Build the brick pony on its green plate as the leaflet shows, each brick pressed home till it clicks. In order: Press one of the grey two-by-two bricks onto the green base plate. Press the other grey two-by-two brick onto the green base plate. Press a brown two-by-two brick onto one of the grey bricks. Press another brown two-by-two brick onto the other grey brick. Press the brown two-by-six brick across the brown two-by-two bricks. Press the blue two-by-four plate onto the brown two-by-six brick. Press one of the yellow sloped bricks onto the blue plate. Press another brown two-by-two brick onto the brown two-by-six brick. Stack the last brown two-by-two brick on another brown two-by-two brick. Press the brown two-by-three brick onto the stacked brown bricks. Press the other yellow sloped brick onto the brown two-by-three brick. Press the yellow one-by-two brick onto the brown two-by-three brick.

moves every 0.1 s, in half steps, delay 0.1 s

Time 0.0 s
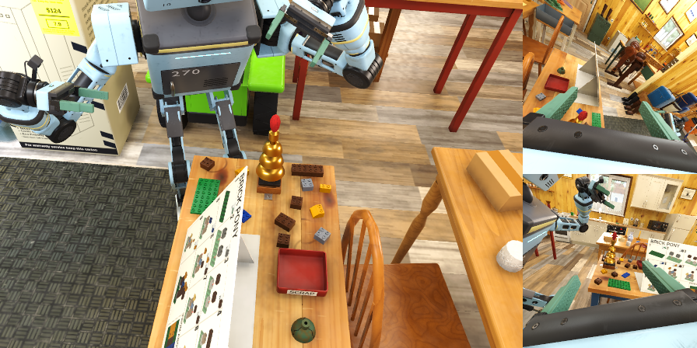C548 R409662454599511498503462408110e347719498 L524622457456531415413463531110e588670518

hold
R500496500 L500496500
R500486500e492482506 L499486502e501484504
R499472502e489466509 L499472502e501470509
R499462502e489454509 L499460502e501460511
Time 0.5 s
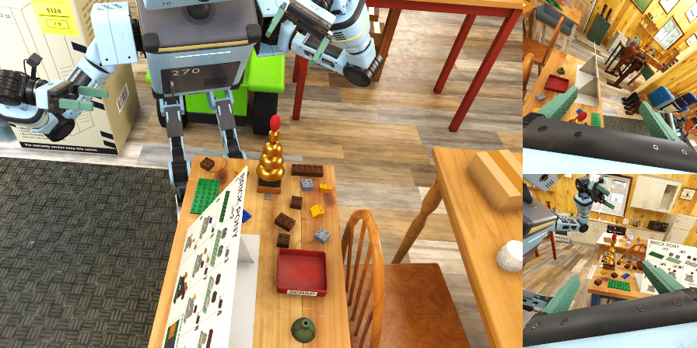C548 R409658454599511498503462408110e345715499 L524618457456531415413463531110e588666518

R500454500498500499500e488450505 L499454502500500500500e500454508
R500444500e485444500 L499444502e497446503
R499448502e490448499 L500448500498500499500e497450503
R500456500e493454502 L500456500e498458506
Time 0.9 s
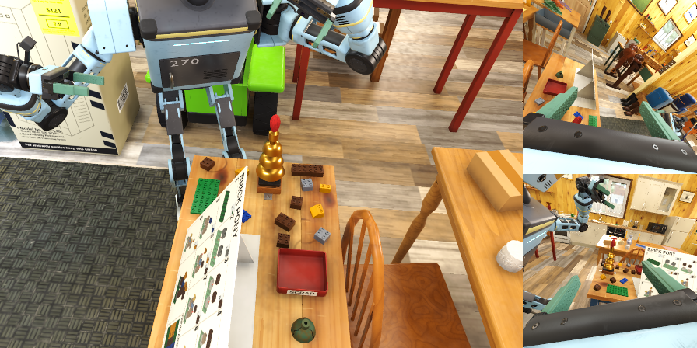C548 R408648454599511498503461408110e343704499 L524607458456530415413463532110e588655519

R501462498e496458505 L502462501e500462506
R500460500e497458503 L500460500e500460506
R500460500e497458503 L500458500e498458506
R500458500e497456503 L500458500e498456506
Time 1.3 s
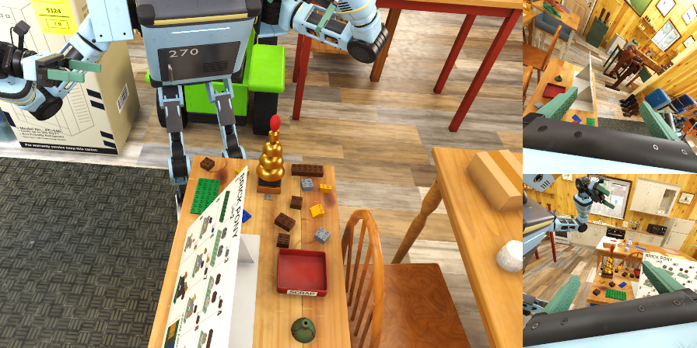C548 R409639454599511498503461408110e342695499 L524598458456530415413463532110e588646521

R500458500e497456503 L500460500e500458508
R500460500e496456505 L500460500e500458508
R500460500e496456505 L500458500e498458508
R500458500e496454505 L500456500e498456508
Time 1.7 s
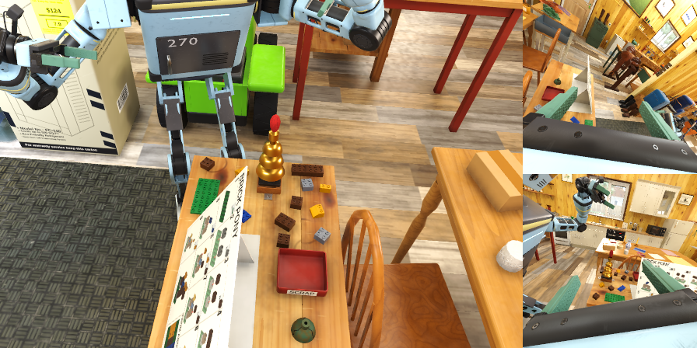C548 R409630454599511498503461408110e341685500 L524589458457530415413463532110e587637522

R500460500e498456508 L500462500e499460510
R500462500e499456510 L500464500e500462515
R501472498e502460515 L501474498e500466519
R501488498502500501500e498472514 L501488496502500501500e502480515
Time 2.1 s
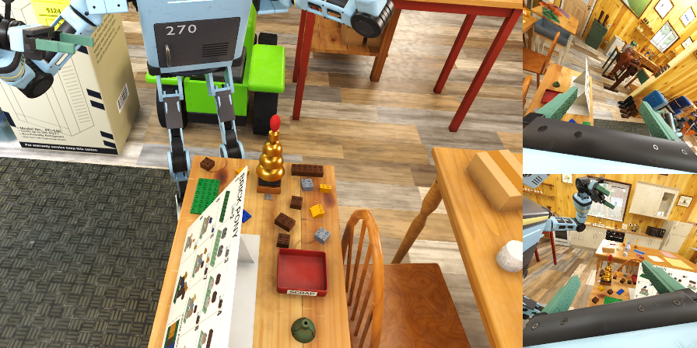C548 R409622454599511498503461408110e341676502 L524581458457530415413463532110e587629525

R501498498e495488509 L501500496
hold
hold
hold
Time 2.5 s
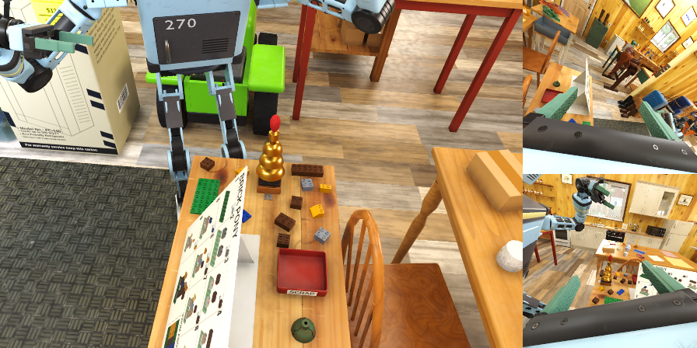C548 R409622454599511498503462408110e340674503 L524582457456531415413463531110e587628526

L500498500
B502500500
R500500500 B512501498
B528502495
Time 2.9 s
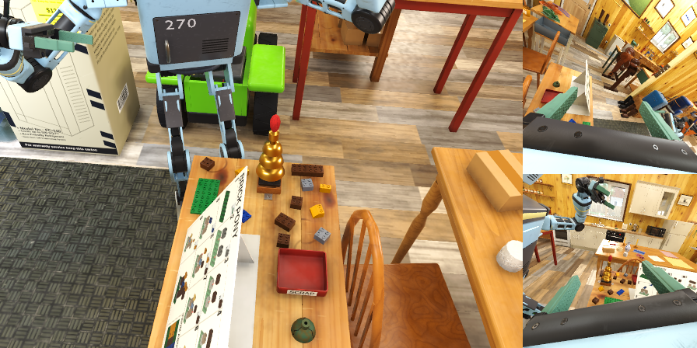C548 R409621453599511498502461408110e341674502 L524581456456530415413463532110e588628524

B541503493
B545503493
B539502494
B524501496
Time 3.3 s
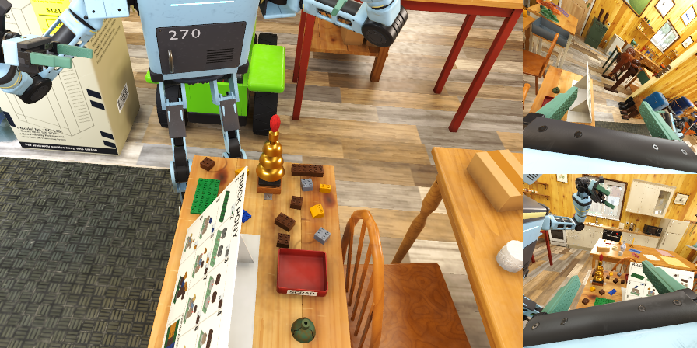C548 R413622435599512496501462407110e345674488 L529582436455531417413462533110e593628505

hold
hold
hold
hold
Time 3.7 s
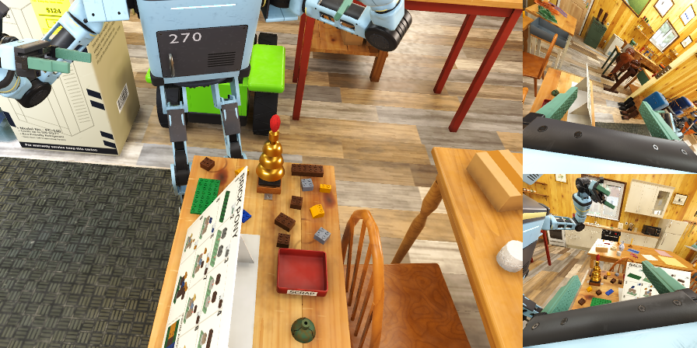C548 R412622435599511496500462408110e345674486 L528581436454530416414463534110e593628503

L502502494
hold
hold
L506530508506502487495
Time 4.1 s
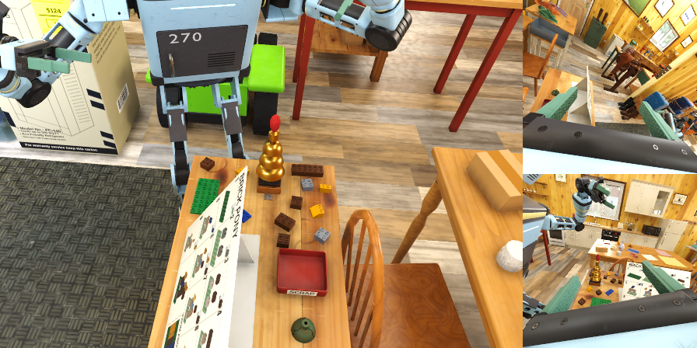C548 R412622435599511496500462408110e345674486 L528582435454531417414463534110e593628503

L513566512513504472486
L519596519519506458500
L524614524525508451491
L525622527526512449500
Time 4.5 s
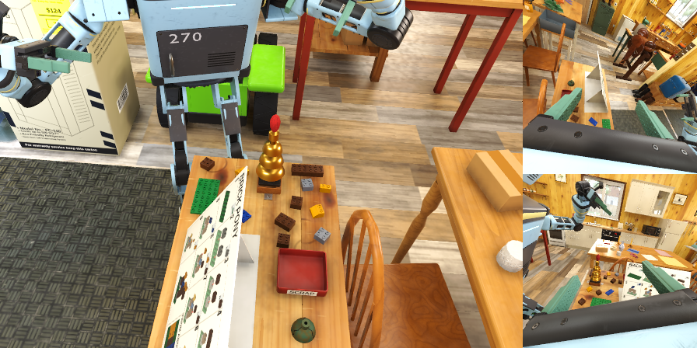C548 R412622435599511496500462408110e345674486 L533604440465557426407487534087e596629508

L526626525528516450491
L525626522527522454500
L521626519525526460491
L516624515523528467500
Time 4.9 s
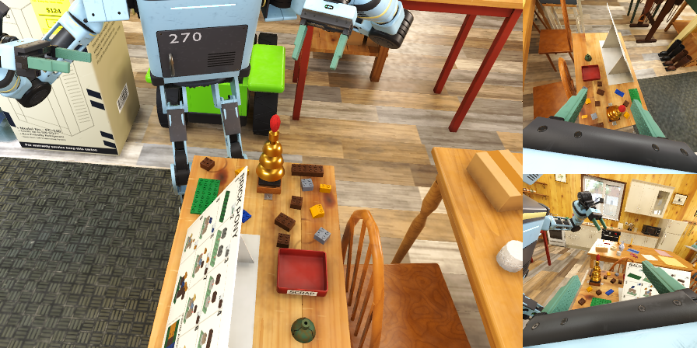C548 R412622435599511496500462408110e345674486 L537631444476579444414509549069e599634513

L514622510518532474491
L511624504514538483500
L509622499512540489492
L507620496511540493500
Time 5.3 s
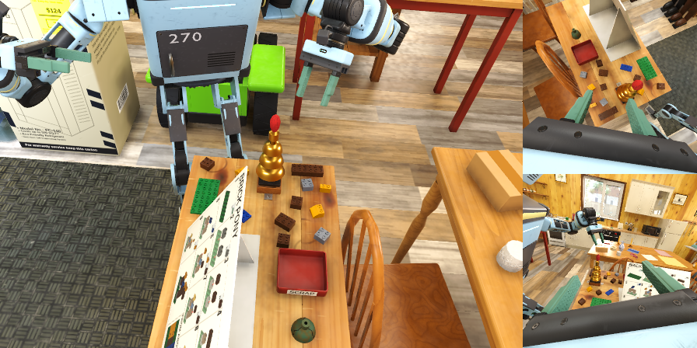C548 R413622435599511496500462408110e345674486 L539655445473587458429512570052e600643520

L508620494509542492496
L511622493511544491500
L512620493512544489500
L519618493514544488500
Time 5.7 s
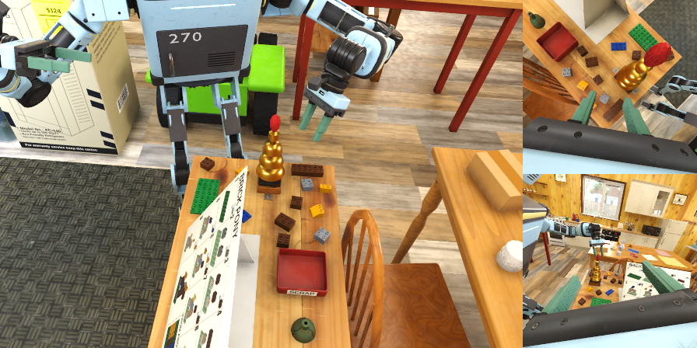C548 R413622435599512496500462408110e345674486 L542681443469592475456509589048e598652521

L521614492516544488500
L521598492516540488500
L517572493511530491497
L509542497506516494497
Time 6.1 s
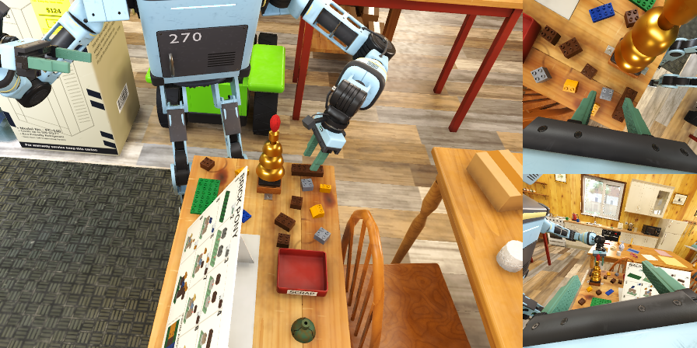C548 R413622435599512496500462408110e345674486 L546702442471596495484501599048e593657516

L502520499503506497497
L500506500501500498497
L500500500498498499497
L500498500498500499497
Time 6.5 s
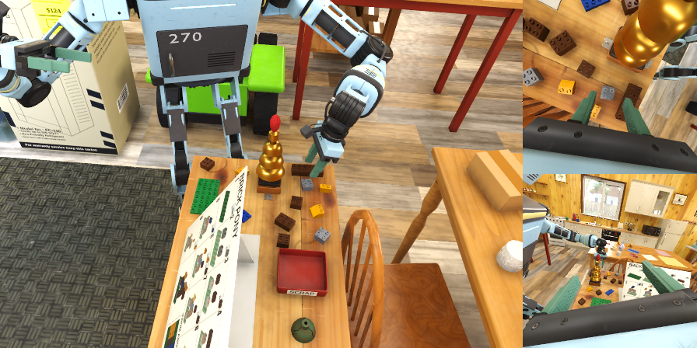C548 R412622435599511496500462408110e345674486 L546705442473596496486500599045e592658515

L500500500500500500500
hold
L500500500
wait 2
L497522497
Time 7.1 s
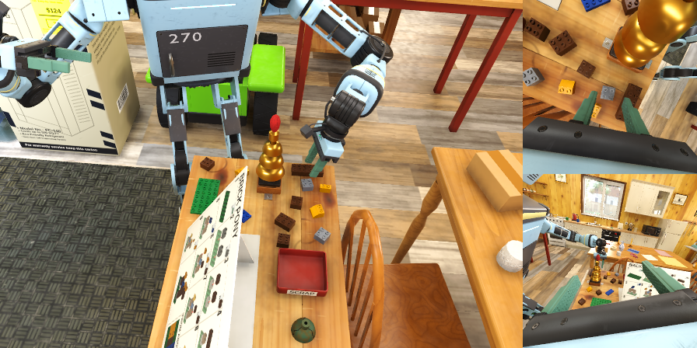C548 R412622435599511496500462408110e345674486 L546705442473596496486500599045e592658515

L495544496
L493558496500498500500
L495556496
L498552499
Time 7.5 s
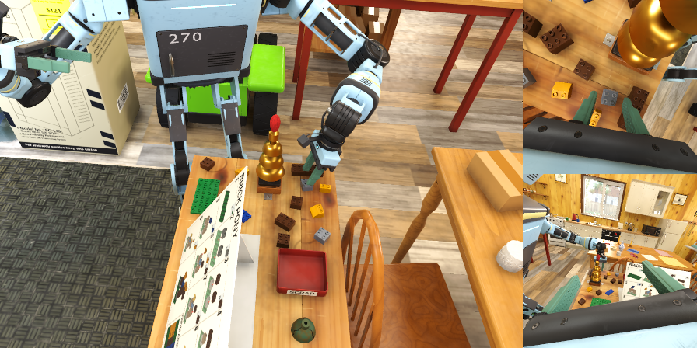C548 R413622435599511496500462408110e345674486 L545716441473596496485500599045e590662515

R500500500 L498540501
L500522500
L500508500
hold
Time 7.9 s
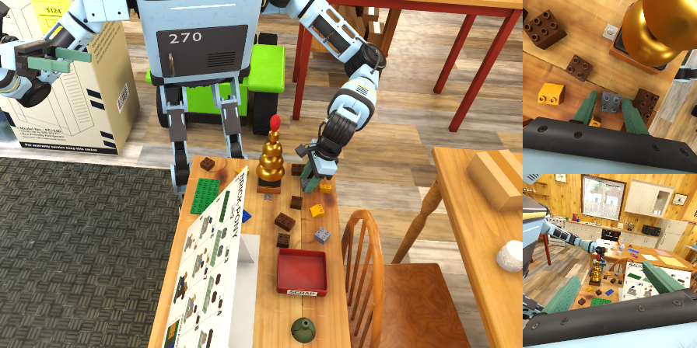C548 R413622435599511496500462408110e345674486 L545722441473596496485500599045e589664516

L500500500500500500460
L500500500500500500460
L500500500500500500460
L500500500500500500469
hold
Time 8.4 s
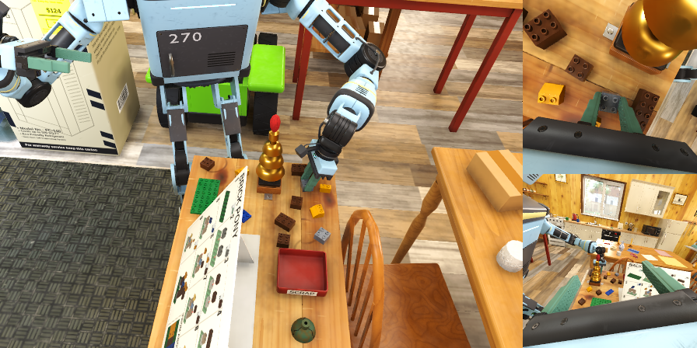C548 R412622435599511496500462408110e345674486 L545722441473596496485500599031e589664516

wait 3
L496470499
L491436495500498500500
L484404491
L478390489500498500500
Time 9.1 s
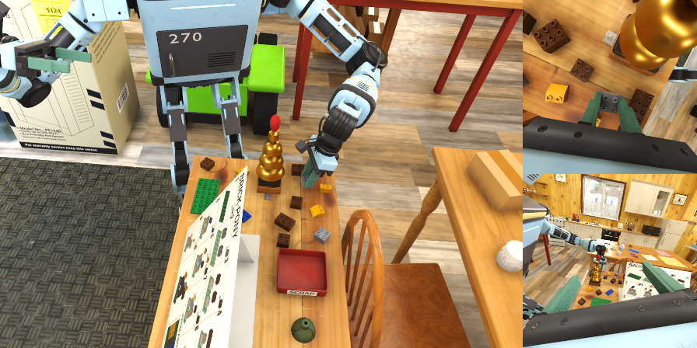C548 R413622435599511496500462408110e345674486 L544713440473596495484500599031e590661514

L477380487501498498500
L477380487501496498500
L479378481e493448454
L482384469500498500500
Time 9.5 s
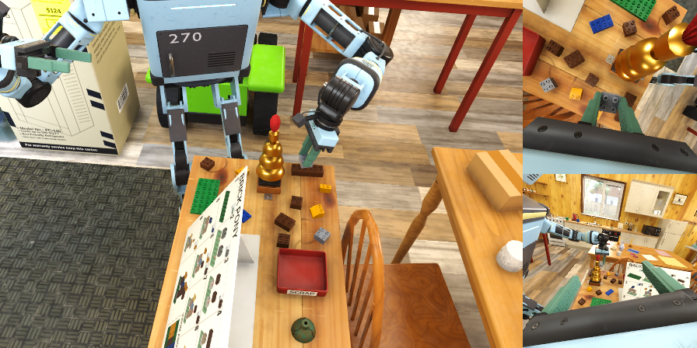C548 R413622435599511496500462408110e345674486 L538683437474596494482501598031e589651505

L489396446500496500500
L497412422499494498500
L503426403
L506440397499496498500
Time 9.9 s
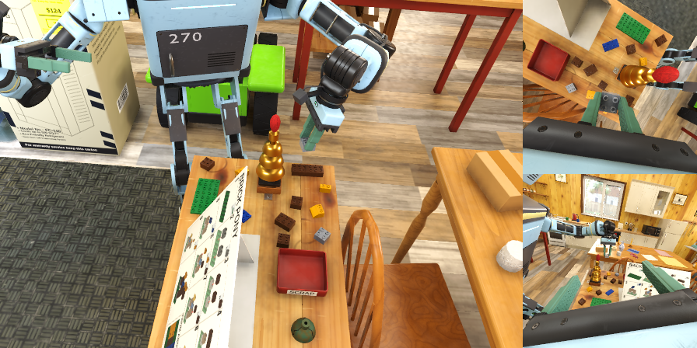C548 R413622435599511496500462408110e345674486 L537665424475597494479501598031e581639491

L508454413498494499500
L507468435496496499500
L505484464
hold
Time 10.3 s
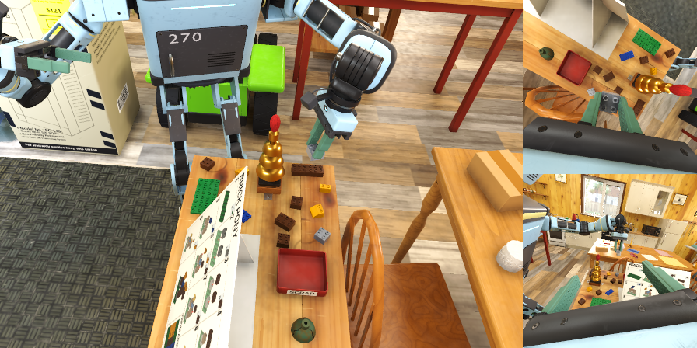C548 R412622435599511496500462408110e345674486 L538656408475597493477502597031e571631482

hold
hold
hold
hold
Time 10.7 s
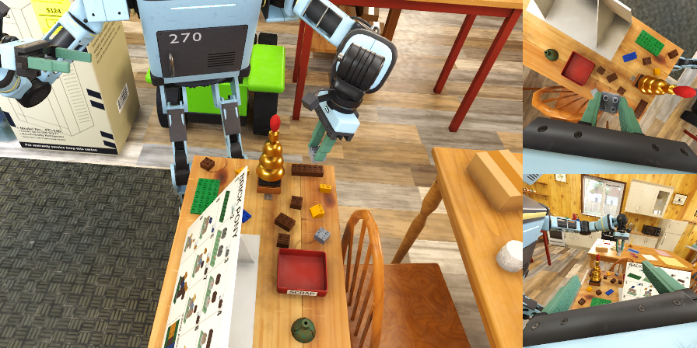C548 R413622435599511496500462408110e345674486 L538656408476597492477502597031e572631482

Le506486502
Le513470506
Le516462509
Le514462509
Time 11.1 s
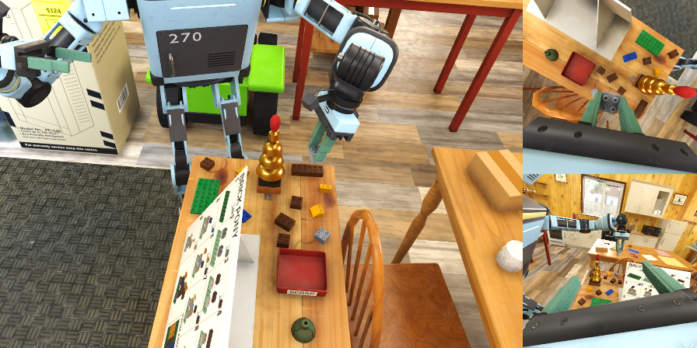C548 R413622435599511496500462408110e345674486 L538656407476597492477503597031e574626483

Le510464507
L498500499e506462506
Le506462506
L499502502e505462506
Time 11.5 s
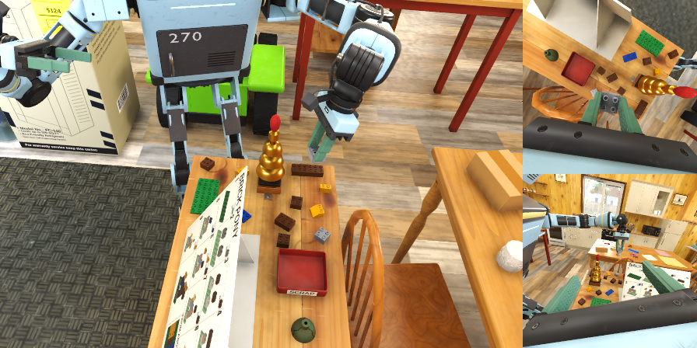C548 R413622435599511496500462408110e345674486 L538656407476597492477503597031e575618484

L499500502502500501500e502464507
Le498458506
L500504500e496462505
Le494460505
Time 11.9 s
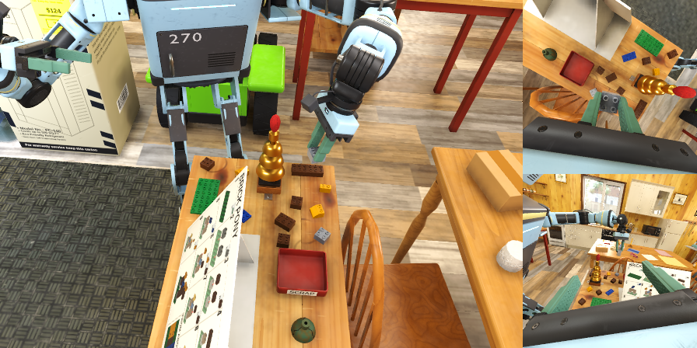C548 R413622435599511496500462408110e345674486 L538656407476597492477502597031e575609485

Le493462504
Le494472505
hold
hold
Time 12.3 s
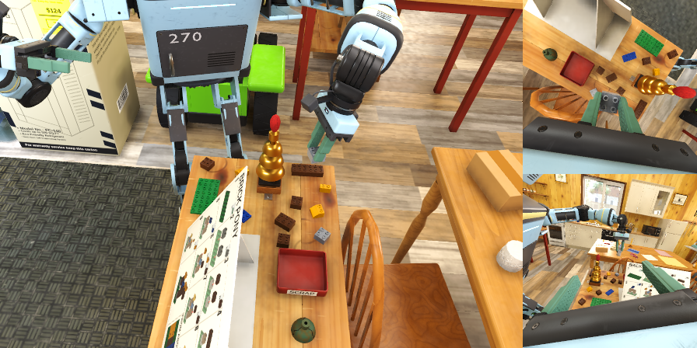C548 R412622435599511496500462408110e345674486 L538655407476597492477502597031e574604486

hold
hold
L472508508501486498500
L441518515501472498500
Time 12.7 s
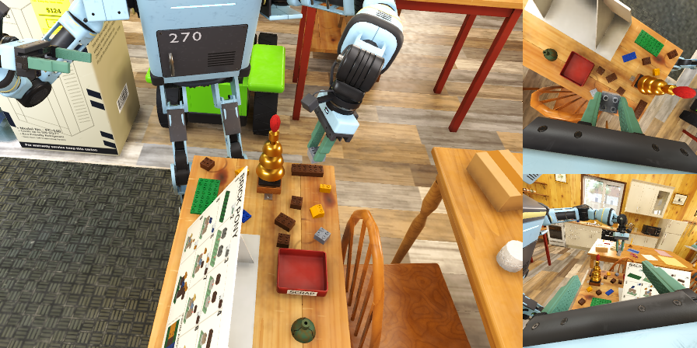C548 R413622435599511496500462408110e346674486 L536656408477597491473502596031e574603486

L413528519499462496500e487478496
L395534522499454496500e469474486
L384538523501452498500e458476481
L387544520500450500500
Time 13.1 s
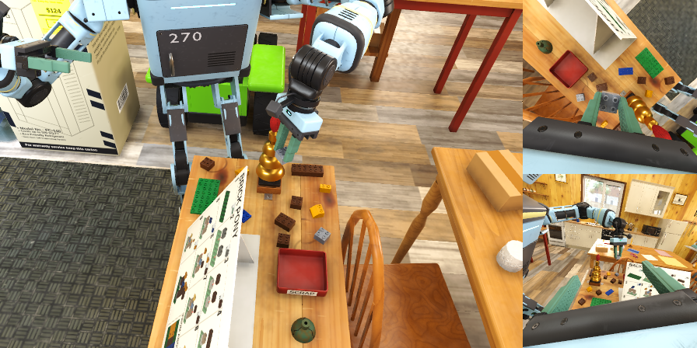C548 R412622435599511496500462408110e345674486 L512665413484597484441504580031e568599484

L393548515500452500500
L393556513499452502500
L399568509499454502500
L404576506501456502500
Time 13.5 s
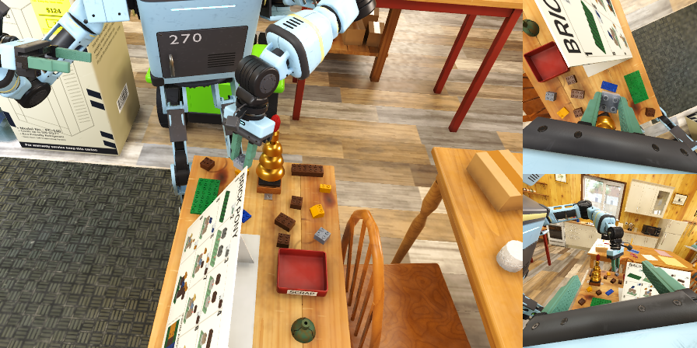C548 R413622435599511496500462408110e345674486 L492676415489597479419504559031e553598476

L415586512501456502500
L427594519499456504500
L445600529497456503500
L460604540497458503500
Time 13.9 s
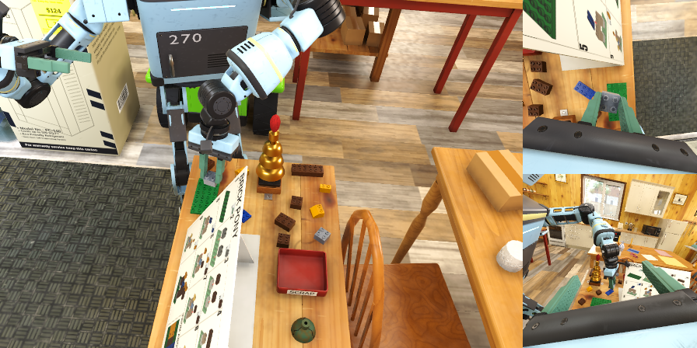C548 R412622435599512496500462408110e345674486 L475699419495597475403501526031e535605470

L478590539497466503500e464540489
L488568532497474503500e490552491
L496540520499486502500e504542495
L500520508500494500500e507528498
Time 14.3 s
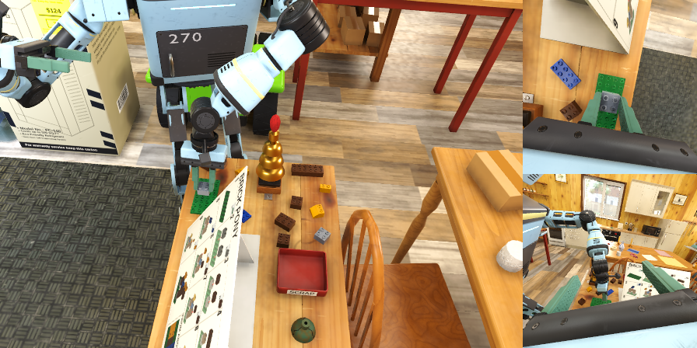C548 R413622435599511496500462408110e345674486 L472711425497596473401500511031e531615468

L501504498
L500504500
hold
hold
hold
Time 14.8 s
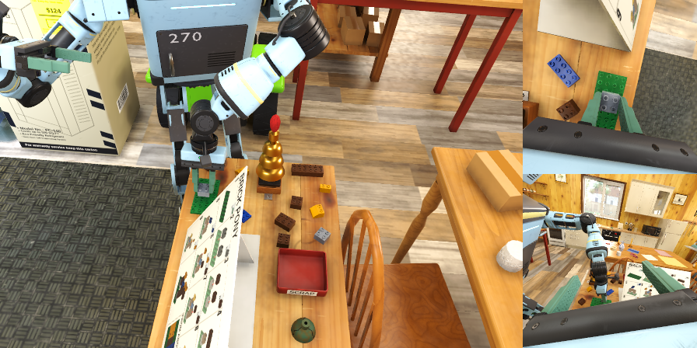C548 R413622435599511496500462408110e345674486 L472712425497596472401500510031e532616468

L500510485
L498520472
L497528474
L496526484
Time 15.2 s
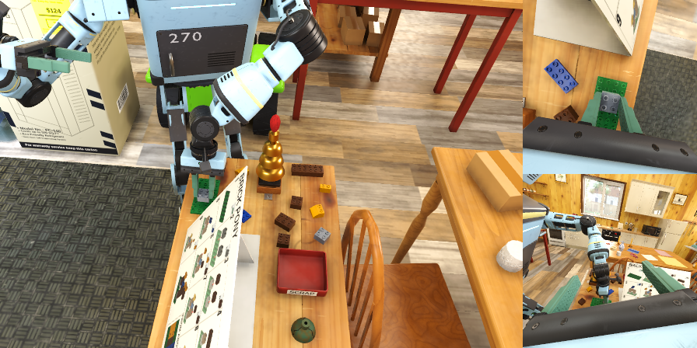C548 R413622435599511496500462408110e345674486 L472716421497596473401500510031e530621467

L500522494
L501512498
L500510500
L500512500
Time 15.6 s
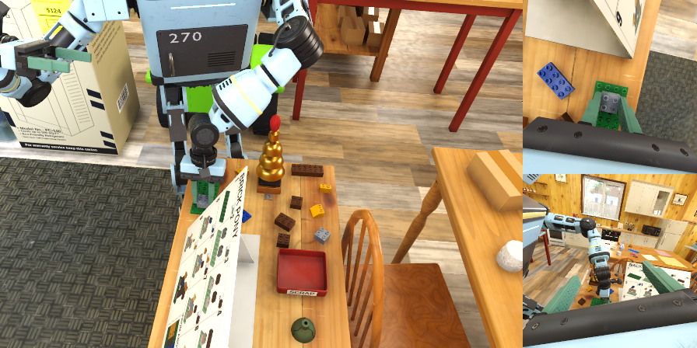C548 R413622435599511496500462408110e345674486 L472718420497596472401500510031e529623467

L500516500
L501520498e504524499
L501524498e508530500
L501526498e506530502
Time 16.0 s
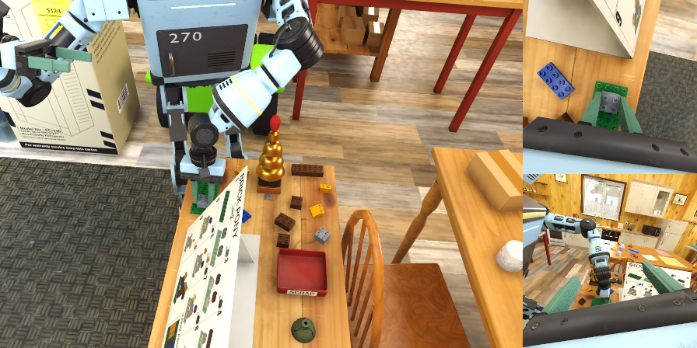C548 R413622435599511496500462408110e345674486 L472718420497596472401500510031e530625467

Le502526501
hold
L500520500
L500504500
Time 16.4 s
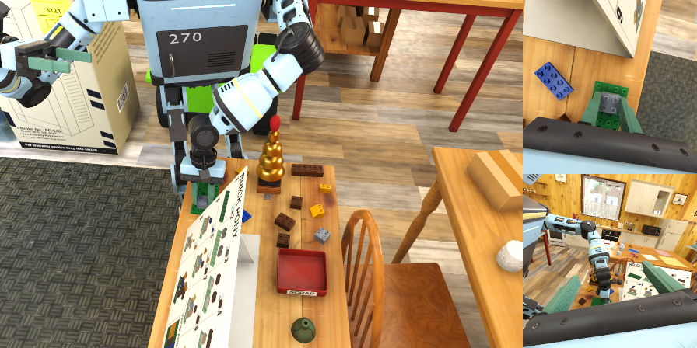C548 R413622435599511496500462408110e345674486 L472720420497596472401500510031e531627467

L500502500
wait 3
L500504500
L500508500
L500512500
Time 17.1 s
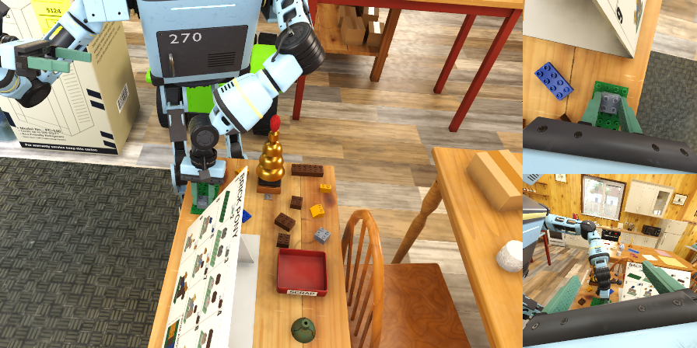C548 R412622435599511496500462408110e345674486 L472720420497596472401500510031e531627467

L500516500
L500520500
L500520500500502500500
L500520500499502502500
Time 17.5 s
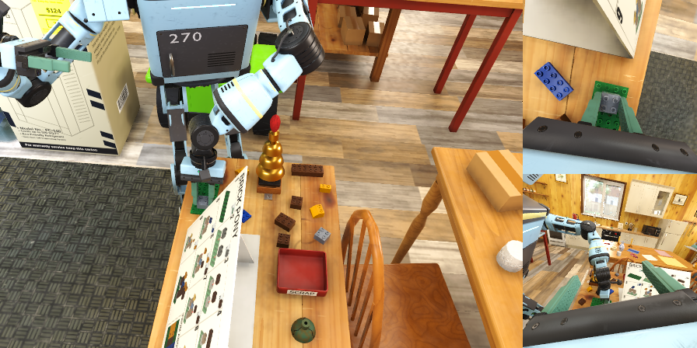C548 R413622435599511496500462408110e345674486 L472720420497596472401500510031e531627467

L500520500499500502500
L500520500499500502500
hold
L500518500
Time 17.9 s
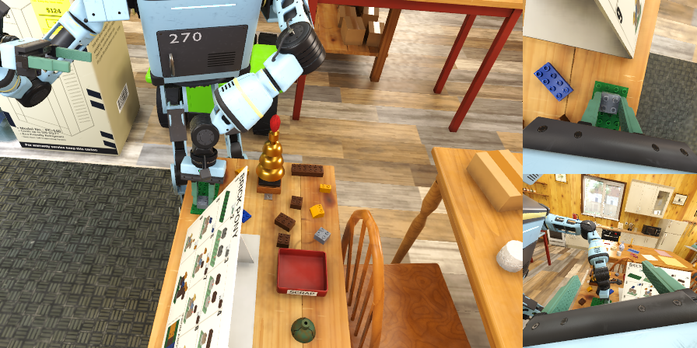C548 R413622435599511496500462408110e345674486 L472720420496595469401500511031e531627467

L500510500504500499500
L499504502506500500500
L499502502506500500500
hold
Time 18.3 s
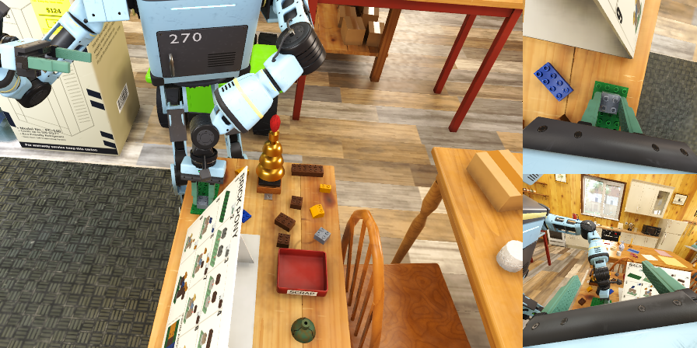C548 R412622435599511496500462408110e345674486 L472720420497596471401500511031e531627467

hold
L499502502502500501517
hold
hold
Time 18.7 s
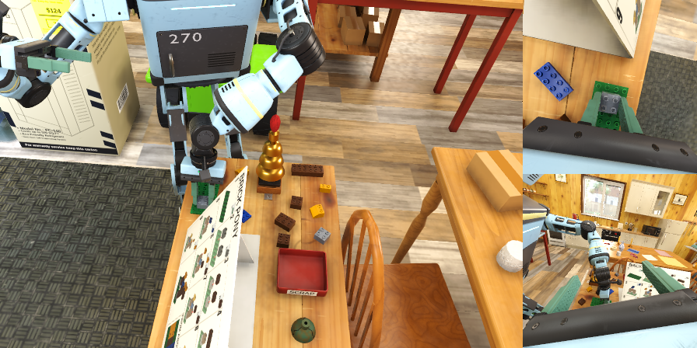C548 R412622435599511496500462408110e345674486 L472720420497596473401500511045e531627467

hold
L500496500
L500470500
L500438500
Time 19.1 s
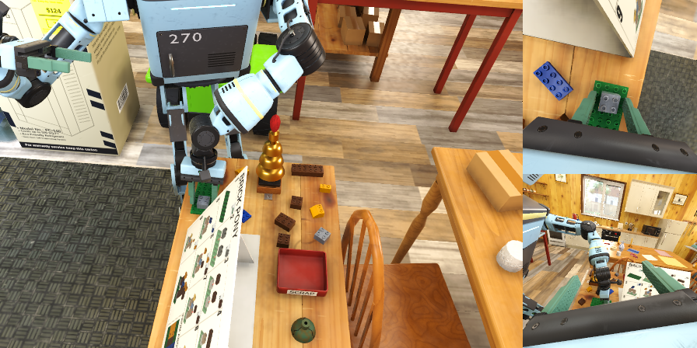C548 R412622435599511496500462408110e345674486 L472717420497596473401499510048e532625467

L496406505499494498500e507430504
L495386511499490498500e506420506
L508382507498486499500e519418512
L536392499498482501503
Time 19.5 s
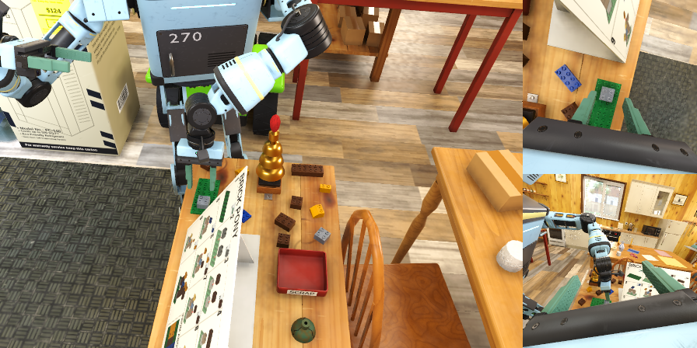C548 R412622435599511496500462408110e345674486 L472695422499596471400500504048e535609469

L572412484494480505500
L600446474494478506500
L617468467491478508500
L620482464491478508500
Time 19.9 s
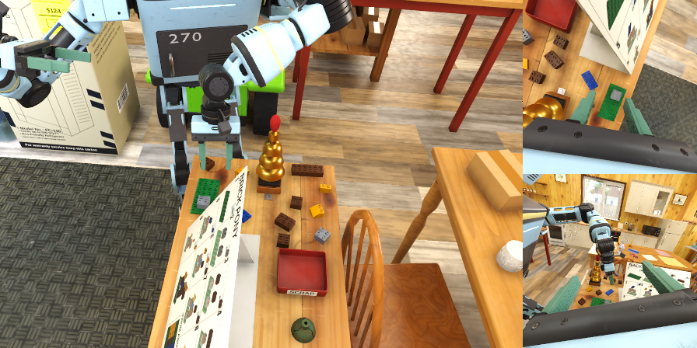C548 R412622435599511496500462408110e345674486 L488681418500594467401496490051e552601475

L619490459494478505500e572498531
L618494455496478501503e556500528
L618496450498476499500e544506522
L618502448501474496500
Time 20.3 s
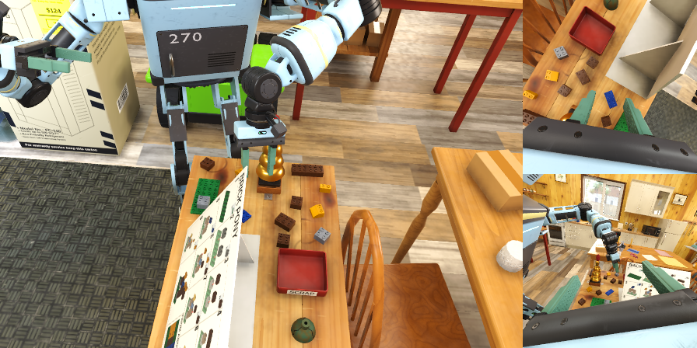C548 R412622435599511496500462408110e345674486 L514679409503593463404492474054e565601481

L618506444502472492500
L616514443504468489500
L608536449502464488500
L596562460498460487500
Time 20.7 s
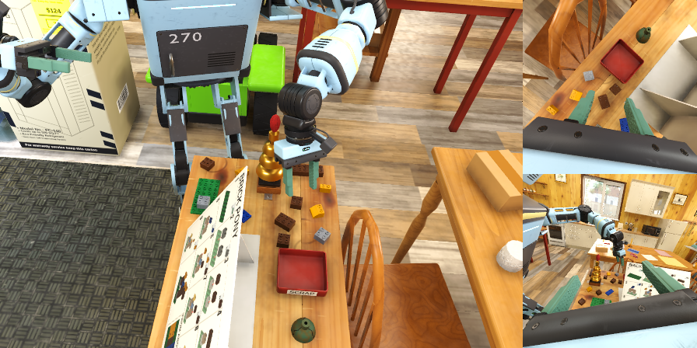C548 R413622435599511496500462408110e345674486 L539681397516593467412498453054e566607480

L570592482493458488500
L540608500490462491500e484570483
L517602512491470495500
L504578516493480496500
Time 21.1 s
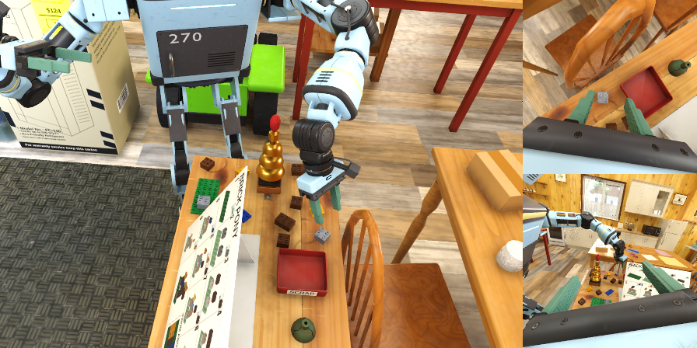C548 R413622435599512496500462408110e345674486 L553700394531590470429501430054e563621476

L499546510495488496500
L497522503498496499500
hold
hold
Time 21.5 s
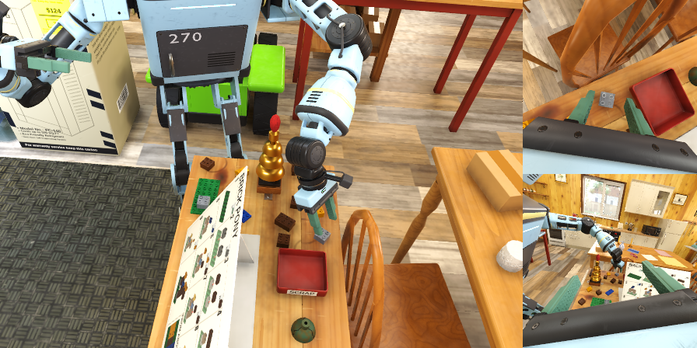C548 R412622435599511496500462408110e345674486 L553709396535589470434500425054e561624475

hold
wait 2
L501516502500498500500
L503530503500496500500e498528499
L503540503e499540502
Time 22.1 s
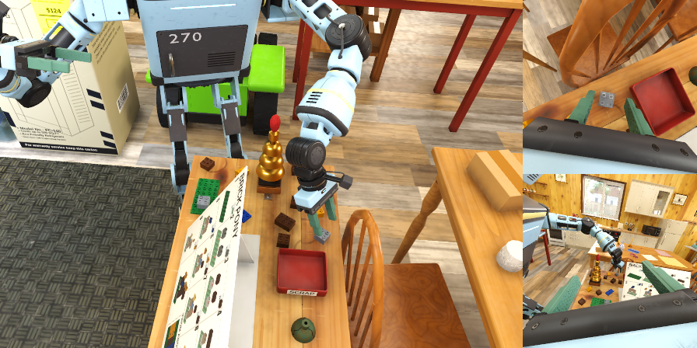C548 R412622435599511496500462408110e345674486 L553711396535589470435500424054e561627475

L504538501498498499491
L502534501
L500526500500500500500
L500514500
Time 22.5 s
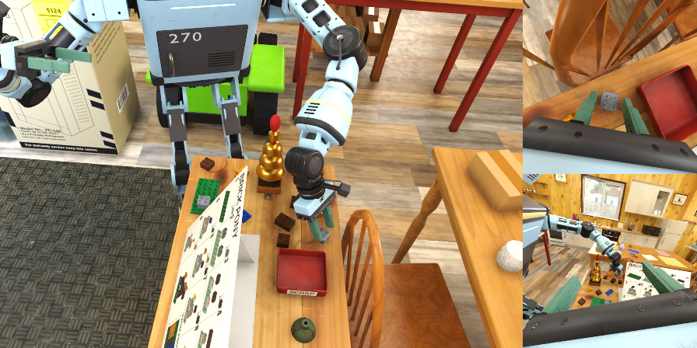C548 R413622435599511496500462408110e345674486 L553719396535589470436500423045e560633475

hold
L500500500
L500500500500500500460
L500500500500500500460
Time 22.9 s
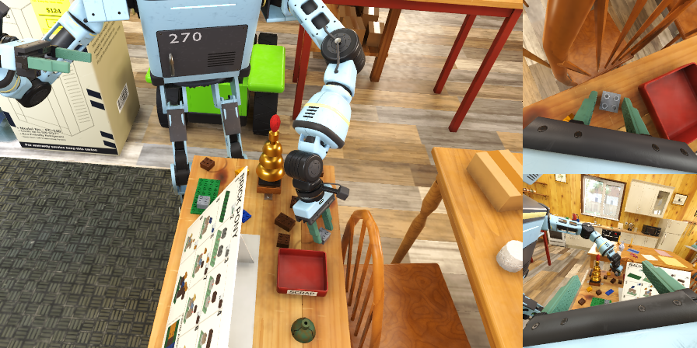C548 R413622435599511496500462408110e345674486 L553720396535589470436500424045e560633475

L500500500500500500461
hold
hold
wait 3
L496470501500502500500
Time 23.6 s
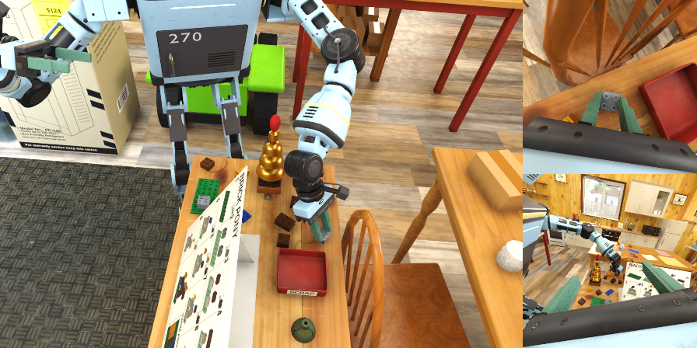C548 R413622435599511496500462408110e345674486 L553720396535589470436500424031e560633475

L491436501500504500500
L484404504502506501500
L477390508504508501500
L473380506503510503500
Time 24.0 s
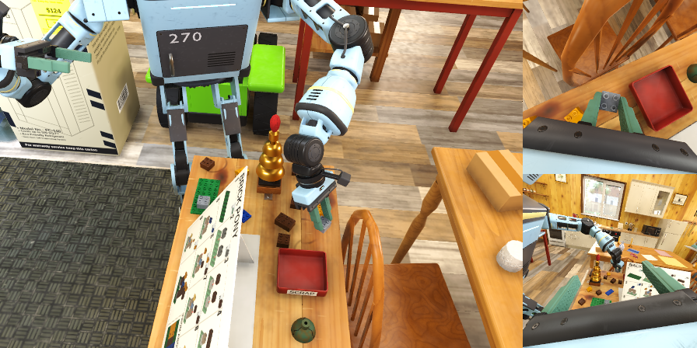C548 R413622435599511496500462408110e345674486 L550701397533589469432500426031e564621477

L468380509503512505500e516426515
L452386514502516507500
L433400519501518511500
L410424527499522516500
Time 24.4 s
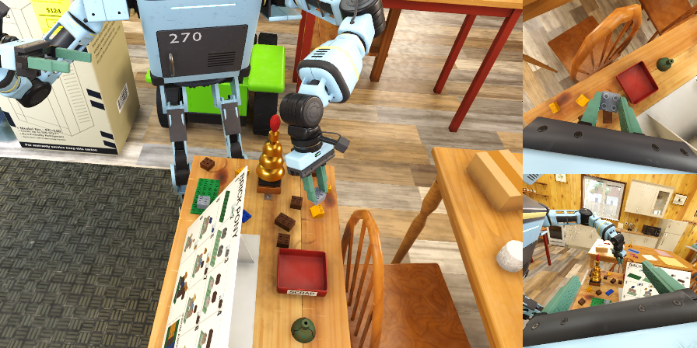C548 R412622435599511496500462408110e345674486 L540677400525591467424497435031e568607481

L392444532496524520500
L382468537495526522500e497480503
L377482540496526520500
L380492545496524511500
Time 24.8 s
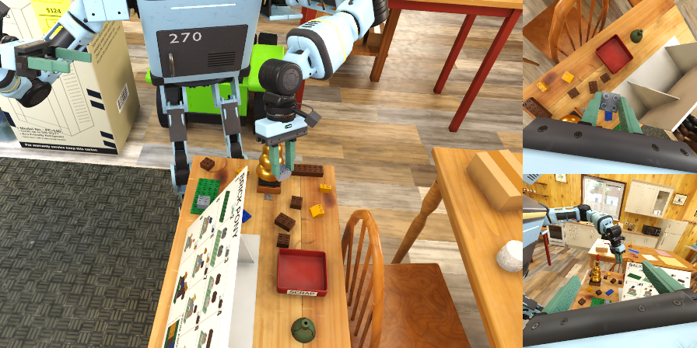C548 R413622435599511496500462408110e345674486 L515669408505592461415484450031e567602482

L382500550497524503500
L389510556499524489500
L396520560500524479500e420484467
L412544563501526477500e423492472
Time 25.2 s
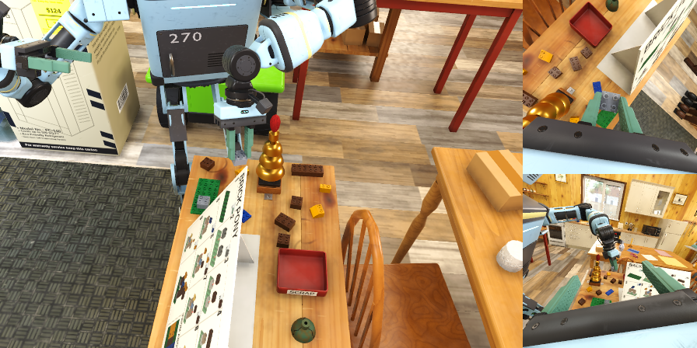C548 R413622435599511496500462408110e345674486 L488672421505591459405491469031e555600476

L428568566501528482500
L448590561500532487500
L463602558498532493500
L473608554496532499500e482554484
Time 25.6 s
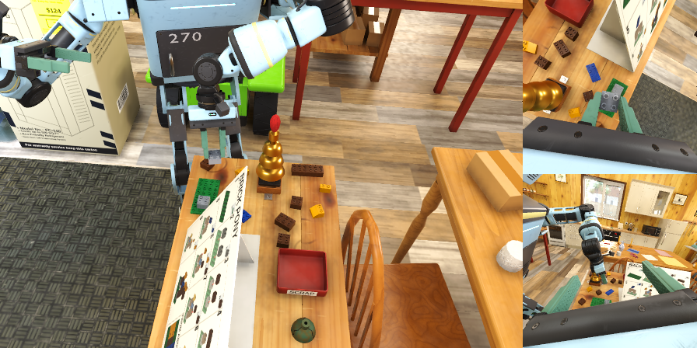C548 R412622435599511496500462408110e345674486 L478689432505591458401499488031e544606471

L478606550496532501500e485558487
L483592543496528501500e488556490
L486572533496520501500e485548493
L494544519498510499500e495530496
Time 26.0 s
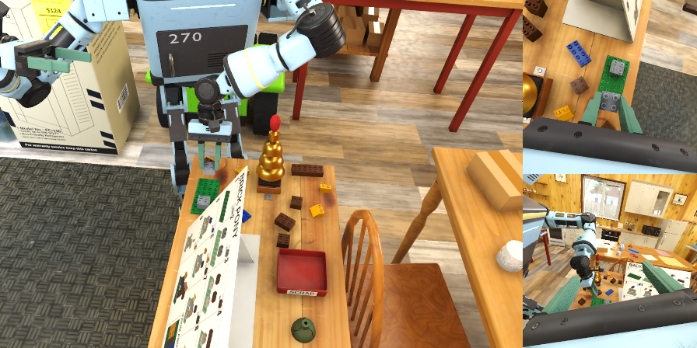C548 R413622435599511496500462408110e345674486 L474709441496589455400499508031e541618469

L498520506
hold
hold
hold
hold
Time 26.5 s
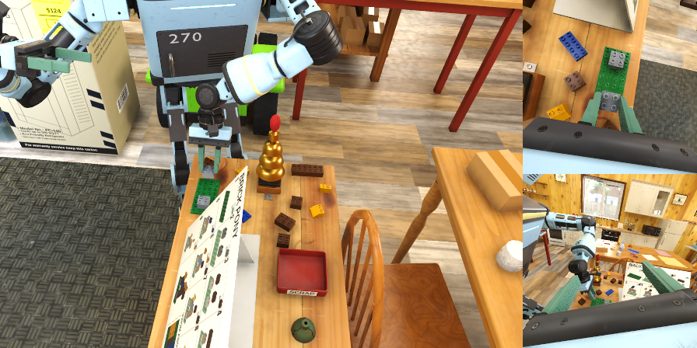C548 R413622435599511496500462408110e345674486 L474711442495589455400500510031e541620469

hold
L499508483
L497516468
L497524470
L498526479
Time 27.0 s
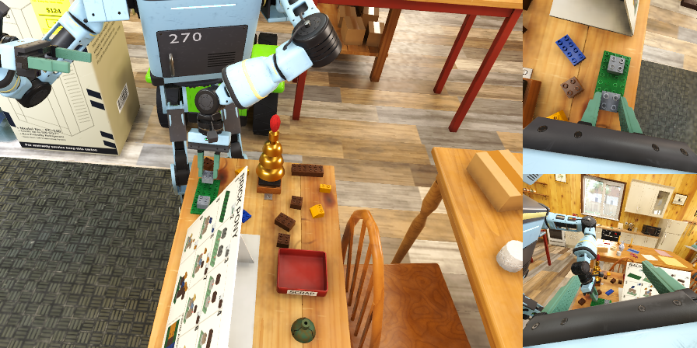C548 R413622435599511496500462408110e345674486 L473714437496589455400500510031e540622468

L499522489
L501514498
hold
hold
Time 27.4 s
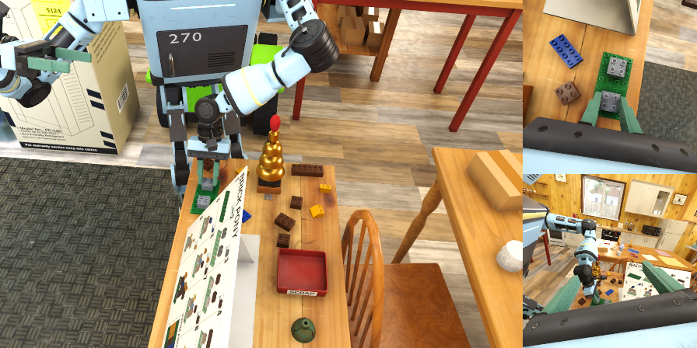C548 R413622435599511496500462408110e345674486 L473718436495589455400500510031e539625468

L500500500
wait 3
L499500502
Le496494499
L500502500
L498506499
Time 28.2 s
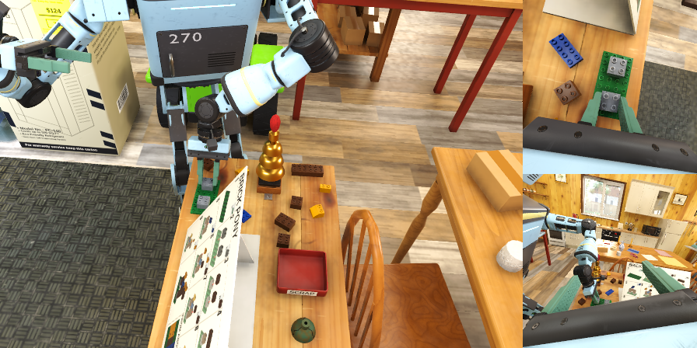C548 R413622435599511496500462408110e345674486 L473718436495589454400500510031e539625468

L499508498
L501512498
L501516498
L501518498
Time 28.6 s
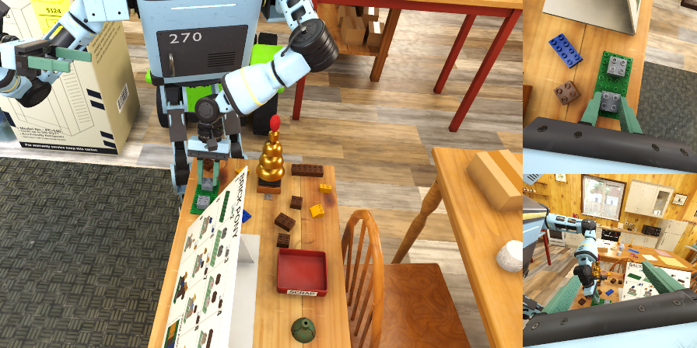C548 R413622435599511496500462408110e345674486 L473718436495589454400499510031e539625468

L501520498
L501514498
hold
L500508500
L502502501
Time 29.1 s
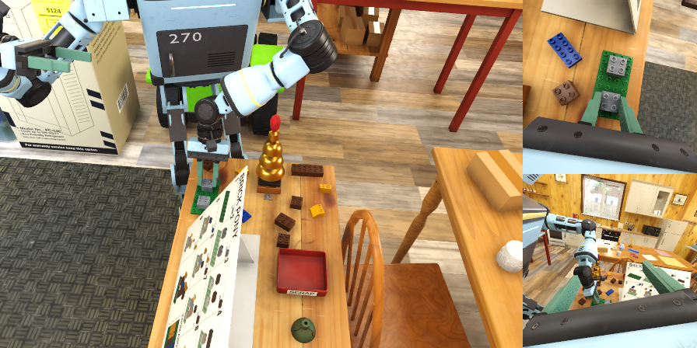C548 R413622435599511496500462408110e345674486 L473719436496589454400500510031e538626468

hold
hold
L499502502
hold
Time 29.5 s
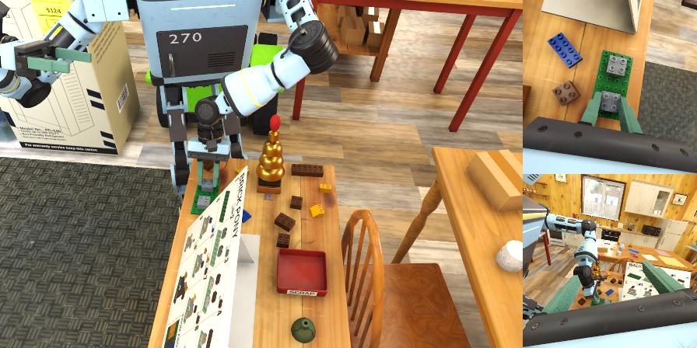C548 R412622435599511496500462408110e345674486 L473719436496589454400500510031e539626468

L499502502500500500517
hold
hold
hold
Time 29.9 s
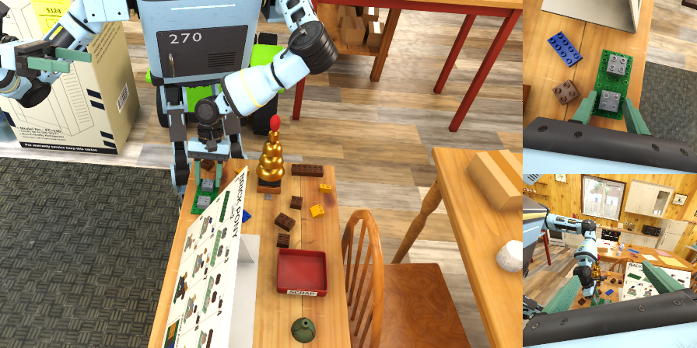C548 R413622435599511496500462408110e345674486 L473719436496589454400500510048e539626468

L501494498
L501468498
L504438495e511448504
L512408483500502500503e522424509
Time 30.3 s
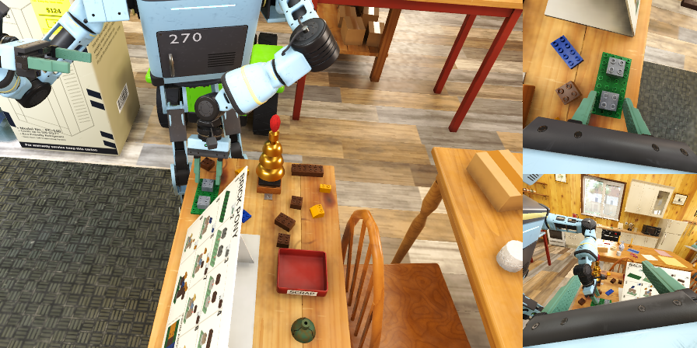C548 R413622435599511496500462408110e345674486 L474712436495589454400500510048e540621468

L522392469500504500500e537418516
L526386462502504501500e537416522
L529390454502504501500
L536414438499504502500
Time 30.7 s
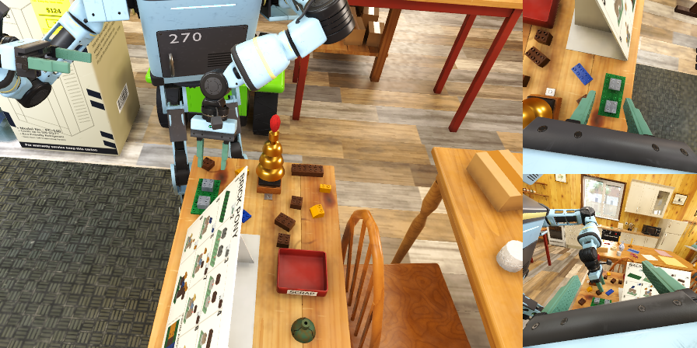C548 R413621435599511496500461408110e346674486 L479688428494589455401500513051e548603473

L552454426501504502500
L576484423499504502503
L597506429e555512519
L609520437500502500500e553520518
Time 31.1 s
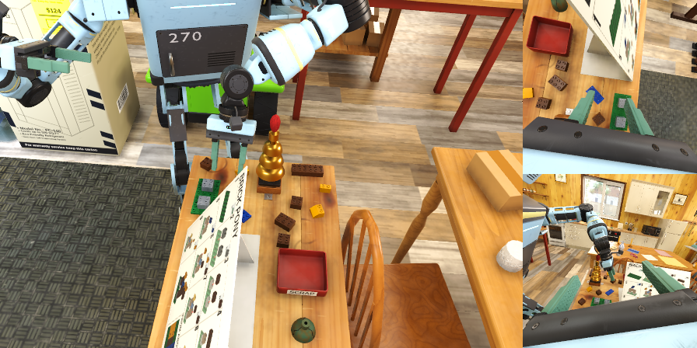C548 R412622435599511496500462408110e345674486 L495683413492589455401499515054e558603477

L609522439498504499500e549526517
L606526441
L599542443498502499500
L582564444498504499500
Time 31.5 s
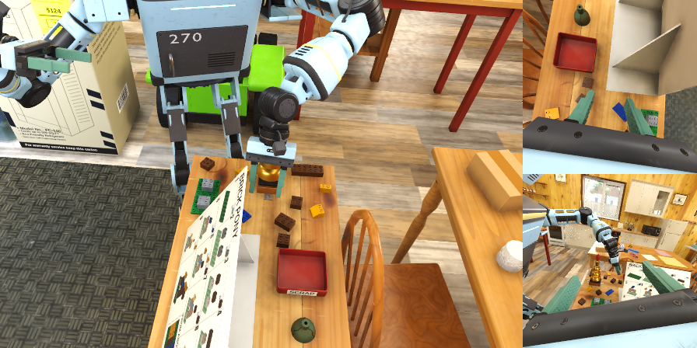C548 R413622435599511496500462408110e345674486 L518689400491589455401499517054e568610480

L561586450
L531588466501502498500
L506574481
L494546492498502499500
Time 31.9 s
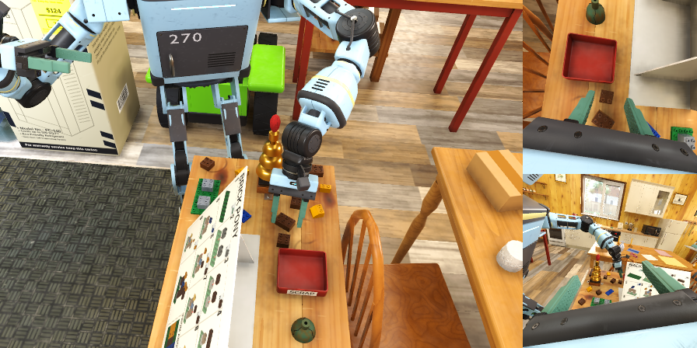C548 R413622435599512496500462408110e345674486 L526707392491589455402500519054e566624478

L497520497
L500506500
hold
hold
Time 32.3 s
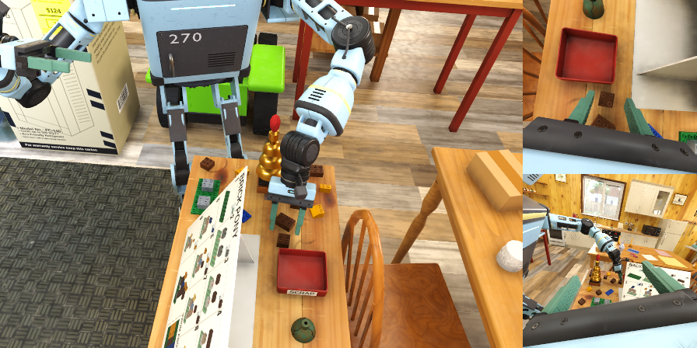C548 R412622435599511496500462408110e345674486 L526709392491589455402500520054e565626477

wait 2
L501516498500498500500e489504495
L503534497
L503544497500498500500
L503544497500498500491
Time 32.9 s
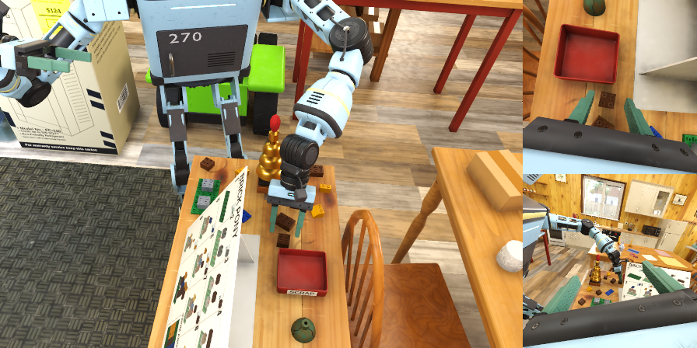C548 R412622435599511496500462408110e345674486 L526714391491589455402500519054e563629476

L501536498
L500530500
L500516500
L500506500
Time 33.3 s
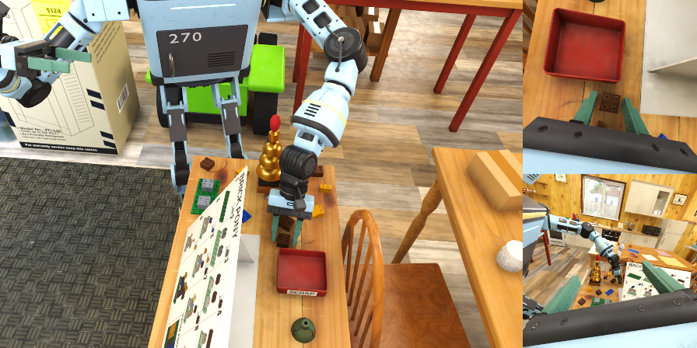C548 R413622435599511496500462408110e345674486 L526721391492589455402500518045e561634476

hold
L500500500500500500460
L500500500500500500460
L500500500500500500460
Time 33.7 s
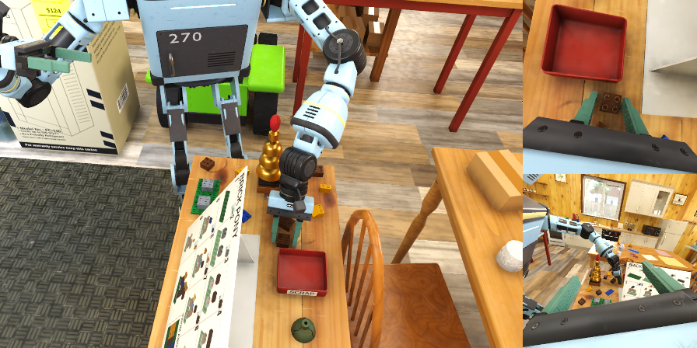C548 R413622435599511496500462408110e345674486 L527722391492589455402500518031e561634476

L500500500500500500469
hold
hold
L505472506
L513440512
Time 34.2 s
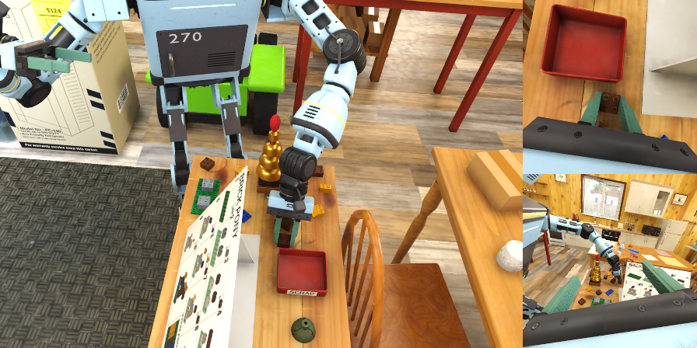C548 R412622435599511496500462408110e345674486 L527720391492589455402500518031e562632476

L521408519
L518394529e548422527
L489394536e531418522
L453408544502498501500
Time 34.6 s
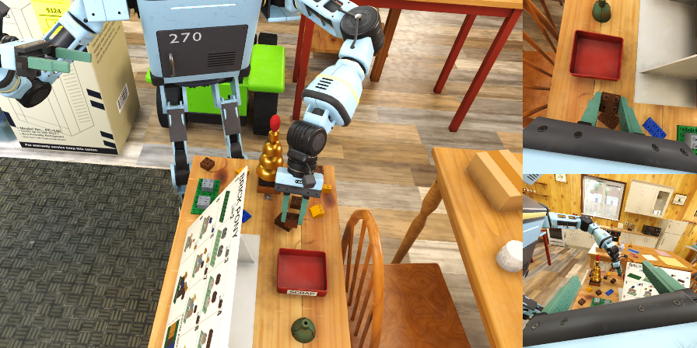C548 R413622435599511496500462408110e346674486 L529698397492588454402500518031e571617481

L419432546
L399450542502498501500
L387466541504498501500
L387470541e442468476
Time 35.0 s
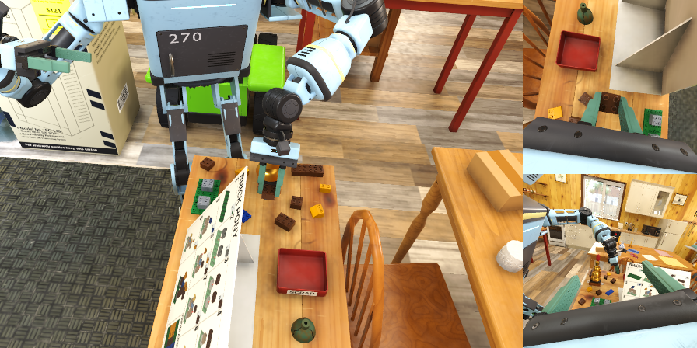C548 R413622435599511496500462408110e345674486 L509686406492589455401499516031e565607479

L390474550502498501500
L398472561
L430476583500498500500
Re498500499 L463484600499496498500e491464508
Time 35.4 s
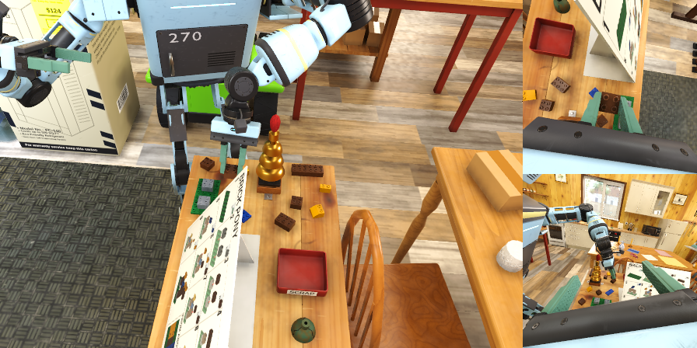C548 R412622435599511496500462408110e346674486 L487680422493589454401499514031e556601476

L476522597e488490498
L473562588501496498500e474522482
L462588564e457556470
L454598542500496500500e444570466
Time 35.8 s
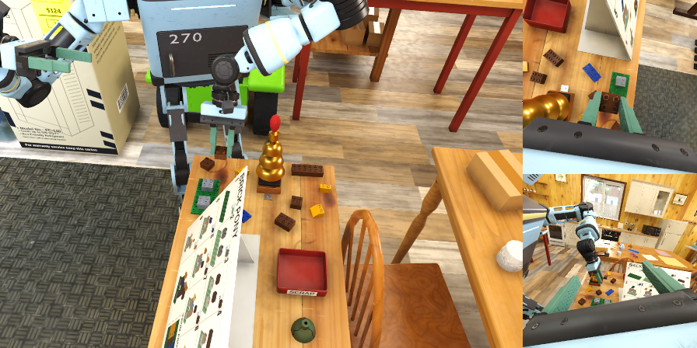C548 R412622435599511496500462408110e345674486 L480694439495589454401500512031e551604473

L454586528500496500500e442566472
L464570520e456556480
L481538509
L494520505
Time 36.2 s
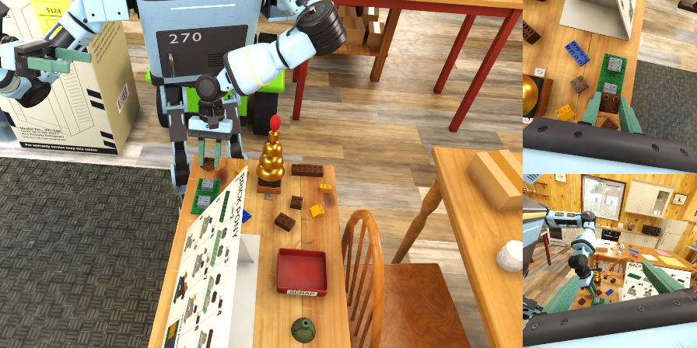C548 R412622435599511496500462408110e345674486 L474706442495589454401500510031e541615469

hold
hold
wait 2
L501500498500498500500
hold
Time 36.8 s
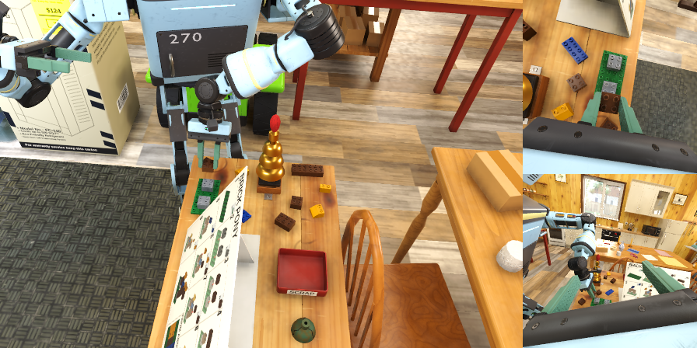C548 R412622435599511496500462408110e345674486 L474707442495589454401500510031e541616469

hold
hold
L501510484
L500520466
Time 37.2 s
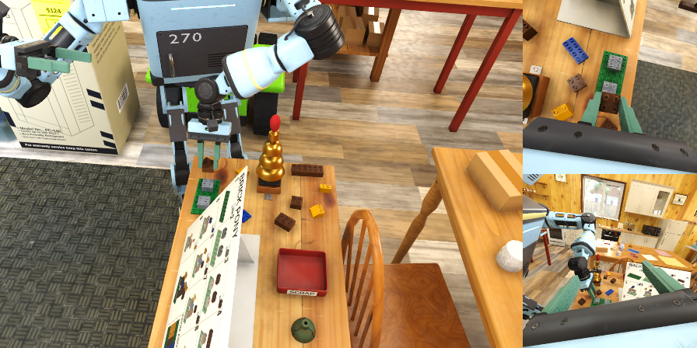C548 R412622435599511496500462408110e345674486 L474708441496589454400500509031e541617469

L500528465
L499530475500498500500
L500524487e494514498
L501514498e492506500
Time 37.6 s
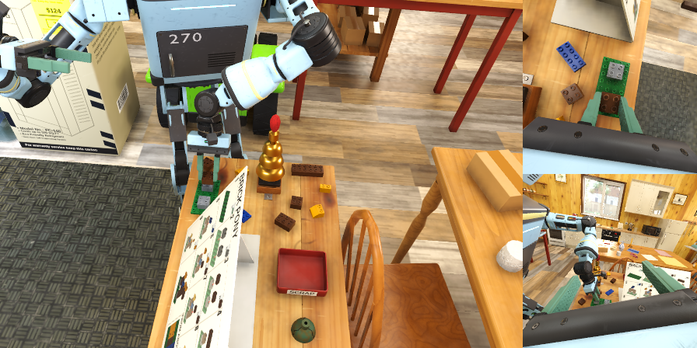C548 R413622435599511496500462408110e345674486 L474714435496589454400500509031e539621468

L500506500
hold
hold
hold
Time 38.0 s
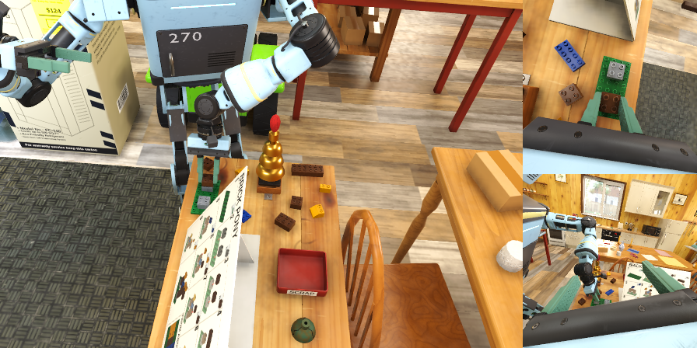C548 R413622435599511496500462408110e345674486 L474714435496589454400500509031e539622468

hold
L499500502
L498498501
L498500501
hold
L500506500
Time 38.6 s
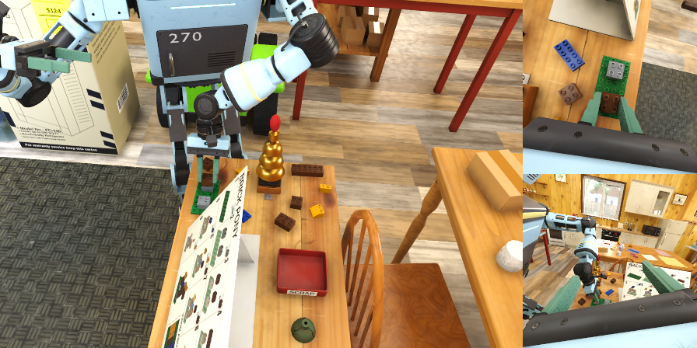C548 R412622435599511496500462408110e345674486 L473714435496589454400500509031e539622468

L501508498
L501510498
L501512498
L501514498
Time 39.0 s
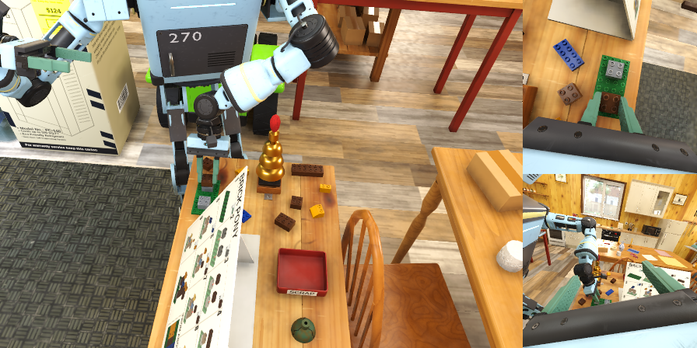C548 R413622435599511496500462408110e345674486 L473715435496589454400500509031e539622468

L501514498
L501512498
hold
L500506500
L502502501
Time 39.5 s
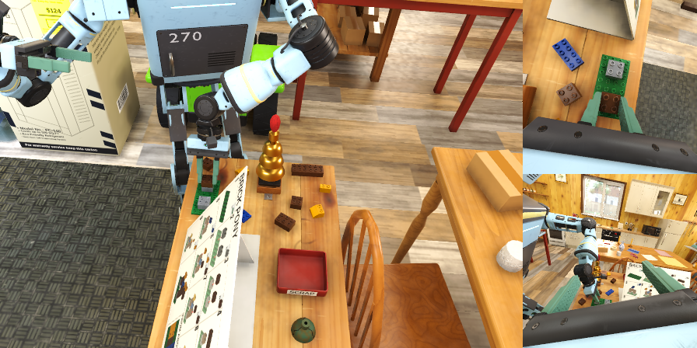C548 R413622435599511496500462408110e345674486 L473715435496588453400500509031e539623468

L502500501
hold
hold
hold
L500500500500502500517
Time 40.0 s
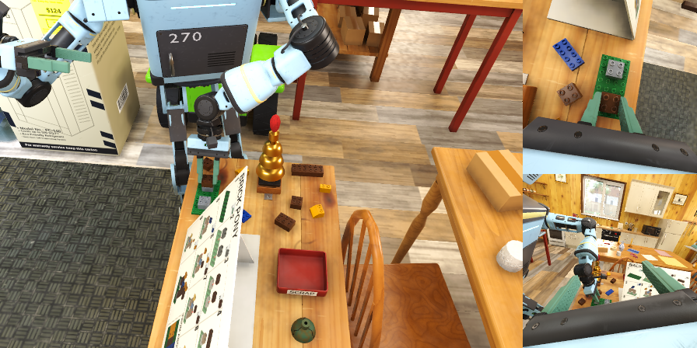C548 R413622435599511496500462408110e345674486 L473715435496589454400500509031e539623468

hold
L500500500
hold
L498496499
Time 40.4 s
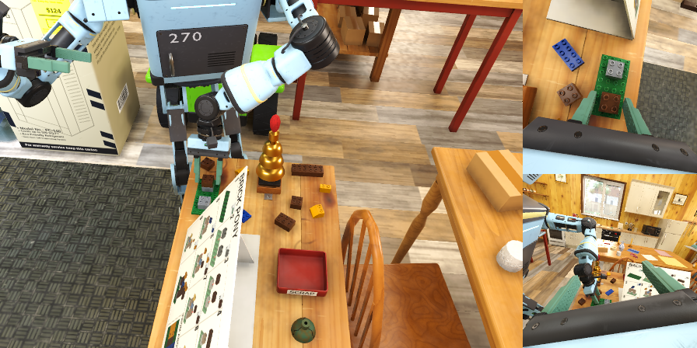C548 R413622435599511496500462408110e345674486 L473715435496589454400500510048e539623468

L500470500
L501438498502502499500e505448504
L505410489504514495500e518422510
L511390478507526492500e524408518
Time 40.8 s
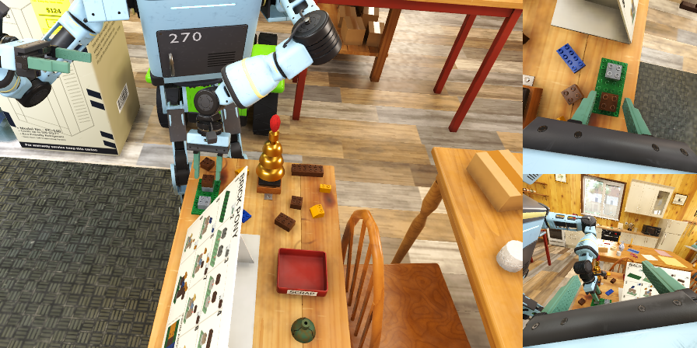C548 R412622435599511496500462408110e345674486 L474703434495589455401502514048e541613469

L514382475509530490500e530412524
Re500500500 L513378472509532492503e531418528
L515380473509534492500
L517382472507536492500
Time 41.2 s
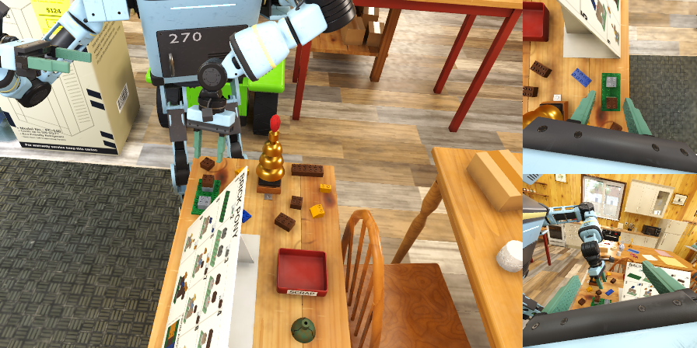C548 R413622435599511496500462408110e345674486 L476681430492592461406506533051e548596475

L532392464505538491500
L550406455503542490500
L575446448501542490500
L596486448497542489503
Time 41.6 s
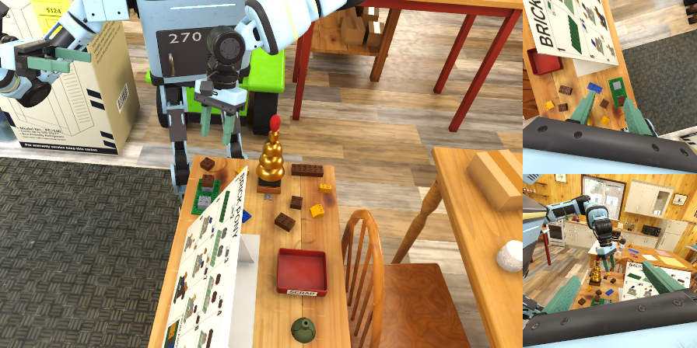C548 R412622435599511496500462408110e345674486 L488658420489594468422512562051e557592480

L612512461501544490500
L619520480507544492500e569532527
L619528501512546495500
L613538514515548498500
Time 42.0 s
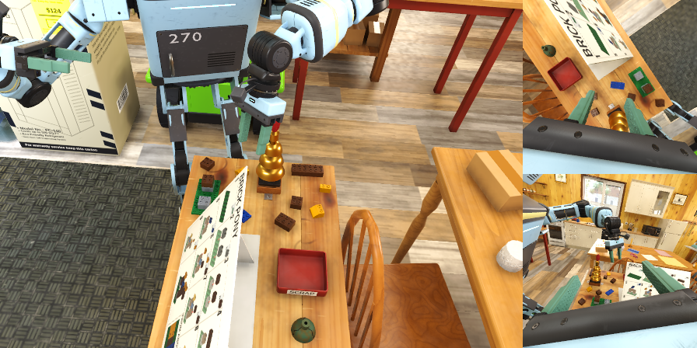C548 R413622435599511496500462408110e345674486 L509661415486596475443513581054e572599486

L599564520515550500500
L579586522512552502500
L556604521510550503500
L540614519507548504500
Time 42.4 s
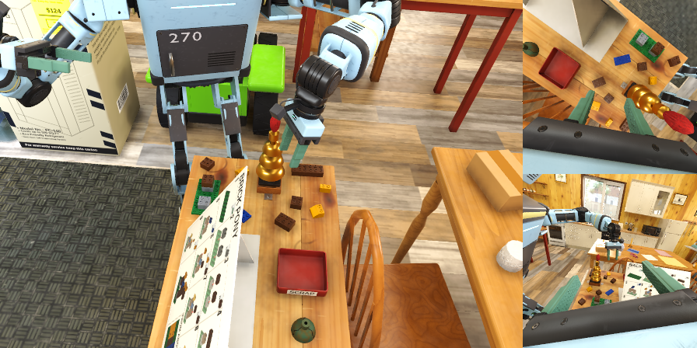C548 R413622435599511496500462408110e345674486 L529676420479597492477503597054e581613490

L528618517503546505500e503562497
L524618518503544505500
L519600514501538504500
L515578511501530504500
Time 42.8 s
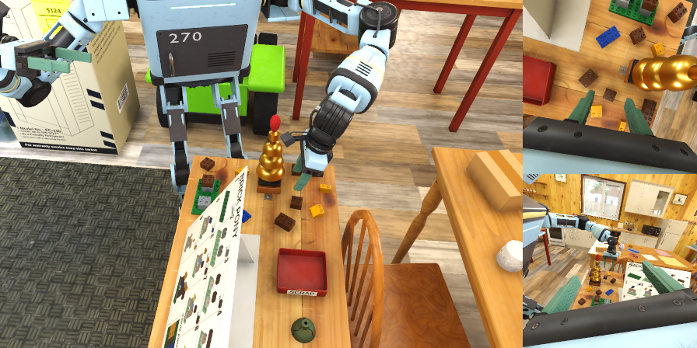C548 R413622435599511496500462408110e345674486 L535701423474597503510500599054e581627489

L509544505499516504500
L504520501
hold
L500502500
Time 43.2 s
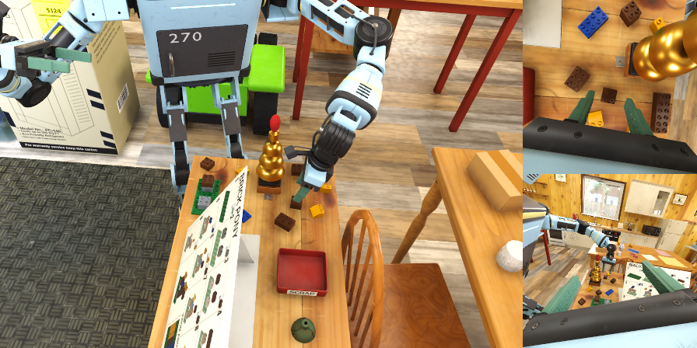C548 R412622435599511496500462408110e345674486 L537710424473596506521500598054e580631489

hold
hold
hold
L498516499
L494534498
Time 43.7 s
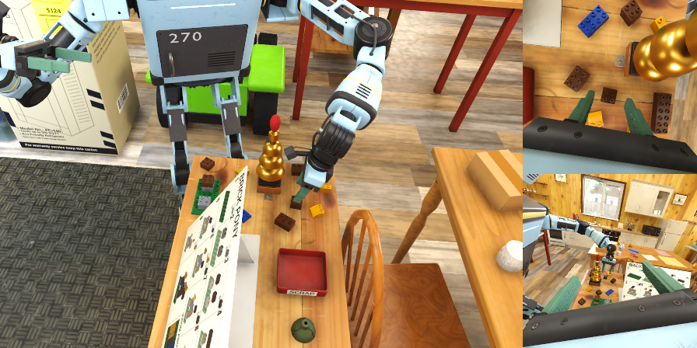C548 R412622435599511496500462408110e345674486 L537711424473596505520500598054e580632489

L494544500501498498500
L496542501501498498490
L498538499
L500532500
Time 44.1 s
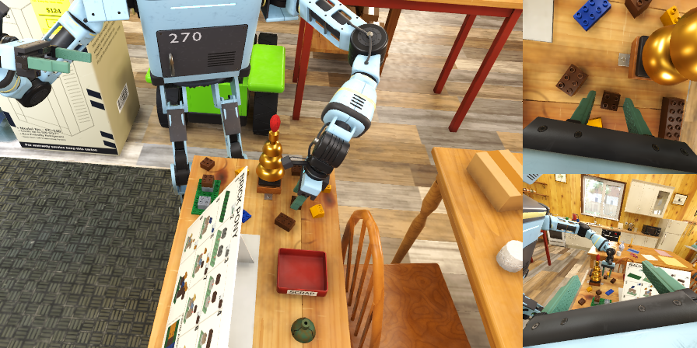C548 R413622435599511496500462408110e345674486 L536721424473596506519500598044e577637487

L500518500
L500508500
hold
L500500500500500500460
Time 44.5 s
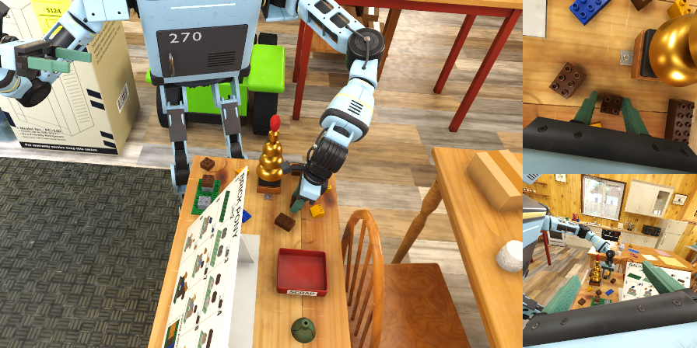C548 R413622435599511496500462408110e345674486 L536723424473596505520500598044e577639487

L500498500500500500460
L500498500500500500460
hold
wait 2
L494472498500498500500
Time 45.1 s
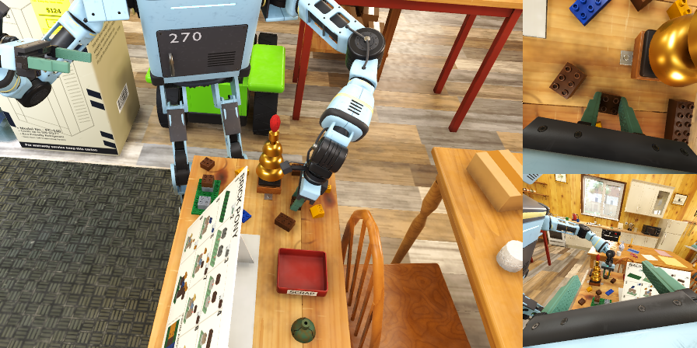C548 R413622435599511496500462408110e345674486 L536722424473596505520500598031e577638487

L485438493
L474408488500496500500e502446492
L462392486502494499500
L459382483502492499500
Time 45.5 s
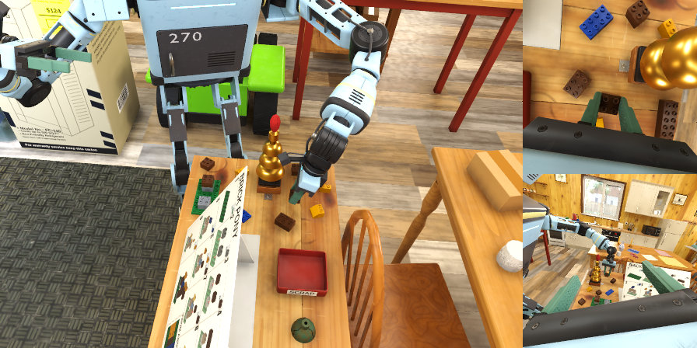C548 R413622435599511496500462408110e345674486 L532708422473596504517500599031e577628486

L457384483501490498500
L456384480499486498500
L452388479499484496500e474434488
L444392479499478496500
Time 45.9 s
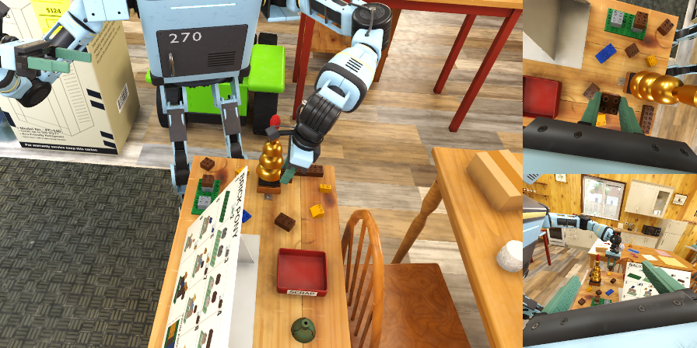C548 R413622435599511496500462408110e345674486 L522682418475597502508500600031e573615483

L432404481500472494500
L411424489500466494500
L394448499501460496500
L382474510501454496500
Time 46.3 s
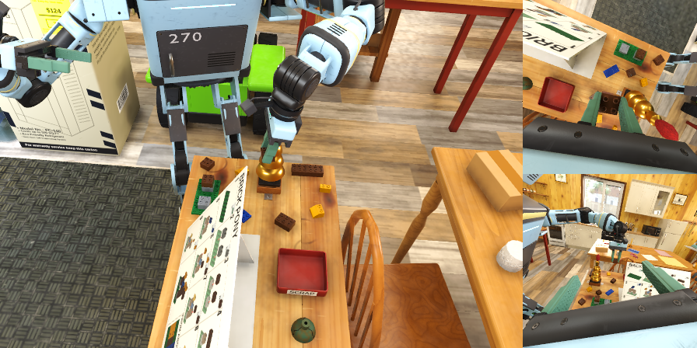C548 R413622435599511496500462408110e345674486 L506664415479598497485500599031e562604478

L382494516503450497500e426466475
L396522518503446497500e429476480
L413546519501440498500
L438568519498438499500
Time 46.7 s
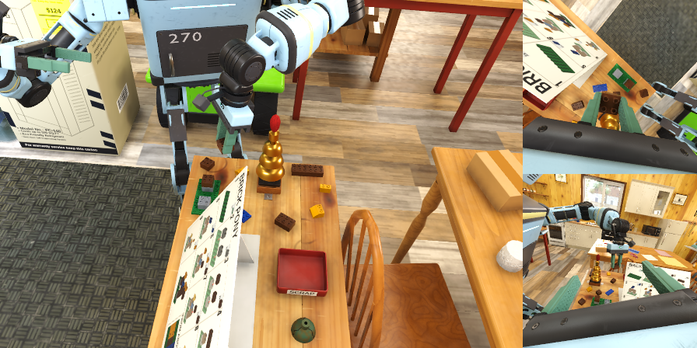C548 R412622435599511496500462408110e345674486 L482665419484598491449500586031e547599474

L459582517498436499500
L476594516496436501500
L487602515495436503500
L493604515493438502500
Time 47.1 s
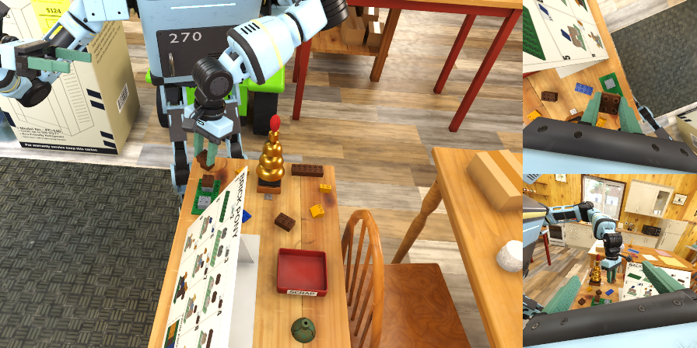C548 R413622435599511496500462408110e345674486 L474683422490598482416502554031e539602471

L495600515493440502500e453518490
L496588513493448504500e457520491
L497568510494458505500e478534491
L498540506497476503500e496536493
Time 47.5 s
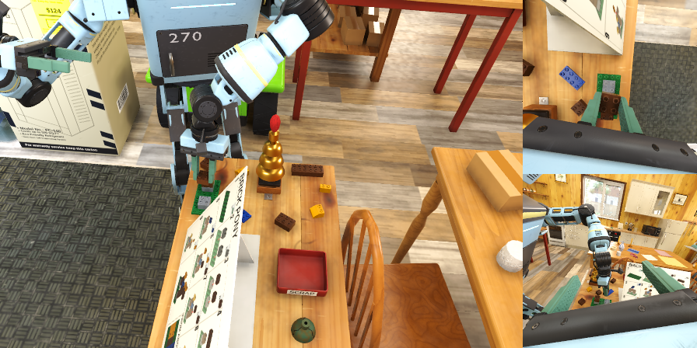C548 R412622435599511496500462408110e345674486 L472704425496596474401501516031e531608469

L499518502e503522497
L500506500e504508499
Le504506499
hold
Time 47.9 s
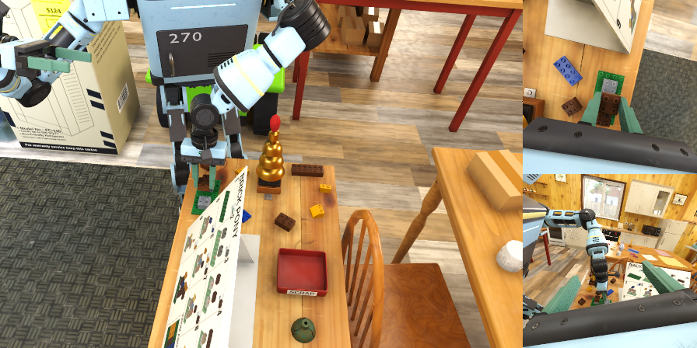C548 R413622435599511496500462408110e345674486 L472708425497596473400500509031e532611468

hold
hold
L501512484
L501524471
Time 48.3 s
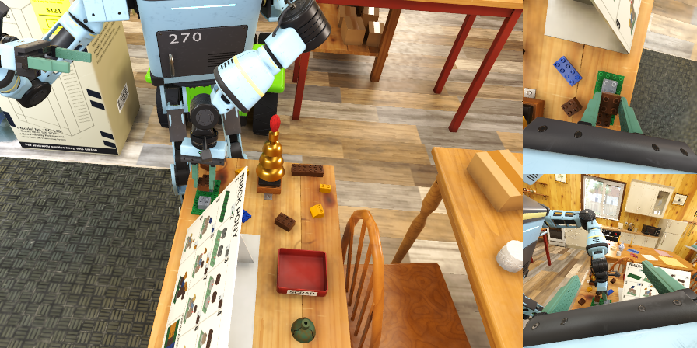C548 R413622435599511496500462408110e345674486 L472709423497596473400500509031e531613468

L500530473
L500530481e495536496
L501524490e502532499
L501514496e506524500
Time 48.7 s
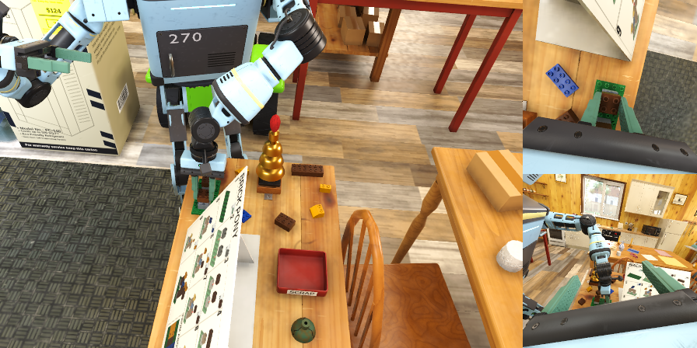C548 R412622435599511496500462408110e345674486 L472714419497596473400500509031e530620467

Le504512499
hold
hold
hold
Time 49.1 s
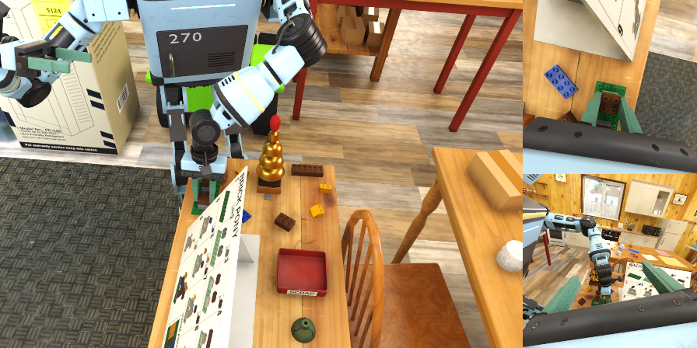C548 R413622435599511496500462408110e345674486 L472715419497596473400500509031e531621467

hold
L500506500
L500508500
L500512500
L500516500
L500518500
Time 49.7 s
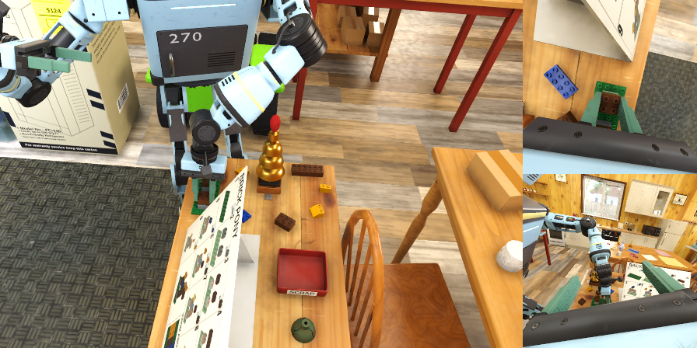C548 R413622435599511496500462408110e345674486 L472715419497596472400499509031e531622467

L500522500
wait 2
L500516500
L500510500
hold
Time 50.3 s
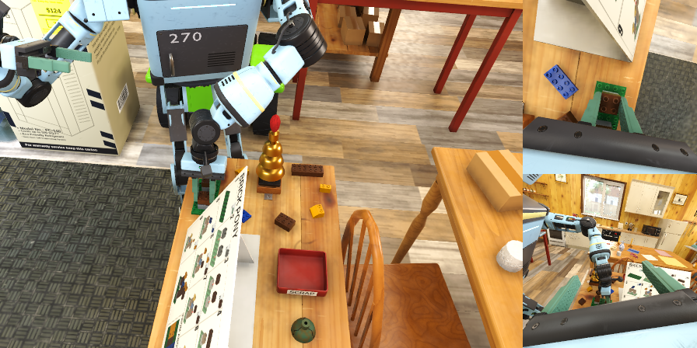C548 R413622435599511496500462408110e345674486 L472715419497596472400500509031e531622467

hold
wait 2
L499506502
L499504502
hold
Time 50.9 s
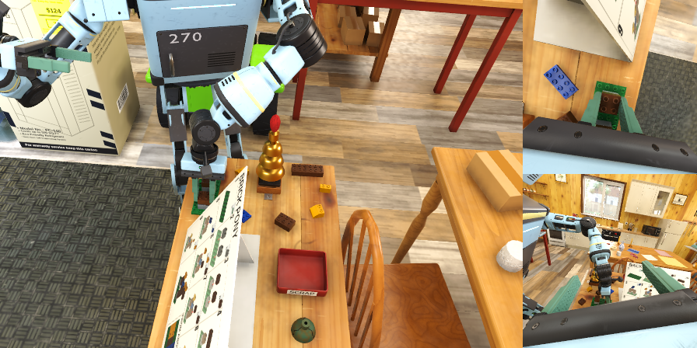C548 R413622435599511496500462408110e345674486 L472715419497596472400500509031e531621467

hold
hold
L500502500
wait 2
L499502502500498500500
L499500502500496500500
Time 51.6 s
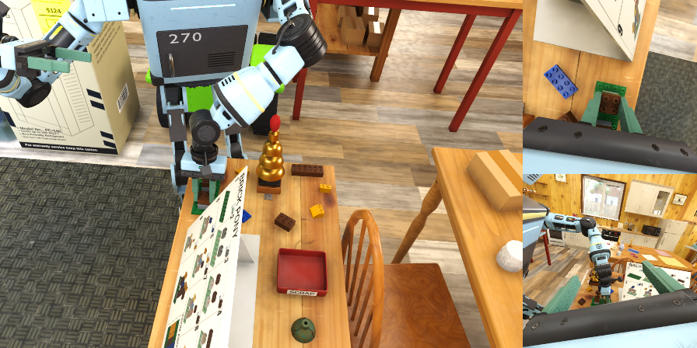C548 R413622435599511496500462408110e345674486 L472715419497596473400500509031e531621467

L499502502
L500504500
L501506498
L501510498
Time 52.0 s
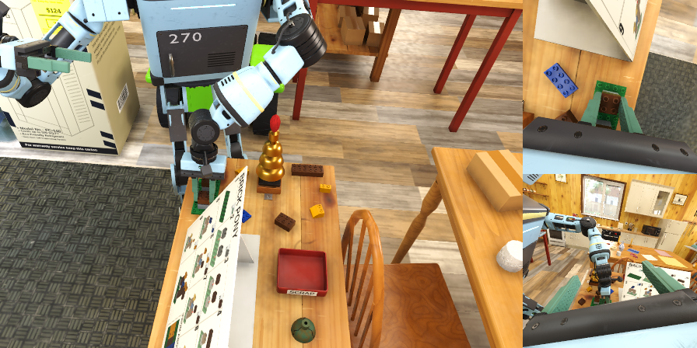C548 R413622435599511496500462408110e345674486 L472715419497596472400500508031e531622467

L501514498
L501518498
L501522498
L501526498
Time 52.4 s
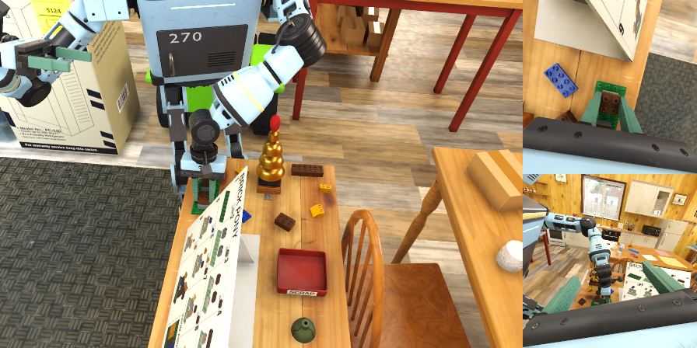C548 R413622435599511496500462408110e345674486 L472715419498596472400500507031e531622467

hold
hold
L501518498
L502512501
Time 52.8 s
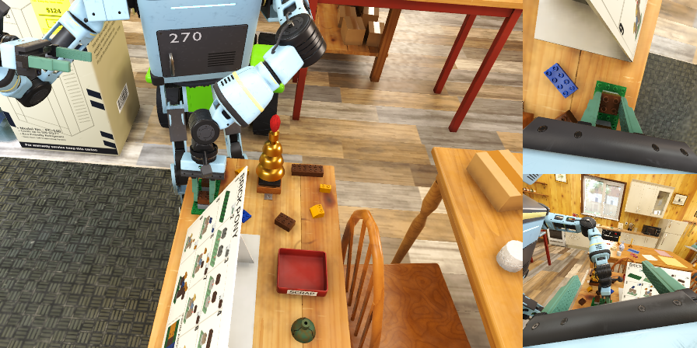C548 R413622435599511496500462408110e345674486 L472715419498596472400500507031e531622467

L500510500
hold
hold
hold
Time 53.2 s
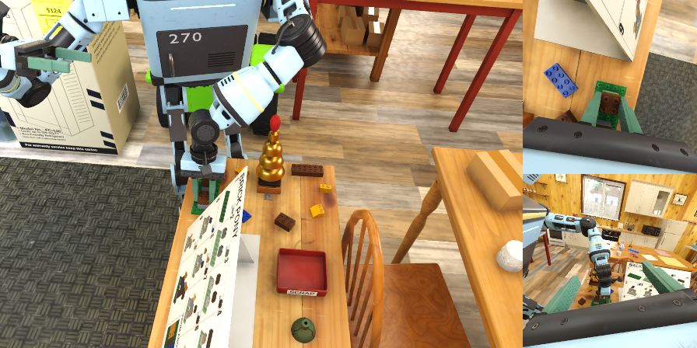C548 R413622435599511496500462408110e345674486 L472715419498596472400500507031e531622467

L500508500
L500504500
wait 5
L500502500
L500500500500502500500
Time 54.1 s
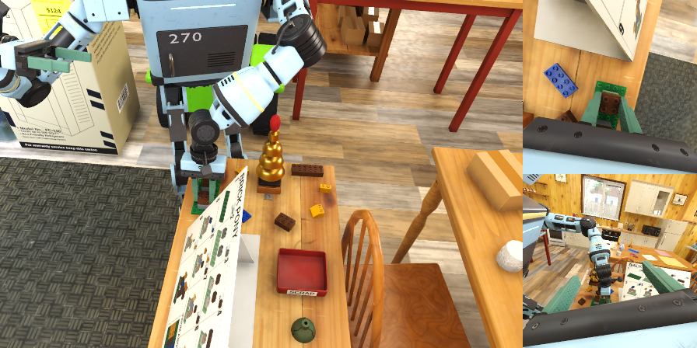C548 R413622435599511496500462408110e345674486 L472715419498596472400500507031e531622467

hold
hold
L502500501
hold
L499502502
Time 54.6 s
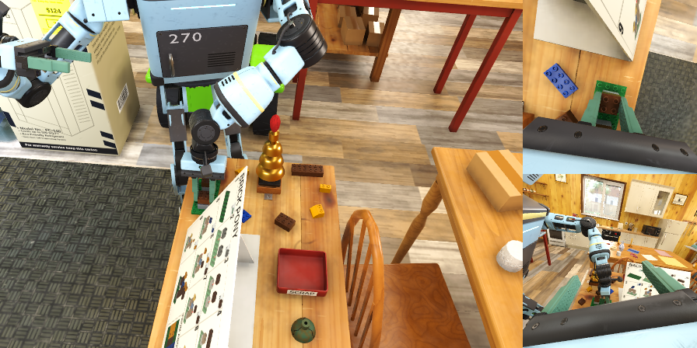C548 R412622435599511496500462408110e345674486 L472715420497596472400500508031e531622467

L499502502
hold
hold
L498502499
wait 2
L499502498
L501502498
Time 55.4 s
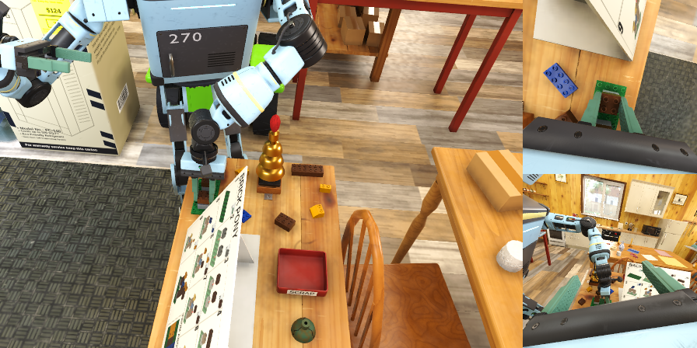C548 R413622435599511496500462408110e345674486 L472715420497596472400500508031e531622467

L502500499
hold
L502500499
L502500501
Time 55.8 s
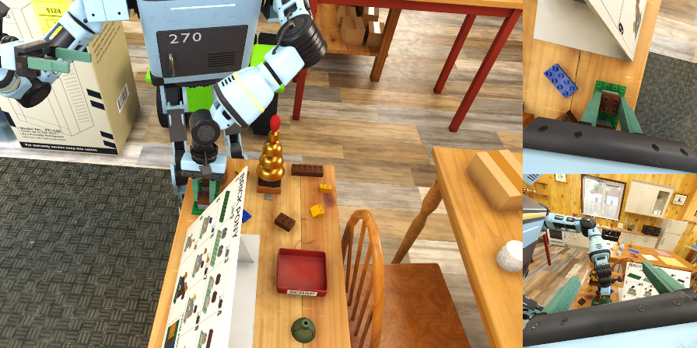C548 R413622435599511496500462408110e345674486 L472715419497596472400500508031e531622467

L501500502
hold
L499500502
hold
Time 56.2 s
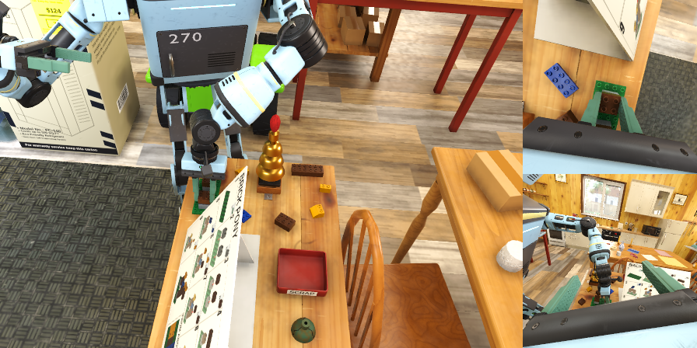C548 R413622435599511496500462408110e345674486 L473715420497596472400500508031e532622467

L498500499
L499504498
L499510498
L500512500
L500516500
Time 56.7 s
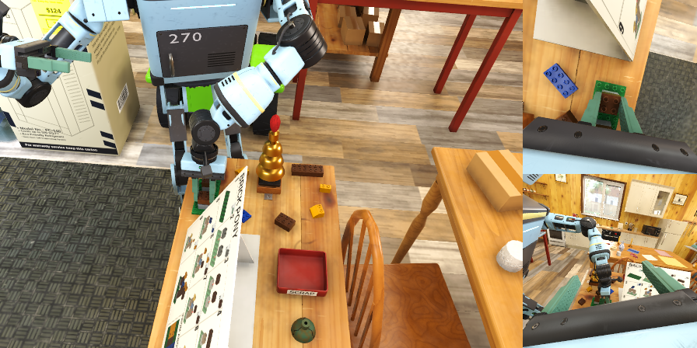C548 R413622435599511496500462408110e345674486 L472715419497596472400500508031e531622467

L500520500
L500520500
hold
L500518500
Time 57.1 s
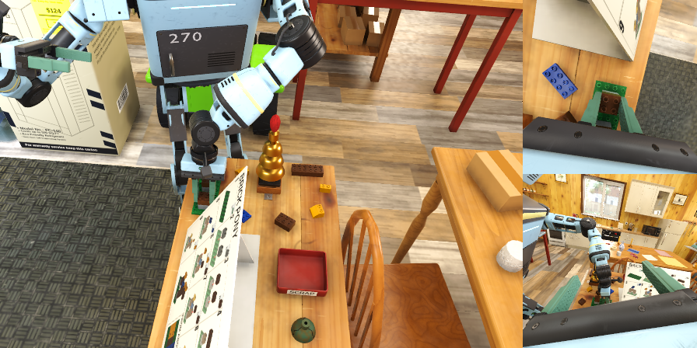C548 R413622435599511496500462408110e345674486 L472716419498596472400500508031e531623467

L500510500
L499504502
L499502502
hold
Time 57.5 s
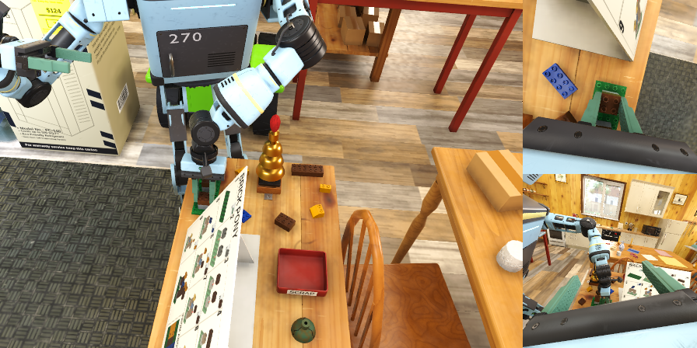C548 R412622435599511496500462408110e345674486 L472716419498596472400500508031e531622467

hold
hold
L500502500502500501517
hold
hold
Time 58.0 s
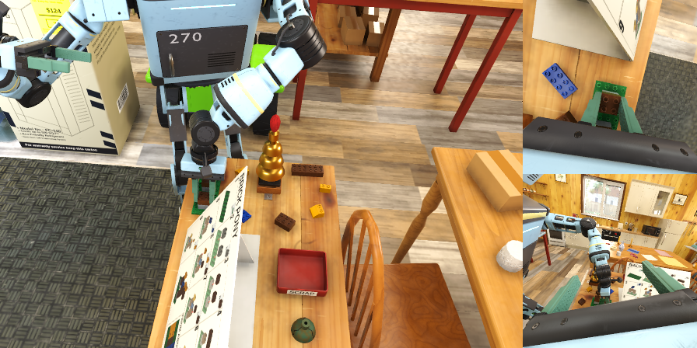C548 R412622435599511496500462408110e345674486 L472716420498596472400500508042e531623467

hold
L500494500
L500470500500502500500
L500438500501506498500e511454504
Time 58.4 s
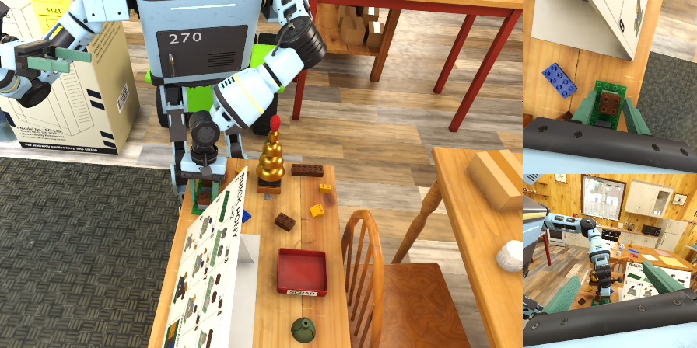C548 R412622435599511496500462408110e345674486 L472715420497596473400500508048e532621467

L501406502502518499500e521438506
L501384504505532497503e530434511
L501374504505542497500e533436514
L502376507505544497500e534438519
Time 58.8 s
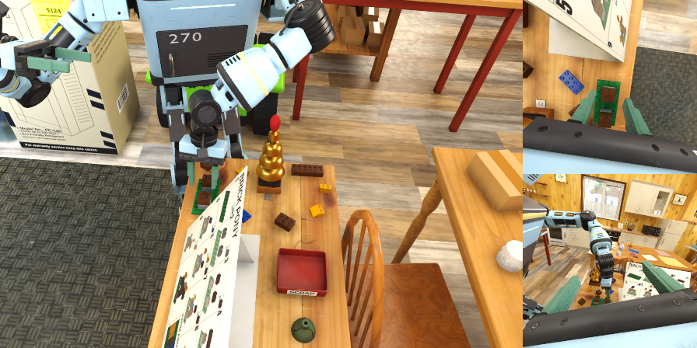C548 R412622435599511496500462408110e345674486 L472693420495597475403501525051e538607470

L513378512503542497500
L524378518499542496500
L545394531493542496500
L565406539487540494503
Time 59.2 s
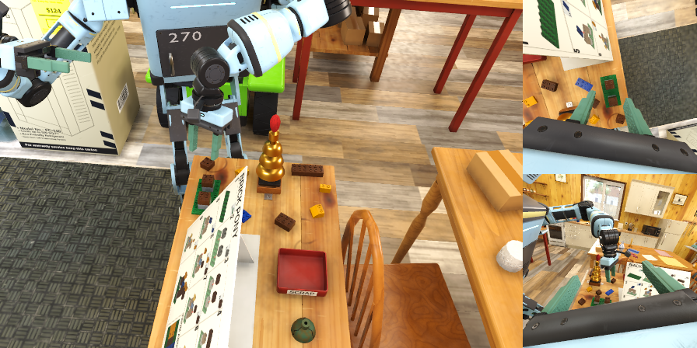C548 R412622435599511496500462408110e346674486 L476668424490597478416504554051e549594476

L585428549485536493500
L596448555483532493500
L604460557490528493500e606480578
L608464556495528494500e598494582
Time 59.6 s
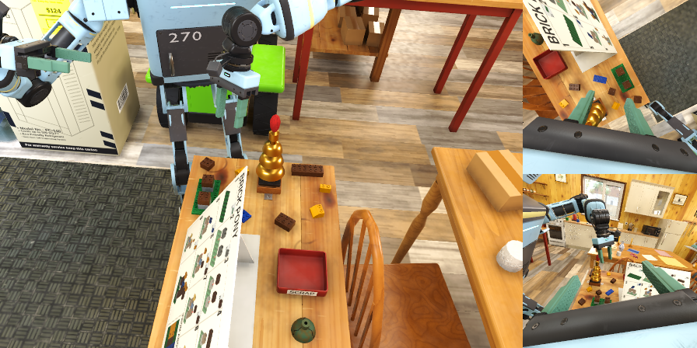C548 R413622435599511496500462408110e346674486 L498652436489595470435516575054e571587491

L609468552507528498500e598512584
L613474549516530501500e590526582
L612496545522532503500e574538571
L609524540524534505500
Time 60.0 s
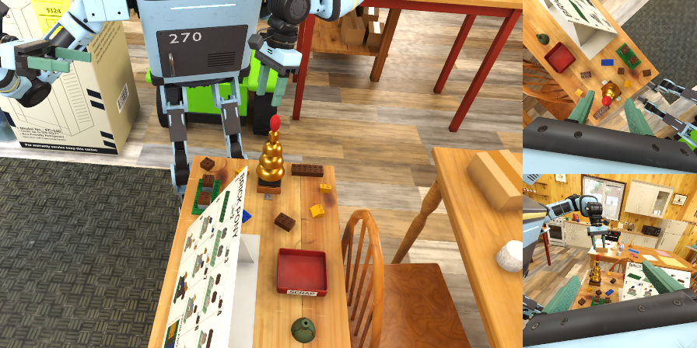C548 R412622435599511496500462408110e345674486 L518646446484596479452511587054e590592508

L591562532520532504500
L570594524513532504500
L547614517507530504500e525562514
L533620510501526502500e516552509
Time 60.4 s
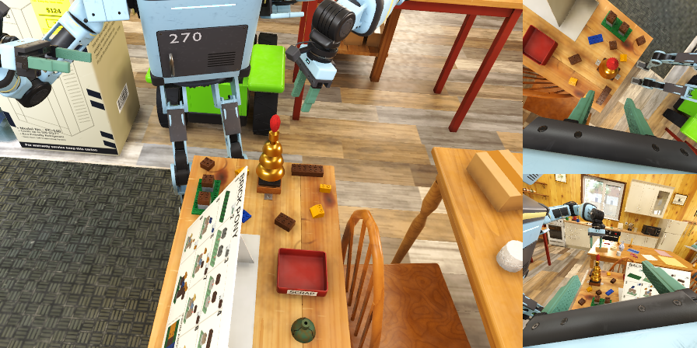C548 R413622435599511496500462408110e345674486 L537665453477597496477498597054e598606515

L527624508499524504500e511554504
L527624508499524504500e508552500
L527622506497522503500
L525620508497522503500
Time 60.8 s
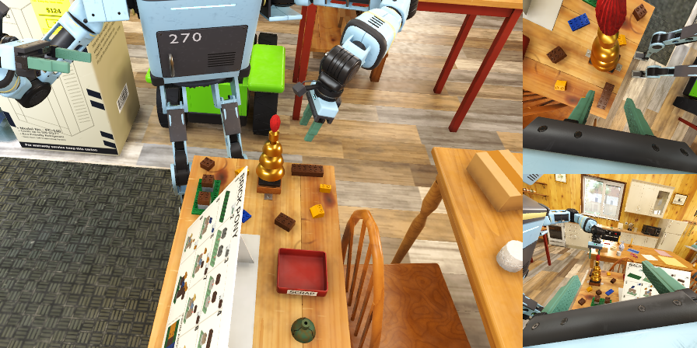C548 R412622435599511496500462408110e345674486 L542688454475597500493499600054e600617515

L520604508499520504500
L518578503497516503500
L510548501
L504522501
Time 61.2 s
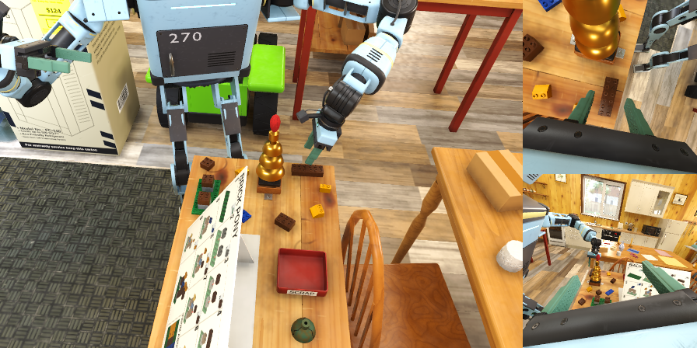C548 R413622435599511496500462408110e345674486 L547709456472596502507500600054e600626515

hold
hold
L500500500
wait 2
L500516500500498500500
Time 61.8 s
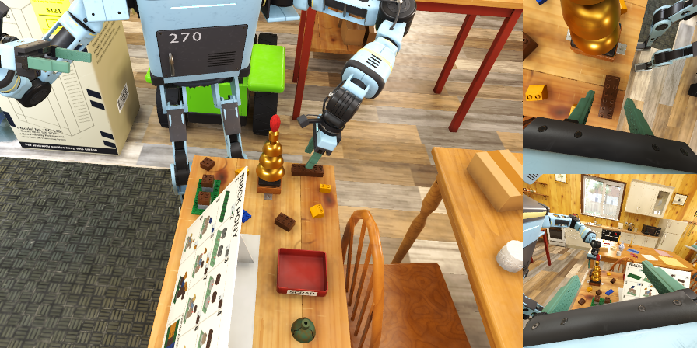C548 R413622435599511496500462408110e345674486 L547710456472596502506500600054e600626515

L500534500500496500500e493510488
L500542500
L501540498500498500490
L500538500
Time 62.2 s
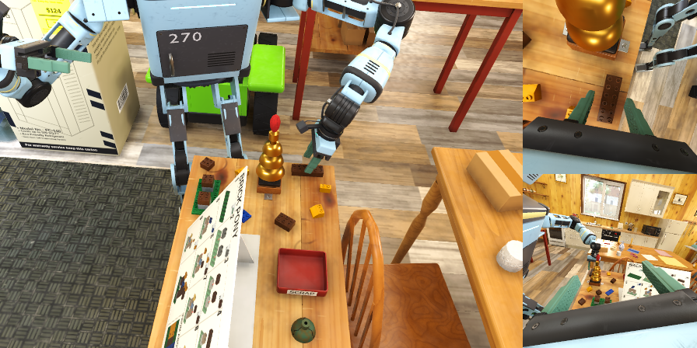C548 R413622435599511496500462408110e345674486 L547717455472596501504500600054e599629513

L500532500
L501516498
hold
L500500500
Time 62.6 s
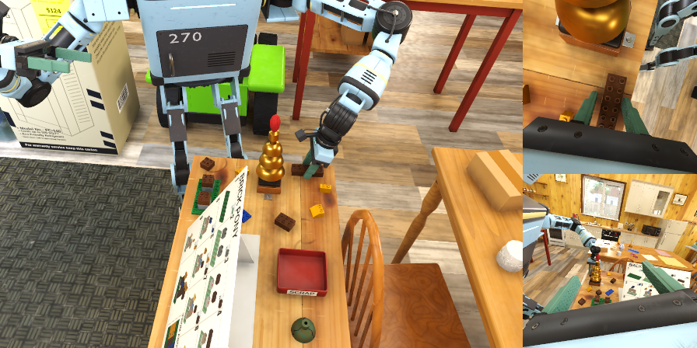C548 R413622435599511496500462408110e345674486 L547722455472596501504500600044e598631512

L500500500500498500460
L500500500500498500460
L500500500500500500460
L500500500500500500469
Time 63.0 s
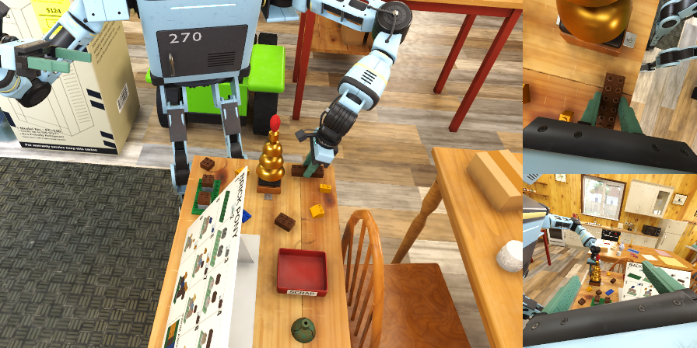C548 R413622435599511496500462408110e345674486 L547722455472596501503500600031e598631512

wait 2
L501470496501496498500
L501438490501488496500
L504408480501478496500e507454511
L506390475503472497500e504446507
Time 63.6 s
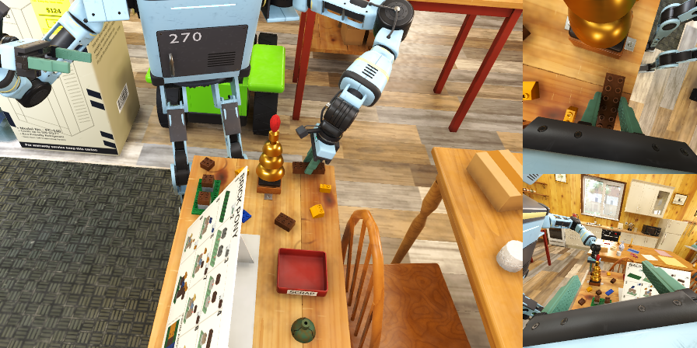C548 R413622435599511496500462408110e345674486 L547713454474597500497500600031e599625513

L505380470504468495500
L502384467502466494500
L497390455498466493500
L489396440494466492500e480446475
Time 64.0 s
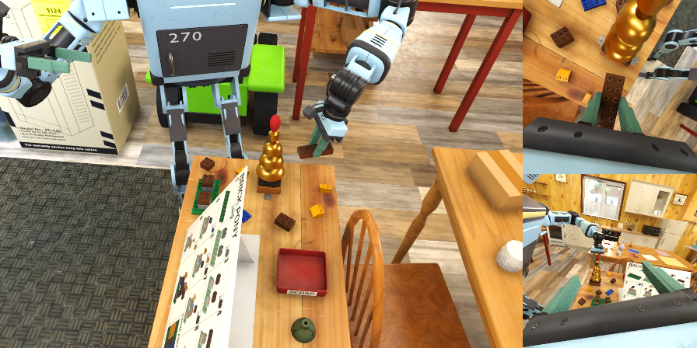C548 R413622435599511496500462408110e346674486 L548688447478597494472500596031e599614514

L472416422487466488500
L450438411483466486500
L427450419485468493500
L409450434490470499500
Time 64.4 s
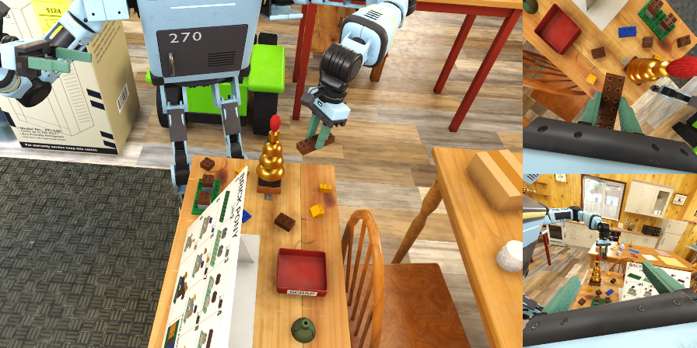C548 R413622435599511496500462408110e345674486 L540671430489597481449511586031e589605501

L398450456497472503500e433462440
L391450473500472506500e432462448
L387452486501472509500e431464454
L386454496504472507500e427468457
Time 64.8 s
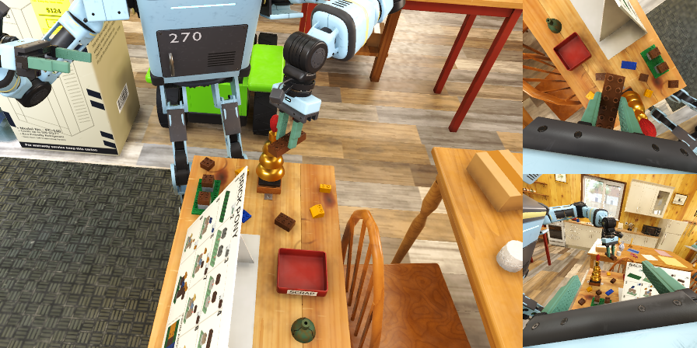C548 R413622435599512496500462408110e345674486 L518660422490597476432511572031e574597489

L385452507506472506500e422466461
L387462513508472507500e422468468
L393490522506468506500e423476470
L402530526505464504500e427490471
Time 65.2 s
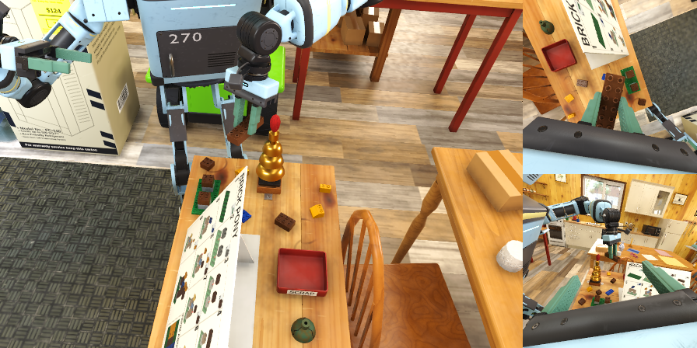C548 R413622435599511496500462408110e345674486 L493651423490597478418504556031e558590481

L427576526503466503500e442510472
L454604521499468504500
L473618521497470503500
L481620521497472503500
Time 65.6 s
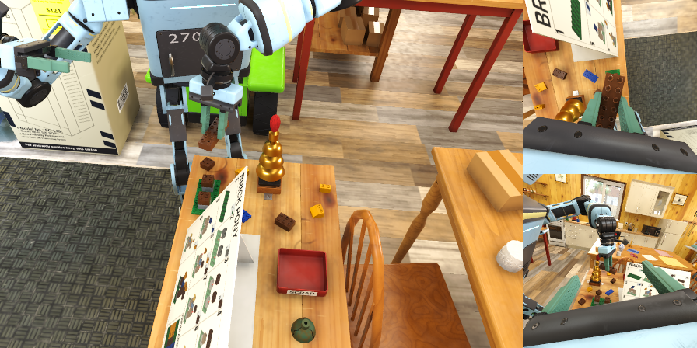C548 R412622435599511496500462408110e345674486 L479669428493597477406502534031e547595475

L482618518497472503500
L482618518498474501500
L485600514496478501500e460542481
L488578511496482501500
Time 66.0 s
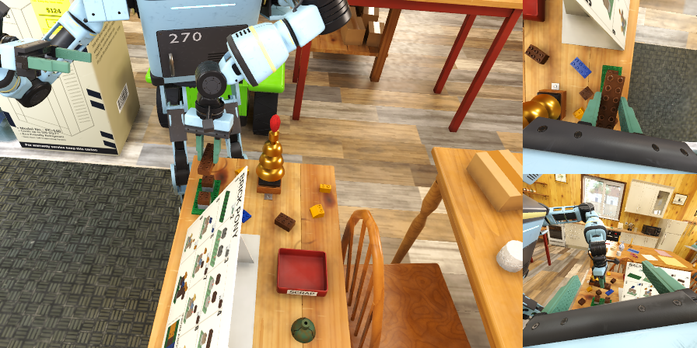C548 R413622435599511496500462408110e345674486 L474694432496597474401500515031e539606470

L494546506498490501500
L499522504
L502504501
hold
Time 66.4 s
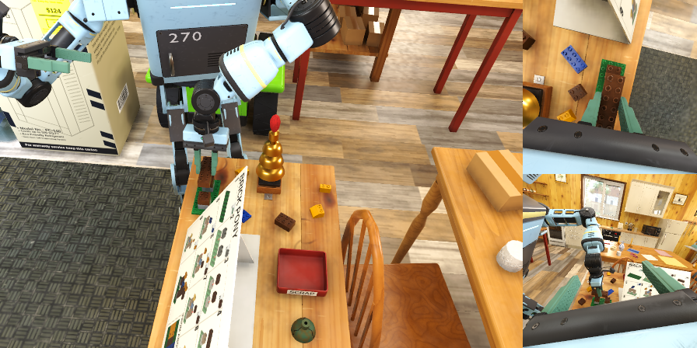C548 R413622435599511496500462408110e346674486 L473703433497596472400500509031e537609469

L500500500
hold
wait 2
L498510485500498500500
L499520470500496500500
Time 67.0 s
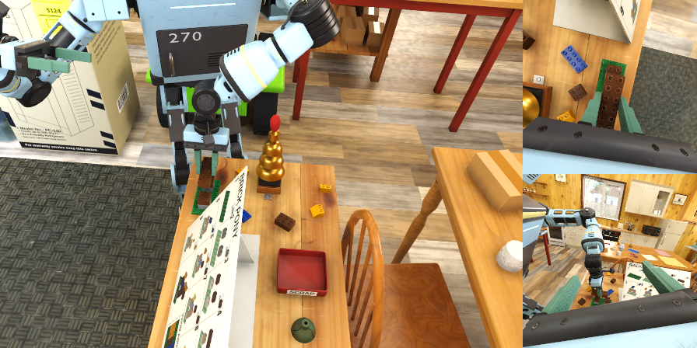C548 R413622435599511496500462408110e346674486 L473703433497596472400500509031e537610469

L498528472
L498528480
L499522491
L501514498
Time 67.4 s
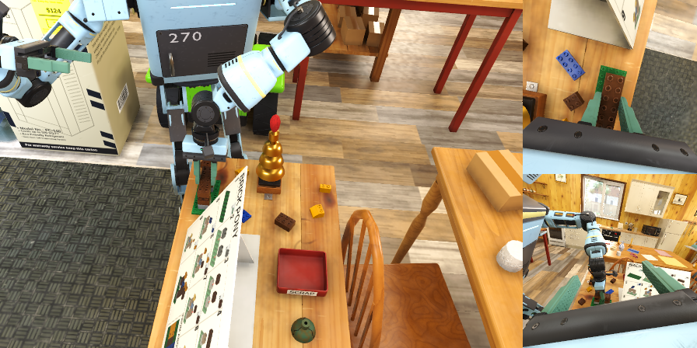C548 R413622435599511496500462408110e346674486 L473709427498596473400500508031e535615468

L500506500
hold
hold
hold
hold
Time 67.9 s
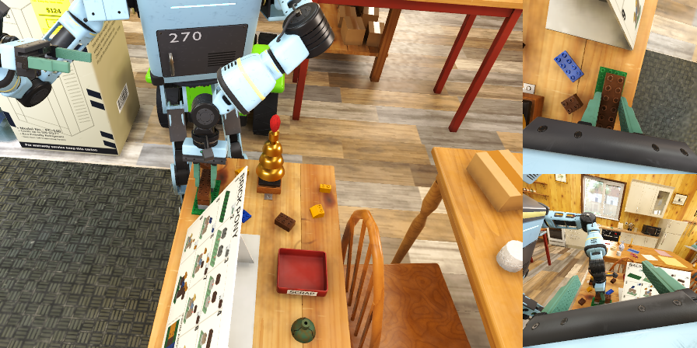C548 R413622435599511496500462408110e346674486 L473709427498596471400500507031e535615468

L500508500
L501510498
L501512498
L502516501
L502520501
L502524501
L502528501
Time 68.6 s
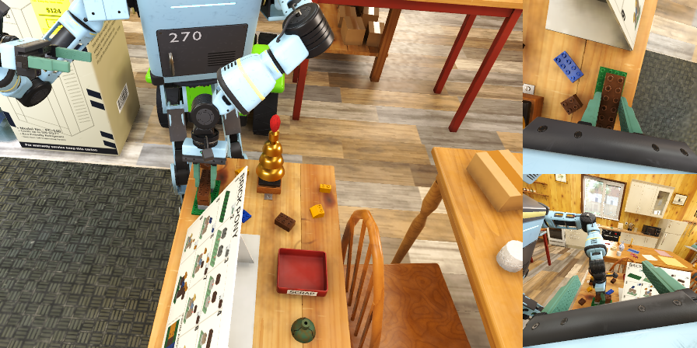C548 R413622435599511496500462408110e346674486 L473709427498596471400500507031e534616468

L502530501
L502530501502500501500
hold
L502528501500500500500
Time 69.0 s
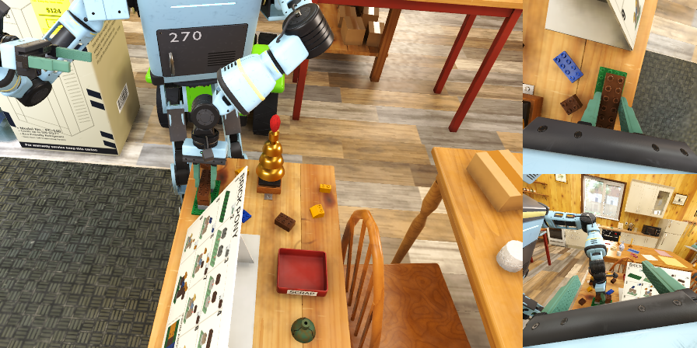C548 R413622435599511496500462408110e346674486 L473710427498596471400500507031e534616468

hold
hold
L502526501
L501516502504500501500
L501508502506500500500
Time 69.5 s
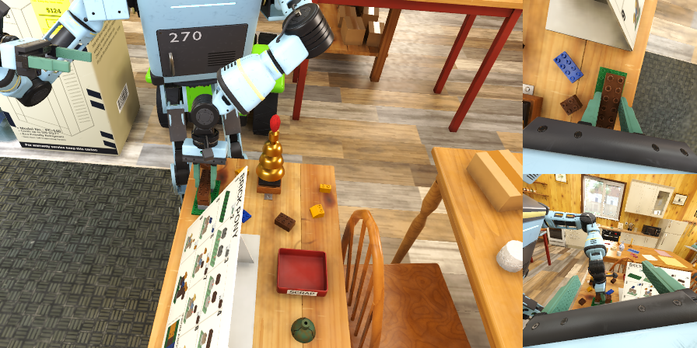C548 R413622435599511496500462408110e346674486 L473710427498595470400500507031e535616468

L501506502
hold
hold
hold
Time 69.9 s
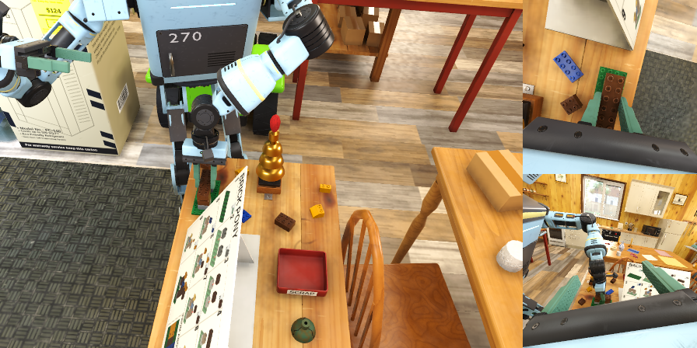C548 R412622435599511496500462408110e345674486 L473710427498596471400500507031e535616468

L501504502
L501502502
hold
hold
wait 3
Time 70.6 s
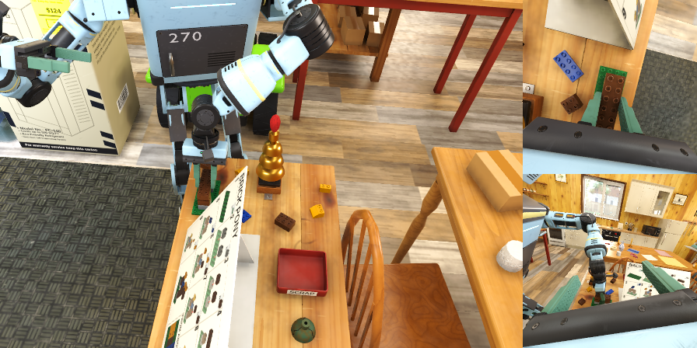C548 R412622435599511496500462408110e345674486 L473710427498596472400500507030e535616468

hold
L502500501500498500500
hold
L500502500
L500506500
L500510500
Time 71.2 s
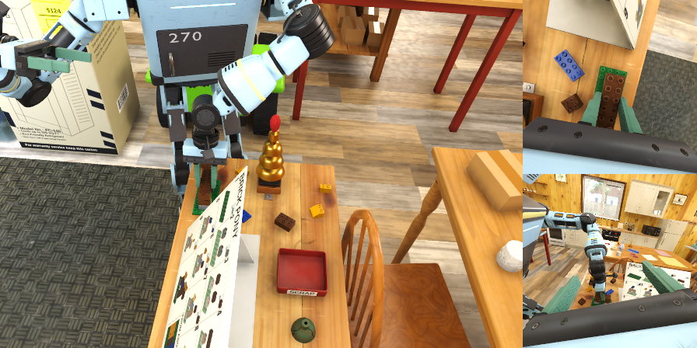C548 R413622435599511496500462408110e346674486 L473710427498596472400500506030e535616468

L500514500
L499518498
L501520498e492508498
L500522500
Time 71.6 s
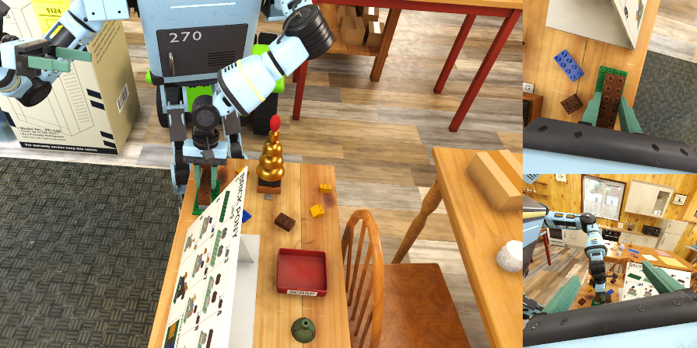C548 R413622435599511496500462408110e346674486 L473711427498596472400500506031e534616468

L500524500
L500528500
hold
L500528500500500500500
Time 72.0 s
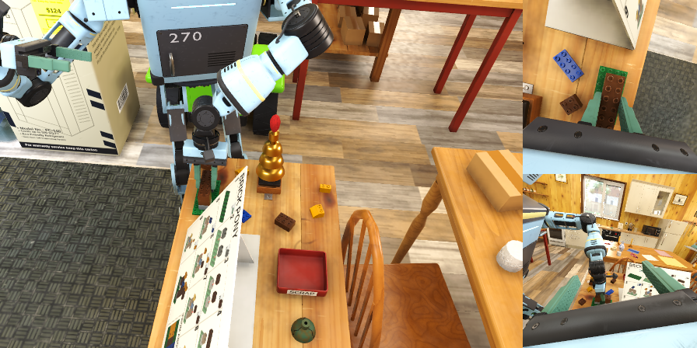C548 R413622435599511496500462408110e345674486 L473711427498596471400500506031e534616468

hold
L500528500500500500500
hold
L500526500
L500514500502500501500
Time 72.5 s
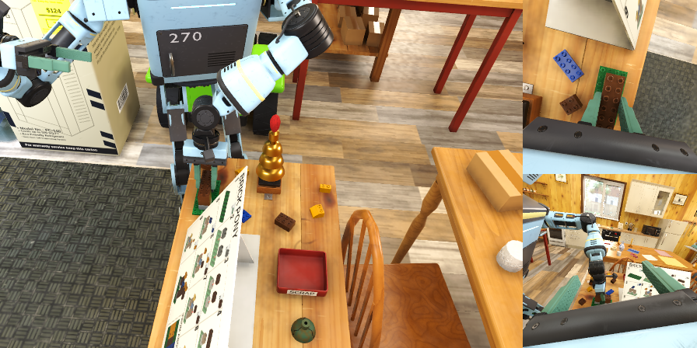C548 R413622435599511496500462408110e345674486 L473711427498595470400500506031e534616468

L500504500504500499500
L500502500
hold
L499502502502500501500
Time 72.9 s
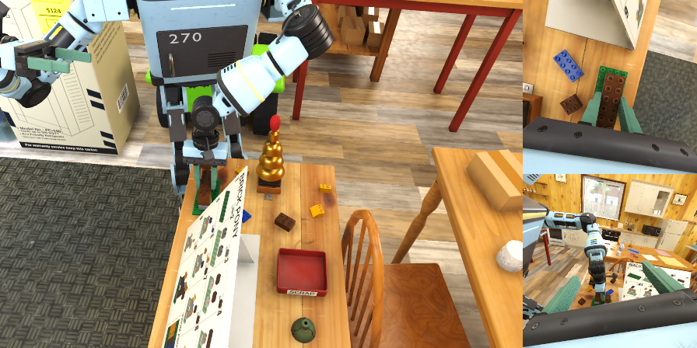C548 R412622435599511496500462408110e345674486 L473711427498596472400500506031e534616468

hold
R501498498 L499502502502500501517
R505476491505500504500
R512454481508502507500 L500500500
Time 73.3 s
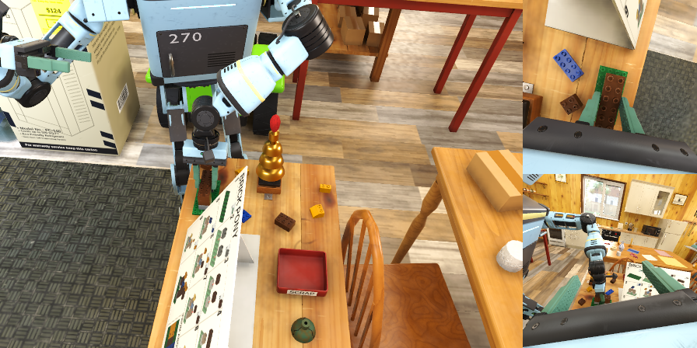C548 R413618433599513496501464407110e344672484 L473711427498596472400500506048e534616468

R524450470512504514500 L501484498
R535458461516508522500 L500468500
R541464456518510524496e488406444 L500456500
R546484451516514530500e511424438 L505440497498500499500
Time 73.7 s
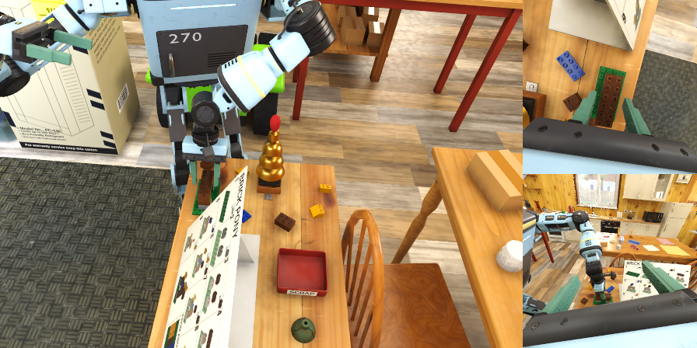C548 R420610426596527494501473404106e340653473 L473705427498596472400500506048e536612468

R552504445516516536500e542446423 L509420497497500497500
R562516440517520541500e566456414 L510404495495500496500
R574528435519526546500e576450415 L512394495495500496500
R583538433519530546496e580446422 L512388493494500498500
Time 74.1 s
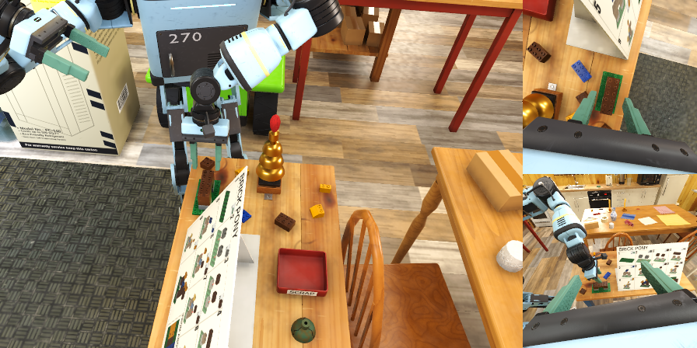C548 R432613414582555486493486401106e352642456 L475685427500595469400502506048e539599472

R589544435520534544500e589450429 L514384494494500498500
R592548440522538536500 L514386496495500496500
R595548450521542527500 L514384494493500496500e511436533
R598554461523542520495 L519386493493500496500
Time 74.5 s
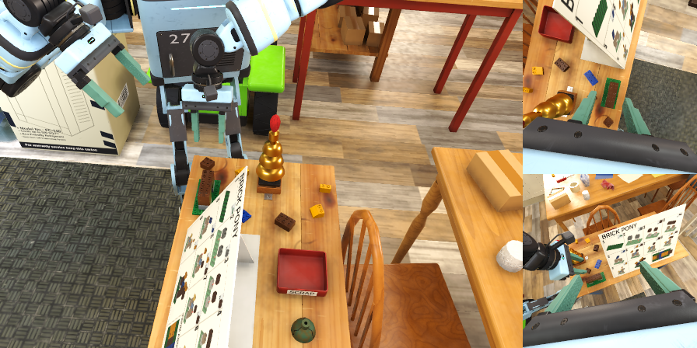C548 R452623401559578478469496405102e371633443 L478660426502593464400505506048e543586478

R600558474524544511500 L529390494495500496500
R603566486528546504497 L550406492494500498500
R602570502530546499500 L578434492494500500500
R597574519531548495497 L599464493495500503500
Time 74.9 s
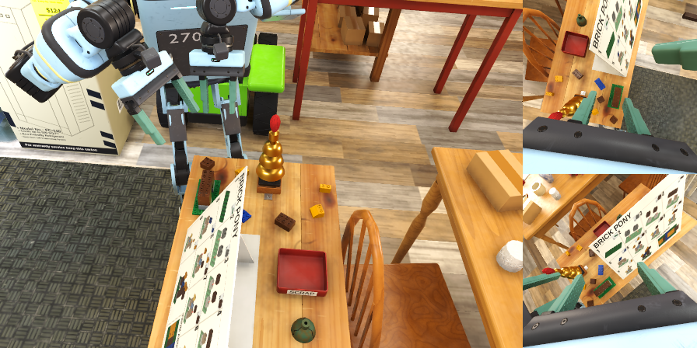C548 R473636398547585477440512421094e390633438 L489640424504592460400506506048e553578486

R586576535531548493500 L610494496497500503500e591510543
R573576548533548495500 L615510502497500503500e590516547
R560574556534548498500e554546508 L612508509496500501500e586516554
R551574560533550502496 L612498516e580514560
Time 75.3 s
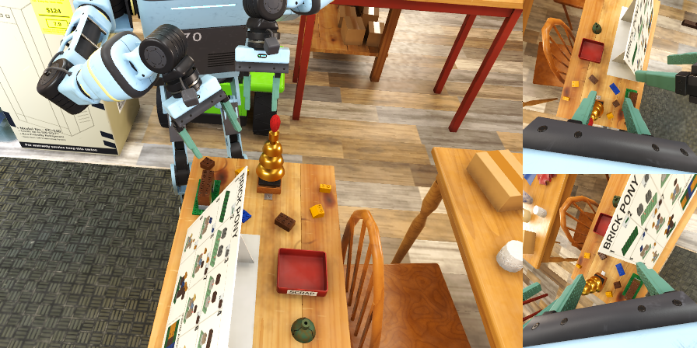C548 R489652408542589481417530453091e402642439 L514639425502590457400505506048e572580497

R540576560532550506500 L611490526497498495500
R530576551528552511500 L609488533496498493500e572526566
R522580538525554514500 L605488539496498493500e573538568
R516586522520554517500 L588502540498498493500
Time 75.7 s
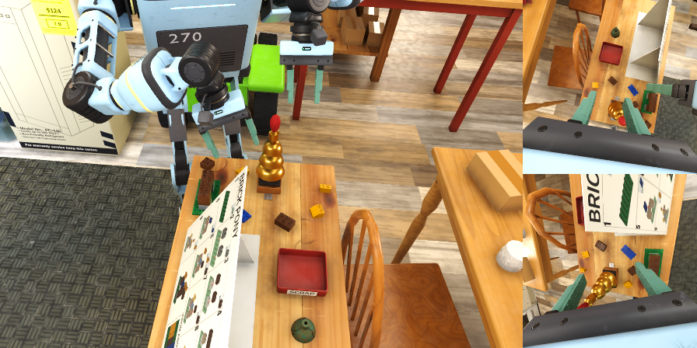C548 R496669419530594486405529495087e411650442 L537637432506589455400509504048e589586512

R510586509515554519500 L558518537497500495500
R504588501512554522500 L528524525499500496500
R500590494508554523500e539508510 L509514511
R498590487503554524500e539504510
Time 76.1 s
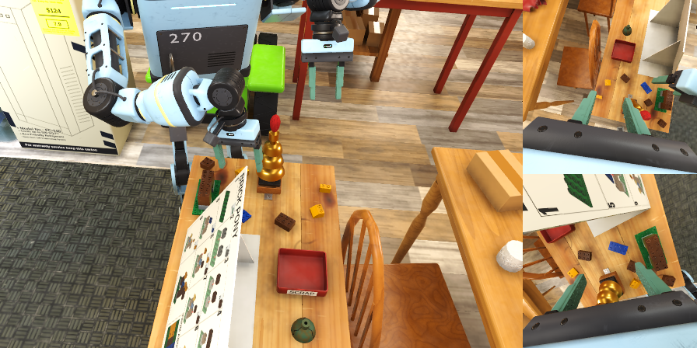C548 R497688419509599487408513536087e420655445 L546640437509588454401512504048e594590519

R497588482499554523500e545508516
R498582487498550520500 L500500500
R497566491497540518500
R498548493496528513500
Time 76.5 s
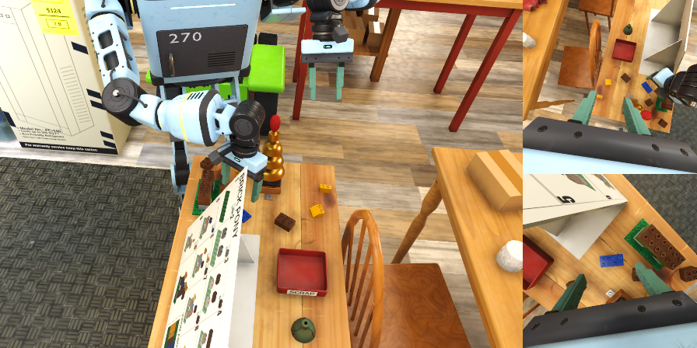C548 R496705416488598486425501567087e430657449 L546640437509588454401512504048e594590519

R499526496
R501510498
R500502500500500500500
hold
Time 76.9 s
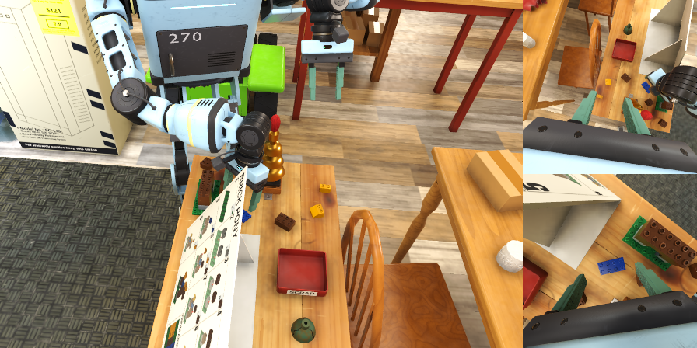C548 R496708416485598485429500571087e432657450 L546640437509588454401512504048e594590519

R500500500
hold
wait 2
R500522500501498498500
R500544500
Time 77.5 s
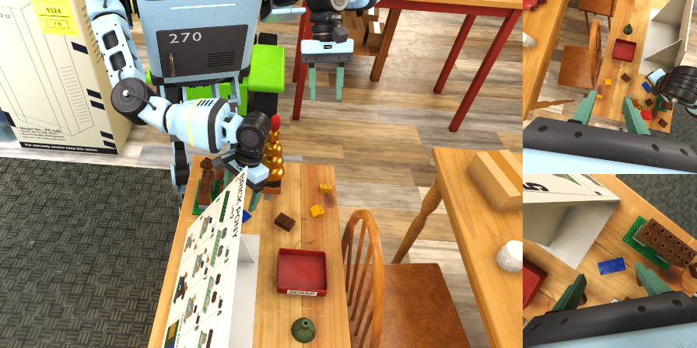C548 R496710415486598485429500570087e432658450 L546640437509588454401512504048e594590519

R498556499500498500500
R500554500500498500489
R500548500
R500538500
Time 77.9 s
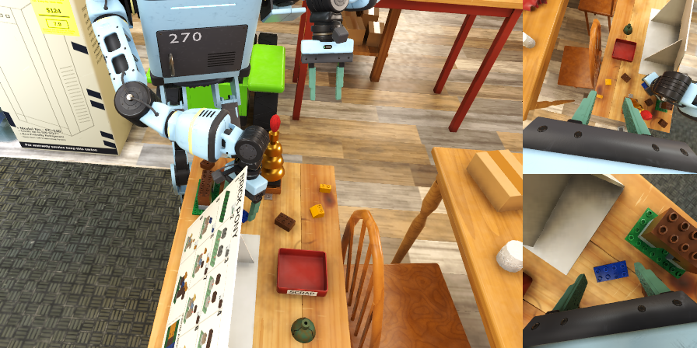C548 R496721415486598485428500569076e433662453 L546640437509588454401512504048e594590519

R500522500
hold
hold
R500500500500500500460
R500500500500500500460
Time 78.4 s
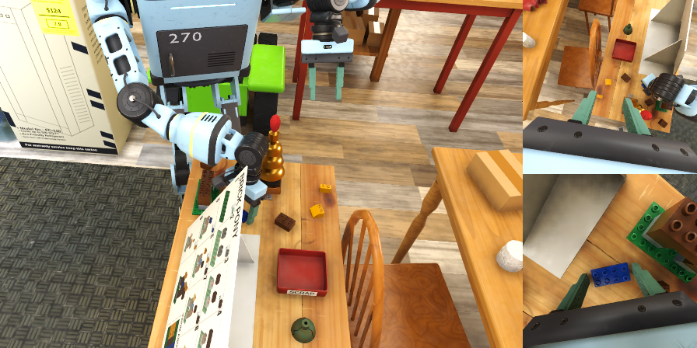C548 R496724415486598485428500569076e433663454 L546640437509588454401512504048e594590519

R500500500500500500460
R500500500500500500490
R500500500500500500490
R500500500500500500490
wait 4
R497474510500490500500
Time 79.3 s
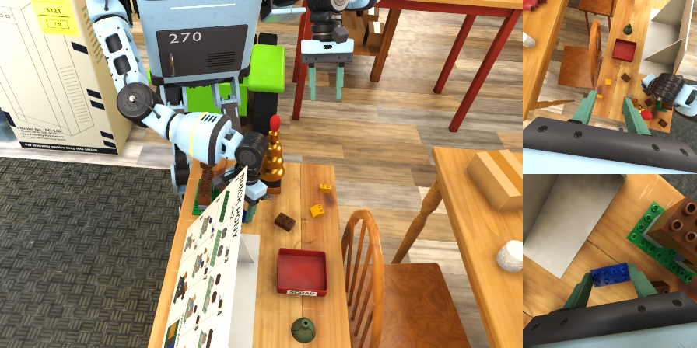C548 R496724416486598485427500569063e433663454 L546640437509588454401512504048e594590519

R494446521501480498500
R485422529499466496500
R475410534496454493500
R462408522490450484500
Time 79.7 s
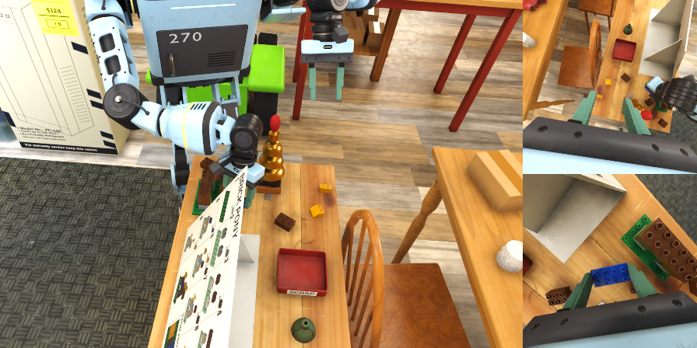C548 R493709421493598481414504550063e422661448 L546640437509588454401512504048e594590519

R448414507486452477500
R435442520492456491500
R432474546500458513500
R440502551506466523500e461480490
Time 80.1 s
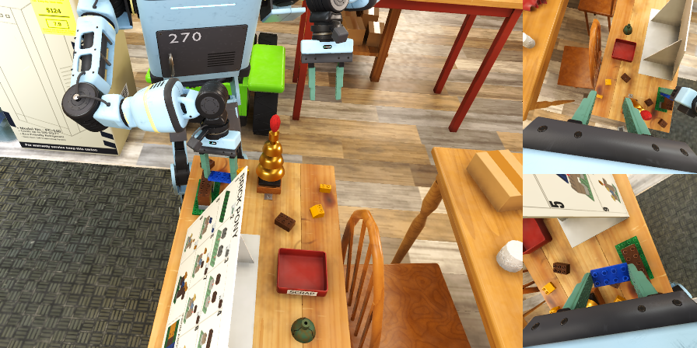C548 R479697428504597477402508516063e402658445 L545640437509588454401512504048e594590519

R450516541506474521500e467478490
R468518524505486512500
R487514509503494505500
hold
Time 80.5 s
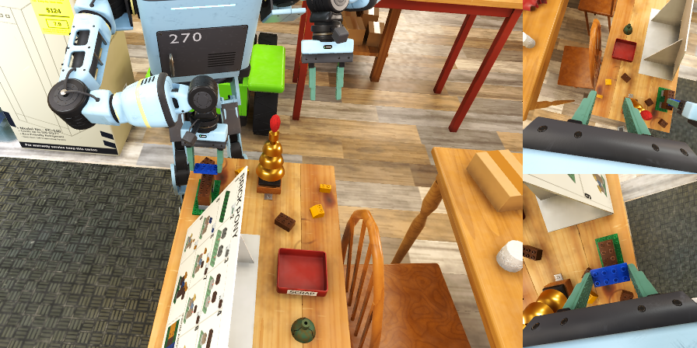C548 R473700432499598479400500507063e397656443 L546640437509588454401512504048e594590519

hold
hold
hold
hold
R501514490
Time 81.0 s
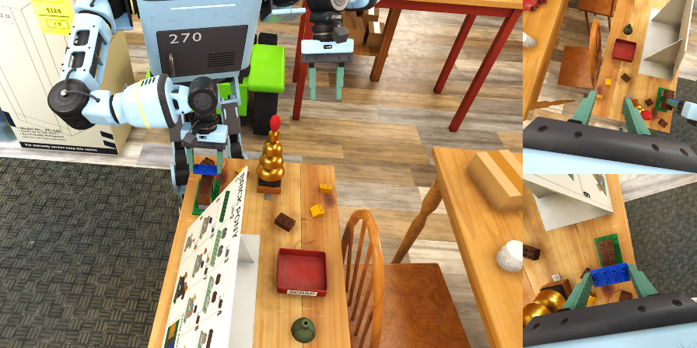C548 R473700432498598479400500507063e397656443 L546640437509588454401512504048e594590519

R500526479
R500530481500498500500
R500530487
R499524496
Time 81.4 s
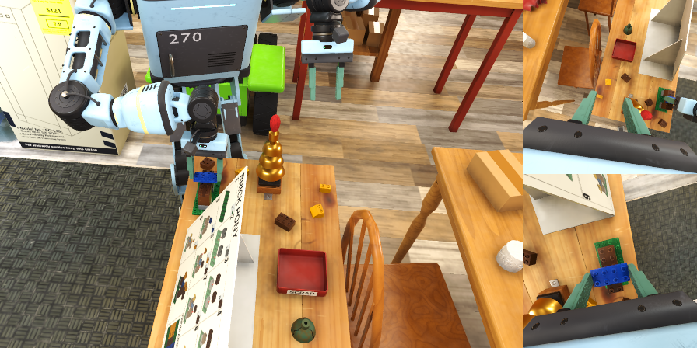C548 R473706429498598479400500506063e397658444 L546640437509588454401512504048e594590519

R501514498
R500508500
R500508500
R500510500
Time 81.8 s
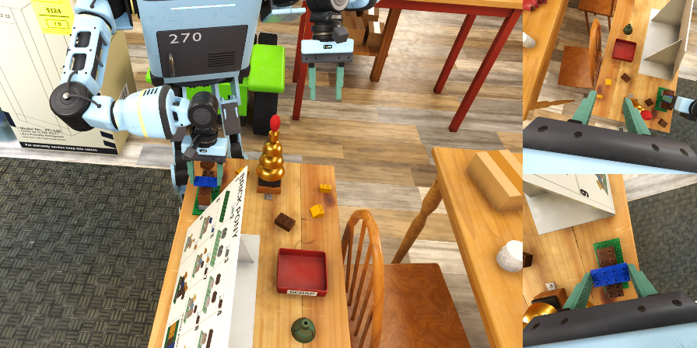C548 R473708428499598479400500506063e397659445 L546640437509588454401512504048e594590519

R500514500
R500516500
R500516500
hold
hold
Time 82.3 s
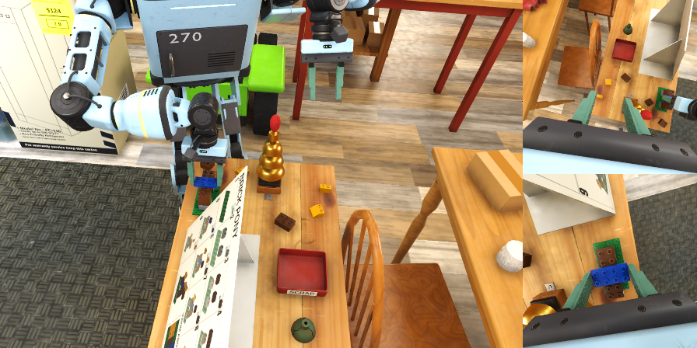C548 R473709428498598479400500506063e397659445 L546640438509588454401512504048e594590519

R500508500
R500502500
hold
R500500500
hold
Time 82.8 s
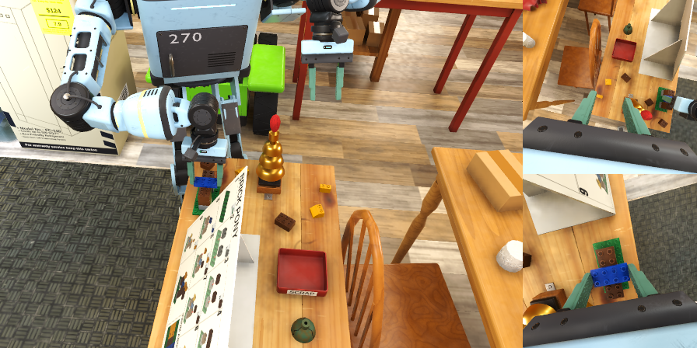C548 R473709428499598479400500506063e397659445 L546640437509588454401512504048e594590519

hold
R500500500500500500517
hold
hold
hold
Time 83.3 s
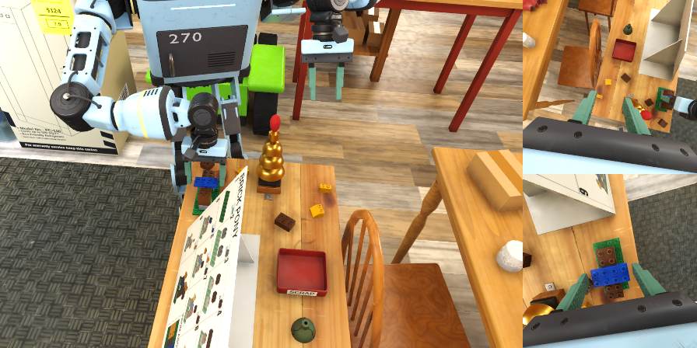C548 R473709428499598479400500506080e397659445 L546640437509588454401512504048e594590519

R501486502
R501462502501498498500
R516454515496488493490
R539468537490472484500
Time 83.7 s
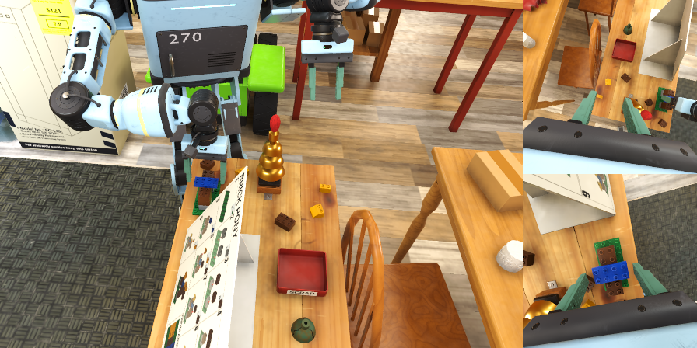C548 R474703429500598479400501504080e397657444 L546640437509588454401512504048e594590519

R560484558485458481482
R571494570483450486500
R574506571482450497495
R576522565481452507500
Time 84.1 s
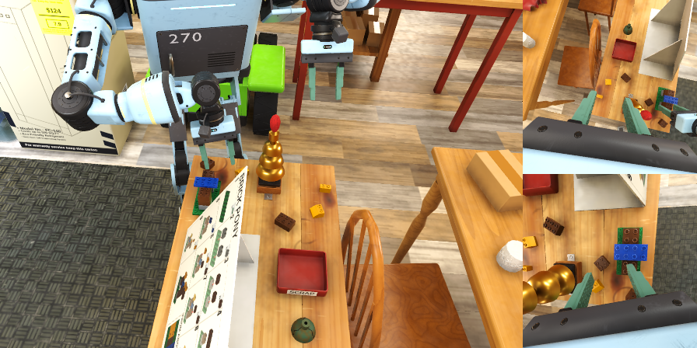C548 R487700442518594472405510472055e403658444 L546640437509588454401512504048e594590519

R566538552483456509500e565500505
R543548530486466504500
R521544513491478501500
R505528504
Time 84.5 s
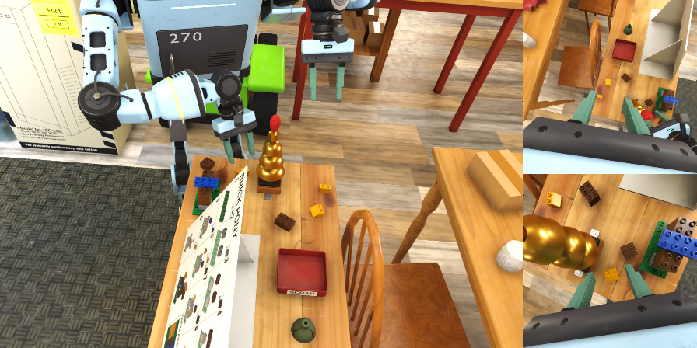C548 R499709451523591466417500445054e413660446 L546640437509588454401512504048e594590519

R500510500
hold
hold
hold
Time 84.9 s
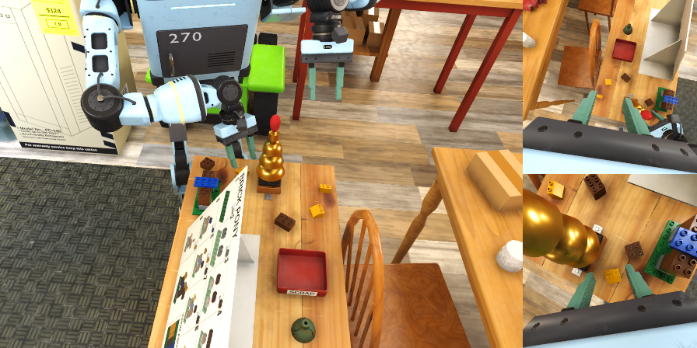C548 R499711451523591466418500443054e413660446 L546640437509588454401512504048e594590519

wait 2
R500518500498500499500
R500536500
R499544502
R500542500500502500490
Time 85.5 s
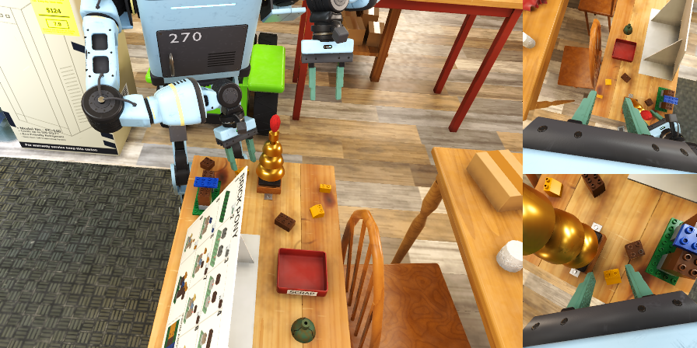C548 R499716451523591466418500443054e412663448 L546640437509588454401512504048e594590519

R500538500
R500532500
R500518500
hold
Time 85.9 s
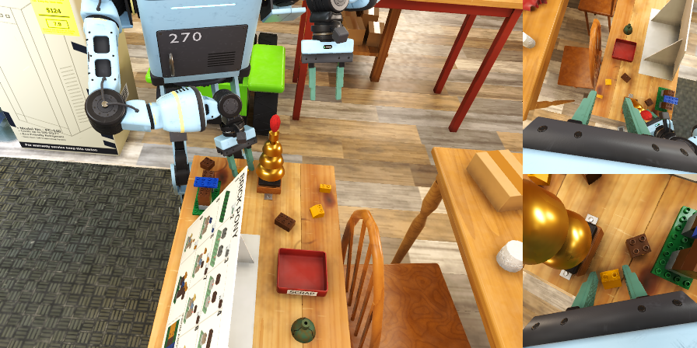C548 R499723451523591465417500444044e412666450 L546640437509588454401512504048e594590519

hold
R500500500500500500460
R500500500500500500460
R500500500500500500460
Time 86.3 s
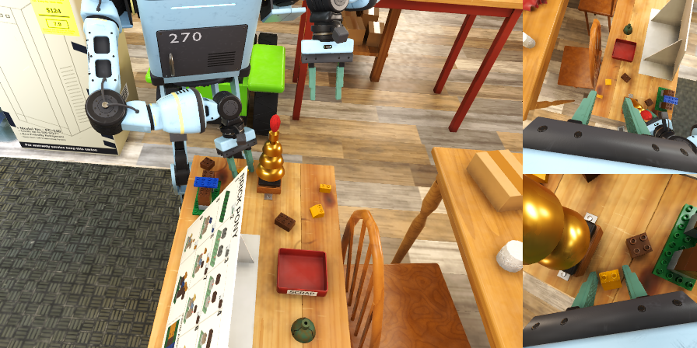C548 R499724451523591465417500444036e412666450 L546640437509588454401512504048e594590519

R500500500500500500469
hold
hold
R484476497503510497500
R466452494506524495500
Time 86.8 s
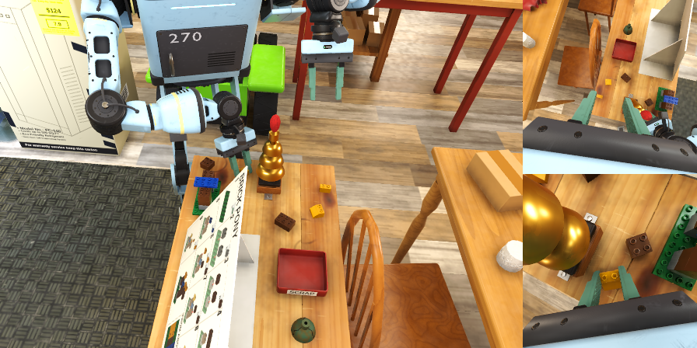C548 R498722451523591465416501446031e411666449 L546641437509588454401512504048e594590519

R445432487508540494500e460482486
R430424483509552492500e454482488
R420422480506560495500e456480486
R422430480504558501500e471460479
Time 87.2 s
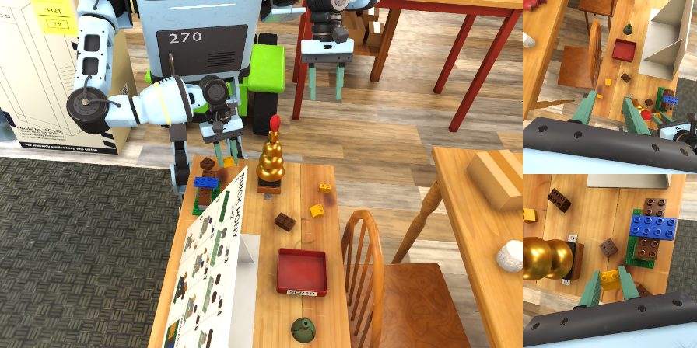C548 R484706448516592463403508479031e401662447 L546640437509588454401512504048e594590519

R439448481497548510500e496444474
R459468483493534517500e517446478
R480490492494518513500e519464487
R493504496498506506500e509480492
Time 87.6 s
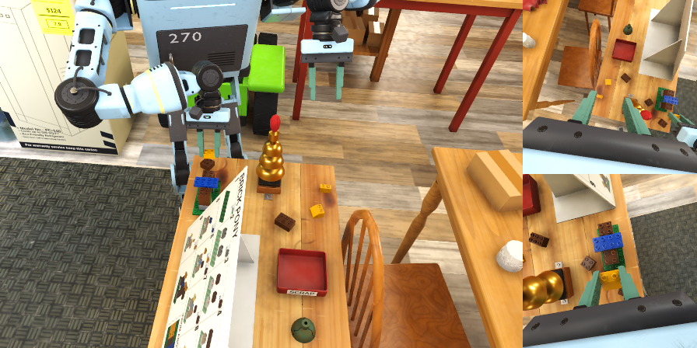C548 R474699445499591458400501505031e402652442 L546640437509588454401512504048e594590519

hold
hold
hold
hold
hold
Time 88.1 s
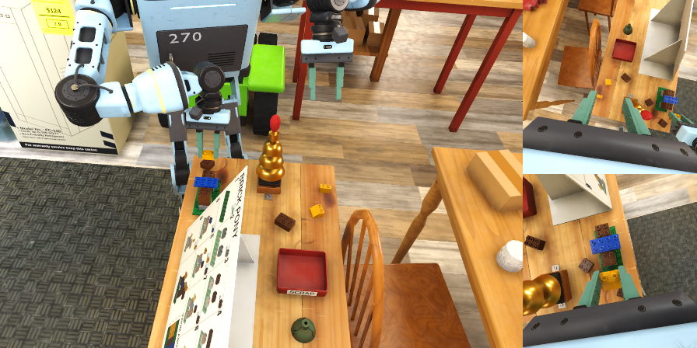C548 R474699444498591458400500505031e402651442 L546640437509588454401512504048e594590519

R501512484e497486495
R501522469e494476492
R499528468e493486496
R501530477
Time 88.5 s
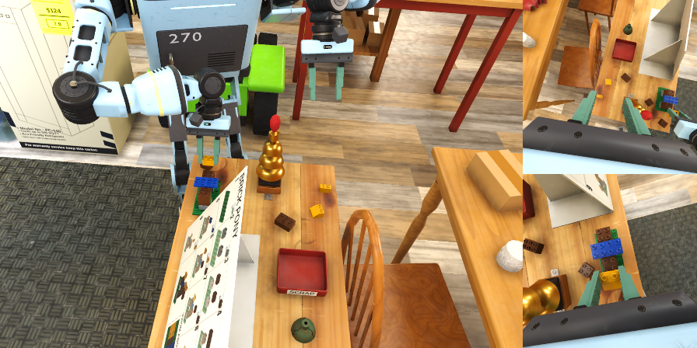C548 R474703440498591458400500505031e402648441 L546640437509588454401512504048e594590519

R500524487
R499514498
R500506500
hold
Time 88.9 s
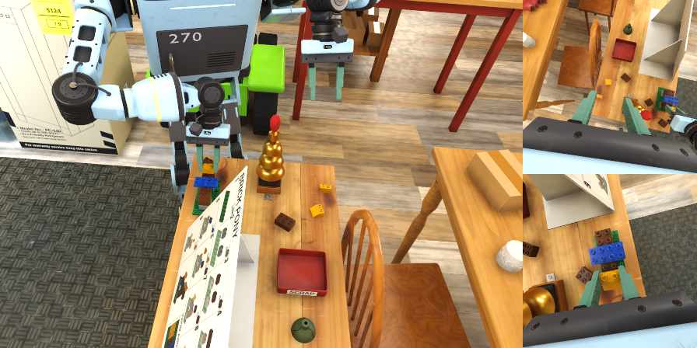C548 R474707438498591458400500505031e401650441 L546640437509588454401512504048e594590519

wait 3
R500500500
hold
R500498500500502500500
hold
R499500502
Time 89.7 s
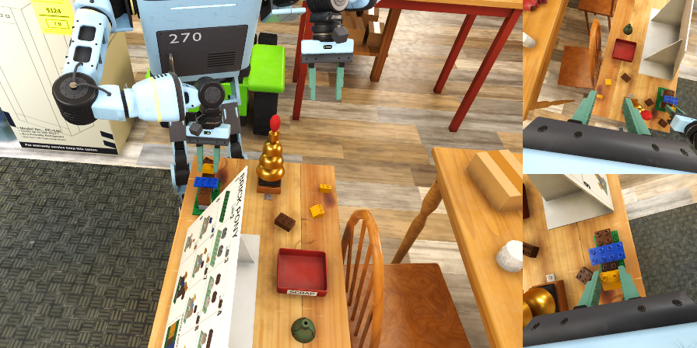C548 R474706438497591458400500506031e401650441 L546640437509588454401512504048e594590519

R498502499
R498506499
R501508498
R500510500
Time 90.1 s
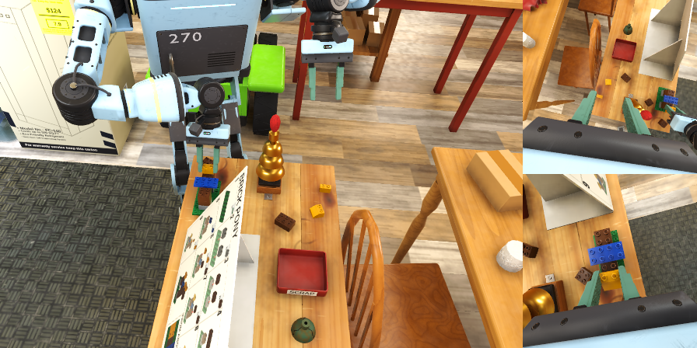C548 R474707438497591458400500506031e401650441 L546640437509588454401512504048e594590519

R501512498
hold
hold
R500504500
R499502502
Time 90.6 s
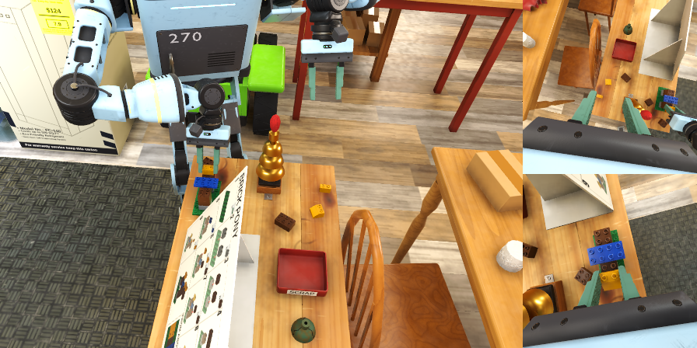C548 R474708438497591458400500506031e401651441 L546640437509588454401512504048e594590519

R499500502
hold
hold
R500500500501500498517
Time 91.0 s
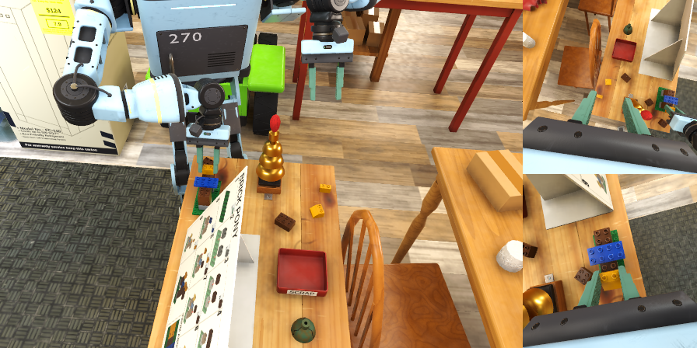C548 R474708438498591458400500506033e401651441 L546640437509588454401512504048e594590519

hold
R500500500500500500500
hold
R500496500
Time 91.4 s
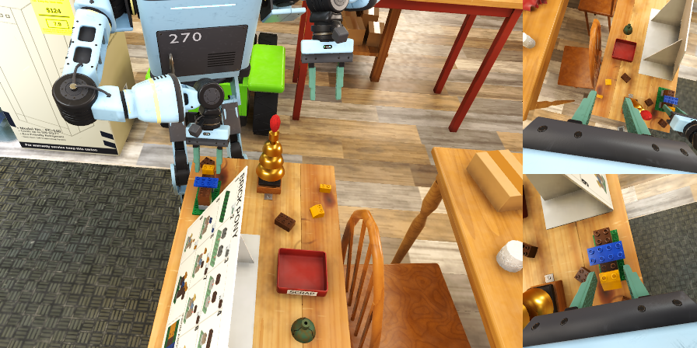C548 R474708438498591458400501506048e401651441 L546640437509588454401512504048e594590519

R499474502500498500500
R498454508502492501500
R493460529506474502503
R489484555508456502504e474480496
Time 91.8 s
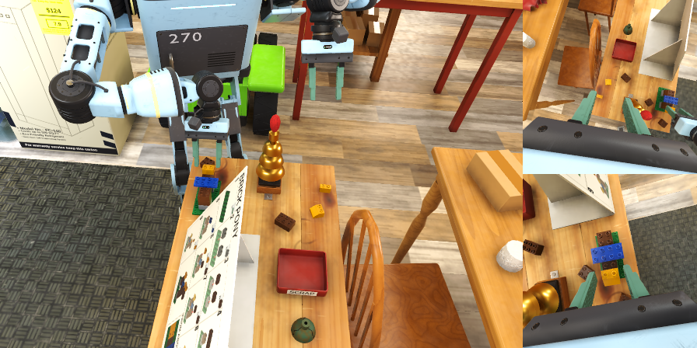C548 R473701441501592460400500497051e399647440 L546640437509588454401512504048e594590519

R488496565508446502500
R489502564506442502500
R490510553504442501500
R495520542502442499500
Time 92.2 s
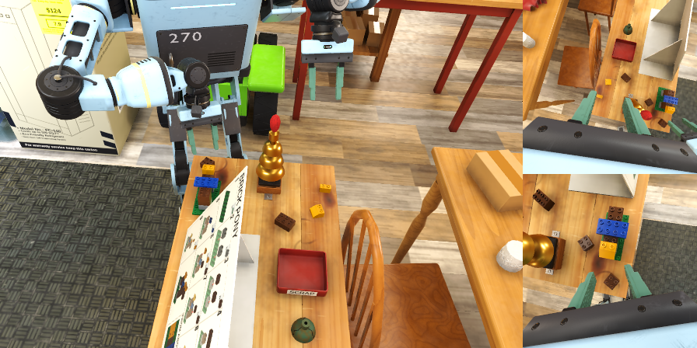C548 R471701454515593467410499457052e392645440 L546640437509588454401512504048e594590519

R502532528501444498503e468500503
R505542516499446498500e472500504
R506536514497454495500e477502506
R504524516497466495500
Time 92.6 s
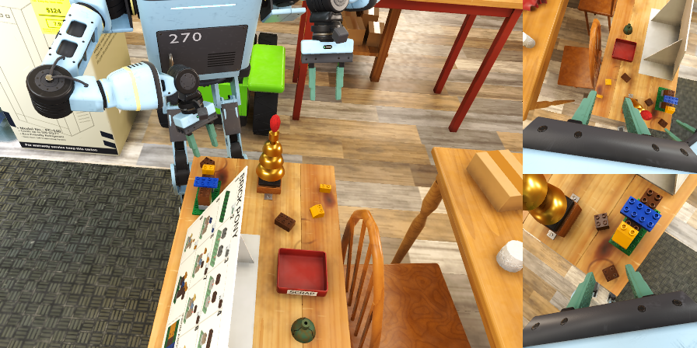C548 R472709459528593475433500425055e387645441 L546640437509588454401512504048e594590519

R500516513499480498500
R501512504
hold
hold
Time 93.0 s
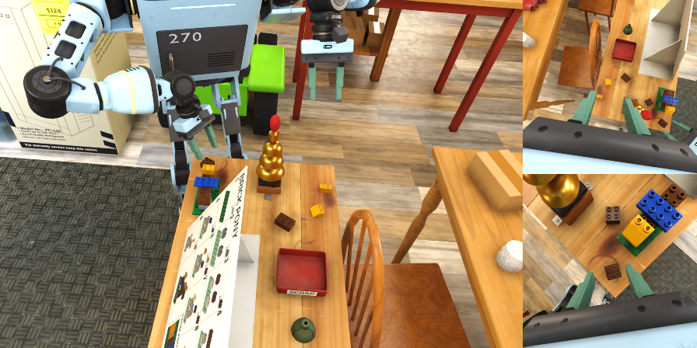C548 R472711461531592477441500420055e386646442 L546640437509588454401512504048e594590519

hold
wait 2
R499516498500496500500
R499534498500490500500
R499544498500490500500
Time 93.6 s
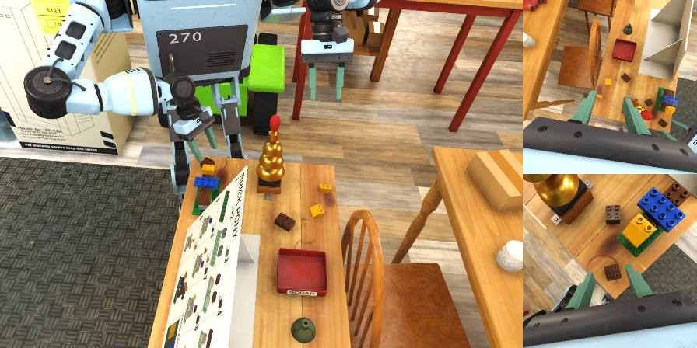C548 R472715460532592479443500418055e385648443 L546640437509588454401512504048e594590519

R501542498498494499489
R500536500
R500528500500498500500
R500518500e504502501
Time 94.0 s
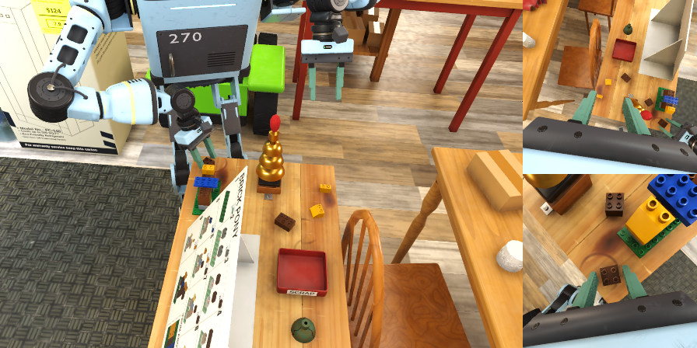C548 R472723460532592479446500416044e384652444 L546640437509588454401512504048e594590519

hold
hold
R500500500500500500460
R498500499500500500460
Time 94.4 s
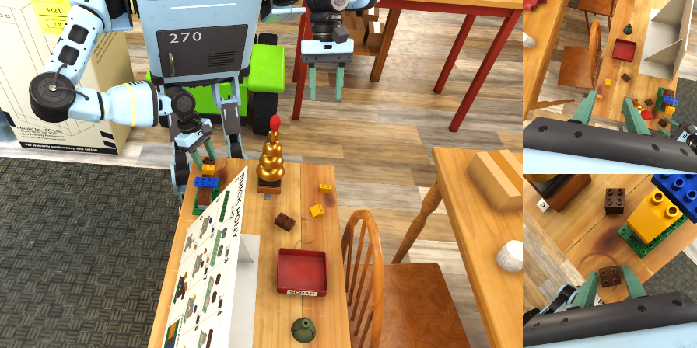C548 R472723460533592479446500416031e385652444 L546640437509588454401512504048e594590519

R500500500500500500463
R500500500
hold
hold
R502470501502508501500
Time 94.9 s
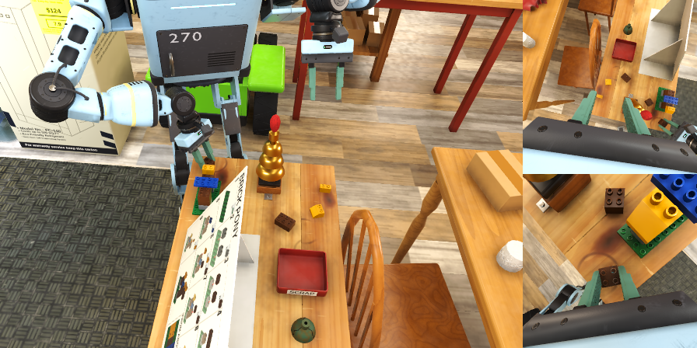C548 R472723460533592479446500416031e385652444 L546640437509588454401512504048e594590519

R506436500503518503500
R513406498503532503500e531462480
R515392492505544504500e542454477
R513398472506552502500e535458481
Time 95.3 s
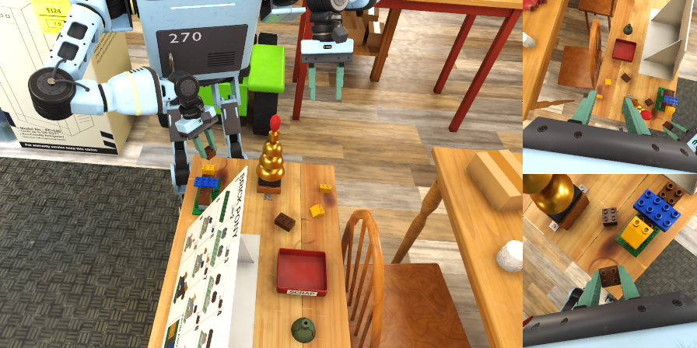C548 R474705459526593475428501430031e390645441 L546640437509588454401512504048e594590519

R506420445504558499500e521466487
R500452418504562495500e499480496
R495480400502562492500e489494501
R491502393500562494500e495506503
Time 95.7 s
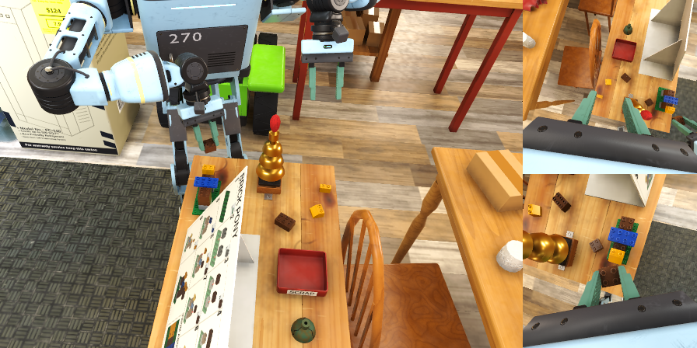C548 R474693443516593468405506468031e391640439 L546640437509588454401512504048e594590519

R491516401498558499500e513508500
R495522427496546507500
R498526458494534513500
R501522482495518511500
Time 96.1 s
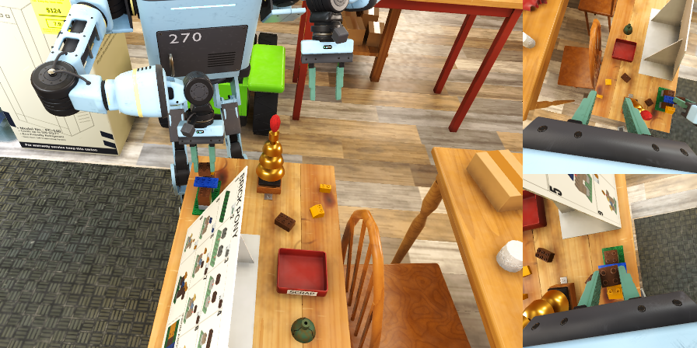C548 R473698427500593463400502504031e396642439 L546640437509588454401512504048e594590519

R502512494
hold
R499502502
R500502500500500500500
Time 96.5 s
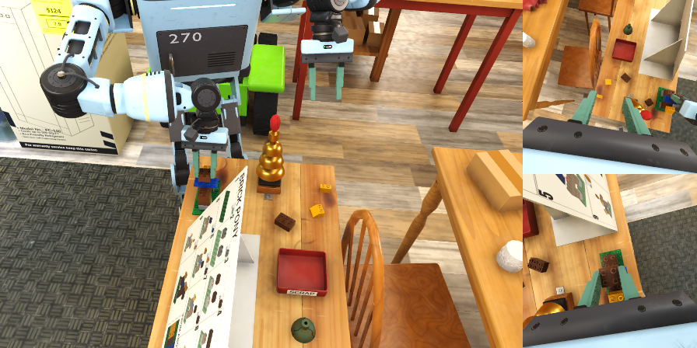C548 R473699426498592462400500506031e398643439 L546640437509588454401512504048e594590519

hold
R500500500
hold
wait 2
R499510483
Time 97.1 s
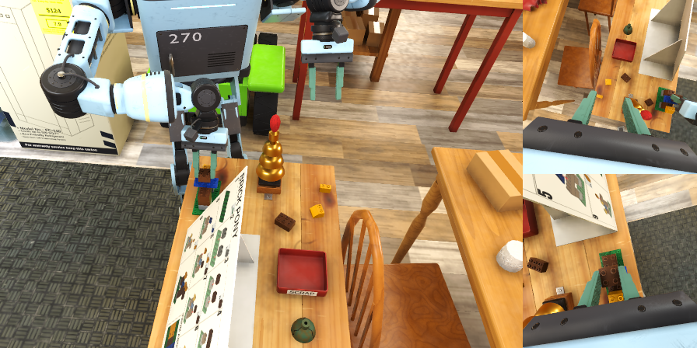C548 R473699426498592462400500506031e398643439 L546640437509588454401512504048e594590519

R497520468
R497528468
R498530479
R499524491
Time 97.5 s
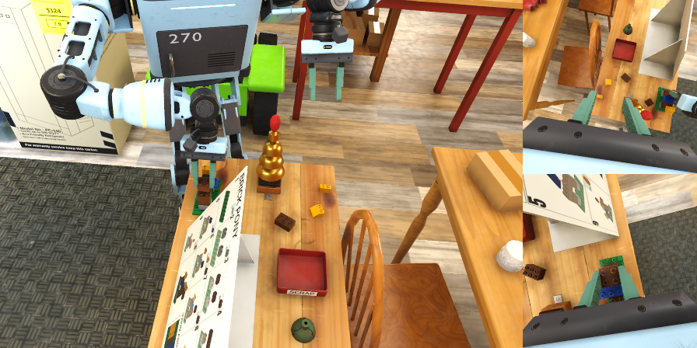C548 R473705420497592462400500506031e397645440 L546640437509588454401512504048e594590519

R501514498
R500506500
hold
hold
hold
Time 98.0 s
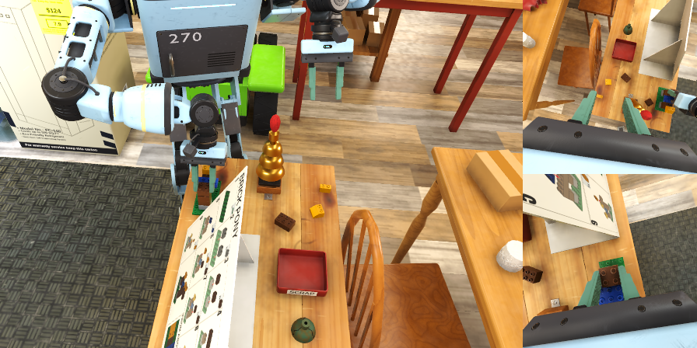C548 R473706420498592461400500506031e397646440 L546640437509588454401512504048e594590519

hold
R499500502
hold
R499498502500502500500
hold
R501500502
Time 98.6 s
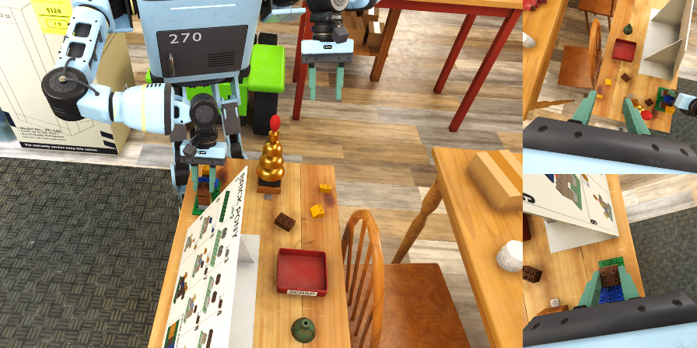C548 R472706420497592461400500507031e397646440 L546640437509588454401512504048e594590519

R502502501
R500506500
R501508498
R499510498
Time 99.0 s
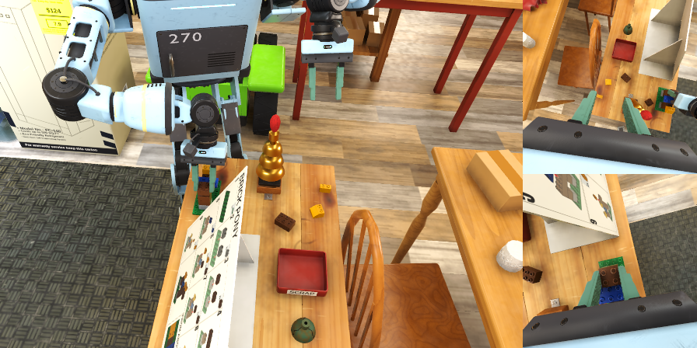C548 R473706420497592461400500507031e398646440 L546640437509588454401512504048e594590519

R499512498
R499516498
R499518498
hold
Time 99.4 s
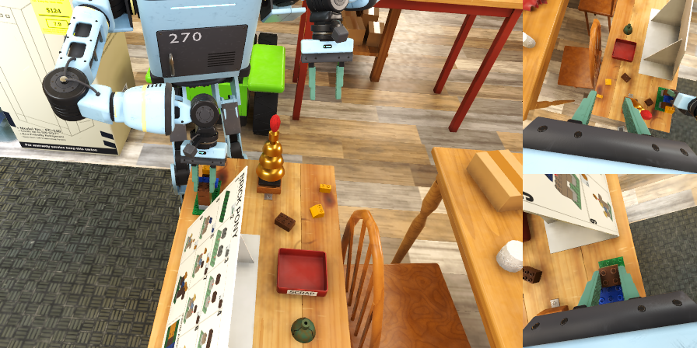C548 R473707420497592461400500507031e398647440 L546640438509588454401512504048e594590519

hold
R498506499
R498502501
R499500502
hold
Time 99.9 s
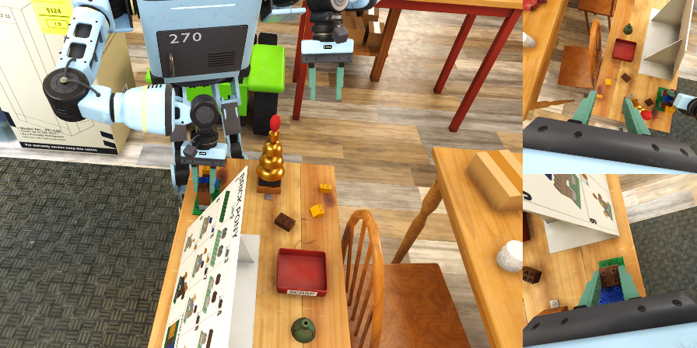C548 R473707420497592461400500506031e398647440 L546641437509589454401512504048e594590519

hold
hold
R500500500500500500517
hold
hold
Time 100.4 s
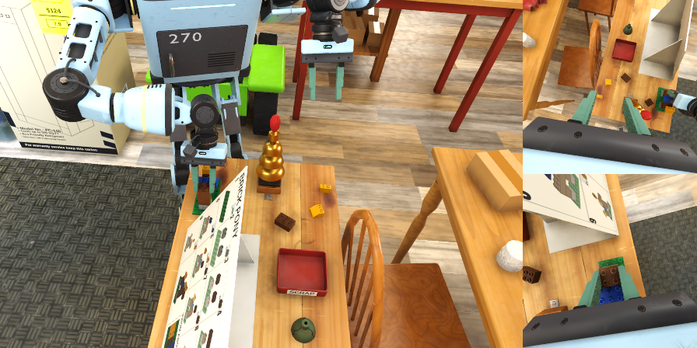C548 R473707420497592461400500507038e398647440 L546640437509588454401512504048e594590519

hold
R500496500
R499474502502500499500
R500452506503506497503
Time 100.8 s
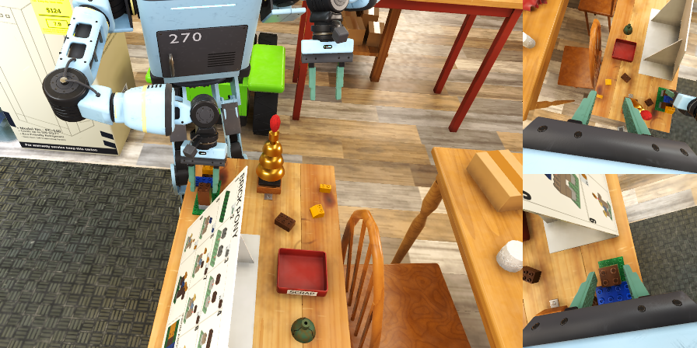C548 R473706421497592461400500507048e397646440 L546640437509588454401512504048e594590519

R506452521509522490500e501482496
R518464537519536481500e506496500
R542476534519542472500
R564484522518544468503
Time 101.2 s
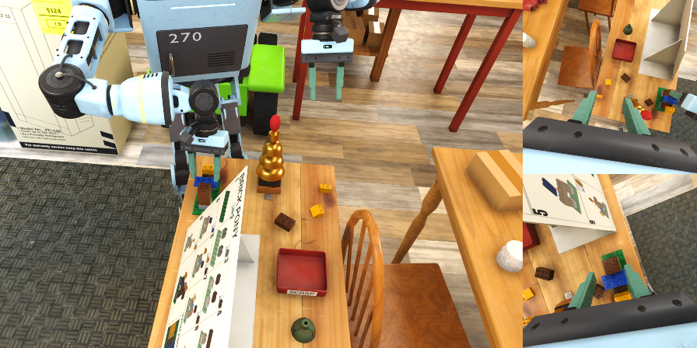C548 R475697426501595470404509526051e398645440 L546640437509588454401512504048e594590519

R577494515520544475500
R574508518525542487500
R551536526529540502500
R522562532530538511500
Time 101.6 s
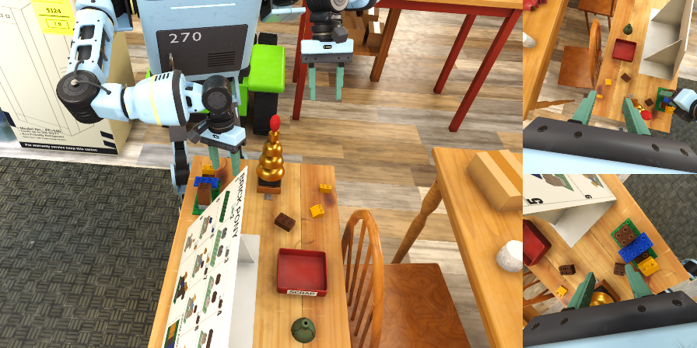C548 R491697430508598484419515557054e411650442 L546640437509588454401512504048e594590519

R503568530526532510500
R497560524518526503500
R498540514508516500500
R498520506
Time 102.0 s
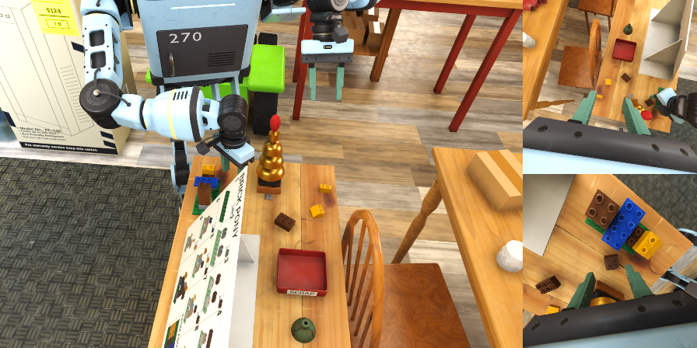C548 R491711436500600500434500575054e415658445 L546640437509588454401512504048e594590519

hold
R500502500
hold
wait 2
R502516501
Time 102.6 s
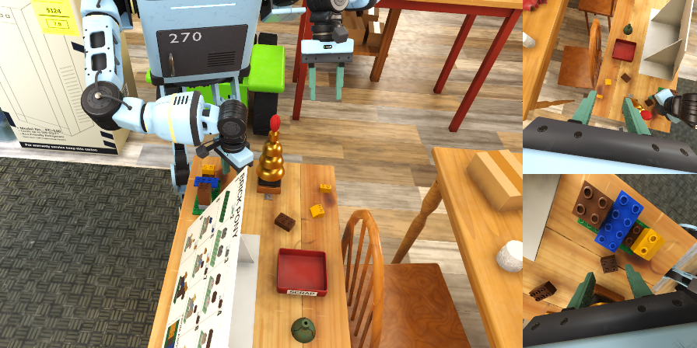C548 R491712436500600500434500576054e415658446 L546640437509588454401512504048e594590519

R502534499
R502542499
R501540498500502500490
R500538500
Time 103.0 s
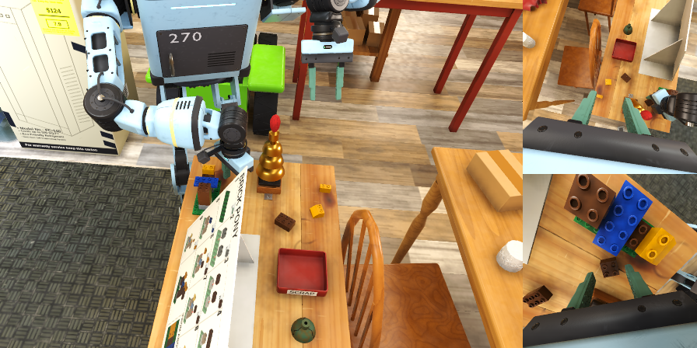C548 R492719436500600500434500575054e416661447 L546640437509588454401512504048e594590519

R499530502
R500516500
hold
hold
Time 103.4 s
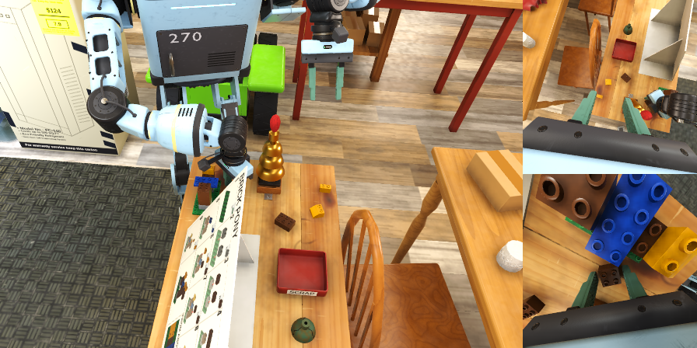C548 R492724436500600500435500576044e416663448 L546640437509588454401512504048e594590519

R500500500500500500460
R500500500500500500460
R500500500500500500469
hold
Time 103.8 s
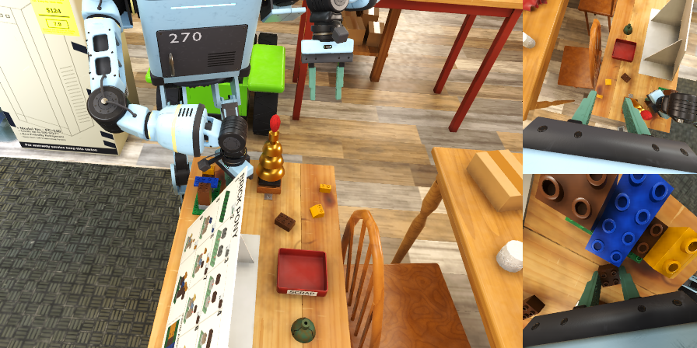C548 R492724436500600500435500576031e416663448 L546640437509588454401512504048e594590519

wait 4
R509480484497490497500
R519458466492478493500
R525440445486462490500
R523432438485450489500
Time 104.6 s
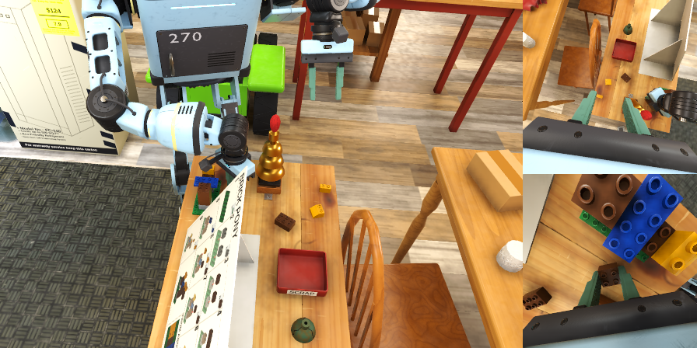C548 R495718431503600496427505568031e417658446 L546640437509588454401512504048e594590519

R490420451491446495500
R451416475497444503500
R420420494503446509500
R407432509509452513500
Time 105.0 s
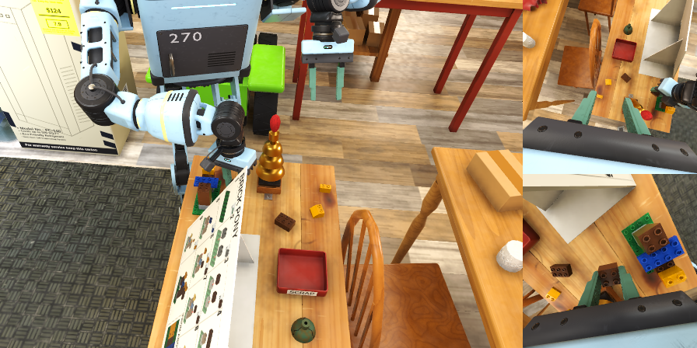C548 R490701422507600493406509533031e408647441 L546640437509588454401512504048e594590519

R413460511509460513500
R433490509506470508500
R461506505505484506500
R487508502
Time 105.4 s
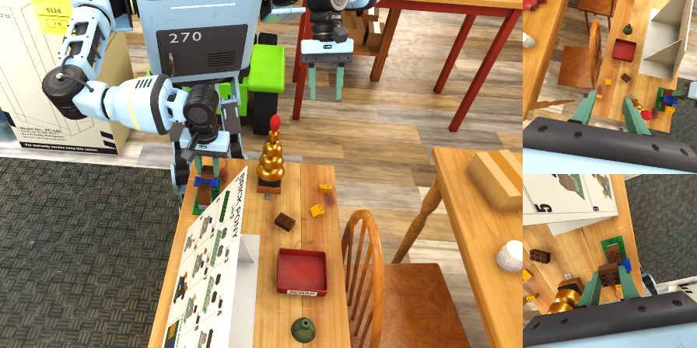C548 R473694424501600499400501507031e397644440 L546640437509588454401512504048e594590519

R500506500
R502504501500500500500
hold
hold
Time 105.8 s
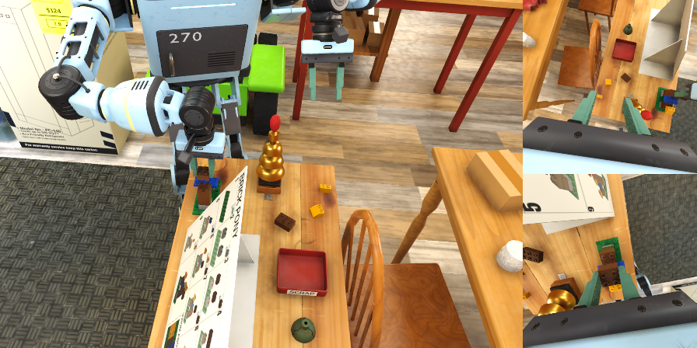C548 R473695424500600500400500506031e397645440 L546640437509588454401512504048e594590519

hold
hold
R499512491
R499524483
R500528485
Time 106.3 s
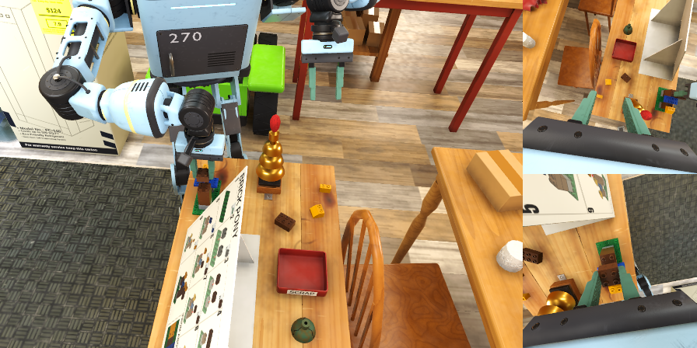C548 R473699422500600500400500506031e398646440 L546640437509588454401512504048e594590519

R501526490
R499520496
R500514500
R500510500
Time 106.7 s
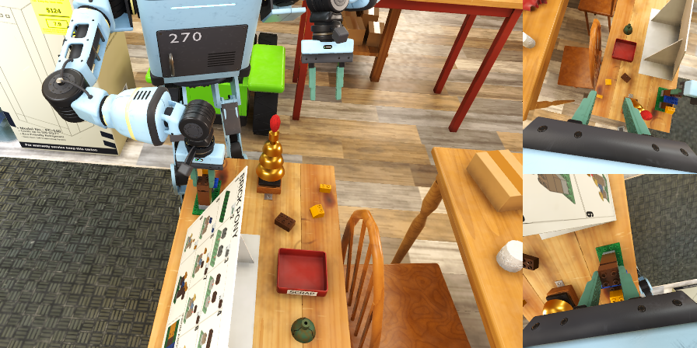C548 R473702421500600500400500506031e398647441 L546640437509588454401512504048e594590519

R500508500
R500510500
R500514500
R500516500
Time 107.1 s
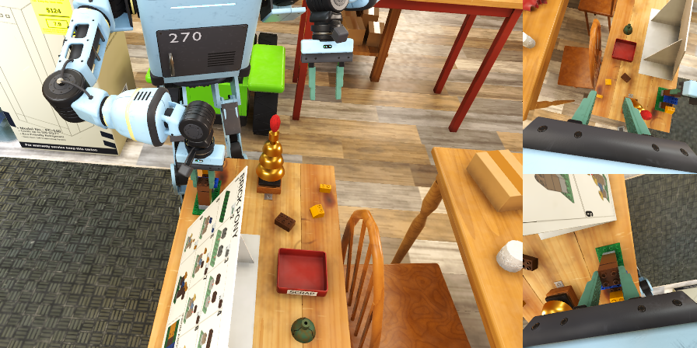C548 R473703421500600500400500506031e398648441 L546640438509588454401512504048e594590519

R500518500
hold
hold
R500508500
R500502500
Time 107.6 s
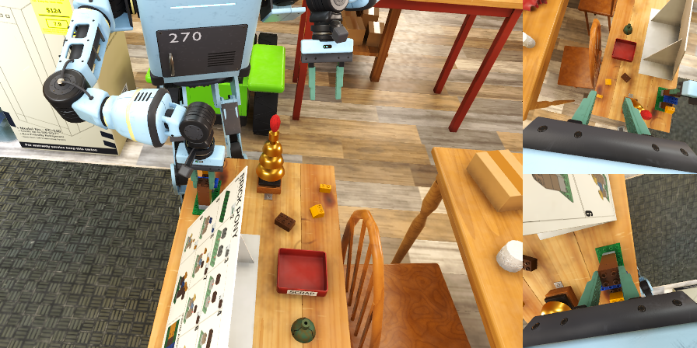C548 R473703421500600500400500506031e398648441 L546640438509588454401512504048e594590519

hold
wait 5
R500506500
R500510500
R500514500
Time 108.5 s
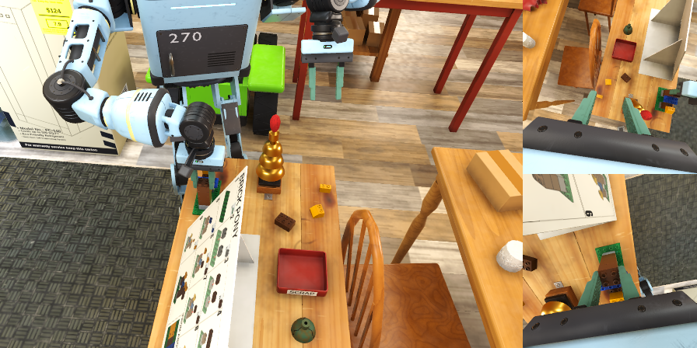C548 R473703421500600500400500506031e398648441 L546640437509588454401512504048e594590519

R500518500
hold
R500520500499500502500
R500520500499500504500
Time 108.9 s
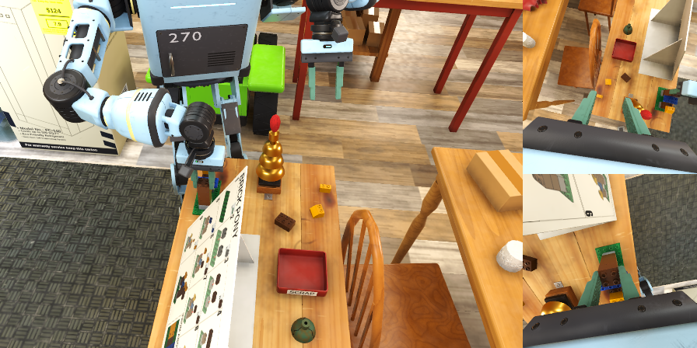C548 R473703421499600500400499506031e399648441 L546640438509588454401512504048e594590519

hold
hold
R500518500
R500510500500500500500e496498499
R498502499501500496500
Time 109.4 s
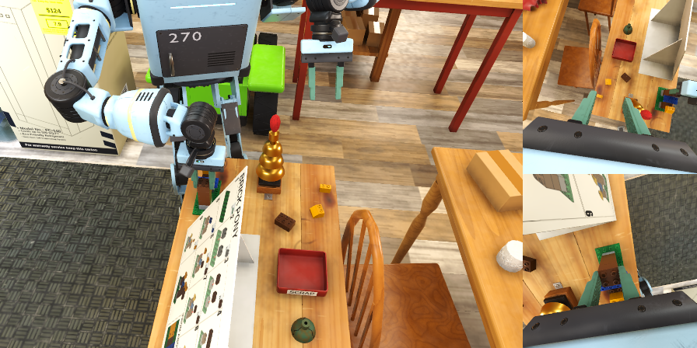C548 R473703421499600500400499506031e399647440 L546641437509588454401512504048e594590519

R498500499
hold
hold
hold
R502500501500500500517
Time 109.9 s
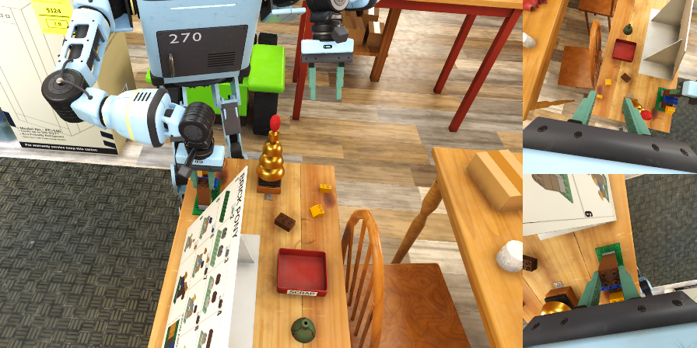C548 R473703421500600500400500506031e398647440 L546640437509588454401512504048e594590519

hold
hold
hold
R500496500
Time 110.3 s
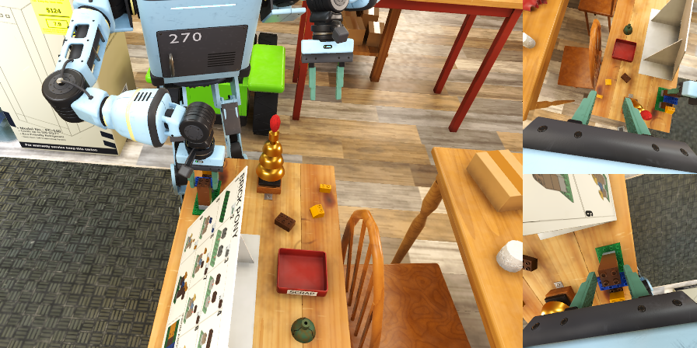C548 R473703421500600500400500506048e398647440 L546640437509588454401512504048e594590519

R501472496500498500500
R509448492498490499500
R527448485497470497500
R546464481494450494500
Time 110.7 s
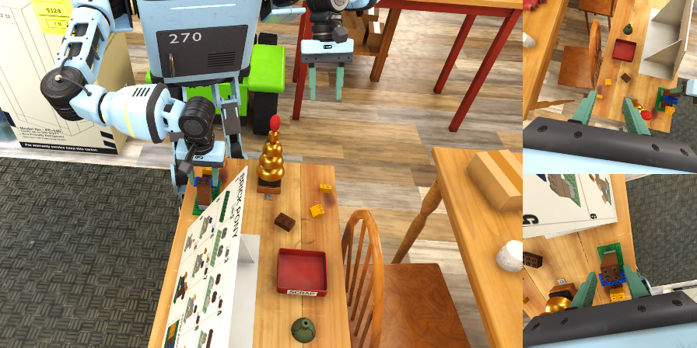C548 R474696420501600499400501500048e400643439 L546640437509588454401512504048e594590519

R554474489490440491500
R553478504488438492503
R552480514488440492500
R555482519486440491500
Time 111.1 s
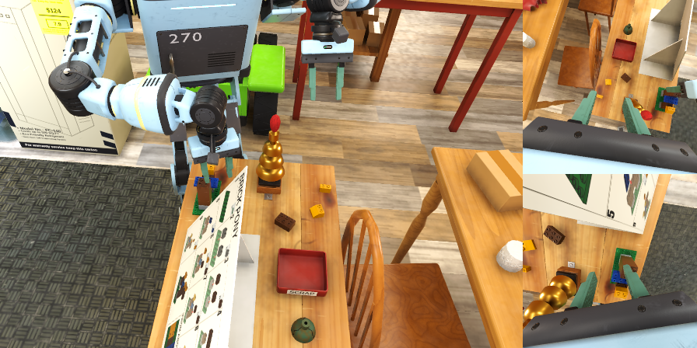C548 R485690419507600494410504457051e407640439 L546640437509588454401512504048e594590519

R554482521483440493500
R552482520483440495500
R550484520482440497500
R550486515482440499500
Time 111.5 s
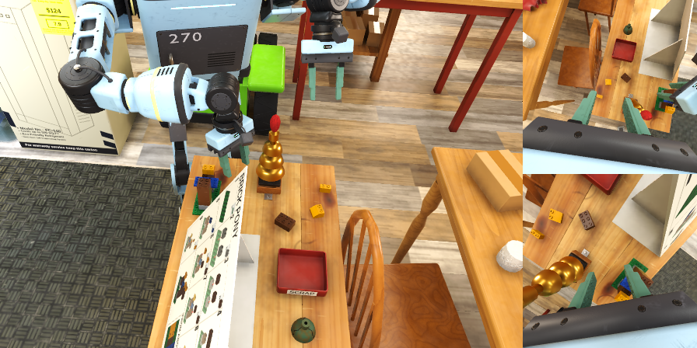C548 R497686423516598488438500422051e413637439 L546640437509588454401512504048e594590519

R548490508482440499500
R545494503481440500500
R542496498480440502500
R542498494480440502500
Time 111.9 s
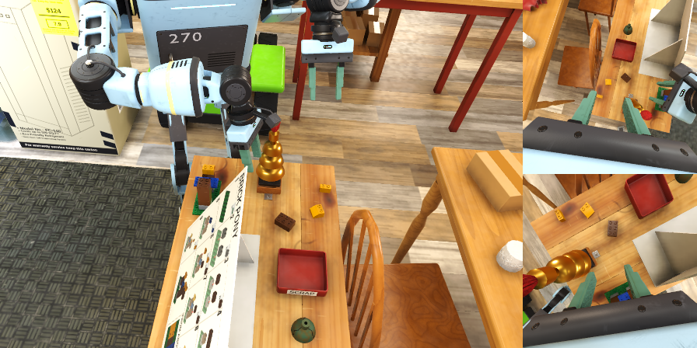C548 R507684425522596483479488403051e419635439 L546640437509588454401512504048e594590519

R537502488480442504500
R534504483480442504500
R534506477481440507500
R532510472481440509500
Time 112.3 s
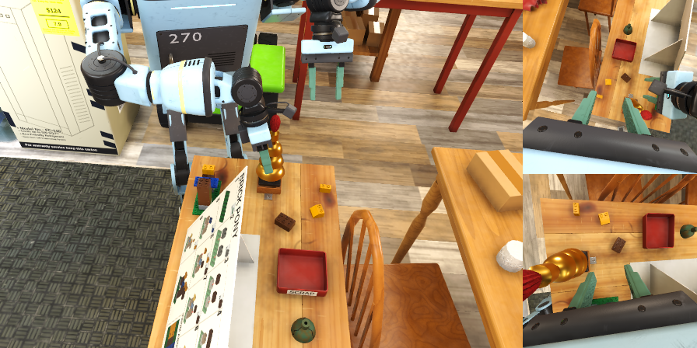C548 R515685422527594480523474406051e425633441 L546640437509588454401512504048e594590519

R530514470481442509500
R529514467481442509503
R528516465480440511500
R524518463480440511500
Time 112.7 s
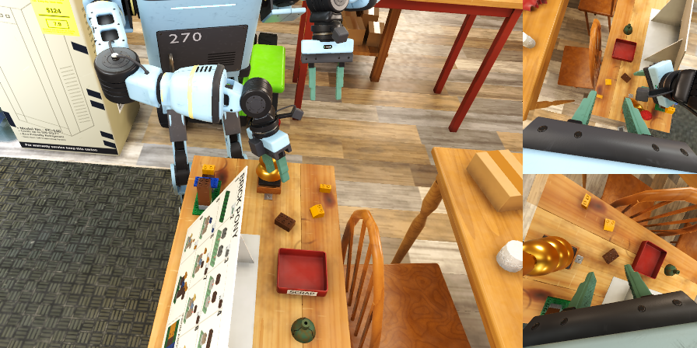C548 R522688415528594479562466430054e432633443 L546640437509588454401512504048e594590519

R521522465480440511500
R518522468478440510500
R516524474478440510500
R513524477478442510500
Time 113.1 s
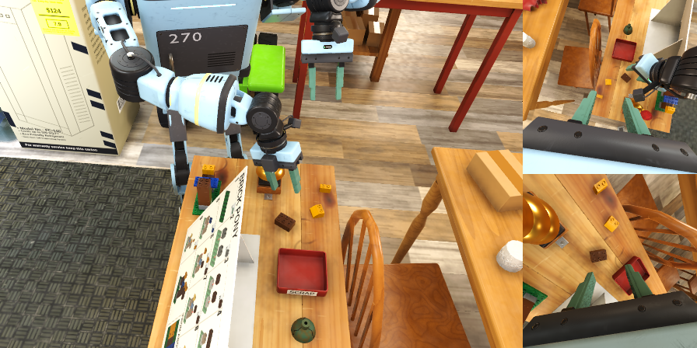C548 R526692408530593478588464470054e438634446 L546640437509588454401512504048e594590519

R512526483478442510500
R508526488478442510500
R504528493476442509500
R501528496474442509500
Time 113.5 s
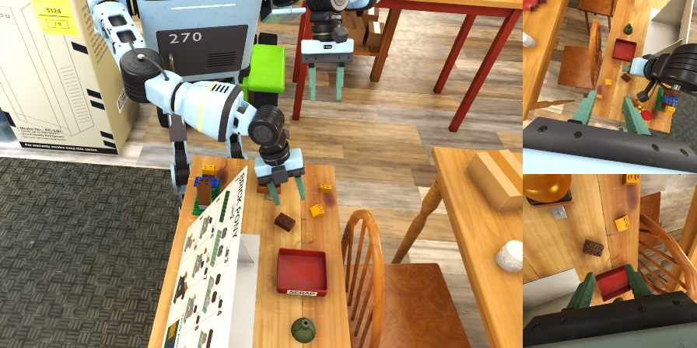C548 R528698405533592477594472521054e440637447 L546640437509588454401512504048e594590519

R498530501474444509500
R494532506474444511500
R492534512474444511500
R488534517474446509500
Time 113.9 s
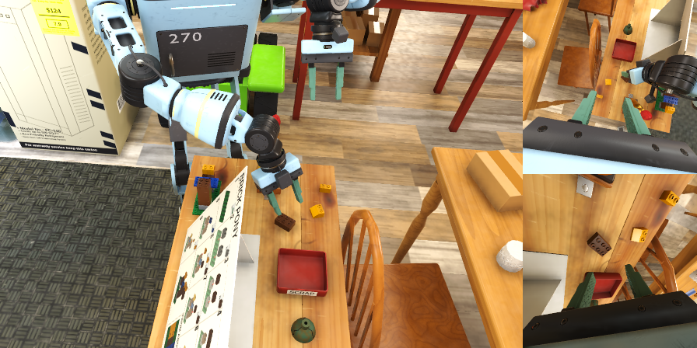C548 R528704405536590474580485558054e437640446 L546640437509588454401512504048e594590519

R488530517479454508500
R491522514483466507500
R495516509491482503500
R499510504496494501500
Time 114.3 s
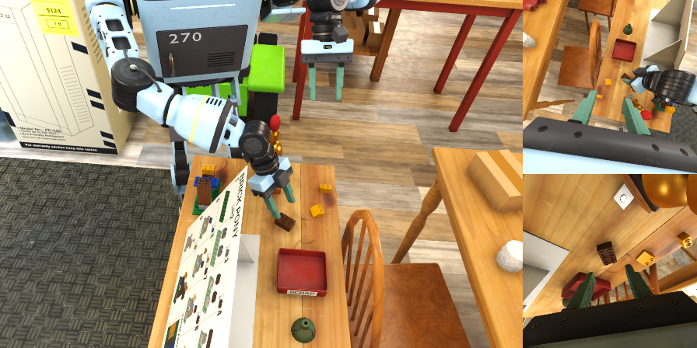C548 R526710409538588472559500581054e433642445 L546640437509588454401512504048e594590519

R498506499
hold
hold
hold
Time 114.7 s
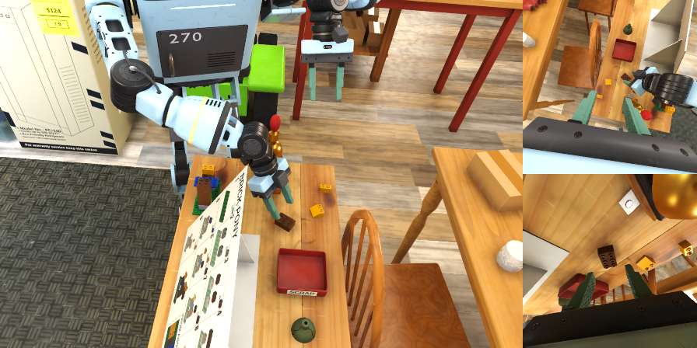C548 R525711409539588472558500581054e433642445 L546640437509588454401512504048e594590519

hold
R498516499
R496532499
R498542501
R498542501500498500490
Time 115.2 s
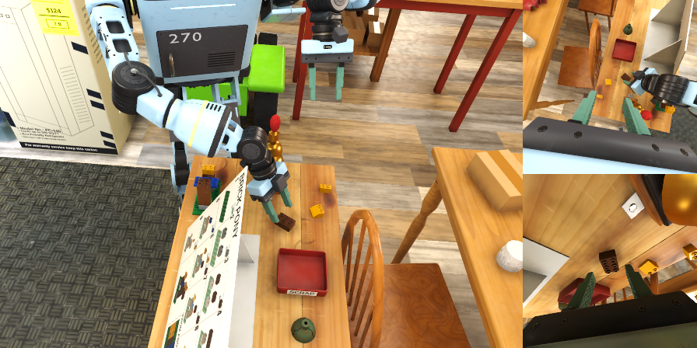C548 R525717409539588472558500581054e433645446 L546640437509588454401512504048e594590519

R499536502
R500530500
R500516500
hold
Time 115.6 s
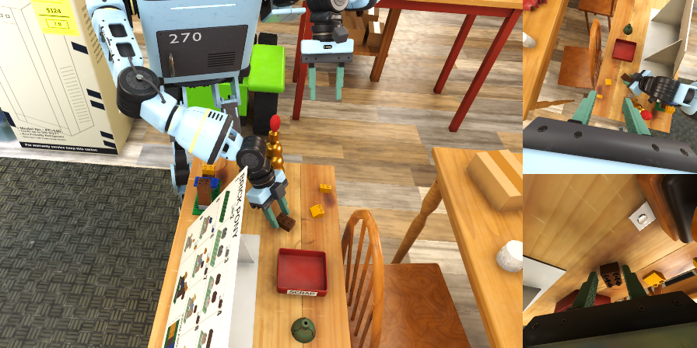C548 R525723409539588472558500582044e435649448 L546640437509588454401512504048e594590519

hold
R500500500500500500460
R500500500500500500460
R500500500500500500463
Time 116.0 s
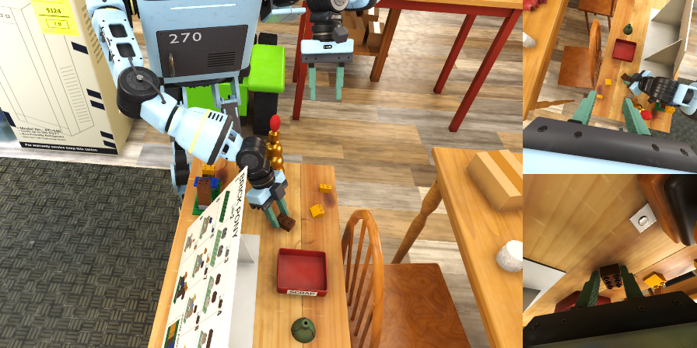C548 R525723409539588472558500582031e435649448 L546640437509588454401512504048e594590519

hold
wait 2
R493472502502508501500
R482440505503518503500
R459418510507532504500
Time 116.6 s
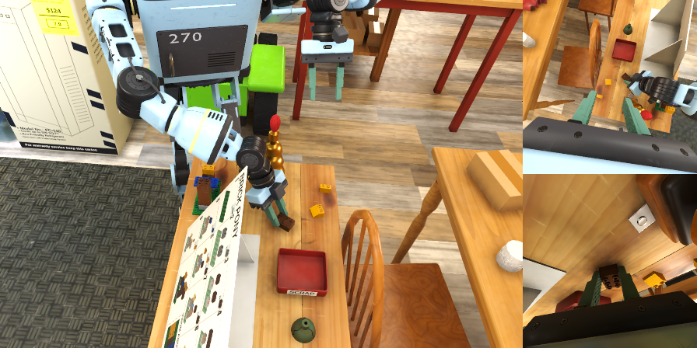C548 R523717409537588471563500578031e432645445 L546640437509588454401512504048e594590519

R435420520510544503500
R408452526511552499500
R389486529511554497500
R382482522508556500500
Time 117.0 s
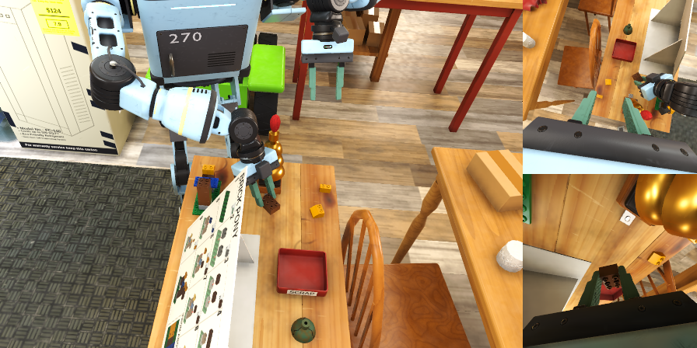C548 R508706414527590466584495555031e416637439 L546640437509588454401512504048e594590519

R383454514503558505500
R393430509495558509500
R400424507491556510500
R415442510491548508500
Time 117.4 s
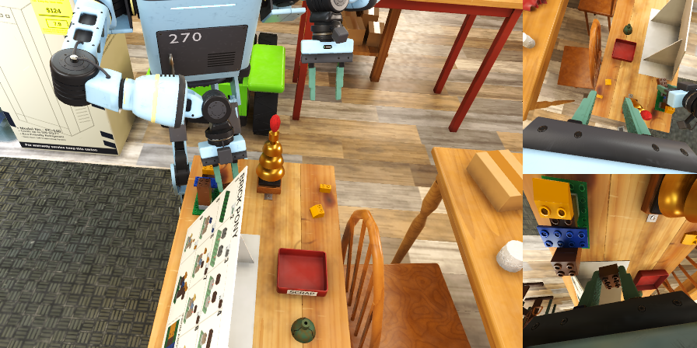C548 R484695417509590458599497516031e402628437 L546640437509588454401512504048e594590519

R433468513493538504500
R464490510495522503500
R487502502
R500506500
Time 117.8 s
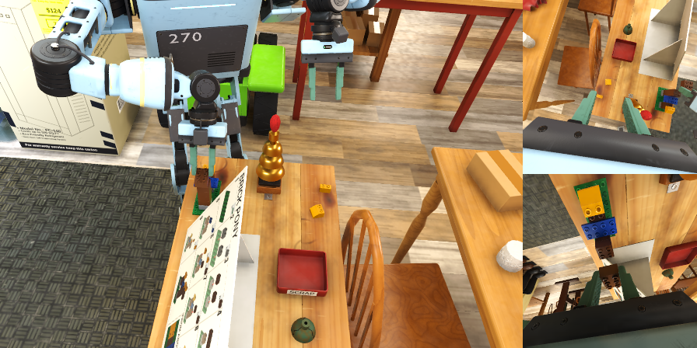C548 R472689419497588453600500493031e399626437 L546640437509588454401512504048e594590519

hold
hold
hold
hold
R500512500
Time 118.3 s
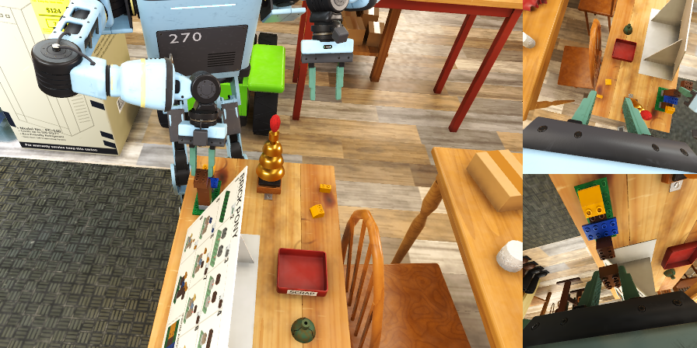C548 R472690418497588453600500493031e399626437 L546640437509588454401512504048e594590519

R501524498
R501528498
R500526500
R500520500
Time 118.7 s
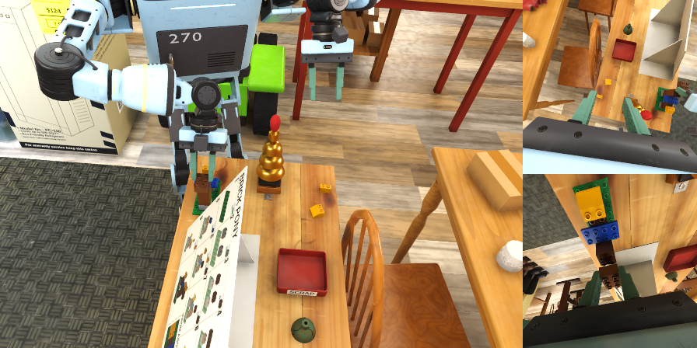C548 R473695418497588453600500493031e400629437 L546640437509588454401512504048e594590519

R500512500
R500506500
hold
hold
hold
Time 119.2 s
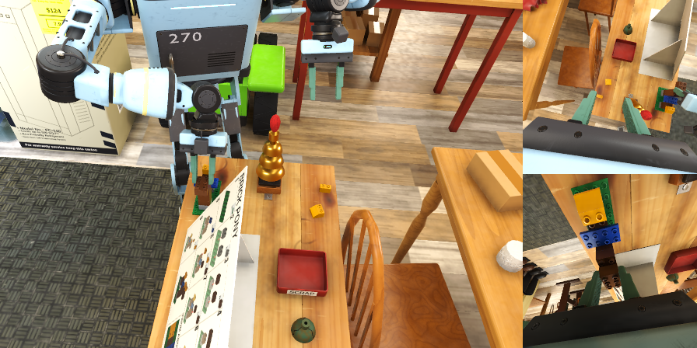C548 R473696418497588452600500493031e400630437 L546640437509588454401512504048e594590519

hold
R500506500501502498500
R500510500
R499512498
R499516498
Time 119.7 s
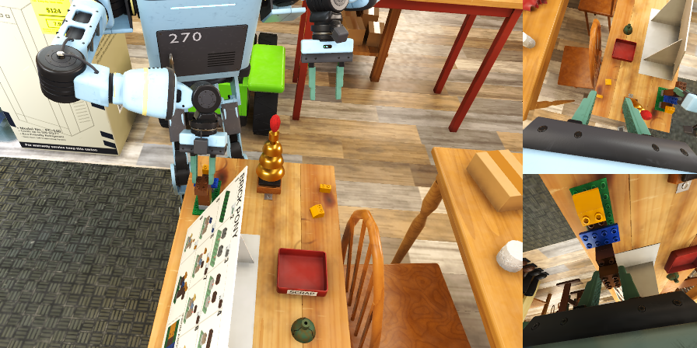C548 R473696418497588452600499492031e400630437 L546640438509588454401512504048e594590519

hold
hold
R500512500
R500510500
hold
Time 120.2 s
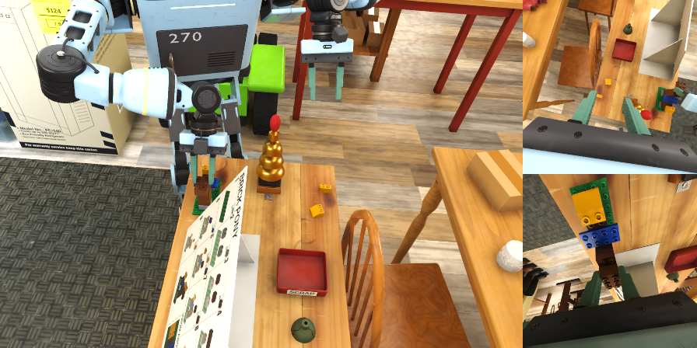C548 R473696418497588452600499492031e400631437 L546640437509588454401512504048e594590519

hold
R500506500
R500502500
hold
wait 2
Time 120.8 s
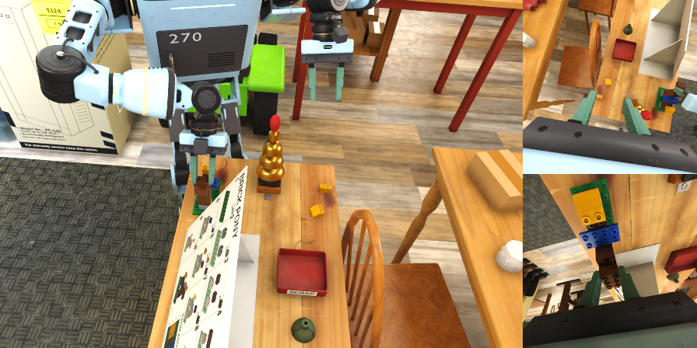C548 R473696418497588453600499492031e400630437 L546640437509588454401512504048e594590519

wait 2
R500500500
R498500499
hold
R501502498
R501506498
R501510498
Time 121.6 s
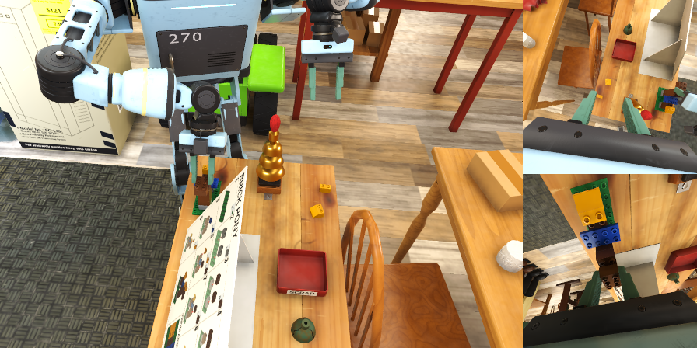C548 R472697418497588453600499492031e399631437 L546640437509588454401512504048e594590519

R499512498
R499514498
R499512498
hold
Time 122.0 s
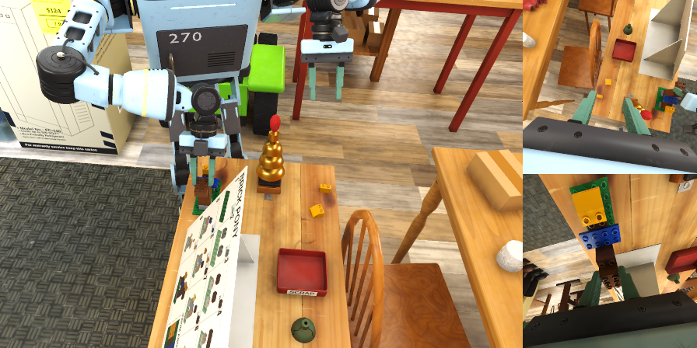C548 R472697418497588452600499493031e399631437 L546640438509588454401512504048e594590519

R500506500
R500502500
R500502500502498501500
hold
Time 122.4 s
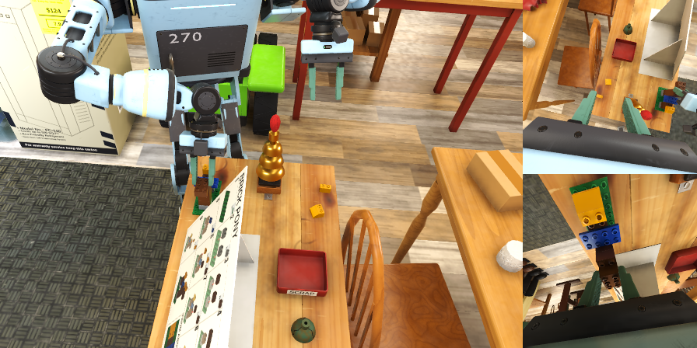C548 R472697418497588453600500493031e400631437 L546641437509589454401512504048e594590519

R500502500500500500500
hold
R500502500500500500517 L501504498499498502500
L502516494500486508500
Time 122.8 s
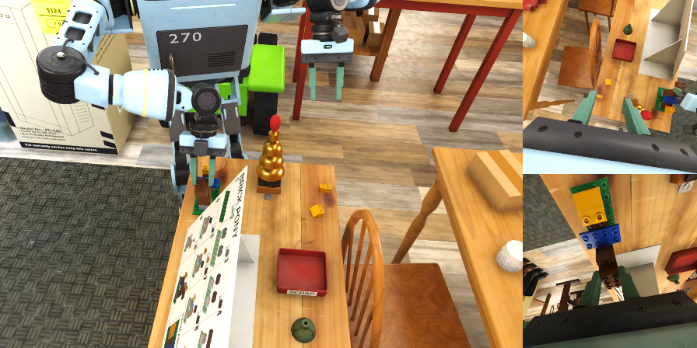C548 R472698418497588453600500493039e399631437 L546641437508588454401511503048e595591519

R500496500 L504530489500472515503
R498470499 L506546481500458521500
R490446497 L505556476499448525500
R453446490501500496500 L505562476501444525500e494518473
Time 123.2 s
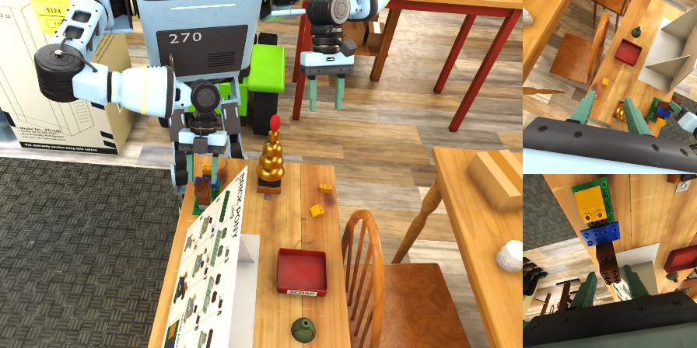C548 R472692418497588453600500493048e398628437 L547650433508589456403496475051e594594515

R415462482505498491500 L507564477503444524500e494518473
R390478477505496489500 L508564475504442522500e491522468
R384490477504496489500 L510566476506442521503e486520464
R382496476502498492500 L517568478509440517500
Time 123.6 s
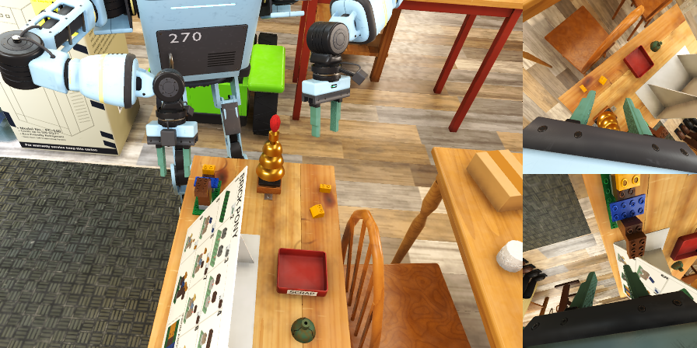C548 R447686413505589456600492495048e372624443 L549666428510593464428482433054e592598508

R382494474e386490557 L521570479515440513500
R380494474499502502500e402488560 L523572480520442504500
R380500476496502505500e414494563 L521578479523444499500
R382514474496502507500 L513586479522442496500
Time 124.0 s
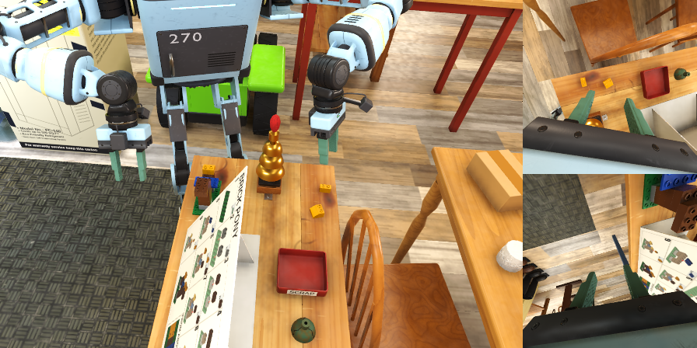C548 R421685407504589454600493495048e350623456 L554682423519597484465491407054e585604496

R392528475496502505500 L503590478518440495500
R422544482 L494600477512440493500
R454546488 L489596474506442494500
R481530494499500502500 L488584478504450493500
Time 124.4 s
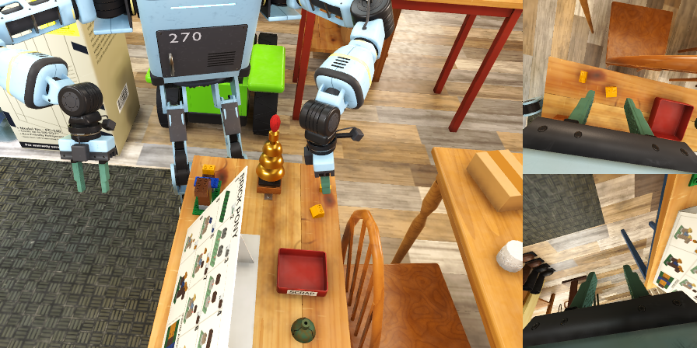C548 R407693404502589454600495494048e340626465 L553700419525597501503500400054e572617482

L488568484502460494500
L492540491499478498500
R501500502 L497518497
hold
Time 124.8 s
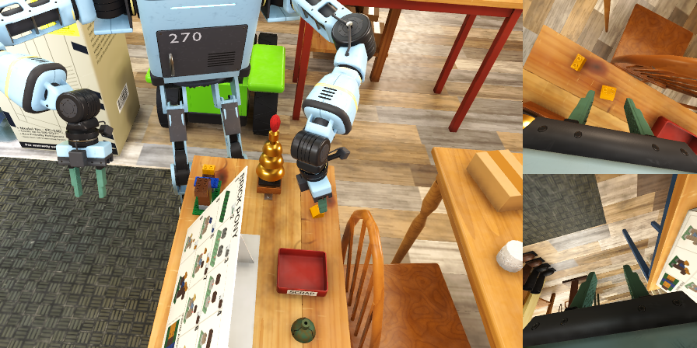C548 R407694404502588453600495494048e340626465 L551710416527596506523500403054e565625477

L500502500
hold
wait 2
L503516505501502498500
L503532509
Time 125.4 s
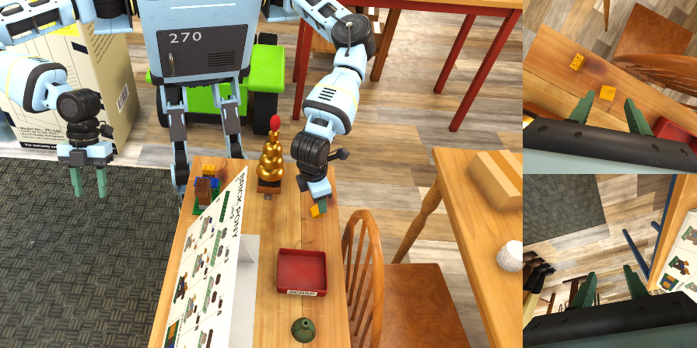C548 R407694404501588453600495494048e340626465 L551710416527596506522500402054e565625477

L503540509500502500500
L503538505499502502491
L503536503
L500528500
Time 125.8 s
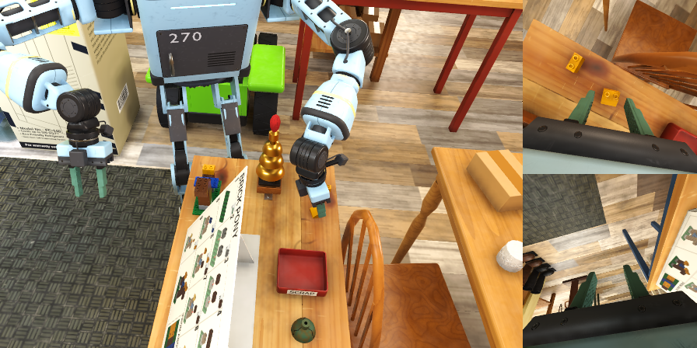C548 R407695404501588453600495494048e340626465 L552719418527596506520500402045e564630477

L500516500
L500506500
hold
L500500500501500498460
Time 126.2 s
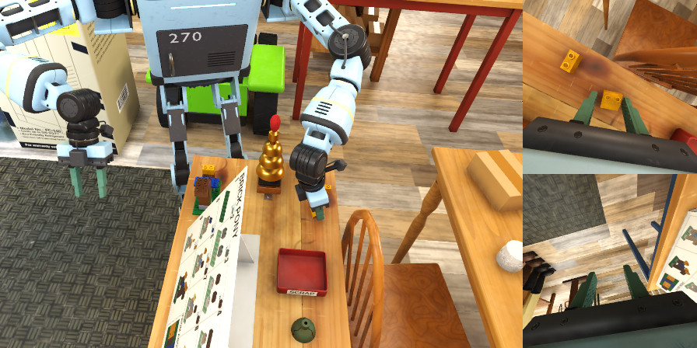C548 R407694404501588453600495494048e340626465 L552722418527596506520500402045e564632477

L500500500501500498460
L500500500500500500465
L500500500
hold
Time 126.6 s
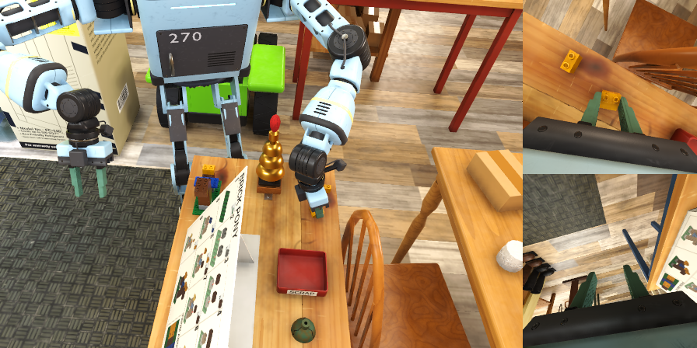C548 R407695404501588453600495494048e340626465 L552722418527596506520500402031e564632477

hold
L492472498499510502500
L482440497501520504500
L471408493502532507500e515436505
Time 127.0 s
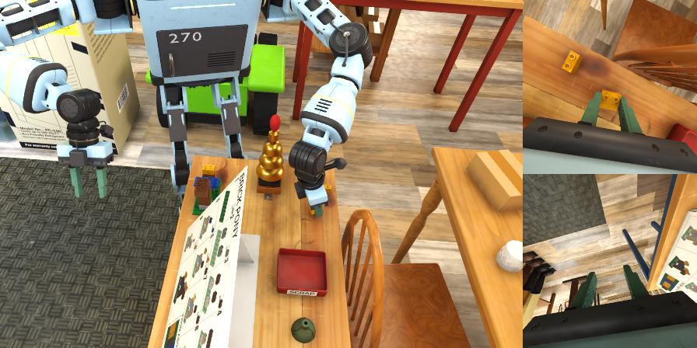C548 R407695404501588453600495494048e340626465 L550715417526596504513500401031e566627478

L459396491503544509500
L447390488499552510500
L440394486495554511500
L426412482486554512500
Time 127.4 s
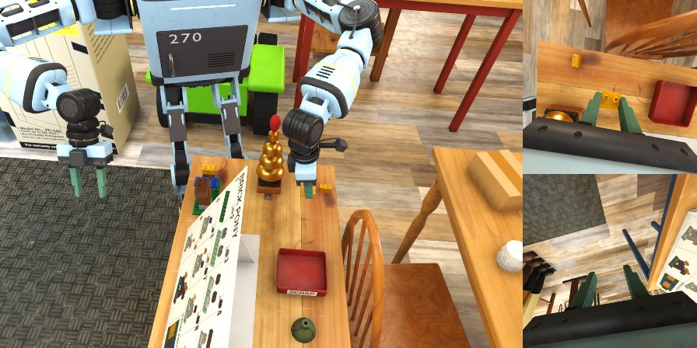C548 R407694404501588453600495494048e340627465 L539693415519598494477499403031e568614480

L415430478477552514500
L403448476471552514500
L396462478469550511500e492480500
L388466491478552504500e472476489
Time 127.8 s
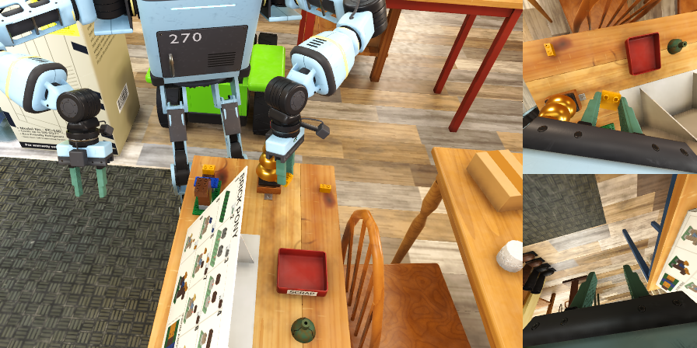C548 R407694404501588453600495494048e340627465 L519681410504596471443478421031e568608481

L383464506487554494500
L382466522500554485500
L385470534510554482500
L395482541514554481500
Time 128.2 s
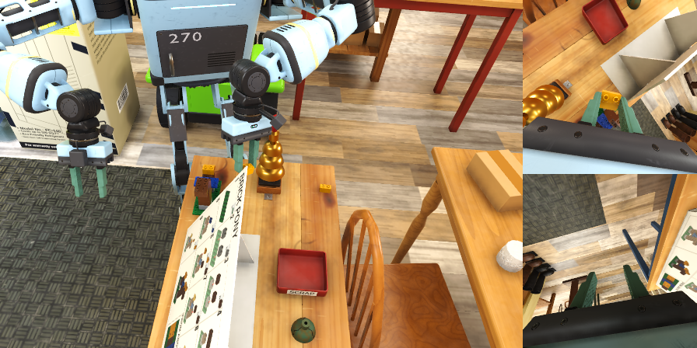C548 R407695404501588453600495494048e340626465 L494673414500595469415484451031e555603475

L406504547512556481500
L422534551507558483500
L438558552502558488500
L459564544498548493500e482524490
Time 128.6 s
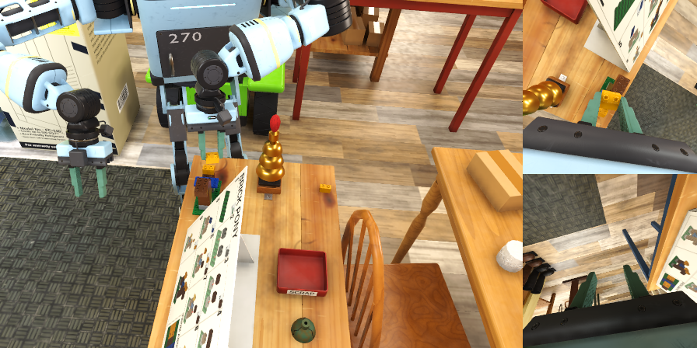C548 R407695404501588453600495494048e340626465 L476679425500597474400498490031e543605471

L477558535497536497500e491516495
L490538520496520499500e497512497
L498520506
hold
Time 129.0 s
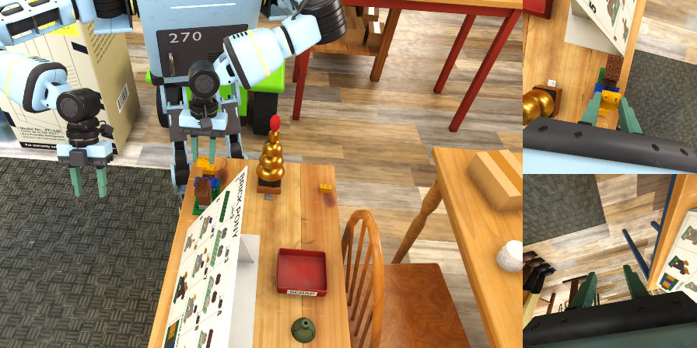C548 R407695404501588453600495494048e340626465 L473688429498596472400500508031e542608470

L501500498
hold
hold
hold
L503506482
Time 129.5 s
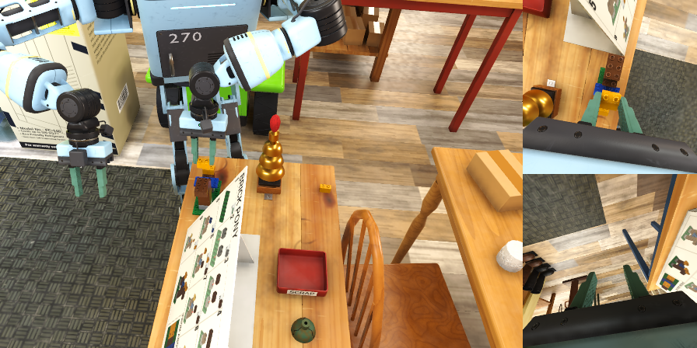C548 R407694404501588453600495494048e340626465 L473689429498596472400500507031e542608470

L504514466
L502526471
L502532488
L501526498500500500500
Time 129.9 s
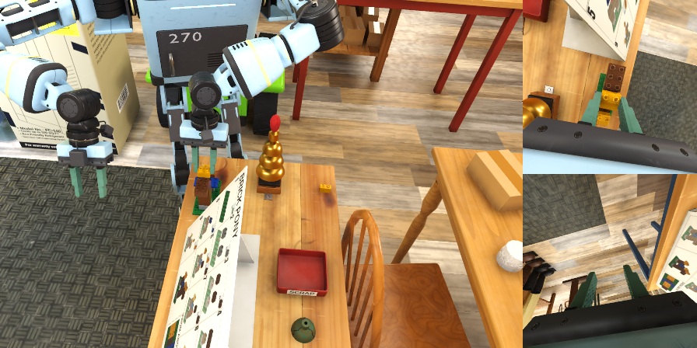C548 R407695404501588453600495494048e340626465 L474693424498596473400500507031e541613469

L498514499
L500508500
hold
L500500500
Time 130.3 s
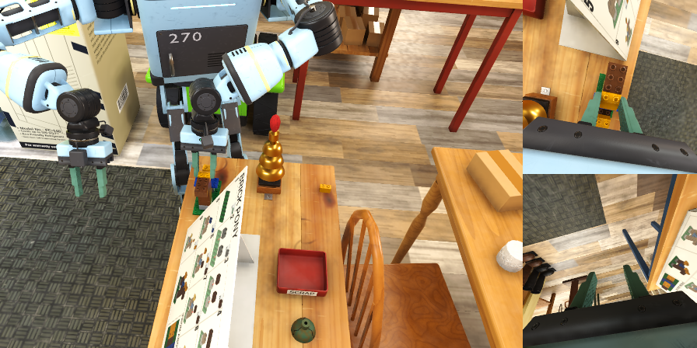C548 R407695404501588453600495494048e340626465 L474695424498596472400500507031e540614469

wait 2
L500504500
L500508500
L500512500
L501514498
hold
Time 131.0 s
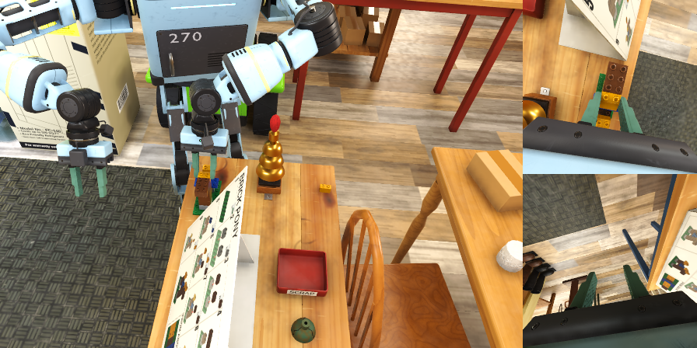C548 R407694404501588453600495494048e340626465 L474696424498596472400500507031e540615469

hold
L502506501
L502504501
hold
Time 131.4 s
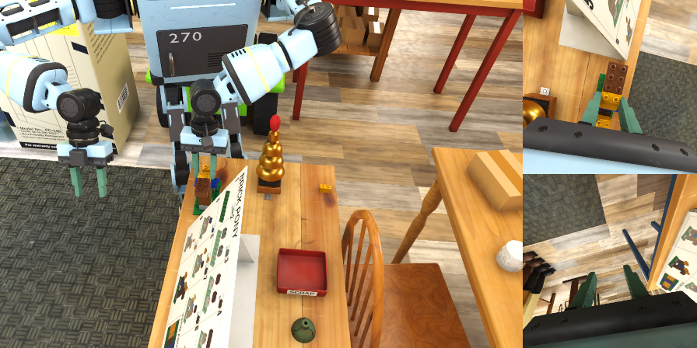C548 R407695404501588453600495494048e340626465 L474696424498596472400500507031e540615469

hold
L500502500
hold
L500506500
L501510498
L501512498
L501514498
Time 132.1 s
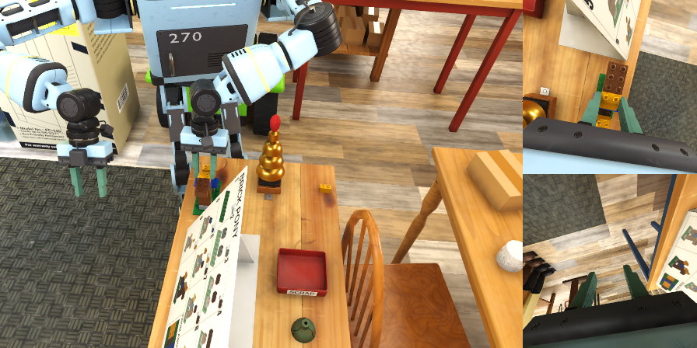C548 R407694404501588453600495494048e340626465 L474696424498596472400500507031e540615469

L501516498502500499500
hold
L501516498502500499500
L501514498502500499500
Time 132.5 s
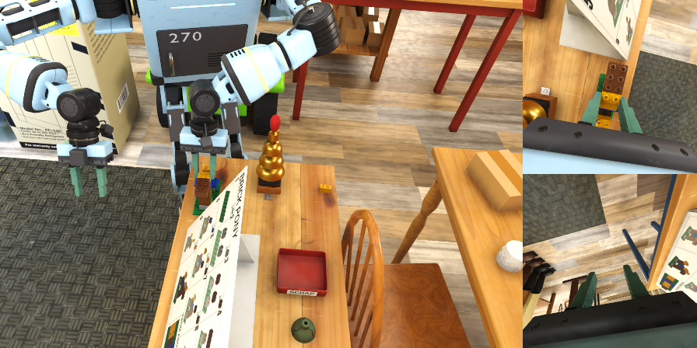C548 R407694404501588453600495494048e340626465 L473696424499596472400501507031e539615469

hold
hold
L502508501502500501500
L502504501501500502500
L502502501
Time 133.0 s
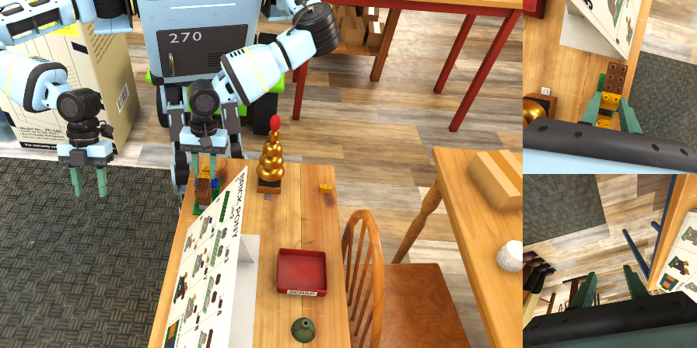C548 R407695404501588453600495494048e340626465 L474696424499596472400501507031e540615469

L502502501499500502500
hold
hold
L500502500502500501517
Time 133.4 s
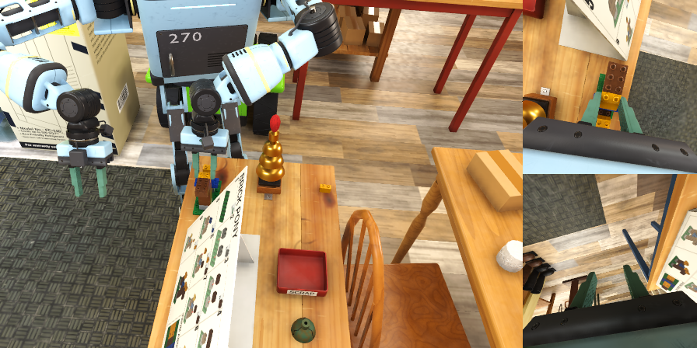C548 R407694404501588453600495494048e340626465 L474696424498596472400500507031e540615469

hold
L500502500500500500500
hold
L500496500
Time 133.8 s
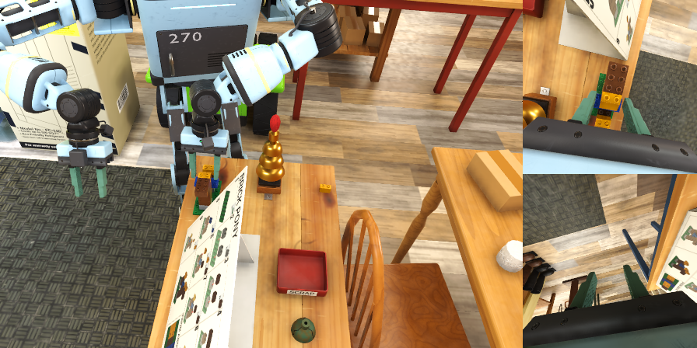C548 R407694404501588453600495494048e340626465 L474697424498596473400500507048e540615469

L500470500
L504438499
L518408495498500501500e523444513
L535392490496500501503e535434521
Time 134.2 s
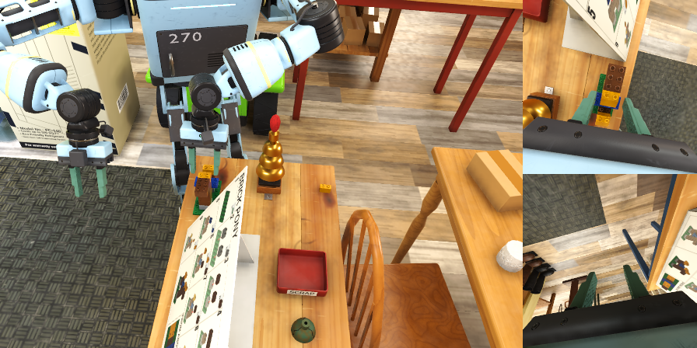C548 R407695404502588453600495494048e340627465 L475685423498596472400500507048e543608471

L552390487494500500500e552436528
L569402486494500500500
L591432484493500502500
L610452483493500502500
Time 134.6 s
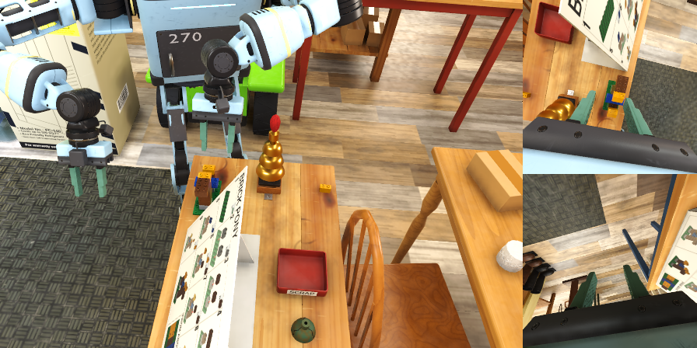C548 R407694404502588453600495494048e340626465 L487665421497595467400500507051e557597478

L617466492493500502500
L620466503494498500503e590492561
L618466517e585488570
L612466530e580492575
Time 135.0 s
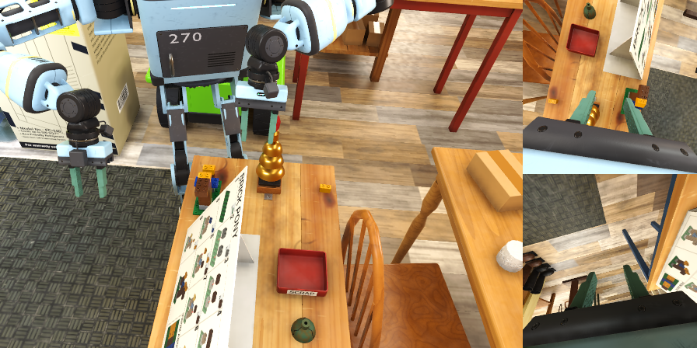C548 R407694404502588453600495494048e340626465 L513657421497593463400499507054e577595491

L614476539e578506578
L610492542e573514581
L601534539e564530572
L582568532498500499500e551542558
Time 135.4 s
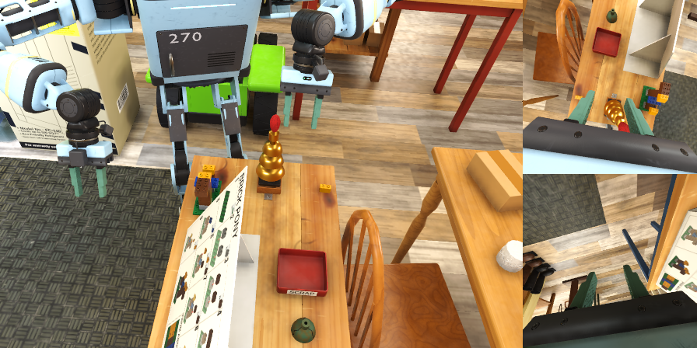C548 R407695404501588453600495494048e340627465 L537654429497593463400499506054e592599508

L564598524e540550541
L547612517496498499500
L537622516
L534616512
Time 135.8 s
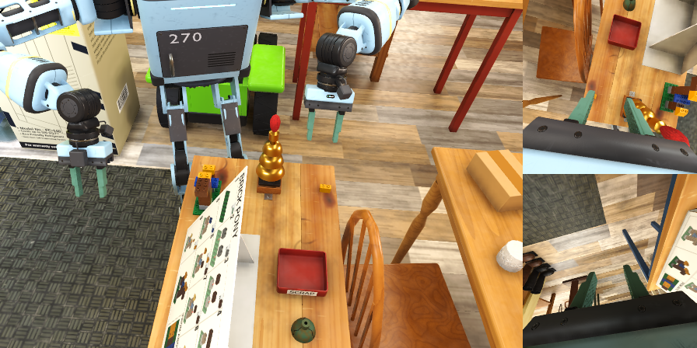C548 R407695404501588453600495494048e340627465 L550676434498592461400500506054e599610515

L533620514498500501500e512550510
L534614512496500501500e506546506
L528600511e506542506
L522578509498500499500e503536503
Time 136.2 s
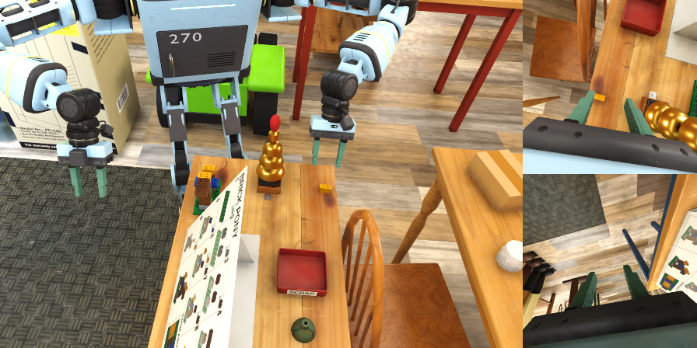C548 R407694404502588453600495494048e340626465 L557701437497591460400500506054e601621516

L513548506498498499500e500522500
L504518501
L500506500
hold
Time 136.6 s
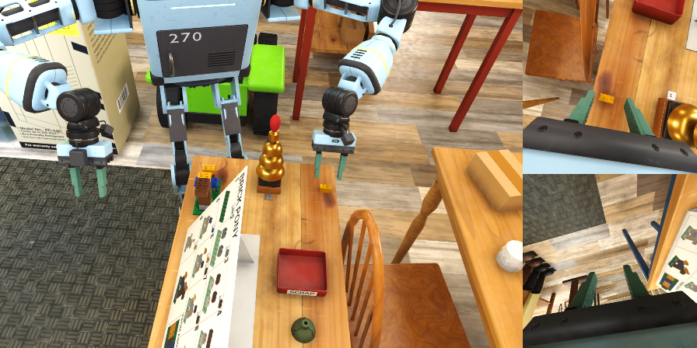C548 R407694404502588453600495494048e340626465 L559709438498591459400500506054e601624516

hold
hold
hold
L502516499500506500500
L503534497500510500500
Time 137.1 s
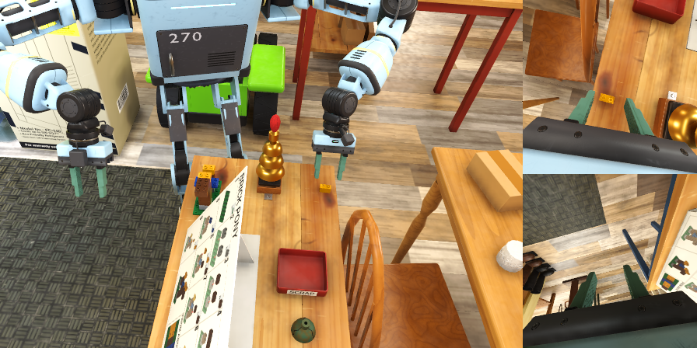C548 R407694404501588453600495494048e340626465 L560712437497591459400500508054e601624516

L503542497500508500500
L503540497500506500491
L500538500
L499530502
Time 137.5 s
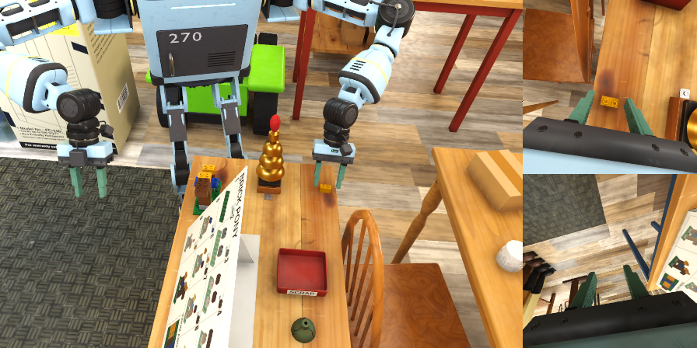C548 R407695404501588453600495494048e340626465 L560720437495591459401500512045e599628514

L500516500
hold
L500500500
L500500500500500500460
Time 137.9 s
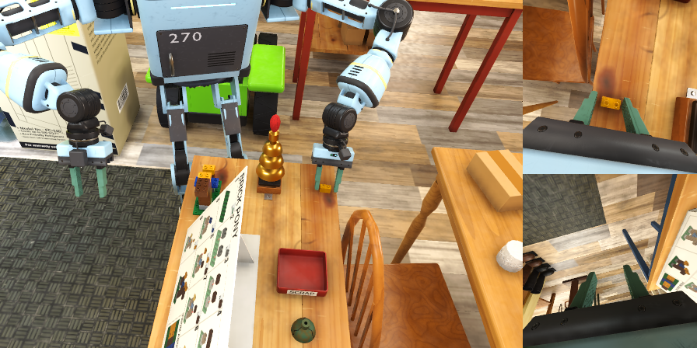C548 R407694404501588453600495494048e340626465 L560722437495591459401500512045e599630513

L500500500500500500460
L500500500500500500469
hold
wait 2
L498470501e505480506
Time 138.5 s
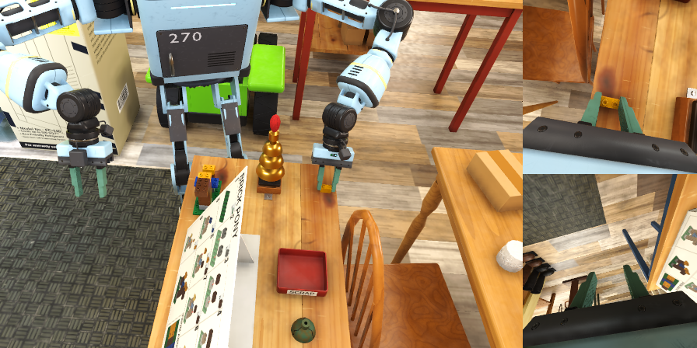C548 R407695404501588453600495494048e340626465 L560721437495591459401500512031e599630513

L496436501e509462513
L494404500e512452522
L491386501500498500500e514448529
L489376501e509448526
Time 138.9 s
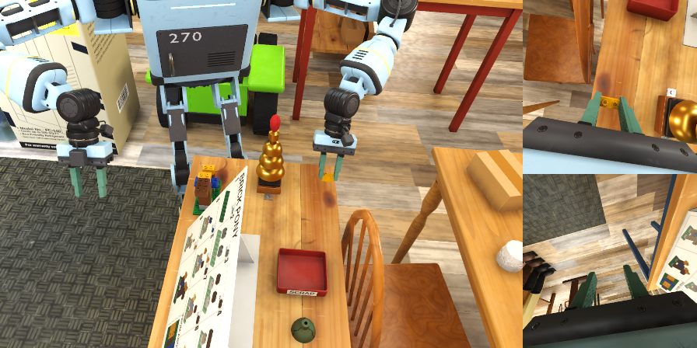C548 R407695404501588453600495494048e340627465 L559703437495591458401500511031e601620518

L484378499e503450518
L466378494e494448500
L448394492e487454481
L424408487e472452460
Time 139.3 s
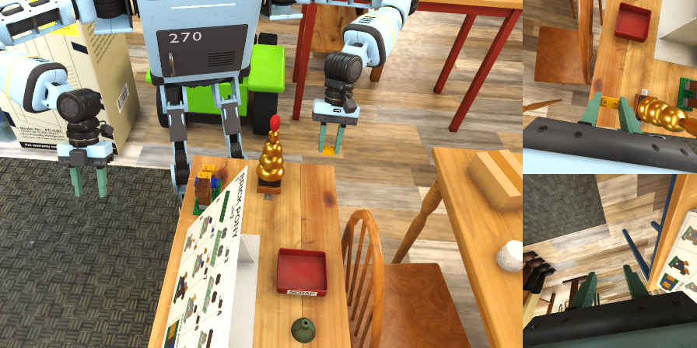C548 R407695404501588453600495494048e340626465 L550675436496591458401500511031e601610519

L405428481500498500500e460454440
L392448477e446456425
L384466477501498498500
L380476476
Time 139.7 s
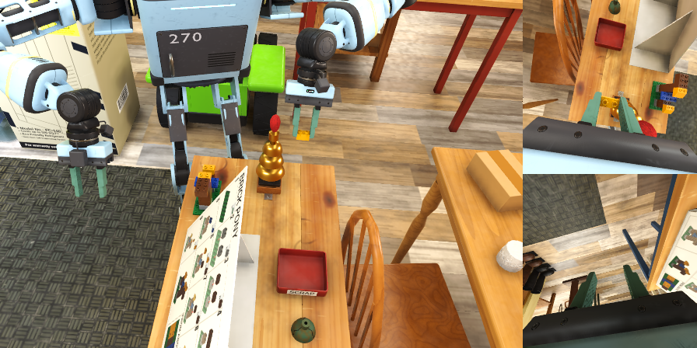C548 R407695404501589453600495494048e340627465 L529665432497591459400501509031e590600503

L378482475
L378492475e409480422
L378500475499500502500e403482428
L379512478499498502500
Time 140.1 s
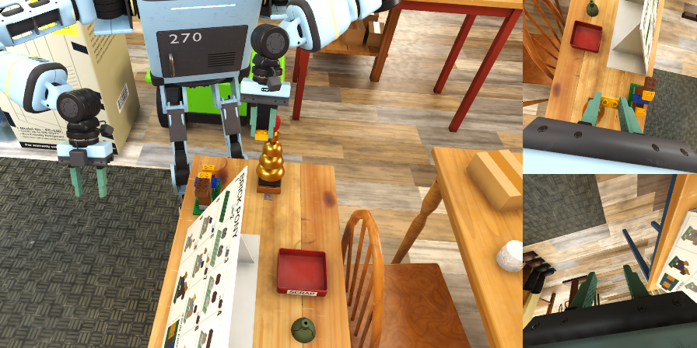C548 R407694404501588453600495494048e340626465 L502663426497591458400501509031e570596486

L384530481
L394552484
L409572491499500502500
L434576498499498502500
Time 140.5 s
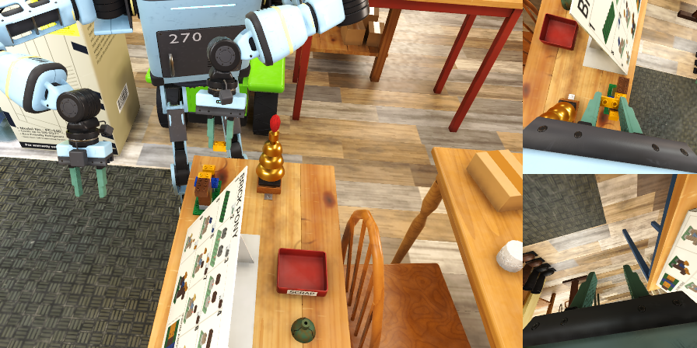C548 R407695404501588453600495494048e340627465 L479673423497591459400500508031e550602474

L458566502e452530479
L481542500e474516490
L496520501e491512495
hold
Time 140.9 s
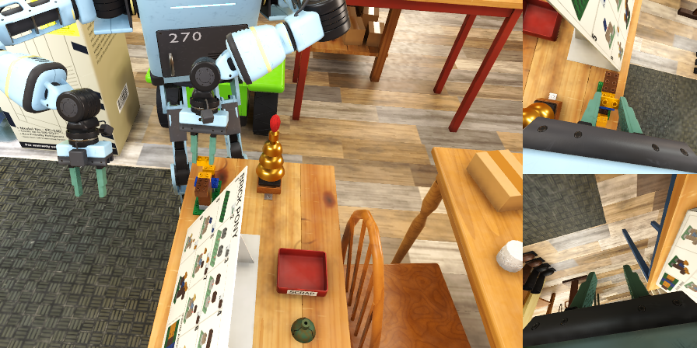C548 R407695404501588453600495494048e340626465 L473683423497591459400500507031e544607471

hold
hold
hold
hold
L501510484
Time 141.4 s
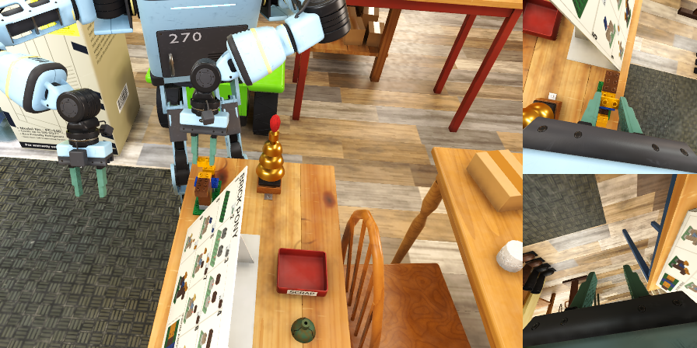C548 R407694404501588453600495494048e340626465 L474683423497591458400500507031e544607471

L499520468
L499528468
L498528479
L499522489
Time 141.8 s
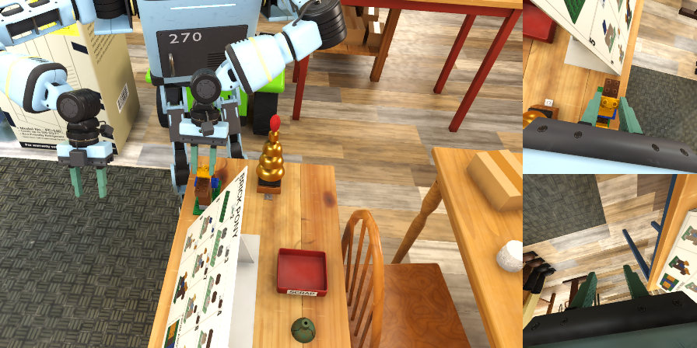C548 R407695404501588453600495494048e340626465 L473689417497591459400500507031e542612470

L501514498
L500510500
L500510500
L501514498
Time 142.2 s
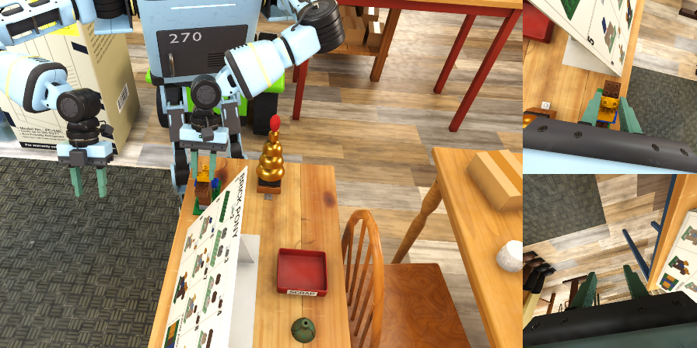C548 R407694404501588453600495494048e340626465 L474690417497591458400500507031e542613469

L501518498
hold
hold
L500514500
L500510500
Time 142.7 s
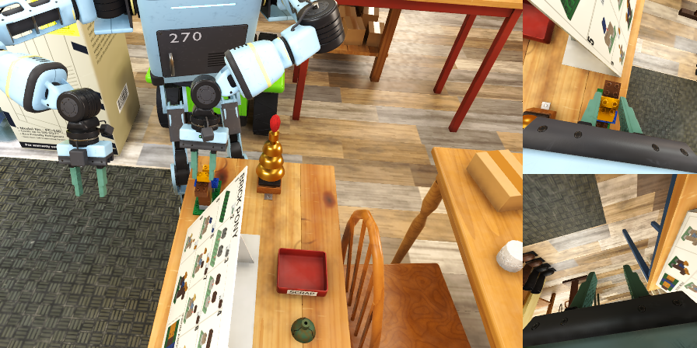C548 R407695404501588453600495494048e340626465 L473690417497591458400500507031e542613469

hold
hold
L500506500
L500502500
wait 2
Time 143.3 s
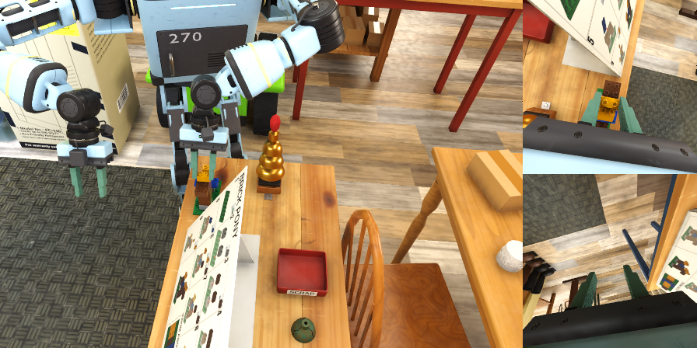C548 R407694404501588453600495494048e340626465 L473690417497591458400500507031e542613469

hold
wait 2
L499500502500498500500
hold
L499500502
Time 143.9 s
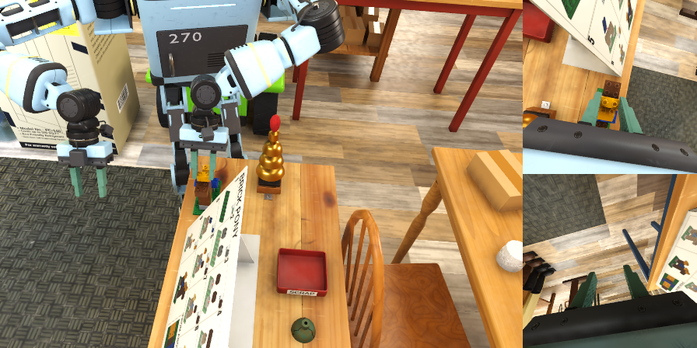C548 R407694404501588453600495494048e340626465 L473690417497591458400500506031e542613469

L500502500
L500506500
L501510498
L501516498
L501518498
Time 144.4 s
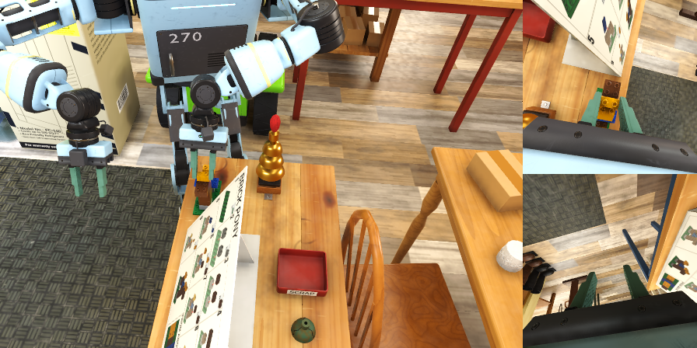C548 R407694404501588453600495494048e340626465 L473690417497591458400499506031e542613469

L501520498
L501518498
L501514498
L500510500
hold
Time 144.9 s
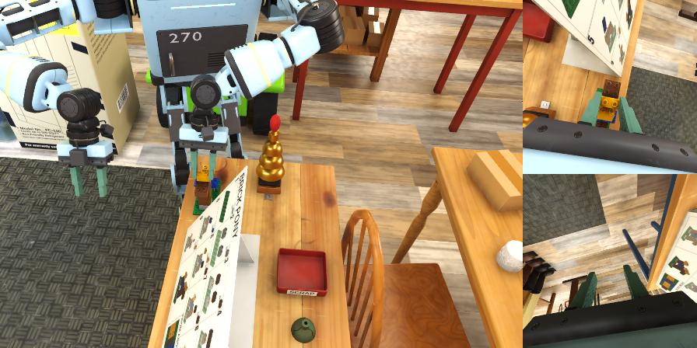C548 R407695404501588453600495494048e340626465 L473690417497591458400499506031e542613469

hold
hold
L502506501
L502504501
hold
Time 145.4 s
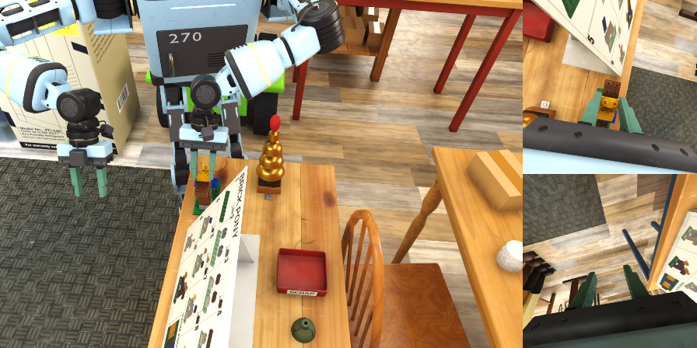C548 R407695404501588453600495494048e340626465 L473690417497591458400499506031e542613469

hold
hold
L500504500
hold
hold
L500502500
L498500499
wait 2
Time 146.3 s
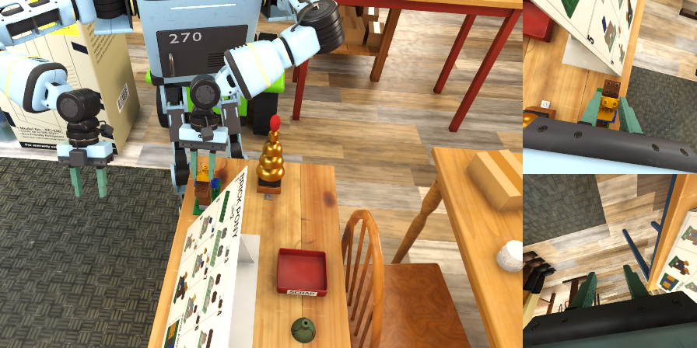C548 R407695404501588453600495494048e340626465 L473690417497591458400500506031e541613469

L501500498
L502500499
hold
L502502501
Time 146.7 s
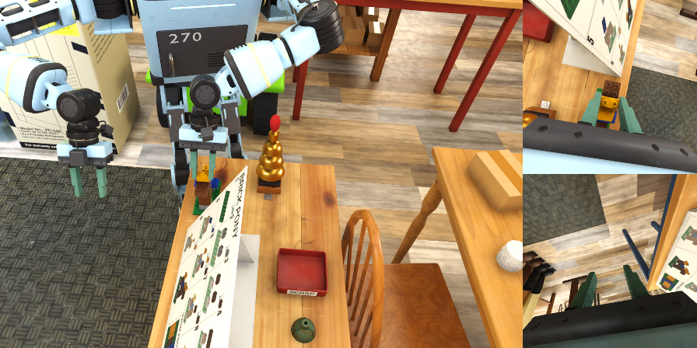C548 R407694404501588453600495494048e340626465 L473690417497591458400500506031e542613469

L501502502
L501500502
L501500502
L499500502
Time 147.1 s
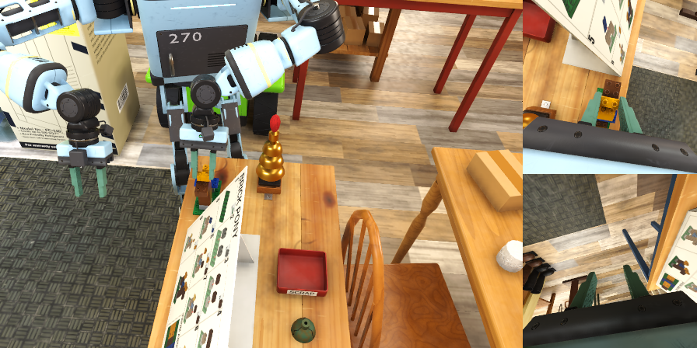C548 R407694404501588453600495494048e340626465 L474690418497591458400500506031e542613469

L498500501
L496500499
hold
hold
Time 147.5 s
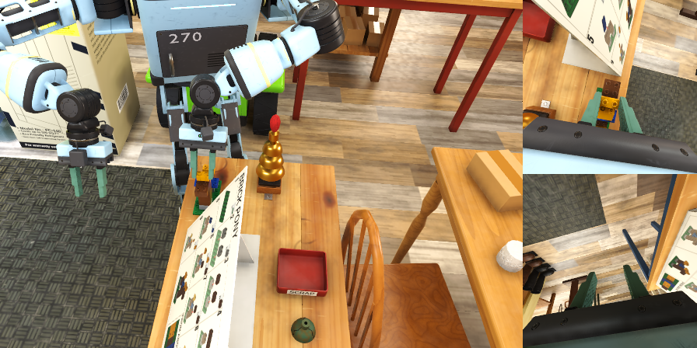C548 R407694404501588453600495494048e340626465 L473690417497591458400500506031e542613469

hold
L502502499
L502504499e496498499
L501508498e496500499
L498510499e496502499
L501512498
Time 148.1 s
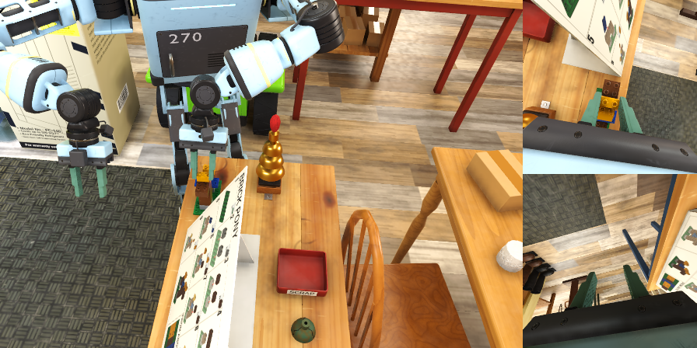C548 R407694404501588453600495494048e340627465 L473691417497591458400500506031e541613469

L501512498
L499512498
L499514498
L501512498
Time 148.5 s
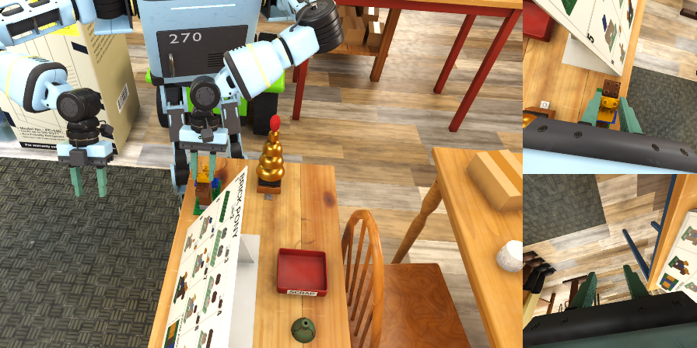C548 R407694404501588453600495494048e340627465 L473691417497591458400500506031e541613469

L500508500
L500502500
hold
hold
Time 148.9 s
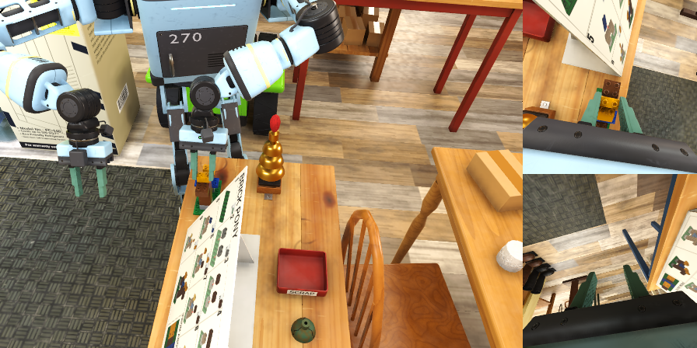C548 R407695404501588453600495494048e340627465 L473691417497591458400500506031e541613469

hold
hold
L500502500500500500517
hold
hold
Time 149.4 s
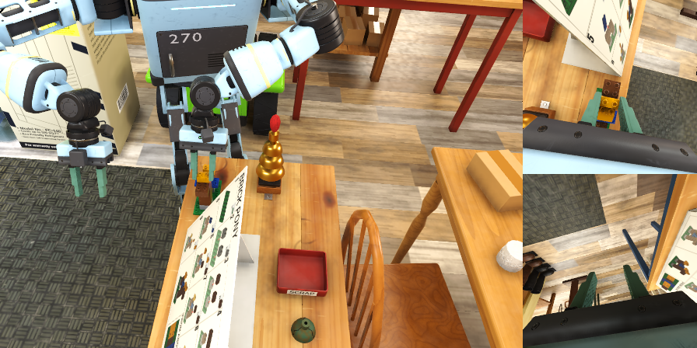C548 R407694404501588453600495494048e340627465 L473691417497591458400500506042e541613469

hold
L498494499
L498472499
L502444501500500500523
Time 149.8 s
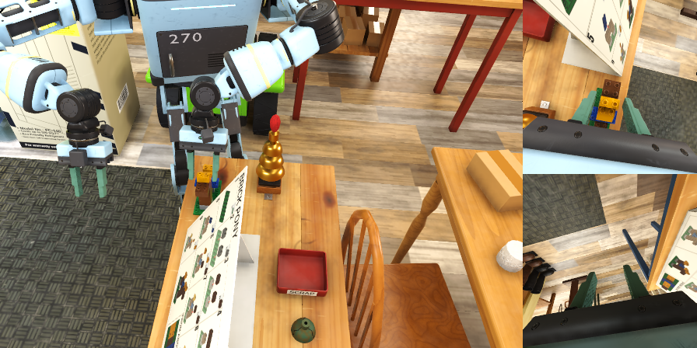C548 R407695404501588453600495494048e340627465 L473690417497591458400500506048e541612469

L517416507501502502500
L531404514502502507540
L547406525501502511539e571448534
L551418537503502511533e579454541
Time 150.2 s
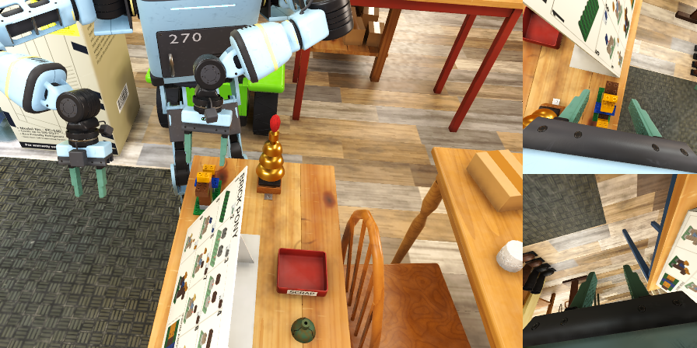C548 R407694404502588453600495494048e340627465 L478672419494591459400496507085e552602475

Re500494500 L533438556503504511500e565464539
L504462568503502509500
L481496555504502507500
L470516529
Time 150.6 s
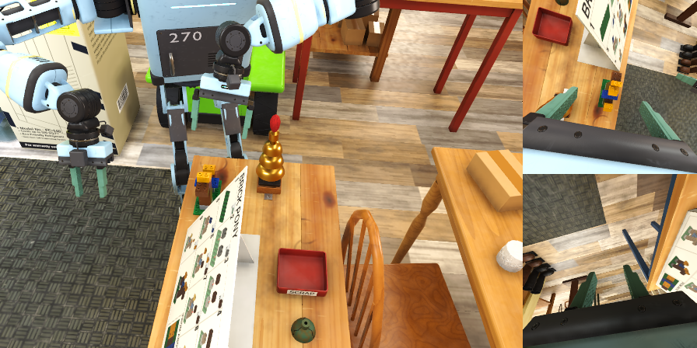C548 R407695404501588453600495494048e340626465 L483661432486591460401488509110e561596481

L478522510501500502500
hold
hold
hold
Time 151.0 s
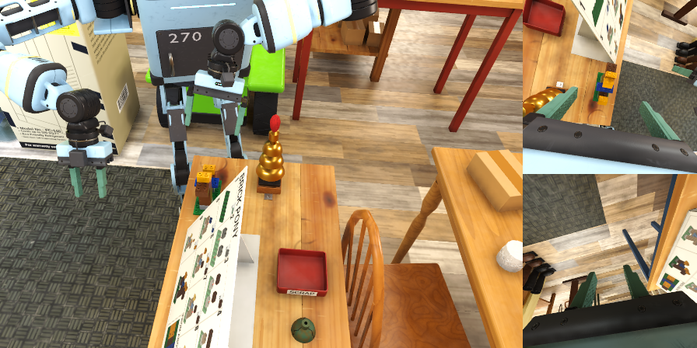C548 R407695404501588453600495494048e340626465 L479664434484591461401487509110e560598479

hold
hold
hold
hold
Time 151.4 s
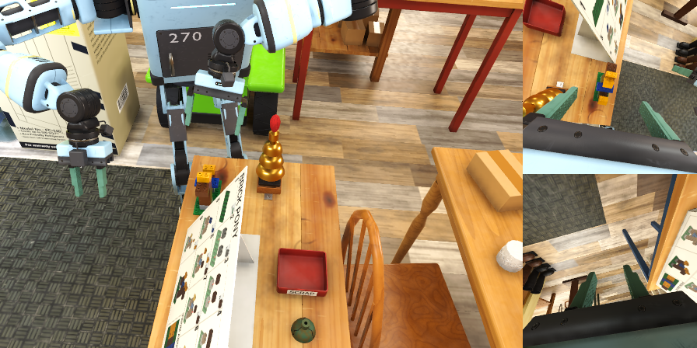C548 R407695404501588453600495494048e340626465 L479664434484591461401487509110e560598479

hold
hold
hold
hold
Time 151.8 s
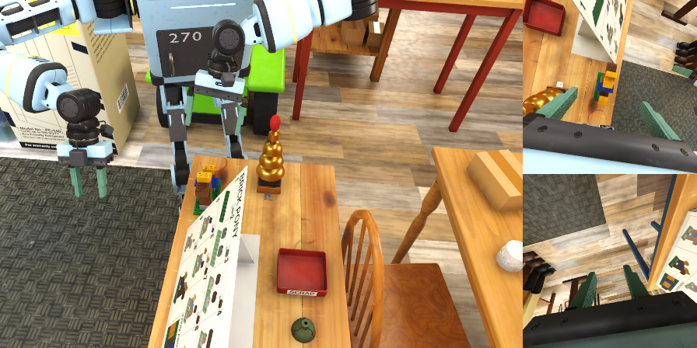C548 R407695404501588453600495494048e340626465 L479664434484591461401487509110e560598479

done
